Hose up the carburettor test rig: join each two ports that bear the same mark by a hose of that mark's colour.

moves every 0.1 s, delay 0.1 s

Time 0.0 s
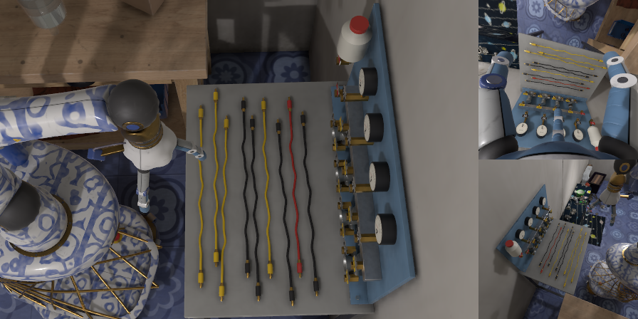C569 R460751344500600501525500597142t500418647i571541647m429541647e381711340

hold
B500504500
B502514500
B503527500
B505537500
B505541500
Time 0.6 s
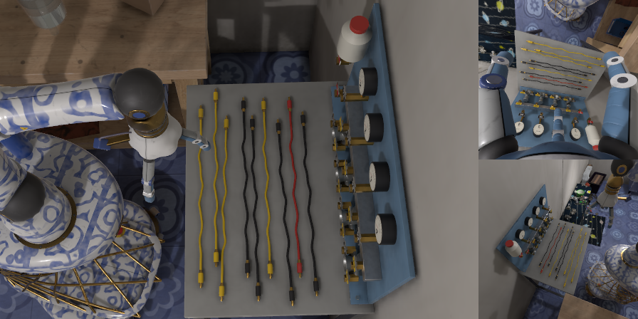C569 R462751351500600501525499597142t500418647i571541647m429541647e383711345

B505538500
B504531500
B502520500
hold
hold
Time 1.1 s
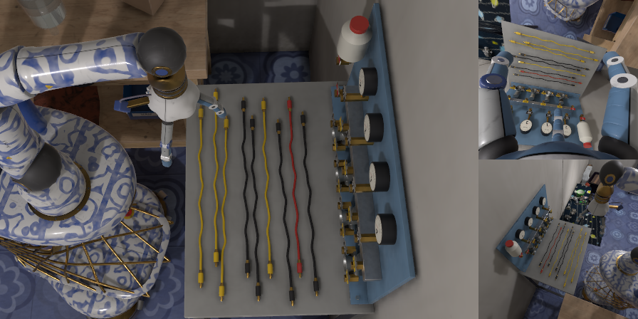C569 R469751367500600500525500597142t500418647i571541647m429541647e390711362

hold
hold
hold
hold
hold
R500497500e500497500
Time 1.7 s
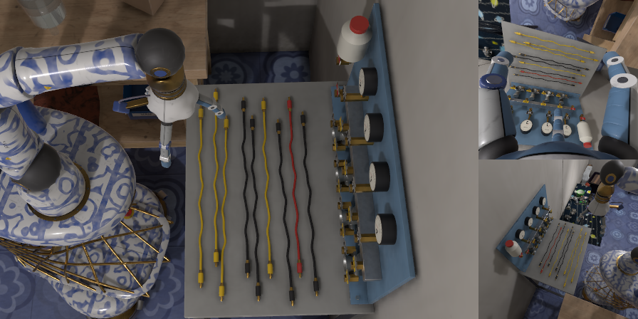C569 R468751366500600501525500597142t500418647i571541647m429541647e390711362

R500490500e500490500
R500482500e500482500
R500476500e501478500
R500472500e502478499
R500475500e501479499
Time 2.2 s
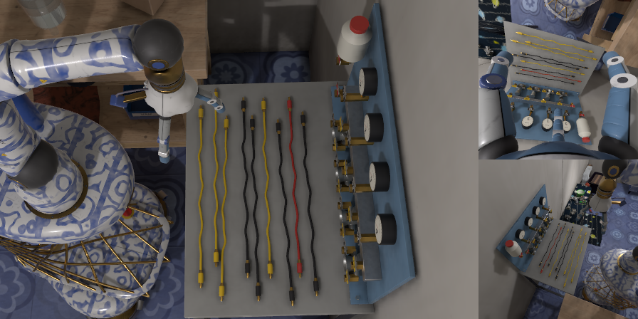C569 R468744366500600500525500597142t500418647i571541647m429541647e390705362

R500478500e500479500
R500479500e500479500
R500479500e500479500
R500480500e500479500
R500481500e499479500
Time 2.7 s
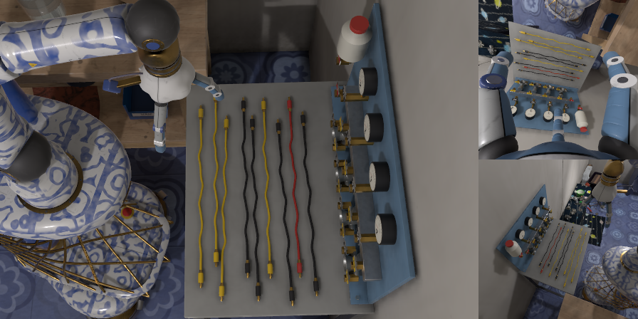C569 R468732366500600500525500597142t500418647i571541647m429541647e391693362

R500486500e498479501
hold
hold
hold
hold
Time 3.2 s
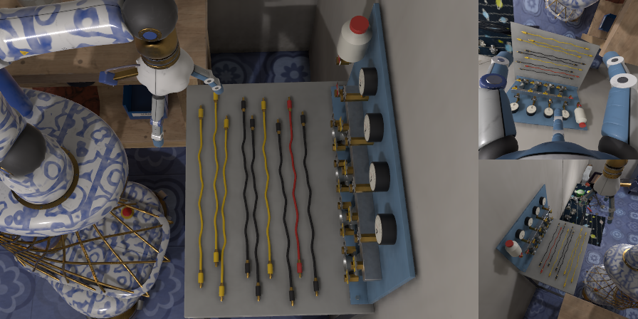C569 R468726366500600500525500597142t500418647i571541647m429541647e390686362

hold
Rt500505500i495497500m505497500
Rt500512503i486492503m514492503
Rt500536507i470483506m530483506
Rt500544504i470483503m530483503
Rt500538501i470483500m530483500
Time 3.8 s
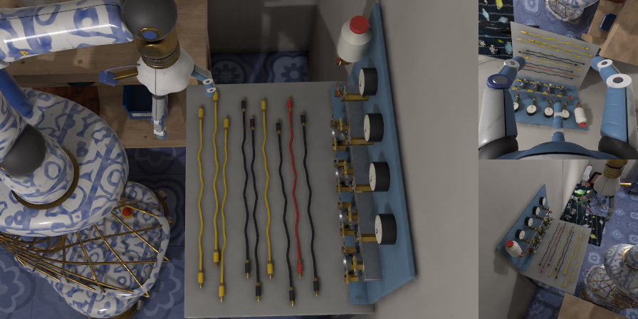C569 R468726366500600500525500597099t500444653i550529651m450529651e390686362

Rt500524496i472484495m528484495
Rt500516494
hold
hold
hold
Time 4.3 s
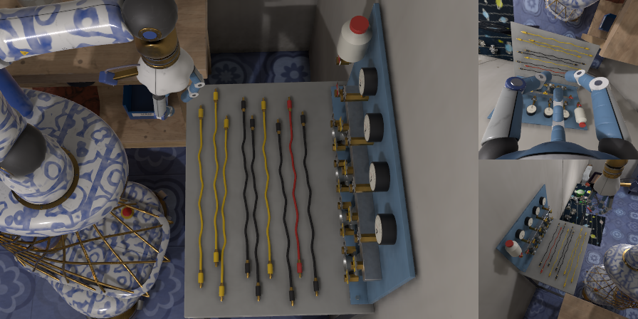C569 R468726366500600500525500597024t500480647i518510647m482510647e390686362

hold
R502501499500501499500
R508506499500504498500
R517514499500508496500
R525522500501513494500
R532529500502517492500
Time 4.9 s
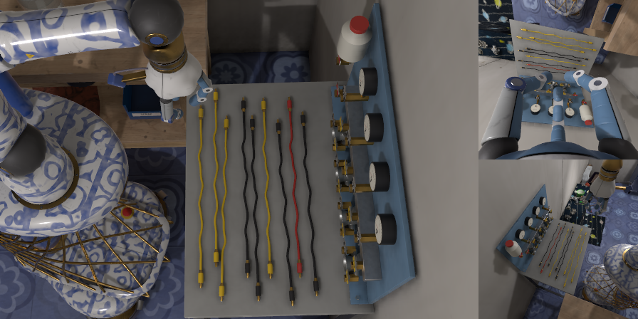C569 R473730366504600500533498594023t500481647i517510647m483510647e391686362

R539535501503521490500
R544542503504525489500
R546548505505528487500
R546553507507529485500e517503500
R544556511510530484500e519503502
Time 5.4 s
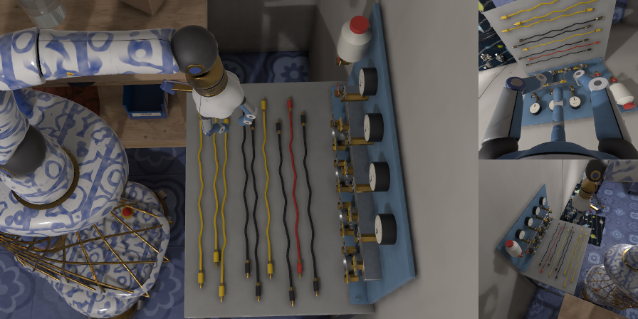C569 R496752368522597502569483571023t500481647i517510647m483510647e399687359

R541557515513531484500e521505503
R536557517515531484500e522506504
R530557521518530484500
R522554524521528484500
R514550525523526486500
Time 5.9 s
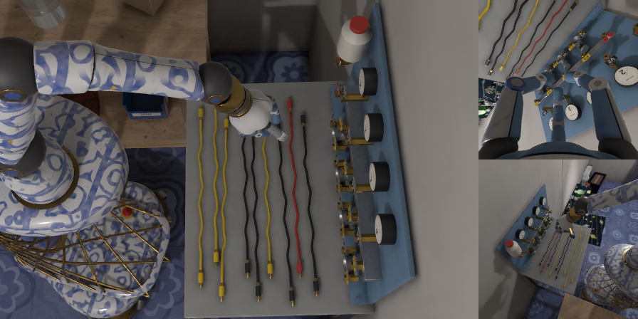C569 R515782377549587507585451517023t500481647i517510647m483510647e411690360

R506544526524524487500
R499539526525521489500
R494533525526518491500e517509511
R490527522526515492500e516509513
R487521523524511494500e513509513
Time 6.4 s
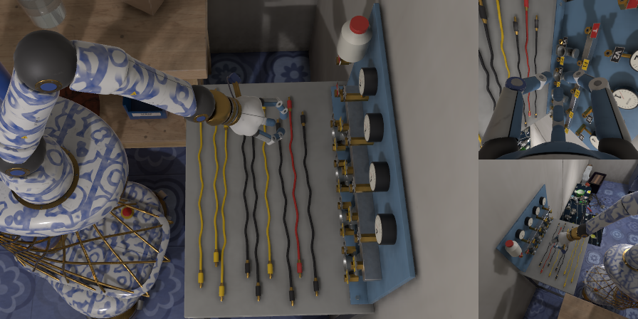C569 R517803391568571519571442460023t500481647i517510647m483510647e422695367

R486516518521509496500e511508511
R487512514518507498500e509507510
R489508511515506499500e507505509
R492505508510504499500e505504506
R495502504506502499500e503502503
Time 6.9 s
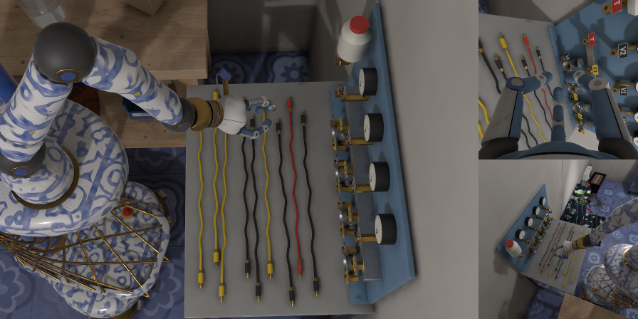C569 R510809399575559530560457433023t500481647i517510647m483510647e427699373

hold
R499500500
hold
hold
R494496498500499500500i499499499m501499499
R487494496500497500500t500501500i499499500m501499500
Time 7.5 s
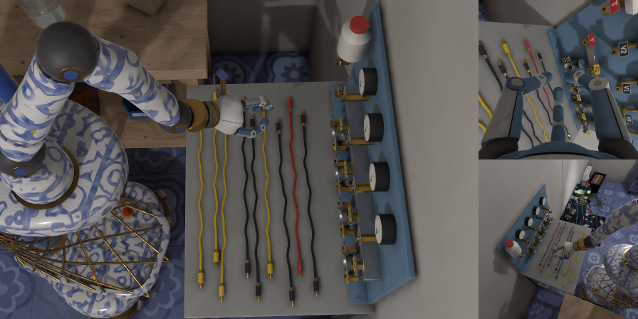C569 R509810400576557531559459431023t500481647i517510647m483510647e428699374

R483502497500493500500
R485515501499490500500
R495526507500487500500
R506530510500485500500
R515528510500483500500
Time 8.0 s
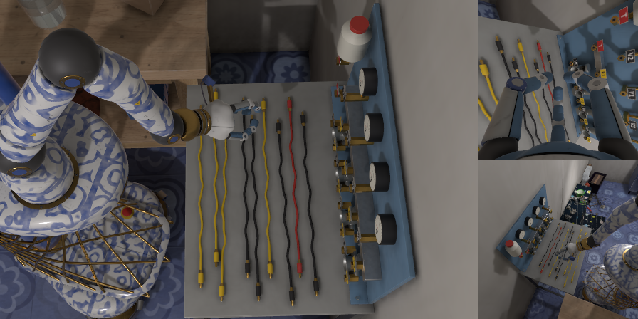C569 R503814401571557541568459440021t500482647i516509647m484509647e431701371

R519525510500483500500
R521522509500483500500
R523521509500483500500e525527490
R524521509500483500500e524529492
R525521509500483500500
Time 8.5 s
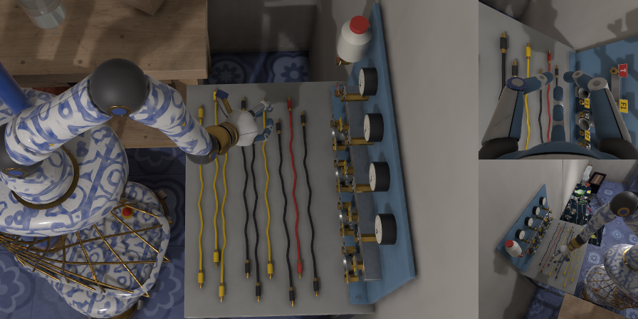C569 R512828407555557561583459463021t500482647i516509647m484509647e448716365

R525523510500484500500
R524524511499485500500
R520523511499488500500
R515521510500491500500
R509516508
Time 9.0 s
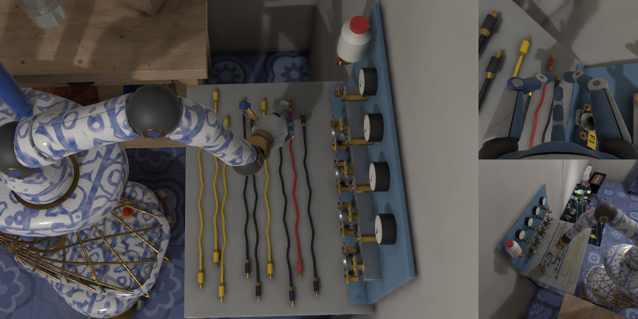C569 R524840413535558574591459488021t500482647i516509647m484509647e460734363

R505511506500498499500
R502505504
hold
hold
hold
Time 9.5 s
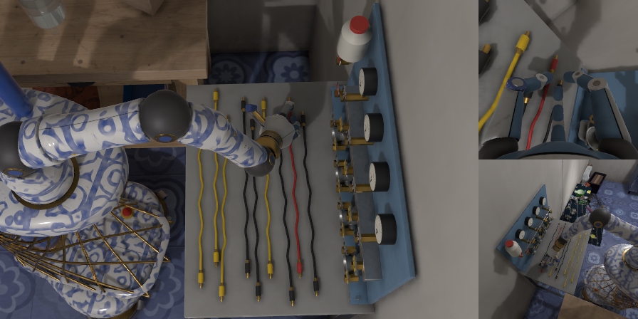C569 R526845416532557575591459493021t500482647i516509647m484509647e462740365

hold
R502503506
R504507512500501500500
R505509515
R504510514
R503510511
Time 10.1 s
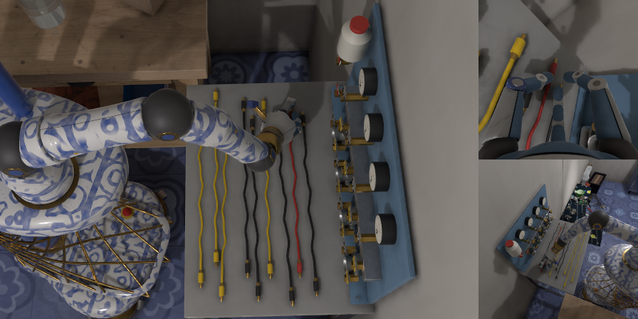C569 R528848420533557575591459492021t500482647i516509647m484509647e463743367

R502509507
R501507502
R500505500
R500505499
R500506499t500498501
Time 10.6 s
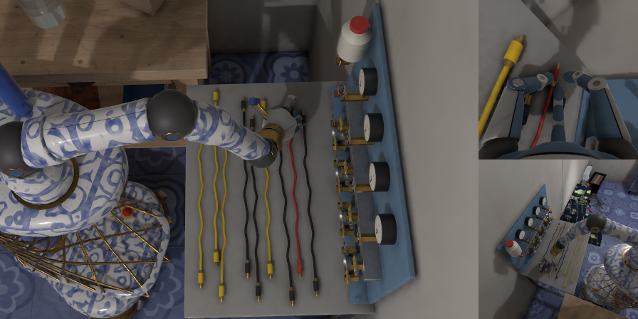C569 R529852424533557575591459492020t500483646i516509647m485510647e464747368

Rm499499500
Rt500496502
Rt500495503m498498500
Rt500494503m497498500
Rt500507501i510506500m509493499
Rt500520495i512507500m515489494
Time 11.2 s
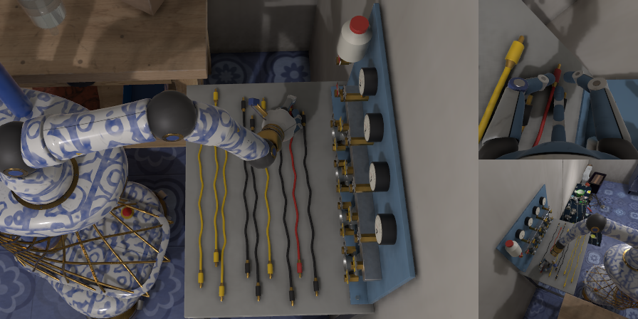C569 R528852424533557576591459492018t500485645i516509647m486510646e465748368

Rt500519495i512507500
Rt500522490i510506500m510492494
Rt500524486
Rt500523484
Rt500520485m507486493
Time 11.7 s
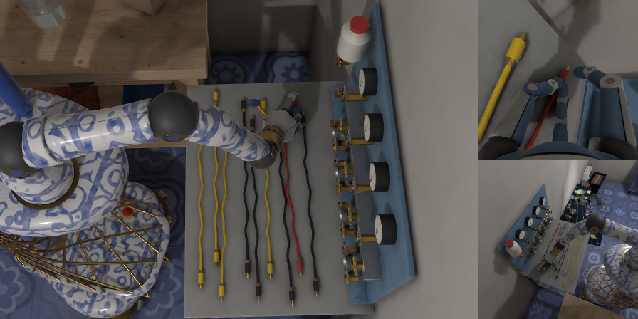C569 R529853424533557575591459492018t500501644i532518647m496512645e465748368

hold
hold
hold
hold
R500499500
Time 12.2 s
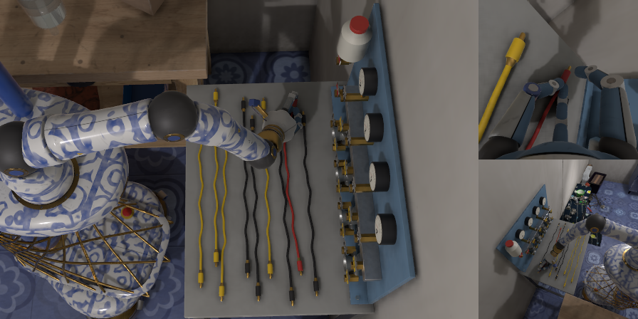C569 R529853424533557575591459492019t500502644i533519647m495512645e465748368

R500495500
R499490500
R498486499
R497484498
R496485497
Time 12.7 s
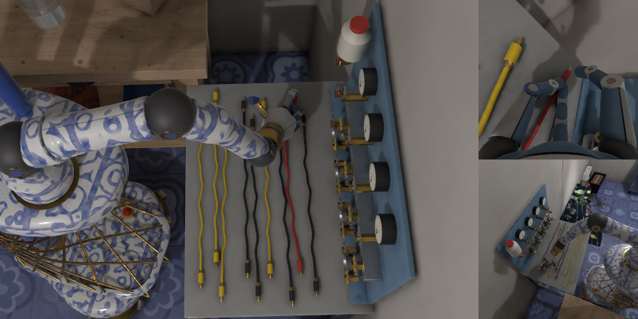C569 R528849423533557575591459492019t500502644i533519647m495512645e464745368

R496489498
R497494499
hold
hold
hold
R497495500500502501500
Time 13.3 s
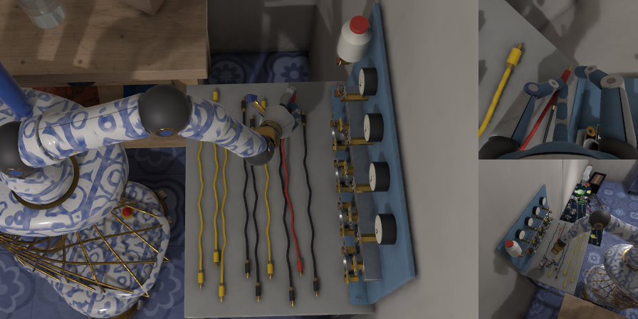C569 R527845423533557575591459492019t500502644i533519647m495512645e462740367

R494489500500505501500
R494485499500509500500
R496483499500512501500
R499482499499515501500
R501483499499517501500
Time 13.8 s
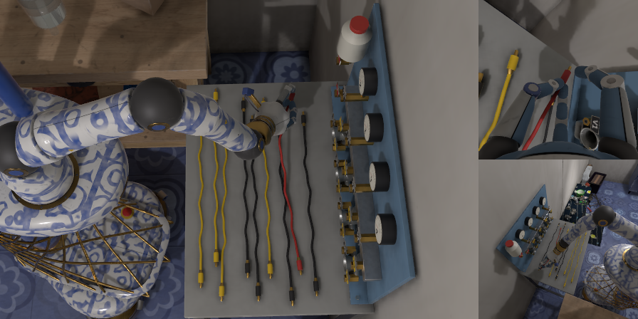C569 R525839422541558571589460481020t500502644i533519647m495513645e459733368

R503484499499518501500
R505486499500518501500
R506487499500518501500
R507487499499518501500
R507487498499518501500
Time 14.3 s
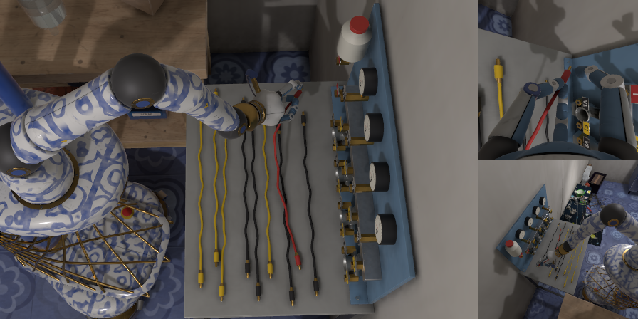C569 R528831421560560553580461454020t500502644i533519647m495513645e452723375

R506487499500518501500
R505488499499519501500
R505487499499519501500
R504486499499518501500
R503485498499518500500
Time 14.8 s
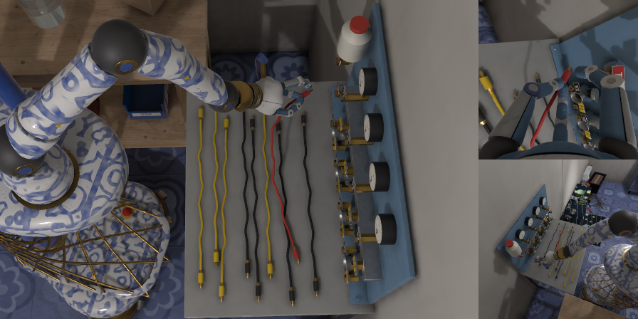C569 R531825419572562530561462431020t500502644i533519647m495513645e443717389

R502484499499519500500
R503484500499519501500
R506485500499518501500
R509486499499517501500
R512488501499515500500
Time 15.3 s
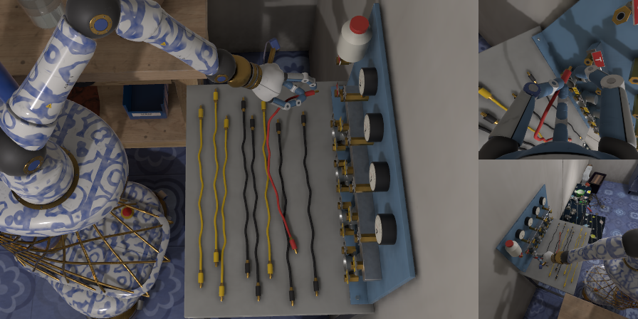C569 R533818417577564505537462415020t500502644i533519647m495513645e430718408

R514491502499512500500
R513495502499508500500
R510498501499505499500
R506499500
hold
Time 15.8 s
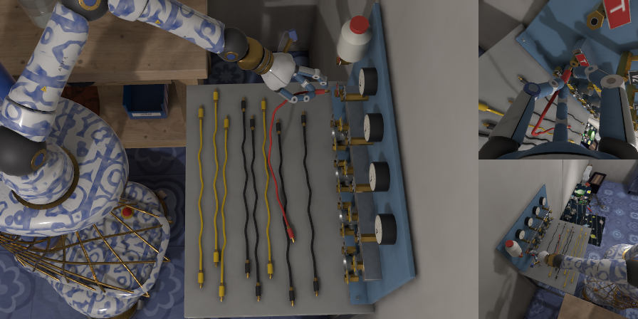C569 R539814417576564490520461410020t500502644i533519647m495513645e422730424

hold
hold
hold
R501502498
R502503497
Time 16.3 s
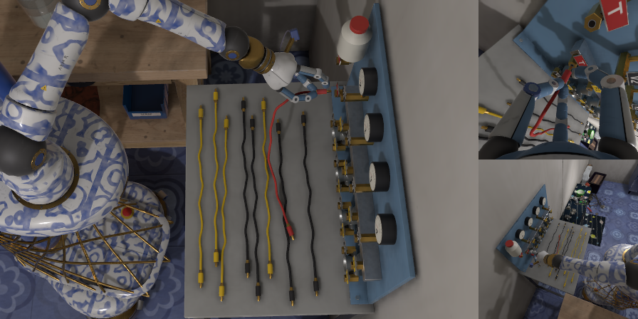C569 R540814417576564489520461410020t500502644i533519647m495513645e422732425

R503502498500501500500
R503501498
R502500499
R502500499
R503500500
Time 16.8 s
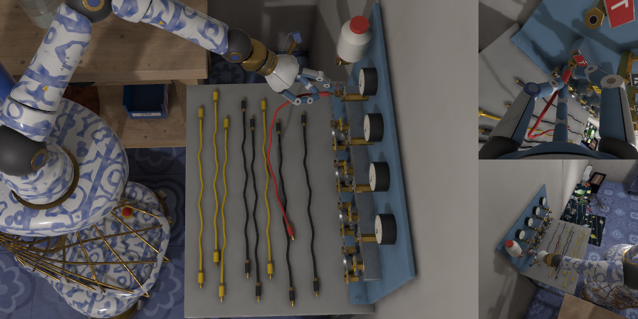C569 R541815416576564488519461410020t500502644i533519647m495513645e424733425

R504500500500500501500
R504499499500500502500
R504498499500500502500
R506498499
R509500499500500501500
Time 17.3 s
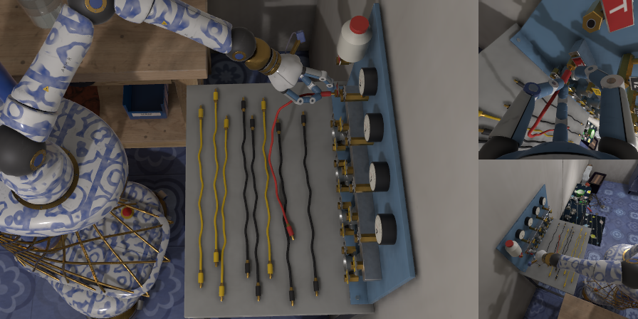C569 R543815416575565488520461410020t500502644i533519647m495513645e425733424

R510500499
R511500498
R513499498
R515500498
hold
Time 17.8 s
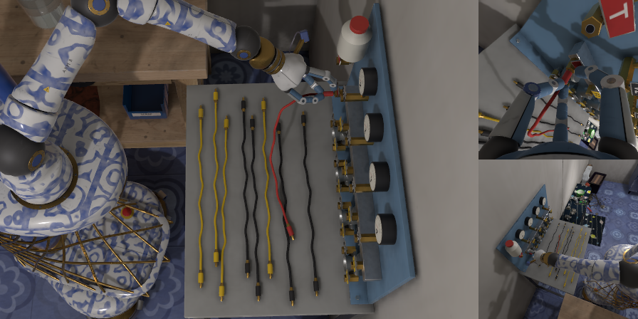C569 R545815417574566488520462410020t500503643i533519647m495513645e427735424

R510500497
R508500498
R504499498
R501499498
R498499498
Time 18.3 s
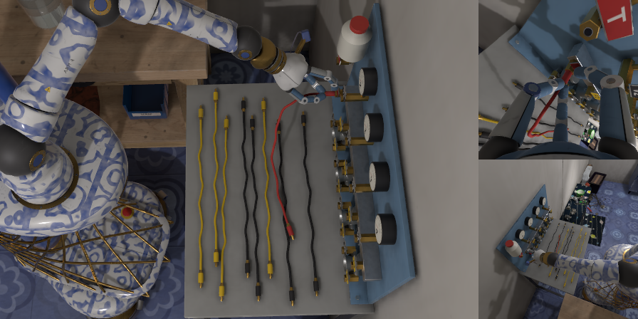C569 R545815417574566488520462410020t500503643i532519647m495513645e427735424

Ri502500500
Ri501500500
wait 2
Rt500484501i480489499m488497502
Rt500471503i482490500m486496502
R498499500t500470502i487492499m485497502
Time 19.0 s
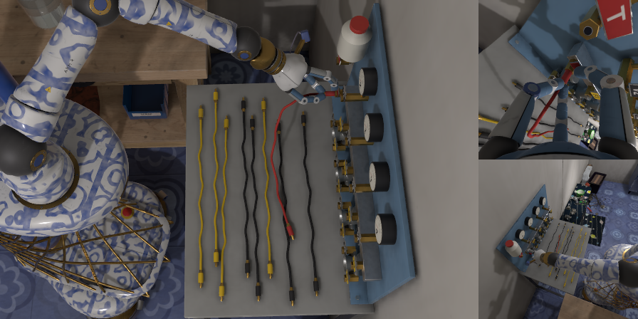C569 R545815416574566489520461410015t500500643i529517647m494512645e427734424

R498498501t500485501m488497501
R494493500t500502501i499499500m498499501
R487489499500501500500t500508501m503500500
R479482496500504499500m505501499
R474476490500508499500m505500499
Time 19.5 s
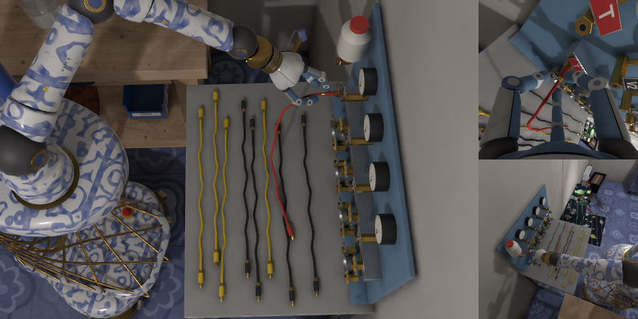C569 R542812416574566488520462410025t500478647i516509647m480509647e424732424

R474481477499511499500m502500500
R477491465499514499500t500501500
R483504459499516499500
R487514458498516498500
R490521459498517498500
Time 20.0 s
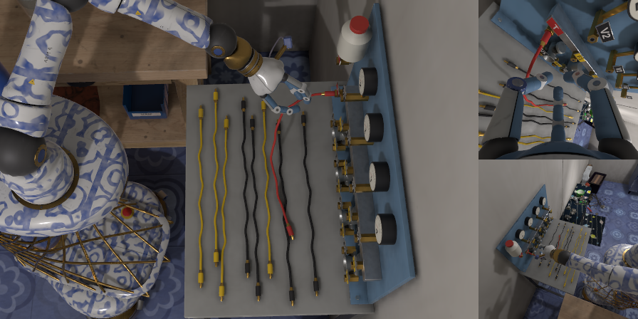C569 R530805402572564473501461408021t500482647i516509647m484509647e412731430

R491523461498517498500
R491525463499517498500
R491526462499517498500
R492527462499516498500
R493528462498516498500
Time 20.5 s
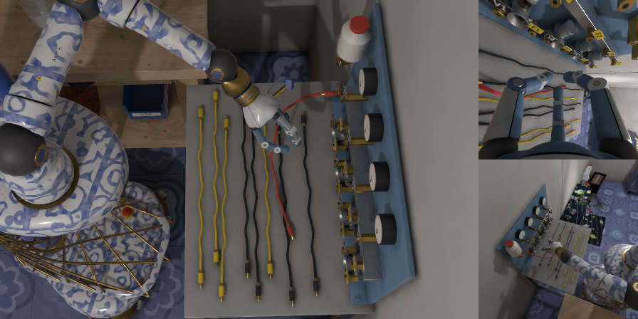C569 R525818381563561451472460413021t500482647i516509647m484509647e414750437

R492529461499515498500
R492530461499513499500
R493531461499510499500
R495531464499506499500
R497527470500503500500
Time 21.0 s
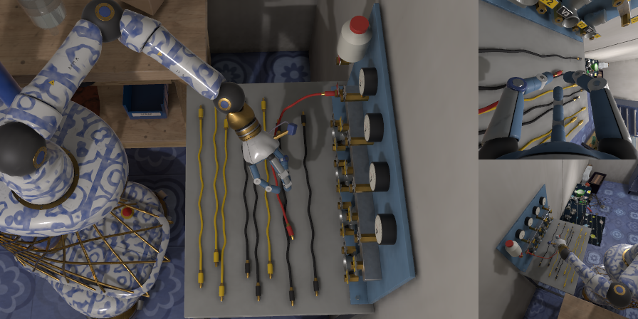C569 R521833360550558436450459424021t500482647i516509647m484509647e422769436

R499524477
R501518485
R502512491
R501506496
hold
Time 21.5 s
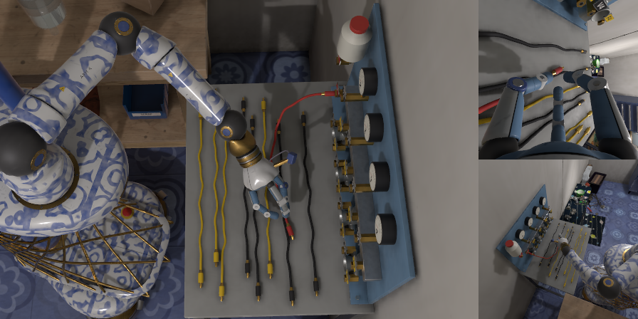C569 R521845348549558434448459425021t500482647i516509647m484509647e430774431

hold
hold
R504503495
R508506489500499500500
R509508487
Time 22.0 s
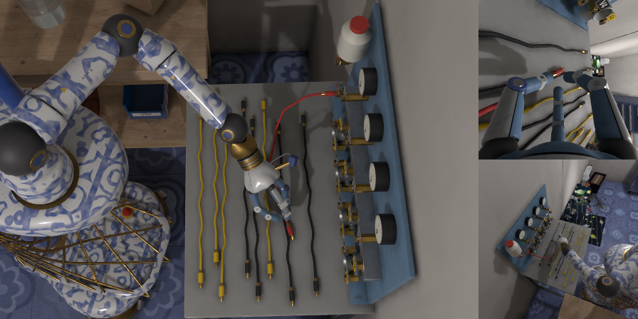C569 R523846347549558434448459425021t500482647i516509647m484509647e431774430

R508509488500499499500
R506509492500499499500
R504509494500499500500
R502507497
R500505500
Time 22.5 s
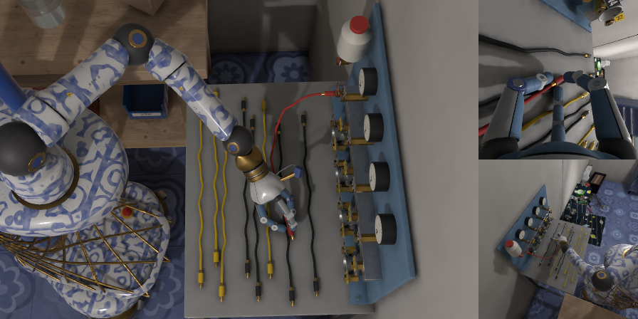C569 R526851342550557435449459424020t500482647i516509647m485509647e437776426

R499504500
R500505500m497499500
Rt500498501
Rt500497501m496498501
R499504499t500496502m495497502
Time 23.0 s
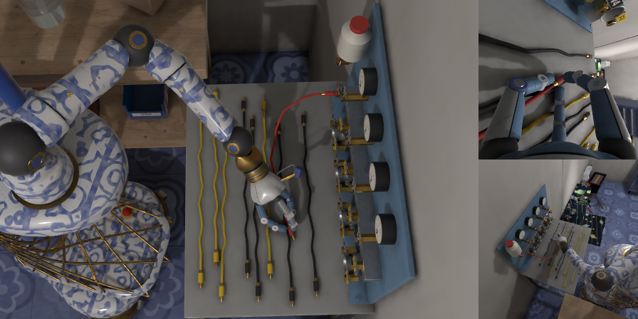C569 R526851342551557435449459424018t500485645i516509647m487511646e437777426

Rt500495502
Rt500498501i510506500m508492500
Rt500513498i512507500m514489494
Rt500521494i512507500
Rm511491492
Rt500514494i503502500m515484487
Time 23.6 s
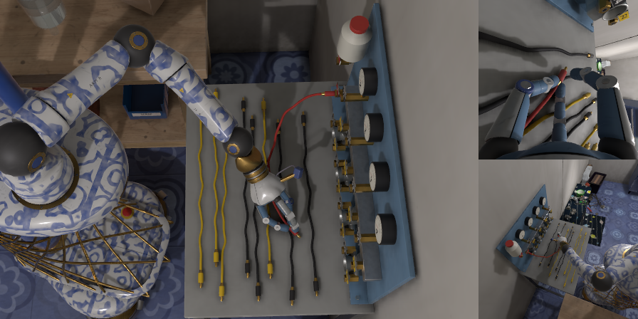C569 R526852342550557435449459424016t500494645i528516647m494509646e437778426

Rt500513494m515482486
Rt500513495m514482487
Rt500513494
Rt500513494
Rt500513494
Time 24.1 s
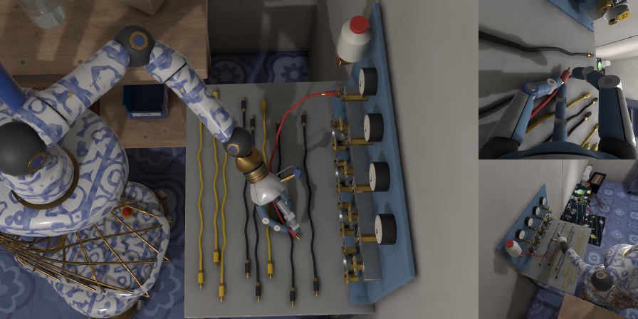C569 R526852342550557435449459424015t500498645i529517647m494510646e437778426

hold
hold
hold
R500495500
R500490500
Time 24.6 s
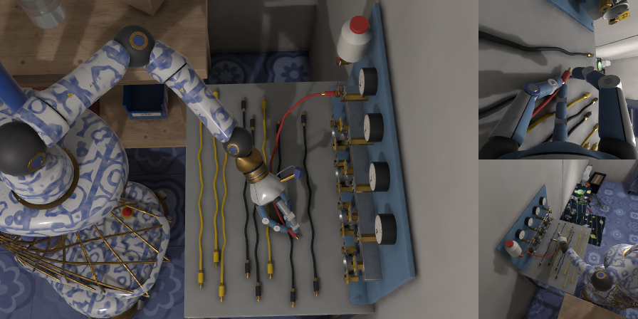C569 R526852342550557435449459424015t500500646i529517647m494511646e437778426

R498485500
R497484501
R496486502
R496490502
R497494502
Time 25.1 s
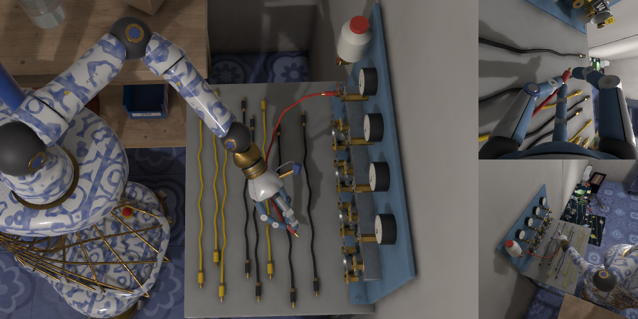C569 R525845343550557435449459424015t500500646i529517647m494511646e436771427

hold
hold
hold
R497494504
R493488510500499500500
R492482520500497500500
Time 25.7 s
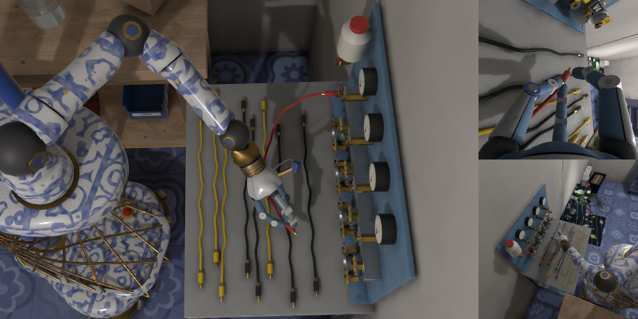C569 R524843344550557435449459424015t500500646i529517647m494511646e435769428

R493479528500494500500
R495476536500492501500
R497476540500490501500
R499477542500488500500
R501478542500487501500
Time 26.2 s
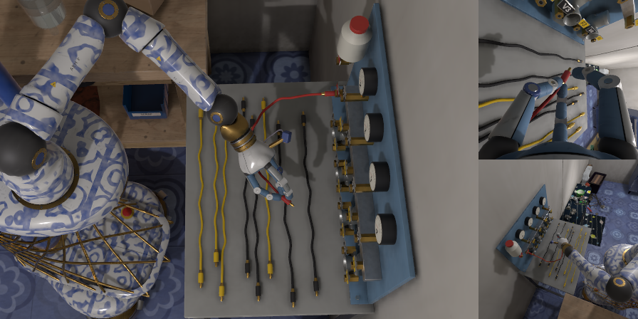C569 R520832360557558442459459419015t500500646i529517647m494511646e424758434

R503479542500486501500
R505480542501486501500
R506480542501486501500
R508480541501485501500
R508481541501485500500
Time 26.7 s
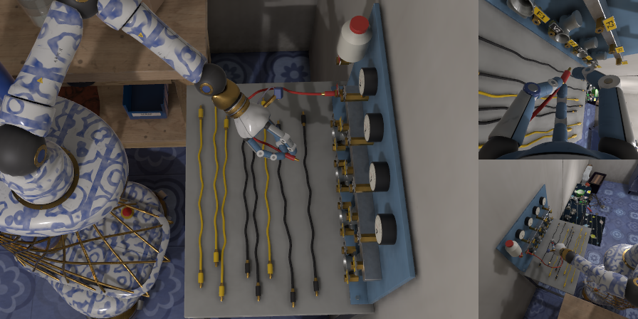C569 R522821383569559458481459411015t500500646i529517647m494511646e414742434

R509480540500485500500
R508480541500485501500
R509479541501486501500
R510479541501487501500
R511479541501487501500
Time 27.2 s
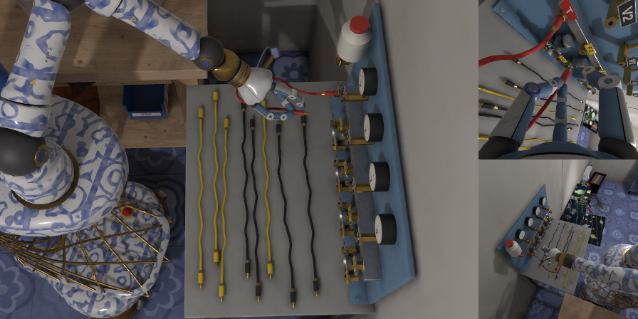C569 R527811406577560478506459409015t500500645i529517647m495511646e411729429

R514479540501488500500
R516480537501490500500
R518484530500492500500
R519488522500494500500
R517493512
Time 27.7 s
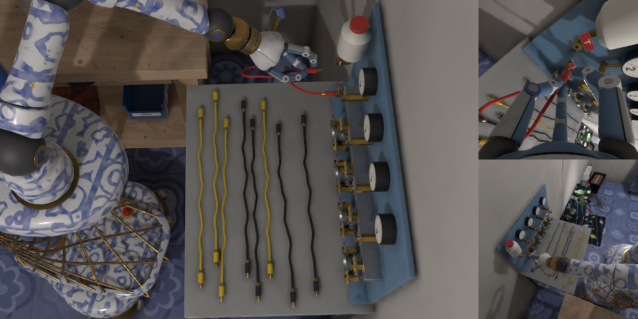C569 R534801426579561494524460412015t500500645i529517647m495511646e413725426

R513496506
R507499501
R502500500
hold
hold
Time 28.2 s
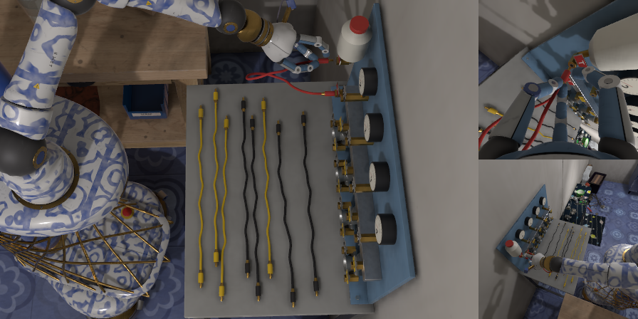C569 R540799430579561496527460412015t500500645i529517647m495511646e417727425

R501500500501501500500
R502501500500503500500
R502501500500504500500
R502500501500503500500
R502500500
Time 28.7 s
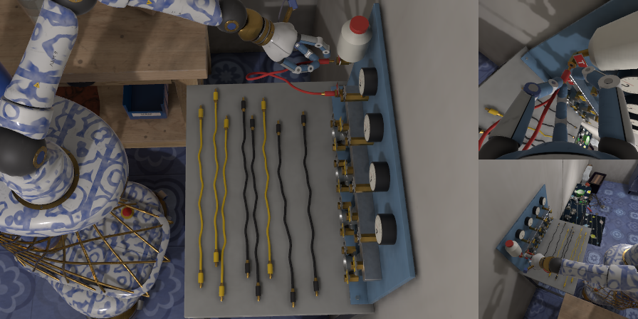C569 R540799430579561493524460411015t500500645i529517647m495511646e416729427

R503499500
R503500500
R503500500
R504500500
R505499500
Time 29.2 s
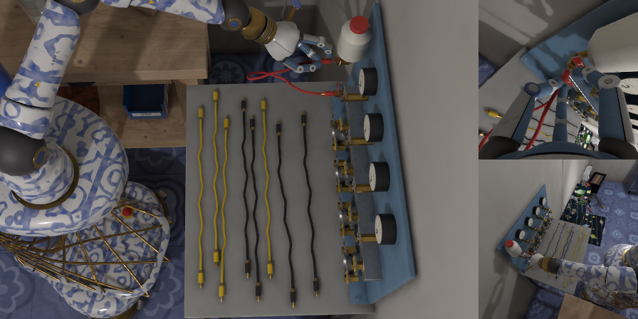C569 R542799430578562493523460411015t500500645i529517647m495511646e417731427

R506499499t500512494
R508500499t500514493
R510500499500500500500t500515493
R511500498
R513500498
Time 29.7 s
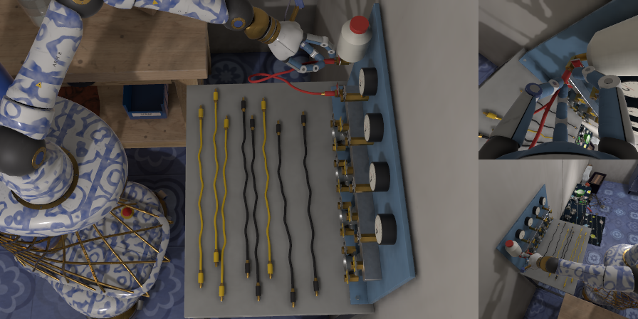C569 R544800430578562492523460411017t500502646i529517647m495513646e419732427

R514501497t500514492
R512501497
Ri503502500
R509499497i504503500
R505499498i506504501
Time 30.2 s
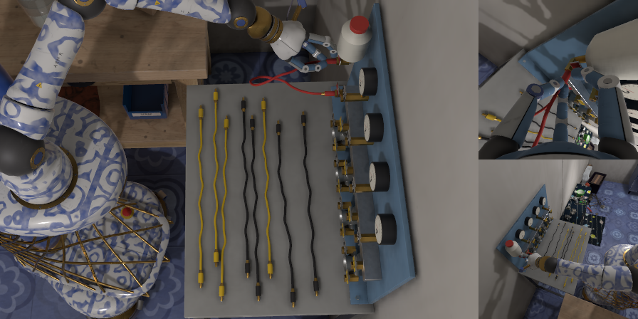C569 R545800430578562492523460411016t500503646i528516646m495513646e420733427

R502499498i507505501
R500499498i508505501
R500499498i508505501
hold
Rt500515491i499500500m513479487
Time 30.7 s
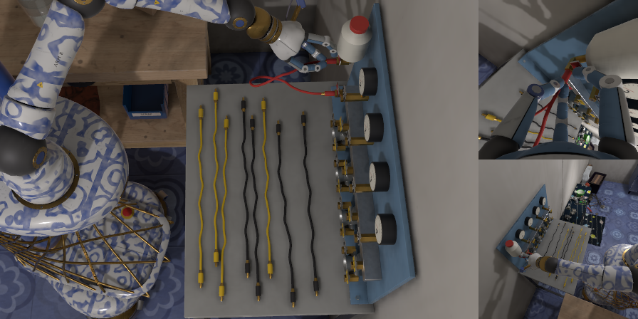C569 R544800430578562492523460411019t500503646i530517647m495514646e419733427

Rt500516491i498499500m513480487
Rt500517491i497499500m514481487
hold
Rt500500496i484491500m495495500
Rt500472498i488493500m489496500
R500498498t500468497m485493500
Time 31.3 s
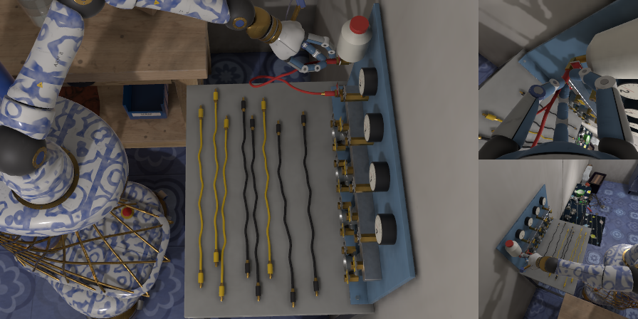C569 R544799430578562493523460411011t500501647i521512647m494514646e419732427

Rt500475497m486493501
R498497501t500497500m490495500
R493494500t500507501m499499500
R485489500t500508502m504502500
R476483498500499500500m506502500
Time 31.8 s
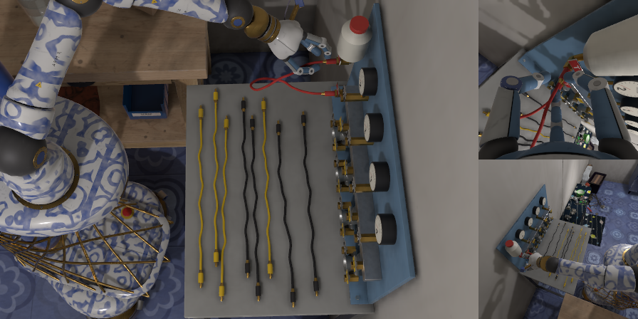C569 R543798430578562493523460411025t500479645i516509647m479508647e418731427

R469480495500497500500m506501500
R464480487500492500500
R463485480500488500500m501500500
R466494475501485501500
R470503473500483501500
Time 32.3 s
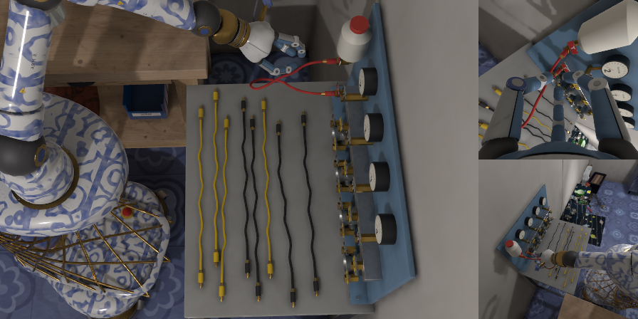C569 R525789424579561504534461415021t500482646i516509647m485510647e407711416

R477509473500482500500e519465425
R482512474500482499500
R488517476501482499500
R493521477501481499500
R498524479501481500500
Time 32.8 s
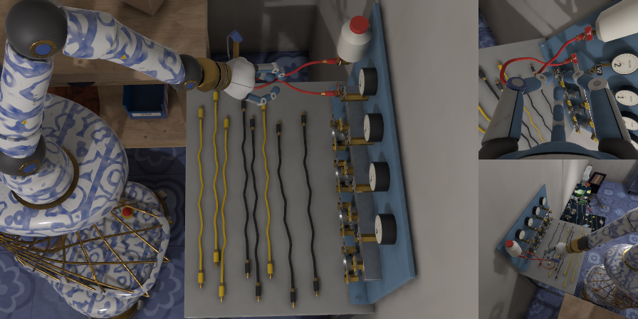C569 R515796411575560528559460430021t500482646i516509647m484509647e416695382

R502527482501481500500
R506529484501482500500e535518474
R509530486501482500500e536522477
R512530489501482500500e536526477
R515529490501482500500e535529478
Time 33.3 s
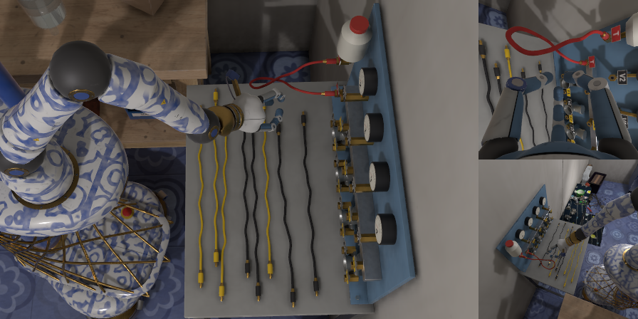C569 R517810404562559552578460452021t500482646i516509647m484509647e434702366

R517529492500482500500
R519530494500482499500
R520531497500482499500
R521532498500482499500
R522533500500483499500
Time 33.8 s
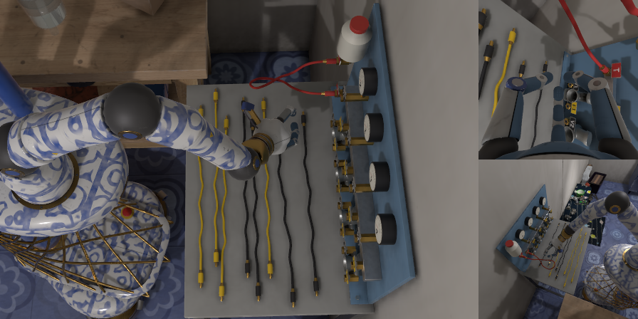C569 R526826402542558570589460480021t500482646i516509647m484509647e452720357

R522533501501485500500
R519530504500489500500
R515525505500493499500
R510518506500496499500
R506512504
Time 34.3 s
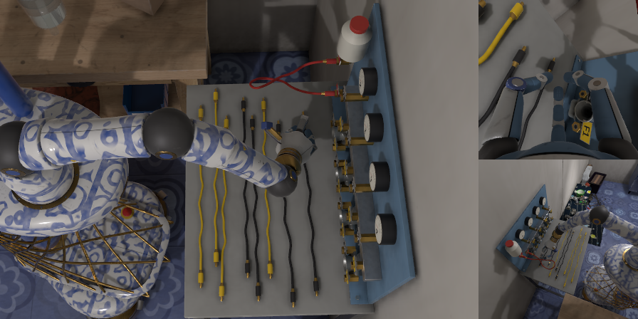C569 R535842404525558578592460500021t500482646i516509647m484509647e464744357

R502505503
hold
hold
hold
hold
R502504506
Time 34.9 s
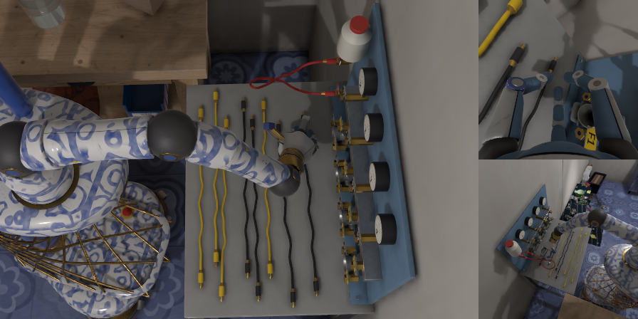C569 R536844405525558578591460500021t500482646i516509647m484509647e465748358

R503508512
R503511515
R503512514500501499500
R502512511
R501511507
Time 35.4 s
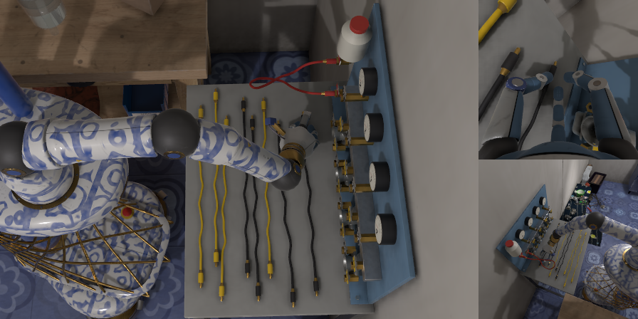C569 R538848411526558578591459500021t500482646i516509647m484509647e466752361

R501508503
R500506501
R500505500
R500506500t500498501
R500506499
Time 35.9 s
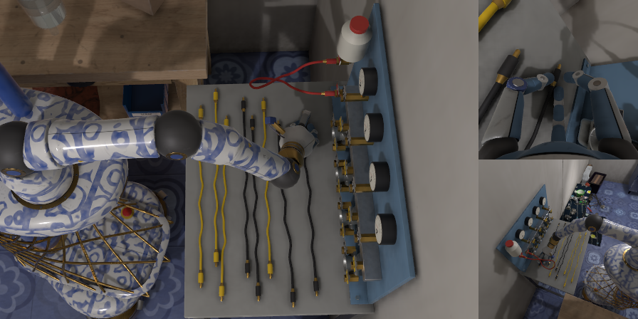C569 R538852413526557578591459500019t500484645i516509647m485510647e467755362

Rt500495502m498498500
R501505499t500494503m497498500
Rm497497500
Rt500507501i510506500m509493499
Rt500519495i512507500m514490494
Rt500516496i513507500m511492495
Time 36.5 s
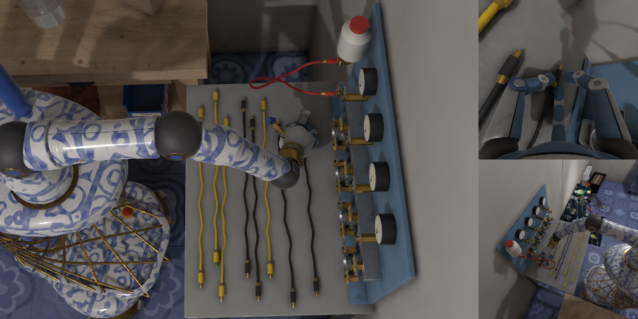C569 R538852413526557578591459499016t500487645i518510647m488509646e467756361

Rt500509498i510505500m505495497
Rt500505500m503493498
Ri503502500m504492497
Rt500505500m504492497
hold
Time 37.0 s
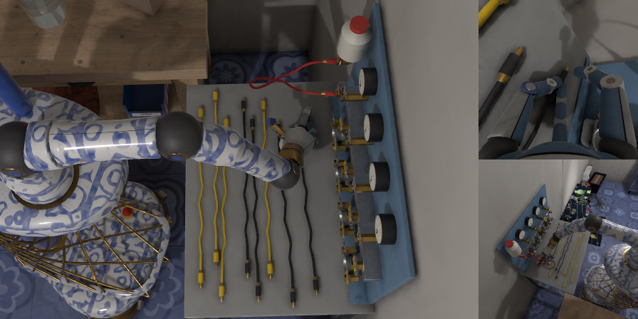C569 R538853412526557578591459500018t500498645i532518647m494511646e467756362

hold
hold
R500496500
R500490500
R498485500t500506498
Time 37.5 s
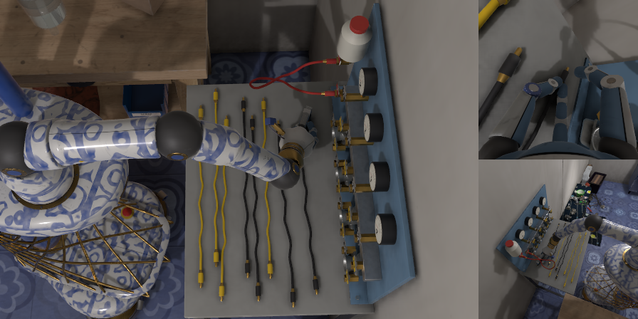C569 R538852412526557578591459500018t500499646i532519647m494512647e467756362

R495483499t500510496
R493485498t500511495
R493489497t500512495
Rt500512495m504488496
Rt500513494
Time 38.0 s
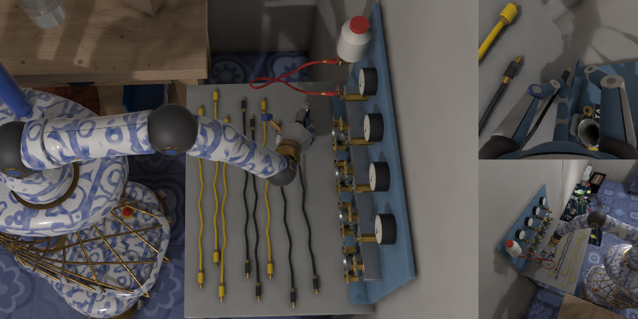C569 R535845412527557577591459499021t500503647i532519647m494515647e465748361

hold
R500499500
hold
hold
hold
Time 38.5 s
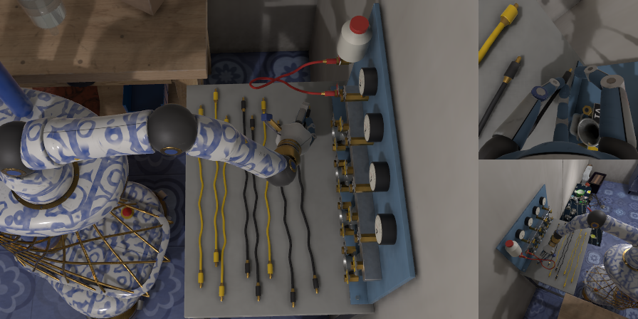C569 R535845412526557578591459500023t500504648i532519647m494516647e465748361

R495496499500502500500
R490492497500504500500
R488492492500508500500
R490494487500512500500
R491497484500515501500
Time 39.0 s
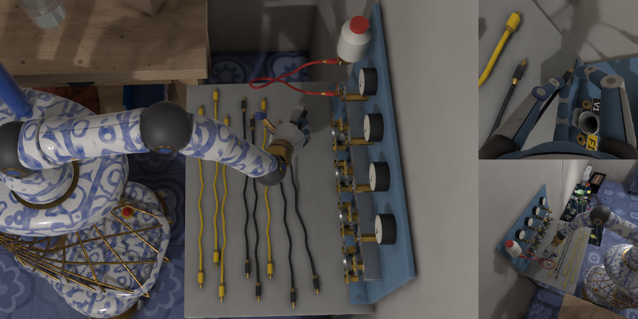C569 R532843409533557575591459491023t500504648i532519647m494516647e463742359

R493498483500517501500
R494499484500517501500
R495499484500517501500
R496499486500517500500
R497499487500518500500
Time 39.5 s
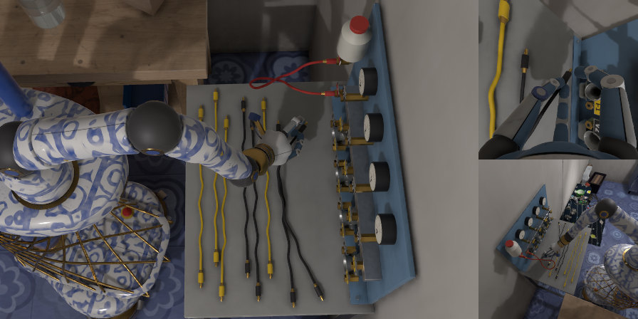C569 R529842400554558561584460464023t500504648i532519647m494516647e459733355

R498499487500518500500
R499498487500518500500
R500497487499518500500
R500497487499518501500
R501497487500518501500
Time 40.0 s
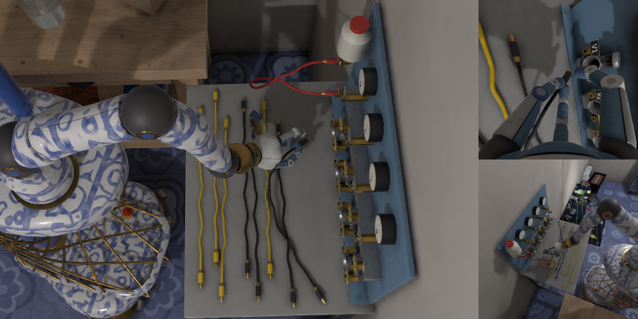C569 R529841392570559540568460439023t500504648i532519647m494516647e457728361

R502497487500518500500
R504496487500518500500
R506496487500518500500
R510496488499518500500
R513497489499518500500
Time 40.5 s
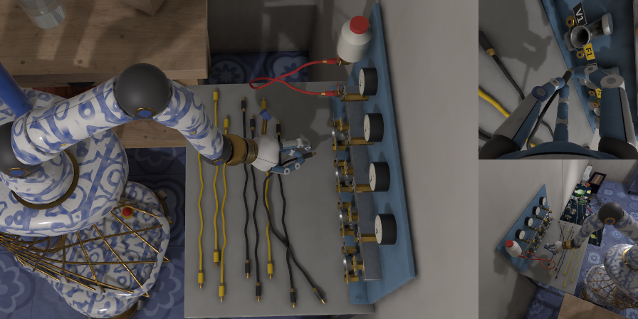C569 R532839384579559516546460420023t500504648i532519647m494516647e455725370

R514497493500515500500
R515498495500512500500
R513498498500508500500
R510499500500504500500
R506499500
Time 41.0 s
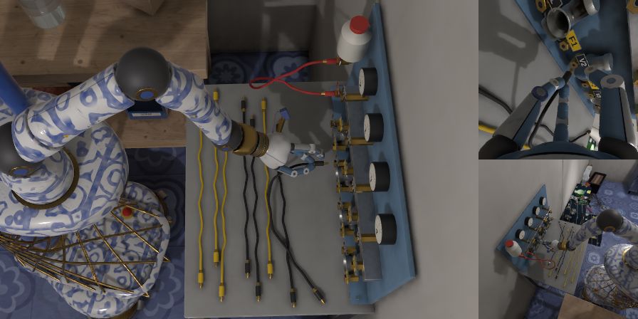C569 R539838381580559498528460413023t500504648i532519647m494516647e454727379

hold
hold
hold
R501501500
R503502499500501500500
hold
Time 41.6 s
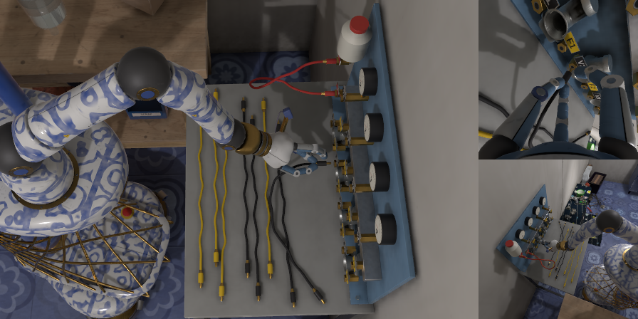C569 R540839381580559498527460412023t500504648i532519647m494516647e454728380

R502500500
R502500500
R502500500
R503500499
R503499499
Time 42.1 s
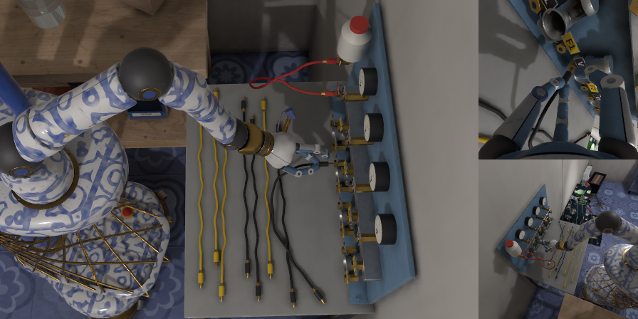C569 R542839381580559497527460412023t500504648i532519647m494516647e454729380

R504499500500500501500
R505499500500500502500
R506499500
R508499500t500513493
R510500500t500515492
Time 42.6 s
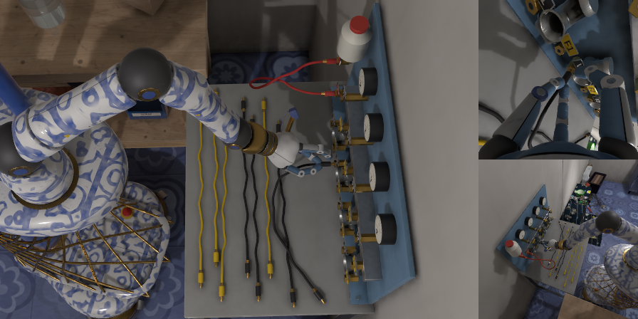C569 R543839381579561497527461412023t500504647i532519647m495516647e455729380

R511501500
R513500500
R515500499
R515500499
hold
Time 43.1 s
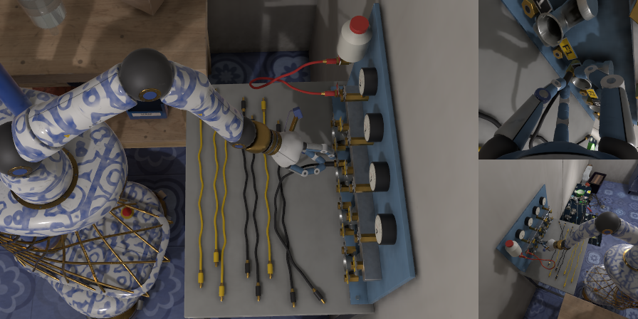C569 R545839381579562497527461412025t500506647i532519647m494517647e455730380

R509499499
R506499499
R502499498
R500499498e499499502
R499499498
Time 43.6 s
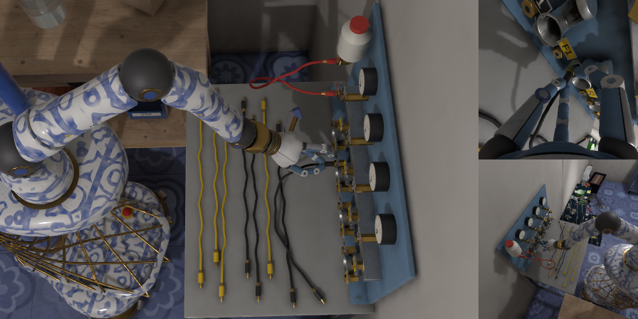C569 R545839381579561497527461412025t500506647i532519647m495517647e455730380

hold
hold
Rt500515492
Rt500504496i486492501m495493500
Rt500479498i484490500m490494499
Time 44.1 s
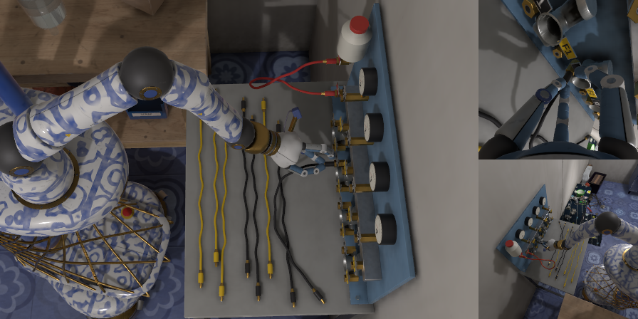C569 R545839381579561497527461412025t500506648i532519647m494517647e455729381

Rt500464496m488493498
R499500500t500468497i493496499m487490499
R498498501t500489500m490491499
R493494501500499500500t500505501m494493500
R485491500500498500500t500509501
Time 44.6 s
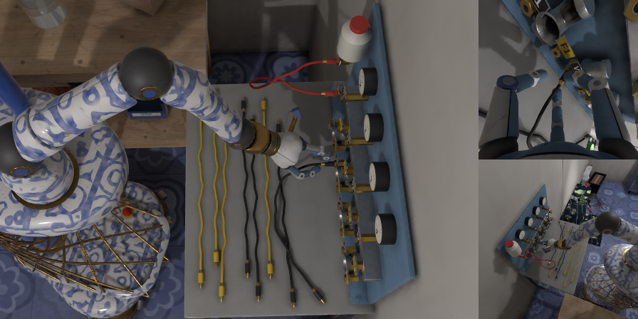C569 R545838380579561497527460412029t500474646i516509647m479507646e455729380

R476488499500495500500m501498500
R469486499500491500500m503499499
R463487501500487500500m505499499
R460492503500484500500m505502500
R461496507500483500500m504503501
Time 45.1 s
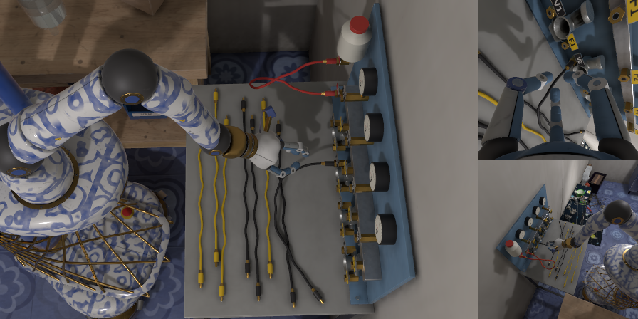C569 R529832381579560509540460418022t500481647i516509647m480506646e450719373

R463499509501482500500m503503501
R466500510501482500500
R468501511501482499500e498497486
R469502512500482499500
R470502512500482500500
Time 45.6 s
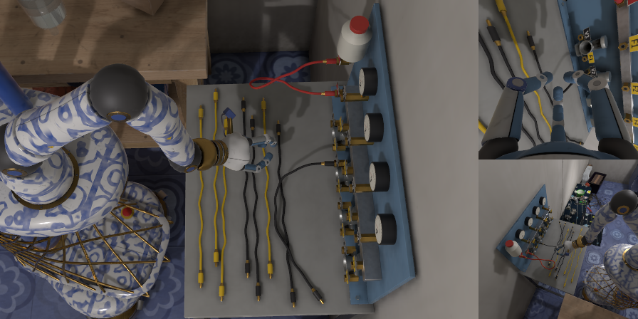C569 R510831387573559534564460434021t500481647i516509647m484509647e447714363

R471502512501482500500
R471503512501482500500
R471503513500481500500
R470504513500481500500
R470504513501482500500
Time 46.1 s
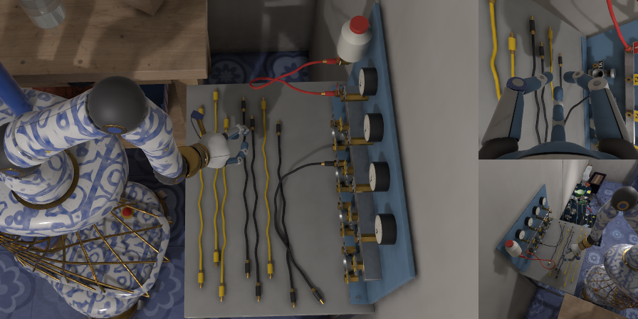C569 R494832394558559556581460458021t500481647i516509647m484509647e447714357

R469505514501482500500e504505497
R468506515500482499500
R467507516500482499500
R466510516501483500500
R467513516501485500500
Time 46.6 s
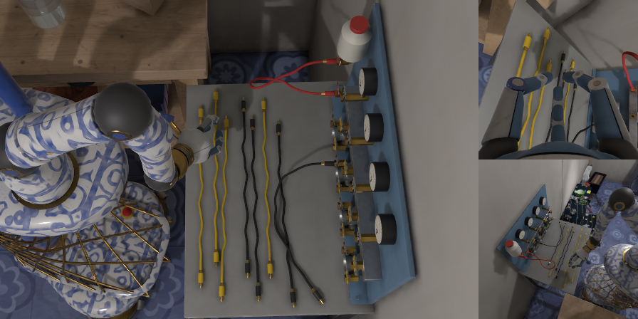C569 R476835402538558572590459485021t500481647i516509647m484509647e449717355

R475517516500488500500
R484519515500491500500
R493517511
R498512507
R500506504
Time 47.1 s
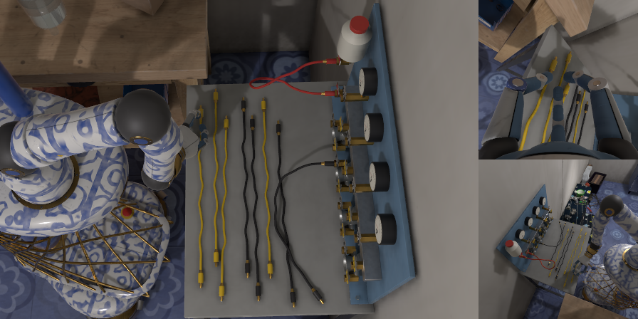C569 R466844409527557578591459499021t500481647i516509647m484509647e455726357

hold
hold
R500500499
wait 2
R502503506
R504506512e504506512
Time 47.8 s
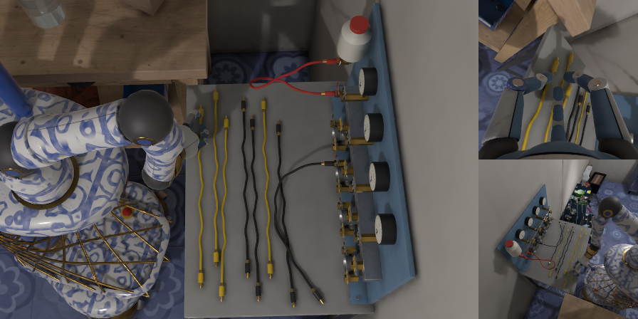C569 R466845410527557578591459499021t500481647i516509647m484509647e456727358

R505509515
R504510513
R503510509
R501509506
R500507503
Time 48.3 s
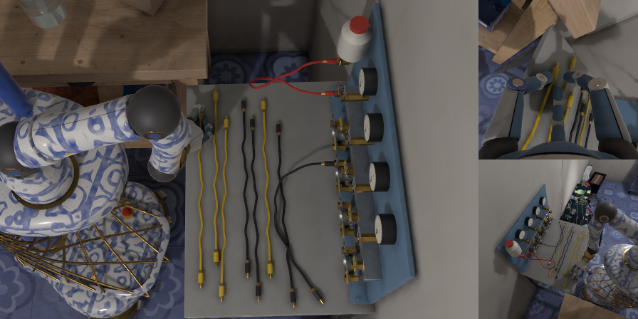C569 R468850416527557578591459499021t500481647i516509647m484509647e459732363

R500505501
R500505500
R501505499
hold
R501504499t500495502
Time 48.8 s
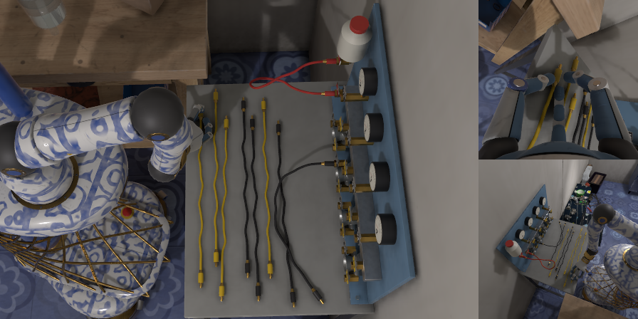C569 R468851417527557578591459499017t500485645i516509647m486510646e460735363

Rt500494502m497498500
Rt500493503
Rt500506501i510506500m508493499
Rt500519496i512507500m514489494
Ri513507500
Rt500513495i510506500m509492494
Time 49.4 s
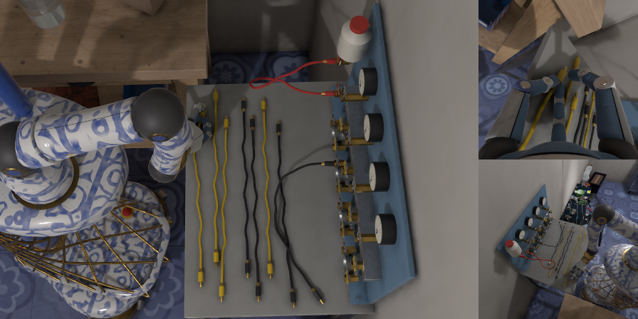C569 R468852417527557578591459499014t500494645i525514647m493508645e460735363

Rt500511495m510490494
Rt500512495i503502500m511489493
Rt500513495
Rm512488493
Rt500513495
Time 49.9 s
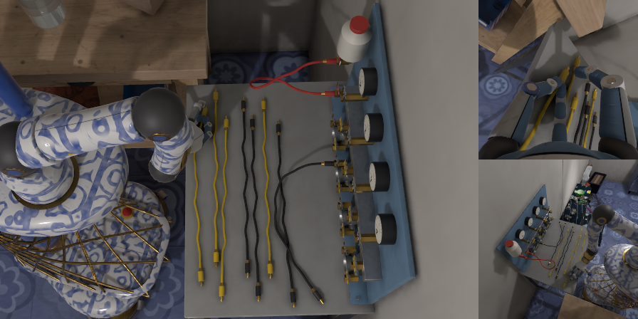C569 R468853417527557578591459499018t500499646i532519647m493510646e461736363

hold
hold
Rt500513494
Rt500514493
Rt500515493
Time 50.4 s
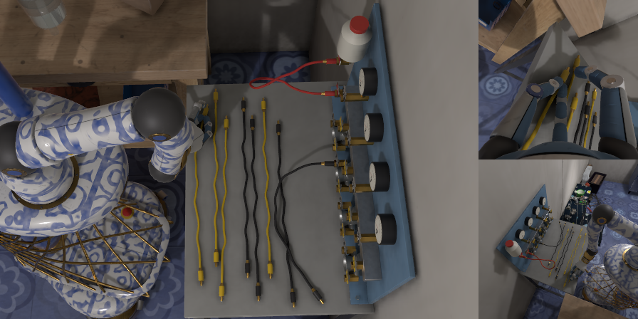C569 R468852417527557578591459499019t500501647i532519647m494512647e461735363

Rt500515492
R500499500t500515492
R500495500t500516492
R500490500
R502486499t500516491
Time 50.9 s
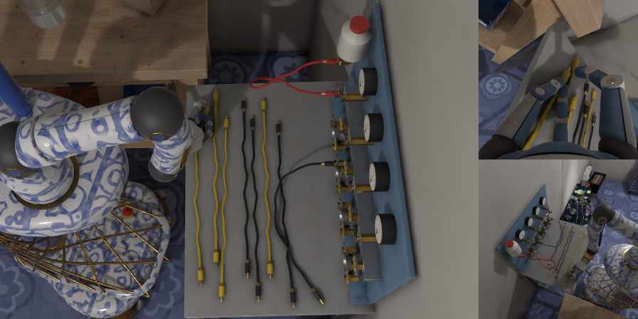C569 R468851417527557578591459499022t500504648i532519647m494514648e460735363

R503484498
R505486498
R505489498m512483491
R503494498t500516491m513485492
hold
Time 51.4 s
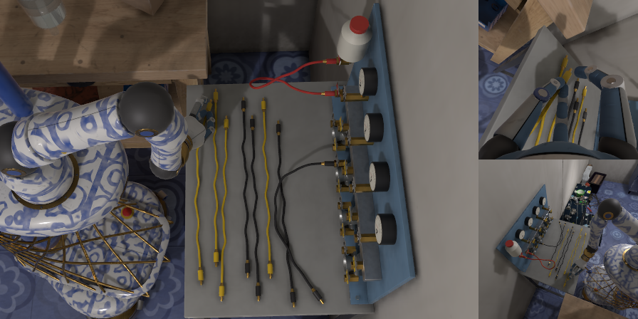C569 R470844416527557578591459499022t500504648i532519647m494514648e456727362

Rt500517491m514486492
R500500500
hold
hold
hold
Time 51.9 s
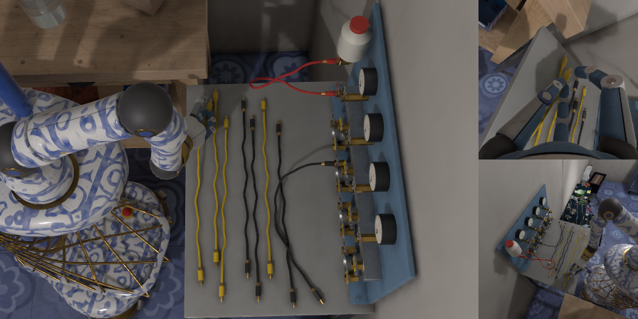C569 R470844416527557578591459499024t500505649i532519647m494516649e456727361

R499492497500502501500
R499484493500503501500
R506479487500507500500
R515478483500512500500
R524482481500516500500e487482498
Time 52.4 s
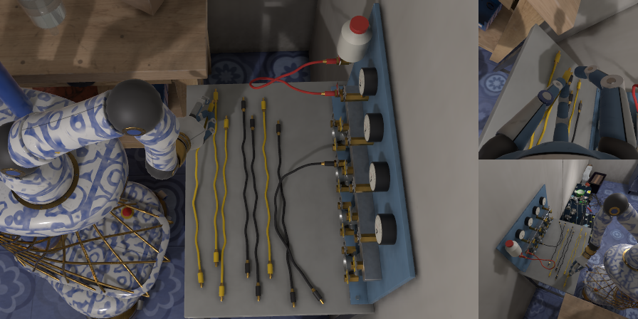C569 R472838412532557575591459492024t500506649i532519647m494516649e452721359

R529487482500518499500e491488501
R532493486500519499500e495494504
R531497488500519500500e498499506
R530500490501519500500e501501509
R530501492500520499500e503503512
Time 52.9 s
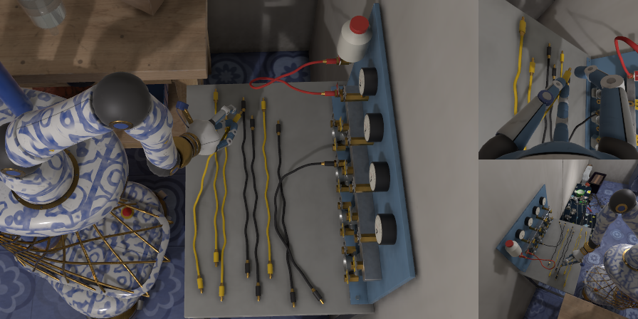C569 R488833403555558561584459463025t500506648i532519647m494516648e448715360

R529502493500520499500m513485492e503504514
R528503493500520500500m514486493e503504515
R528503493500519500500e503505517
R529503493500519500500m514487493
R530504494500520499500
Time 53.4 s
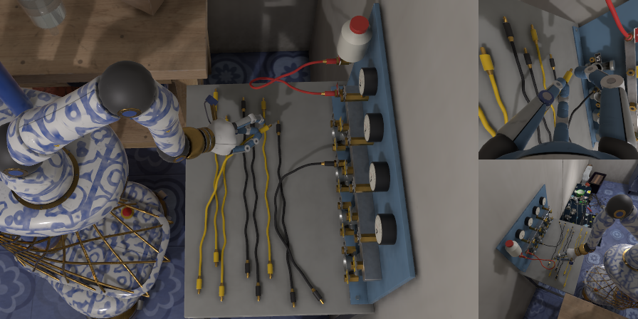C569 R505834399572557538566460436024t500506649i532519647m494516649e449717366

R530505494500520499500
R532504494500520500500
R534504493500520500500
R536504494499519500500
R538504495499517500500
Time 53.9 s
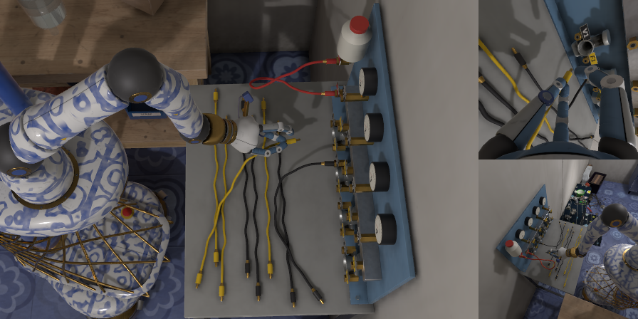C569 R522837394582557510539460417024t500506649i532519647m494516649e451722376

R535503496500514500500m515488493
R530503497500511500500
R523501499500507500500
R516501500
R508500499
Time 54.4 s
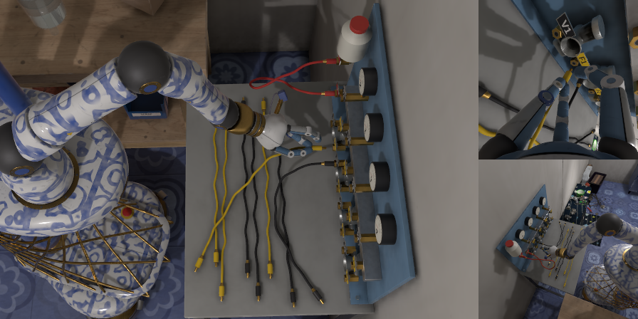C569 R538838392582557494522460411024t500505649i532519647m495516650e453728383

hold
R500500500
Rm515488493
hold
hold
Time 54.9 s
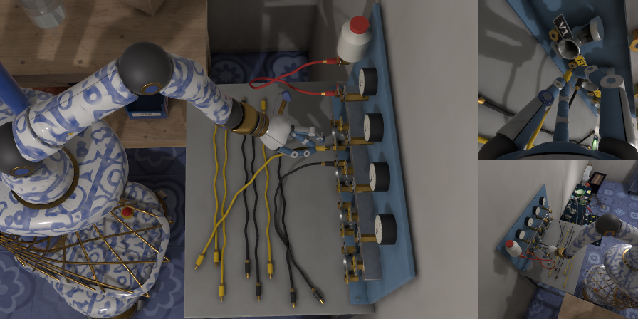C569 R539839392582557494522459411024t500505649i532519647m495517650e454729383

hold
R500499500500498500500
R501499499500496500500
R501499499500495500500
R502500499500496500500
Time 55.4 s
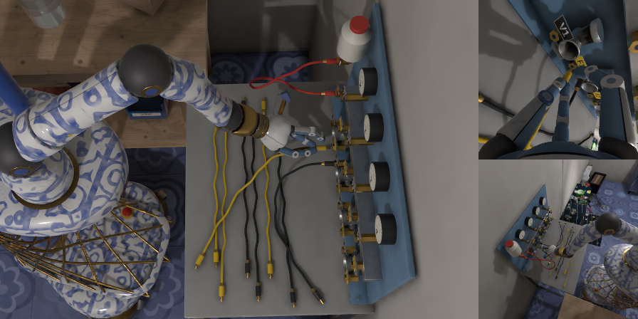C569 R540838392582557497525459412024t500505649i532519647m496517650e454729382

R502500499
R502499500500499500500
R502499500
R503500500
R504500500500500499500
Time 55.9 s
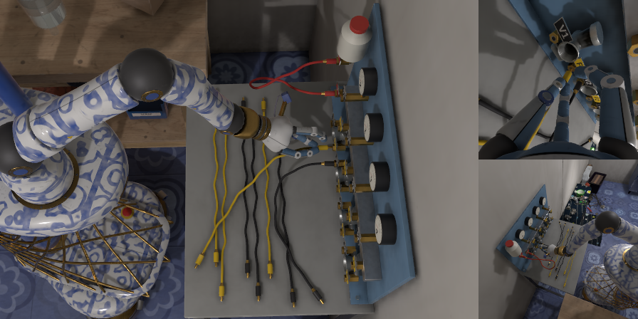C569 R541838392582557499528459413024t500505649i532519647m496517650e455729380

R505500500
R506500500
R508500500
R510500500
R511500500
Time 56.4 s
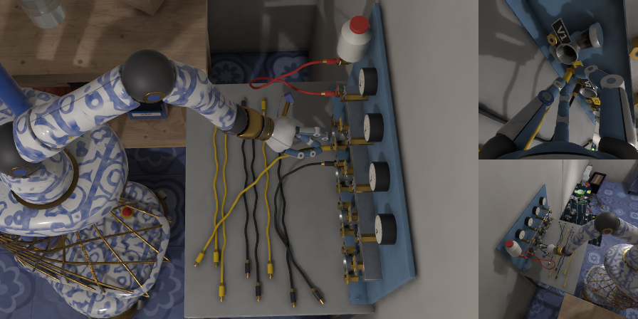C569 R543839392582557499527459413024t500505649i532519647m496517650e456730380

R513499500
R514499500
R511501500
hold
R508500500
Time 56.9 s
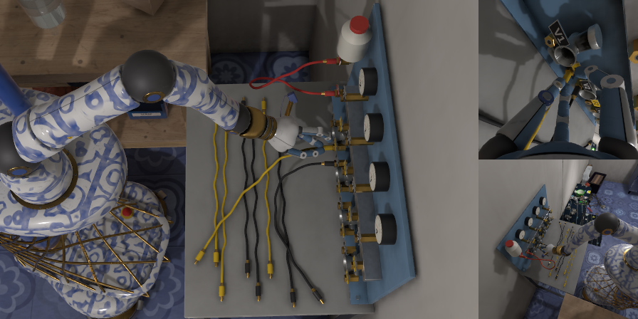C569 R544839392582557499527459413024t500505649i532519647m496517650e456731380

R505500500
R501499500
R499499500
R499499500
hold
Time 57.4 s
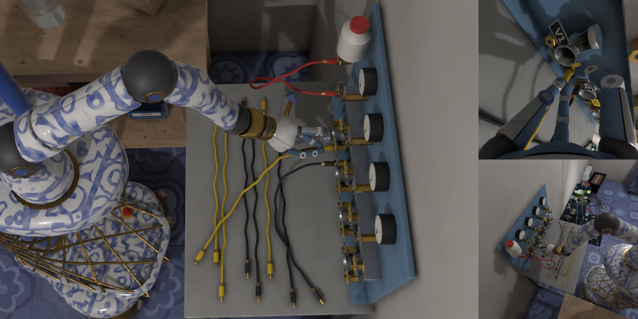C569 R544839392582557499527459413024t500505649i532519647m496517650e456731380

hold
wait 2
R499499500
hold
hold
Rt500505495i487492501m498487496
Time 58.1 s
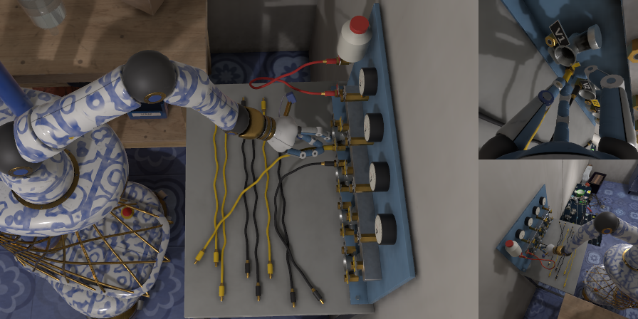C569 R544838392583557499527459413024t500505649i532519647m496517650e456731380

Rt500481496i483490500m488491495
R499498500t500466495i486492499m486491493
R497498500t500467497m486490494
R492496501500498500500t500490500m489491496
R488493501500496500500t500506500m493493498
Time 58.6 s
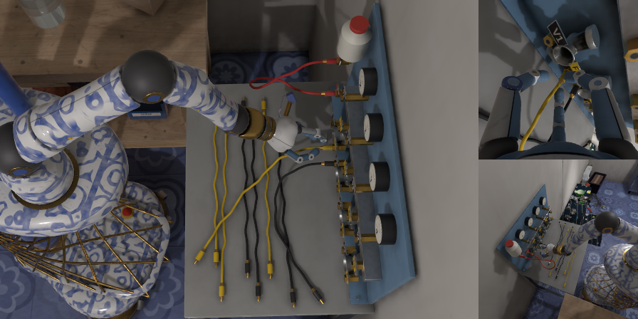C569 R543838392583556500527459413029t500472646i517510647m482511644e456730380

R483490499500492500500t500509500m497494499
R481488498500488500500m501496500
R481487497500485501500m503498501
R482487497500483501500m506503503
R482489498500482500500m506504503e493487470
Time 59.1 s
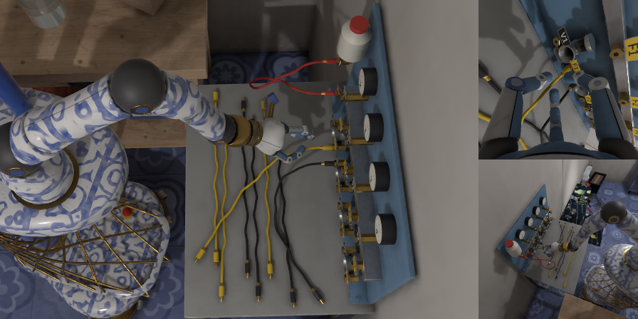C569 R534832392581557516544459420024t500481646i516510647m479505644e453723370

R482491498500482500500m504504502
R482494499499482501500
R483496499500482501500m501501500
R483500500500482500500
R483503501500482500500
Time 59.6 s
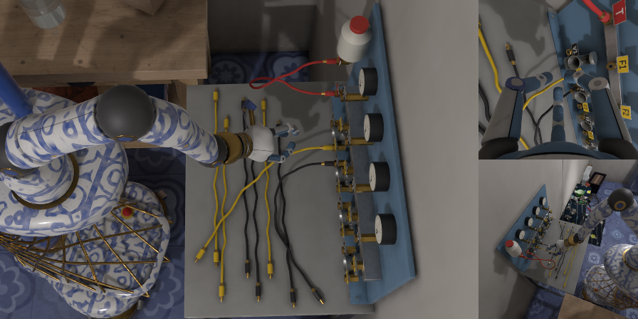C569 R525828392572557540567459438022t500481646i516510647m484509647e449717355

R484507503500481500500
R486510503500481500500
R488513503500482501500
R490516504500482501500
R495518505500483500500
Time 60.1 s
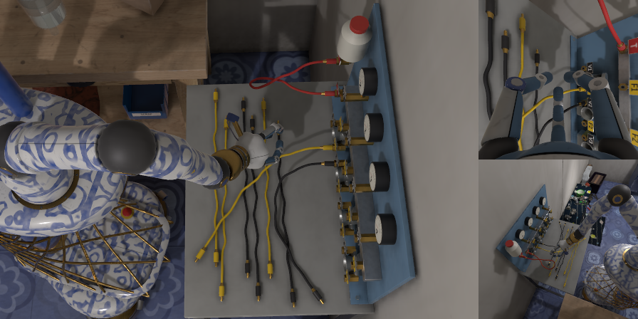C569 R517832395555557561583459463022t500481646i516510647m484510647e450722341

R500520505500484500500
R504520506500486500500
R505518506499488500500
R505514506499492500500
R503510505500496500500
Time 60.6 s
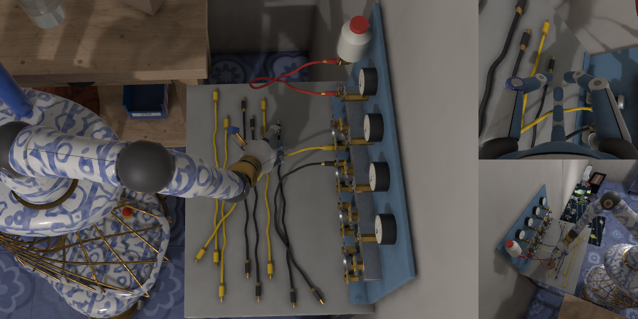C569 R517842398538557573590459486022t500481646i516510647m484510647e456734337

R502506503
hold
hold
hold
R503503506500499500500
R507506512500498500500
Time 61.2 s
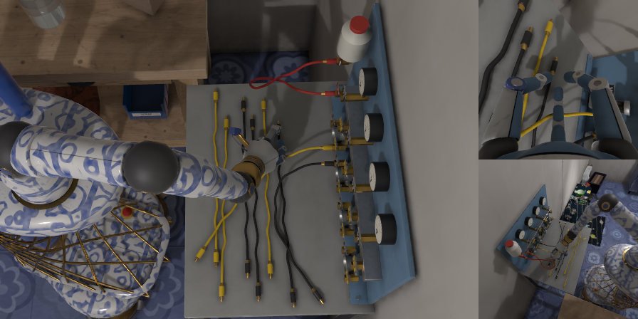C569 R517845399536557574590459488022t500481646i516510647m484510647e458737338

R509510515500497501500
R508511513
R506511509500498500500
R503509506m501499500
R501508503
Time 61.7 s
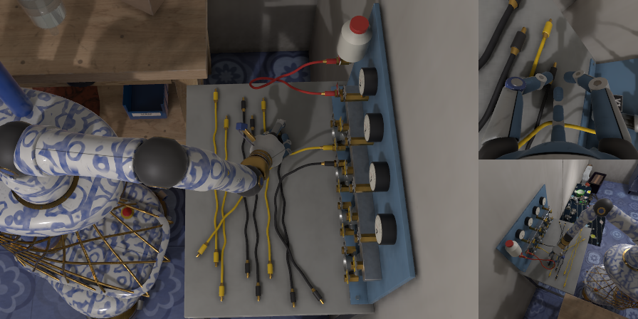C569 R521850406533557575591459491022t500481646i516510647m484510647e462743343

R500506501500500500500
R500506500
R500506500t500499501
Rt500498502m499497500
R500505499t500497503
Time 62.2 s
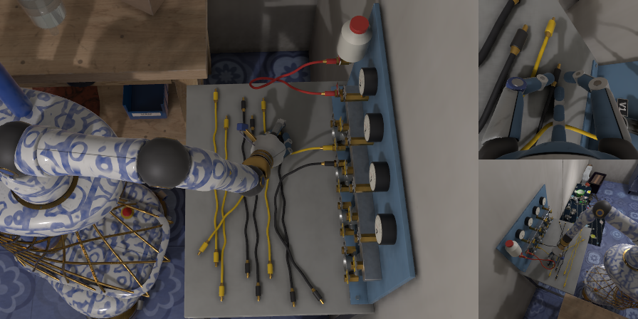C569 R521852406532557575591459492019t500484645i516510647m485511647e463745343

Rt500495503m498496500
hold
Rt500508500i510506500m508493500
Rt500519494i513507500m515488493
Rt500517495i513508500m512490494
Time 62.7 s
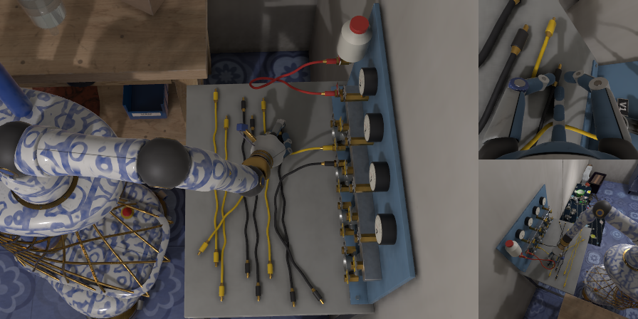C569 R521852406532557575591459492017t500487646i518511647m487510647e463746343

R500502501t500513495i509505500m509491493
Rt500511495m508490494
Rt500511495m508489494
Rt500511495m508488494
Rt500512495
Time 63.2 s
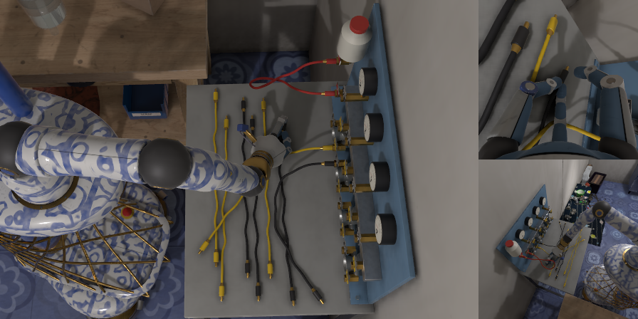C569 R521853406532558575591459492018t500498644i532518647m494510645e463746343

Rt500512495
hold
hold
hold
hold
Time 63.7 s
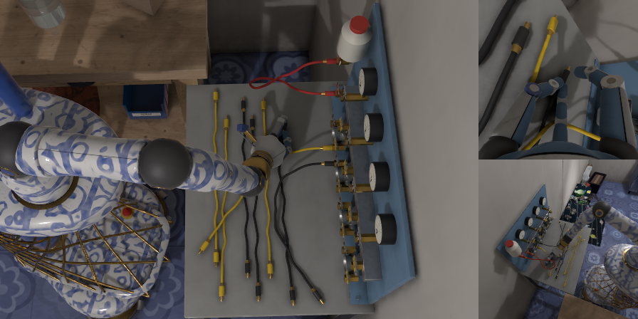C569 R521853406532558575591459492018t500501645i532519647m495512646e463746343

R500499500t500512494
R500495500t500513493
R500491500t500514493
R499486499t500514493
R498484498
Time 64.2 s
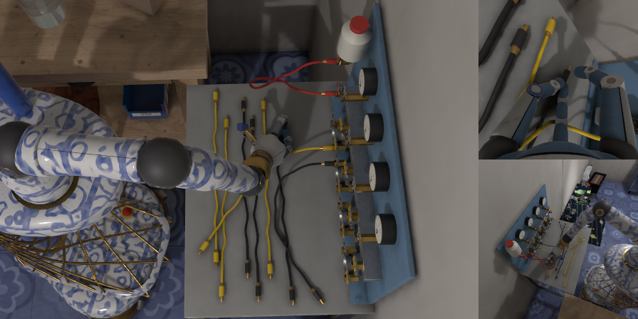C569 R521851406532557575591459492020t500503646i532519647m496513646e462745343

R498485498
R498489498
hold
R500498499
hold
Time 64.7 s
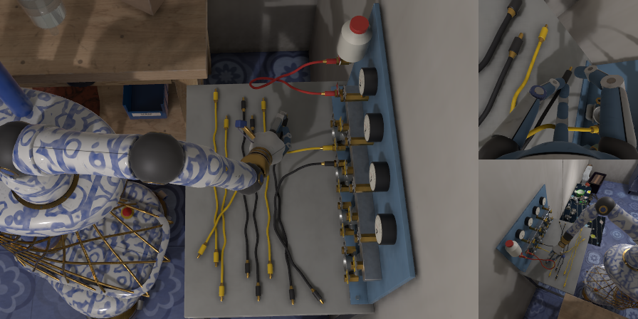C569 R520845405532557575591459492022t500504647i532519647m496515646e460739343

hold
R497496500500502500500
R495493500501505501500
R497492498501509502500
R502492497502512502500
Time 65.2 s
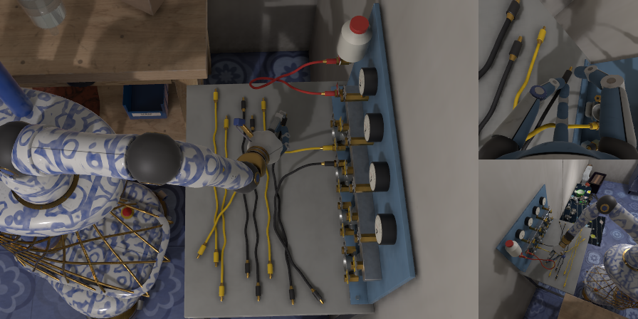C569 R519843405536557574591460487022t500504647i532519647m496515646e459737342

R506493497502515503500
R508494498503516503500
R509496499503517503500
R509497499503517503500
R508496500502517503500
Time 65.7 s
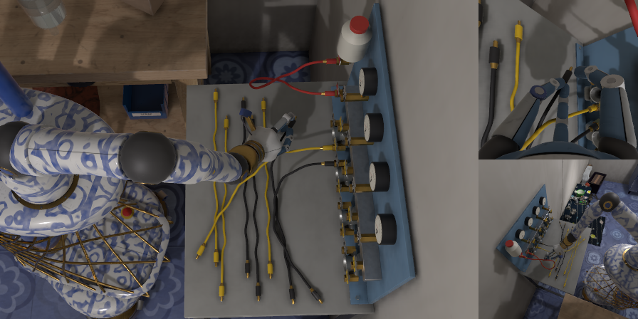C569 R524840404552557564585466460022t500504647i532519647m496515646e457733341

R508496501502518503500
R508496501502518503500
R508497502503518503500
R508497503503518503500
R507497505502517503500
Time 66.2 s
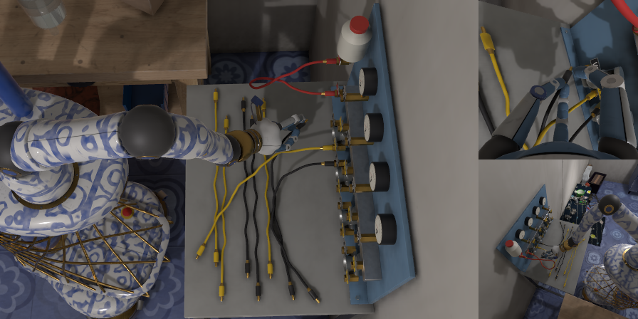C569 R528839403566558547570474434022t500504647i532519647m496515646e457729352

R506497507502517503500
R507498508502518503500
R508499508502518503500
R509499507502518503500
R510499506503518502500
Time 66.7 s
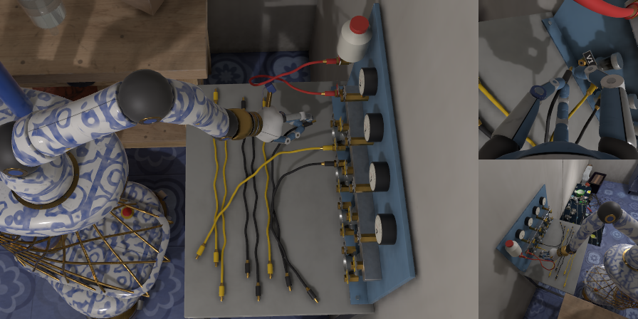C569 R532838406575561527547480414022t500504647i532519647m496515646e456727367

R510499505502517502500
R510500504502514503500
R509500503502512502500
R509500501501508501500
R508499501500505501500
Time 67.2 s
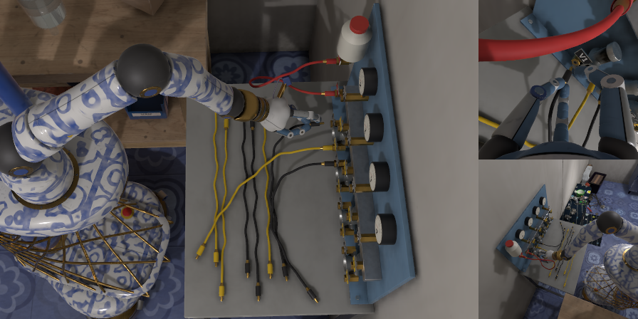C569 R538838408577563510524485404022t500504647i532519647m496515646e454728381

hold
hold
hold
hold
hold
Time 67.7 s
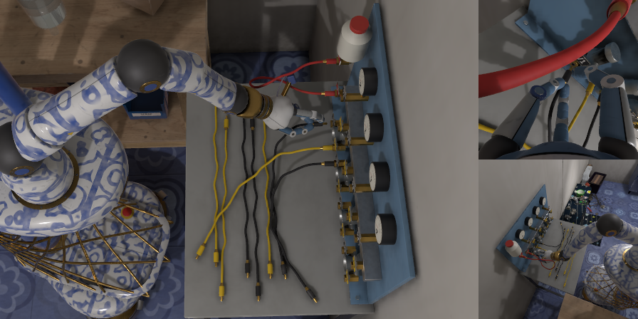C569 R539838408577564507522485404022t500504647i532519647m496515646e453728384

R501500499
hold
hold
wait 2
R502500500500501500500
R503501501500502500500
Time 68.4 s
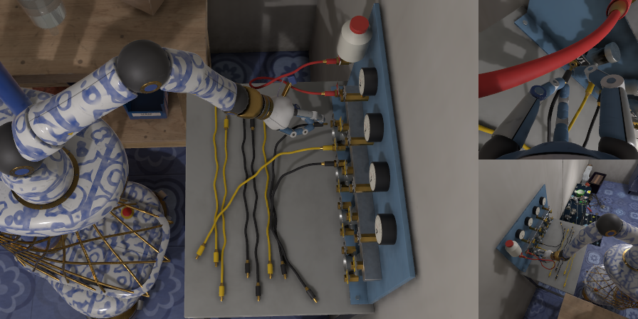C569 R540838407577564507522485404022t500504647i532519647m496515646e453728384

R503501501500502500500
R502500501
R503500500
R503500500
R504500500
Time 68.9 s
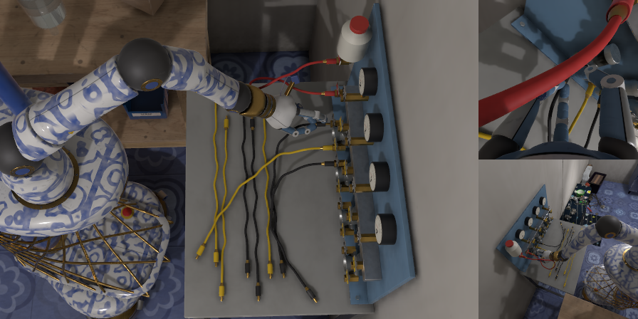C569 R541839408577564506520485403022t500504647i532519647m496515646e453729385

R505499500
R506499499
R508499499500500500500
R510499499
R511500499
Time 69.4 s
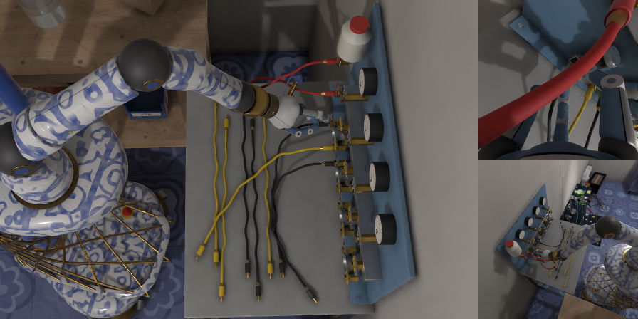C569 R543839408576565506520485403022t500504646i532519647m496515646e454730386

R513499499
R515499499
R514499498
hold
R508500499
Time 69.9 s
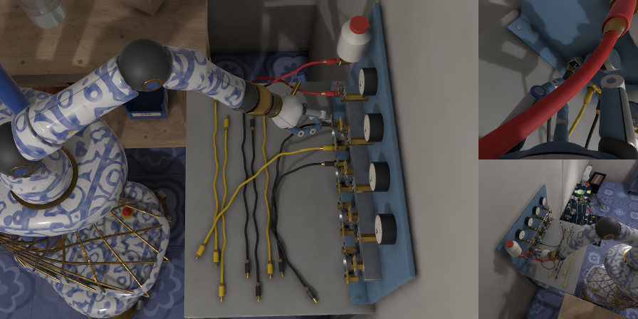C569 R545839408576565506520485403022t500505646i532519647m496515646e454731386

R505499499
R502499499
R499499499
R499499499
hold
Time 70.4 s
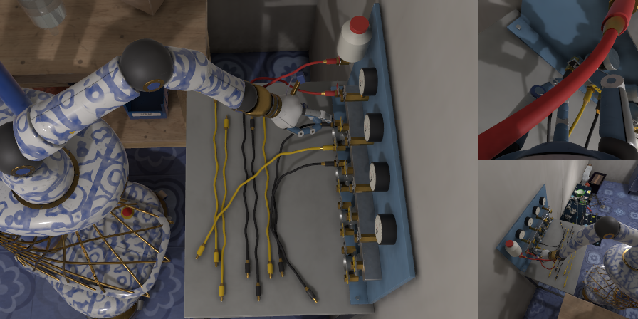C569 R545839408576564506520485403022t500504646i532519647m496515646e454731386

hold
Rt500486499i483490500m490497501
Rt500469499i484491500m487497501
Rt500465500m485497501
R496498502t500485499m485493500
R492494502t500503499m488492500
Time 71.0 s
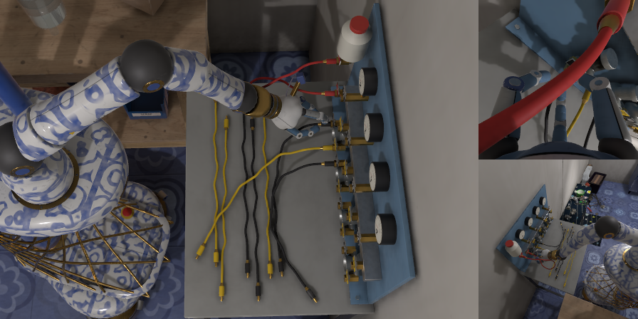C569 R544838407577564506520485403029t500473647i518510647m485513646e454731385

R486489500500501500500t500509500m493493499
R478481498500505501500m498495499
R472475495499509501500m502496499
R467471492498513501500m505497499
R465471487497516502500m507500499
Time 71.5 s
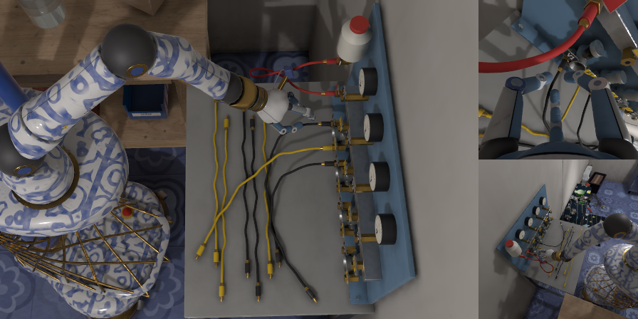C569 R534830406576565499512484402026t500481646i516510647m476506646e447722388

R466474484497517502500m506503500
R468477482497518502500m505503500
R470482480496519502500
R471487478496519502500
R471492476496519503500
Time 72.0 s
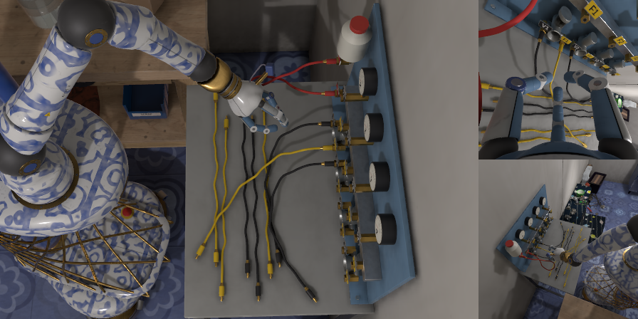C569 R517817396570566472482479404021t500481646i516510647m484509646e431709395

R472496475496519503500
R474501474496519502500e496500504
R477504474496519502500e500503505
R478507474497519502500
R478510473497519502500
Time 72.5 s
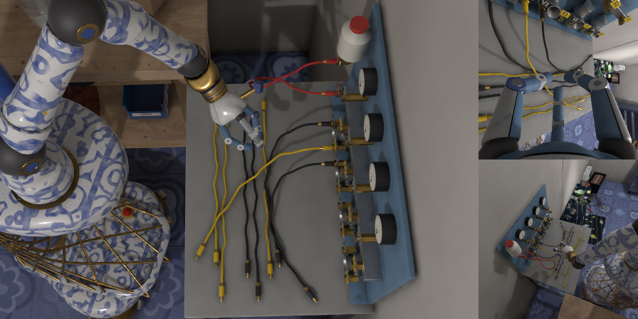C569 R503817382554566448453472416021t500481646i516510647m484509646e427707396

R479513473496519502500
R481514473496519502500
R482515473497519502500
R482516472497519502500
R481518472497518502500
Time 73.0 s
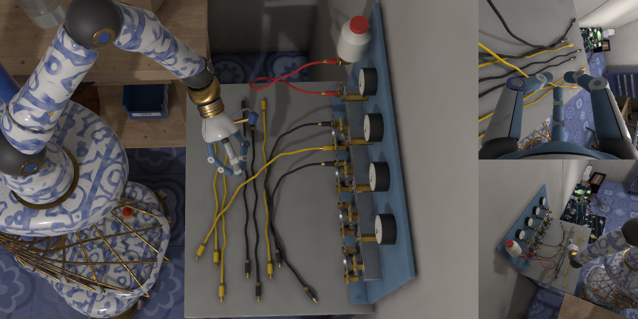C569 R492824367531563429428466439021t500481646i516510647m484509646e433713397

R481519471497518502500
R480520469497517502500
R479521468497517502500
R477520467498516502500e517518496
R477520467498514502500
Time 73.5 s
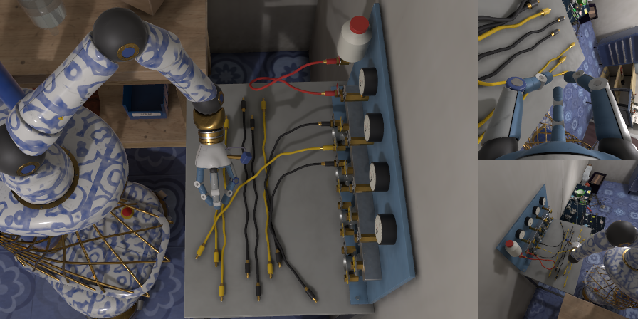C569 R480834350504559420414461467021t500481646i516510647m484509646e443722396

R481519471498511501500
R486518477499508501500
R492515485
R496512491500501500500
R499506496
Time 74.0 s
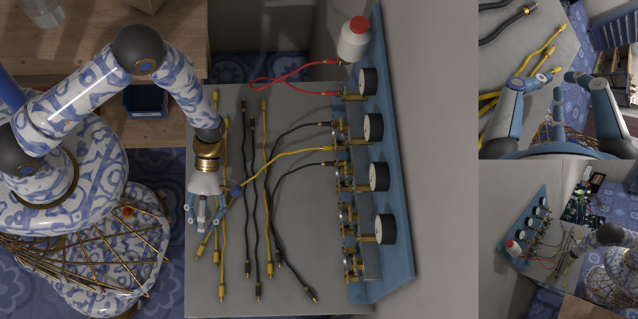C569 R472844338491557419411459481021t500481646i516510647m484509646e450730394

hold
hold
hold
hold
R499503493500501500500
R499507486
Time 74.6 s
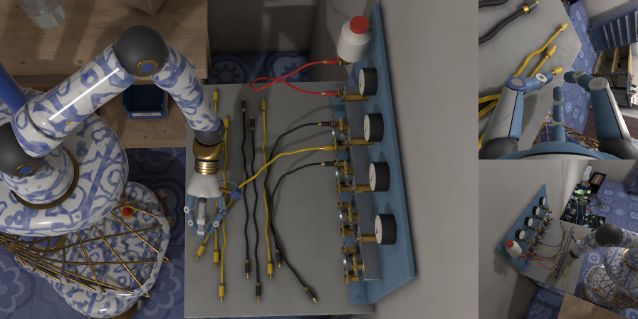C569 R472845337491557418411459481021t500481646i516510647m484509646e451732394

R499510484500501500500
R498510485
R498510489500501500500
R499509493
R500508497
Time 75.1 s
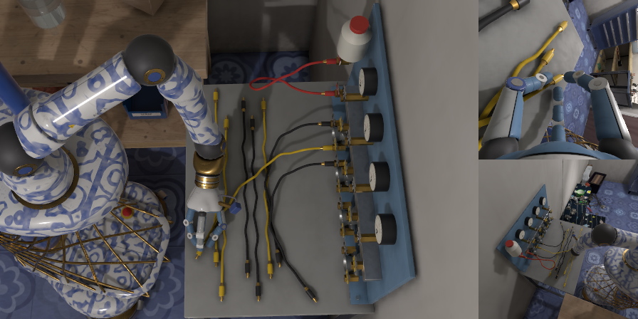C569 R471850330489557419411459483021t500481646i516510647m484509646e454736392

R500506499
R500505500t500501500i498498499m501499500
R500505500t500506498i489494495m508494496
R499505500t500510495i482490490m515489491
Rt500509496i484491491m514490492
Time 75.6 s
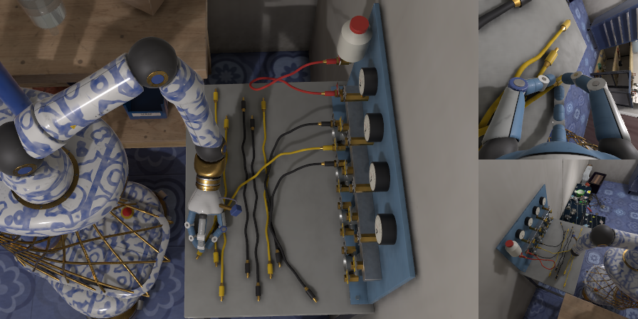C569 R472852329490557418410459483009t500488644i510506644m490508644e455738392

Rt500502500i497498499m504495498
Rt500495503i506503503m496500502
Ri506504504m495501502
Ri505503503m496500502
hold
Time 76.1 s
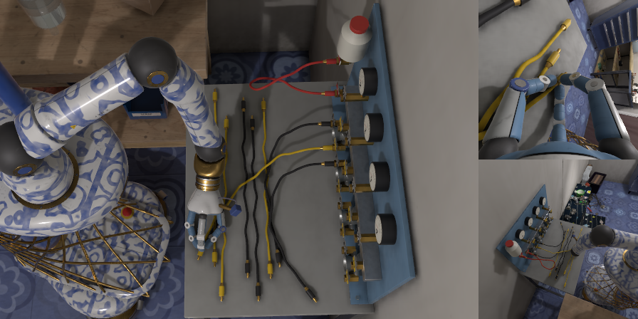C569 R472852329490557418410459483010t500488644i512507645m490509645e455739392

hold
hold
hold
Rt500507501i510506501m508493498
Rt500517496i512507500m514488493
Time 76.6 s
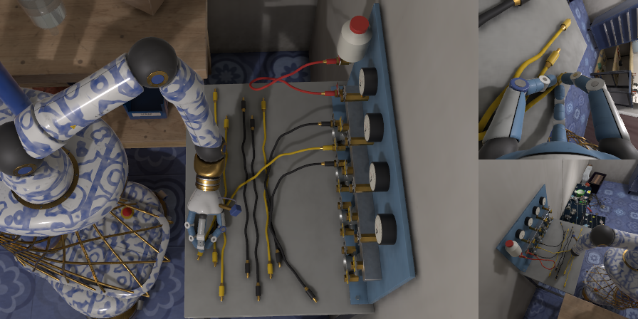C569 R472852329490557418410459483010t500489644i513508646m490509645e455739392

Ri513507501
Rt500510497i513507501m510489493
Rt500506499m506491495
Rm506492495
Rt500506499
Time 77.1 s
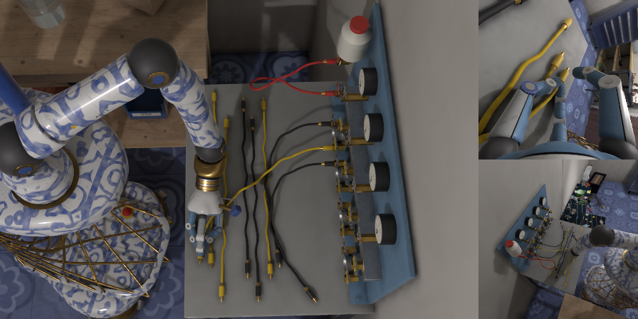C569 R472853329490557419410459483016t500497645i531518647m494508646e456739392

Rm506492495
Rt500505499m506492495
hold
hold
hold
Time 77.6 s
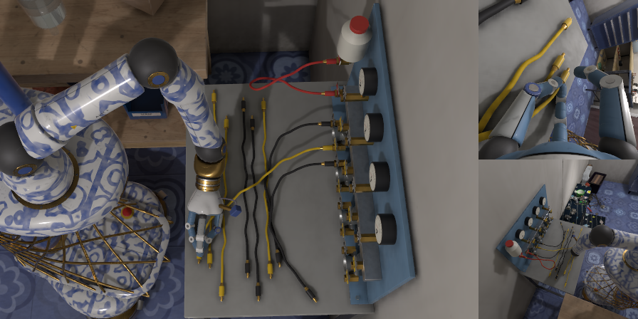C569 R472853329490557419411459483017t500500646i532518647m494510646e456739392

hold
R500495500
R500490500
R502486500
R505484501
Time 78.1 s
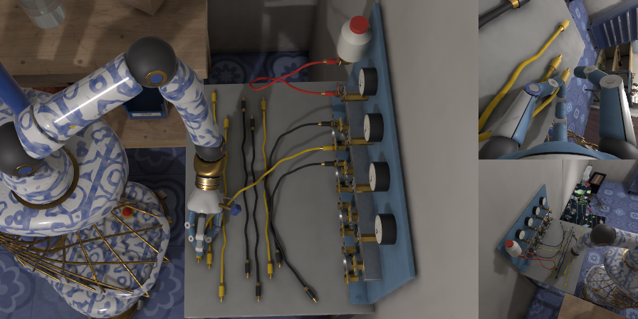C569 R472850329490557419411459483017t500499646i532518647m494510646e455737391

R506485502
R505489502
R503494501
hold
hold
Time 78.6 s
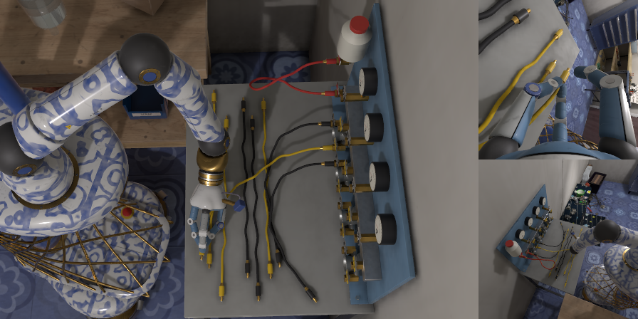C569 R474844330489557419411459483017t500499646i532518647m494510646e453732390

hold
hold
hold
hold
hold
R500500500
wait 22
R497493503500499500500
R495485507500498500500
R501479514500494500500e484481510
R510477521500489500500
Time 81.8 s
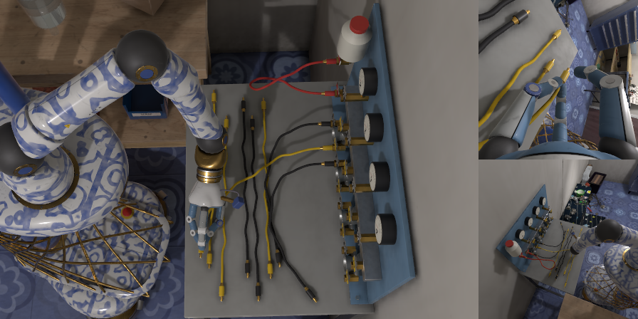C569 R473841332491557418411459481017t500499646i532518647m494510646e451729390

R516479527500486500500
R520481528499483499500
R522484527499482499500
R521486525500482500500
R521488523500482500500
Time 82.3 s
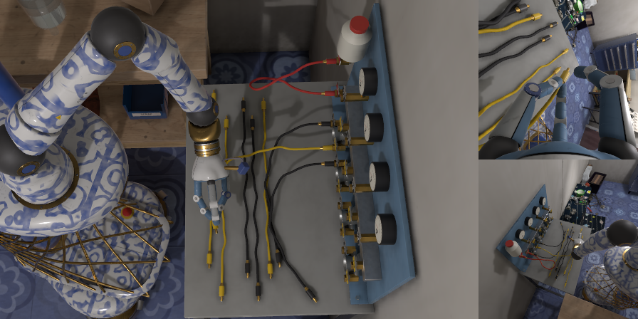C569 R482831345513557419419459459017t500500646i532518647m494510646e441720397

R520489522499481500500
R520490521499481499500
R519490520500481499500
R519491519500481500500
R519492520500481500500
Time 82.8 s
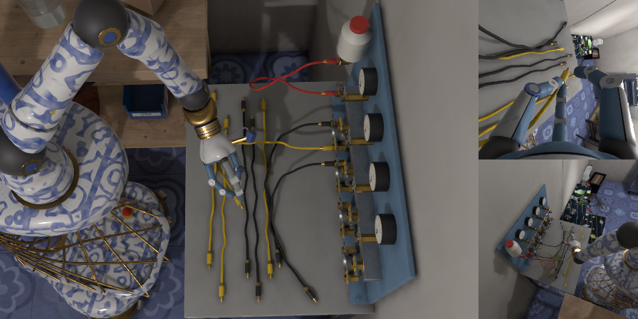C569 R494825357540556428437459434017t500500646i532518647m494510646e435715400

R520492520500481499500
R519492519500481499500
R519493518500482500500
R520493519500481500500
R521493519499481499500
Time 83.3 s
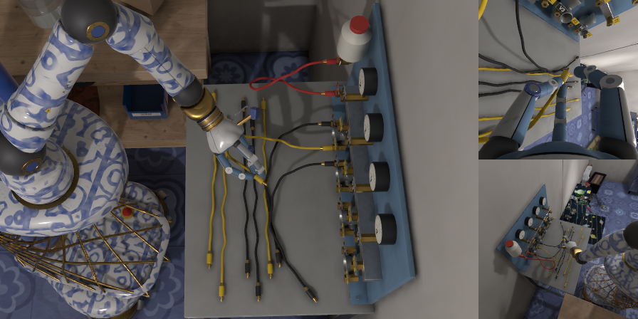C569 R505821368562556445463459417017t500500646i532518647m494510646e431712400

R522493519499481499500
R523493519500481499500
R524493519500481499500
R526493520500481499500
R528493521500482500500
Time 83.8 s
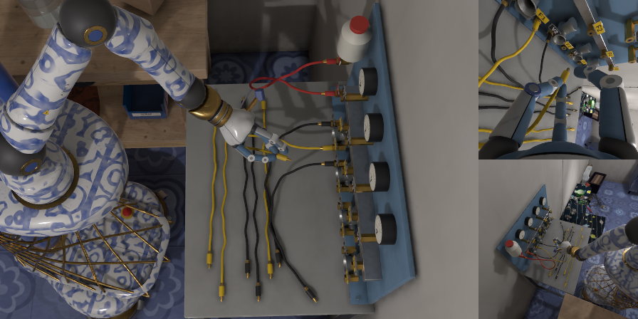C569 R517818379577555469493458409017t500500646i532518647m494510646e431710396

R531493520500482500500
R533494519500483500500
R532495516501486499500
R529496512501490499500
R522497507
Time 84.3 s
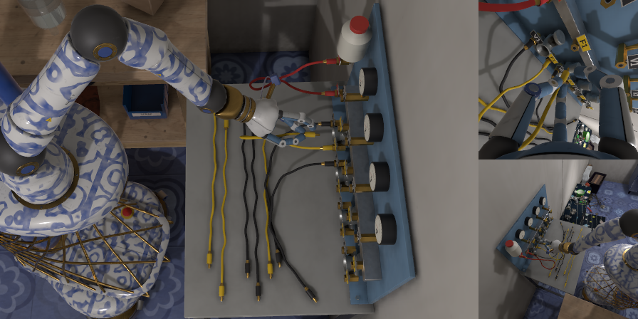C569 R533815391583555493520458412017t500500646i532518647m494510646e437712389

R515498504500498500500
R508498502
R502500500
hold
hold
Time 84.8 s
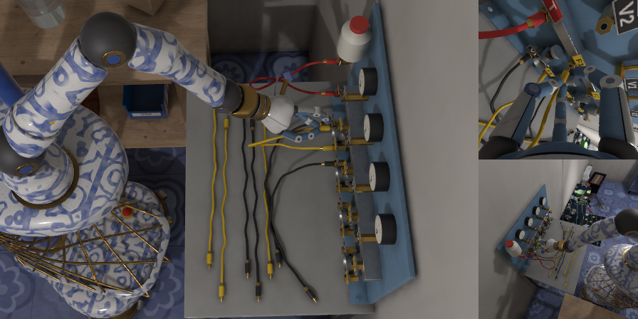C569 R540814393583555497525458413017t500500646i532518647m494510646e440714388

R502499500
R504499500
R504499499
R503500499
R503500500
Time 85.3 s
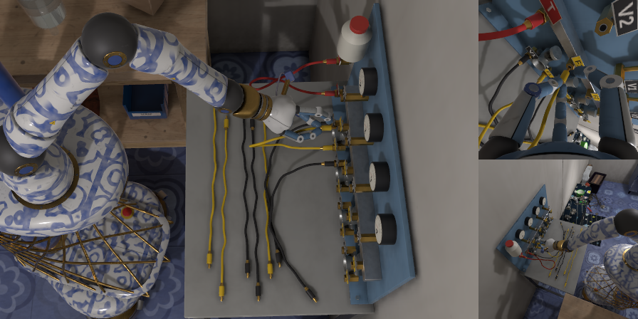C569 R541814393583555497525458413017t500500646i532518647m494510646e441714388

R503500500
R504500500500499498500
R504500500
R506500500500500498500e503504503
R508501500e503505504
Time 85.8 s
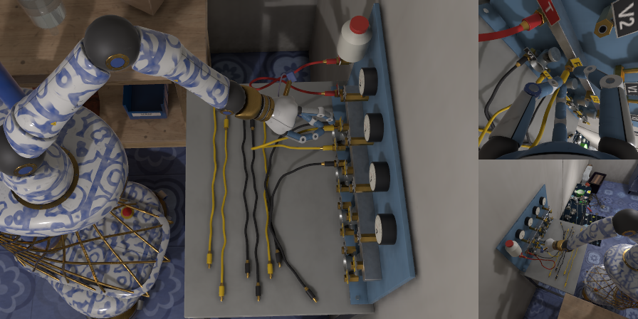C569 R543815393584554498525458413017t500500646i532518647m494510646e442715388

R510501500e504506501
R511500499e504505500
R513499499
R514500500
R514500499
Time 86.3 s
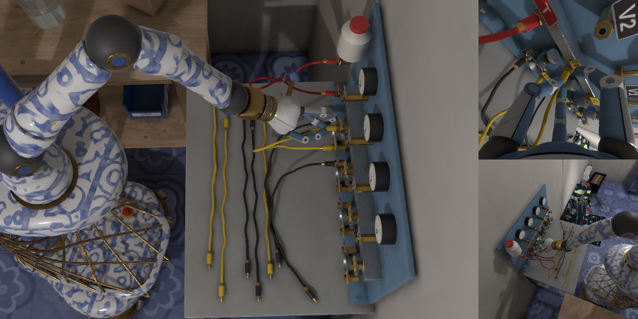C569 R545815393585553498524458413017t500500646i532518647m494511646e443717389

hold
R508500499
R504500499
R501500500
R498500499
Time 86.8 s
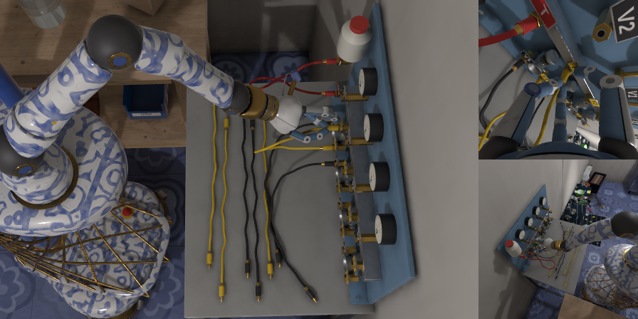C569 R545815393585553497524458413017t500500646i532518647m494511646e443717389

hold
R499500499t500507497m508490494
Rt500509497m509489494
Rt500511496m510489494
Rt500498498i487493500m495499500
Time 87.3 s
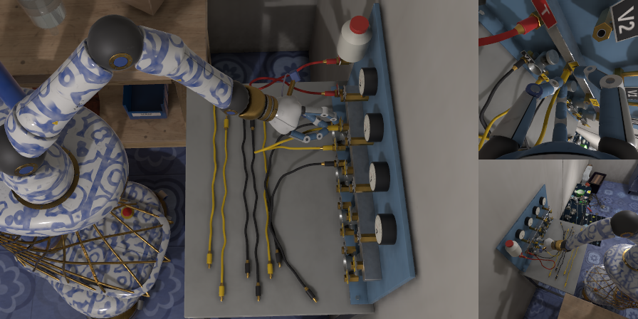C569 R545815393585553498524458413018t500501647i532518647m494512647e443716389

Rt500474499i484491499m490500499
Rt500473497m489499499
R498499500t500479497i493496499m489495499
R498497501t500498500m497498500
R494494500t500506502m501499501
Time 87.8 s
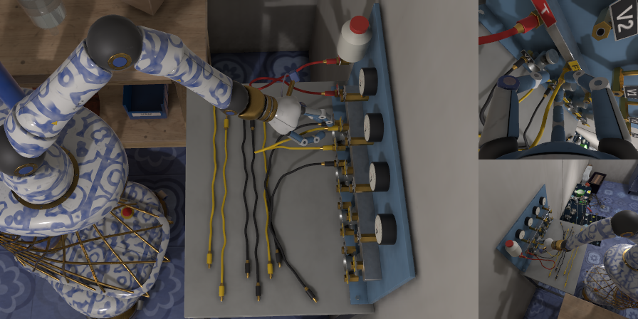C569 R545814393585553498524458413028t500474644i517510646m482509646e442716388

R487489499
R481480496501502500500
R479473490501504500500
R482478475500506501500
R487488460500507501500
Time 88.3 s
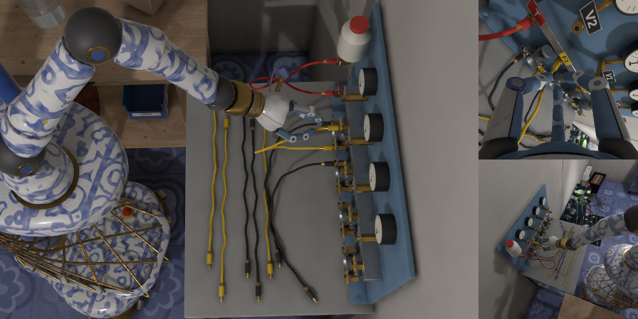C569 R537805390585553495521458411021t500481646i516509646m484509647e435709387

R491501452500508501500
R493512451500508501500
R494519452500509501500
R495520453500510501500
R494522454500510501500e515512493
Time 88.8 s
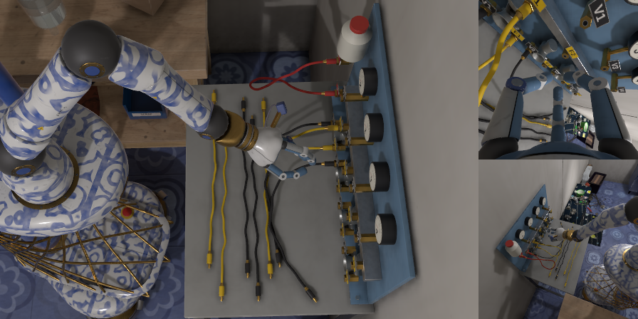C569 R533809365582554483508459409021t500481646i516509646m484509647e436706379

R494523454500510501500
R495524455500510501500
R495523455500510501500
R495524455500510501500
R495525456500509501500
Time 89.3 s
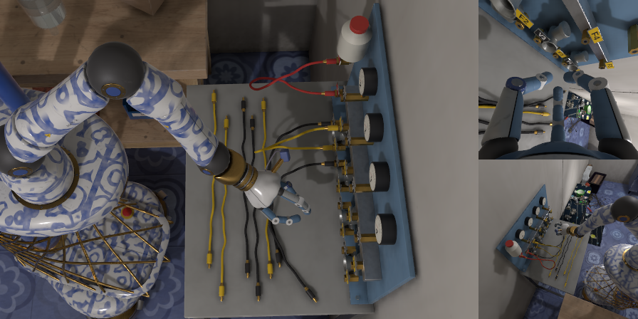C569 R530821340577556468492459409021t500481646i516509646m484509647e445713373

R495525456500509501500
R494525456500508501500
R495526457500507501500
R496527460500506500500e516523482
R500526468500505500500
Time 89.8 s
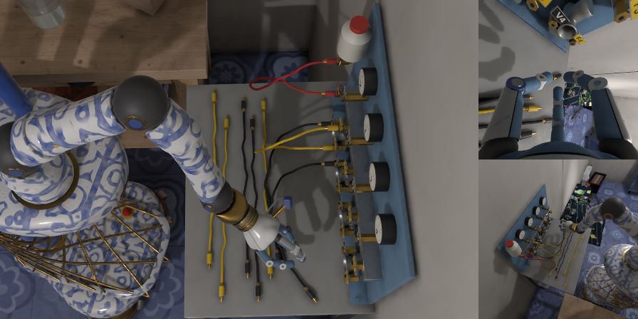C569 R528835316570557458480459411021t500481646i516509646m484509647e454724363

R502523478500503500500
R503518486
R504512492
R503506497
hold
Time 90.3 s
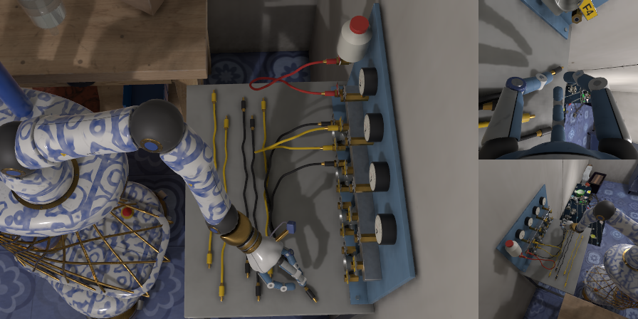C569 R529845307569557455476459412021t500481646i516509646m484509647e460735357

hold
hold
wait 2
R505503496
R511506492
R513509491
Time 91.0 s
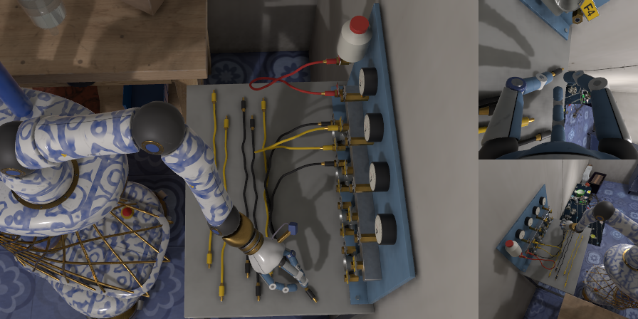C569 R531846306569557455476459412021t500481646i516509646m484509647e461736356

R512510492
R508510494
R505509496
R502507498
R501505500
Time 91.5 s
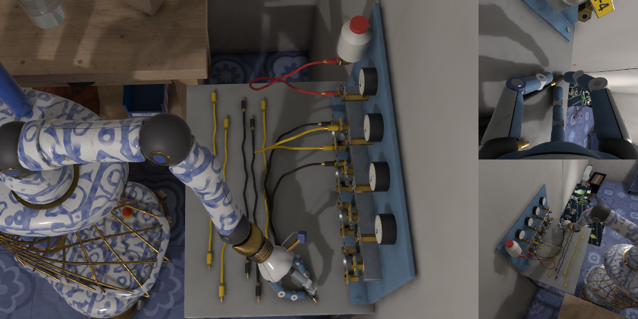C569 R536852303569557455476459412021t500482646i516509646m484509647e463742354

R500505500
R500506500
R499505499
Rt500497502
Rt500496502m497498500
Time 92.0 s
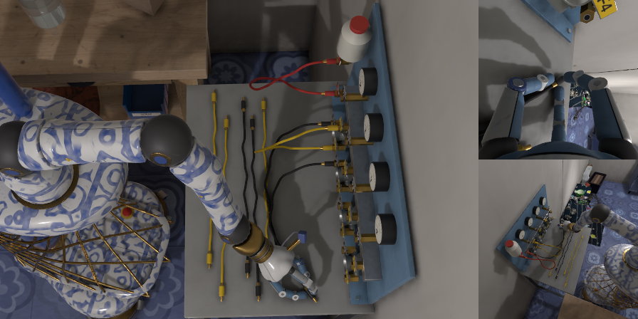C569 R536852303569556455476459412018t500484645i516509646m486511646e464744354

Rt500495503
Rt500508501i510506500m509493499
Rt500520495i513507500m514489494
Rt500517495i513508500m512491494
R499502499500500501500t500510497i509506500m506492496
Rt500505499m503494498
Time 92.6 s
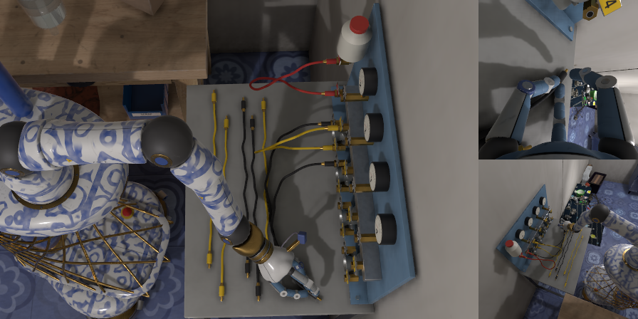C569 R536853303569557455476459412014t500496645i527515646m493507645e464744353

Rt500505499m503495498
Rt500506499m503496498
Rm502497498
Rt501505499m502497498
Rt501504500m502497498
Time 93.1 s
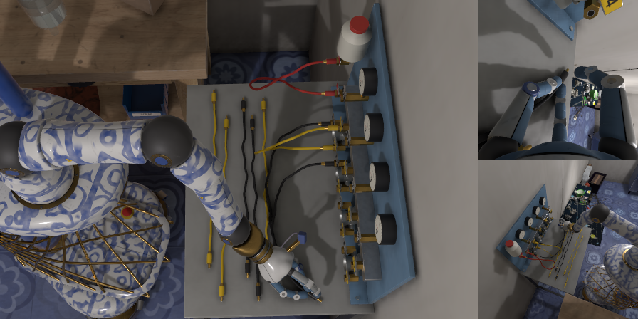C569 R536853303569557455477459412019t500498646i532519646m493510646e464744353

hold
hold
hold
hold
hold
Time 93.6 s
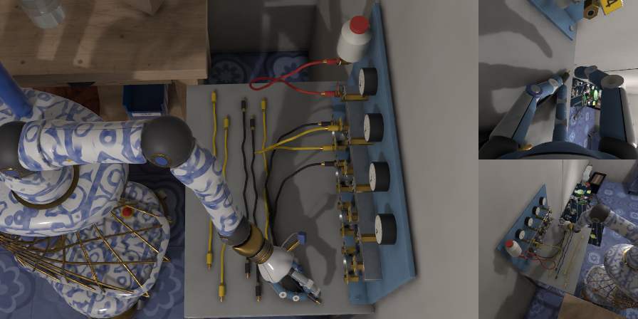C569 R535853303569557455477459412020t500499648i532519646m491513647e464744353

R500496500
R500490500
R497485500t500505498
R495483501t500509496
R493486502t500512495
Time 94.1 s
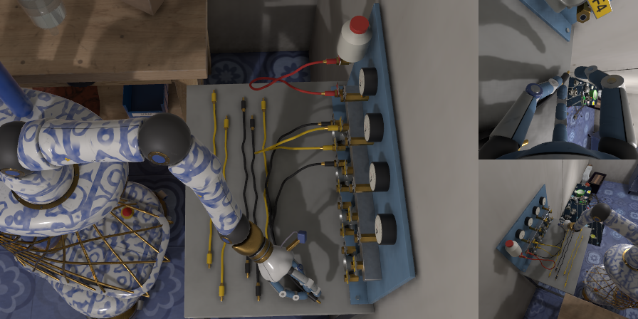C569 R535850303569557455477459412020t500499648i532519646m491513647e462741354

R494489502t500512494
R496494501t500512494
Rt500512494
hold
hold
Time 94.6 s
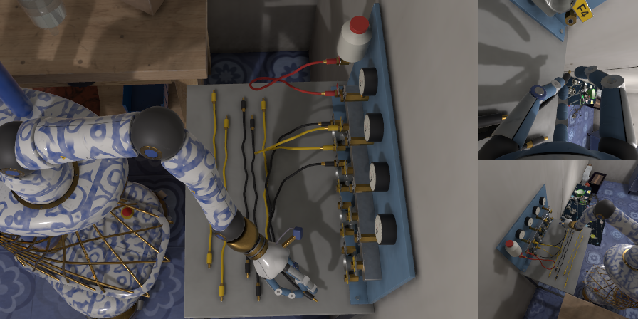C569 R533845304569557455477459412023t500503647i532519646m492516646e460736354

hold
R496495505
R493488512
R493482521500498500500e492482516
R493480529500496500500
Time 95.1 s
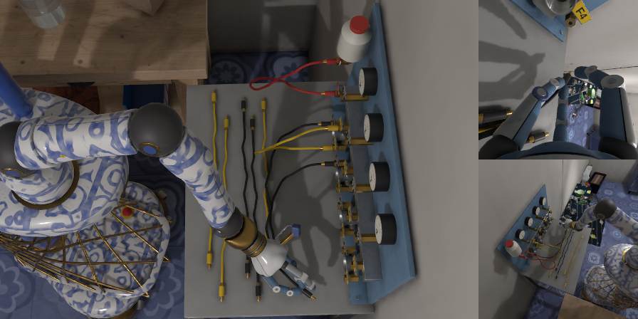C569 R531843306569557455477459412023t500504648i532519646m492516646e459733356

R494477537500495500500
R494475541500494500500
R494475543500492500500
R495475544500491499500
R496476544500491499500
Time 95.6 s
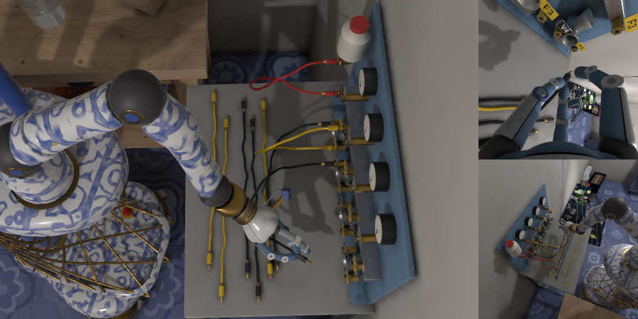C569 R527831325573557463486459410023t500504648i532519646m492516646e452720365

R497476543500491499500
R498476543500490500500
R499477544500490500500
R499478544500490500500e480484514
R501478544500489499500e481486513
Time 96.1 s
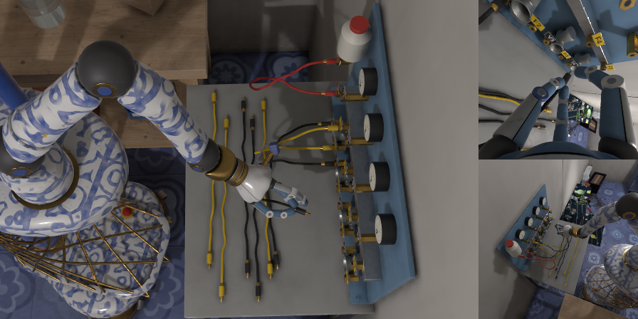C569 R526818349579556476501459409024t500504648i532519646m492516646e441709372

R502479545500489499500e483488511
R504480545500490499500
R505481546500490500500
R506482546500491500500
R507484546500491499500
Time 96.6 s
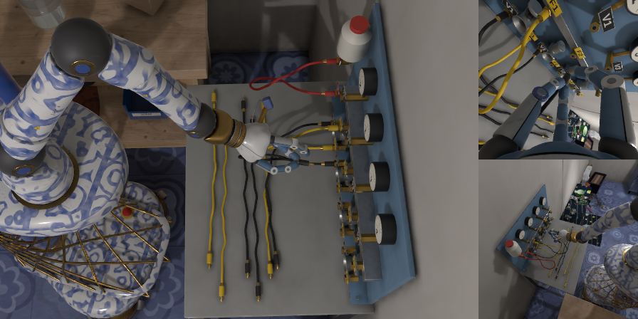C569 R527807374583555491518458411024t500504648i532519646m492516646e431703379

R509484547500491499500
R512485545500492499500
R514486542500494500500
R517489534500495500500
R519492525
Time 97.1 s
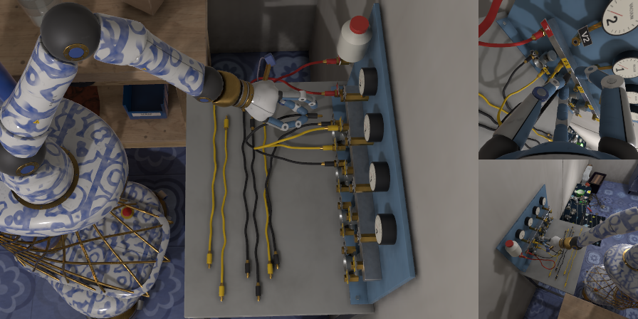C569 R532799398584555502530458414024t500504648i532519646m492516646e428702386

R517496513
R513498506501499500500
R507499501
hold
hold
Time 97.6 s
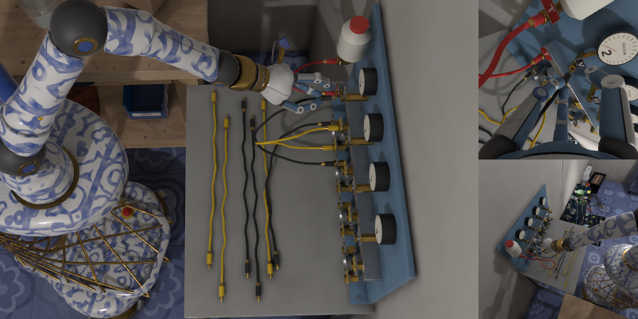C569 R539797405584555505533458415024t500504648i532519646m492516646e430705389

hold
R502499500
R504499501
R504499501
R503499500
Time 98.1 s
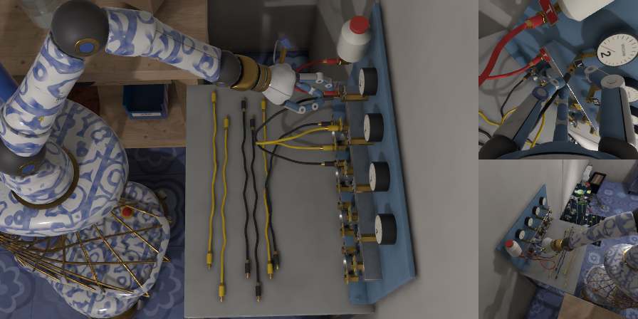C569 R541797405584555506533458415024t500504648i532519646m492516646e430706389

R503500500500501500500
R503500500
R504501500500500499500
R505500499500500498500
R506500499t500511493
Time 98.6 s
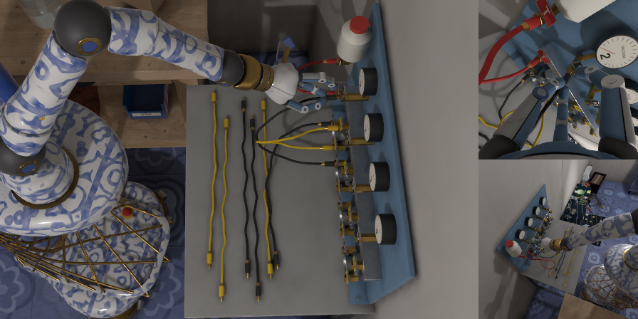C569 R542797405584554505532458415024t500504648i532519646m492516646e431707390

R508500500t500513493
R511500499
R512501499
R513500499t500512493
R515501499
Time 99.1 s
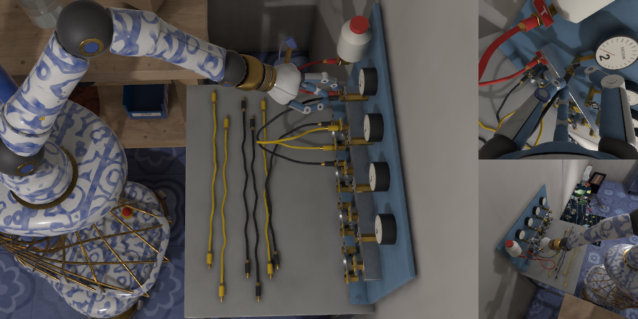C569 R543797406584554505531458415026t500506647i532519646m492517646e433708390

R515501499
R514501499
R508499498
R505499499
R502499499
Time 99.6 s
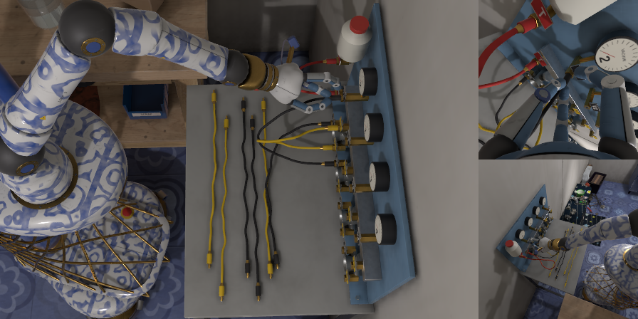C569 R545797406584554505531458415026t500506647i532519646m491517646e433709390

R499499499
hold
Rt500514492
R500499499
hold
Rt500502497i486492501m495490500
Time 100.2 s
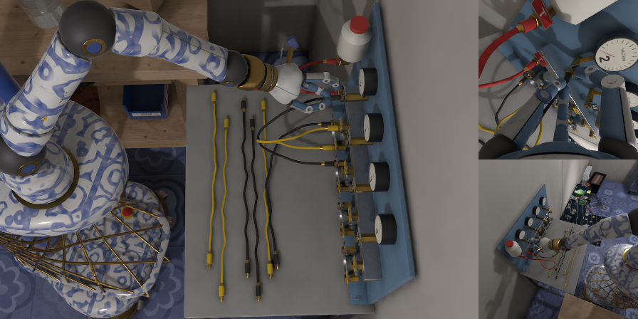C569 R544797406585553505531458415026t500507647i532519646m492518647e433708390

Rt500477497i484490500m492491499
Rt500468497m491490500
R498500500t500468497m492490499
R497498501t500490501m494492499
R492495501t500503501
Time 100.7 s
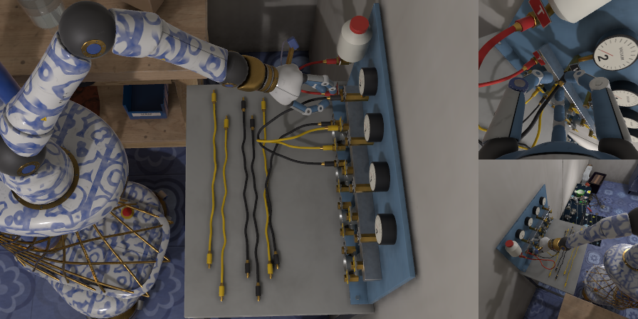C569 R544797405585553505531458415025t500477646i517510647m483511647e433708390

R484491500500501500500t500508501m500496499
R473485499500504500500m502497499
R465482496500507500500m504498498
R460487489500511501500m505499499e462485515
R460496478500513501500m503503500e466489513
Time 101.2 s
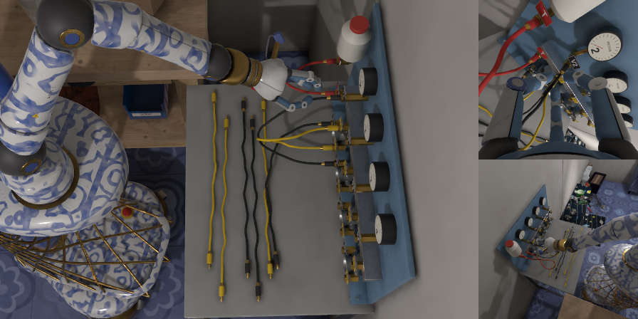C569 R534791405585553501527458413022t500481647i516509646m481505646e423702391

R466507469500515501500m502504501e478494509
R473515463500517501500
R480520461500518501500
R484523462500518501500
R487524462500518501500
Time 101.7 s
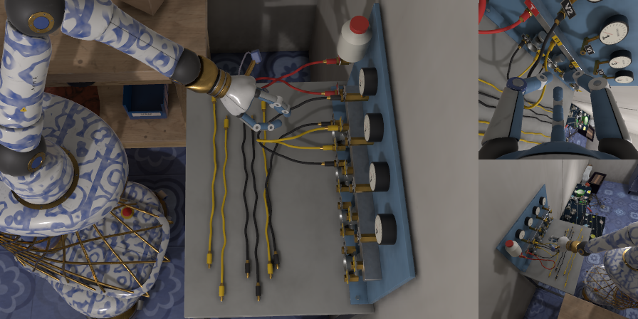C569 R518795388581554479504459409021t500481647i516509646m484509647e413699395

R489525462500518501500
R491525463500518501500
R491526464500518501500
R492527464501518501500
R494527464501518501500
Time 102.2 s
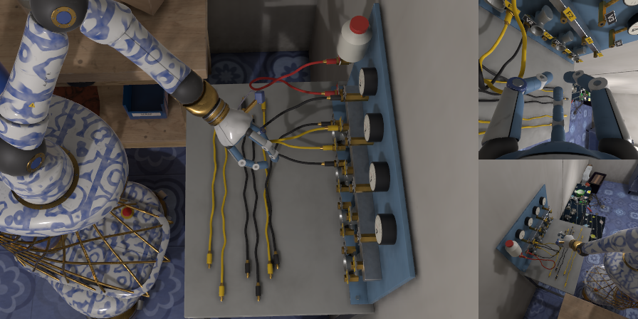C569 R512808367570555454475459412021t500481647i516509646m484509647e421707402

R496528464500517501500
R497530464500517501500
R498532464500516501500
R501534464501515501500e531532499
R504536466501514501500
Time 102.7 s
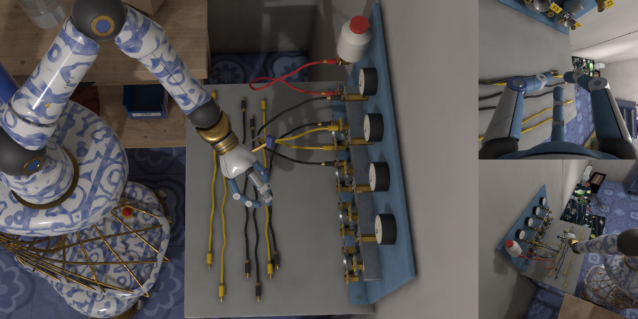C569 R509823347551556435449459424021t500481647i516509646m484509647e435720405

R507536470500512501500
R508533476500509500500
R508528482501506500500
R506520489
R504513493
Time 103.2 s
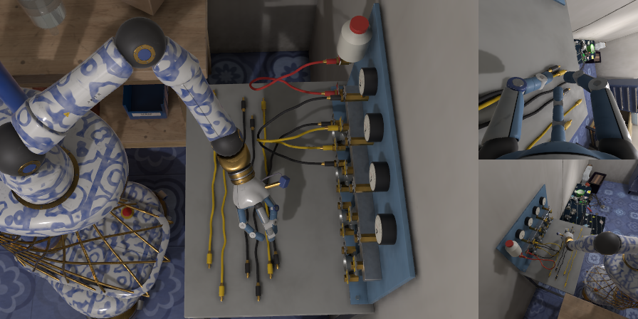C569 R512841333537557426435459436021t500481647i516509646m484509647e450737400

R502506497
hold
hold
hold
hold
R505502493503500507500
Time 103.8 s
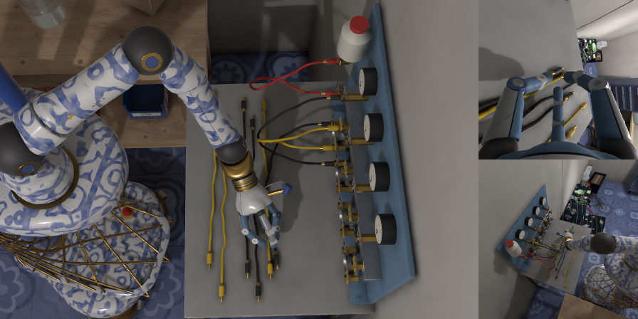C569 R513845331537557427435459436021t500481647i516509646m484509647e452740400

R509505487506500514500
R511507483508501517500
R510507484508500516500
R508506488507500513500
R505507492506500510500
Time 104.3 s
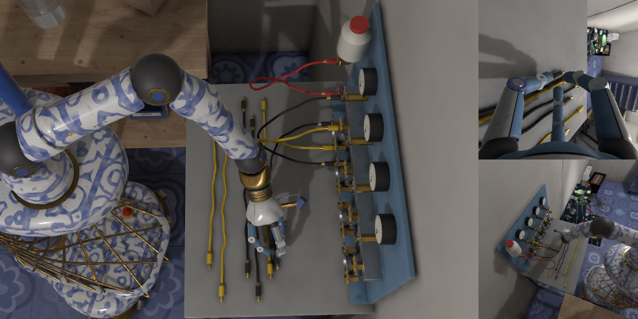C569 R517849325521571432445452432021t500481647i516509646m484509647e459737379

R503506497
R501505499
R500504500
R500505500
Rt500497501
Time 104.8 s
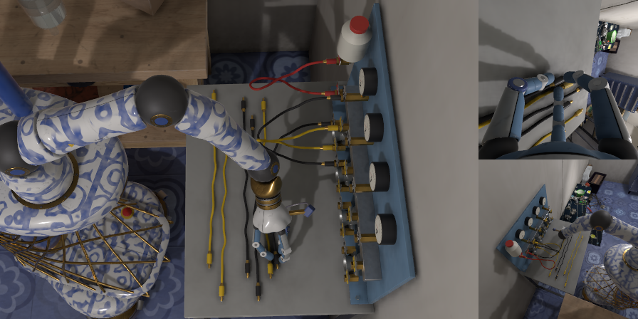C569 R518851324515576436449451430019t500484646i516509646m484510647e461738371

Rt500496502
Rt500495502m499498500
Rt500494502
Rt500498501i510506500m508494500
R499503499t500511499i513507500m515490494
Rt500520495i513508500m514490493
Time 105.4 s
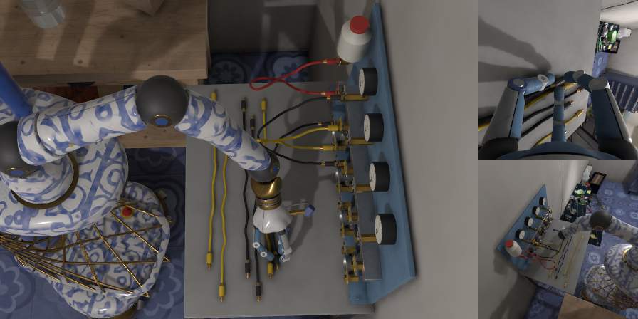C569 R518851324515576436449451429019t500485645i518510646m486510647e461738371

Rt500517495i509506500m512490492
Rt500514494m515484487
Rt500511496
Rt500511496
hold
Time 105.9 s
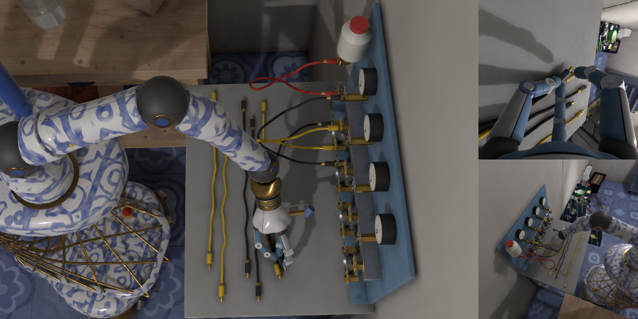C569 R518852324515576436449451430016t500497645i532519646m496507644e461739371

hold
hold
hold
hold
R500495500
R500490500
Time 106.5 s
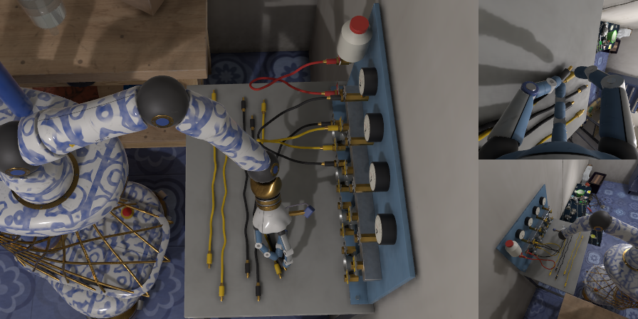C569 R518852324515576436449451430016t500497646i532519646m496507644e461739371

R499486501
R499484501
R498486502
R499489502
R499494502500500501500
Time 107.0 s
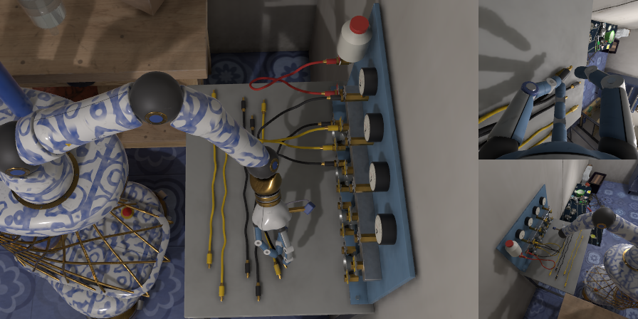C569 R518846324515576436449451429016t500497646i532519646m496507644e459733370

hold
hold
hold
R496493502500499500500
R493485506500498499500
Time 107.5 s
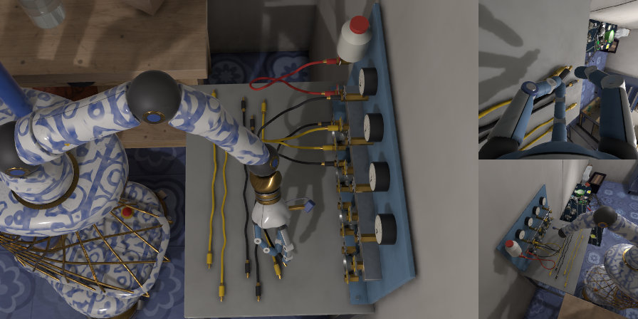C569 R517844325514576436449450429016t500497646i532519646m496507644e458732370

R493477513501494499500e484476510
R496472520502490499500
R500470526502487499500
R504470529502485498500
R507472529503483498500
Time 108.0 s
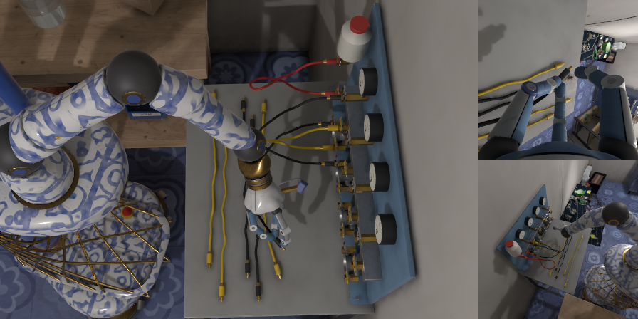C569 R515832333524577441459453422016t500497646i532519646m496507644e450720374

R507474527503483498500
R507476525503483498500
R508477525503482498500
R509478525503482497500
R510478525503483497500
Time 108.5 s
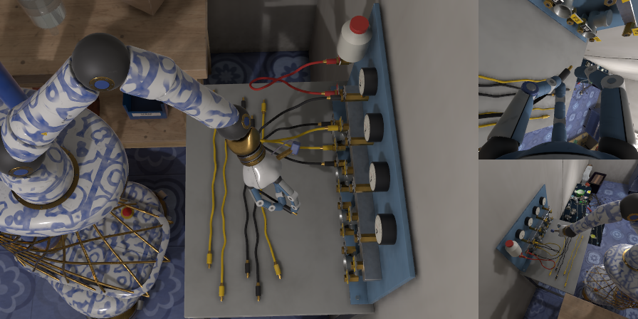C569 R520819348544578456484459410016t500497646i532519646m496507644e439708374

R510478525503483498500
R511478525503482498500
R513478525503482497500
R515477526503483497500
R518477526502484498500
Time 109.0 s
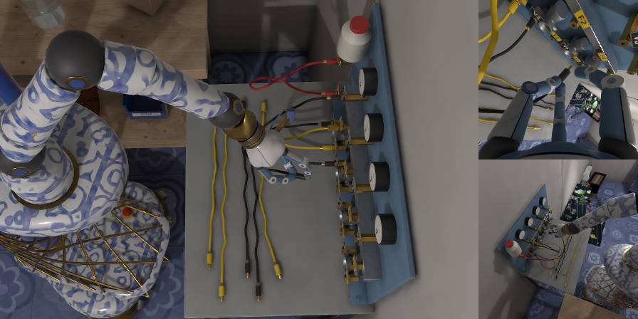C569 R526807362559578477512464408016t500497646i532519646m496507644e431701371

R522478525502485498500
R524483520502487498500
R524487514502491498500
R520493507502495499500
R515497503
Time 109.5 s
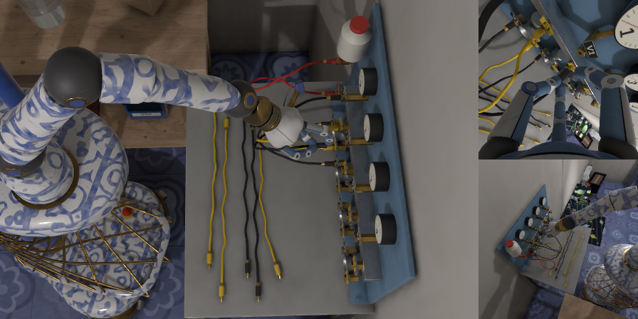C569 R537797375564576495533466412016t500497646i532519646m496507644e433701362

R508499500
hold
hold
R500500500
R502501500500501499500
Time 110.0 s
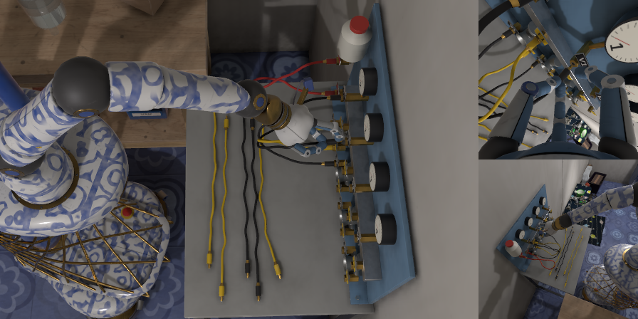C569 R541797376565576497535467412016t500497646i532519646m496507644e435703360

R502501500
R502501500500501500500
R502500499
R502500500
R503499500
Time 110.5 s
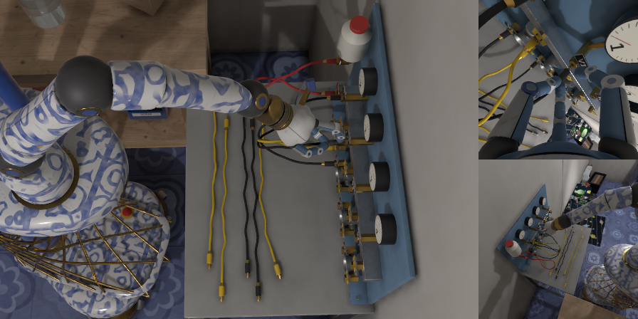C569 R543797375565576496533467412016t500497646i532519646m496507644e436704361

R504499500500500501500
R505499500500500502500
R505498500500500504500
R506498500500500503500
R508499500500500502500
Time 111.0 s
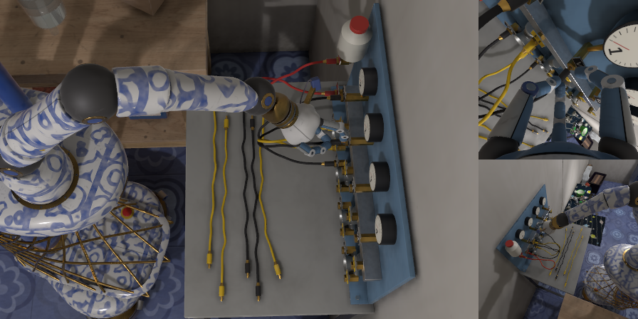C569 R544797376562578496534468412016t500497646i532519646m496506644e438706358

R510500500
R511500500
R512501500i502500501
R514501500i504501501
R512502500i508502502
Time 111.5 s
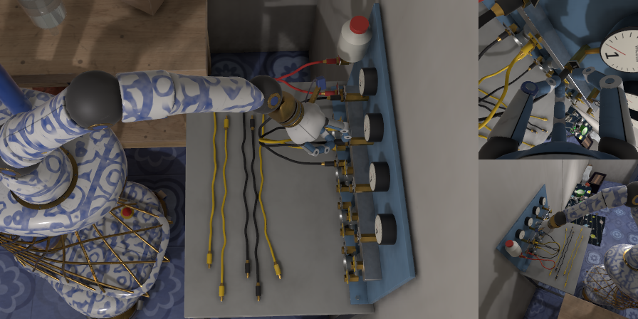C569 R546796376561579496535468412013t500496647i527516645m495506644e440708356

Ri515506503
R508502500
R505501500
R501501500
R499500500
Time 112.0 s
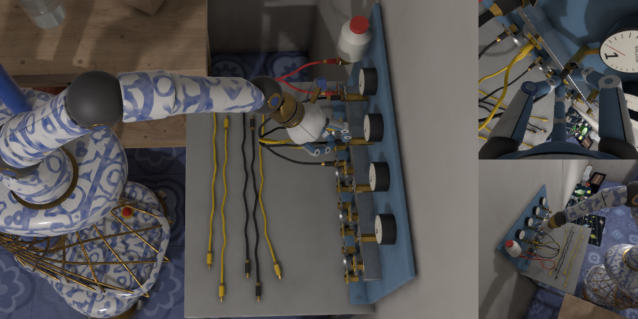C569 R546796376561579496535468412013t500496647i527516646m496506644e440708356

R499500500i507503501
Ri511505501
Ri515508501
Ri519510502
Rt500497498i501500504m494498501
Rt500481499i483490501m485504503
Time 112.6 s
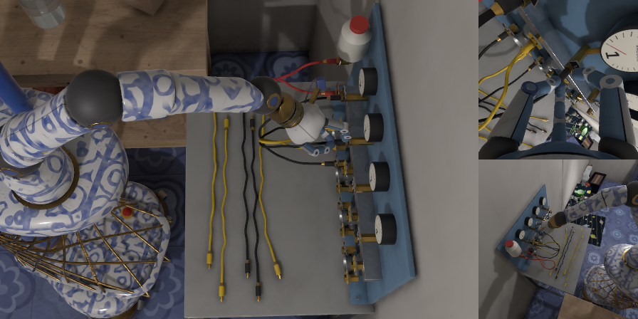C569 R546796376561579496535468412014t500496647i529517645m496506644e440707356

Rt500480499i481488500m483505503
Rt500482500i485491499m485505503
R499498500t500498501i497498499m496502501
R494494500t500505501i501501499m503500500
R487490499500501500500e487488505
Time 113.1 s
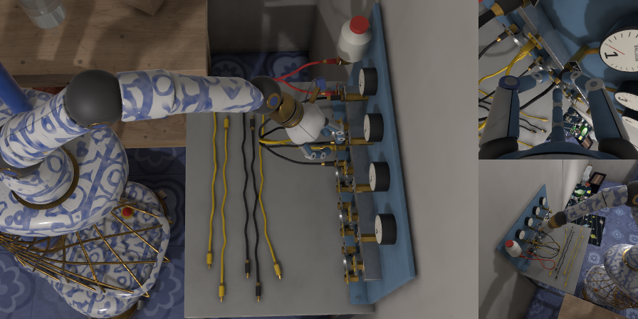C569 R546796376561579496535468412026t500475646i513507647m479510647e439707356

R478485496499504499500
R471483492499507498500i501501500m502499500
R467489483499510498500
R466499474498512497500
R471509469498514497500
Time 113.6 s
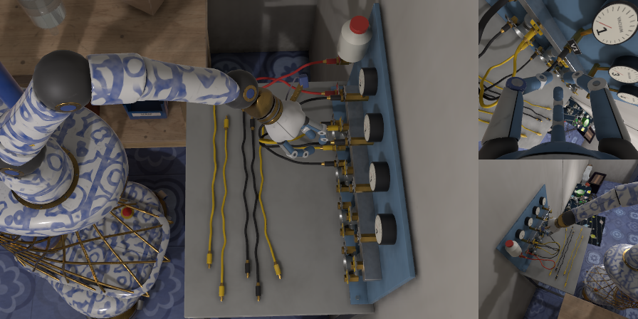C569 R534789371563577489525467409021t500481647i515509647m484509647e427698360

R476517467498515497500
R482523467497516497500
R485525469497516496500
R487527471497516496500
R488528472497516496500
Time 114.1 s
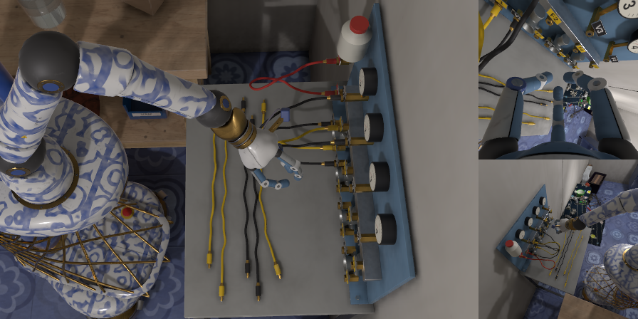C569 R522798354563572469498462408021t500481647i515509647m484509647e424696367

R490530474497516495500
R490532476497516495500
R491535478498516496500
R491537479498516496500
R491539480498515496500
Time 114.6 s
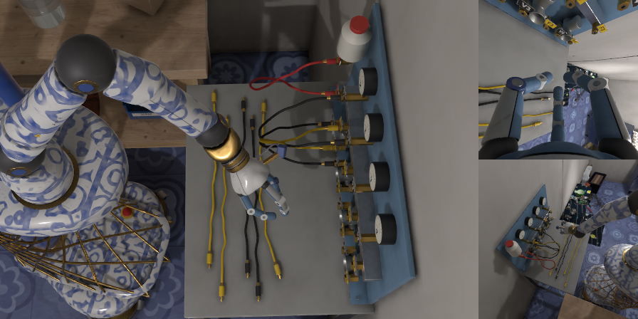C569 R517814339556565449469459414021t500481647i516509647m484509647e437705371

R492540481497514496500
R493541482497513496500
R495541483498511497500
R497535486499509498500
R499529488499506498500
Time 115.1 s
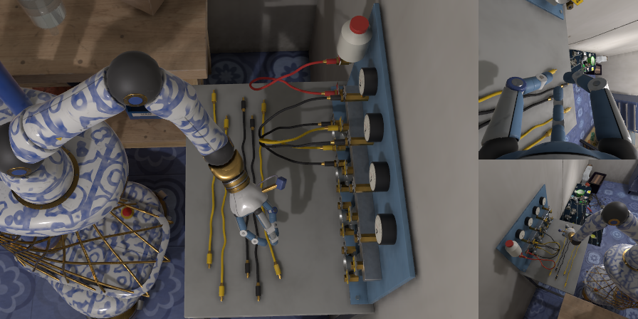C569 R513835329546558433446458427021t500481647i516509647m484509647e453723373

R500520491500503499500
R501513494
R501506497
hold
hold
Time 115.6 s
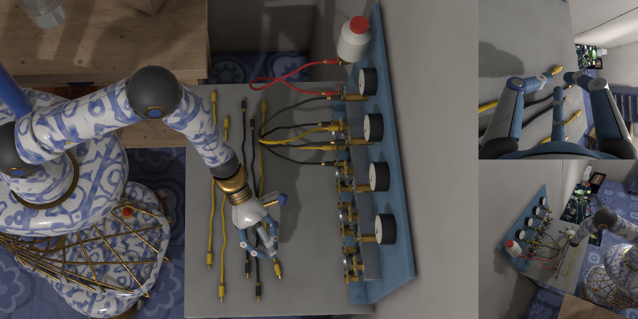C569 R513845324543557430441459430021t500481647i516509647m484509647e458732373

hold
hold
R504503494
R507506489
R508509487500501500500
R507510488
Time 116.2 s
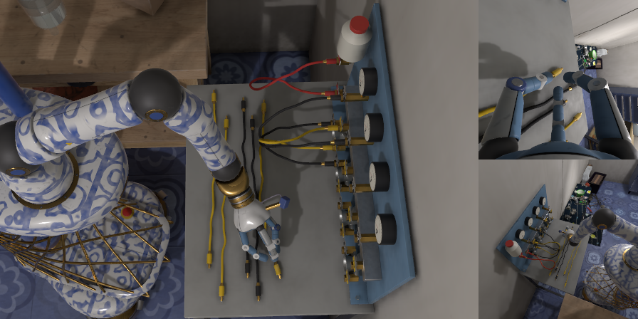C569 R514847322543557430441459430021t500481647i516509647m484509647e459734371

R506510491
R503509495
R501507498
R500505499
R500505499
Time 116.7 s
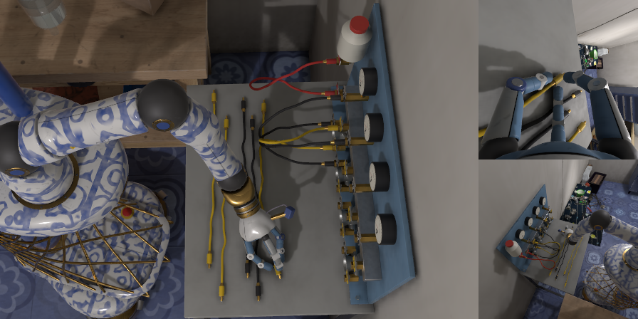C569 R517851318542557430441459431020t500482646i516509647m485510647e462739369

R500506499500500500500
Rm498498500
Rt500497502
Rt500496502
Rm497497500
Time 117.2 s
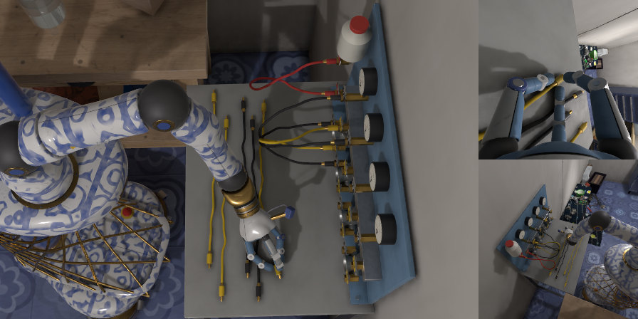C569 R517852318543557430441459431018t500484645i516509647m486511647e462740370

Rt500498501i511506500m507493500
Rt500511500i512507500m514489494
Rt500520495i513507500
Ri510505500m512488491
Rt500513494m515483486
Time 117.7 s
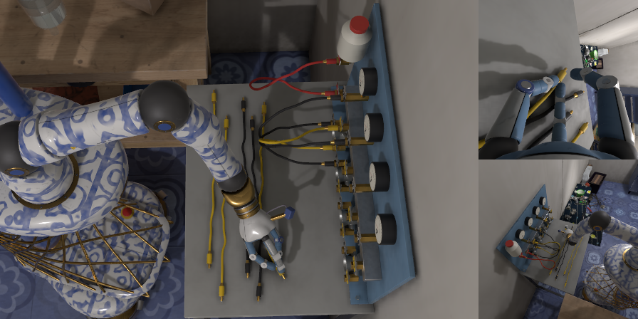C569 R517853318542557430441459431016t500494645i528516647m495508645e462740369

Rt500512495m513482486
Rt500512495
Rt500513495
Rt500513495m513482487
Rm513481486
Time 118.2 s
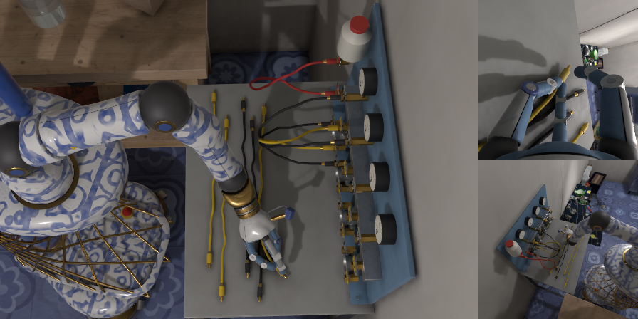C569 R517853318542557430441459431016t500499645i533518647m496509644e462740369

hold
hold
hold
R500495500
R500490500
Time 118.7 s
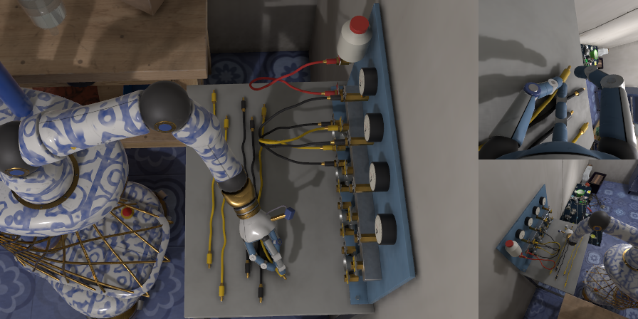C569 R517853318542557430441459431016t500500646i533518647m496510645e462741369

R499485501
R499484502
R498486502
R498489502
hold
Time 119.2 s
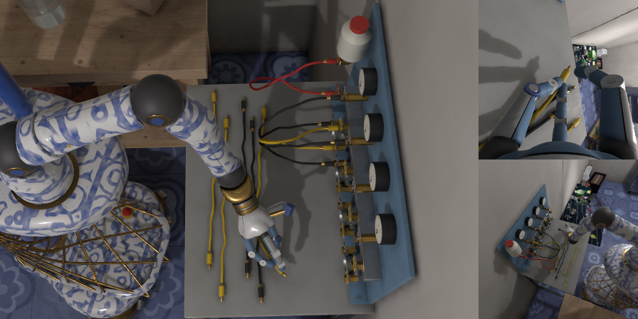C569 R516846319542557430441459431016t500500646i533518647m496510645e460735370

R500498501
hold
hold
R497495506500499500500
R496490513500496500500
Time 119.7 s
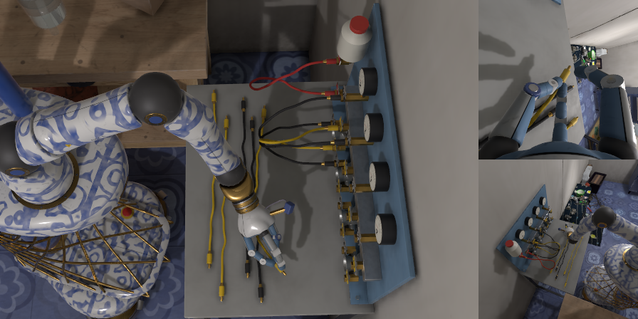C569 R516845319542557430441459431016t500500646i533518647m496510645e459733370

R499489523500492500500
R504493530501488501500
R508497534501484502500
R510500534501482502500
R511504531501481502500
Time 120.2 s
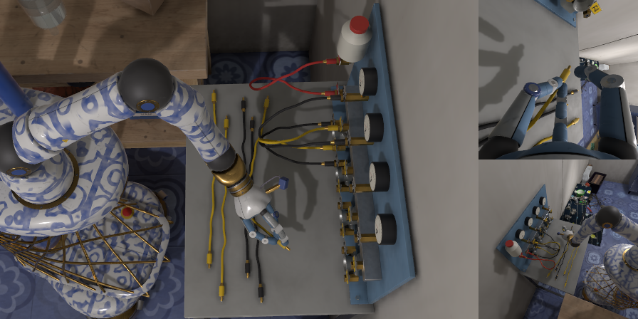C569 R518841334555559441457459420016t500500646i533518647m496510645e455728374

R511507529501481502500
R511508527501480502500
R513507527501480502500
R515504527501481502500t500512494
R516500526502481502500t500514493
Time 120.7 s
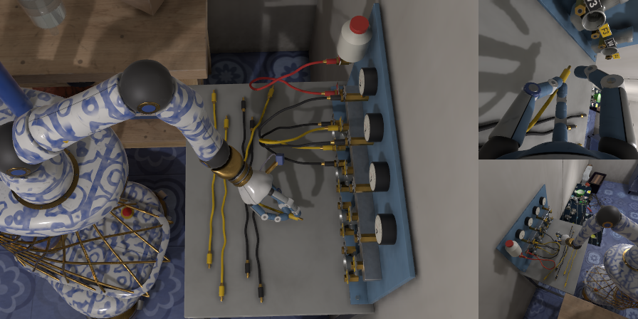C569 R524845350569562464489459410016t500500646i533518647m496510645e456728373

R519493525502481501500t500515493
R522486521501482501500t500516492
R524485515501485502500t500516492
R525488508501488501500t500516491
R521492503501493500500t500516491
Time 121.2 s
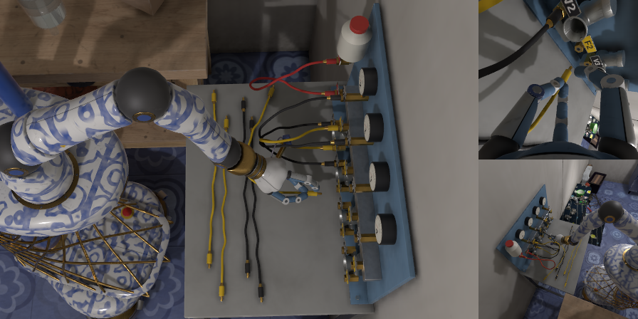C569 R536840362575565487518461410020t500503647i533518647m496513645e455725368

R515496501501496500500t500517491
R508498501
Rt500517491
Rt500517490
hold
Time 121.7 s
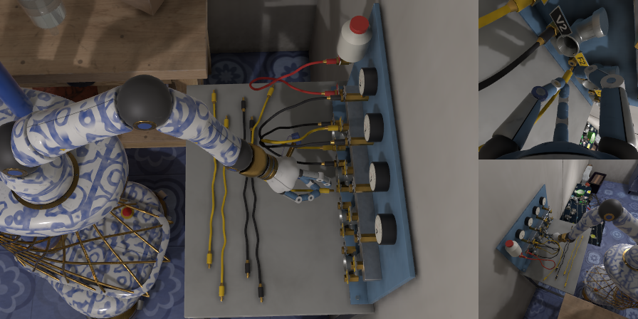C569 R541839363576565492523461411022t500505648i533518647m496515646e455726364

hold
hold
hold
R501501500500498501500
R501501501500497501500
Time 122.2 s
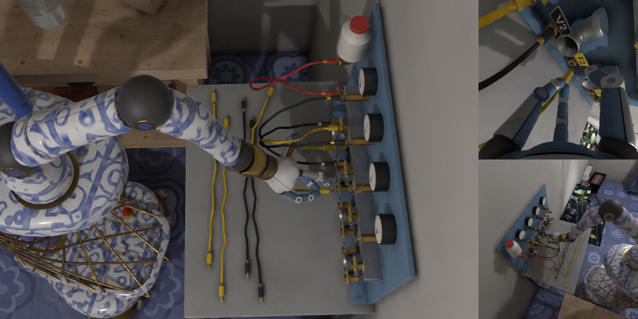C569 R541839363576565492524461411022t500505648i533518647m496515646e455726364

R501501501500497500500
R501501502500497500500
R502501501
hold
R502500500
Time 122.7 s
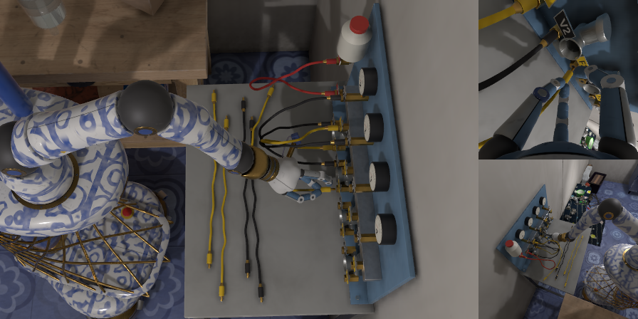C569 R542839364576565495528461412022t500505648i533518647m496515646e456727362

R503500500
R504499500501500502500
R505498500501500503500
R507498500500500503500
R508499501
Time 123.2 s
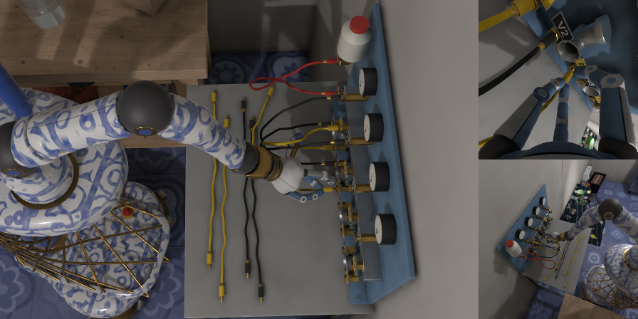C569 R544839364574567496529463412022t500505648i533518647m496515646e456727362

R509500501
R510500500
R512500500
R514500501
R512500501
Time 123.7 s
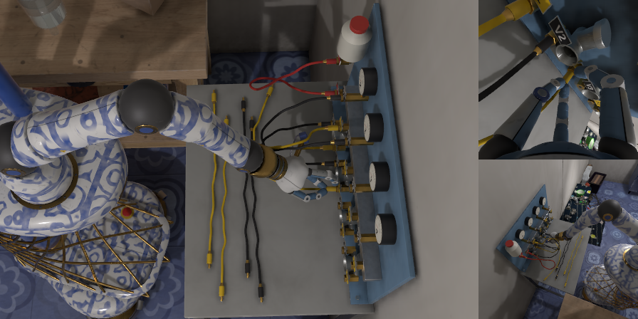C569 R546839364573568496529463412022t500505647i533518647m496515646e457728363

hold
R508499500
R505499499
R501499499
R499499499
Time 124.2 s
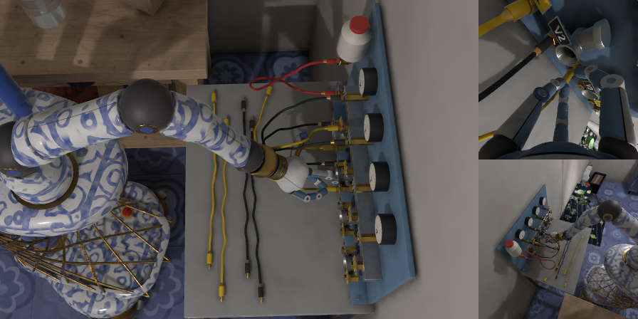C569 R546839364573568495529463412022t500505647i533518647m496515646e457728363

R499499499
R499499499
hold
hold
Rt500491497i483490500m490498501
Rt500468496i483491500m487498501
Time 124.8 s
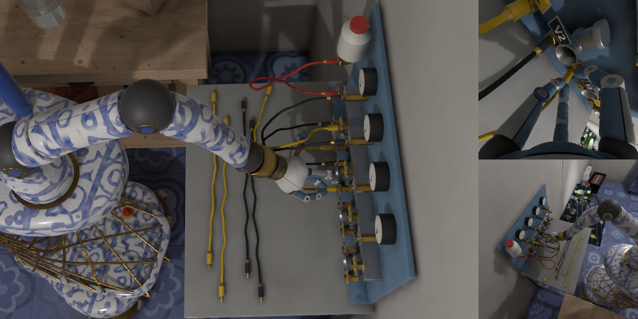C569 R546839364574568496529462412022t500505648i533518647m496515646e456727363

Rt500465498m486498501
R497498500t500479500m485492501
R497495498498500500500t500502500
R495494496495500500500t500509501m500498500
R493492492492500500500m505501500
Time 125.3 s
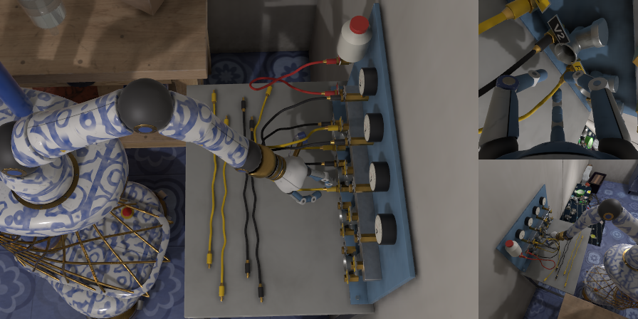C569 R545838364574567495529461413029t500474646i516509647m479507646e456726363

R492492489489500501500m505502500
R492494486487500501500m503501500
R493495484485501500500t500501500
R492497481484501500500
R492498477485501500500t500503499
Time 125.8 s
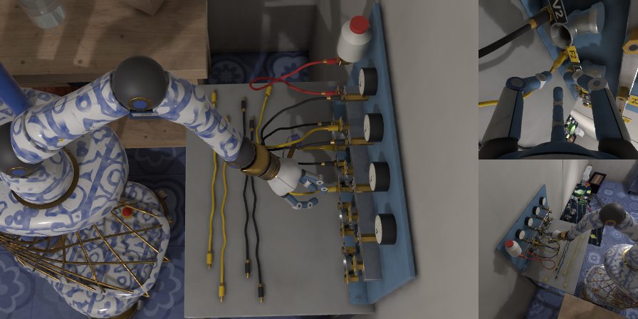C569 R541835357574565481530444423023t500479648i516509647m484509646e453724374

R491499470489501500500t500505498
R492499471t500501499
R493499474e501498487
R494500478e501498488
R496500484e501499489
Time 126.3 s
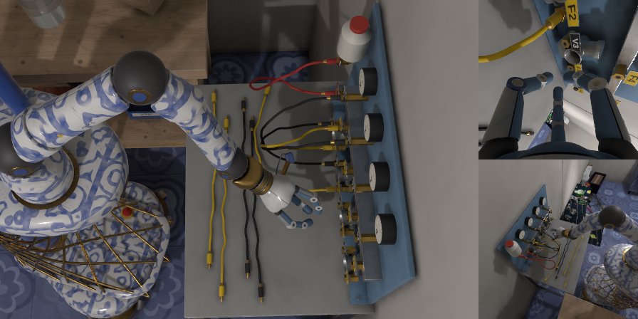C569 R537834343574561471529433432021t500482646i516509647m484509646e453724375

R497500490e501499492
R498500495e500499496
Re500500499
hold
hold
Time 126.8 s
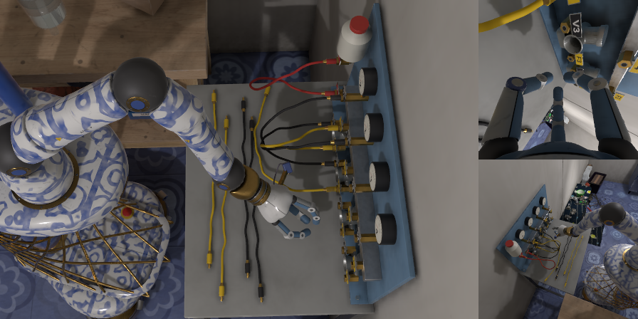C569 R536834338574561471529433432021t500482646i516509647m484509646e453724372

R494496500500502499500
R487493499500504499500
R482492497502507498500
R479494494503511497500
R478498492504515496500
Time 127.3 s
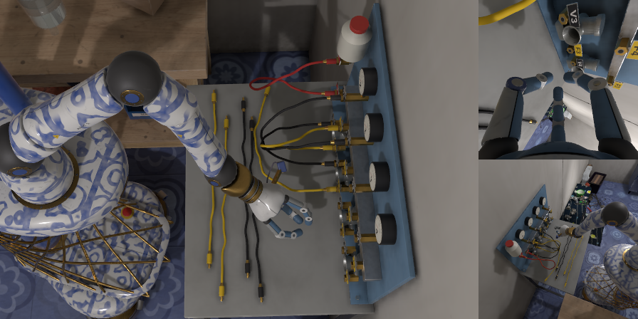C569 R530831337573560467522433429021t500482646i516509647m484509646e451721374

R478501491504516495500
R480503490504517495500
R482505489504517495500
R484506489504517495500
R485506489504516495500
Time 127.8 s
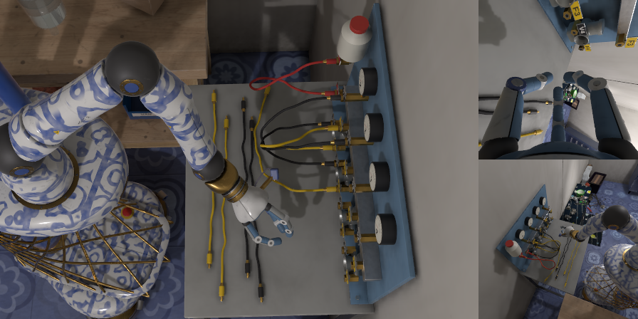C569 R519832331566557450494438421021t500482646i516509647m484509646e450721378

R485506489504516495500
R486506489504517496500
R486507489504517496500
R486507488504517495500
R486506486504517495500
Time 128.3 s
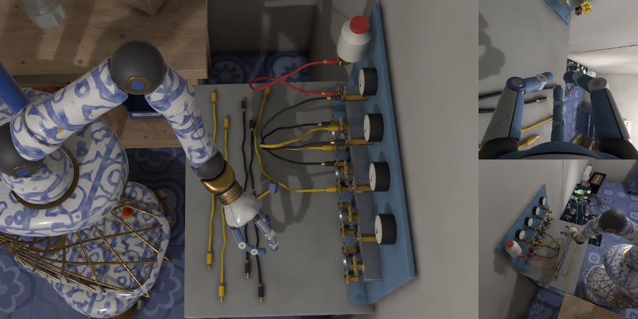C569 R511835325553556436465446423021t500482646i516509647m484509646e452724381

R487506485504516495500
R487507483504516495500
R488509482504515496500
R492512483503513497500
R497514486503511497500
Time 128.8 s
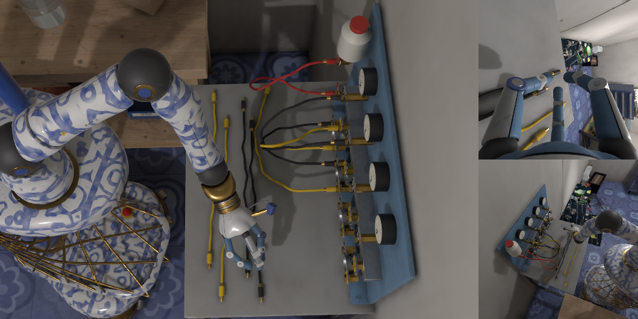C569 R504840315538557427440456434021t500482646i516509647m484509646e454728379

R500514490502507498500
R501510493
R501505497
R501501499
hold
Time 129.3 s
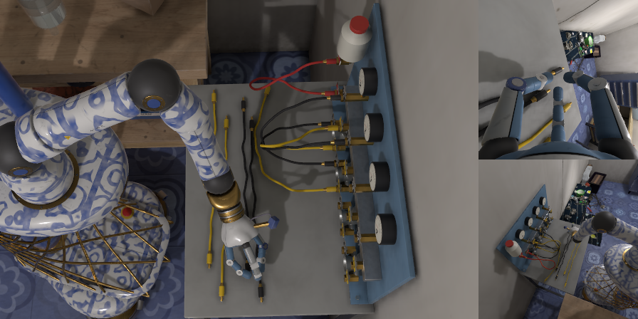C569 R504845312534557425433459438021t500482646i516509647m484509646e458733377

hold
R502504493500501500500
R505507487
R506510484
R505511486
R503511489
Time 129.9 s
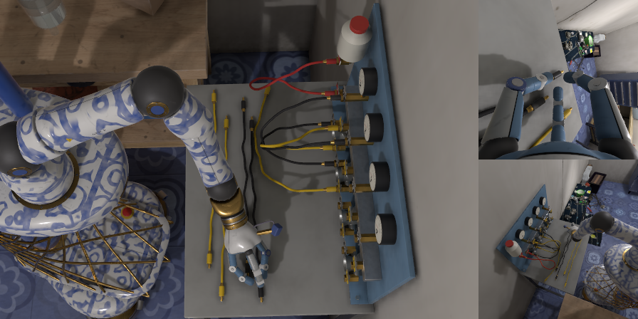C569 R506848307533558425433459439021t500482646i516509647m484509646e460737374

R503509494
R501507497500500499500
R500506499
R500506500t500499501
R499507500t500497502
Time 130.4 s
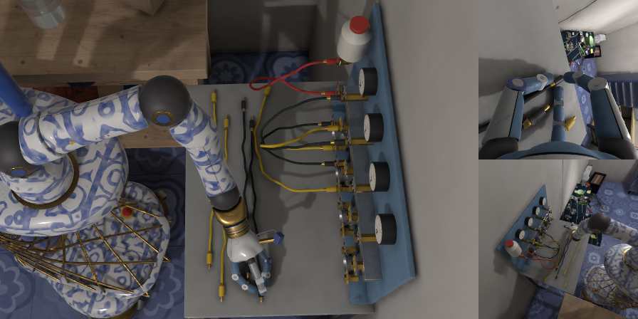C569 R507852304534557425432459439019t500484645i516509647m486510646e462741372

Rm497498501
Rt500494503m496497501
Rt500493503
Rt500492504m495496502
Rt500506501i510506500m508492499
R499506499t500519495i512507500m513488494
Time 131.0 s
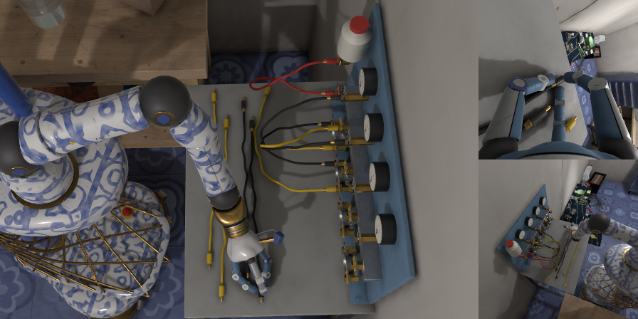C569 R507852304534556425432460439017t500486645i516510647m487511646e462741372

Rt500517495i513507500m511490494
Rt500510497i510505500m506490495
Rt500504500m502492498
Rt500505500m501494499
Rm501495499
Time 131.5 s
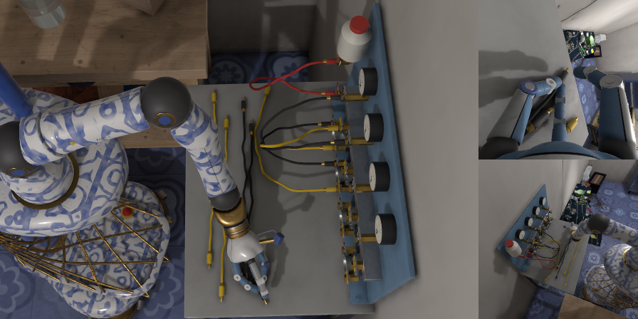C569 R507853304533557425432459439017t500498645i532518647m494508645e462742372

Rt501504500m500496499
Rt501503500m500497499
Rt501503501m499498500
hold
hold
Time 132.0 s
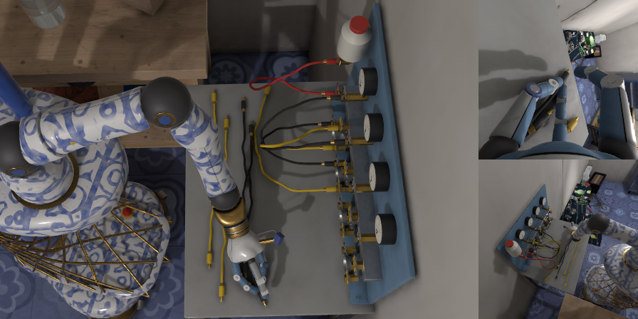C569 R507853304533557425432459439019t500500647i532518647m493513647e462742372

Rt500505498
Rt500508497
Rt500510496m500494499
Rt500511495m500493499
R499497499t500511495m502491498
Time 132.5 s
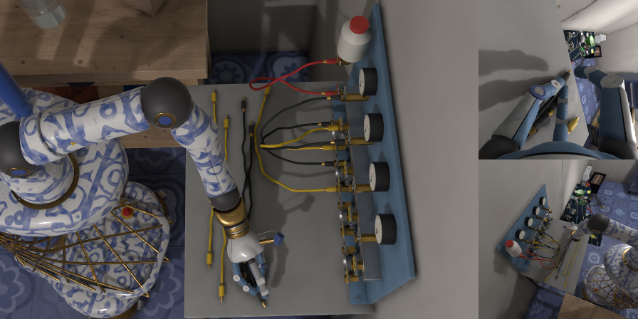C569 R507853304533557425432459439022t500504647i532518647m493515647e462742372

R499492500t500512494m504489497
R500487501
R501484502
R502485502
R501488502
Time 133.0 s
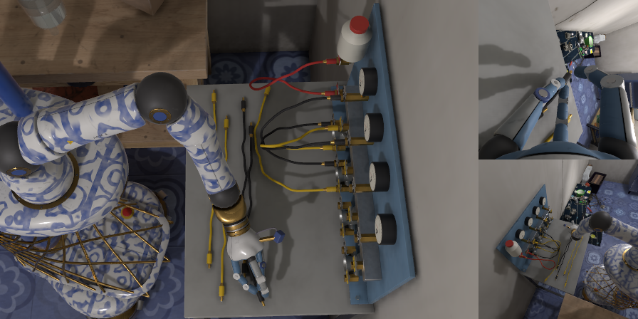C569 R507848305533557425432459439023t500505648i532518647m493516647e461738372

R500493502
R500497501
hold
hold
R496494503500498500500
R493487508500496500500
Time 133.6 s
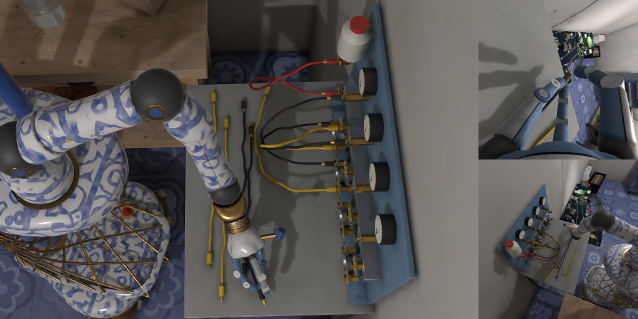C569 R508845305533557425432459439023t500505648i532518647m493516647e459735373

R497485517500492500500
R503487525500488500500
R509490529500484500500
R512493529500482500500
R513495526499481500500
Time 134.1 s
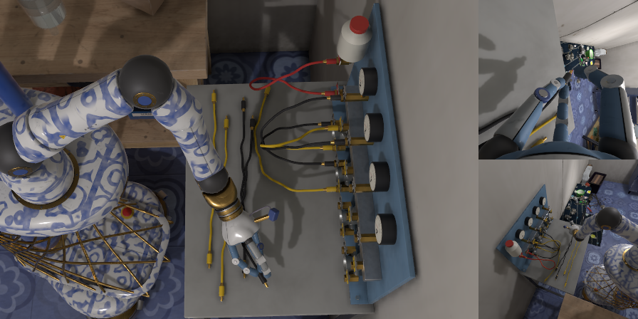C569 R508839315546557432444459428024t500505648i532518647m493516647e455727376

R514497524500481500500
R514498523500481500500
R514498522500481500500
R514498522500480500500
R514499521500480500500
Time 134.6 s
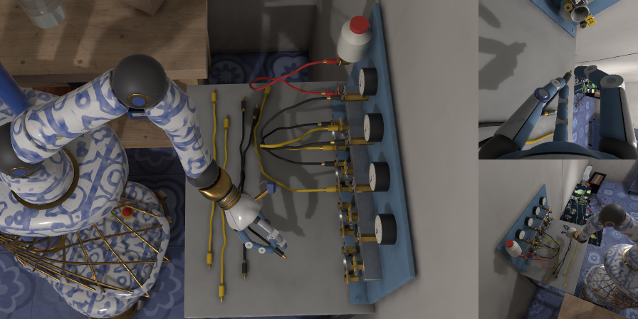C569 R516837329566557452472458413024t500505648i532518647m493516647e453724373

R514500521500481500500
R515500521500481500500
R517500522500480499500
R518500522500480499500
R521501522501481500500e503503487
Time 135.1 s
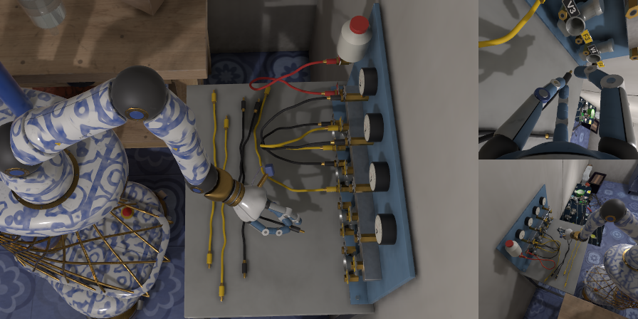C569 R524837342579557478504458409024t500505648i532518647m493516647e454723366

R524502520500482500500
R526502515500485500500
R525502510500488500500
R521500505500493500500
R515500502500497500500
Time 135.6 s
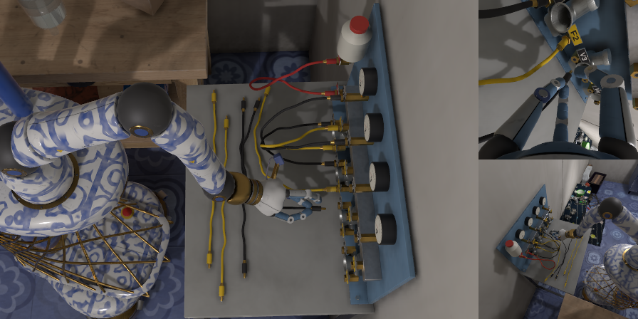C569 R537838352582557501530458414024t500505648i532518647m493516647e456727360

R507500500
R502499499
hold
hold
R502500500501499500500
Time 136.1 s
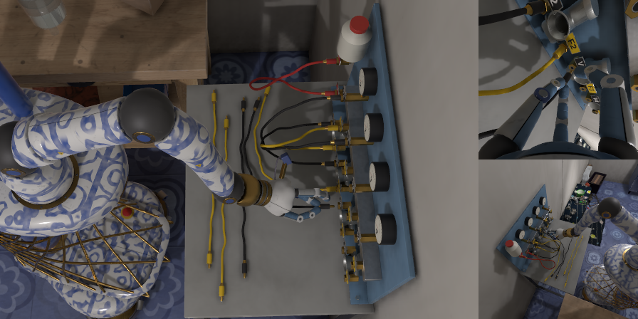C569 R541838353582557504533458415024t500505648i533518647m493516647e457728359

R504501500500498500500
R504501500
R503500500
R503499500
R503500500
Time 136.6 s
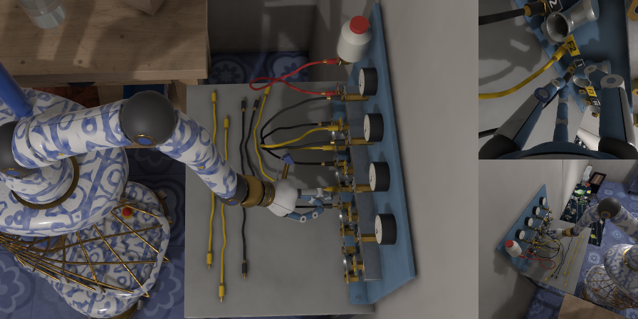C569 R542839353582557505534458416024t500505648i532518647m493516647e457729358

R504500501
R505500501501500499500
R506500501t500513493
R509500501t500514492
R511500501t500515492
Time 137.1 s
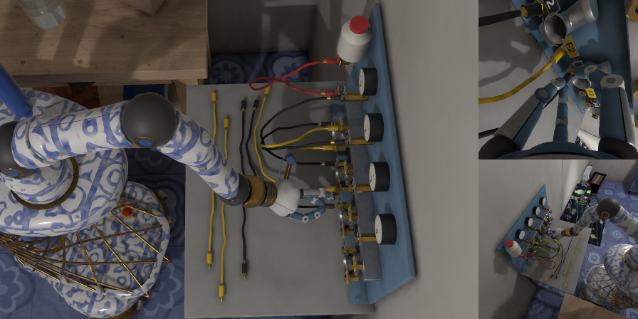C569 R544839353582557505534459415024t500505648i532518647m493516647e458730358

R511500502
R513500502
R515500502t500514492
R516499502
hold
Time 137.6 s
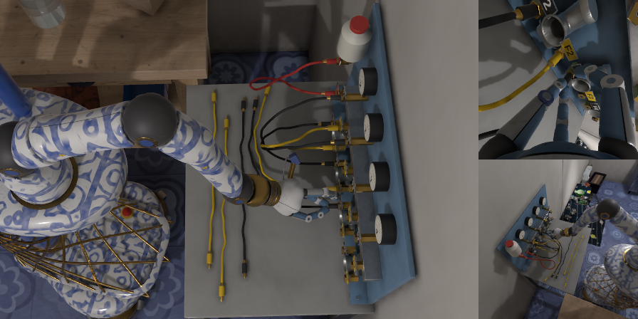C569 R546839354582557505533459415026t500508648i533518647m493517647e458731358

R509500500
R505499500
R502499499
R500499499
R499499499
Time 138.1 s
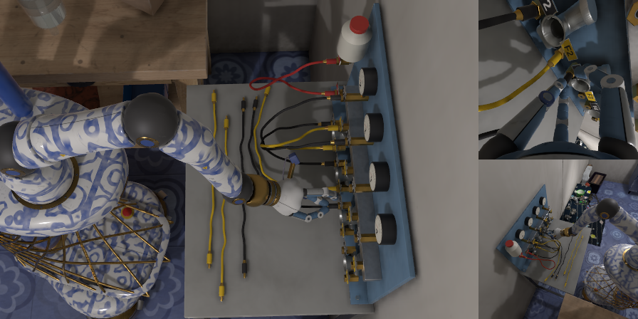C569 R546839354582557505533459415026t500507648i533518647m493517647e458730358

R500499499
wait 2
R500499499
Rt500492498i483491500m492493499
Rt500466497m490492499
Rt500466496m490492498
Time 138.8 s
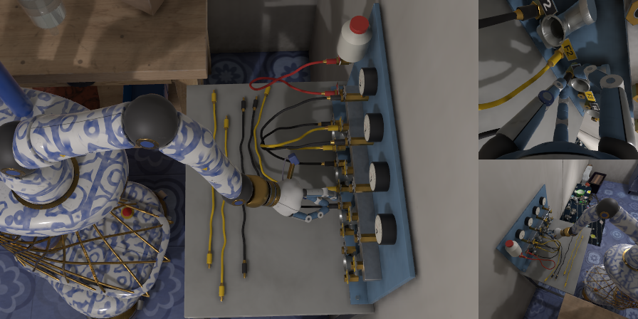C569 R546839354583556506534459415022t500505648i529517647m492516647e458730357

R498499501t500476498m492492498
R495497502t500490499m495494499
R488494502m500500501e495491505
R479490501500502500500t500499499m503502501
R472486501500507500500t500504501m505502501
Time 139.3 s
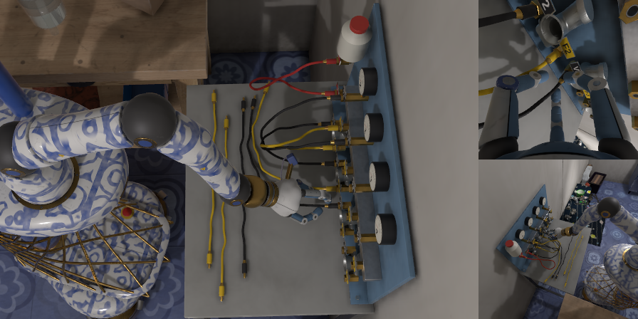C569 R544837353582556505534459415028t500473644i516509647m480507646e457728358

R469486500500512500500t500507502m504501500
R468488500500516500500t500507502m502500500
R469491498500518500500
R471494497500519501500
R473496495500520501500
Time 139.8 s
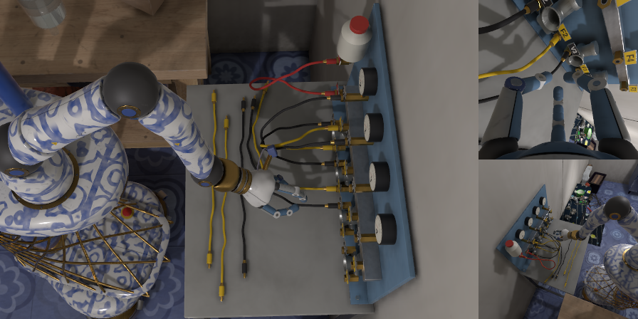C569 R528831352582556488515459410021t500481646i516509647m484509647e450719368

R474499494500520500500
R476501492500519500500
R477502490500519500500
R478503489500520501500
R479505488500520501500
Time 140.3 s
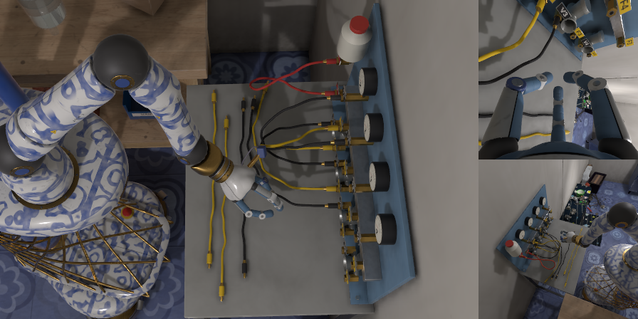C569 R514830347573556461484459410020t500482646i516509647m485509647e446716380

R481506488500520500500e499507519
R481507486500519500500e501508517
R481508486500519500500
R480509484500519501500
R481511482500519501500
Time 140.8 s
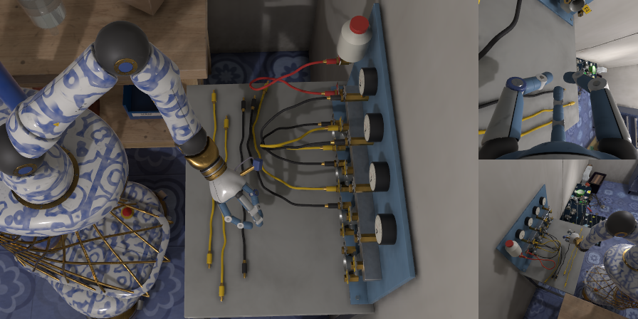C569 R503833339555557439454459421020t500482646i516509647m485509647e446719388

R482513481500518500500
R485516481500516500500
R492519483501513500500
R498519486501509501500
R501515490500505501500
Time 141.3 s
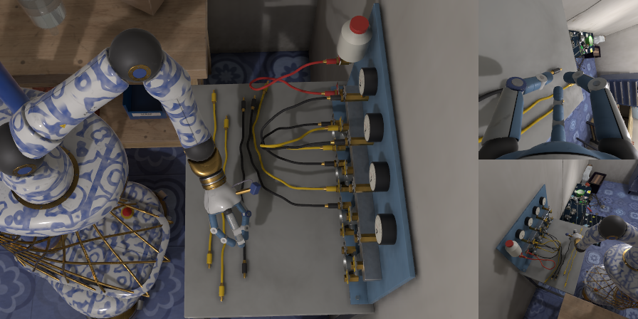C569 R494840329534557425433460438020t500482646i516509647m485509647e451727388

R501509494
hold
hold
hold
R502503493
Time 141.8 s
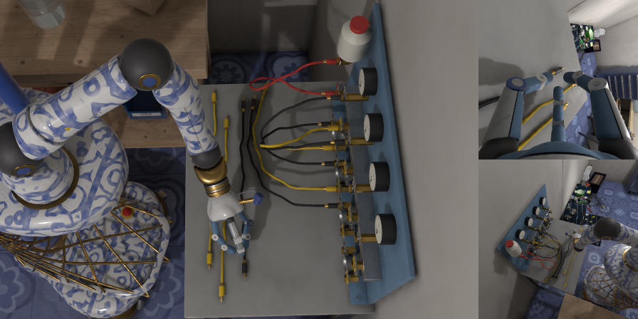C569 R495845326530557424430459441020t500482646i516509647m485509647e454731387

R505507487
R506510484500501500500
R505510485
R503510489
R503509493
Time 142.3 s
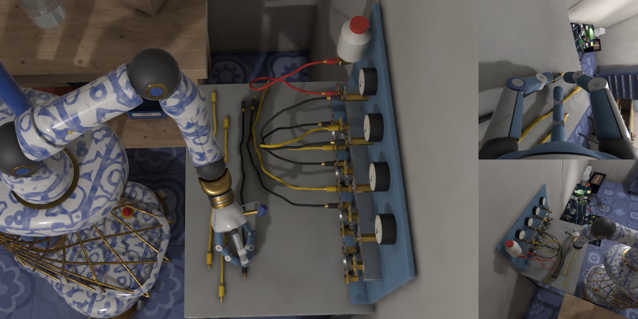C569 R497849320529557424430459442020t500482646i516509647m485509647e457735384

R502508497500500499500
R500506499
R499506500m499500500
R499506500m497499501
R499506500t500496502m496499501
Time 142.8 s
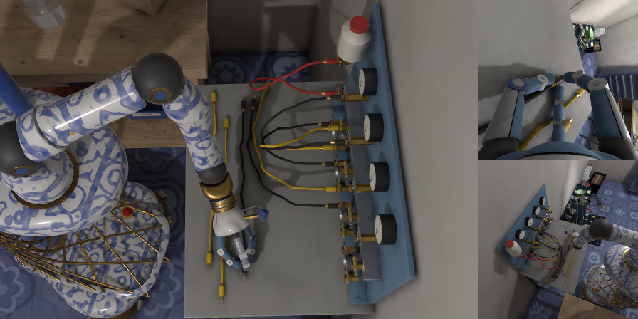C569 R498852319530557423429460442017t500485645i516509647m487510646e459739383

Rt500495503
Rt500494503m495498501
Rt500493504m494498501
Rt500507502i511506500m507492500
Rt500519495i512507500m513488494
Rt500516495i513507500
Rt500509497i510505500m507490495
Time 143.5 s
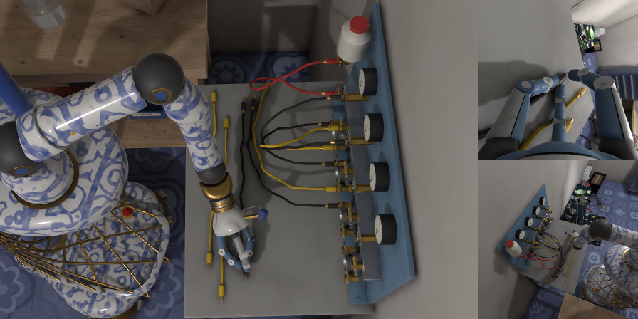C569 R497853319530557423429460442014t500495645i525515647m493508645e459739383

Rt500504500m502493498
Rt500505500m501494499
Rm501495499
Rm500495499
Rt501504500m500496499
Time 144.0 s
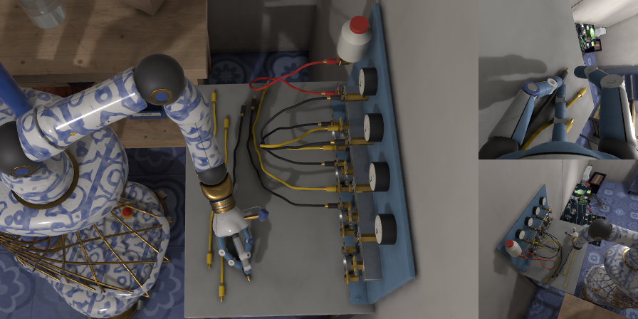C569 R497853319530557424429459442017t500499646i533518647m494510646e459740383

Rt501504500m499497499
hold
hold
hold
hold
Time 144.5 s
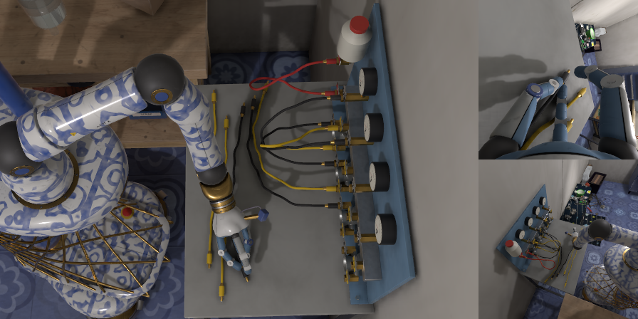C569 R497853319530557423429459442019t500500647i533519647m492513646e459740383

R500496500
R500491500
R501486501t500505498m502493498
R502484502t500508497m506492497
R504485502t500511495m508491496
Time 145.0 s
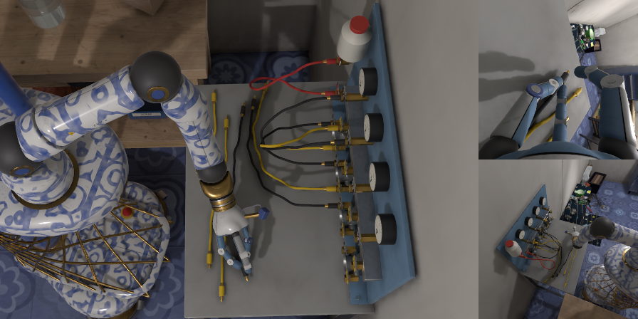C569 R498849319530557424429459442019t500500647i533519647m492513647e458737383

R504489502t500512495m509490495
R503494501t500512494m509489495
R501498501t500513494
hold
hold
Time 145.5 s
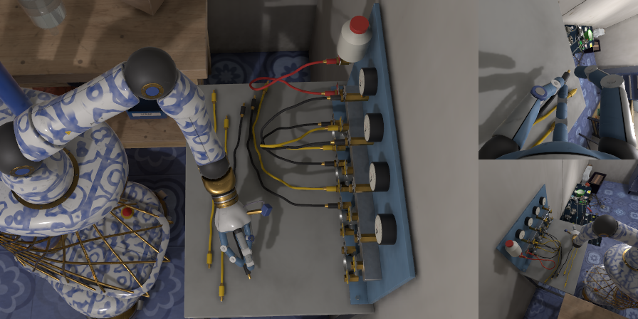C569 R499845320530557424429459442021t500503648i533519647m493514647e456732383

R497493500500498500500
R496486500500495500500
R502483501500491500500
R511484502499487500500
R518488502499484499500
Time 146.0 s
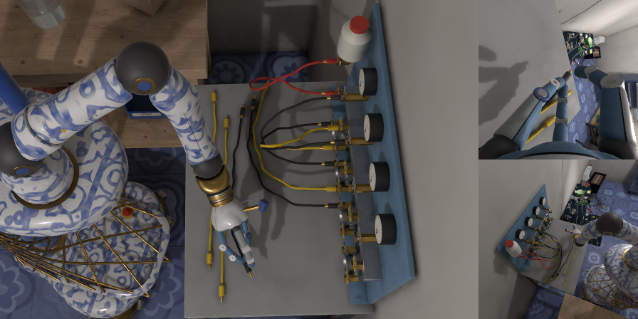C569 R500839320537557427435459435021t500504648i533519647m494513647e453728383

R521493501499482499500
R521497501499481499500
R520500502500480499500
R519500502500480499500
R519500501499481499500
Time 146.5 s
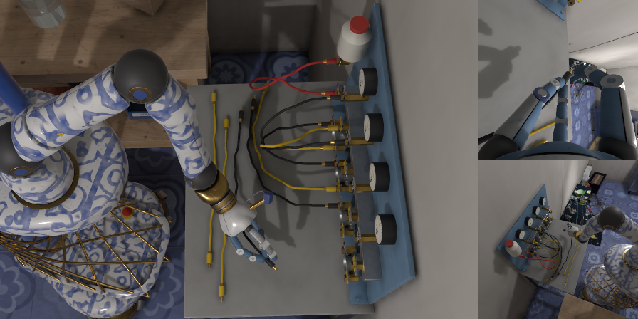C569 R511837322560556443460459418021t500504648i533518647m494513647e453725377

R519500501499481499500
R520501501500480499500
R520501501500480499500
R520501501500480499500
R520501501499480499500
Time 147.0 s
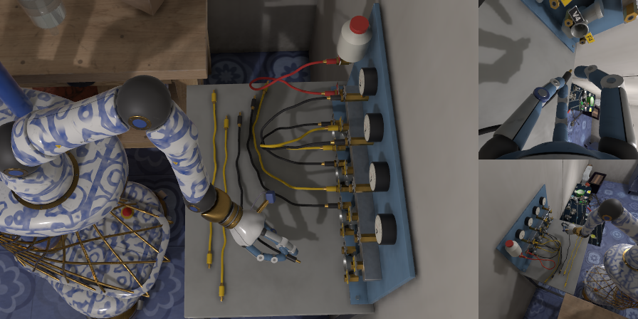C569 R522838324577554466490459410021t500504648i533518647m494513647e455726364

R522500500499480499500e502507473
R524501500500480499500e502508474
R524501500500481499500
R523501500500484499500
R521501499500488500500
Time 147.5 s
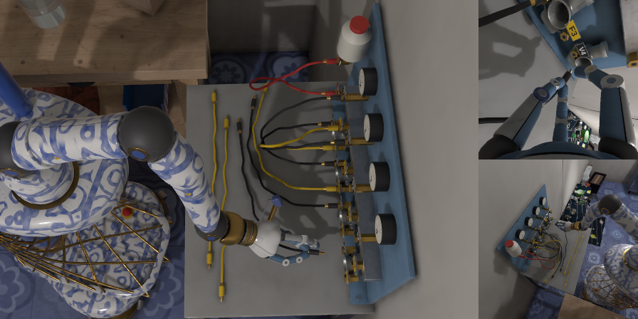C569 R534838325585553494520458412021t500504648i533518647m494513647e457729351

R518500499500492500500
R513499499500495499500
R507499500
hold
hold
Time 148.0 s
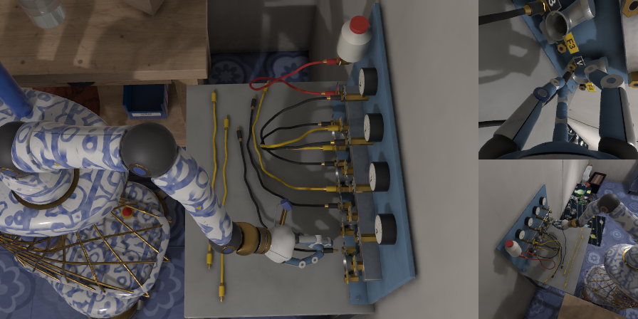C569 R541838326585552503530458414022t500504648i533518647m494513647e458733345

hold
hold
hold
hold
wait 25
R502501500
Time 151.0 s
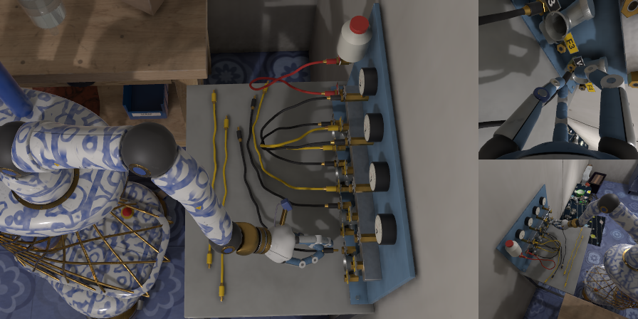C569 R541838326585552503529458414022t500504648i533518647m494513647e458733345

R503502500500499500500
R503503500
R502502499500499500500
R502501500
R502500500
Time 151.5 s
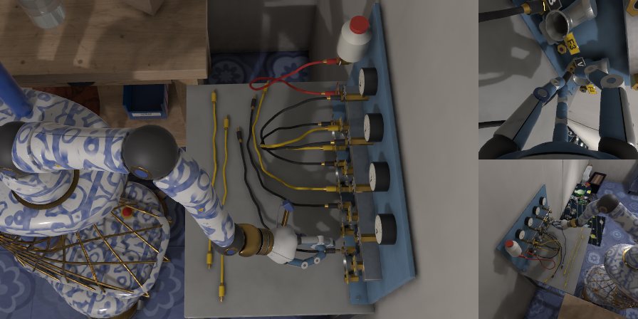C569 R543839326585552504530458415022t500504648i533518647m494513647e458734344

R503500500500500501500
R503499500500500502500
R504498501500500504500
R505496501500500506500
R507497501499500505500
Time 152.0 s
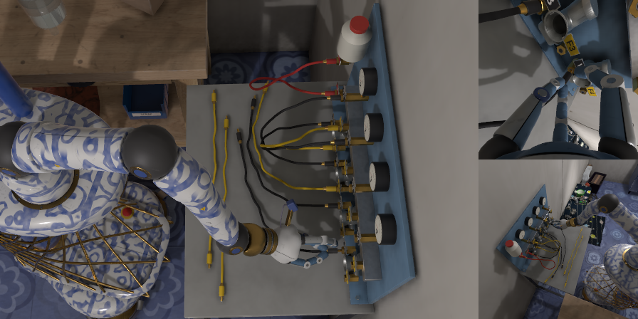C569 R544839326583556504532459415022t500504648i533518647m494513647e458734344

R509498501t500513493
R511499502500500501500t500514493
R511499503t500515492
R513499503
R513500503t500513492m508487494
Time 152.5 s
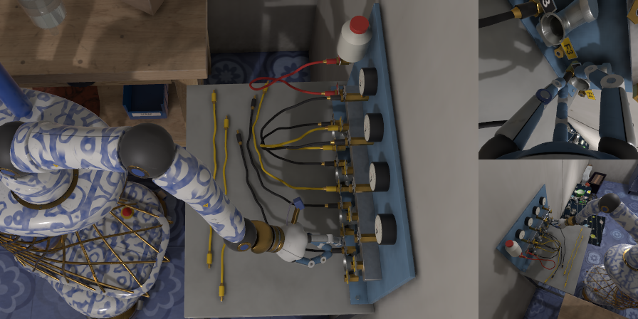C569 R547839326580560503533460415023t500506648i533518647m493514647e457733344

R512499503t500513492m508487495
hold
R509499501
R506499500
R502498499
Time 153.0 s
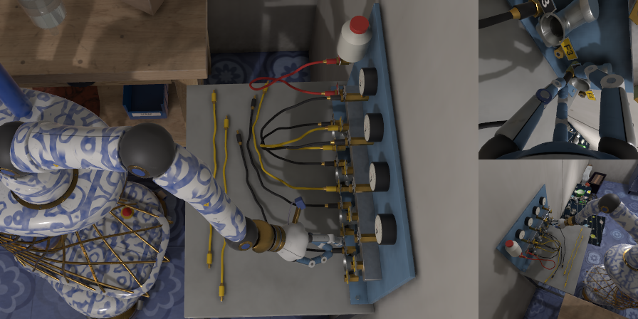C569 R547839326580560503533460415023t500506648i533518647m493514647e458733344

R500498498
R500498499
hold
hold
Rt500491497i482490500m492495499
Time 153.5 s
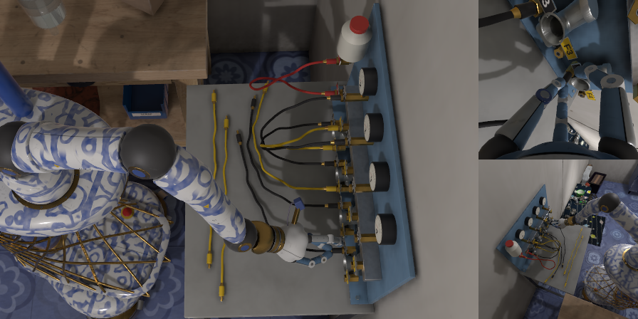C569 R547839326580559504534460415023t500505648i533518647m493514647e457732344

Rt500465497i483491500m489495499
Rt500465497m488495498
R497498500t500477500m491494498
R492495500500501500500t500502500m494496499e498494505
R484493500500503500500t500510500e496489509
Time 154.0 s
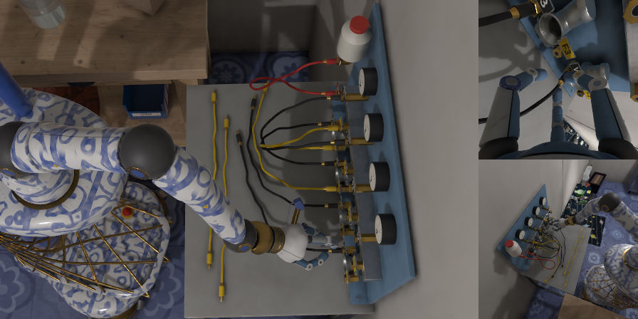C569 R546838326581559504533460415030t500471647i516510647m481508645e457732344

R475492501500507500500m502500501e494484515
R469492501500511500500m504501501e493482521
R466494501500515500500m505502501
R465497502500518500500
R466499502500519500500
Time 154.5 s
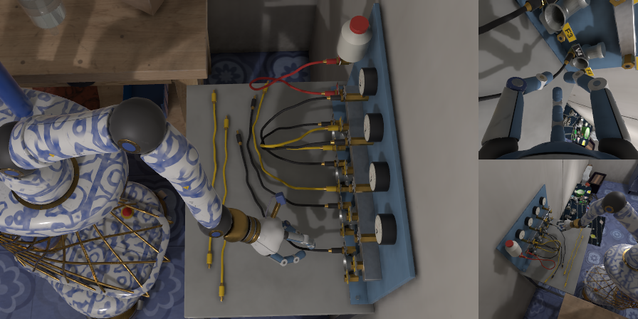C569 R531834325580559489517460410022t500481647i516509647m483509647e454724352

R468500501500519500500
R470501500499519500500
R471502501499519500500
R472503501500520500500
R473503500500520500500
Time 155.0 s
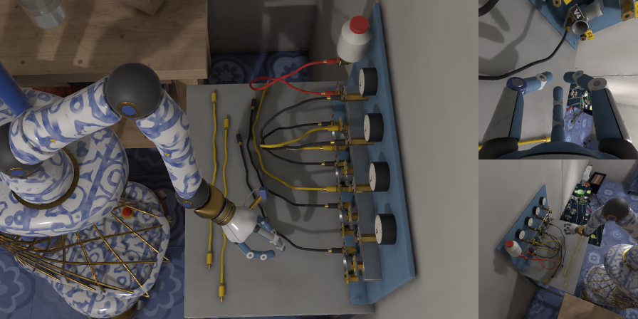C569 R514834325572559463486459410021t500481647i516510647m484509647e452721367

R473502500500519500500e497503533
R472502499499519500500e496504532
R472503499499520500500
R472503498500520500500
R471504496500519500500
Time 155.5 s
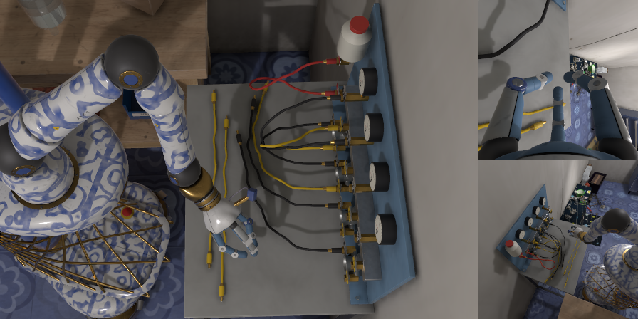C569 R499835323555558440456459420021t500481647i516510647m484509647e449722382

R470505493500519500500
R470507490500519500500
R471509486500518500500
R479514484500515500500
R488517483500511500500
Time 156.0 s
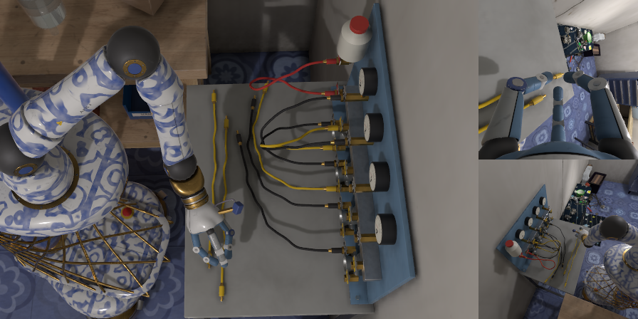C569 R483839317533558425432460438021t500481647i516510647m484509647e449725389

R495516487500506501500
R499512491500503501500
R501506496
hold
R500500500
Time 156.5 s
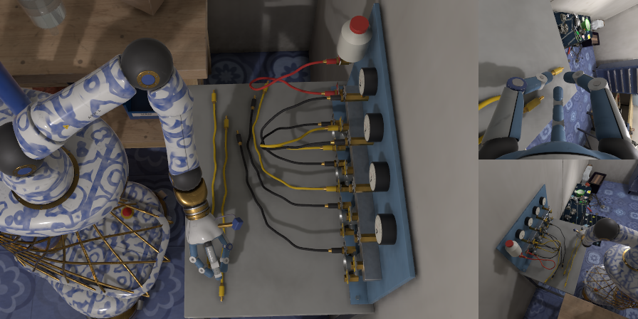C569 R482845312527558423428459444021t500481647i516510647m484509647e454732387

hold
R500500499
R502503494
R504506489
R505509486
R504510487
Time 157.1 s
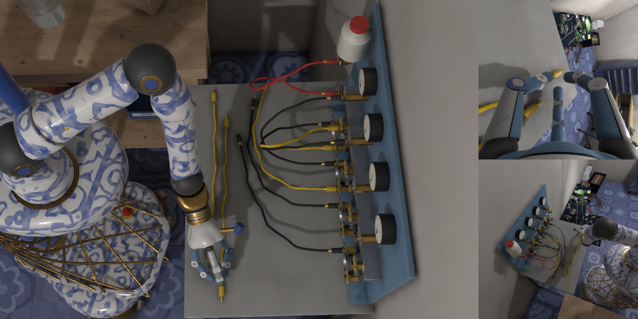C569 R483847309527558423428459444021t500481647i516510647m484509647e455734386

R503510491
R502509495
R501507497
R500505499
R500505500500500500500
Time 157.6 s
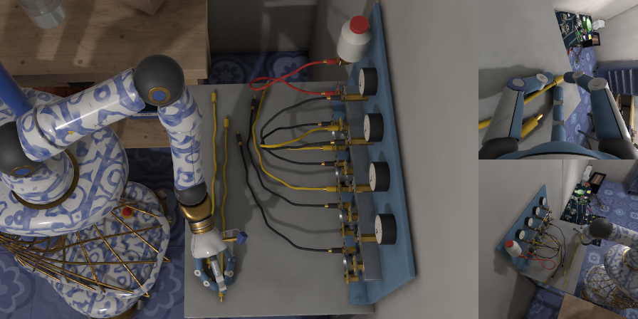C569 R484851305527558423428459444020t500483646i516510647m485509647e459739382

R500506500
R499505500500500500500
Rt500496502m497498501
Rt500495503
Rt500494503m496498501
Rt500507501i510506500m508493499
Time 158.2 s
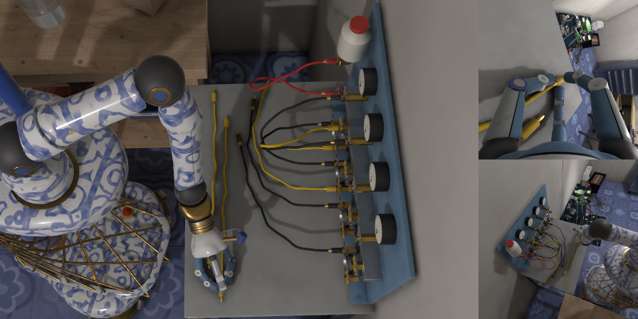C569 R484852305527557422427460445017t500485645i516510647m487511646e459740383

Rt500520495i512507500m514488493
Rt500519495i513507500m513489493
Rt500522490i510505500
Rt500523486
Rt500522484
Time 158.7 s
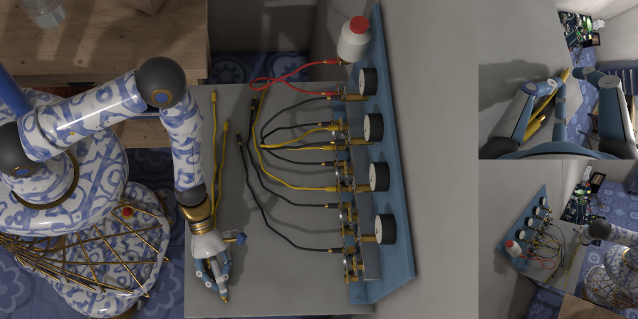C569 R484853305527557423427459445015t500500644i531518647m494510645e460741382

Rt500519486m507487494
hold
hold
hold
R500495500
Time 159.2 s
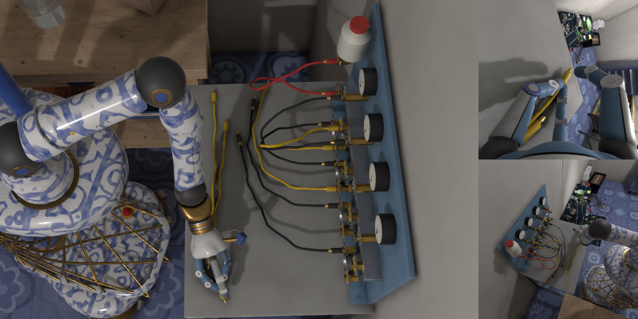C569 R484853305527557423428459444019t500502644i533519647m495512645e460741382

R500490500
R502485501
R504484502
R504486503e493489506
R504489502e495493506
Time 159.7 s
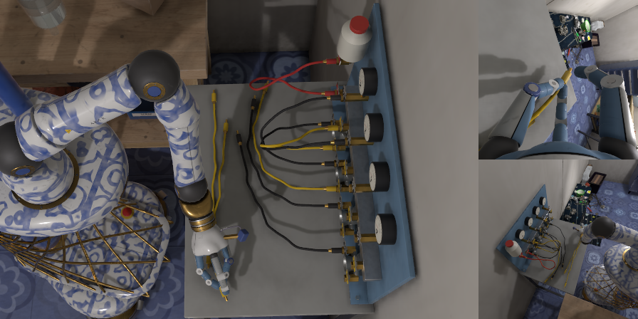C569 R485846306527557423428459444019t500502644i533519647m495512645e457735383

hold
hold
R500500500
hold
R500498500
R499492500500498500500
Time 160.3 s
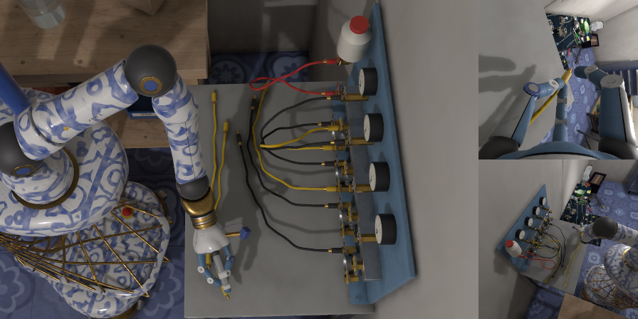C569 R486844306527557423428459445019t500502644i533519647m495512645e456733385

R499486500500496500500
R508483500500492501500
R520483500500488501500
R528488500500485501500
R530494500501483500500
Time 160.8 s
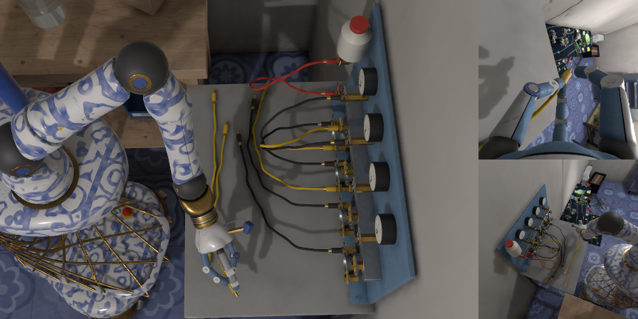C569 R492837307537558427437458435019t500502644i533518647m495512645e453727382

R529498499501481500500
R528499499501480501500
R527500500501481501500
R526501500501481500500
R526502500501480500500
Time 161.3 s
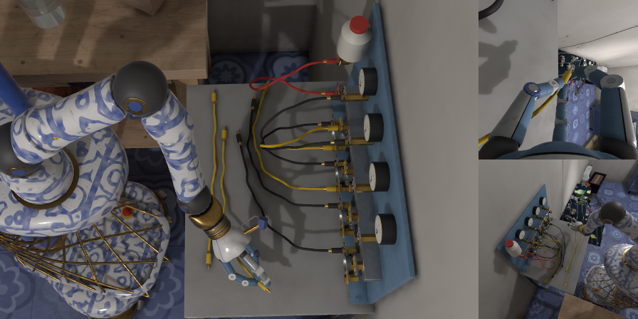C569 R507837307557560444462459417019t500502644i533518647m495512645e454724370

R525502499501480501500
R526501499501481501500
R526501499501481501500
R527502500501481501500e499505469
R528502499501480501500e499507469
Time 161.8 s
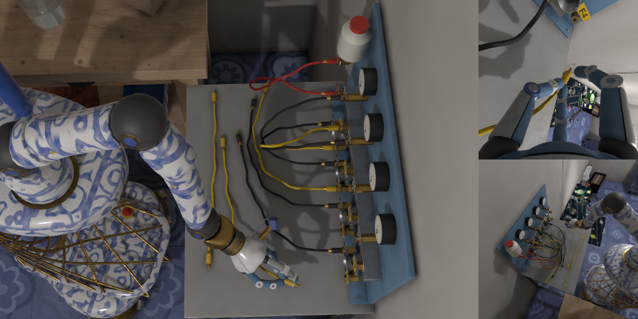C569 R522838308572562467493459409019t500502644i533518647m495512645e454724354

R531502499501481501500
R532502499501482500500
R530502499501485500500
R527501499501488500500
R521500500501492500500
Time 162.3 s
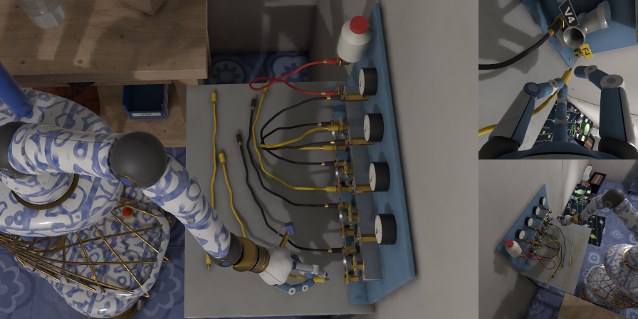C569 R538839309577563491522460411019t500502644i533518647m495512645e454729339

R514500500
R507500500500499500500
R503500500
hold
hold
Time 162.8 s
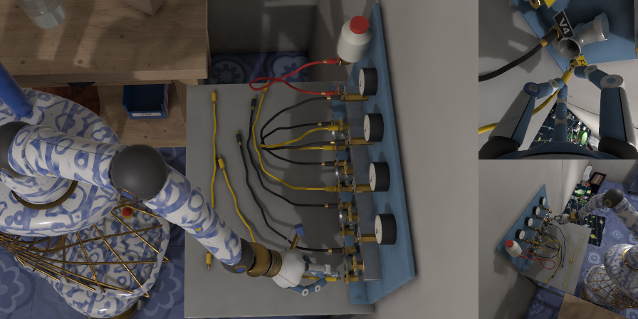C569 R543839309578563495526461412019t500502644i533518647m494512645e454732334

hold
hold
hold
R500500501
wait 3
R501499499500499500500
R503499499
R503500499500499500500
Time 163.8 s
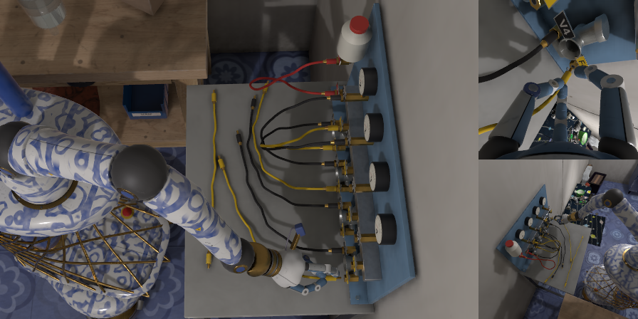C569 R544839309578563496527461412019t500502644i533518647m494512645e454732334

R503500500
R503500500
R503499500
R504499500
R504500500
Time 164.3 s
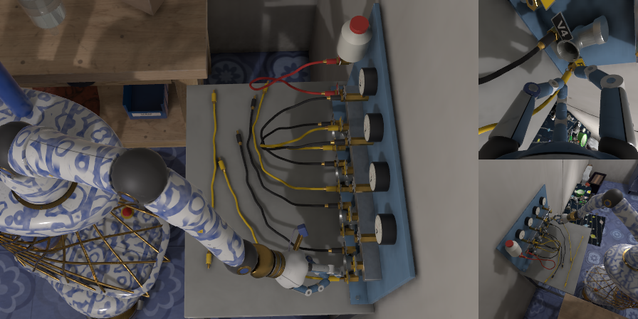C569 R545839309578563496527461412019t500502644i533518647m494512645e454733333

R506500501
R508500503500500499500
R510500504
R511501504
R513500504
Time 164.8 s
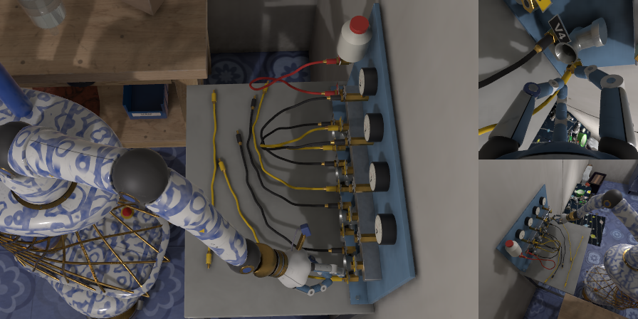C569 R547839309578563496527461412019t500502644i533518647m494512644e455734333

R514500504
R514499504
hold
R508500502
R504499501
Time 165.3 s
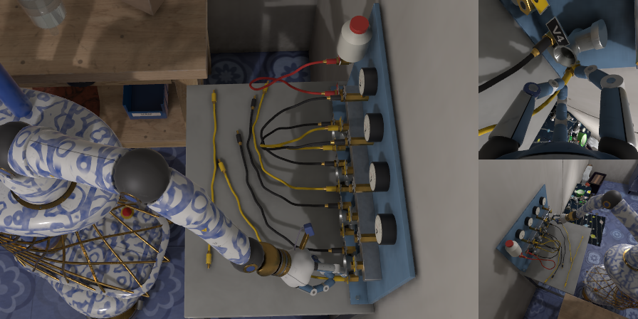C569 R548840310577563495526461412020t500503643i533518647m494512644e455735333

R501499500
R498499499
hold
R499499500
hold
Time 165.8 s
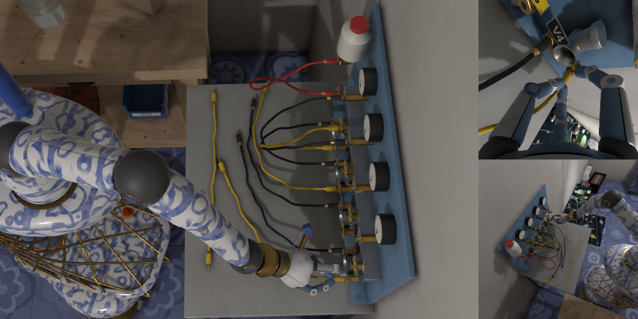C569 R548839310578562496527461412020t500502644i533518647m494512645e455734333

hold
Rt500484501i483491500m489497502
Rt500471502m487497502
R498499500t500470501m486498502
R497498500t500487501m491497501
R493495500500501500500t500503501m499500500e499493505
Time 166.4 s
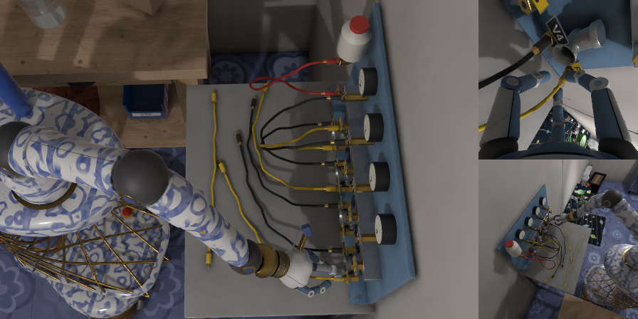C569 R548839309578562496527461412028t500474645i517510647m481509647e455734332

R485493500500502500500t500508501m503500500e497487509
R475491501500505500500m504501500e495481515
R466491501500510500500m503500500
R461492501500514499500t500501500
R459494501500516499500
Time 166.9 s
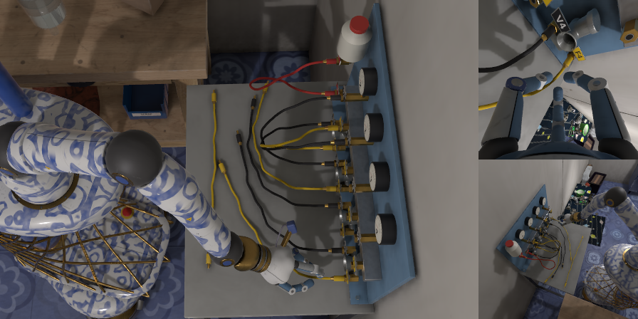C569 R535835309578562488518461410021t500481646i516509647m484509647e453727339

R459497502500517500500
R461499504499518500500
R463501507499518499500
R465501509499519499500e501497537
R467502511499519500500e501499540
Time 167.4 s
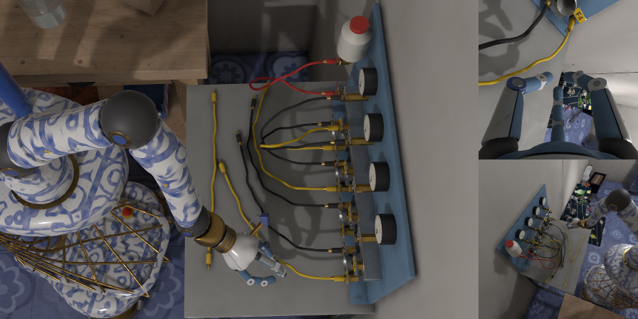C569 R514834310571561464489460409021t500482646i516509647m484509647e451720353

R468501515499519500500e499500540
R469501518499519499500e498501541
R471502520500519499500e496502542
R472503522500519499500
R472503524499519500500
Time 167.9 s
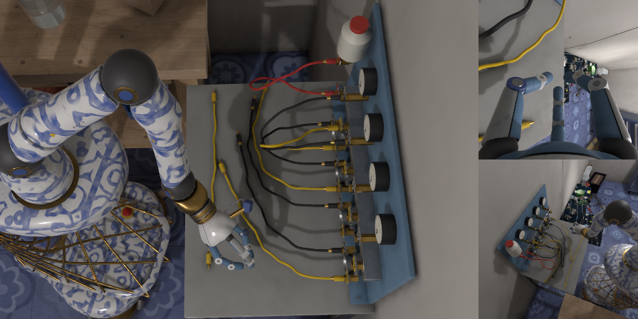C569 R497834317556559442459460418021t500482646i516510647m484509647e450719373

R471504526499518500500
R470506528500518500500
R469508527500518500500
R468511525500516500500
R473516518499513500500
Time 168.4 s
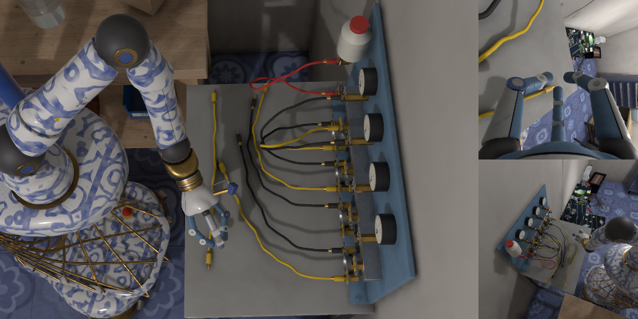C569 R480836330536558427435459436021t500482646i516510647m484509647e444721392

R480520508499510500500
R490519501
R497513497501502500500
R499507498
R500503499
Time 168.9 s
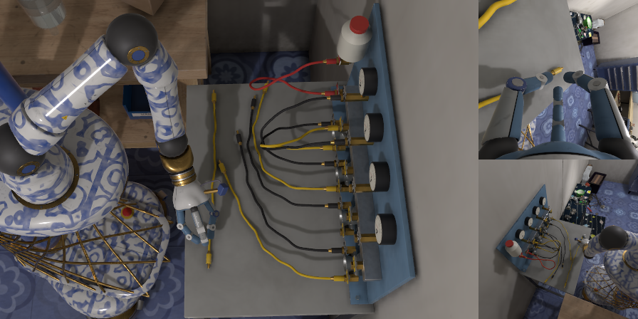C569 R473844332527557423428459444021t500482646i516510647m484509647e447729398

hold
hold
R502503494
R505506488
R506509486
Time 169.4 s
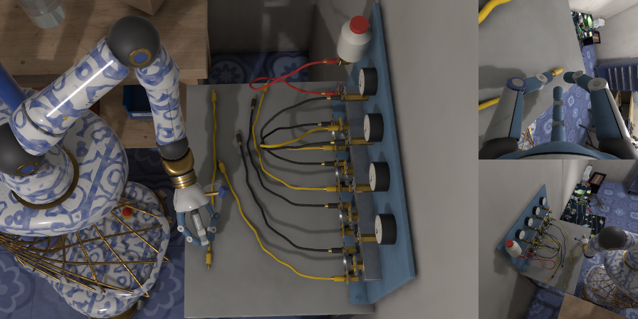C569 R474846330527558423428459444021t500482646i516510647m484509647e448730398

R505510487
R503510490
R502509494
R501507498
R500505499
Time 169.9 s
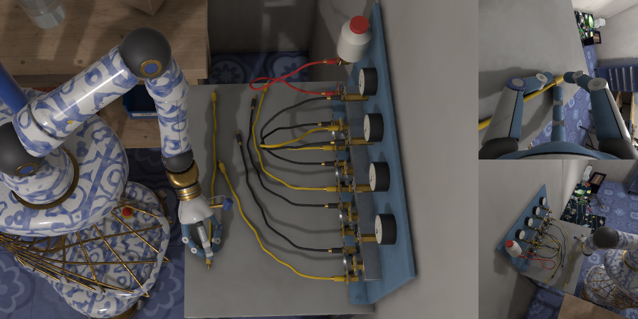C569 R476851325527558423428459444021t500482646i516510647m484509647e452736395

R500504500
R500505500
hold
Rt500496502m497498501
Rt500495503m496498501
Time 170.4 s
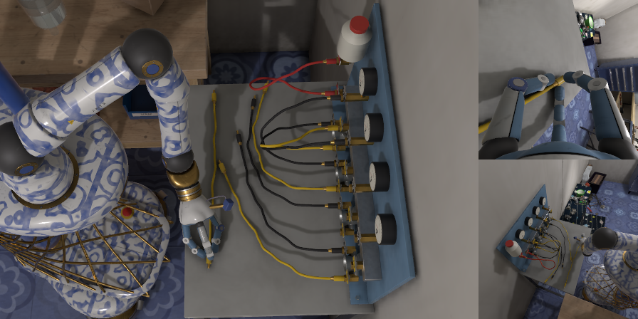C569 R476851325527557423427460444017t500485645i516510647m487511646e453737396

Rt500494503
R499504499t500493503m495497501
Rt500492503
Rm494497501
Rt500512499i512507500m511491497
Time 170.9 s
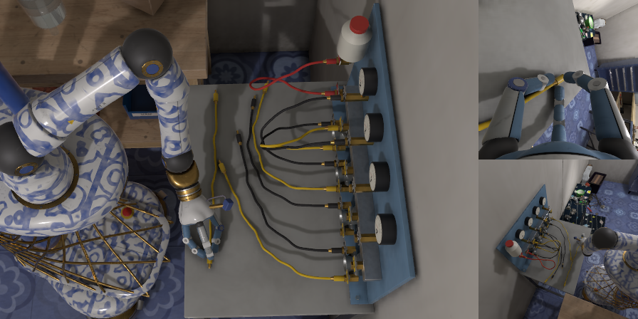C569 R476851325528557423427460444017t500485645i516510647m487510646e453737396

Rt500520495m514489494
Rt500517495i513507499
Rt500508498i509505500m505494497
Rt500505499m502494498
Rt501506499m502495498
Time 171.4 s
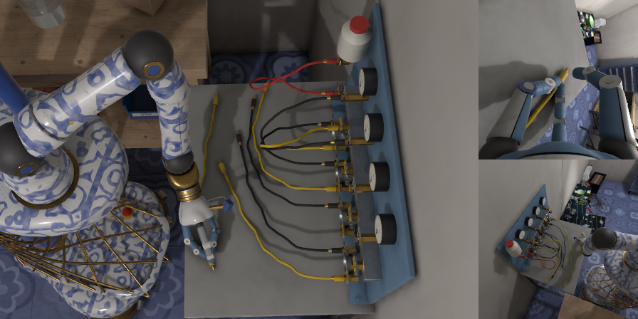C569 R476852325527558423428459444017t500496645i530518647m493509646e453738396

R500500500t501506499m503495499
hold
hold
hold
R500496499
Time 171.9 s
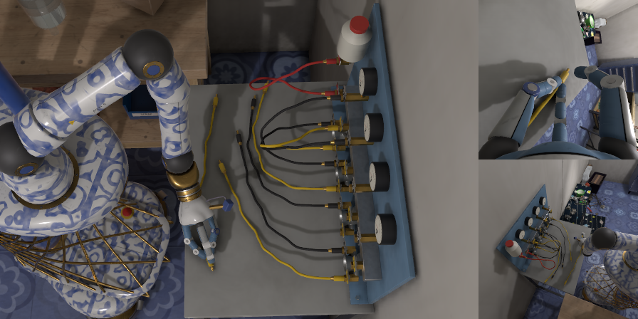C569 R476852325527558423428459444019t500498647i532519647m493510647e453738396

R500490500
R502485501t500507497m505493497
R503484502t500510496m507492496
R505486502t500512495m509491495
R505489502t500513495m510489495
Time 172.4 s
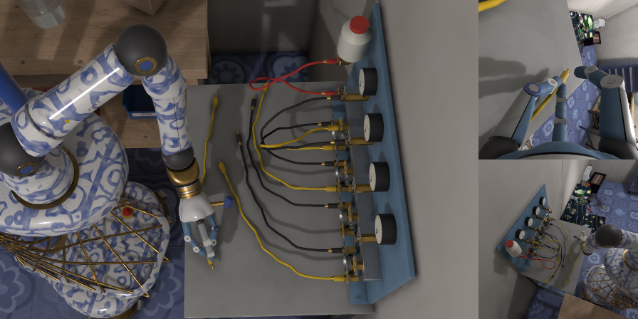C569 R477846326527558423428459444018t500499647i532519647m493511647e451732395

Rt500513494m511488494
R501498501499500500500t500513494m512488494
hold
R500500500
hold
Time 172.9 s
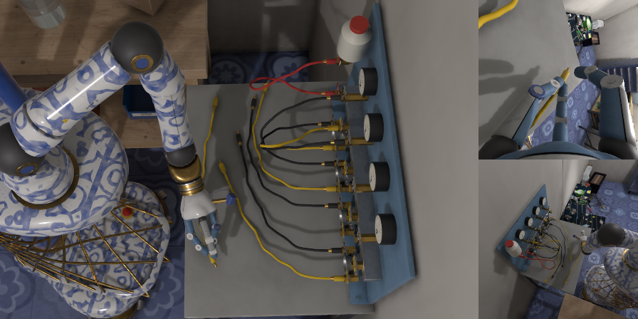C569 R478844326527557422428459445019t500501648i532519647m495512648e450730395

hold
R499491501500499500500
R500483502500497500500
R509477503500493500500
R520476504500488500500
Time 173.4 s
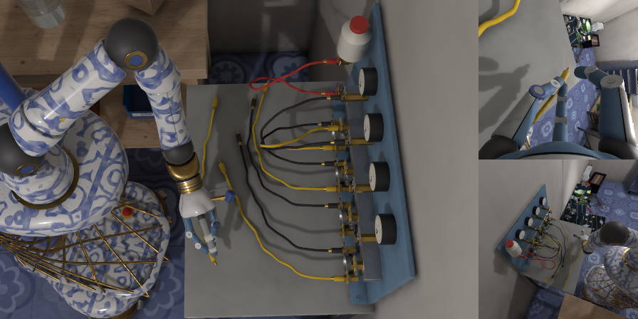C569 R478840327529557423430459442019t500501648i532519647m495512648e448726394

R528479506500484500500
R531483506500482499500
R532487505499481499500
R532491505499481499500
R531494505500481500500
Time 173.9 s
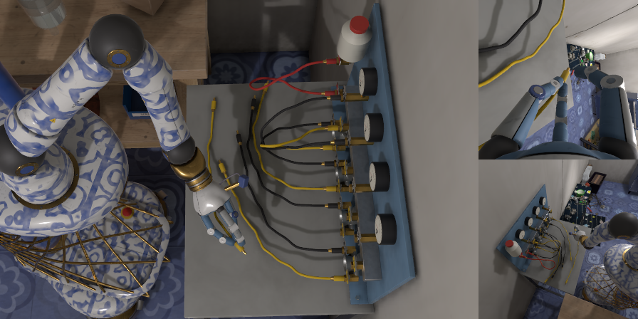C569 R494830330551557436450459424019t500501648i532519647m495512649e443718390

R531495504500480500500
R530497504500480499500
R530499504500480499500
R531501503500480499500
R531503503500480499500
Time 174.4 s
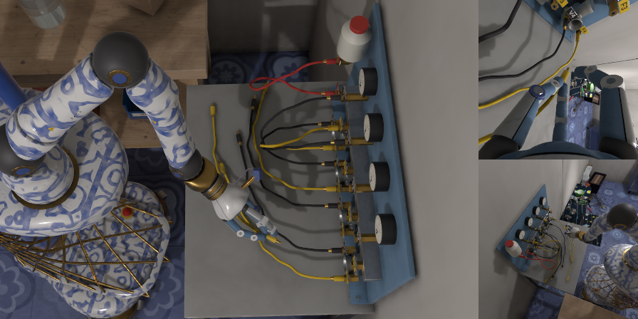C569 R511829334570556457479458411019t500501648i532519647m494512649e446716380

R532507502500480500500
R533511502500480500500e514513473
R534515501501481500500e516518472
R534516500501482499500e516521471
R532514499500485499500
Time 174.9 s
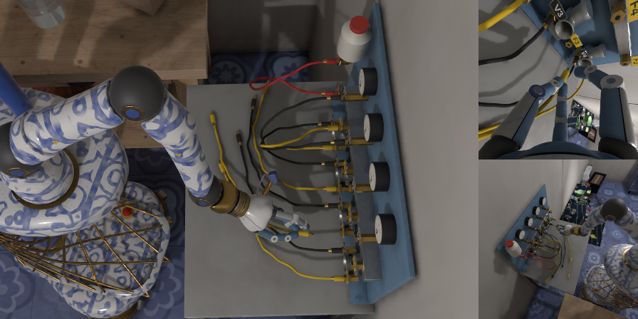C569 R529834336581556483510459410019t500501648i532519647m494512649e453722367

R528511499500488500500
R522507500501493500500
R515503499
R508501500
hold
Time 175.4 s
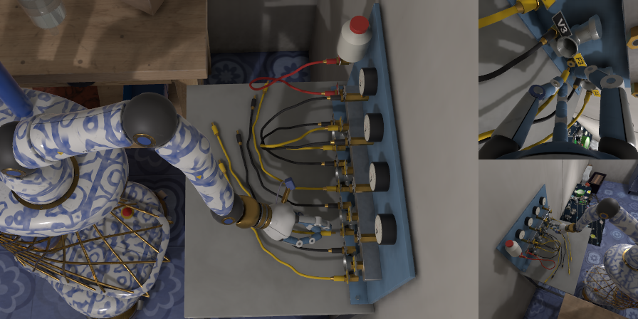C569 R541838336583556495523459412019t500501648i532519647m494512649e458730358

hold
hold
R502499500500499500500
R504499500
R504499500
R503499500
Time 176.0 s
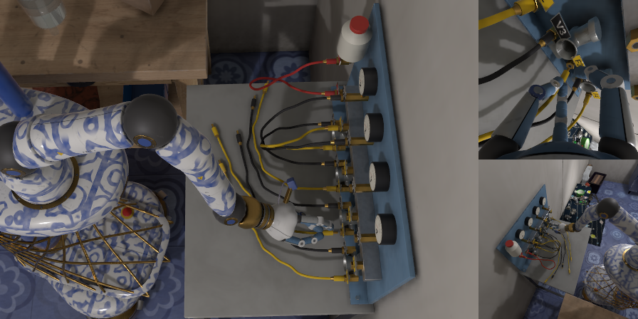C569 R542838336583556496524459412019t500501648i532519647m494512649e458730357

R503499500
R503500500
R504501500
R504500501500500499500
R506500501
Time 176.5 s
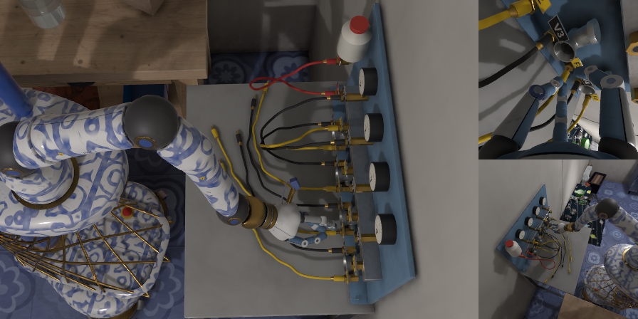C569 R544838336583556496524459412019t500501648i532519647m494512649e458731357

R509500502
R511500502t500513493
R511501503t500515492
R513501503500499499500t500516492
R515501503t500516492
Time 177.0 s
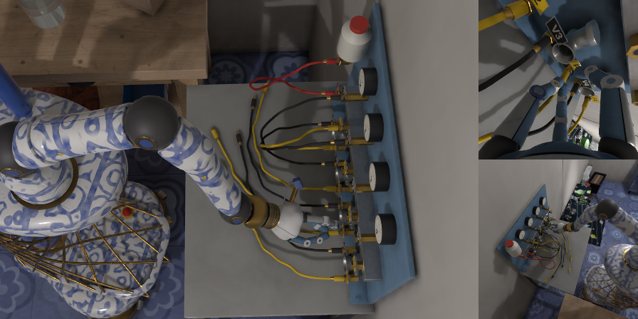C569 R545838337583556495523459412019t500502648i532519647m494512648e459732357

R515500503t500516492
Rt500516491
R509499501
R506499500
R503499499
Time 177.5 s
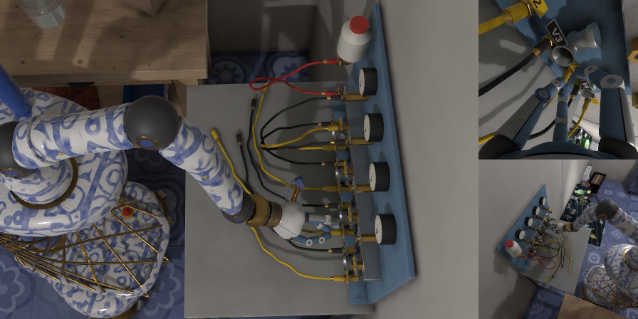C569 R546839337583556495523459412022t500504648i532519647m494514649e459732357

R500499498
hold
R500499499
hold
hold
Rt500493496i482489500m492495497
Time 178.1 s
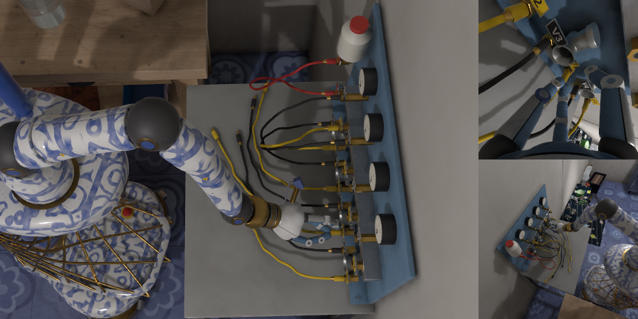C569 R546839337583555496524459412021t500504649i532519647m494514649e459732357

Rt500467496i484490500m488496497
R500498499m487496496
R497498500t500477500m488494497
R492495501500499500500t500501501m492495499
R485491501500498500500t500508500e494488500
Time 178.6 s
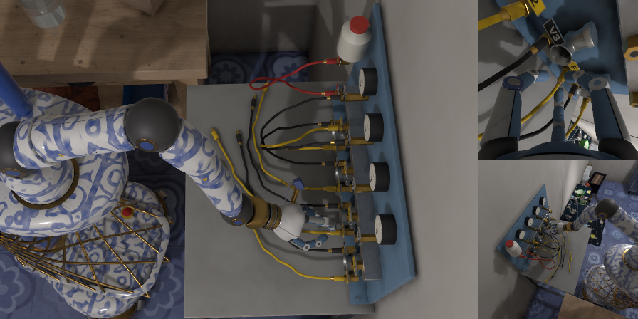C569 R546838336583555496523459412028t500473646i517509647m482509644e459731356

R478484500500493500500e488480492
R472480500500488500500t500504500m502500501e484476484
R468480502499484500500m505502502
R467484508499482501500m506502502
R469490513500481501500
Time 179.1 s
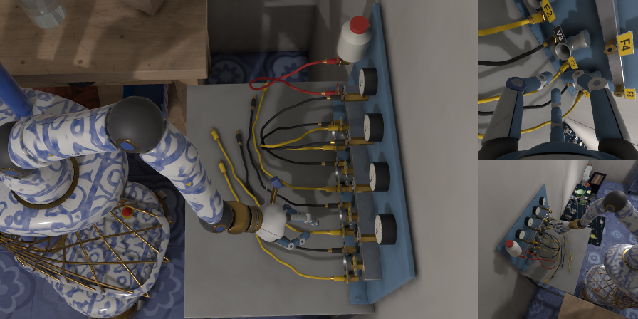C569 R534830337583555509537458417023t500481647i516509647m480508646e452721351

R472495516500480501500
R475498518500480501500
R477500520500480500500
R478502520500480500500
R479504519500480501500e502504496
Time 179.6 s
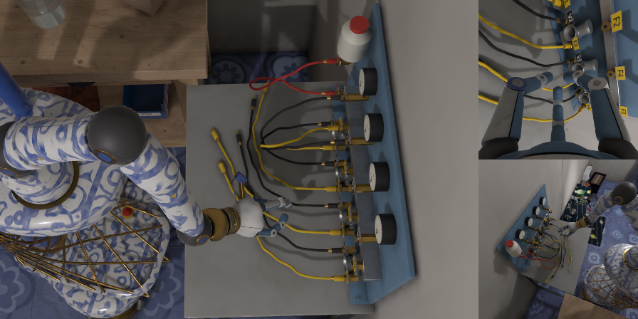C569 R519827347575556536563458435021t500481647i516509647m484509647e447716344

R481504520500480501500
R482504520500479501500
R483505520500479500500
R483506520500480500500
R483505521500481501500
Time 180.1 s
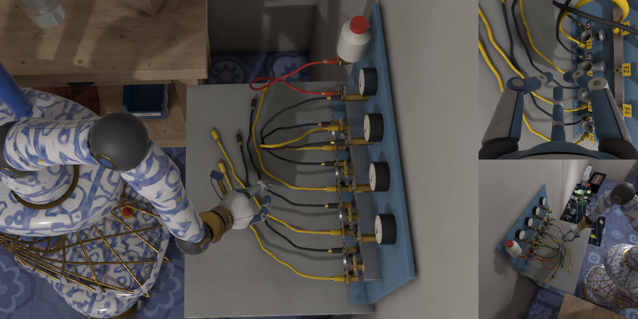C569 R508829358557556560582458461021t500481647i516509647m484509647e448719342

R483505521500480501500
R483506521500480500500
R483506522500480500500
R483506523500481501500
R482507524499481501500
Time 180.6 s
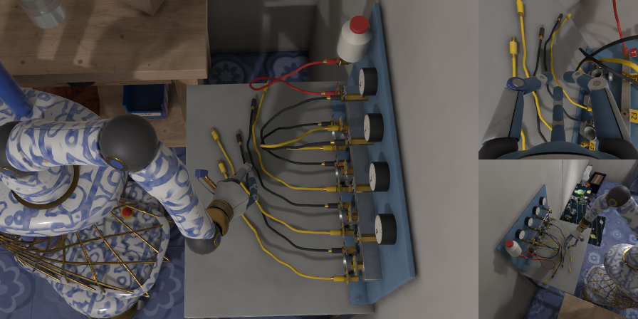C569 R498832369532556576590458493021t500481647i516509647m484509647e451722344

R482508526499481500500
R481508527500481500500
R480510529500481501500
R481513529500482501500
R485516527500486500500
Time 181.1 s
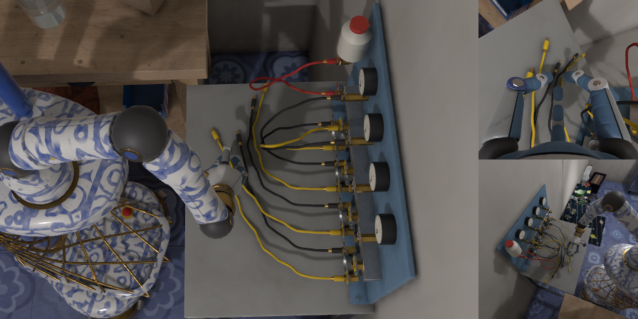C569 R487836383504557582588459525021t500481647i516509647m484509647e455726350

R490517523500490500500
R495515516499494500500
R497512509
R499507504500500500500
R500502501
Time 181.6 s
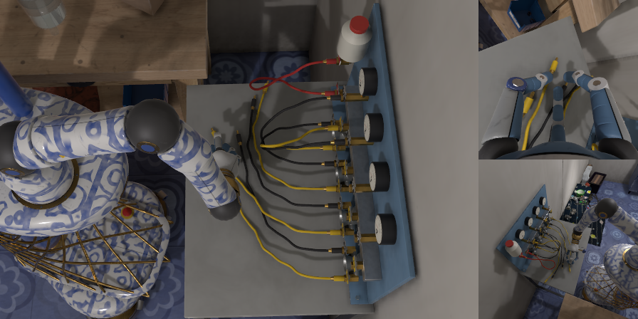C569 R481844394490558581582459539021t500482647i516509647m484509647e459732356

hold
R500499500
hold
hold
R499503507
R499507513
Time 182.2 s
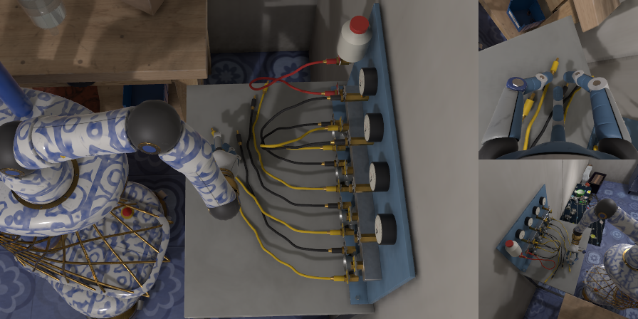C569 R481845394491557581583459538021t500482647i516509647m484509647e459733356

R498510515
R498510514
R499510511
R500509507
R500507503
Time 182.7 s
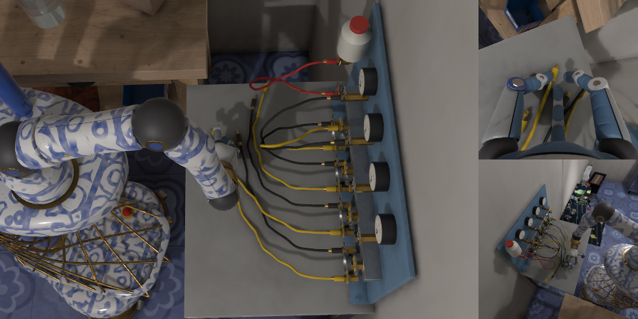C569 R480850401490557581583459539021t500482647i516509647m484509647e461736358

R500505500
R500505499
R500505500
R501505500t500496501
Rt500495502m498499500
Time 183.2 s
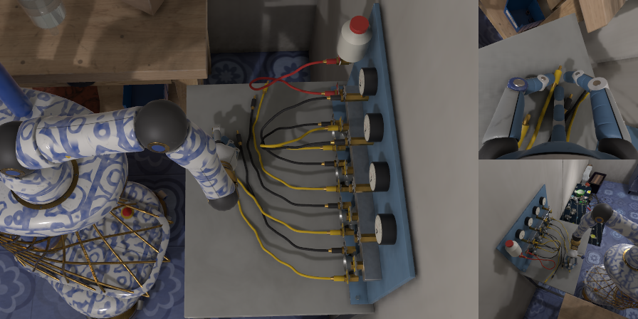C569 R480851402490557582583459538018t500485645i516509647m486510646e462738358

Rt500494503m497499501
Rt500493503m496499501
Rt500506502i510506500m508493500
Rt500518497i512507500m514489494
Ri512508500
Rt500510498i509506500m507491495
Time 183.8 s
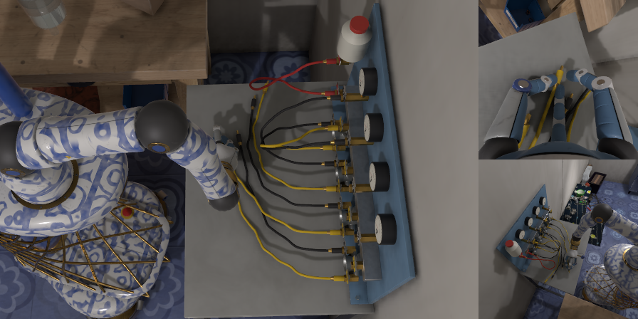C569 R480852402490557581583459538015t500492646i523513647m491508647e462739358

R499500500t500505499m502492497
Rt500505499m502492497
Rt500506499m502493497
Rt500506499m502493497
Rm502493498
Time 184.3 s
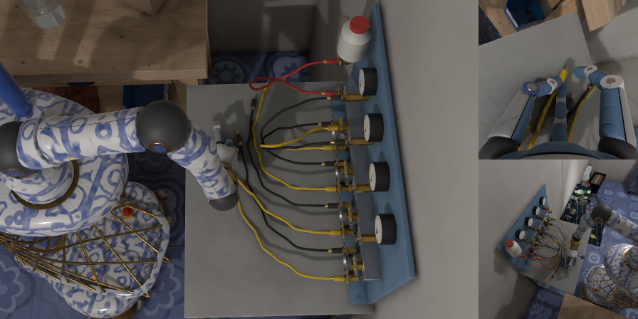C569 R480853402491557581583459538018t500499646i532519647m494511646e462739358

Rt500505500m501493498
hold
hold
Rt500507498m505490497
R500497500t500510496m507490496
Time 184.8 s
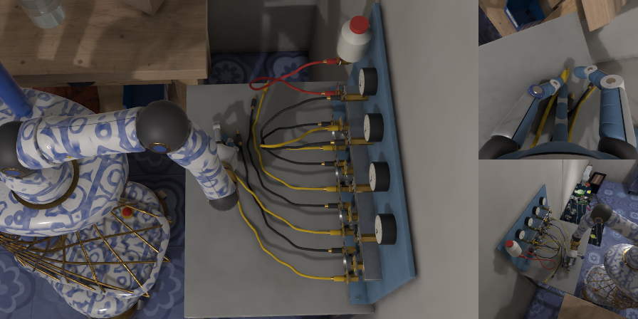C569 R480853402491557581583459539020t500502647i532519647m493514647e462739358

R500492500t500512495
R501488500t500513494m509489495
R503484499t500513493m510488494
R505484498m511487494
R506487498t500512493
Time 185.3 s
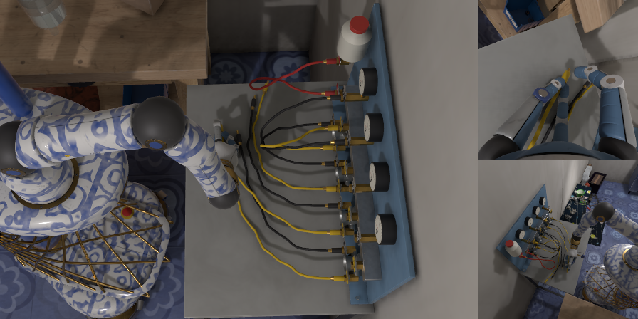C569 R481848402491558581583459539023t500504648i532519647m494515648e460735359

R505492498m511488494
hold
hold
hold
hold
R496493496
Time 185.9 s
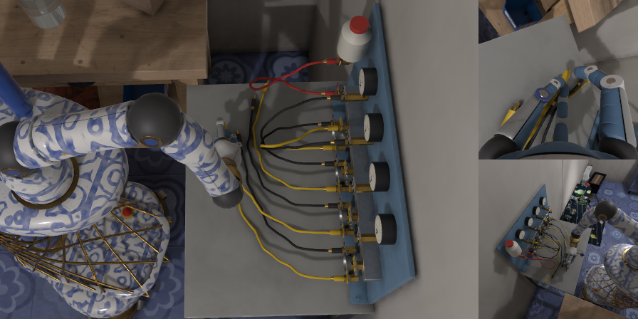C569 R483844401491557581583459539022t500504649i532519647m495515648e459732359

R493487490500501500500
R495482480500505500500
R500481471500509500500
R506482464501513500500
R510484461501515500500
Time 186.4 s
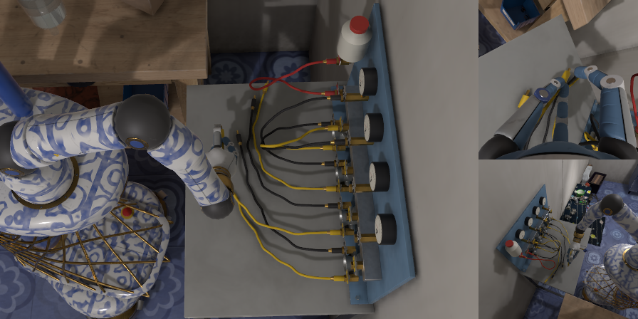C569 R482837391499558582586459530022t500504649i532519647m495515648e455726355

R512487461501517500500
R514490464500518500500
R515492467500518500500
R515493469500518499500
R515493470501518499500e494495491
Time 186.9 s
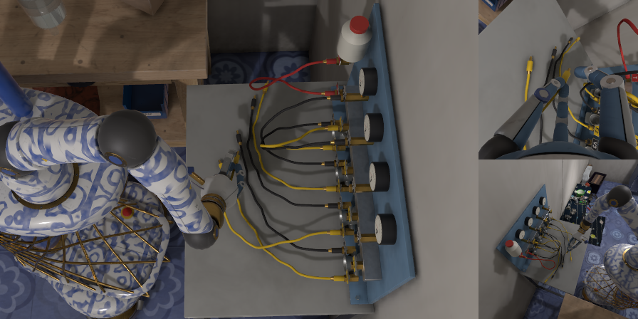C569 R490831372525557578591459502022t500504649i532519647m494515648e450721345

R515494471501518500500
R515494472500518500500
R515494473500519499500
R516494473500519499500
R516494474500518500500
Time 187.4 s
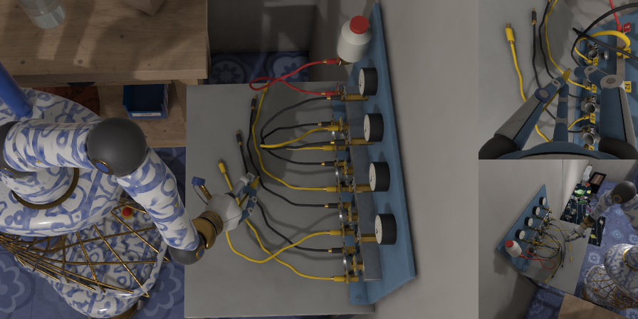C569 R500828356550556566586458471022t500504649i532519647m495515648e447718340

R516494475500518500500
R517493475500519499500
R518492475500519499500
R517492475501518499500
R518492475501518499500
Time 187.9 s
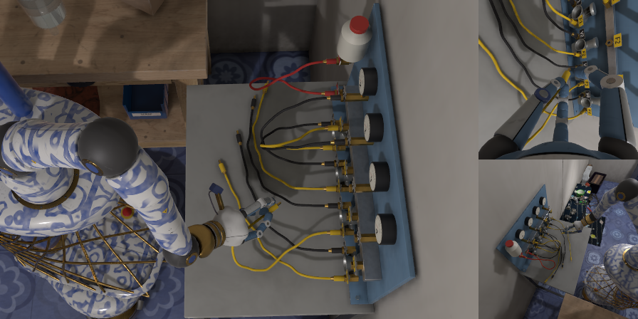C569 R510824342569556546572458444022t500504649i532519647m495515648e444715339

R519492474500519500500
R521491474500519500500
R522490474500518499500
R524490473500518499500e501498509
R526489472500518500500e503500510
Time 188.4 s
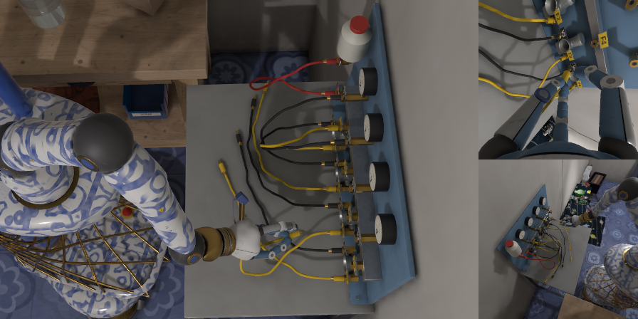C569 R521820328581555522549459423022t500504649i532519647m495515648e443713340

R529489473499517500500
R531489474499516499500
R530491479500513499500
R527493485500509499500
R521496491
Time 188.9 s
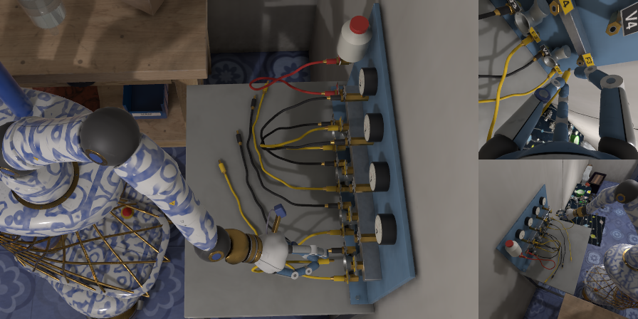C569 R537815314584555500526459413022t500504649i532519647m495515648e445714343

R515497496
R508499498
hold
hold
hold
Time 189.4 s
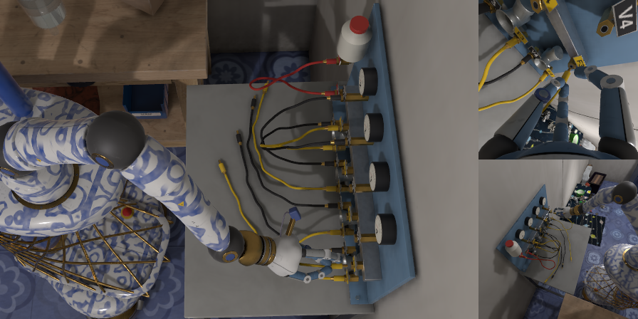C569 R542814312584554498525458412022t500504649i532519647m495515648e447717343

R502499500
R504499500500501500500
R504500500
R503500500
R502500500
R503500500
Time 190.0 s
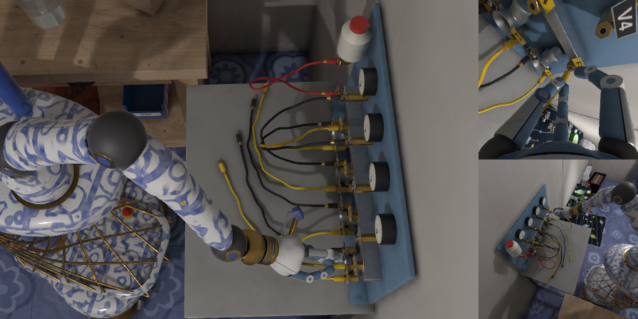C569 R544814312584554497524458412022t500504649i532519647m495515648e447717343

R504500500
R505500500
R506500502
R508500503
R509500503
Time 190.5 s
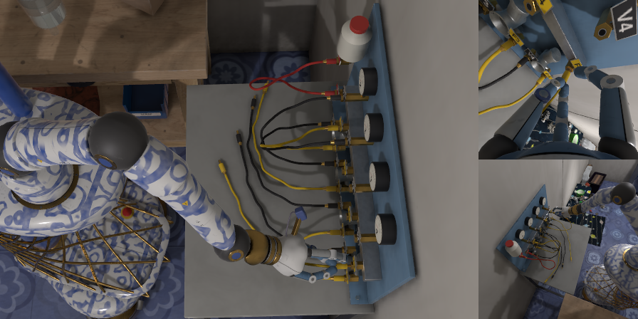C569 R545814313584554497524458412022t500504649i532519647m495515648e448718343

R510500503
R512501504
R514501504
R512500504
hold
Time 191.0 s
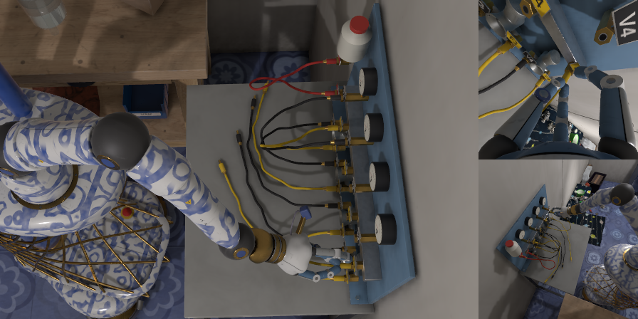C569 R547815313583555496523458412022t500504648i532519647m495515648e449719343

R508500502
R504499501e502502501
R501499500
R499499499
R499499499t500514492
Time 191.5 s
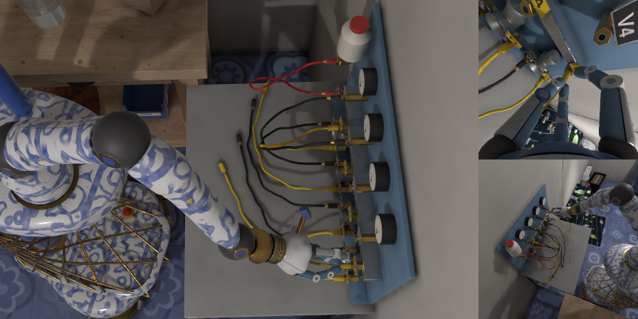C569 R547814313584555496523458412022t500504648i532519647m495515648e449719344

hold
hold
hold
Rt500512493i498498500m507488495
R499500500t500489497i483490500m490493498
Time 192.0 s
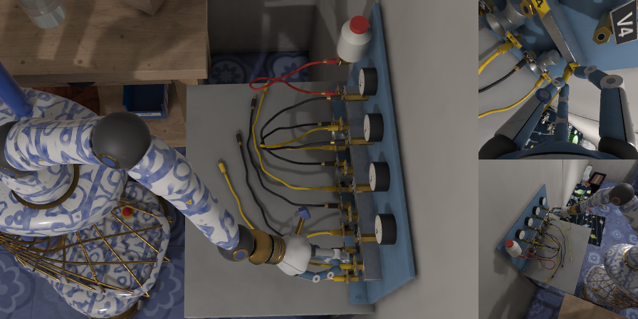C569 R547814313584554497524458412022t500505649i532519647m495515648e449719343

Rt500469496i484491500m487494498
R499499500t500471495m486492497
R497497500t500478500i495497499m489493497
R492494500t500500501m493495498
R485491500500499500500t500507501m497497499
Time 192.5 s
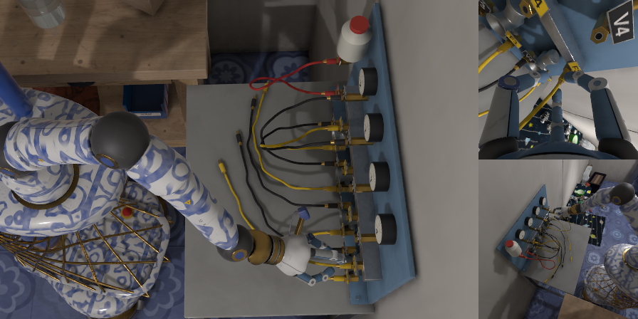C569 R546813312584554497524458412029t500473646i516510647m479507645e448718343

R476485501500495500500m500499501
R469480503500491500500m504501501
R463480508500488500500m506503502
R461484517500486501500e475479498
R464490525500484501500m503502501
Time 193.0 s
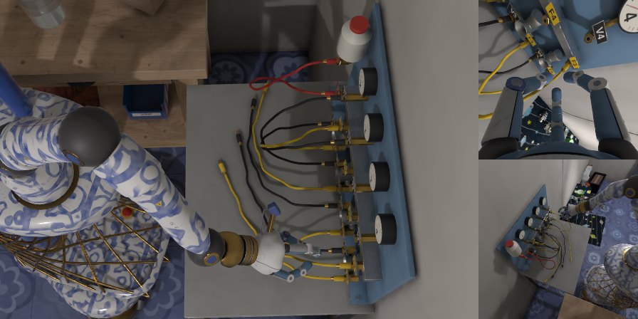C569 R531805315584554508535458416022t500481646i516509647m482508646e438709341

R468496531500482501500
R472502532500482501500
R475505533500482501500
R477506534500481501500
R479507534500480501500
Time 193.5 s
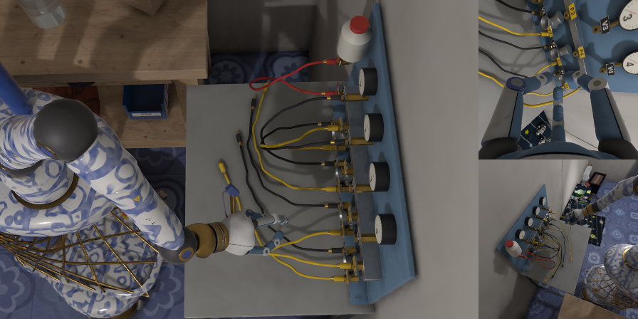C569 R515804332577555532559458431021t500481646i516509647m484509647e430703341

R481508533499481500500
R482509532500481500500
R482510532500481501500
R483511532500481501500
R484512533500481501500
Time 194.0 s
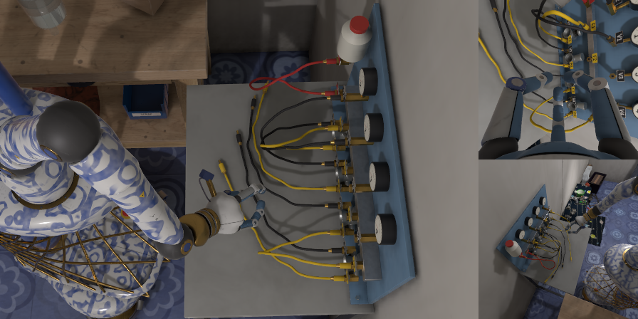C569 R504808350562556556579457455021t500481646i516509647m484509647e431703340

R485513534499481501500
R486514534499481501500
R487516534500482501500
R488518534500482501500
R490521534500482500500
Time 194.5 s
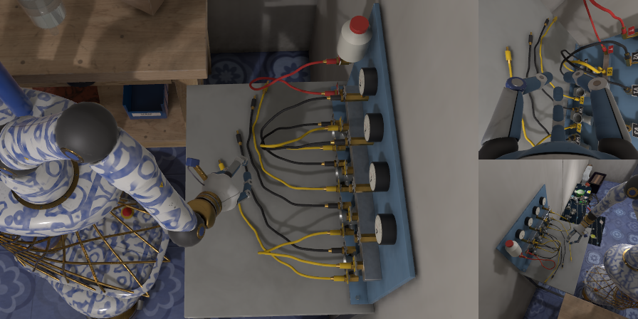C569 R495816368539557573589458484021t500481646i516509647m484509647e437707342

R493526535500483500500
R496531533499484501500e527526511
R501536529499485501500
R506538525500486500500
R508535519500490500500
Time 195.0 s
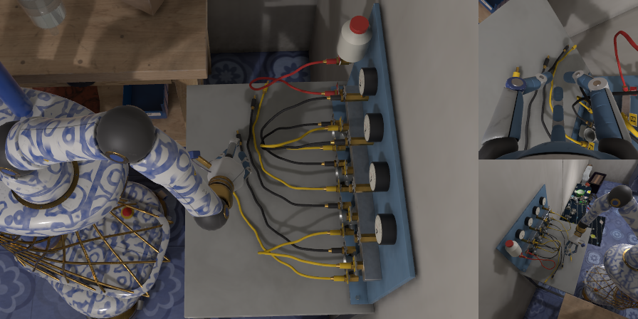C569 R492832385515557581590459512021t500481646i516509647m484509647e450720346

R507529514499493500500
R504521510
R502514506
R501506503
R501501501
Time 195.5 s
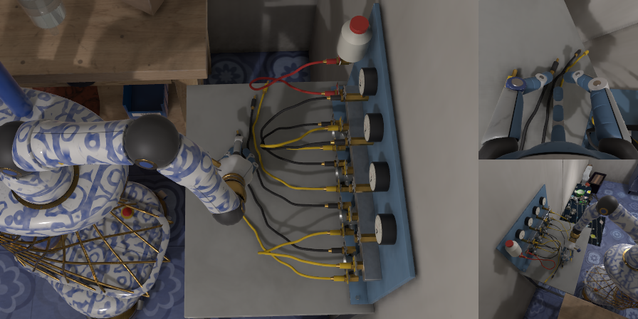C569 R494845391508557582589459520021t500481646i516509647m484509647e459733349

hold
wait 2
R500503507497501496500
R499506513494503491500
R498507516492503489500
R498508514492503490500
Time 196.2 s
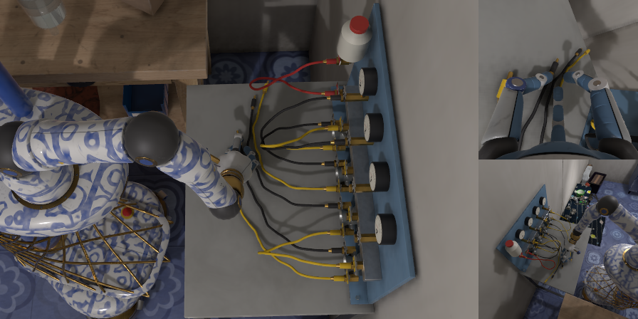C569 R495846394514560579587454520021t500481646i516509647m484509647e458732350

R499509510494503492500
R499508507495502494500
R498507503
R499505501
R500505500
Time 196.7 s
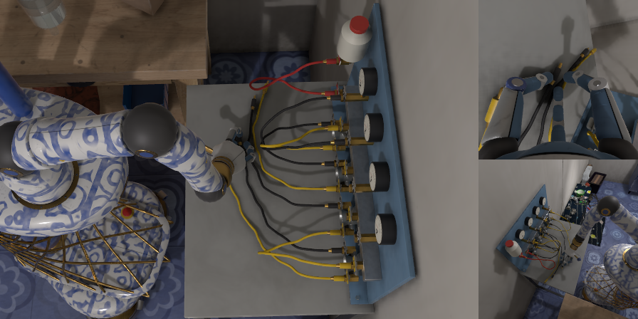C569 R494850399525565572581445522020t500483646i516509647m484509647e458731353

R501505500t500497502
hold
Rt500494503m500499500
Rt500492504
Rt500491504m499498500
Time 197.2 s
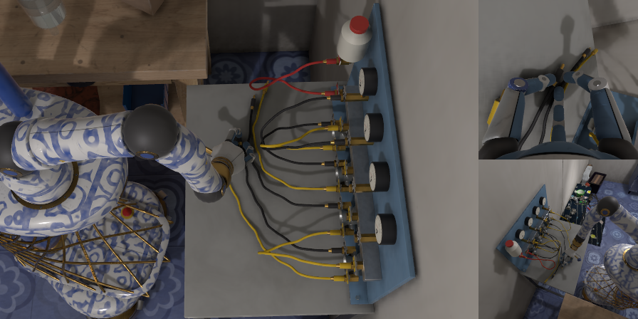C569 R494851399525565572581445522018t500487644i516509647m485510647e458731353

Rt500496502i510506500m508494500
Rt500509500i512507500m515490494
Rt500518495i513507500m515490493
Ri510506500
Rt500512495m512489490
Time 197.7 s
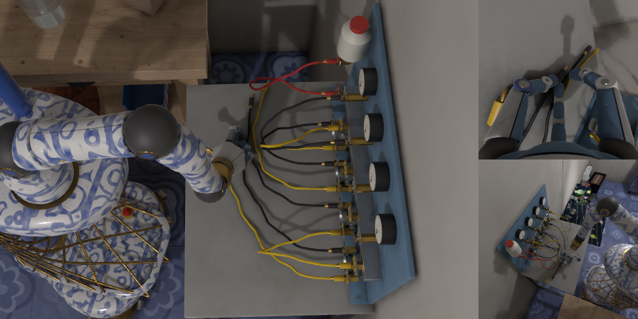C569 R494852399525565572581445522015t500493645i527515647m494506645e459732353

Rt500511495i503502500m513486488
Rt500512496
Rm512486489
Rt500512495
Rt500513493m512486489
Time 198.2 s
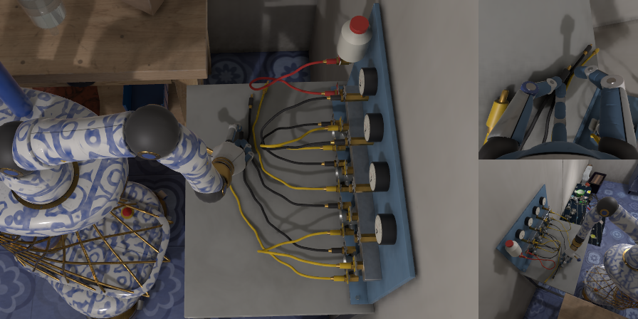C569 R494852399525565572581445522016t500498646i532519647m495508644e459732353

hold
hold
hold
R500495500
R500490500
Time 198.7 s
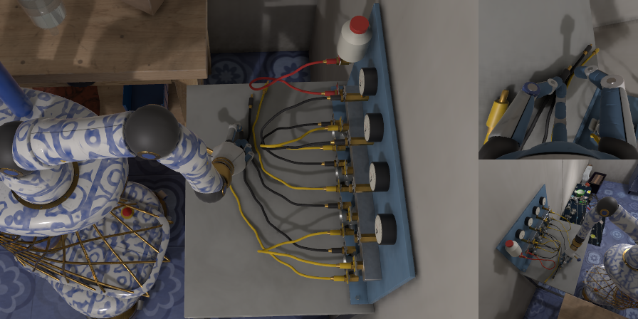C569 R494852399525565572581445522016t500499646i532519647m495509645e459732353

R501485499
R503483498
R504486498
R505490498
R503494499
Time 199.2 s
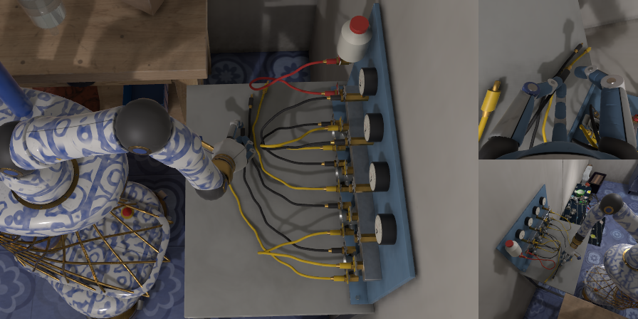C569 R495845398525565572581445522016t500499646i532519647m495509645e455726353

hold
hold
hold
R494495498
R487488496500501500500
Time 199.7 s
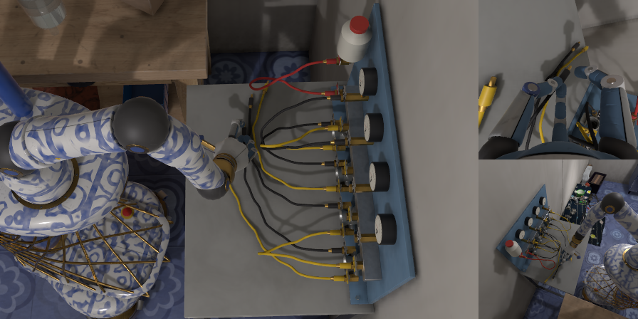C569 R496844398525565572581445522016t500499646i532519647m495509645e455725353

R481480490500505500500
R479475484501509501500
R483470476502512502500
R490468471502514502500
R498469469502516502500
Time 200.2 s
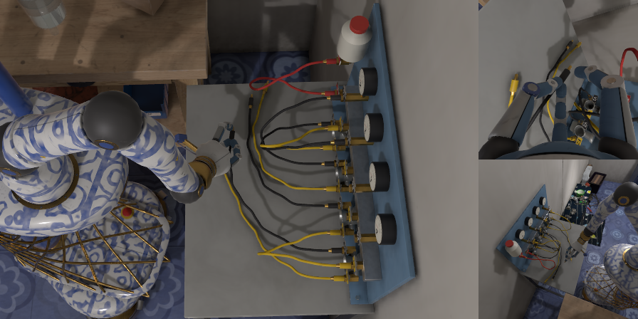C569 R488831389534565568584446509016t500499646i532519647m495509645e445713350

R505471469502517502500
R511474470502517502500
R513476471502517502500
R515477472502517502500
R516478473501518502500
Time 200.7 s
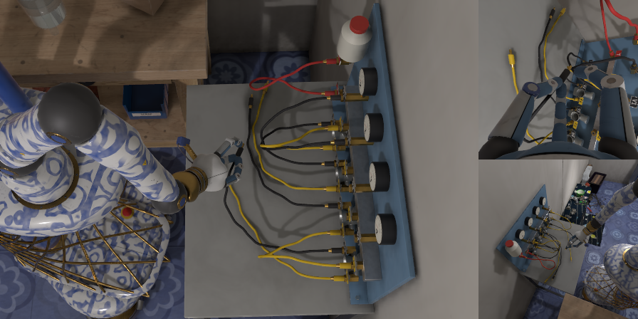C569 R492817373551564557584450481016t500499646i532519647m495509645e432702347

R516480473501518502500
R516481474502518502500
R518482474502518502500
R519482474502518502500
R519483474501518501500
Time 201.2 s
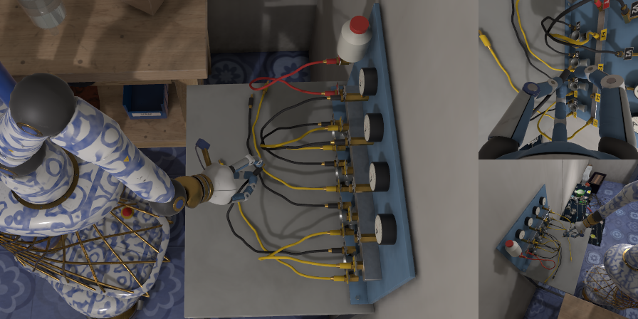C569 R502807359564566540576455453016t500499646i532519647m495509645e423696348

R519484474501518501500
R521484474501518502500
R522485473502518502500
R523486471502518501500
R525487470501518501500
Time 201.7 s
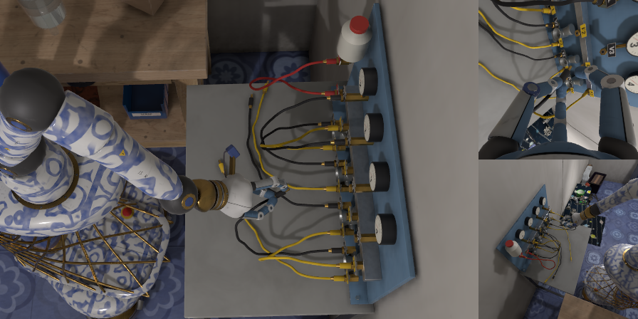C569 R514799344571567519558459429016t500499646i532519647m495509645e419694349

R528490469501517502500
R530493469501517502500e514508499
R534497470501516501500
R536500474501514501500
R534501479500511501500
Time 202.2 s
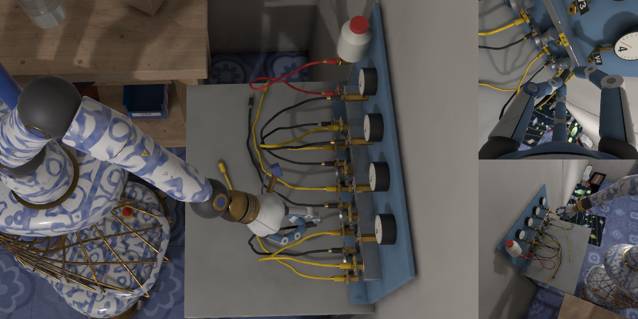C569 R530796328572570499535463414016t500499646i532519647m495509645e425698348

R530501486500508500500
R524500494
R517500498
R508500500
hold
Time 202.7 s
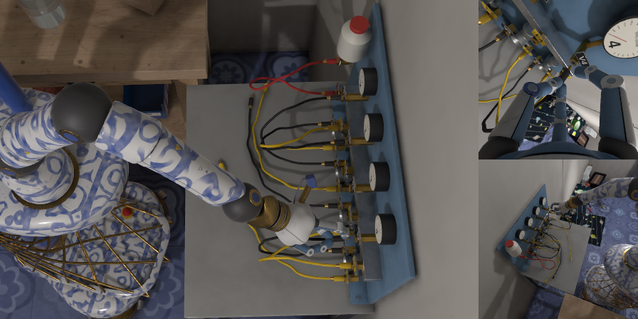C569 R543797322571570493527464411016t500499646i532519647m495509645e436704349

R500499500
hold
hold
R501500500
R502501500500501500500
R503501500
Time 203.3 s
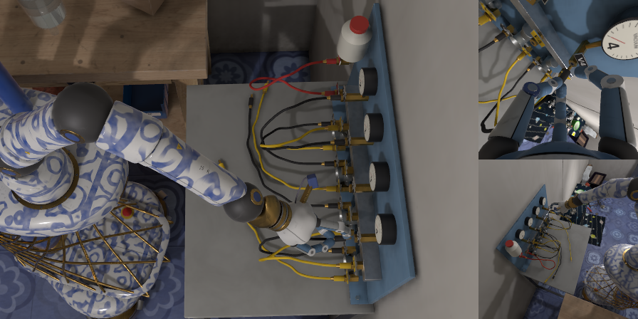C569 R543797322571570493527463411016t500499646i532519647m495509645e436705349

hold
R502500500
R502500500
R503500500
R504499500500500501500
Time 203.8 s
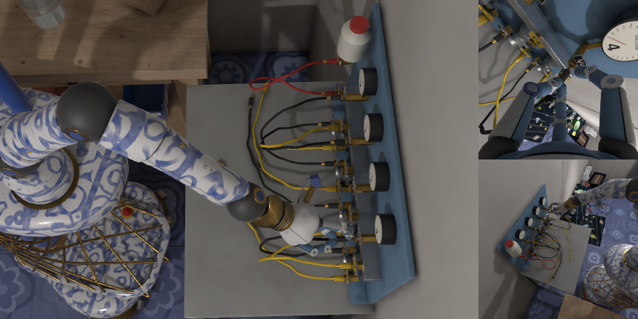C569 R544797322571570492527463411016t500499646i532519647m495509645e437706350

R504499500500500502500
R505499501500500503500e510506521
R507499502500500503500e512509524
R510499503e511509521
R510500503e510510516
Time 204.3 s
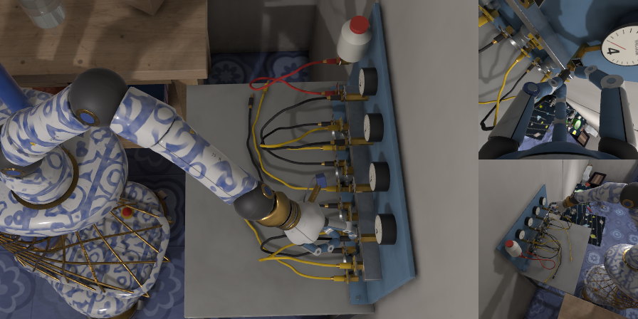C569 R546797323568573492528465411016t500499645i532519647m495509645e441708357

R511499503e510510515
R513500503e511512515
R515500503e511512515
R515501503e509510510
R511502504i504502501e506507505
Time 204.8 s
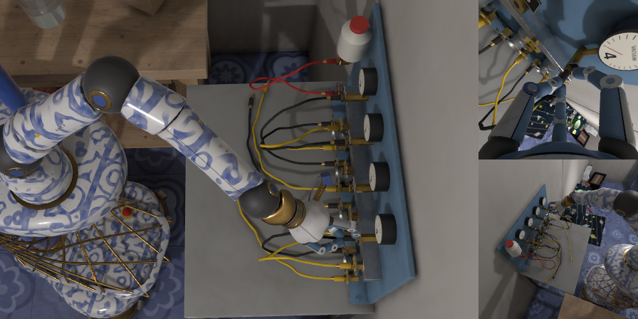C569 R548796323567574492528465411015t500499646i530517646m494509645e445713366

R509502502i507504502
R505501501i510505503
R502501500i513507503
R500501499i515508503
R500500499i517508502
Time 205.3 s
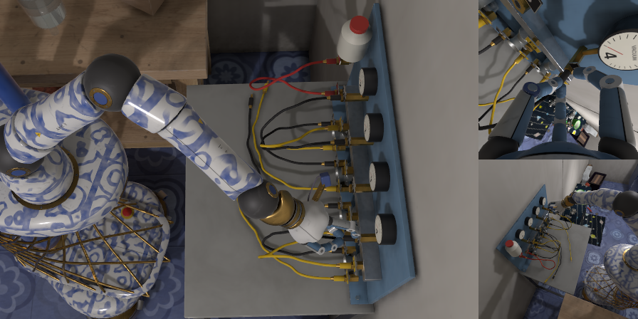C569 R548797323568573492528464411015t500500645i530518647m494509645e445712367

R501500500
R501500500
Ri502501500
R501500500i503501499
R501500501t500512493i504502499
Rt500513493i506502500
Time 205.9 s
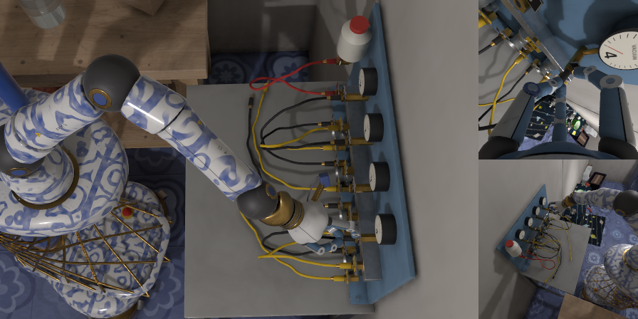C569 R548797323568573492528465411015t500500645i531518646m495509645e444712366

R502500502t500514493i506503501
R504500502t500515493i506502502
R505500502i506502503
R507500502i507501503
R509501502
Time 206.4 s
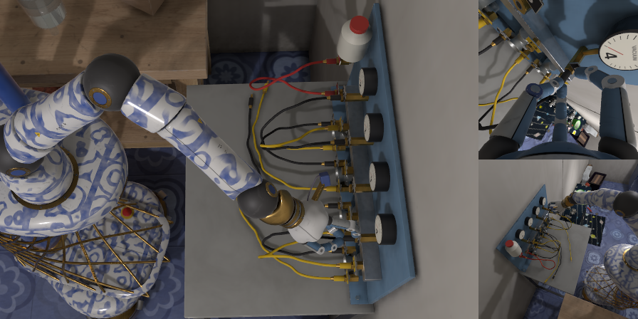C569 R548796323568573492528465411018t500502646i532519646m494511645e445712367

R512502503i503499500
R512502503i504500500
Ri506500500
R509502501i508500500
R506501500i510501501
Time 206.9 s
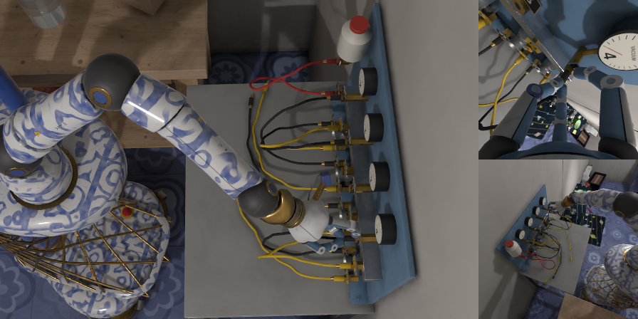C569 R548796323567573492527465410017t500502646i531518646m494511645e445713367

R503501499i511502502
R500501498
hold
R501500499i500501501
Ri499502501
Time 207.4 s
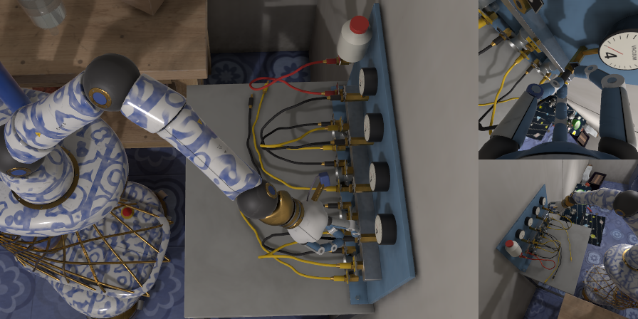C569 R547796323568573492528465411018t500502646i533518646m495511645e444712366

Ri499503501
Rt500500497i483492501m495499501
Rt500475499i479487499m489501502
Rt500471498i484489499m487501502
R499500500t500475498i495496499m486498502
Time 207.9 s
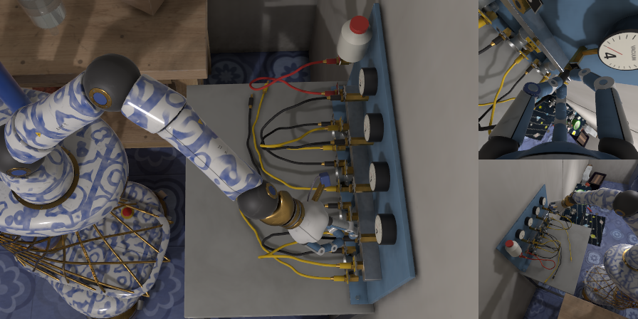C569 R548796323568573492528464411012t500496645i520513648m492511645e445712366

R499497500t500496501i501500500m493497501
R493494500t500506502i502501500m501498500
R485491500500498500500t500508502
R475488499500494500500
R467488498501490500500m502500499
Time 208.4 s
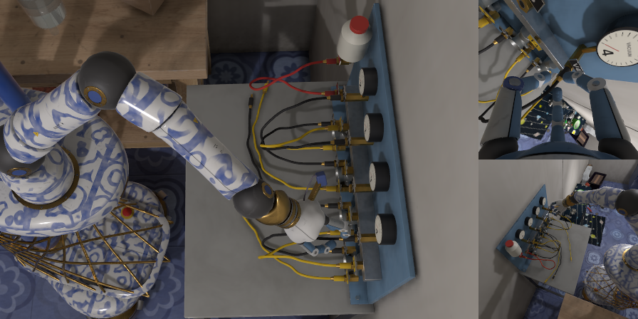C569 R545794323568573493529464411023t500480646i515509647m482509647e442709366

R462492498502486499500
R459496499502484499500
R461501502502482499500
R464506505502481499500
R468511509502481499500
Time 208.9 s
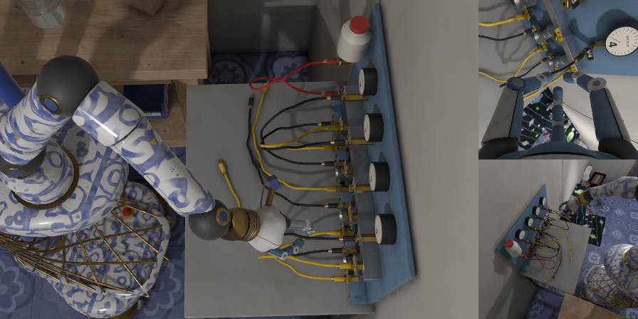C569 R525791323569571511549465420020t500481647i516509647m484509646e430699358

R471514512502481499500
R475516515502481499500
R479517516502481500500
R482518517502481500500
R484519518502481499500
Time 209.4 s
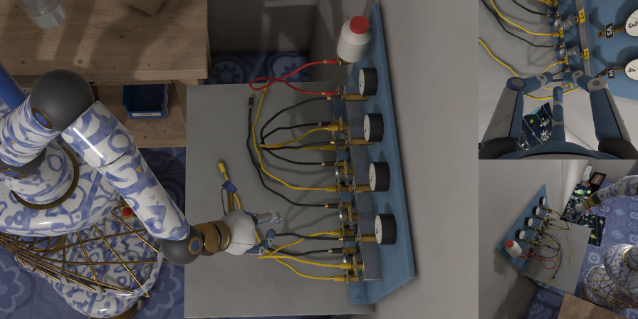C569 R511797330563569536572466439020t500481647i516509647m484509646e429700351

R486519518502482499500
R487519518502482499500
R488519519502481499500
R489519519503481499500
R490519520502482499500
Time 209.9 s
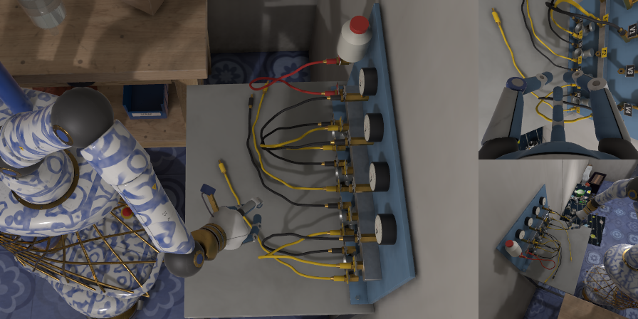C569 R502807340549566557587465465020t500481647i516509647m484509646e436706347

R490520520502482498500
R491520521502482498500
R491521521502482499500
R491522522502482499500
R490524522502482499500
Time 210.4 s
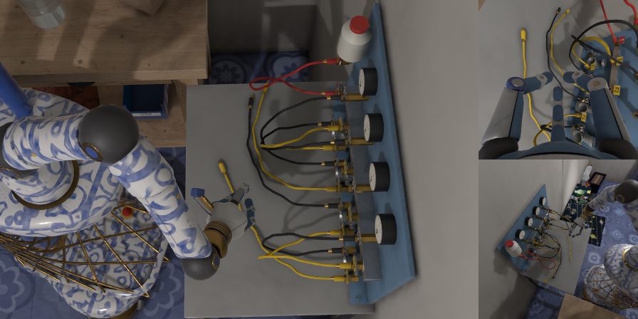C569 R496818351529562573593464494020t500481647i516509647m484509646e445715344

R490526522501482498500
R489527522501482498500
R488530522502483499500
R488532521502485499500
R491530519501488499500
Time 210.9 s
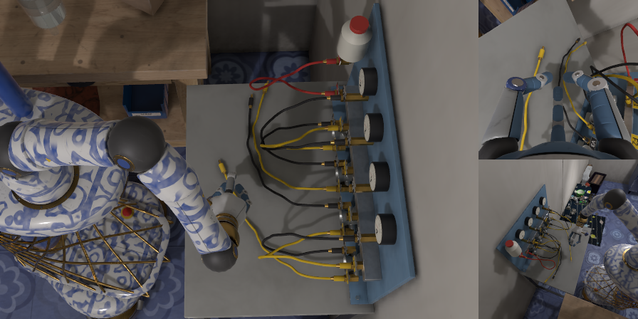C569 R490832363505558581589461523020t500481647i516509647m484509646e454727344

R493526515500491499500
R496519511
R498513507
R499506503500500500500
R499502501
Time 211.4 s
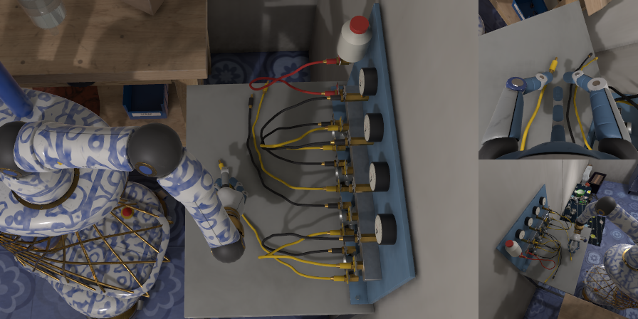C569 R486844371495557582584459534020t500481647i516509647m484509646e460737346

R500500500
hold
R500500501
R500503506
R499506512
R499509515500501500500
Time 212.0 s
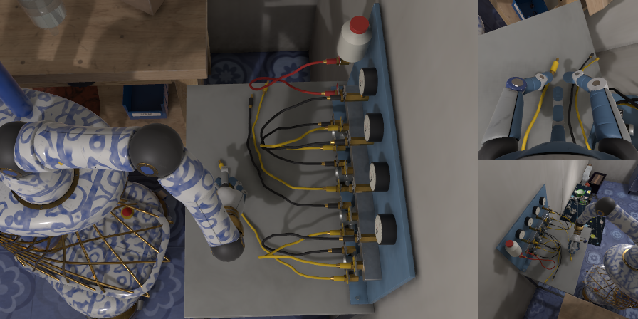C569 R486845372495557582584459534020t500481647i516509647m484509646e460737347

R499510515
R499511511500501500500
R499510506
R499507502
R500505501
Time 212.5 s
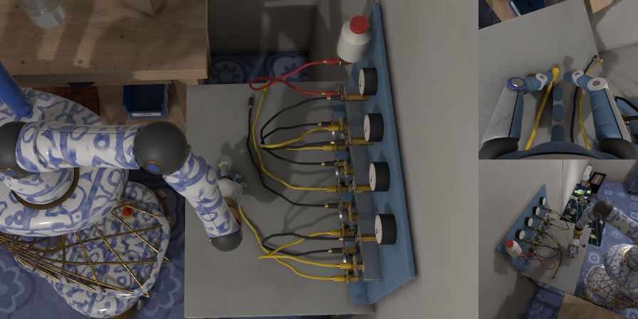C569 R485851378496557582585459533020t500481647i516509647m484509646e462740349

R501505500
R501506500m499500501
Rt500496502
hold
Rt500493503m496499501
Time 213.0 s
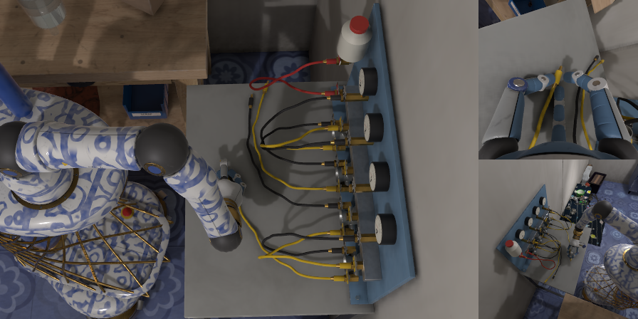C569 R485852378495557582585459533016t500486645i516509647m487510646e462742348

hold
Rt500506502i511506500m508493500
Rt500519496i512507500m514489494
Ri513507500m512490494
Rt500510497i510506500m505492496
Rt500505499m501492498
Rt500506499m500493498
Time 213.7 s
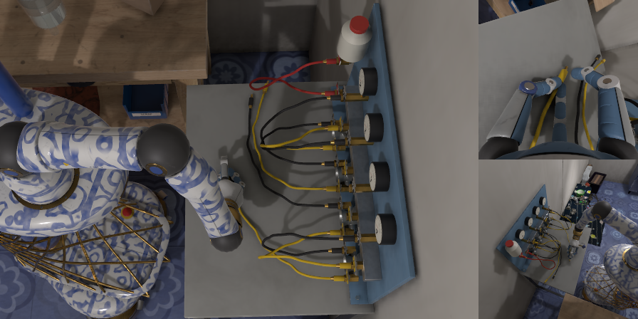C569 R485853378496557582585459533015t500497645i529517647m494509645e462742349

Rm500493498
Rt500506499m501493498
Rm502493498
Rt501506499m501493498
hold
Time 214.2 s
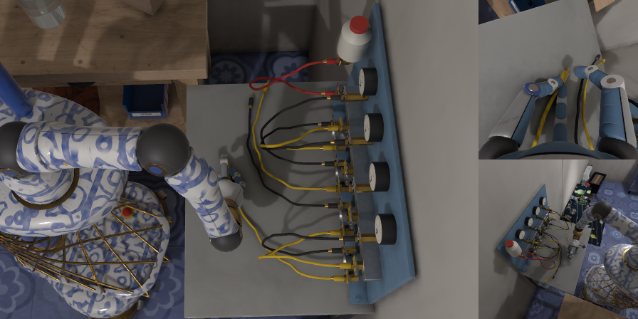C569 R485853378496557582585459533019t500499646i533519647m493513647e462742348

hold
hold
hold
R500495500
R500490500
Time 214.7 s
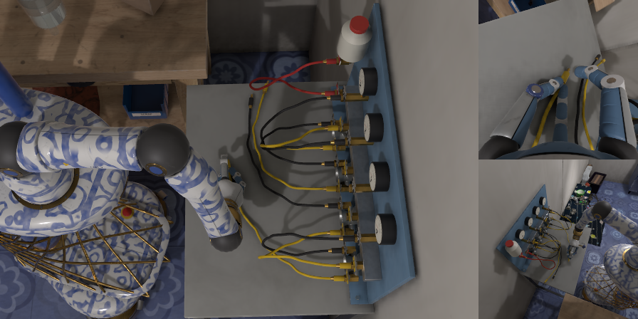C569 R485853378496557582585459533020t500501647i533519647m493514647e462742348

R502486499
R504484498
R505485498
R505489499
R503494499
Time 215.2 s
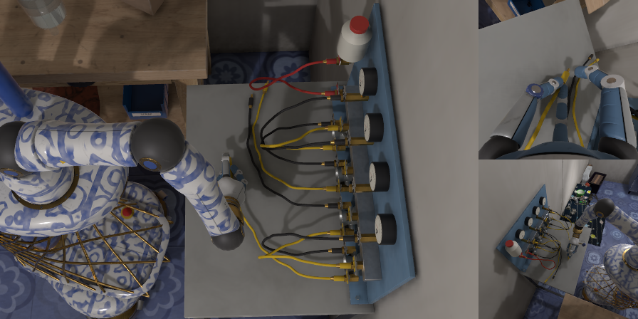C569 R487846378496558582585459533020t500501647i533519647m492514647e460737349

hold
R500500500
hold
hold
R496493498500502500500
R494486495500504500500
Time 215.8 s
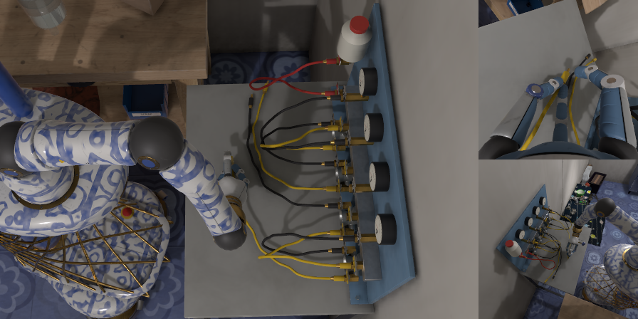C569 R488844378496557582585459533020t500501647i533519647m492514647e460736349

R499481489500507500500
R506480484500511500500
R513481482500515500500
R517484482500517500500
R519487483501518500500
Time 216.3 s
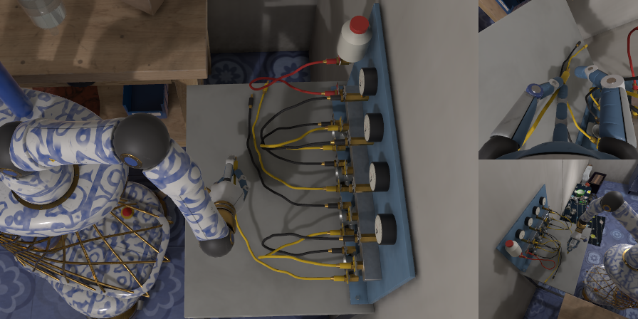C569 R491835371512558581590459516020t500501647i533519647m492514647e455727347

R518490485501519500500e494491498
R517491486500519499500t500506498
R516491487500518499500t500509496
R517491487500518500500t500511495
R516492488500518500500t500512495m503490497
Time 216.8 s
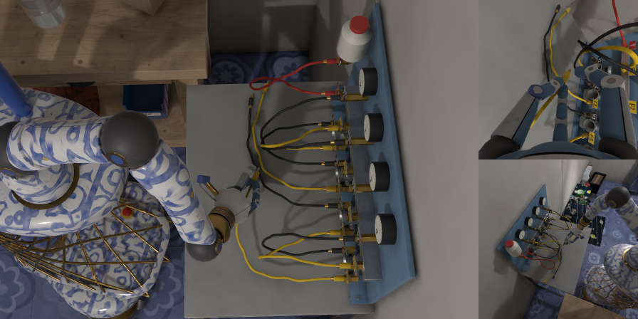C569 R501830363538557573590459485022t500502647i533519647m492515647e451722345

R516492489500519499500t500512494
R515492489500519499500t500512494
R515491488500518500500
R515491489500518500500
R515491489500518500500
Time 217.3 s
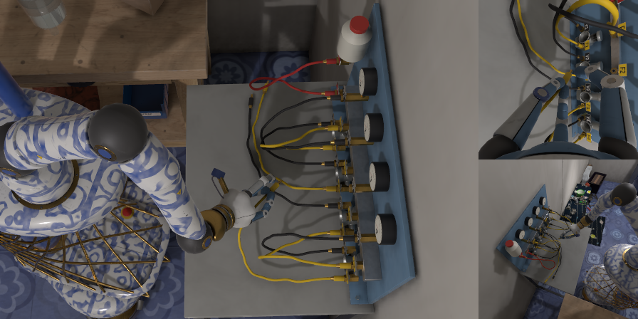C569 R511825356560557556580459456024t500504648i533519647m493516647e447717346

R515492489500518500500
R517491489500518499500
R517491490500519499500
R517491489500519500500
R518491489500518500500
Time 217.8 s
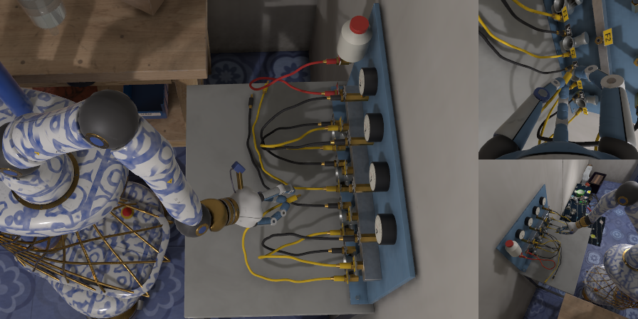C569 R520821350575557533561459432024t500504648i533519647m493516647e444712350

R520490488500518499500e499496517
R522489489500518499500
R524490489500518500500
R525490489500518500500
R525492490500515500500
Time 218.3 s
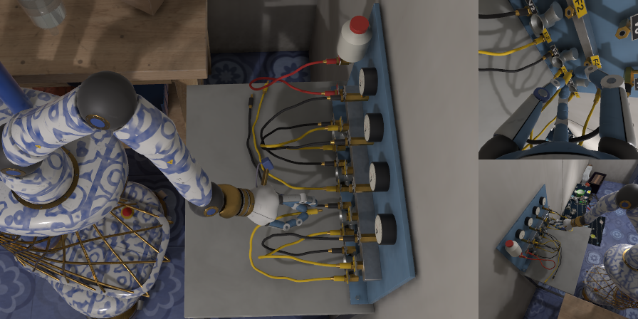C569 R532816343582557507536459416024t500504648i533519647m493516647e443710357

R524493493499511499500
R519495496499507499500
R514497498
R507499499500501500500
hold
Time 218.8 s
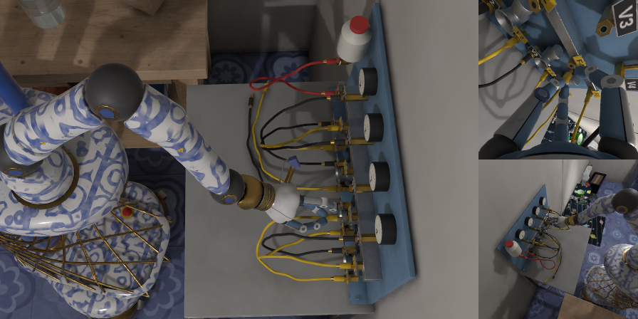C569 R542814340582557495523459412024t500504648i533519647m493516647e445712362

hold
R501500499499497500500
R501501499499494500500
R501502499500494500500
R501501500500495500500
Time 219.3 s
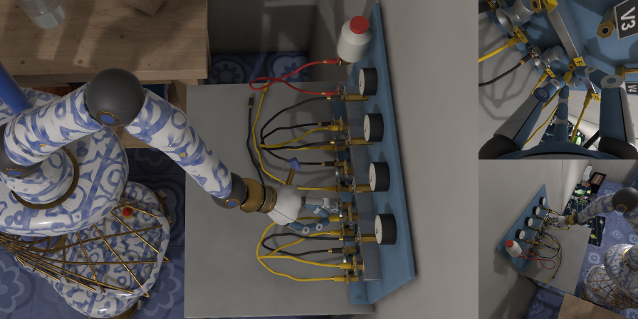C569 R542814340582557499527458413024t500504648i533519647m493516647e446713360

R502501500500497500500
R502500500
R503500500
R503499500
R504499500500500503500
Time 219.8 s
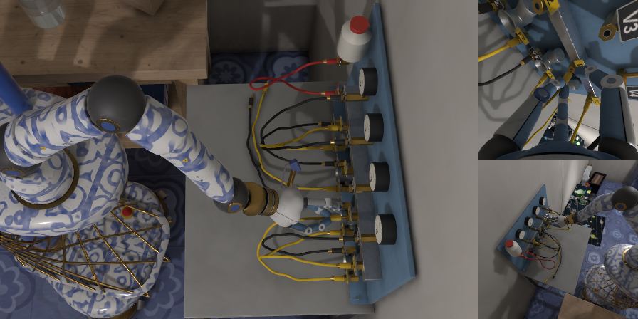C569 R544815340582557502530458414024t500504648i533519647m493516647e446714357

R505497501500500504500
R507497501500500504500t500512493
R509498501t500513493
R510499501t500514493
R510500502t500514492
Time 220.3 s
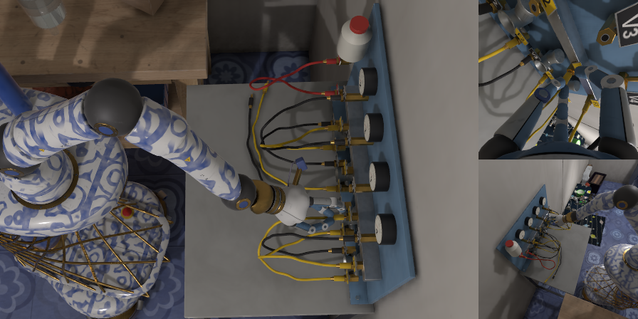C569 R545814340579561501532460414025t500506648i533519647m492516647e446713356

R512501502t500513493m504488497e505506502
R514501502t500513492m504488497e506506501
R514501502e505506499
Re503504498
R508501500
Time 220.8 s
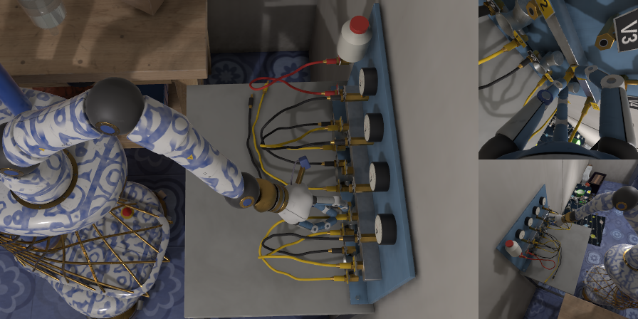C569 R547814341579562501532460414027t500507647i533519647m491516648e447714356

R505500499
R501500498
R499500497
R499500498
R499500498
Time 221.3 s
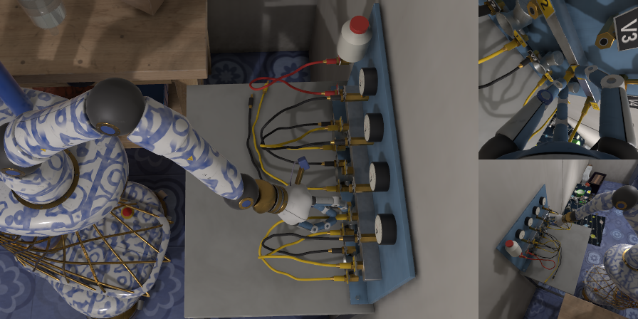C569 R546814340579561502533460414026t500507647i533519647m492516648e446714356

hold
hold
Rt500490498i483490499m493493498
Rt500463496i483490500m491493498
R499499499t500464497m491492498
R497498500t500478499m492492499
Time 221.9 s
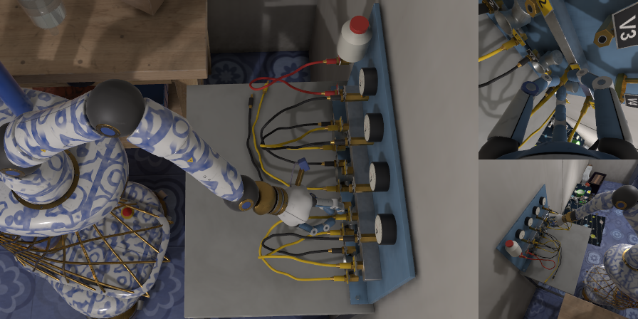C569 R546814340579561502533460414021t500485646i519511647m487513646e446714355

R492494501t500502501m495493499
R485489500500499500500t500509500
R476482502500497500500t500507500
R468478505500494500500m502498500e473476495
R462481513500491500500m504503501e470476497
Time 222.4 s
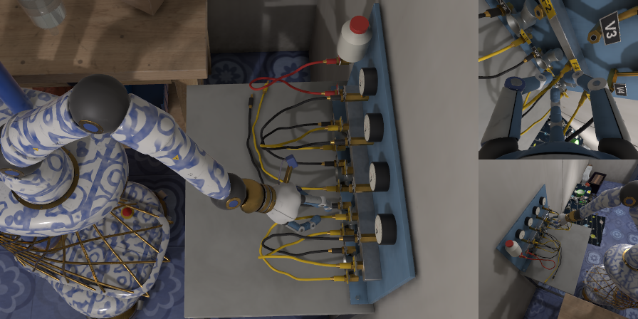C569 R538808340579561504535460415023t500481646i516509647m480505645e441708355

R458489521501489500500m504504501e472479500
R457497528501487500500
R459504532501486500500
R462509534500485500500
R464512535500485500500
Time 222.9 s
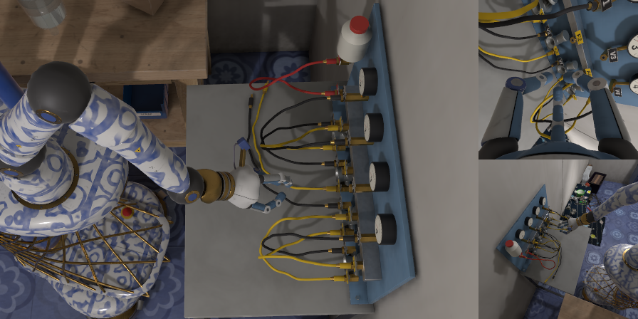C569 R517805354577560521552460424021t500481646i516509647m484509646e428698355

R466514537501484500500
R468515537501483500500
R470517538501483500500
R473519539501483500500
R477520540501484500500
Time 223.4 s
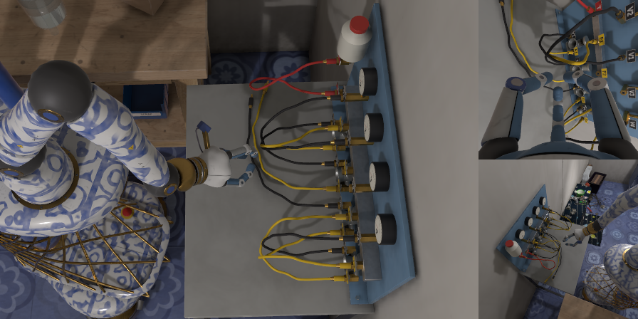C569 R499812373569559543571460442021t500481646i516509647m484509646e428698355

R481522541500484500500e522514510
R486524543500484499500e526519513
R492526544501485499500
R500528543501486500500
R506530542500487500500
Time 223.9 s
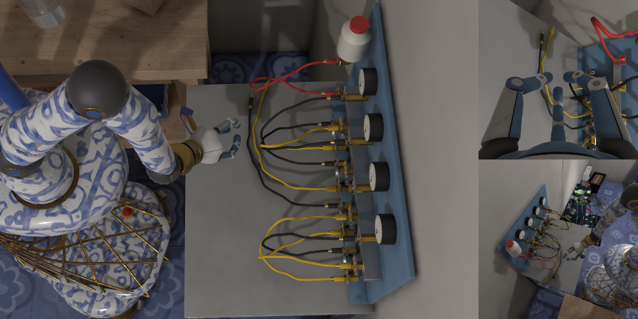C569 R491825396555558560584459463021t500481646i516509647m484509646e440707360

R512531540500488500500
R515530536500490500500
R515527529500492500500e520529515
R512522523501495499500
R509517514
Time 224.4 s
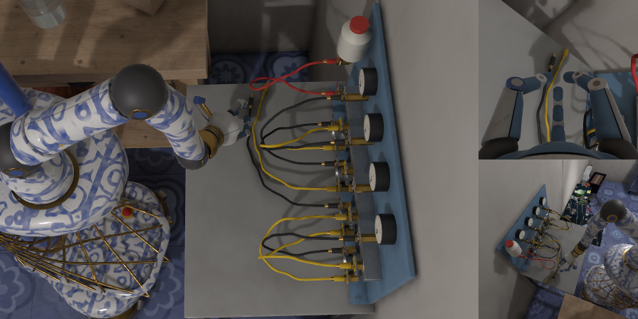C569 R496841416542558570589459480021t500481646i516509647m484509646e453723368

R506512508500500500500
R503506503
hold
hold
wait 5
R503503505
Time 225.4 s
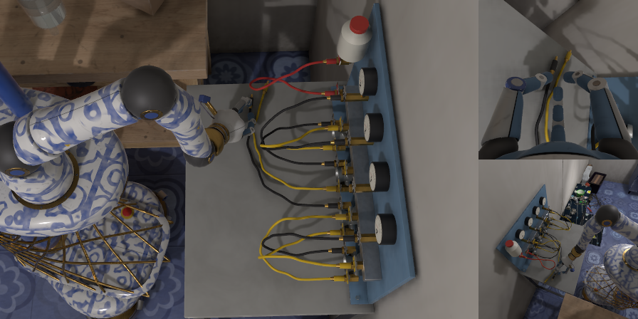C569 R498845419542557570589459480021t500481646i516509647m484509646e457729371

R507507511
R508510514500499500500
R507510513
R505510509
R504509505
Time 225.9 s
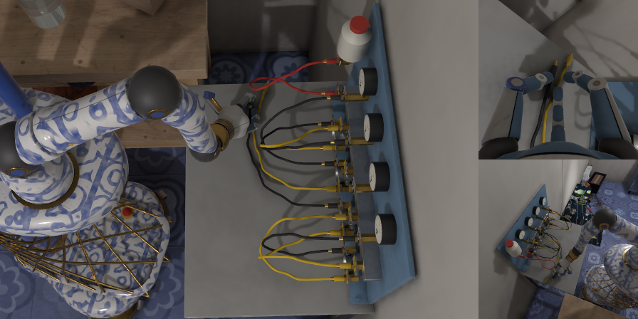C569 R501849424541557571589459481021t500481646i516509647m484509646e459733373

R502507502
R500506501
R500506501
R500507501t500499501m496498502
Rm494497502
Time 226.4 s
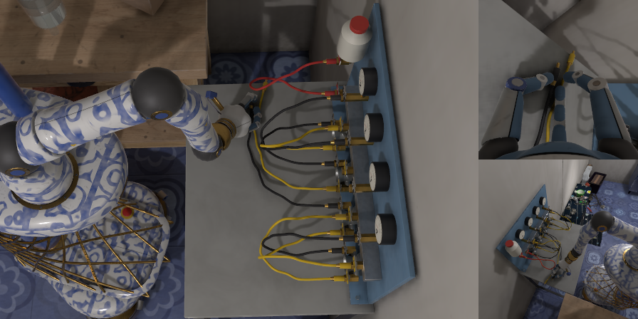C569 R502851425542557571589459481018t500483645i516509647m488511645e460736374

Rt500497502
Rm492496502
Rt500495503m491495502
R501506500499500501500m490495502
R501506501495500504500t500494503m490494502
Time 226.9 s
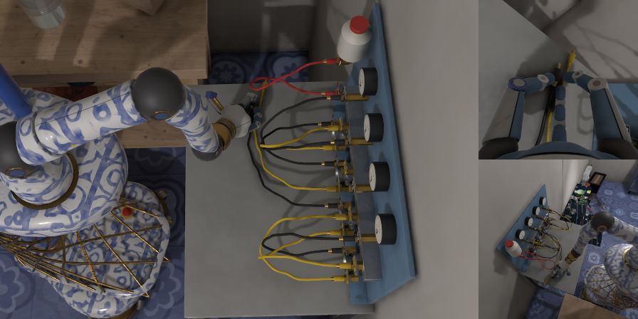C569 R502852425542557571589458481017t500485645i516509647m488511646e460736374

R501505502491500506500t500493503m489494502
R502505502490501507500t500492503m488494502
R501505501492501506500m488494502e494493510
R501505500495500504500t500491504m488494502
Rt500490504m487494502
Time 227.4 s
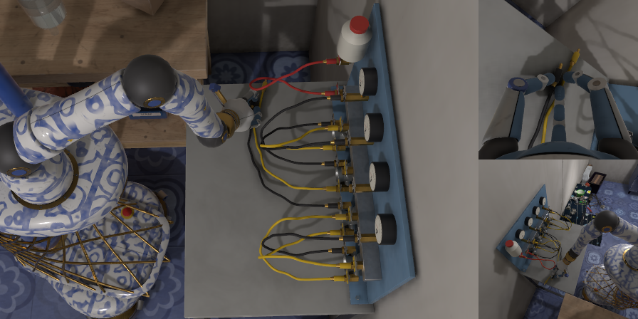C569 R503852426537569562592463486017t500485645i516509647m487510646e456731378

Rm487494502
Rt500489504m487494502
Rm486495502
R499507499t500499501i510506500m506495501
Rt500514497i512507499m514491494
Rt500521494i512507500
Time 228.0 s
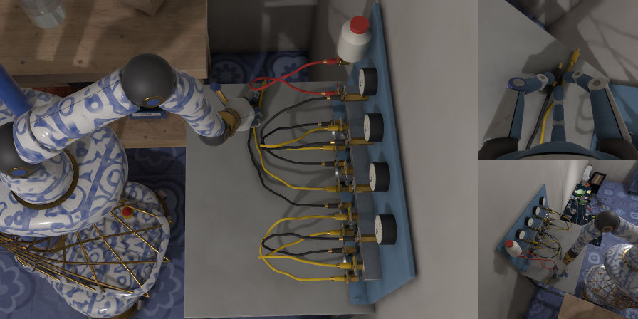C569 R503851426536570562592464487019t500484646i518510647m487509646e456730378

Ri510506500
Rt500513494m511486490
Rt500513494m512479487
Rt500514493m511476485
Rt500515493m510476485
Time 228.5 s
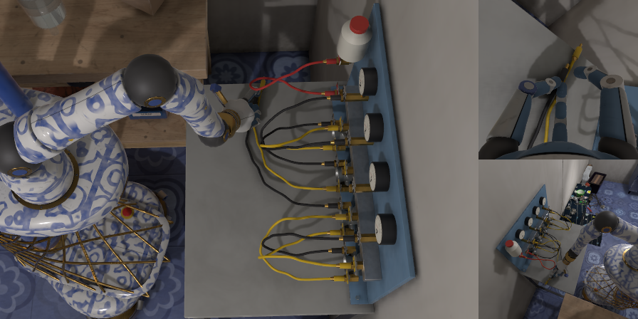C569 R503853426536570561592464487016t500497645i532519647m498508643e456731378

hold
hold
hold
R500496500
R500491500
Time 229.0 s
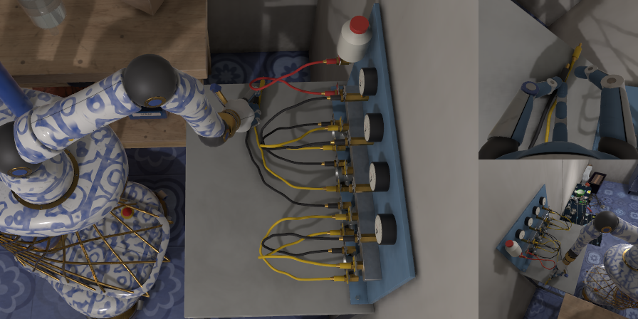C569 R502853426536570562592464487016t500498645i532519647m498509644e456731378

R500486499t500514492m504487495
R501484498t500516492m506480490
R502485497t500517492m510476486
R501489497t500517491
R500494499t500517491m511475486
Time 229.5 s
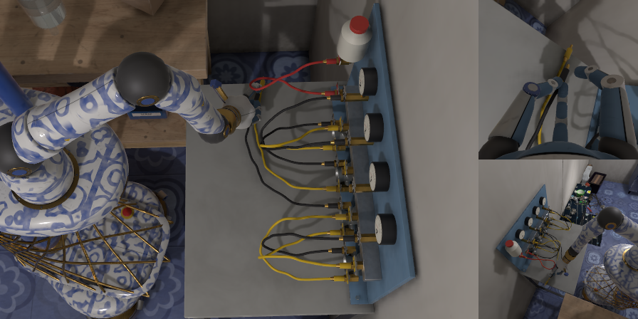C569 R503846425536570561592464487016t500500646i532519647m498511644e454726376

Rt500517490
hold
Rt500517490
Rt500518490
hold
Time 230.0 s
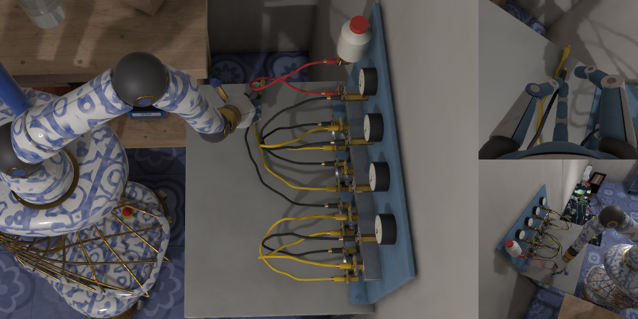C569 R503845425536570561593464487017t500501646i532519647m498511645e453725375

hold
hold
R494496496
R487491490
R481487481m511474485
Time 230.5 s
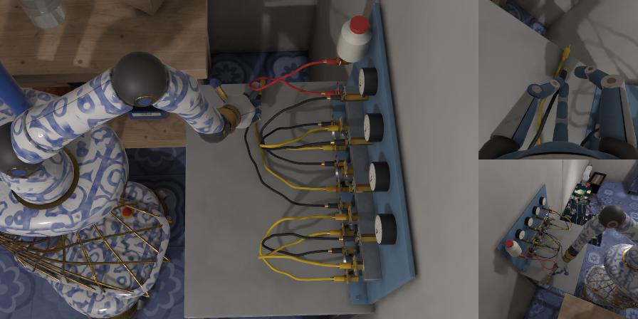C569 R502845424536570561593465487018t500502647i532519647m498512645e453724375

R478485473
R477480466500501500500e483476485
R479475461500502500500e479473482
R484469461501505499500e475472481
R490465463502509497500
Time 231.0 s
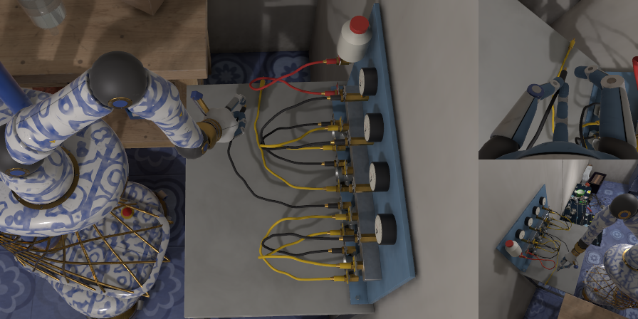C569 R492835409537570561592464485018t500502647i533519647m498512645e445712368

R497463467502512496500
R503462471503514495500
R508463473503515495500
R511465474503516495500
R514467476503516495500
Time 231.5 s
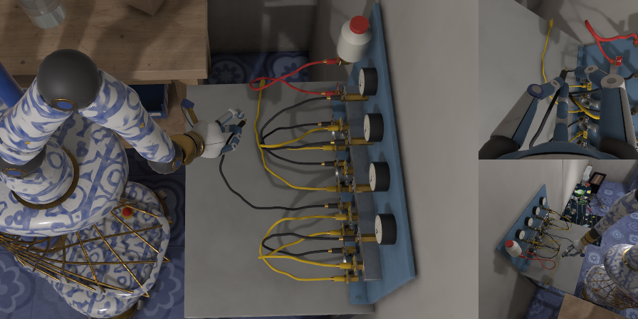C569 R492815392555564553583459464018t500502647i532519647m498512645e428699361

R516469477503516494500
R519472476503517494500
R522475475503517494500
R524480474503517494500
R526484473503517494500
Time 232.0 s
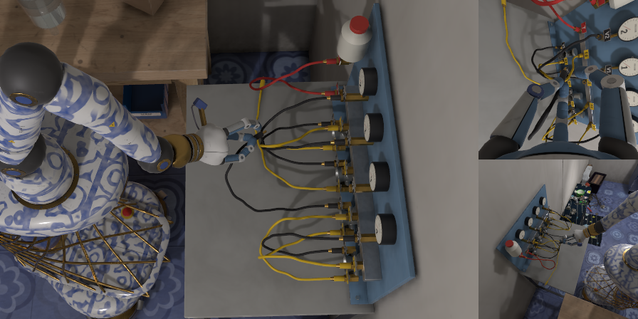C569 R502799379575555537564454439018t500502647i532519647m498512645e417693360

R528489472503517494500
R530493471503516494500
R532498470503516494500
R534502470503516494500e526513506
R536505472502515495500
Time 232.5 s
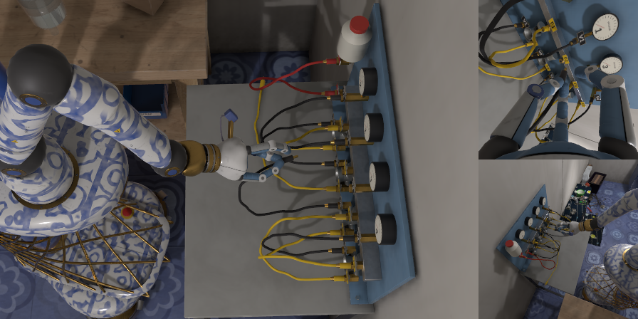C569 R518794363588545516538453420018t500502647i532519647m498512645e422695360

R536506474502513496500
R534506479501510496500
R529505485501506497500
R522504492500503499500
R515502497
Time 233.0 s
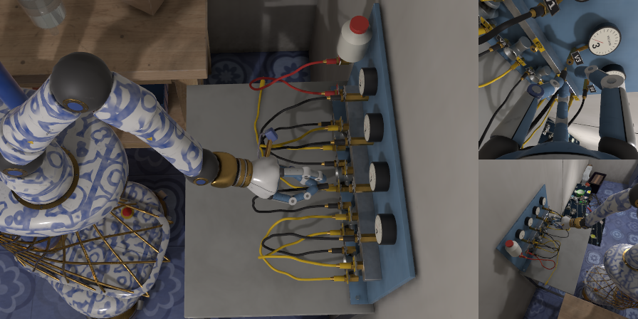C569 R536796350592539499518455413018t500502647i532519647m498512645e435703361

R508500499
hold
hold
hold
hold
R502500502500503499500
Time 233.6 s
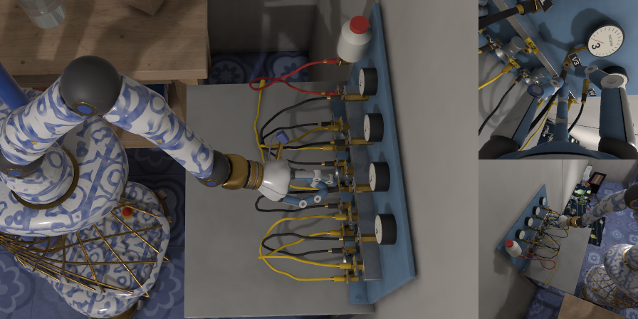C569 R540797349592539498517454413018t500502647i532519647m498512645e437705361

R505501503500506499500
R506501504500506500500
R504500503500504500500
R503500501500503500500
R503500500
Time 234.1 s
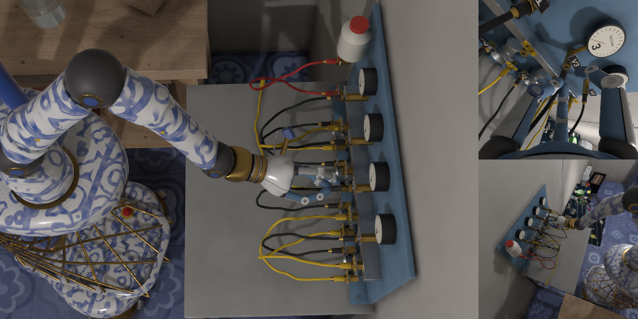C569 R542797350592538491510454412018t500502647i532519647m498512645e439706365

R503500500
R503499500
R504498500500500502500
R505498500500500503500
R506498501500500503500
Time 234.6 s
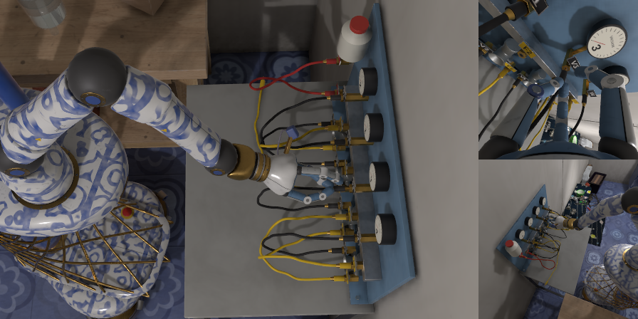C569 R544797350591539489509454412018t500502647i532519647m498512645e439707366

R508500501
R510500502
R511500502
R513501502
R514501502
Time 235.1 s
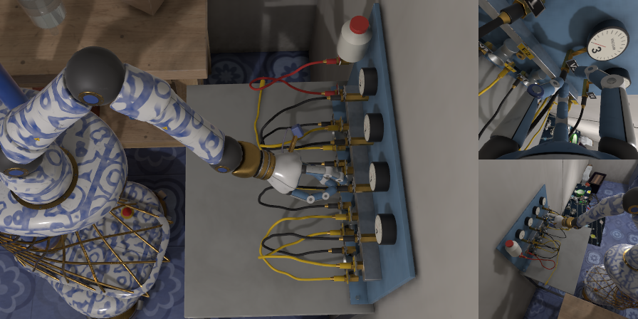C569 R545797351590542489510455412018t500502647i532519647m498512645e439707367

R512501502
hold
R508500502
R504500501
R501500500
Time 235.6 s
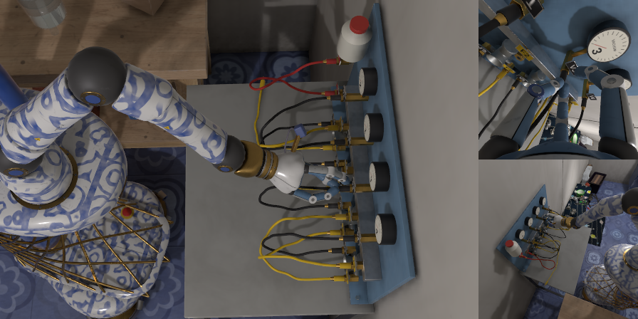C569 R546797351590542488510455411019t500502646i532519647m498513644e440707367

R498500500
R498499500
hold
hold
hold
Rt500489498i483490500m485496502
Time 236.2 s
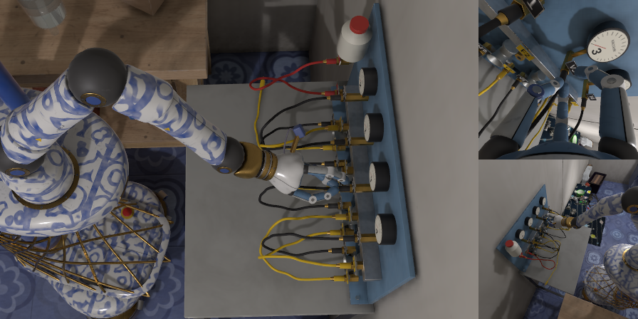C569 R546797351590542489511454412019t500502647i532519647m498512645e439707366

Rt500471499m482496502
Rt500471497m481497502
R496500500t500487500m483497502
R489498499t500502501m483496502
R480496499500499501500t500507502m484495502
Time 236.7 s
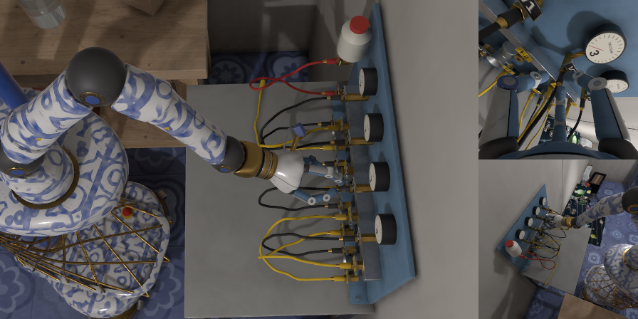C569 R546796351591541490510454412025t500475645i516509647m486512645e439706366

R470493499500495501500m490495501e481485494
R463492498500492501500m503500500
R456494498499488502500m509502500
R453498500499485503500m509502500
R454502504499483503500m506501500
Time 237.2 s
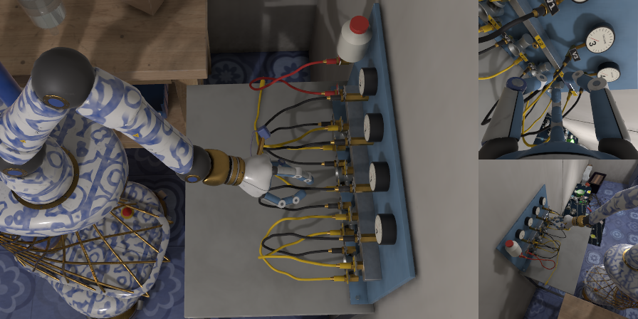C569 R527793350590543501523454415023t500482647i516509647m480509647e428698361

R457506508499482503500
R461510512499482503500
R465513515499482503500
R470516519498481503500
R474518522498480503500
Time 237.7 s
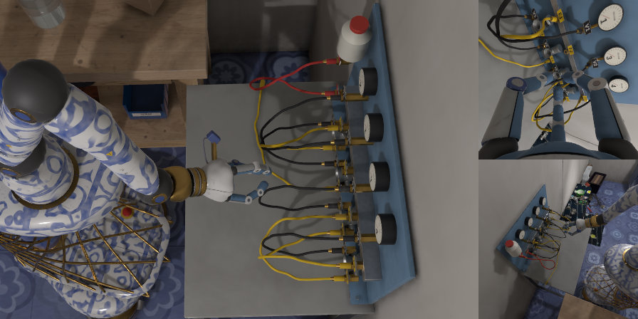C569 R506797357583547528551454427021t500482647i516509647m484509647e420694353

R478520524499481503500
R480521526499481503500
R483521528499481503500
R485521530499481503500e520512501
R487523532499482503500
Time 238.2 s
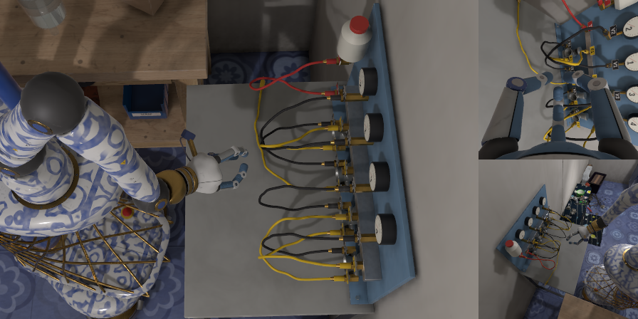C569 R495808371567552553574455450021t500482647i516509647m484509647e426698350

R489524534498482503500
R492524536499482503500
R493525538499483503500
R496526541499485502500
R500526543499488502500
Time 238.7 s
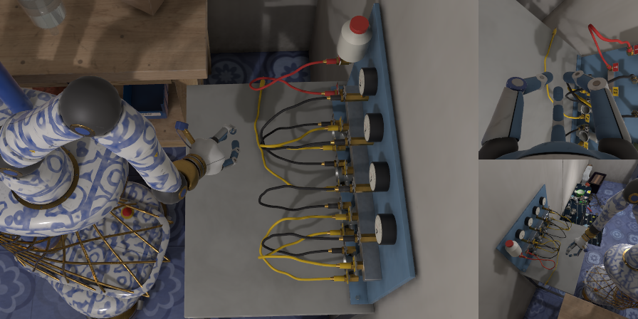C569 R489821390545556570588458477021t500482647i516509647m484509647e438706353

R505526545499493501500
R509525545
R515522545500500500500e518522526
R521520543e516522527
R525518541e515522524
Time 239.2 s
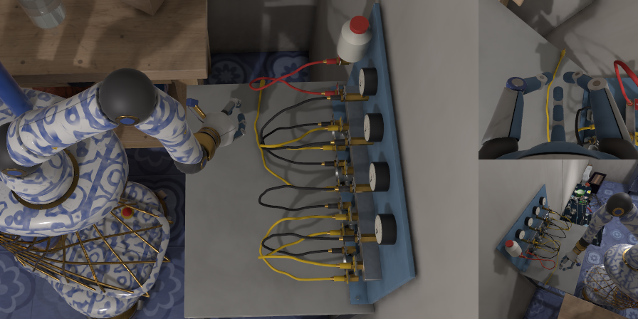C569 R493834415537557573590459486021t500482647i516509647m484509647e450718363

R528517537e513522520
R526515529e511521516
R521514522e509519513
R515512514
R509509508
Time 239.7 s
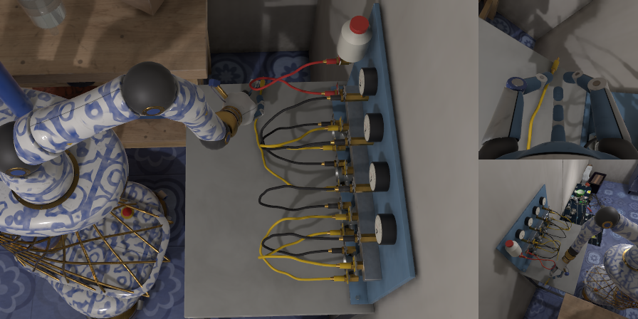C569 R505843431537557573590459486021t500482647i516509647m484509647e456729373

R504505503
hold
R500499500
hold
hold
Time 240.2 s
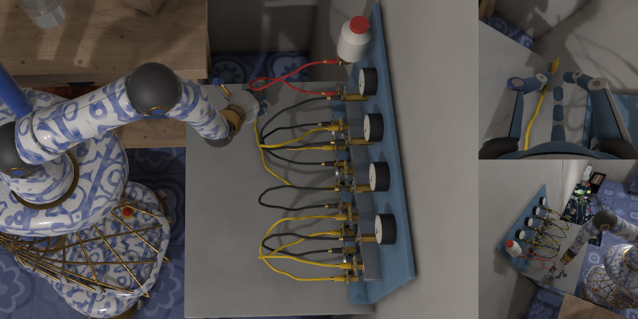C569 R506845433538557573590459485021t500482647i516509647m484509647e458732374

hold
R502503506500501500500
R505507511500502500500
R506509514500503500500
R505510512
R504509509500502500500
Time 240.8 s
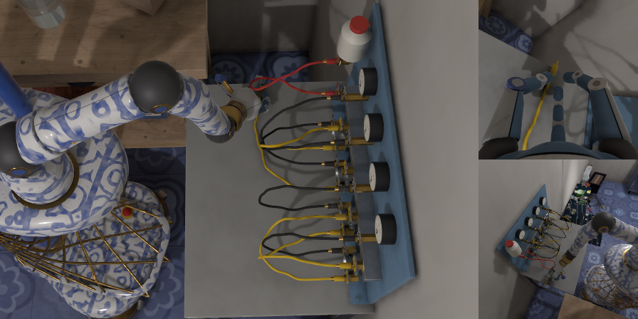C569 R508848436539557572590459483021t500482647i516509647m484509647e459735377

R502509505
R501507502
R500505501
R500505500
R500506500
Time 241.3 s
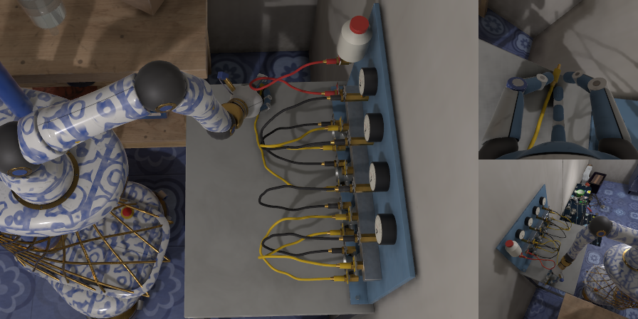C569 R509851439541557571589459482020t500483646i516509647m484510647e460739379

Rt500497501m499499500
Rt500496502m498498500
Rt500495502
Rt500494503m497497500
Rt500507501i511506500m509493499
Rt500519496i512507500m514489494
R501504499i513507500m512491495
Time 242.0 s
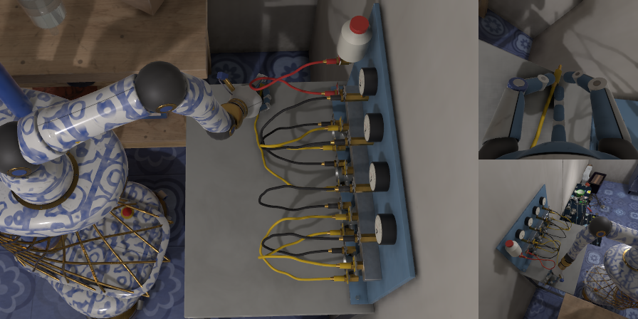C569 R509852439541557571589459482016t500487645i518510647m488509646e460740379

Rt500509498i510506500m505494497
Rt500505499m503494498
Rt500505499m502495498
Rt500506499m504495498
hold
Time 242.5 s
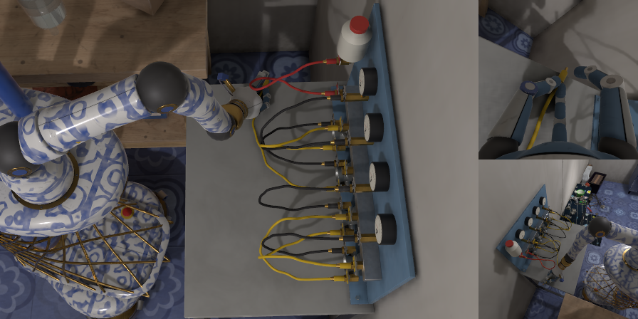C569 R509853439541557571589459482019t500497646i532519647m493510646e460740379

hold
hold
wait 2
R500495500
R500490500
R500485499t500507497m506492496
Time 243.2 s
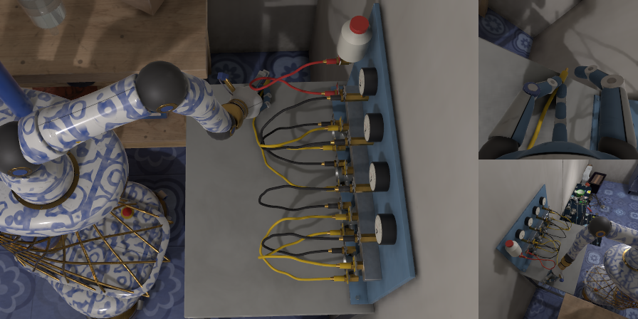C569 R509852439541557571589459482020t500498647i533519647m493511647e460739379

R499484498t500510496m509491495
R500485497t500512495m510490495
R500489498t500513495m511489494
R500494499t500513494m511489494
Rt500513494m512488493
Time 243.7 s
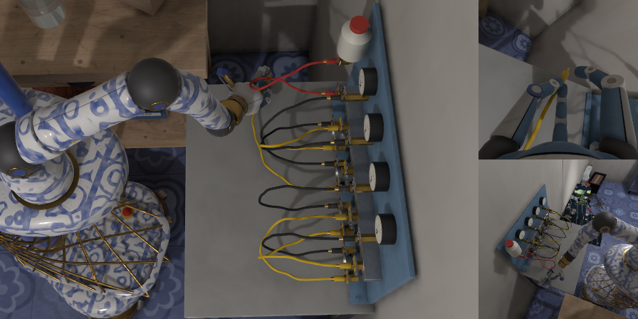C569 R509845438541557571589459482019t500501647i533519647m494513648e458733377

hold
hold
hold
hold
hold
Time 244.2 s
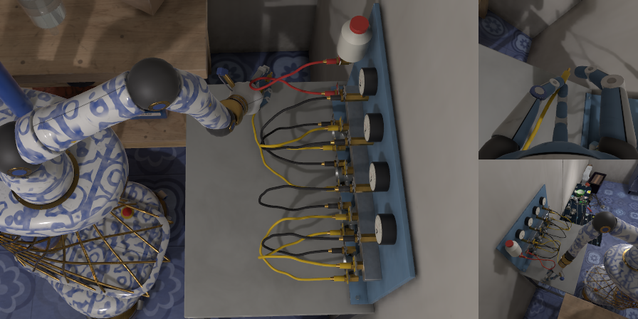C569 R509845438541557571589459482020t500502648i533519647m494513648e457733377

hold
hold
hold
hold
hold
hold
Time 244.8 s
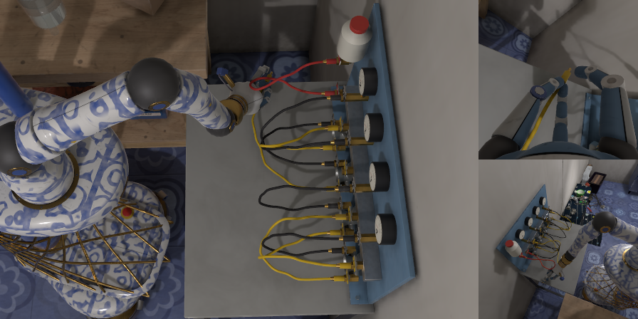C569 R509845438541557571589459482020t500502648i533519647m494513648e457733377

hold
hold
hold
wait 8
R498499499
R492497498e497495505
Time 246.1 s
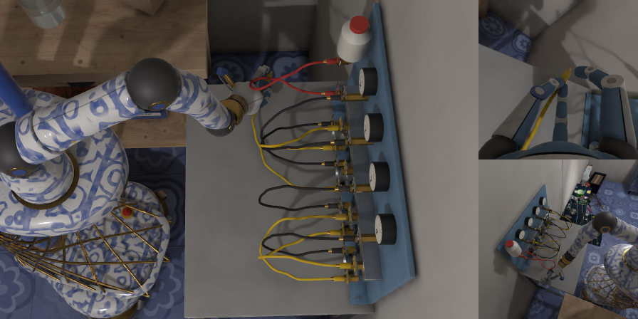C569 R509845438541557571589459482020t500502648i533519647m494513648e458733377

R484495496e494491505
R473495491
R466495485
R463493477
R463491470
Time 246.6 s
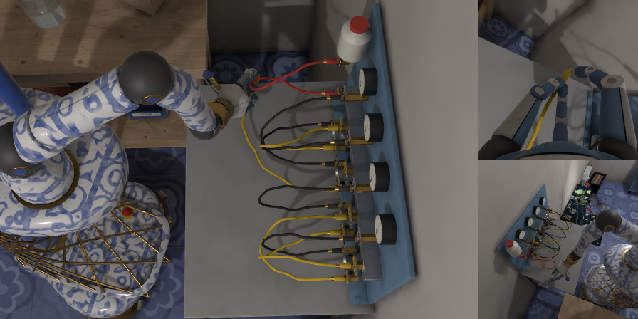C569 R499843434541557571589459482020t500502648i533519647m494513648e454728378

R468487463
R475483459e490480479
R484480457
R492478455500501500500
R498477454501505501500
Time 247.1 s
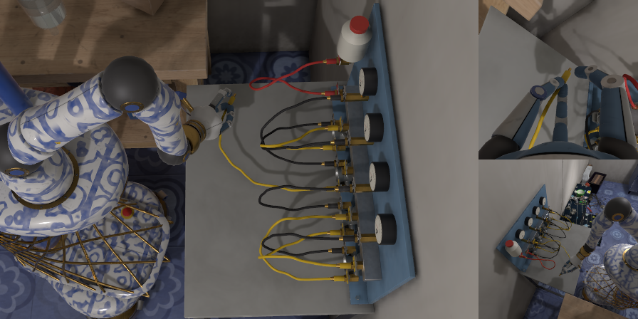C569 R484835415541557571589459481020t500502648i533519647m494513648e449717368

R502476456502509501500
R505476458503513502500
R508477460504515502500
R510479463504516501500
R512480466504516501500e482487494
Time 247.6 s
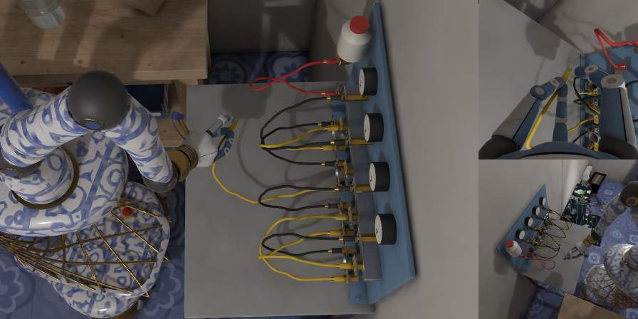C569 R486822392552556565585462464020t500502648i533519647m494513648e439707355

R514481469504517502500e483488497
R516482470504517502500
R519484471504517502500
R522486473504518501500
R525488477503518501500
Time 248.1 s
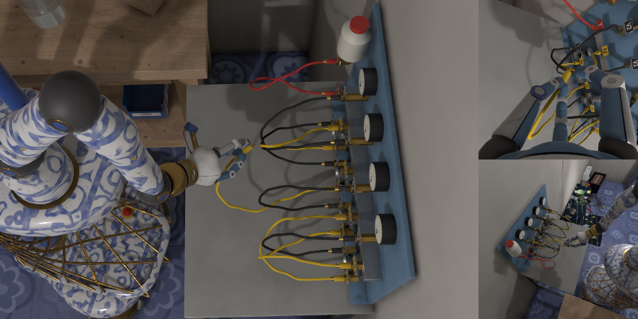C569 R495812375568553550571469437020t500502648i533519647m494513648e431701352

R528490480503517502500
R532494484504517502500
R536498489504518501500
R539502495503517501500
R541505499503517502500
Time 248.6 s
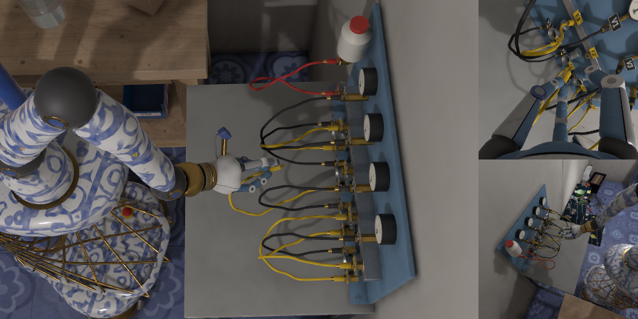C569 R511809364579553530548476416020t500502648i533519647m494513648e431700354

R543507503503516501500e520514520
R543508506503514501500e522517522
R538508507502510501500
R531506506501507500500
R522504504
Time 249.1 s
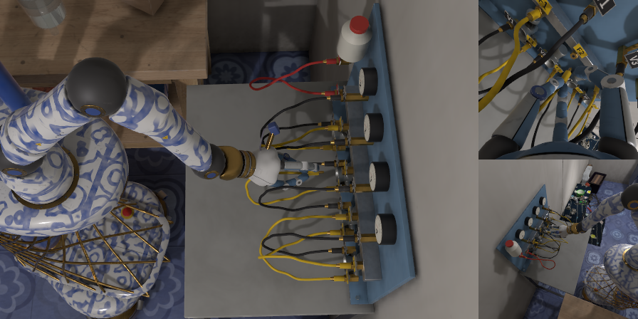C569 R533812365583554512526482405020t500502648i533519647m494513648e440707362

R515502503500501500500
R508501501
hold
hold
hold
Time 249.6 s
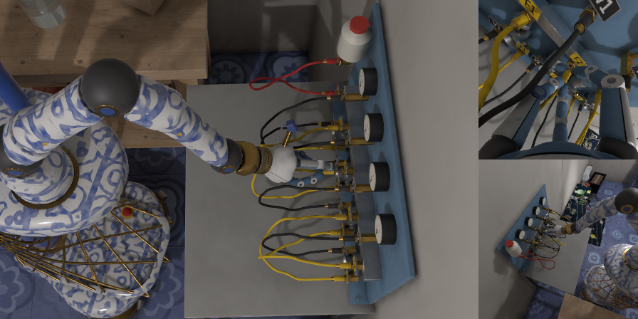C569 R541814366583554510523482404020t500502648i533519647m494513648e444711364

R501500499500499500500
R502501499500497500500
R502502500500497500500
R502502500500497500500
R502501500
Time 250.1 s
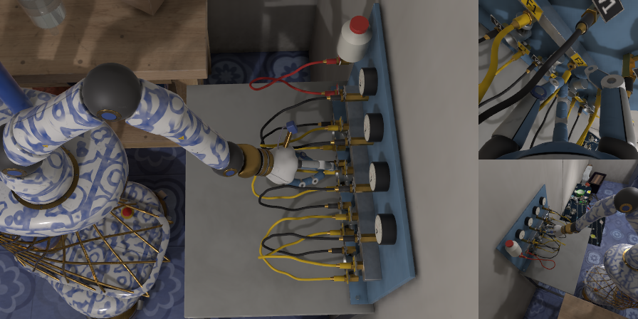C569 R541814366583554513526482405020t500502648i533519647m494513648e444711362

R502500500
R503500500
R503499500500500501500
R504498500500500503500
R505496500499500505500
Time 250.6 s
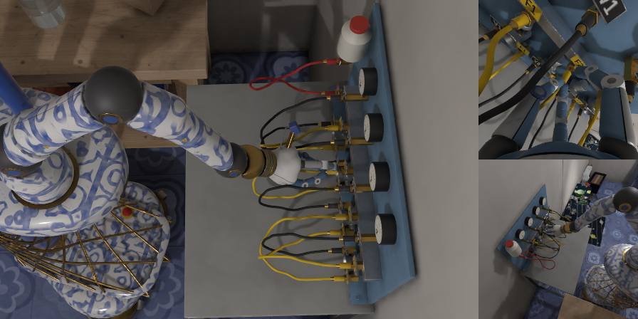C569 R543814366582555514527483405020t500502648i533519647m494513648e445712361

R507497500499500505500
R509498500500500503500
R510499500
R511500501
R513500501
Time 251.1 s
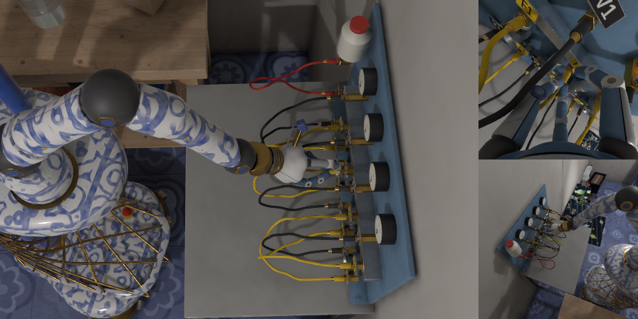C569 R545814367578561513528484405020t500502648i533519647m494513648e445712359

R515500501
R513501501
hold
R508499501
R505499500
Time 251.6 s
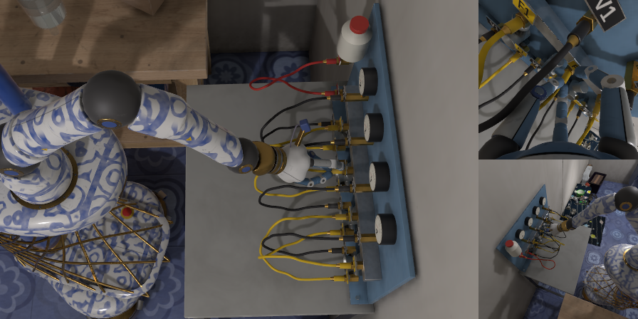C569 R546814367578561513528484405020t500503648i533519647m494513648e445713359

R502499500
R499499499
R499499499
hold
hold
Rt500487497i482489500m492498498
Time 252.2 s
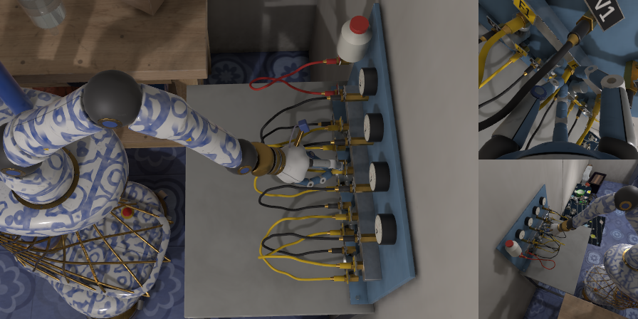C569 R546814367579560513528484405020t500502648i533519647m494513648e445712359

Rt500469496i487492500m485501498
Rt500461496i495497499m479504497
R498500501i507504499m473504496
Rt500478497i511507500m483506500
Rm493504502
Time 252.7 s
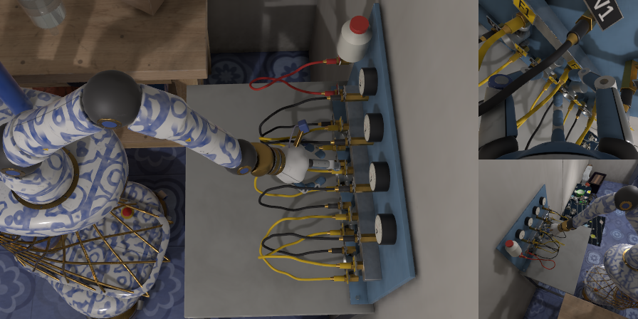C569 R545813366579560513528484405051t500462644i526515646m470515644e445712359

Rt500494498i505503500
Rt500500499m502501501
Rt500504501
Rt500506501
Rt500506502
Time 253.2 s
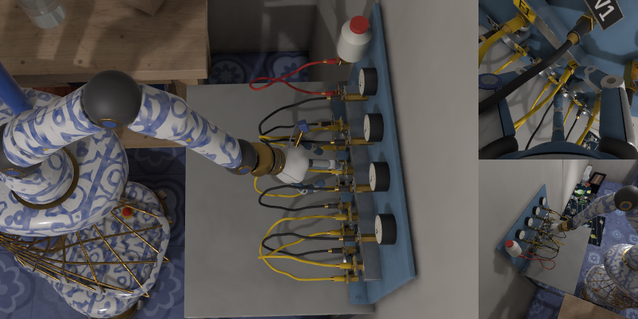C569 R545814366579560513528484405063t500456643i532519647m467519646e445712359

Rt500506502
Rt500505502
Rt500503502
Rt500502502
hold
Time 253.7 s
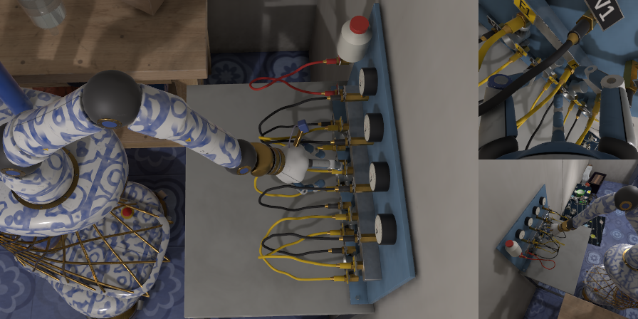C569 R545813366579560513528484405058t500464646i532519647m467519646e445712359

R500499500t500500501
R500498500
R497496500t500499500
R491495500t500499500
R482491500
R474487500t500499500
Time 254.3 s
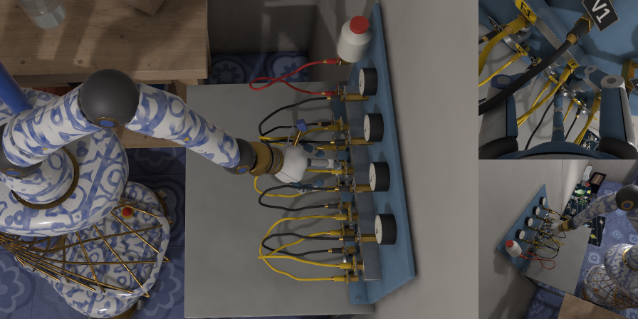C569 R544812366579560513528484405058t500464647i532519647m467519646e443710359

R467484500
R463482500t500498500e471477504
R460482499e467477504
R460481500t500499500
R461481499
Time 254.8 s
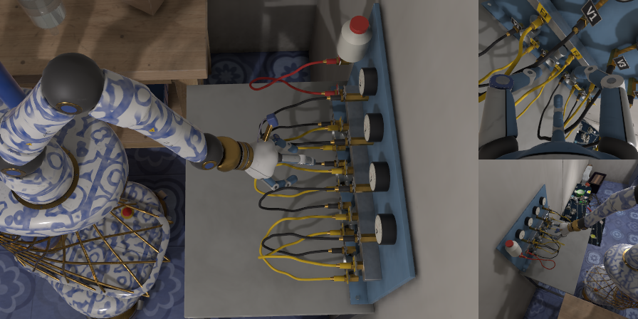C569 R526804366579560513528484405059t500462647i532519647m467519646e430699360

R462480499
R466481500
R473483500
R481487500
R487490500
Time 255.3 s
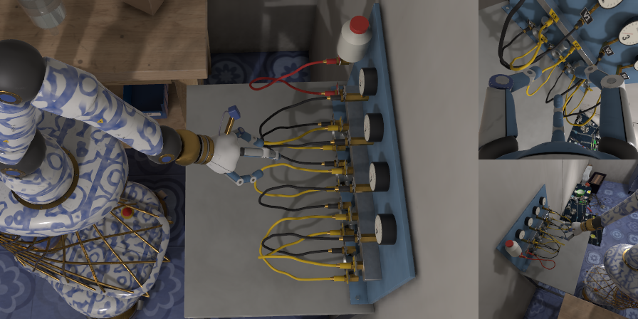C569 R508794365579560513528484405059t500462647i532519647m467519646e410690360

R492494500
hold
hold
hold
hold
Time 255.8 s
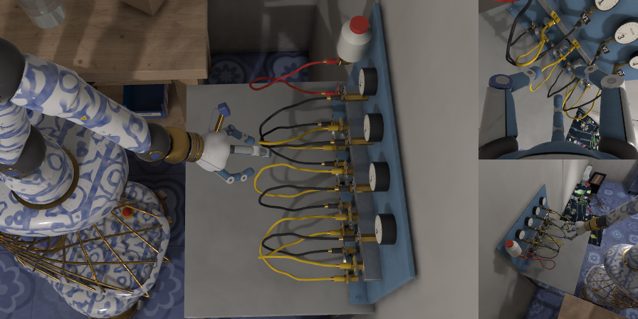C569 R504791365579560513528484405059t500462647i532519647m467519646e405688359

hold
hold
hold
hold
hold
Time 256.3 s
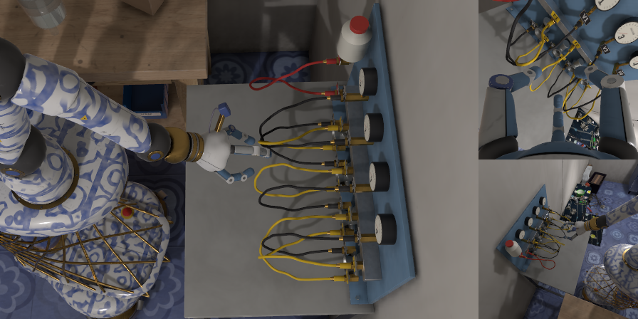C569 R504791365579560513528484405059t500462647i532519647m467519646e405688359

hold
hold
hold
hold
hold
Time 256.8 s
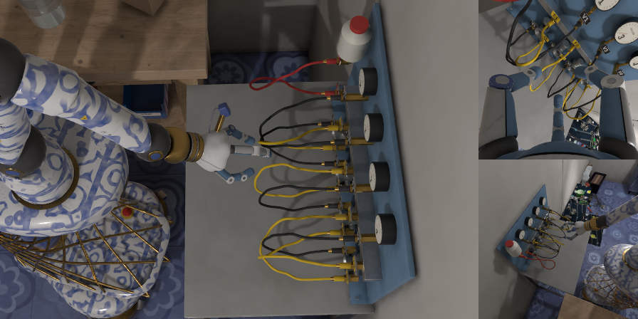C569 R504791365579560513528484405059t500462647i532519647m467519646e405688359

done
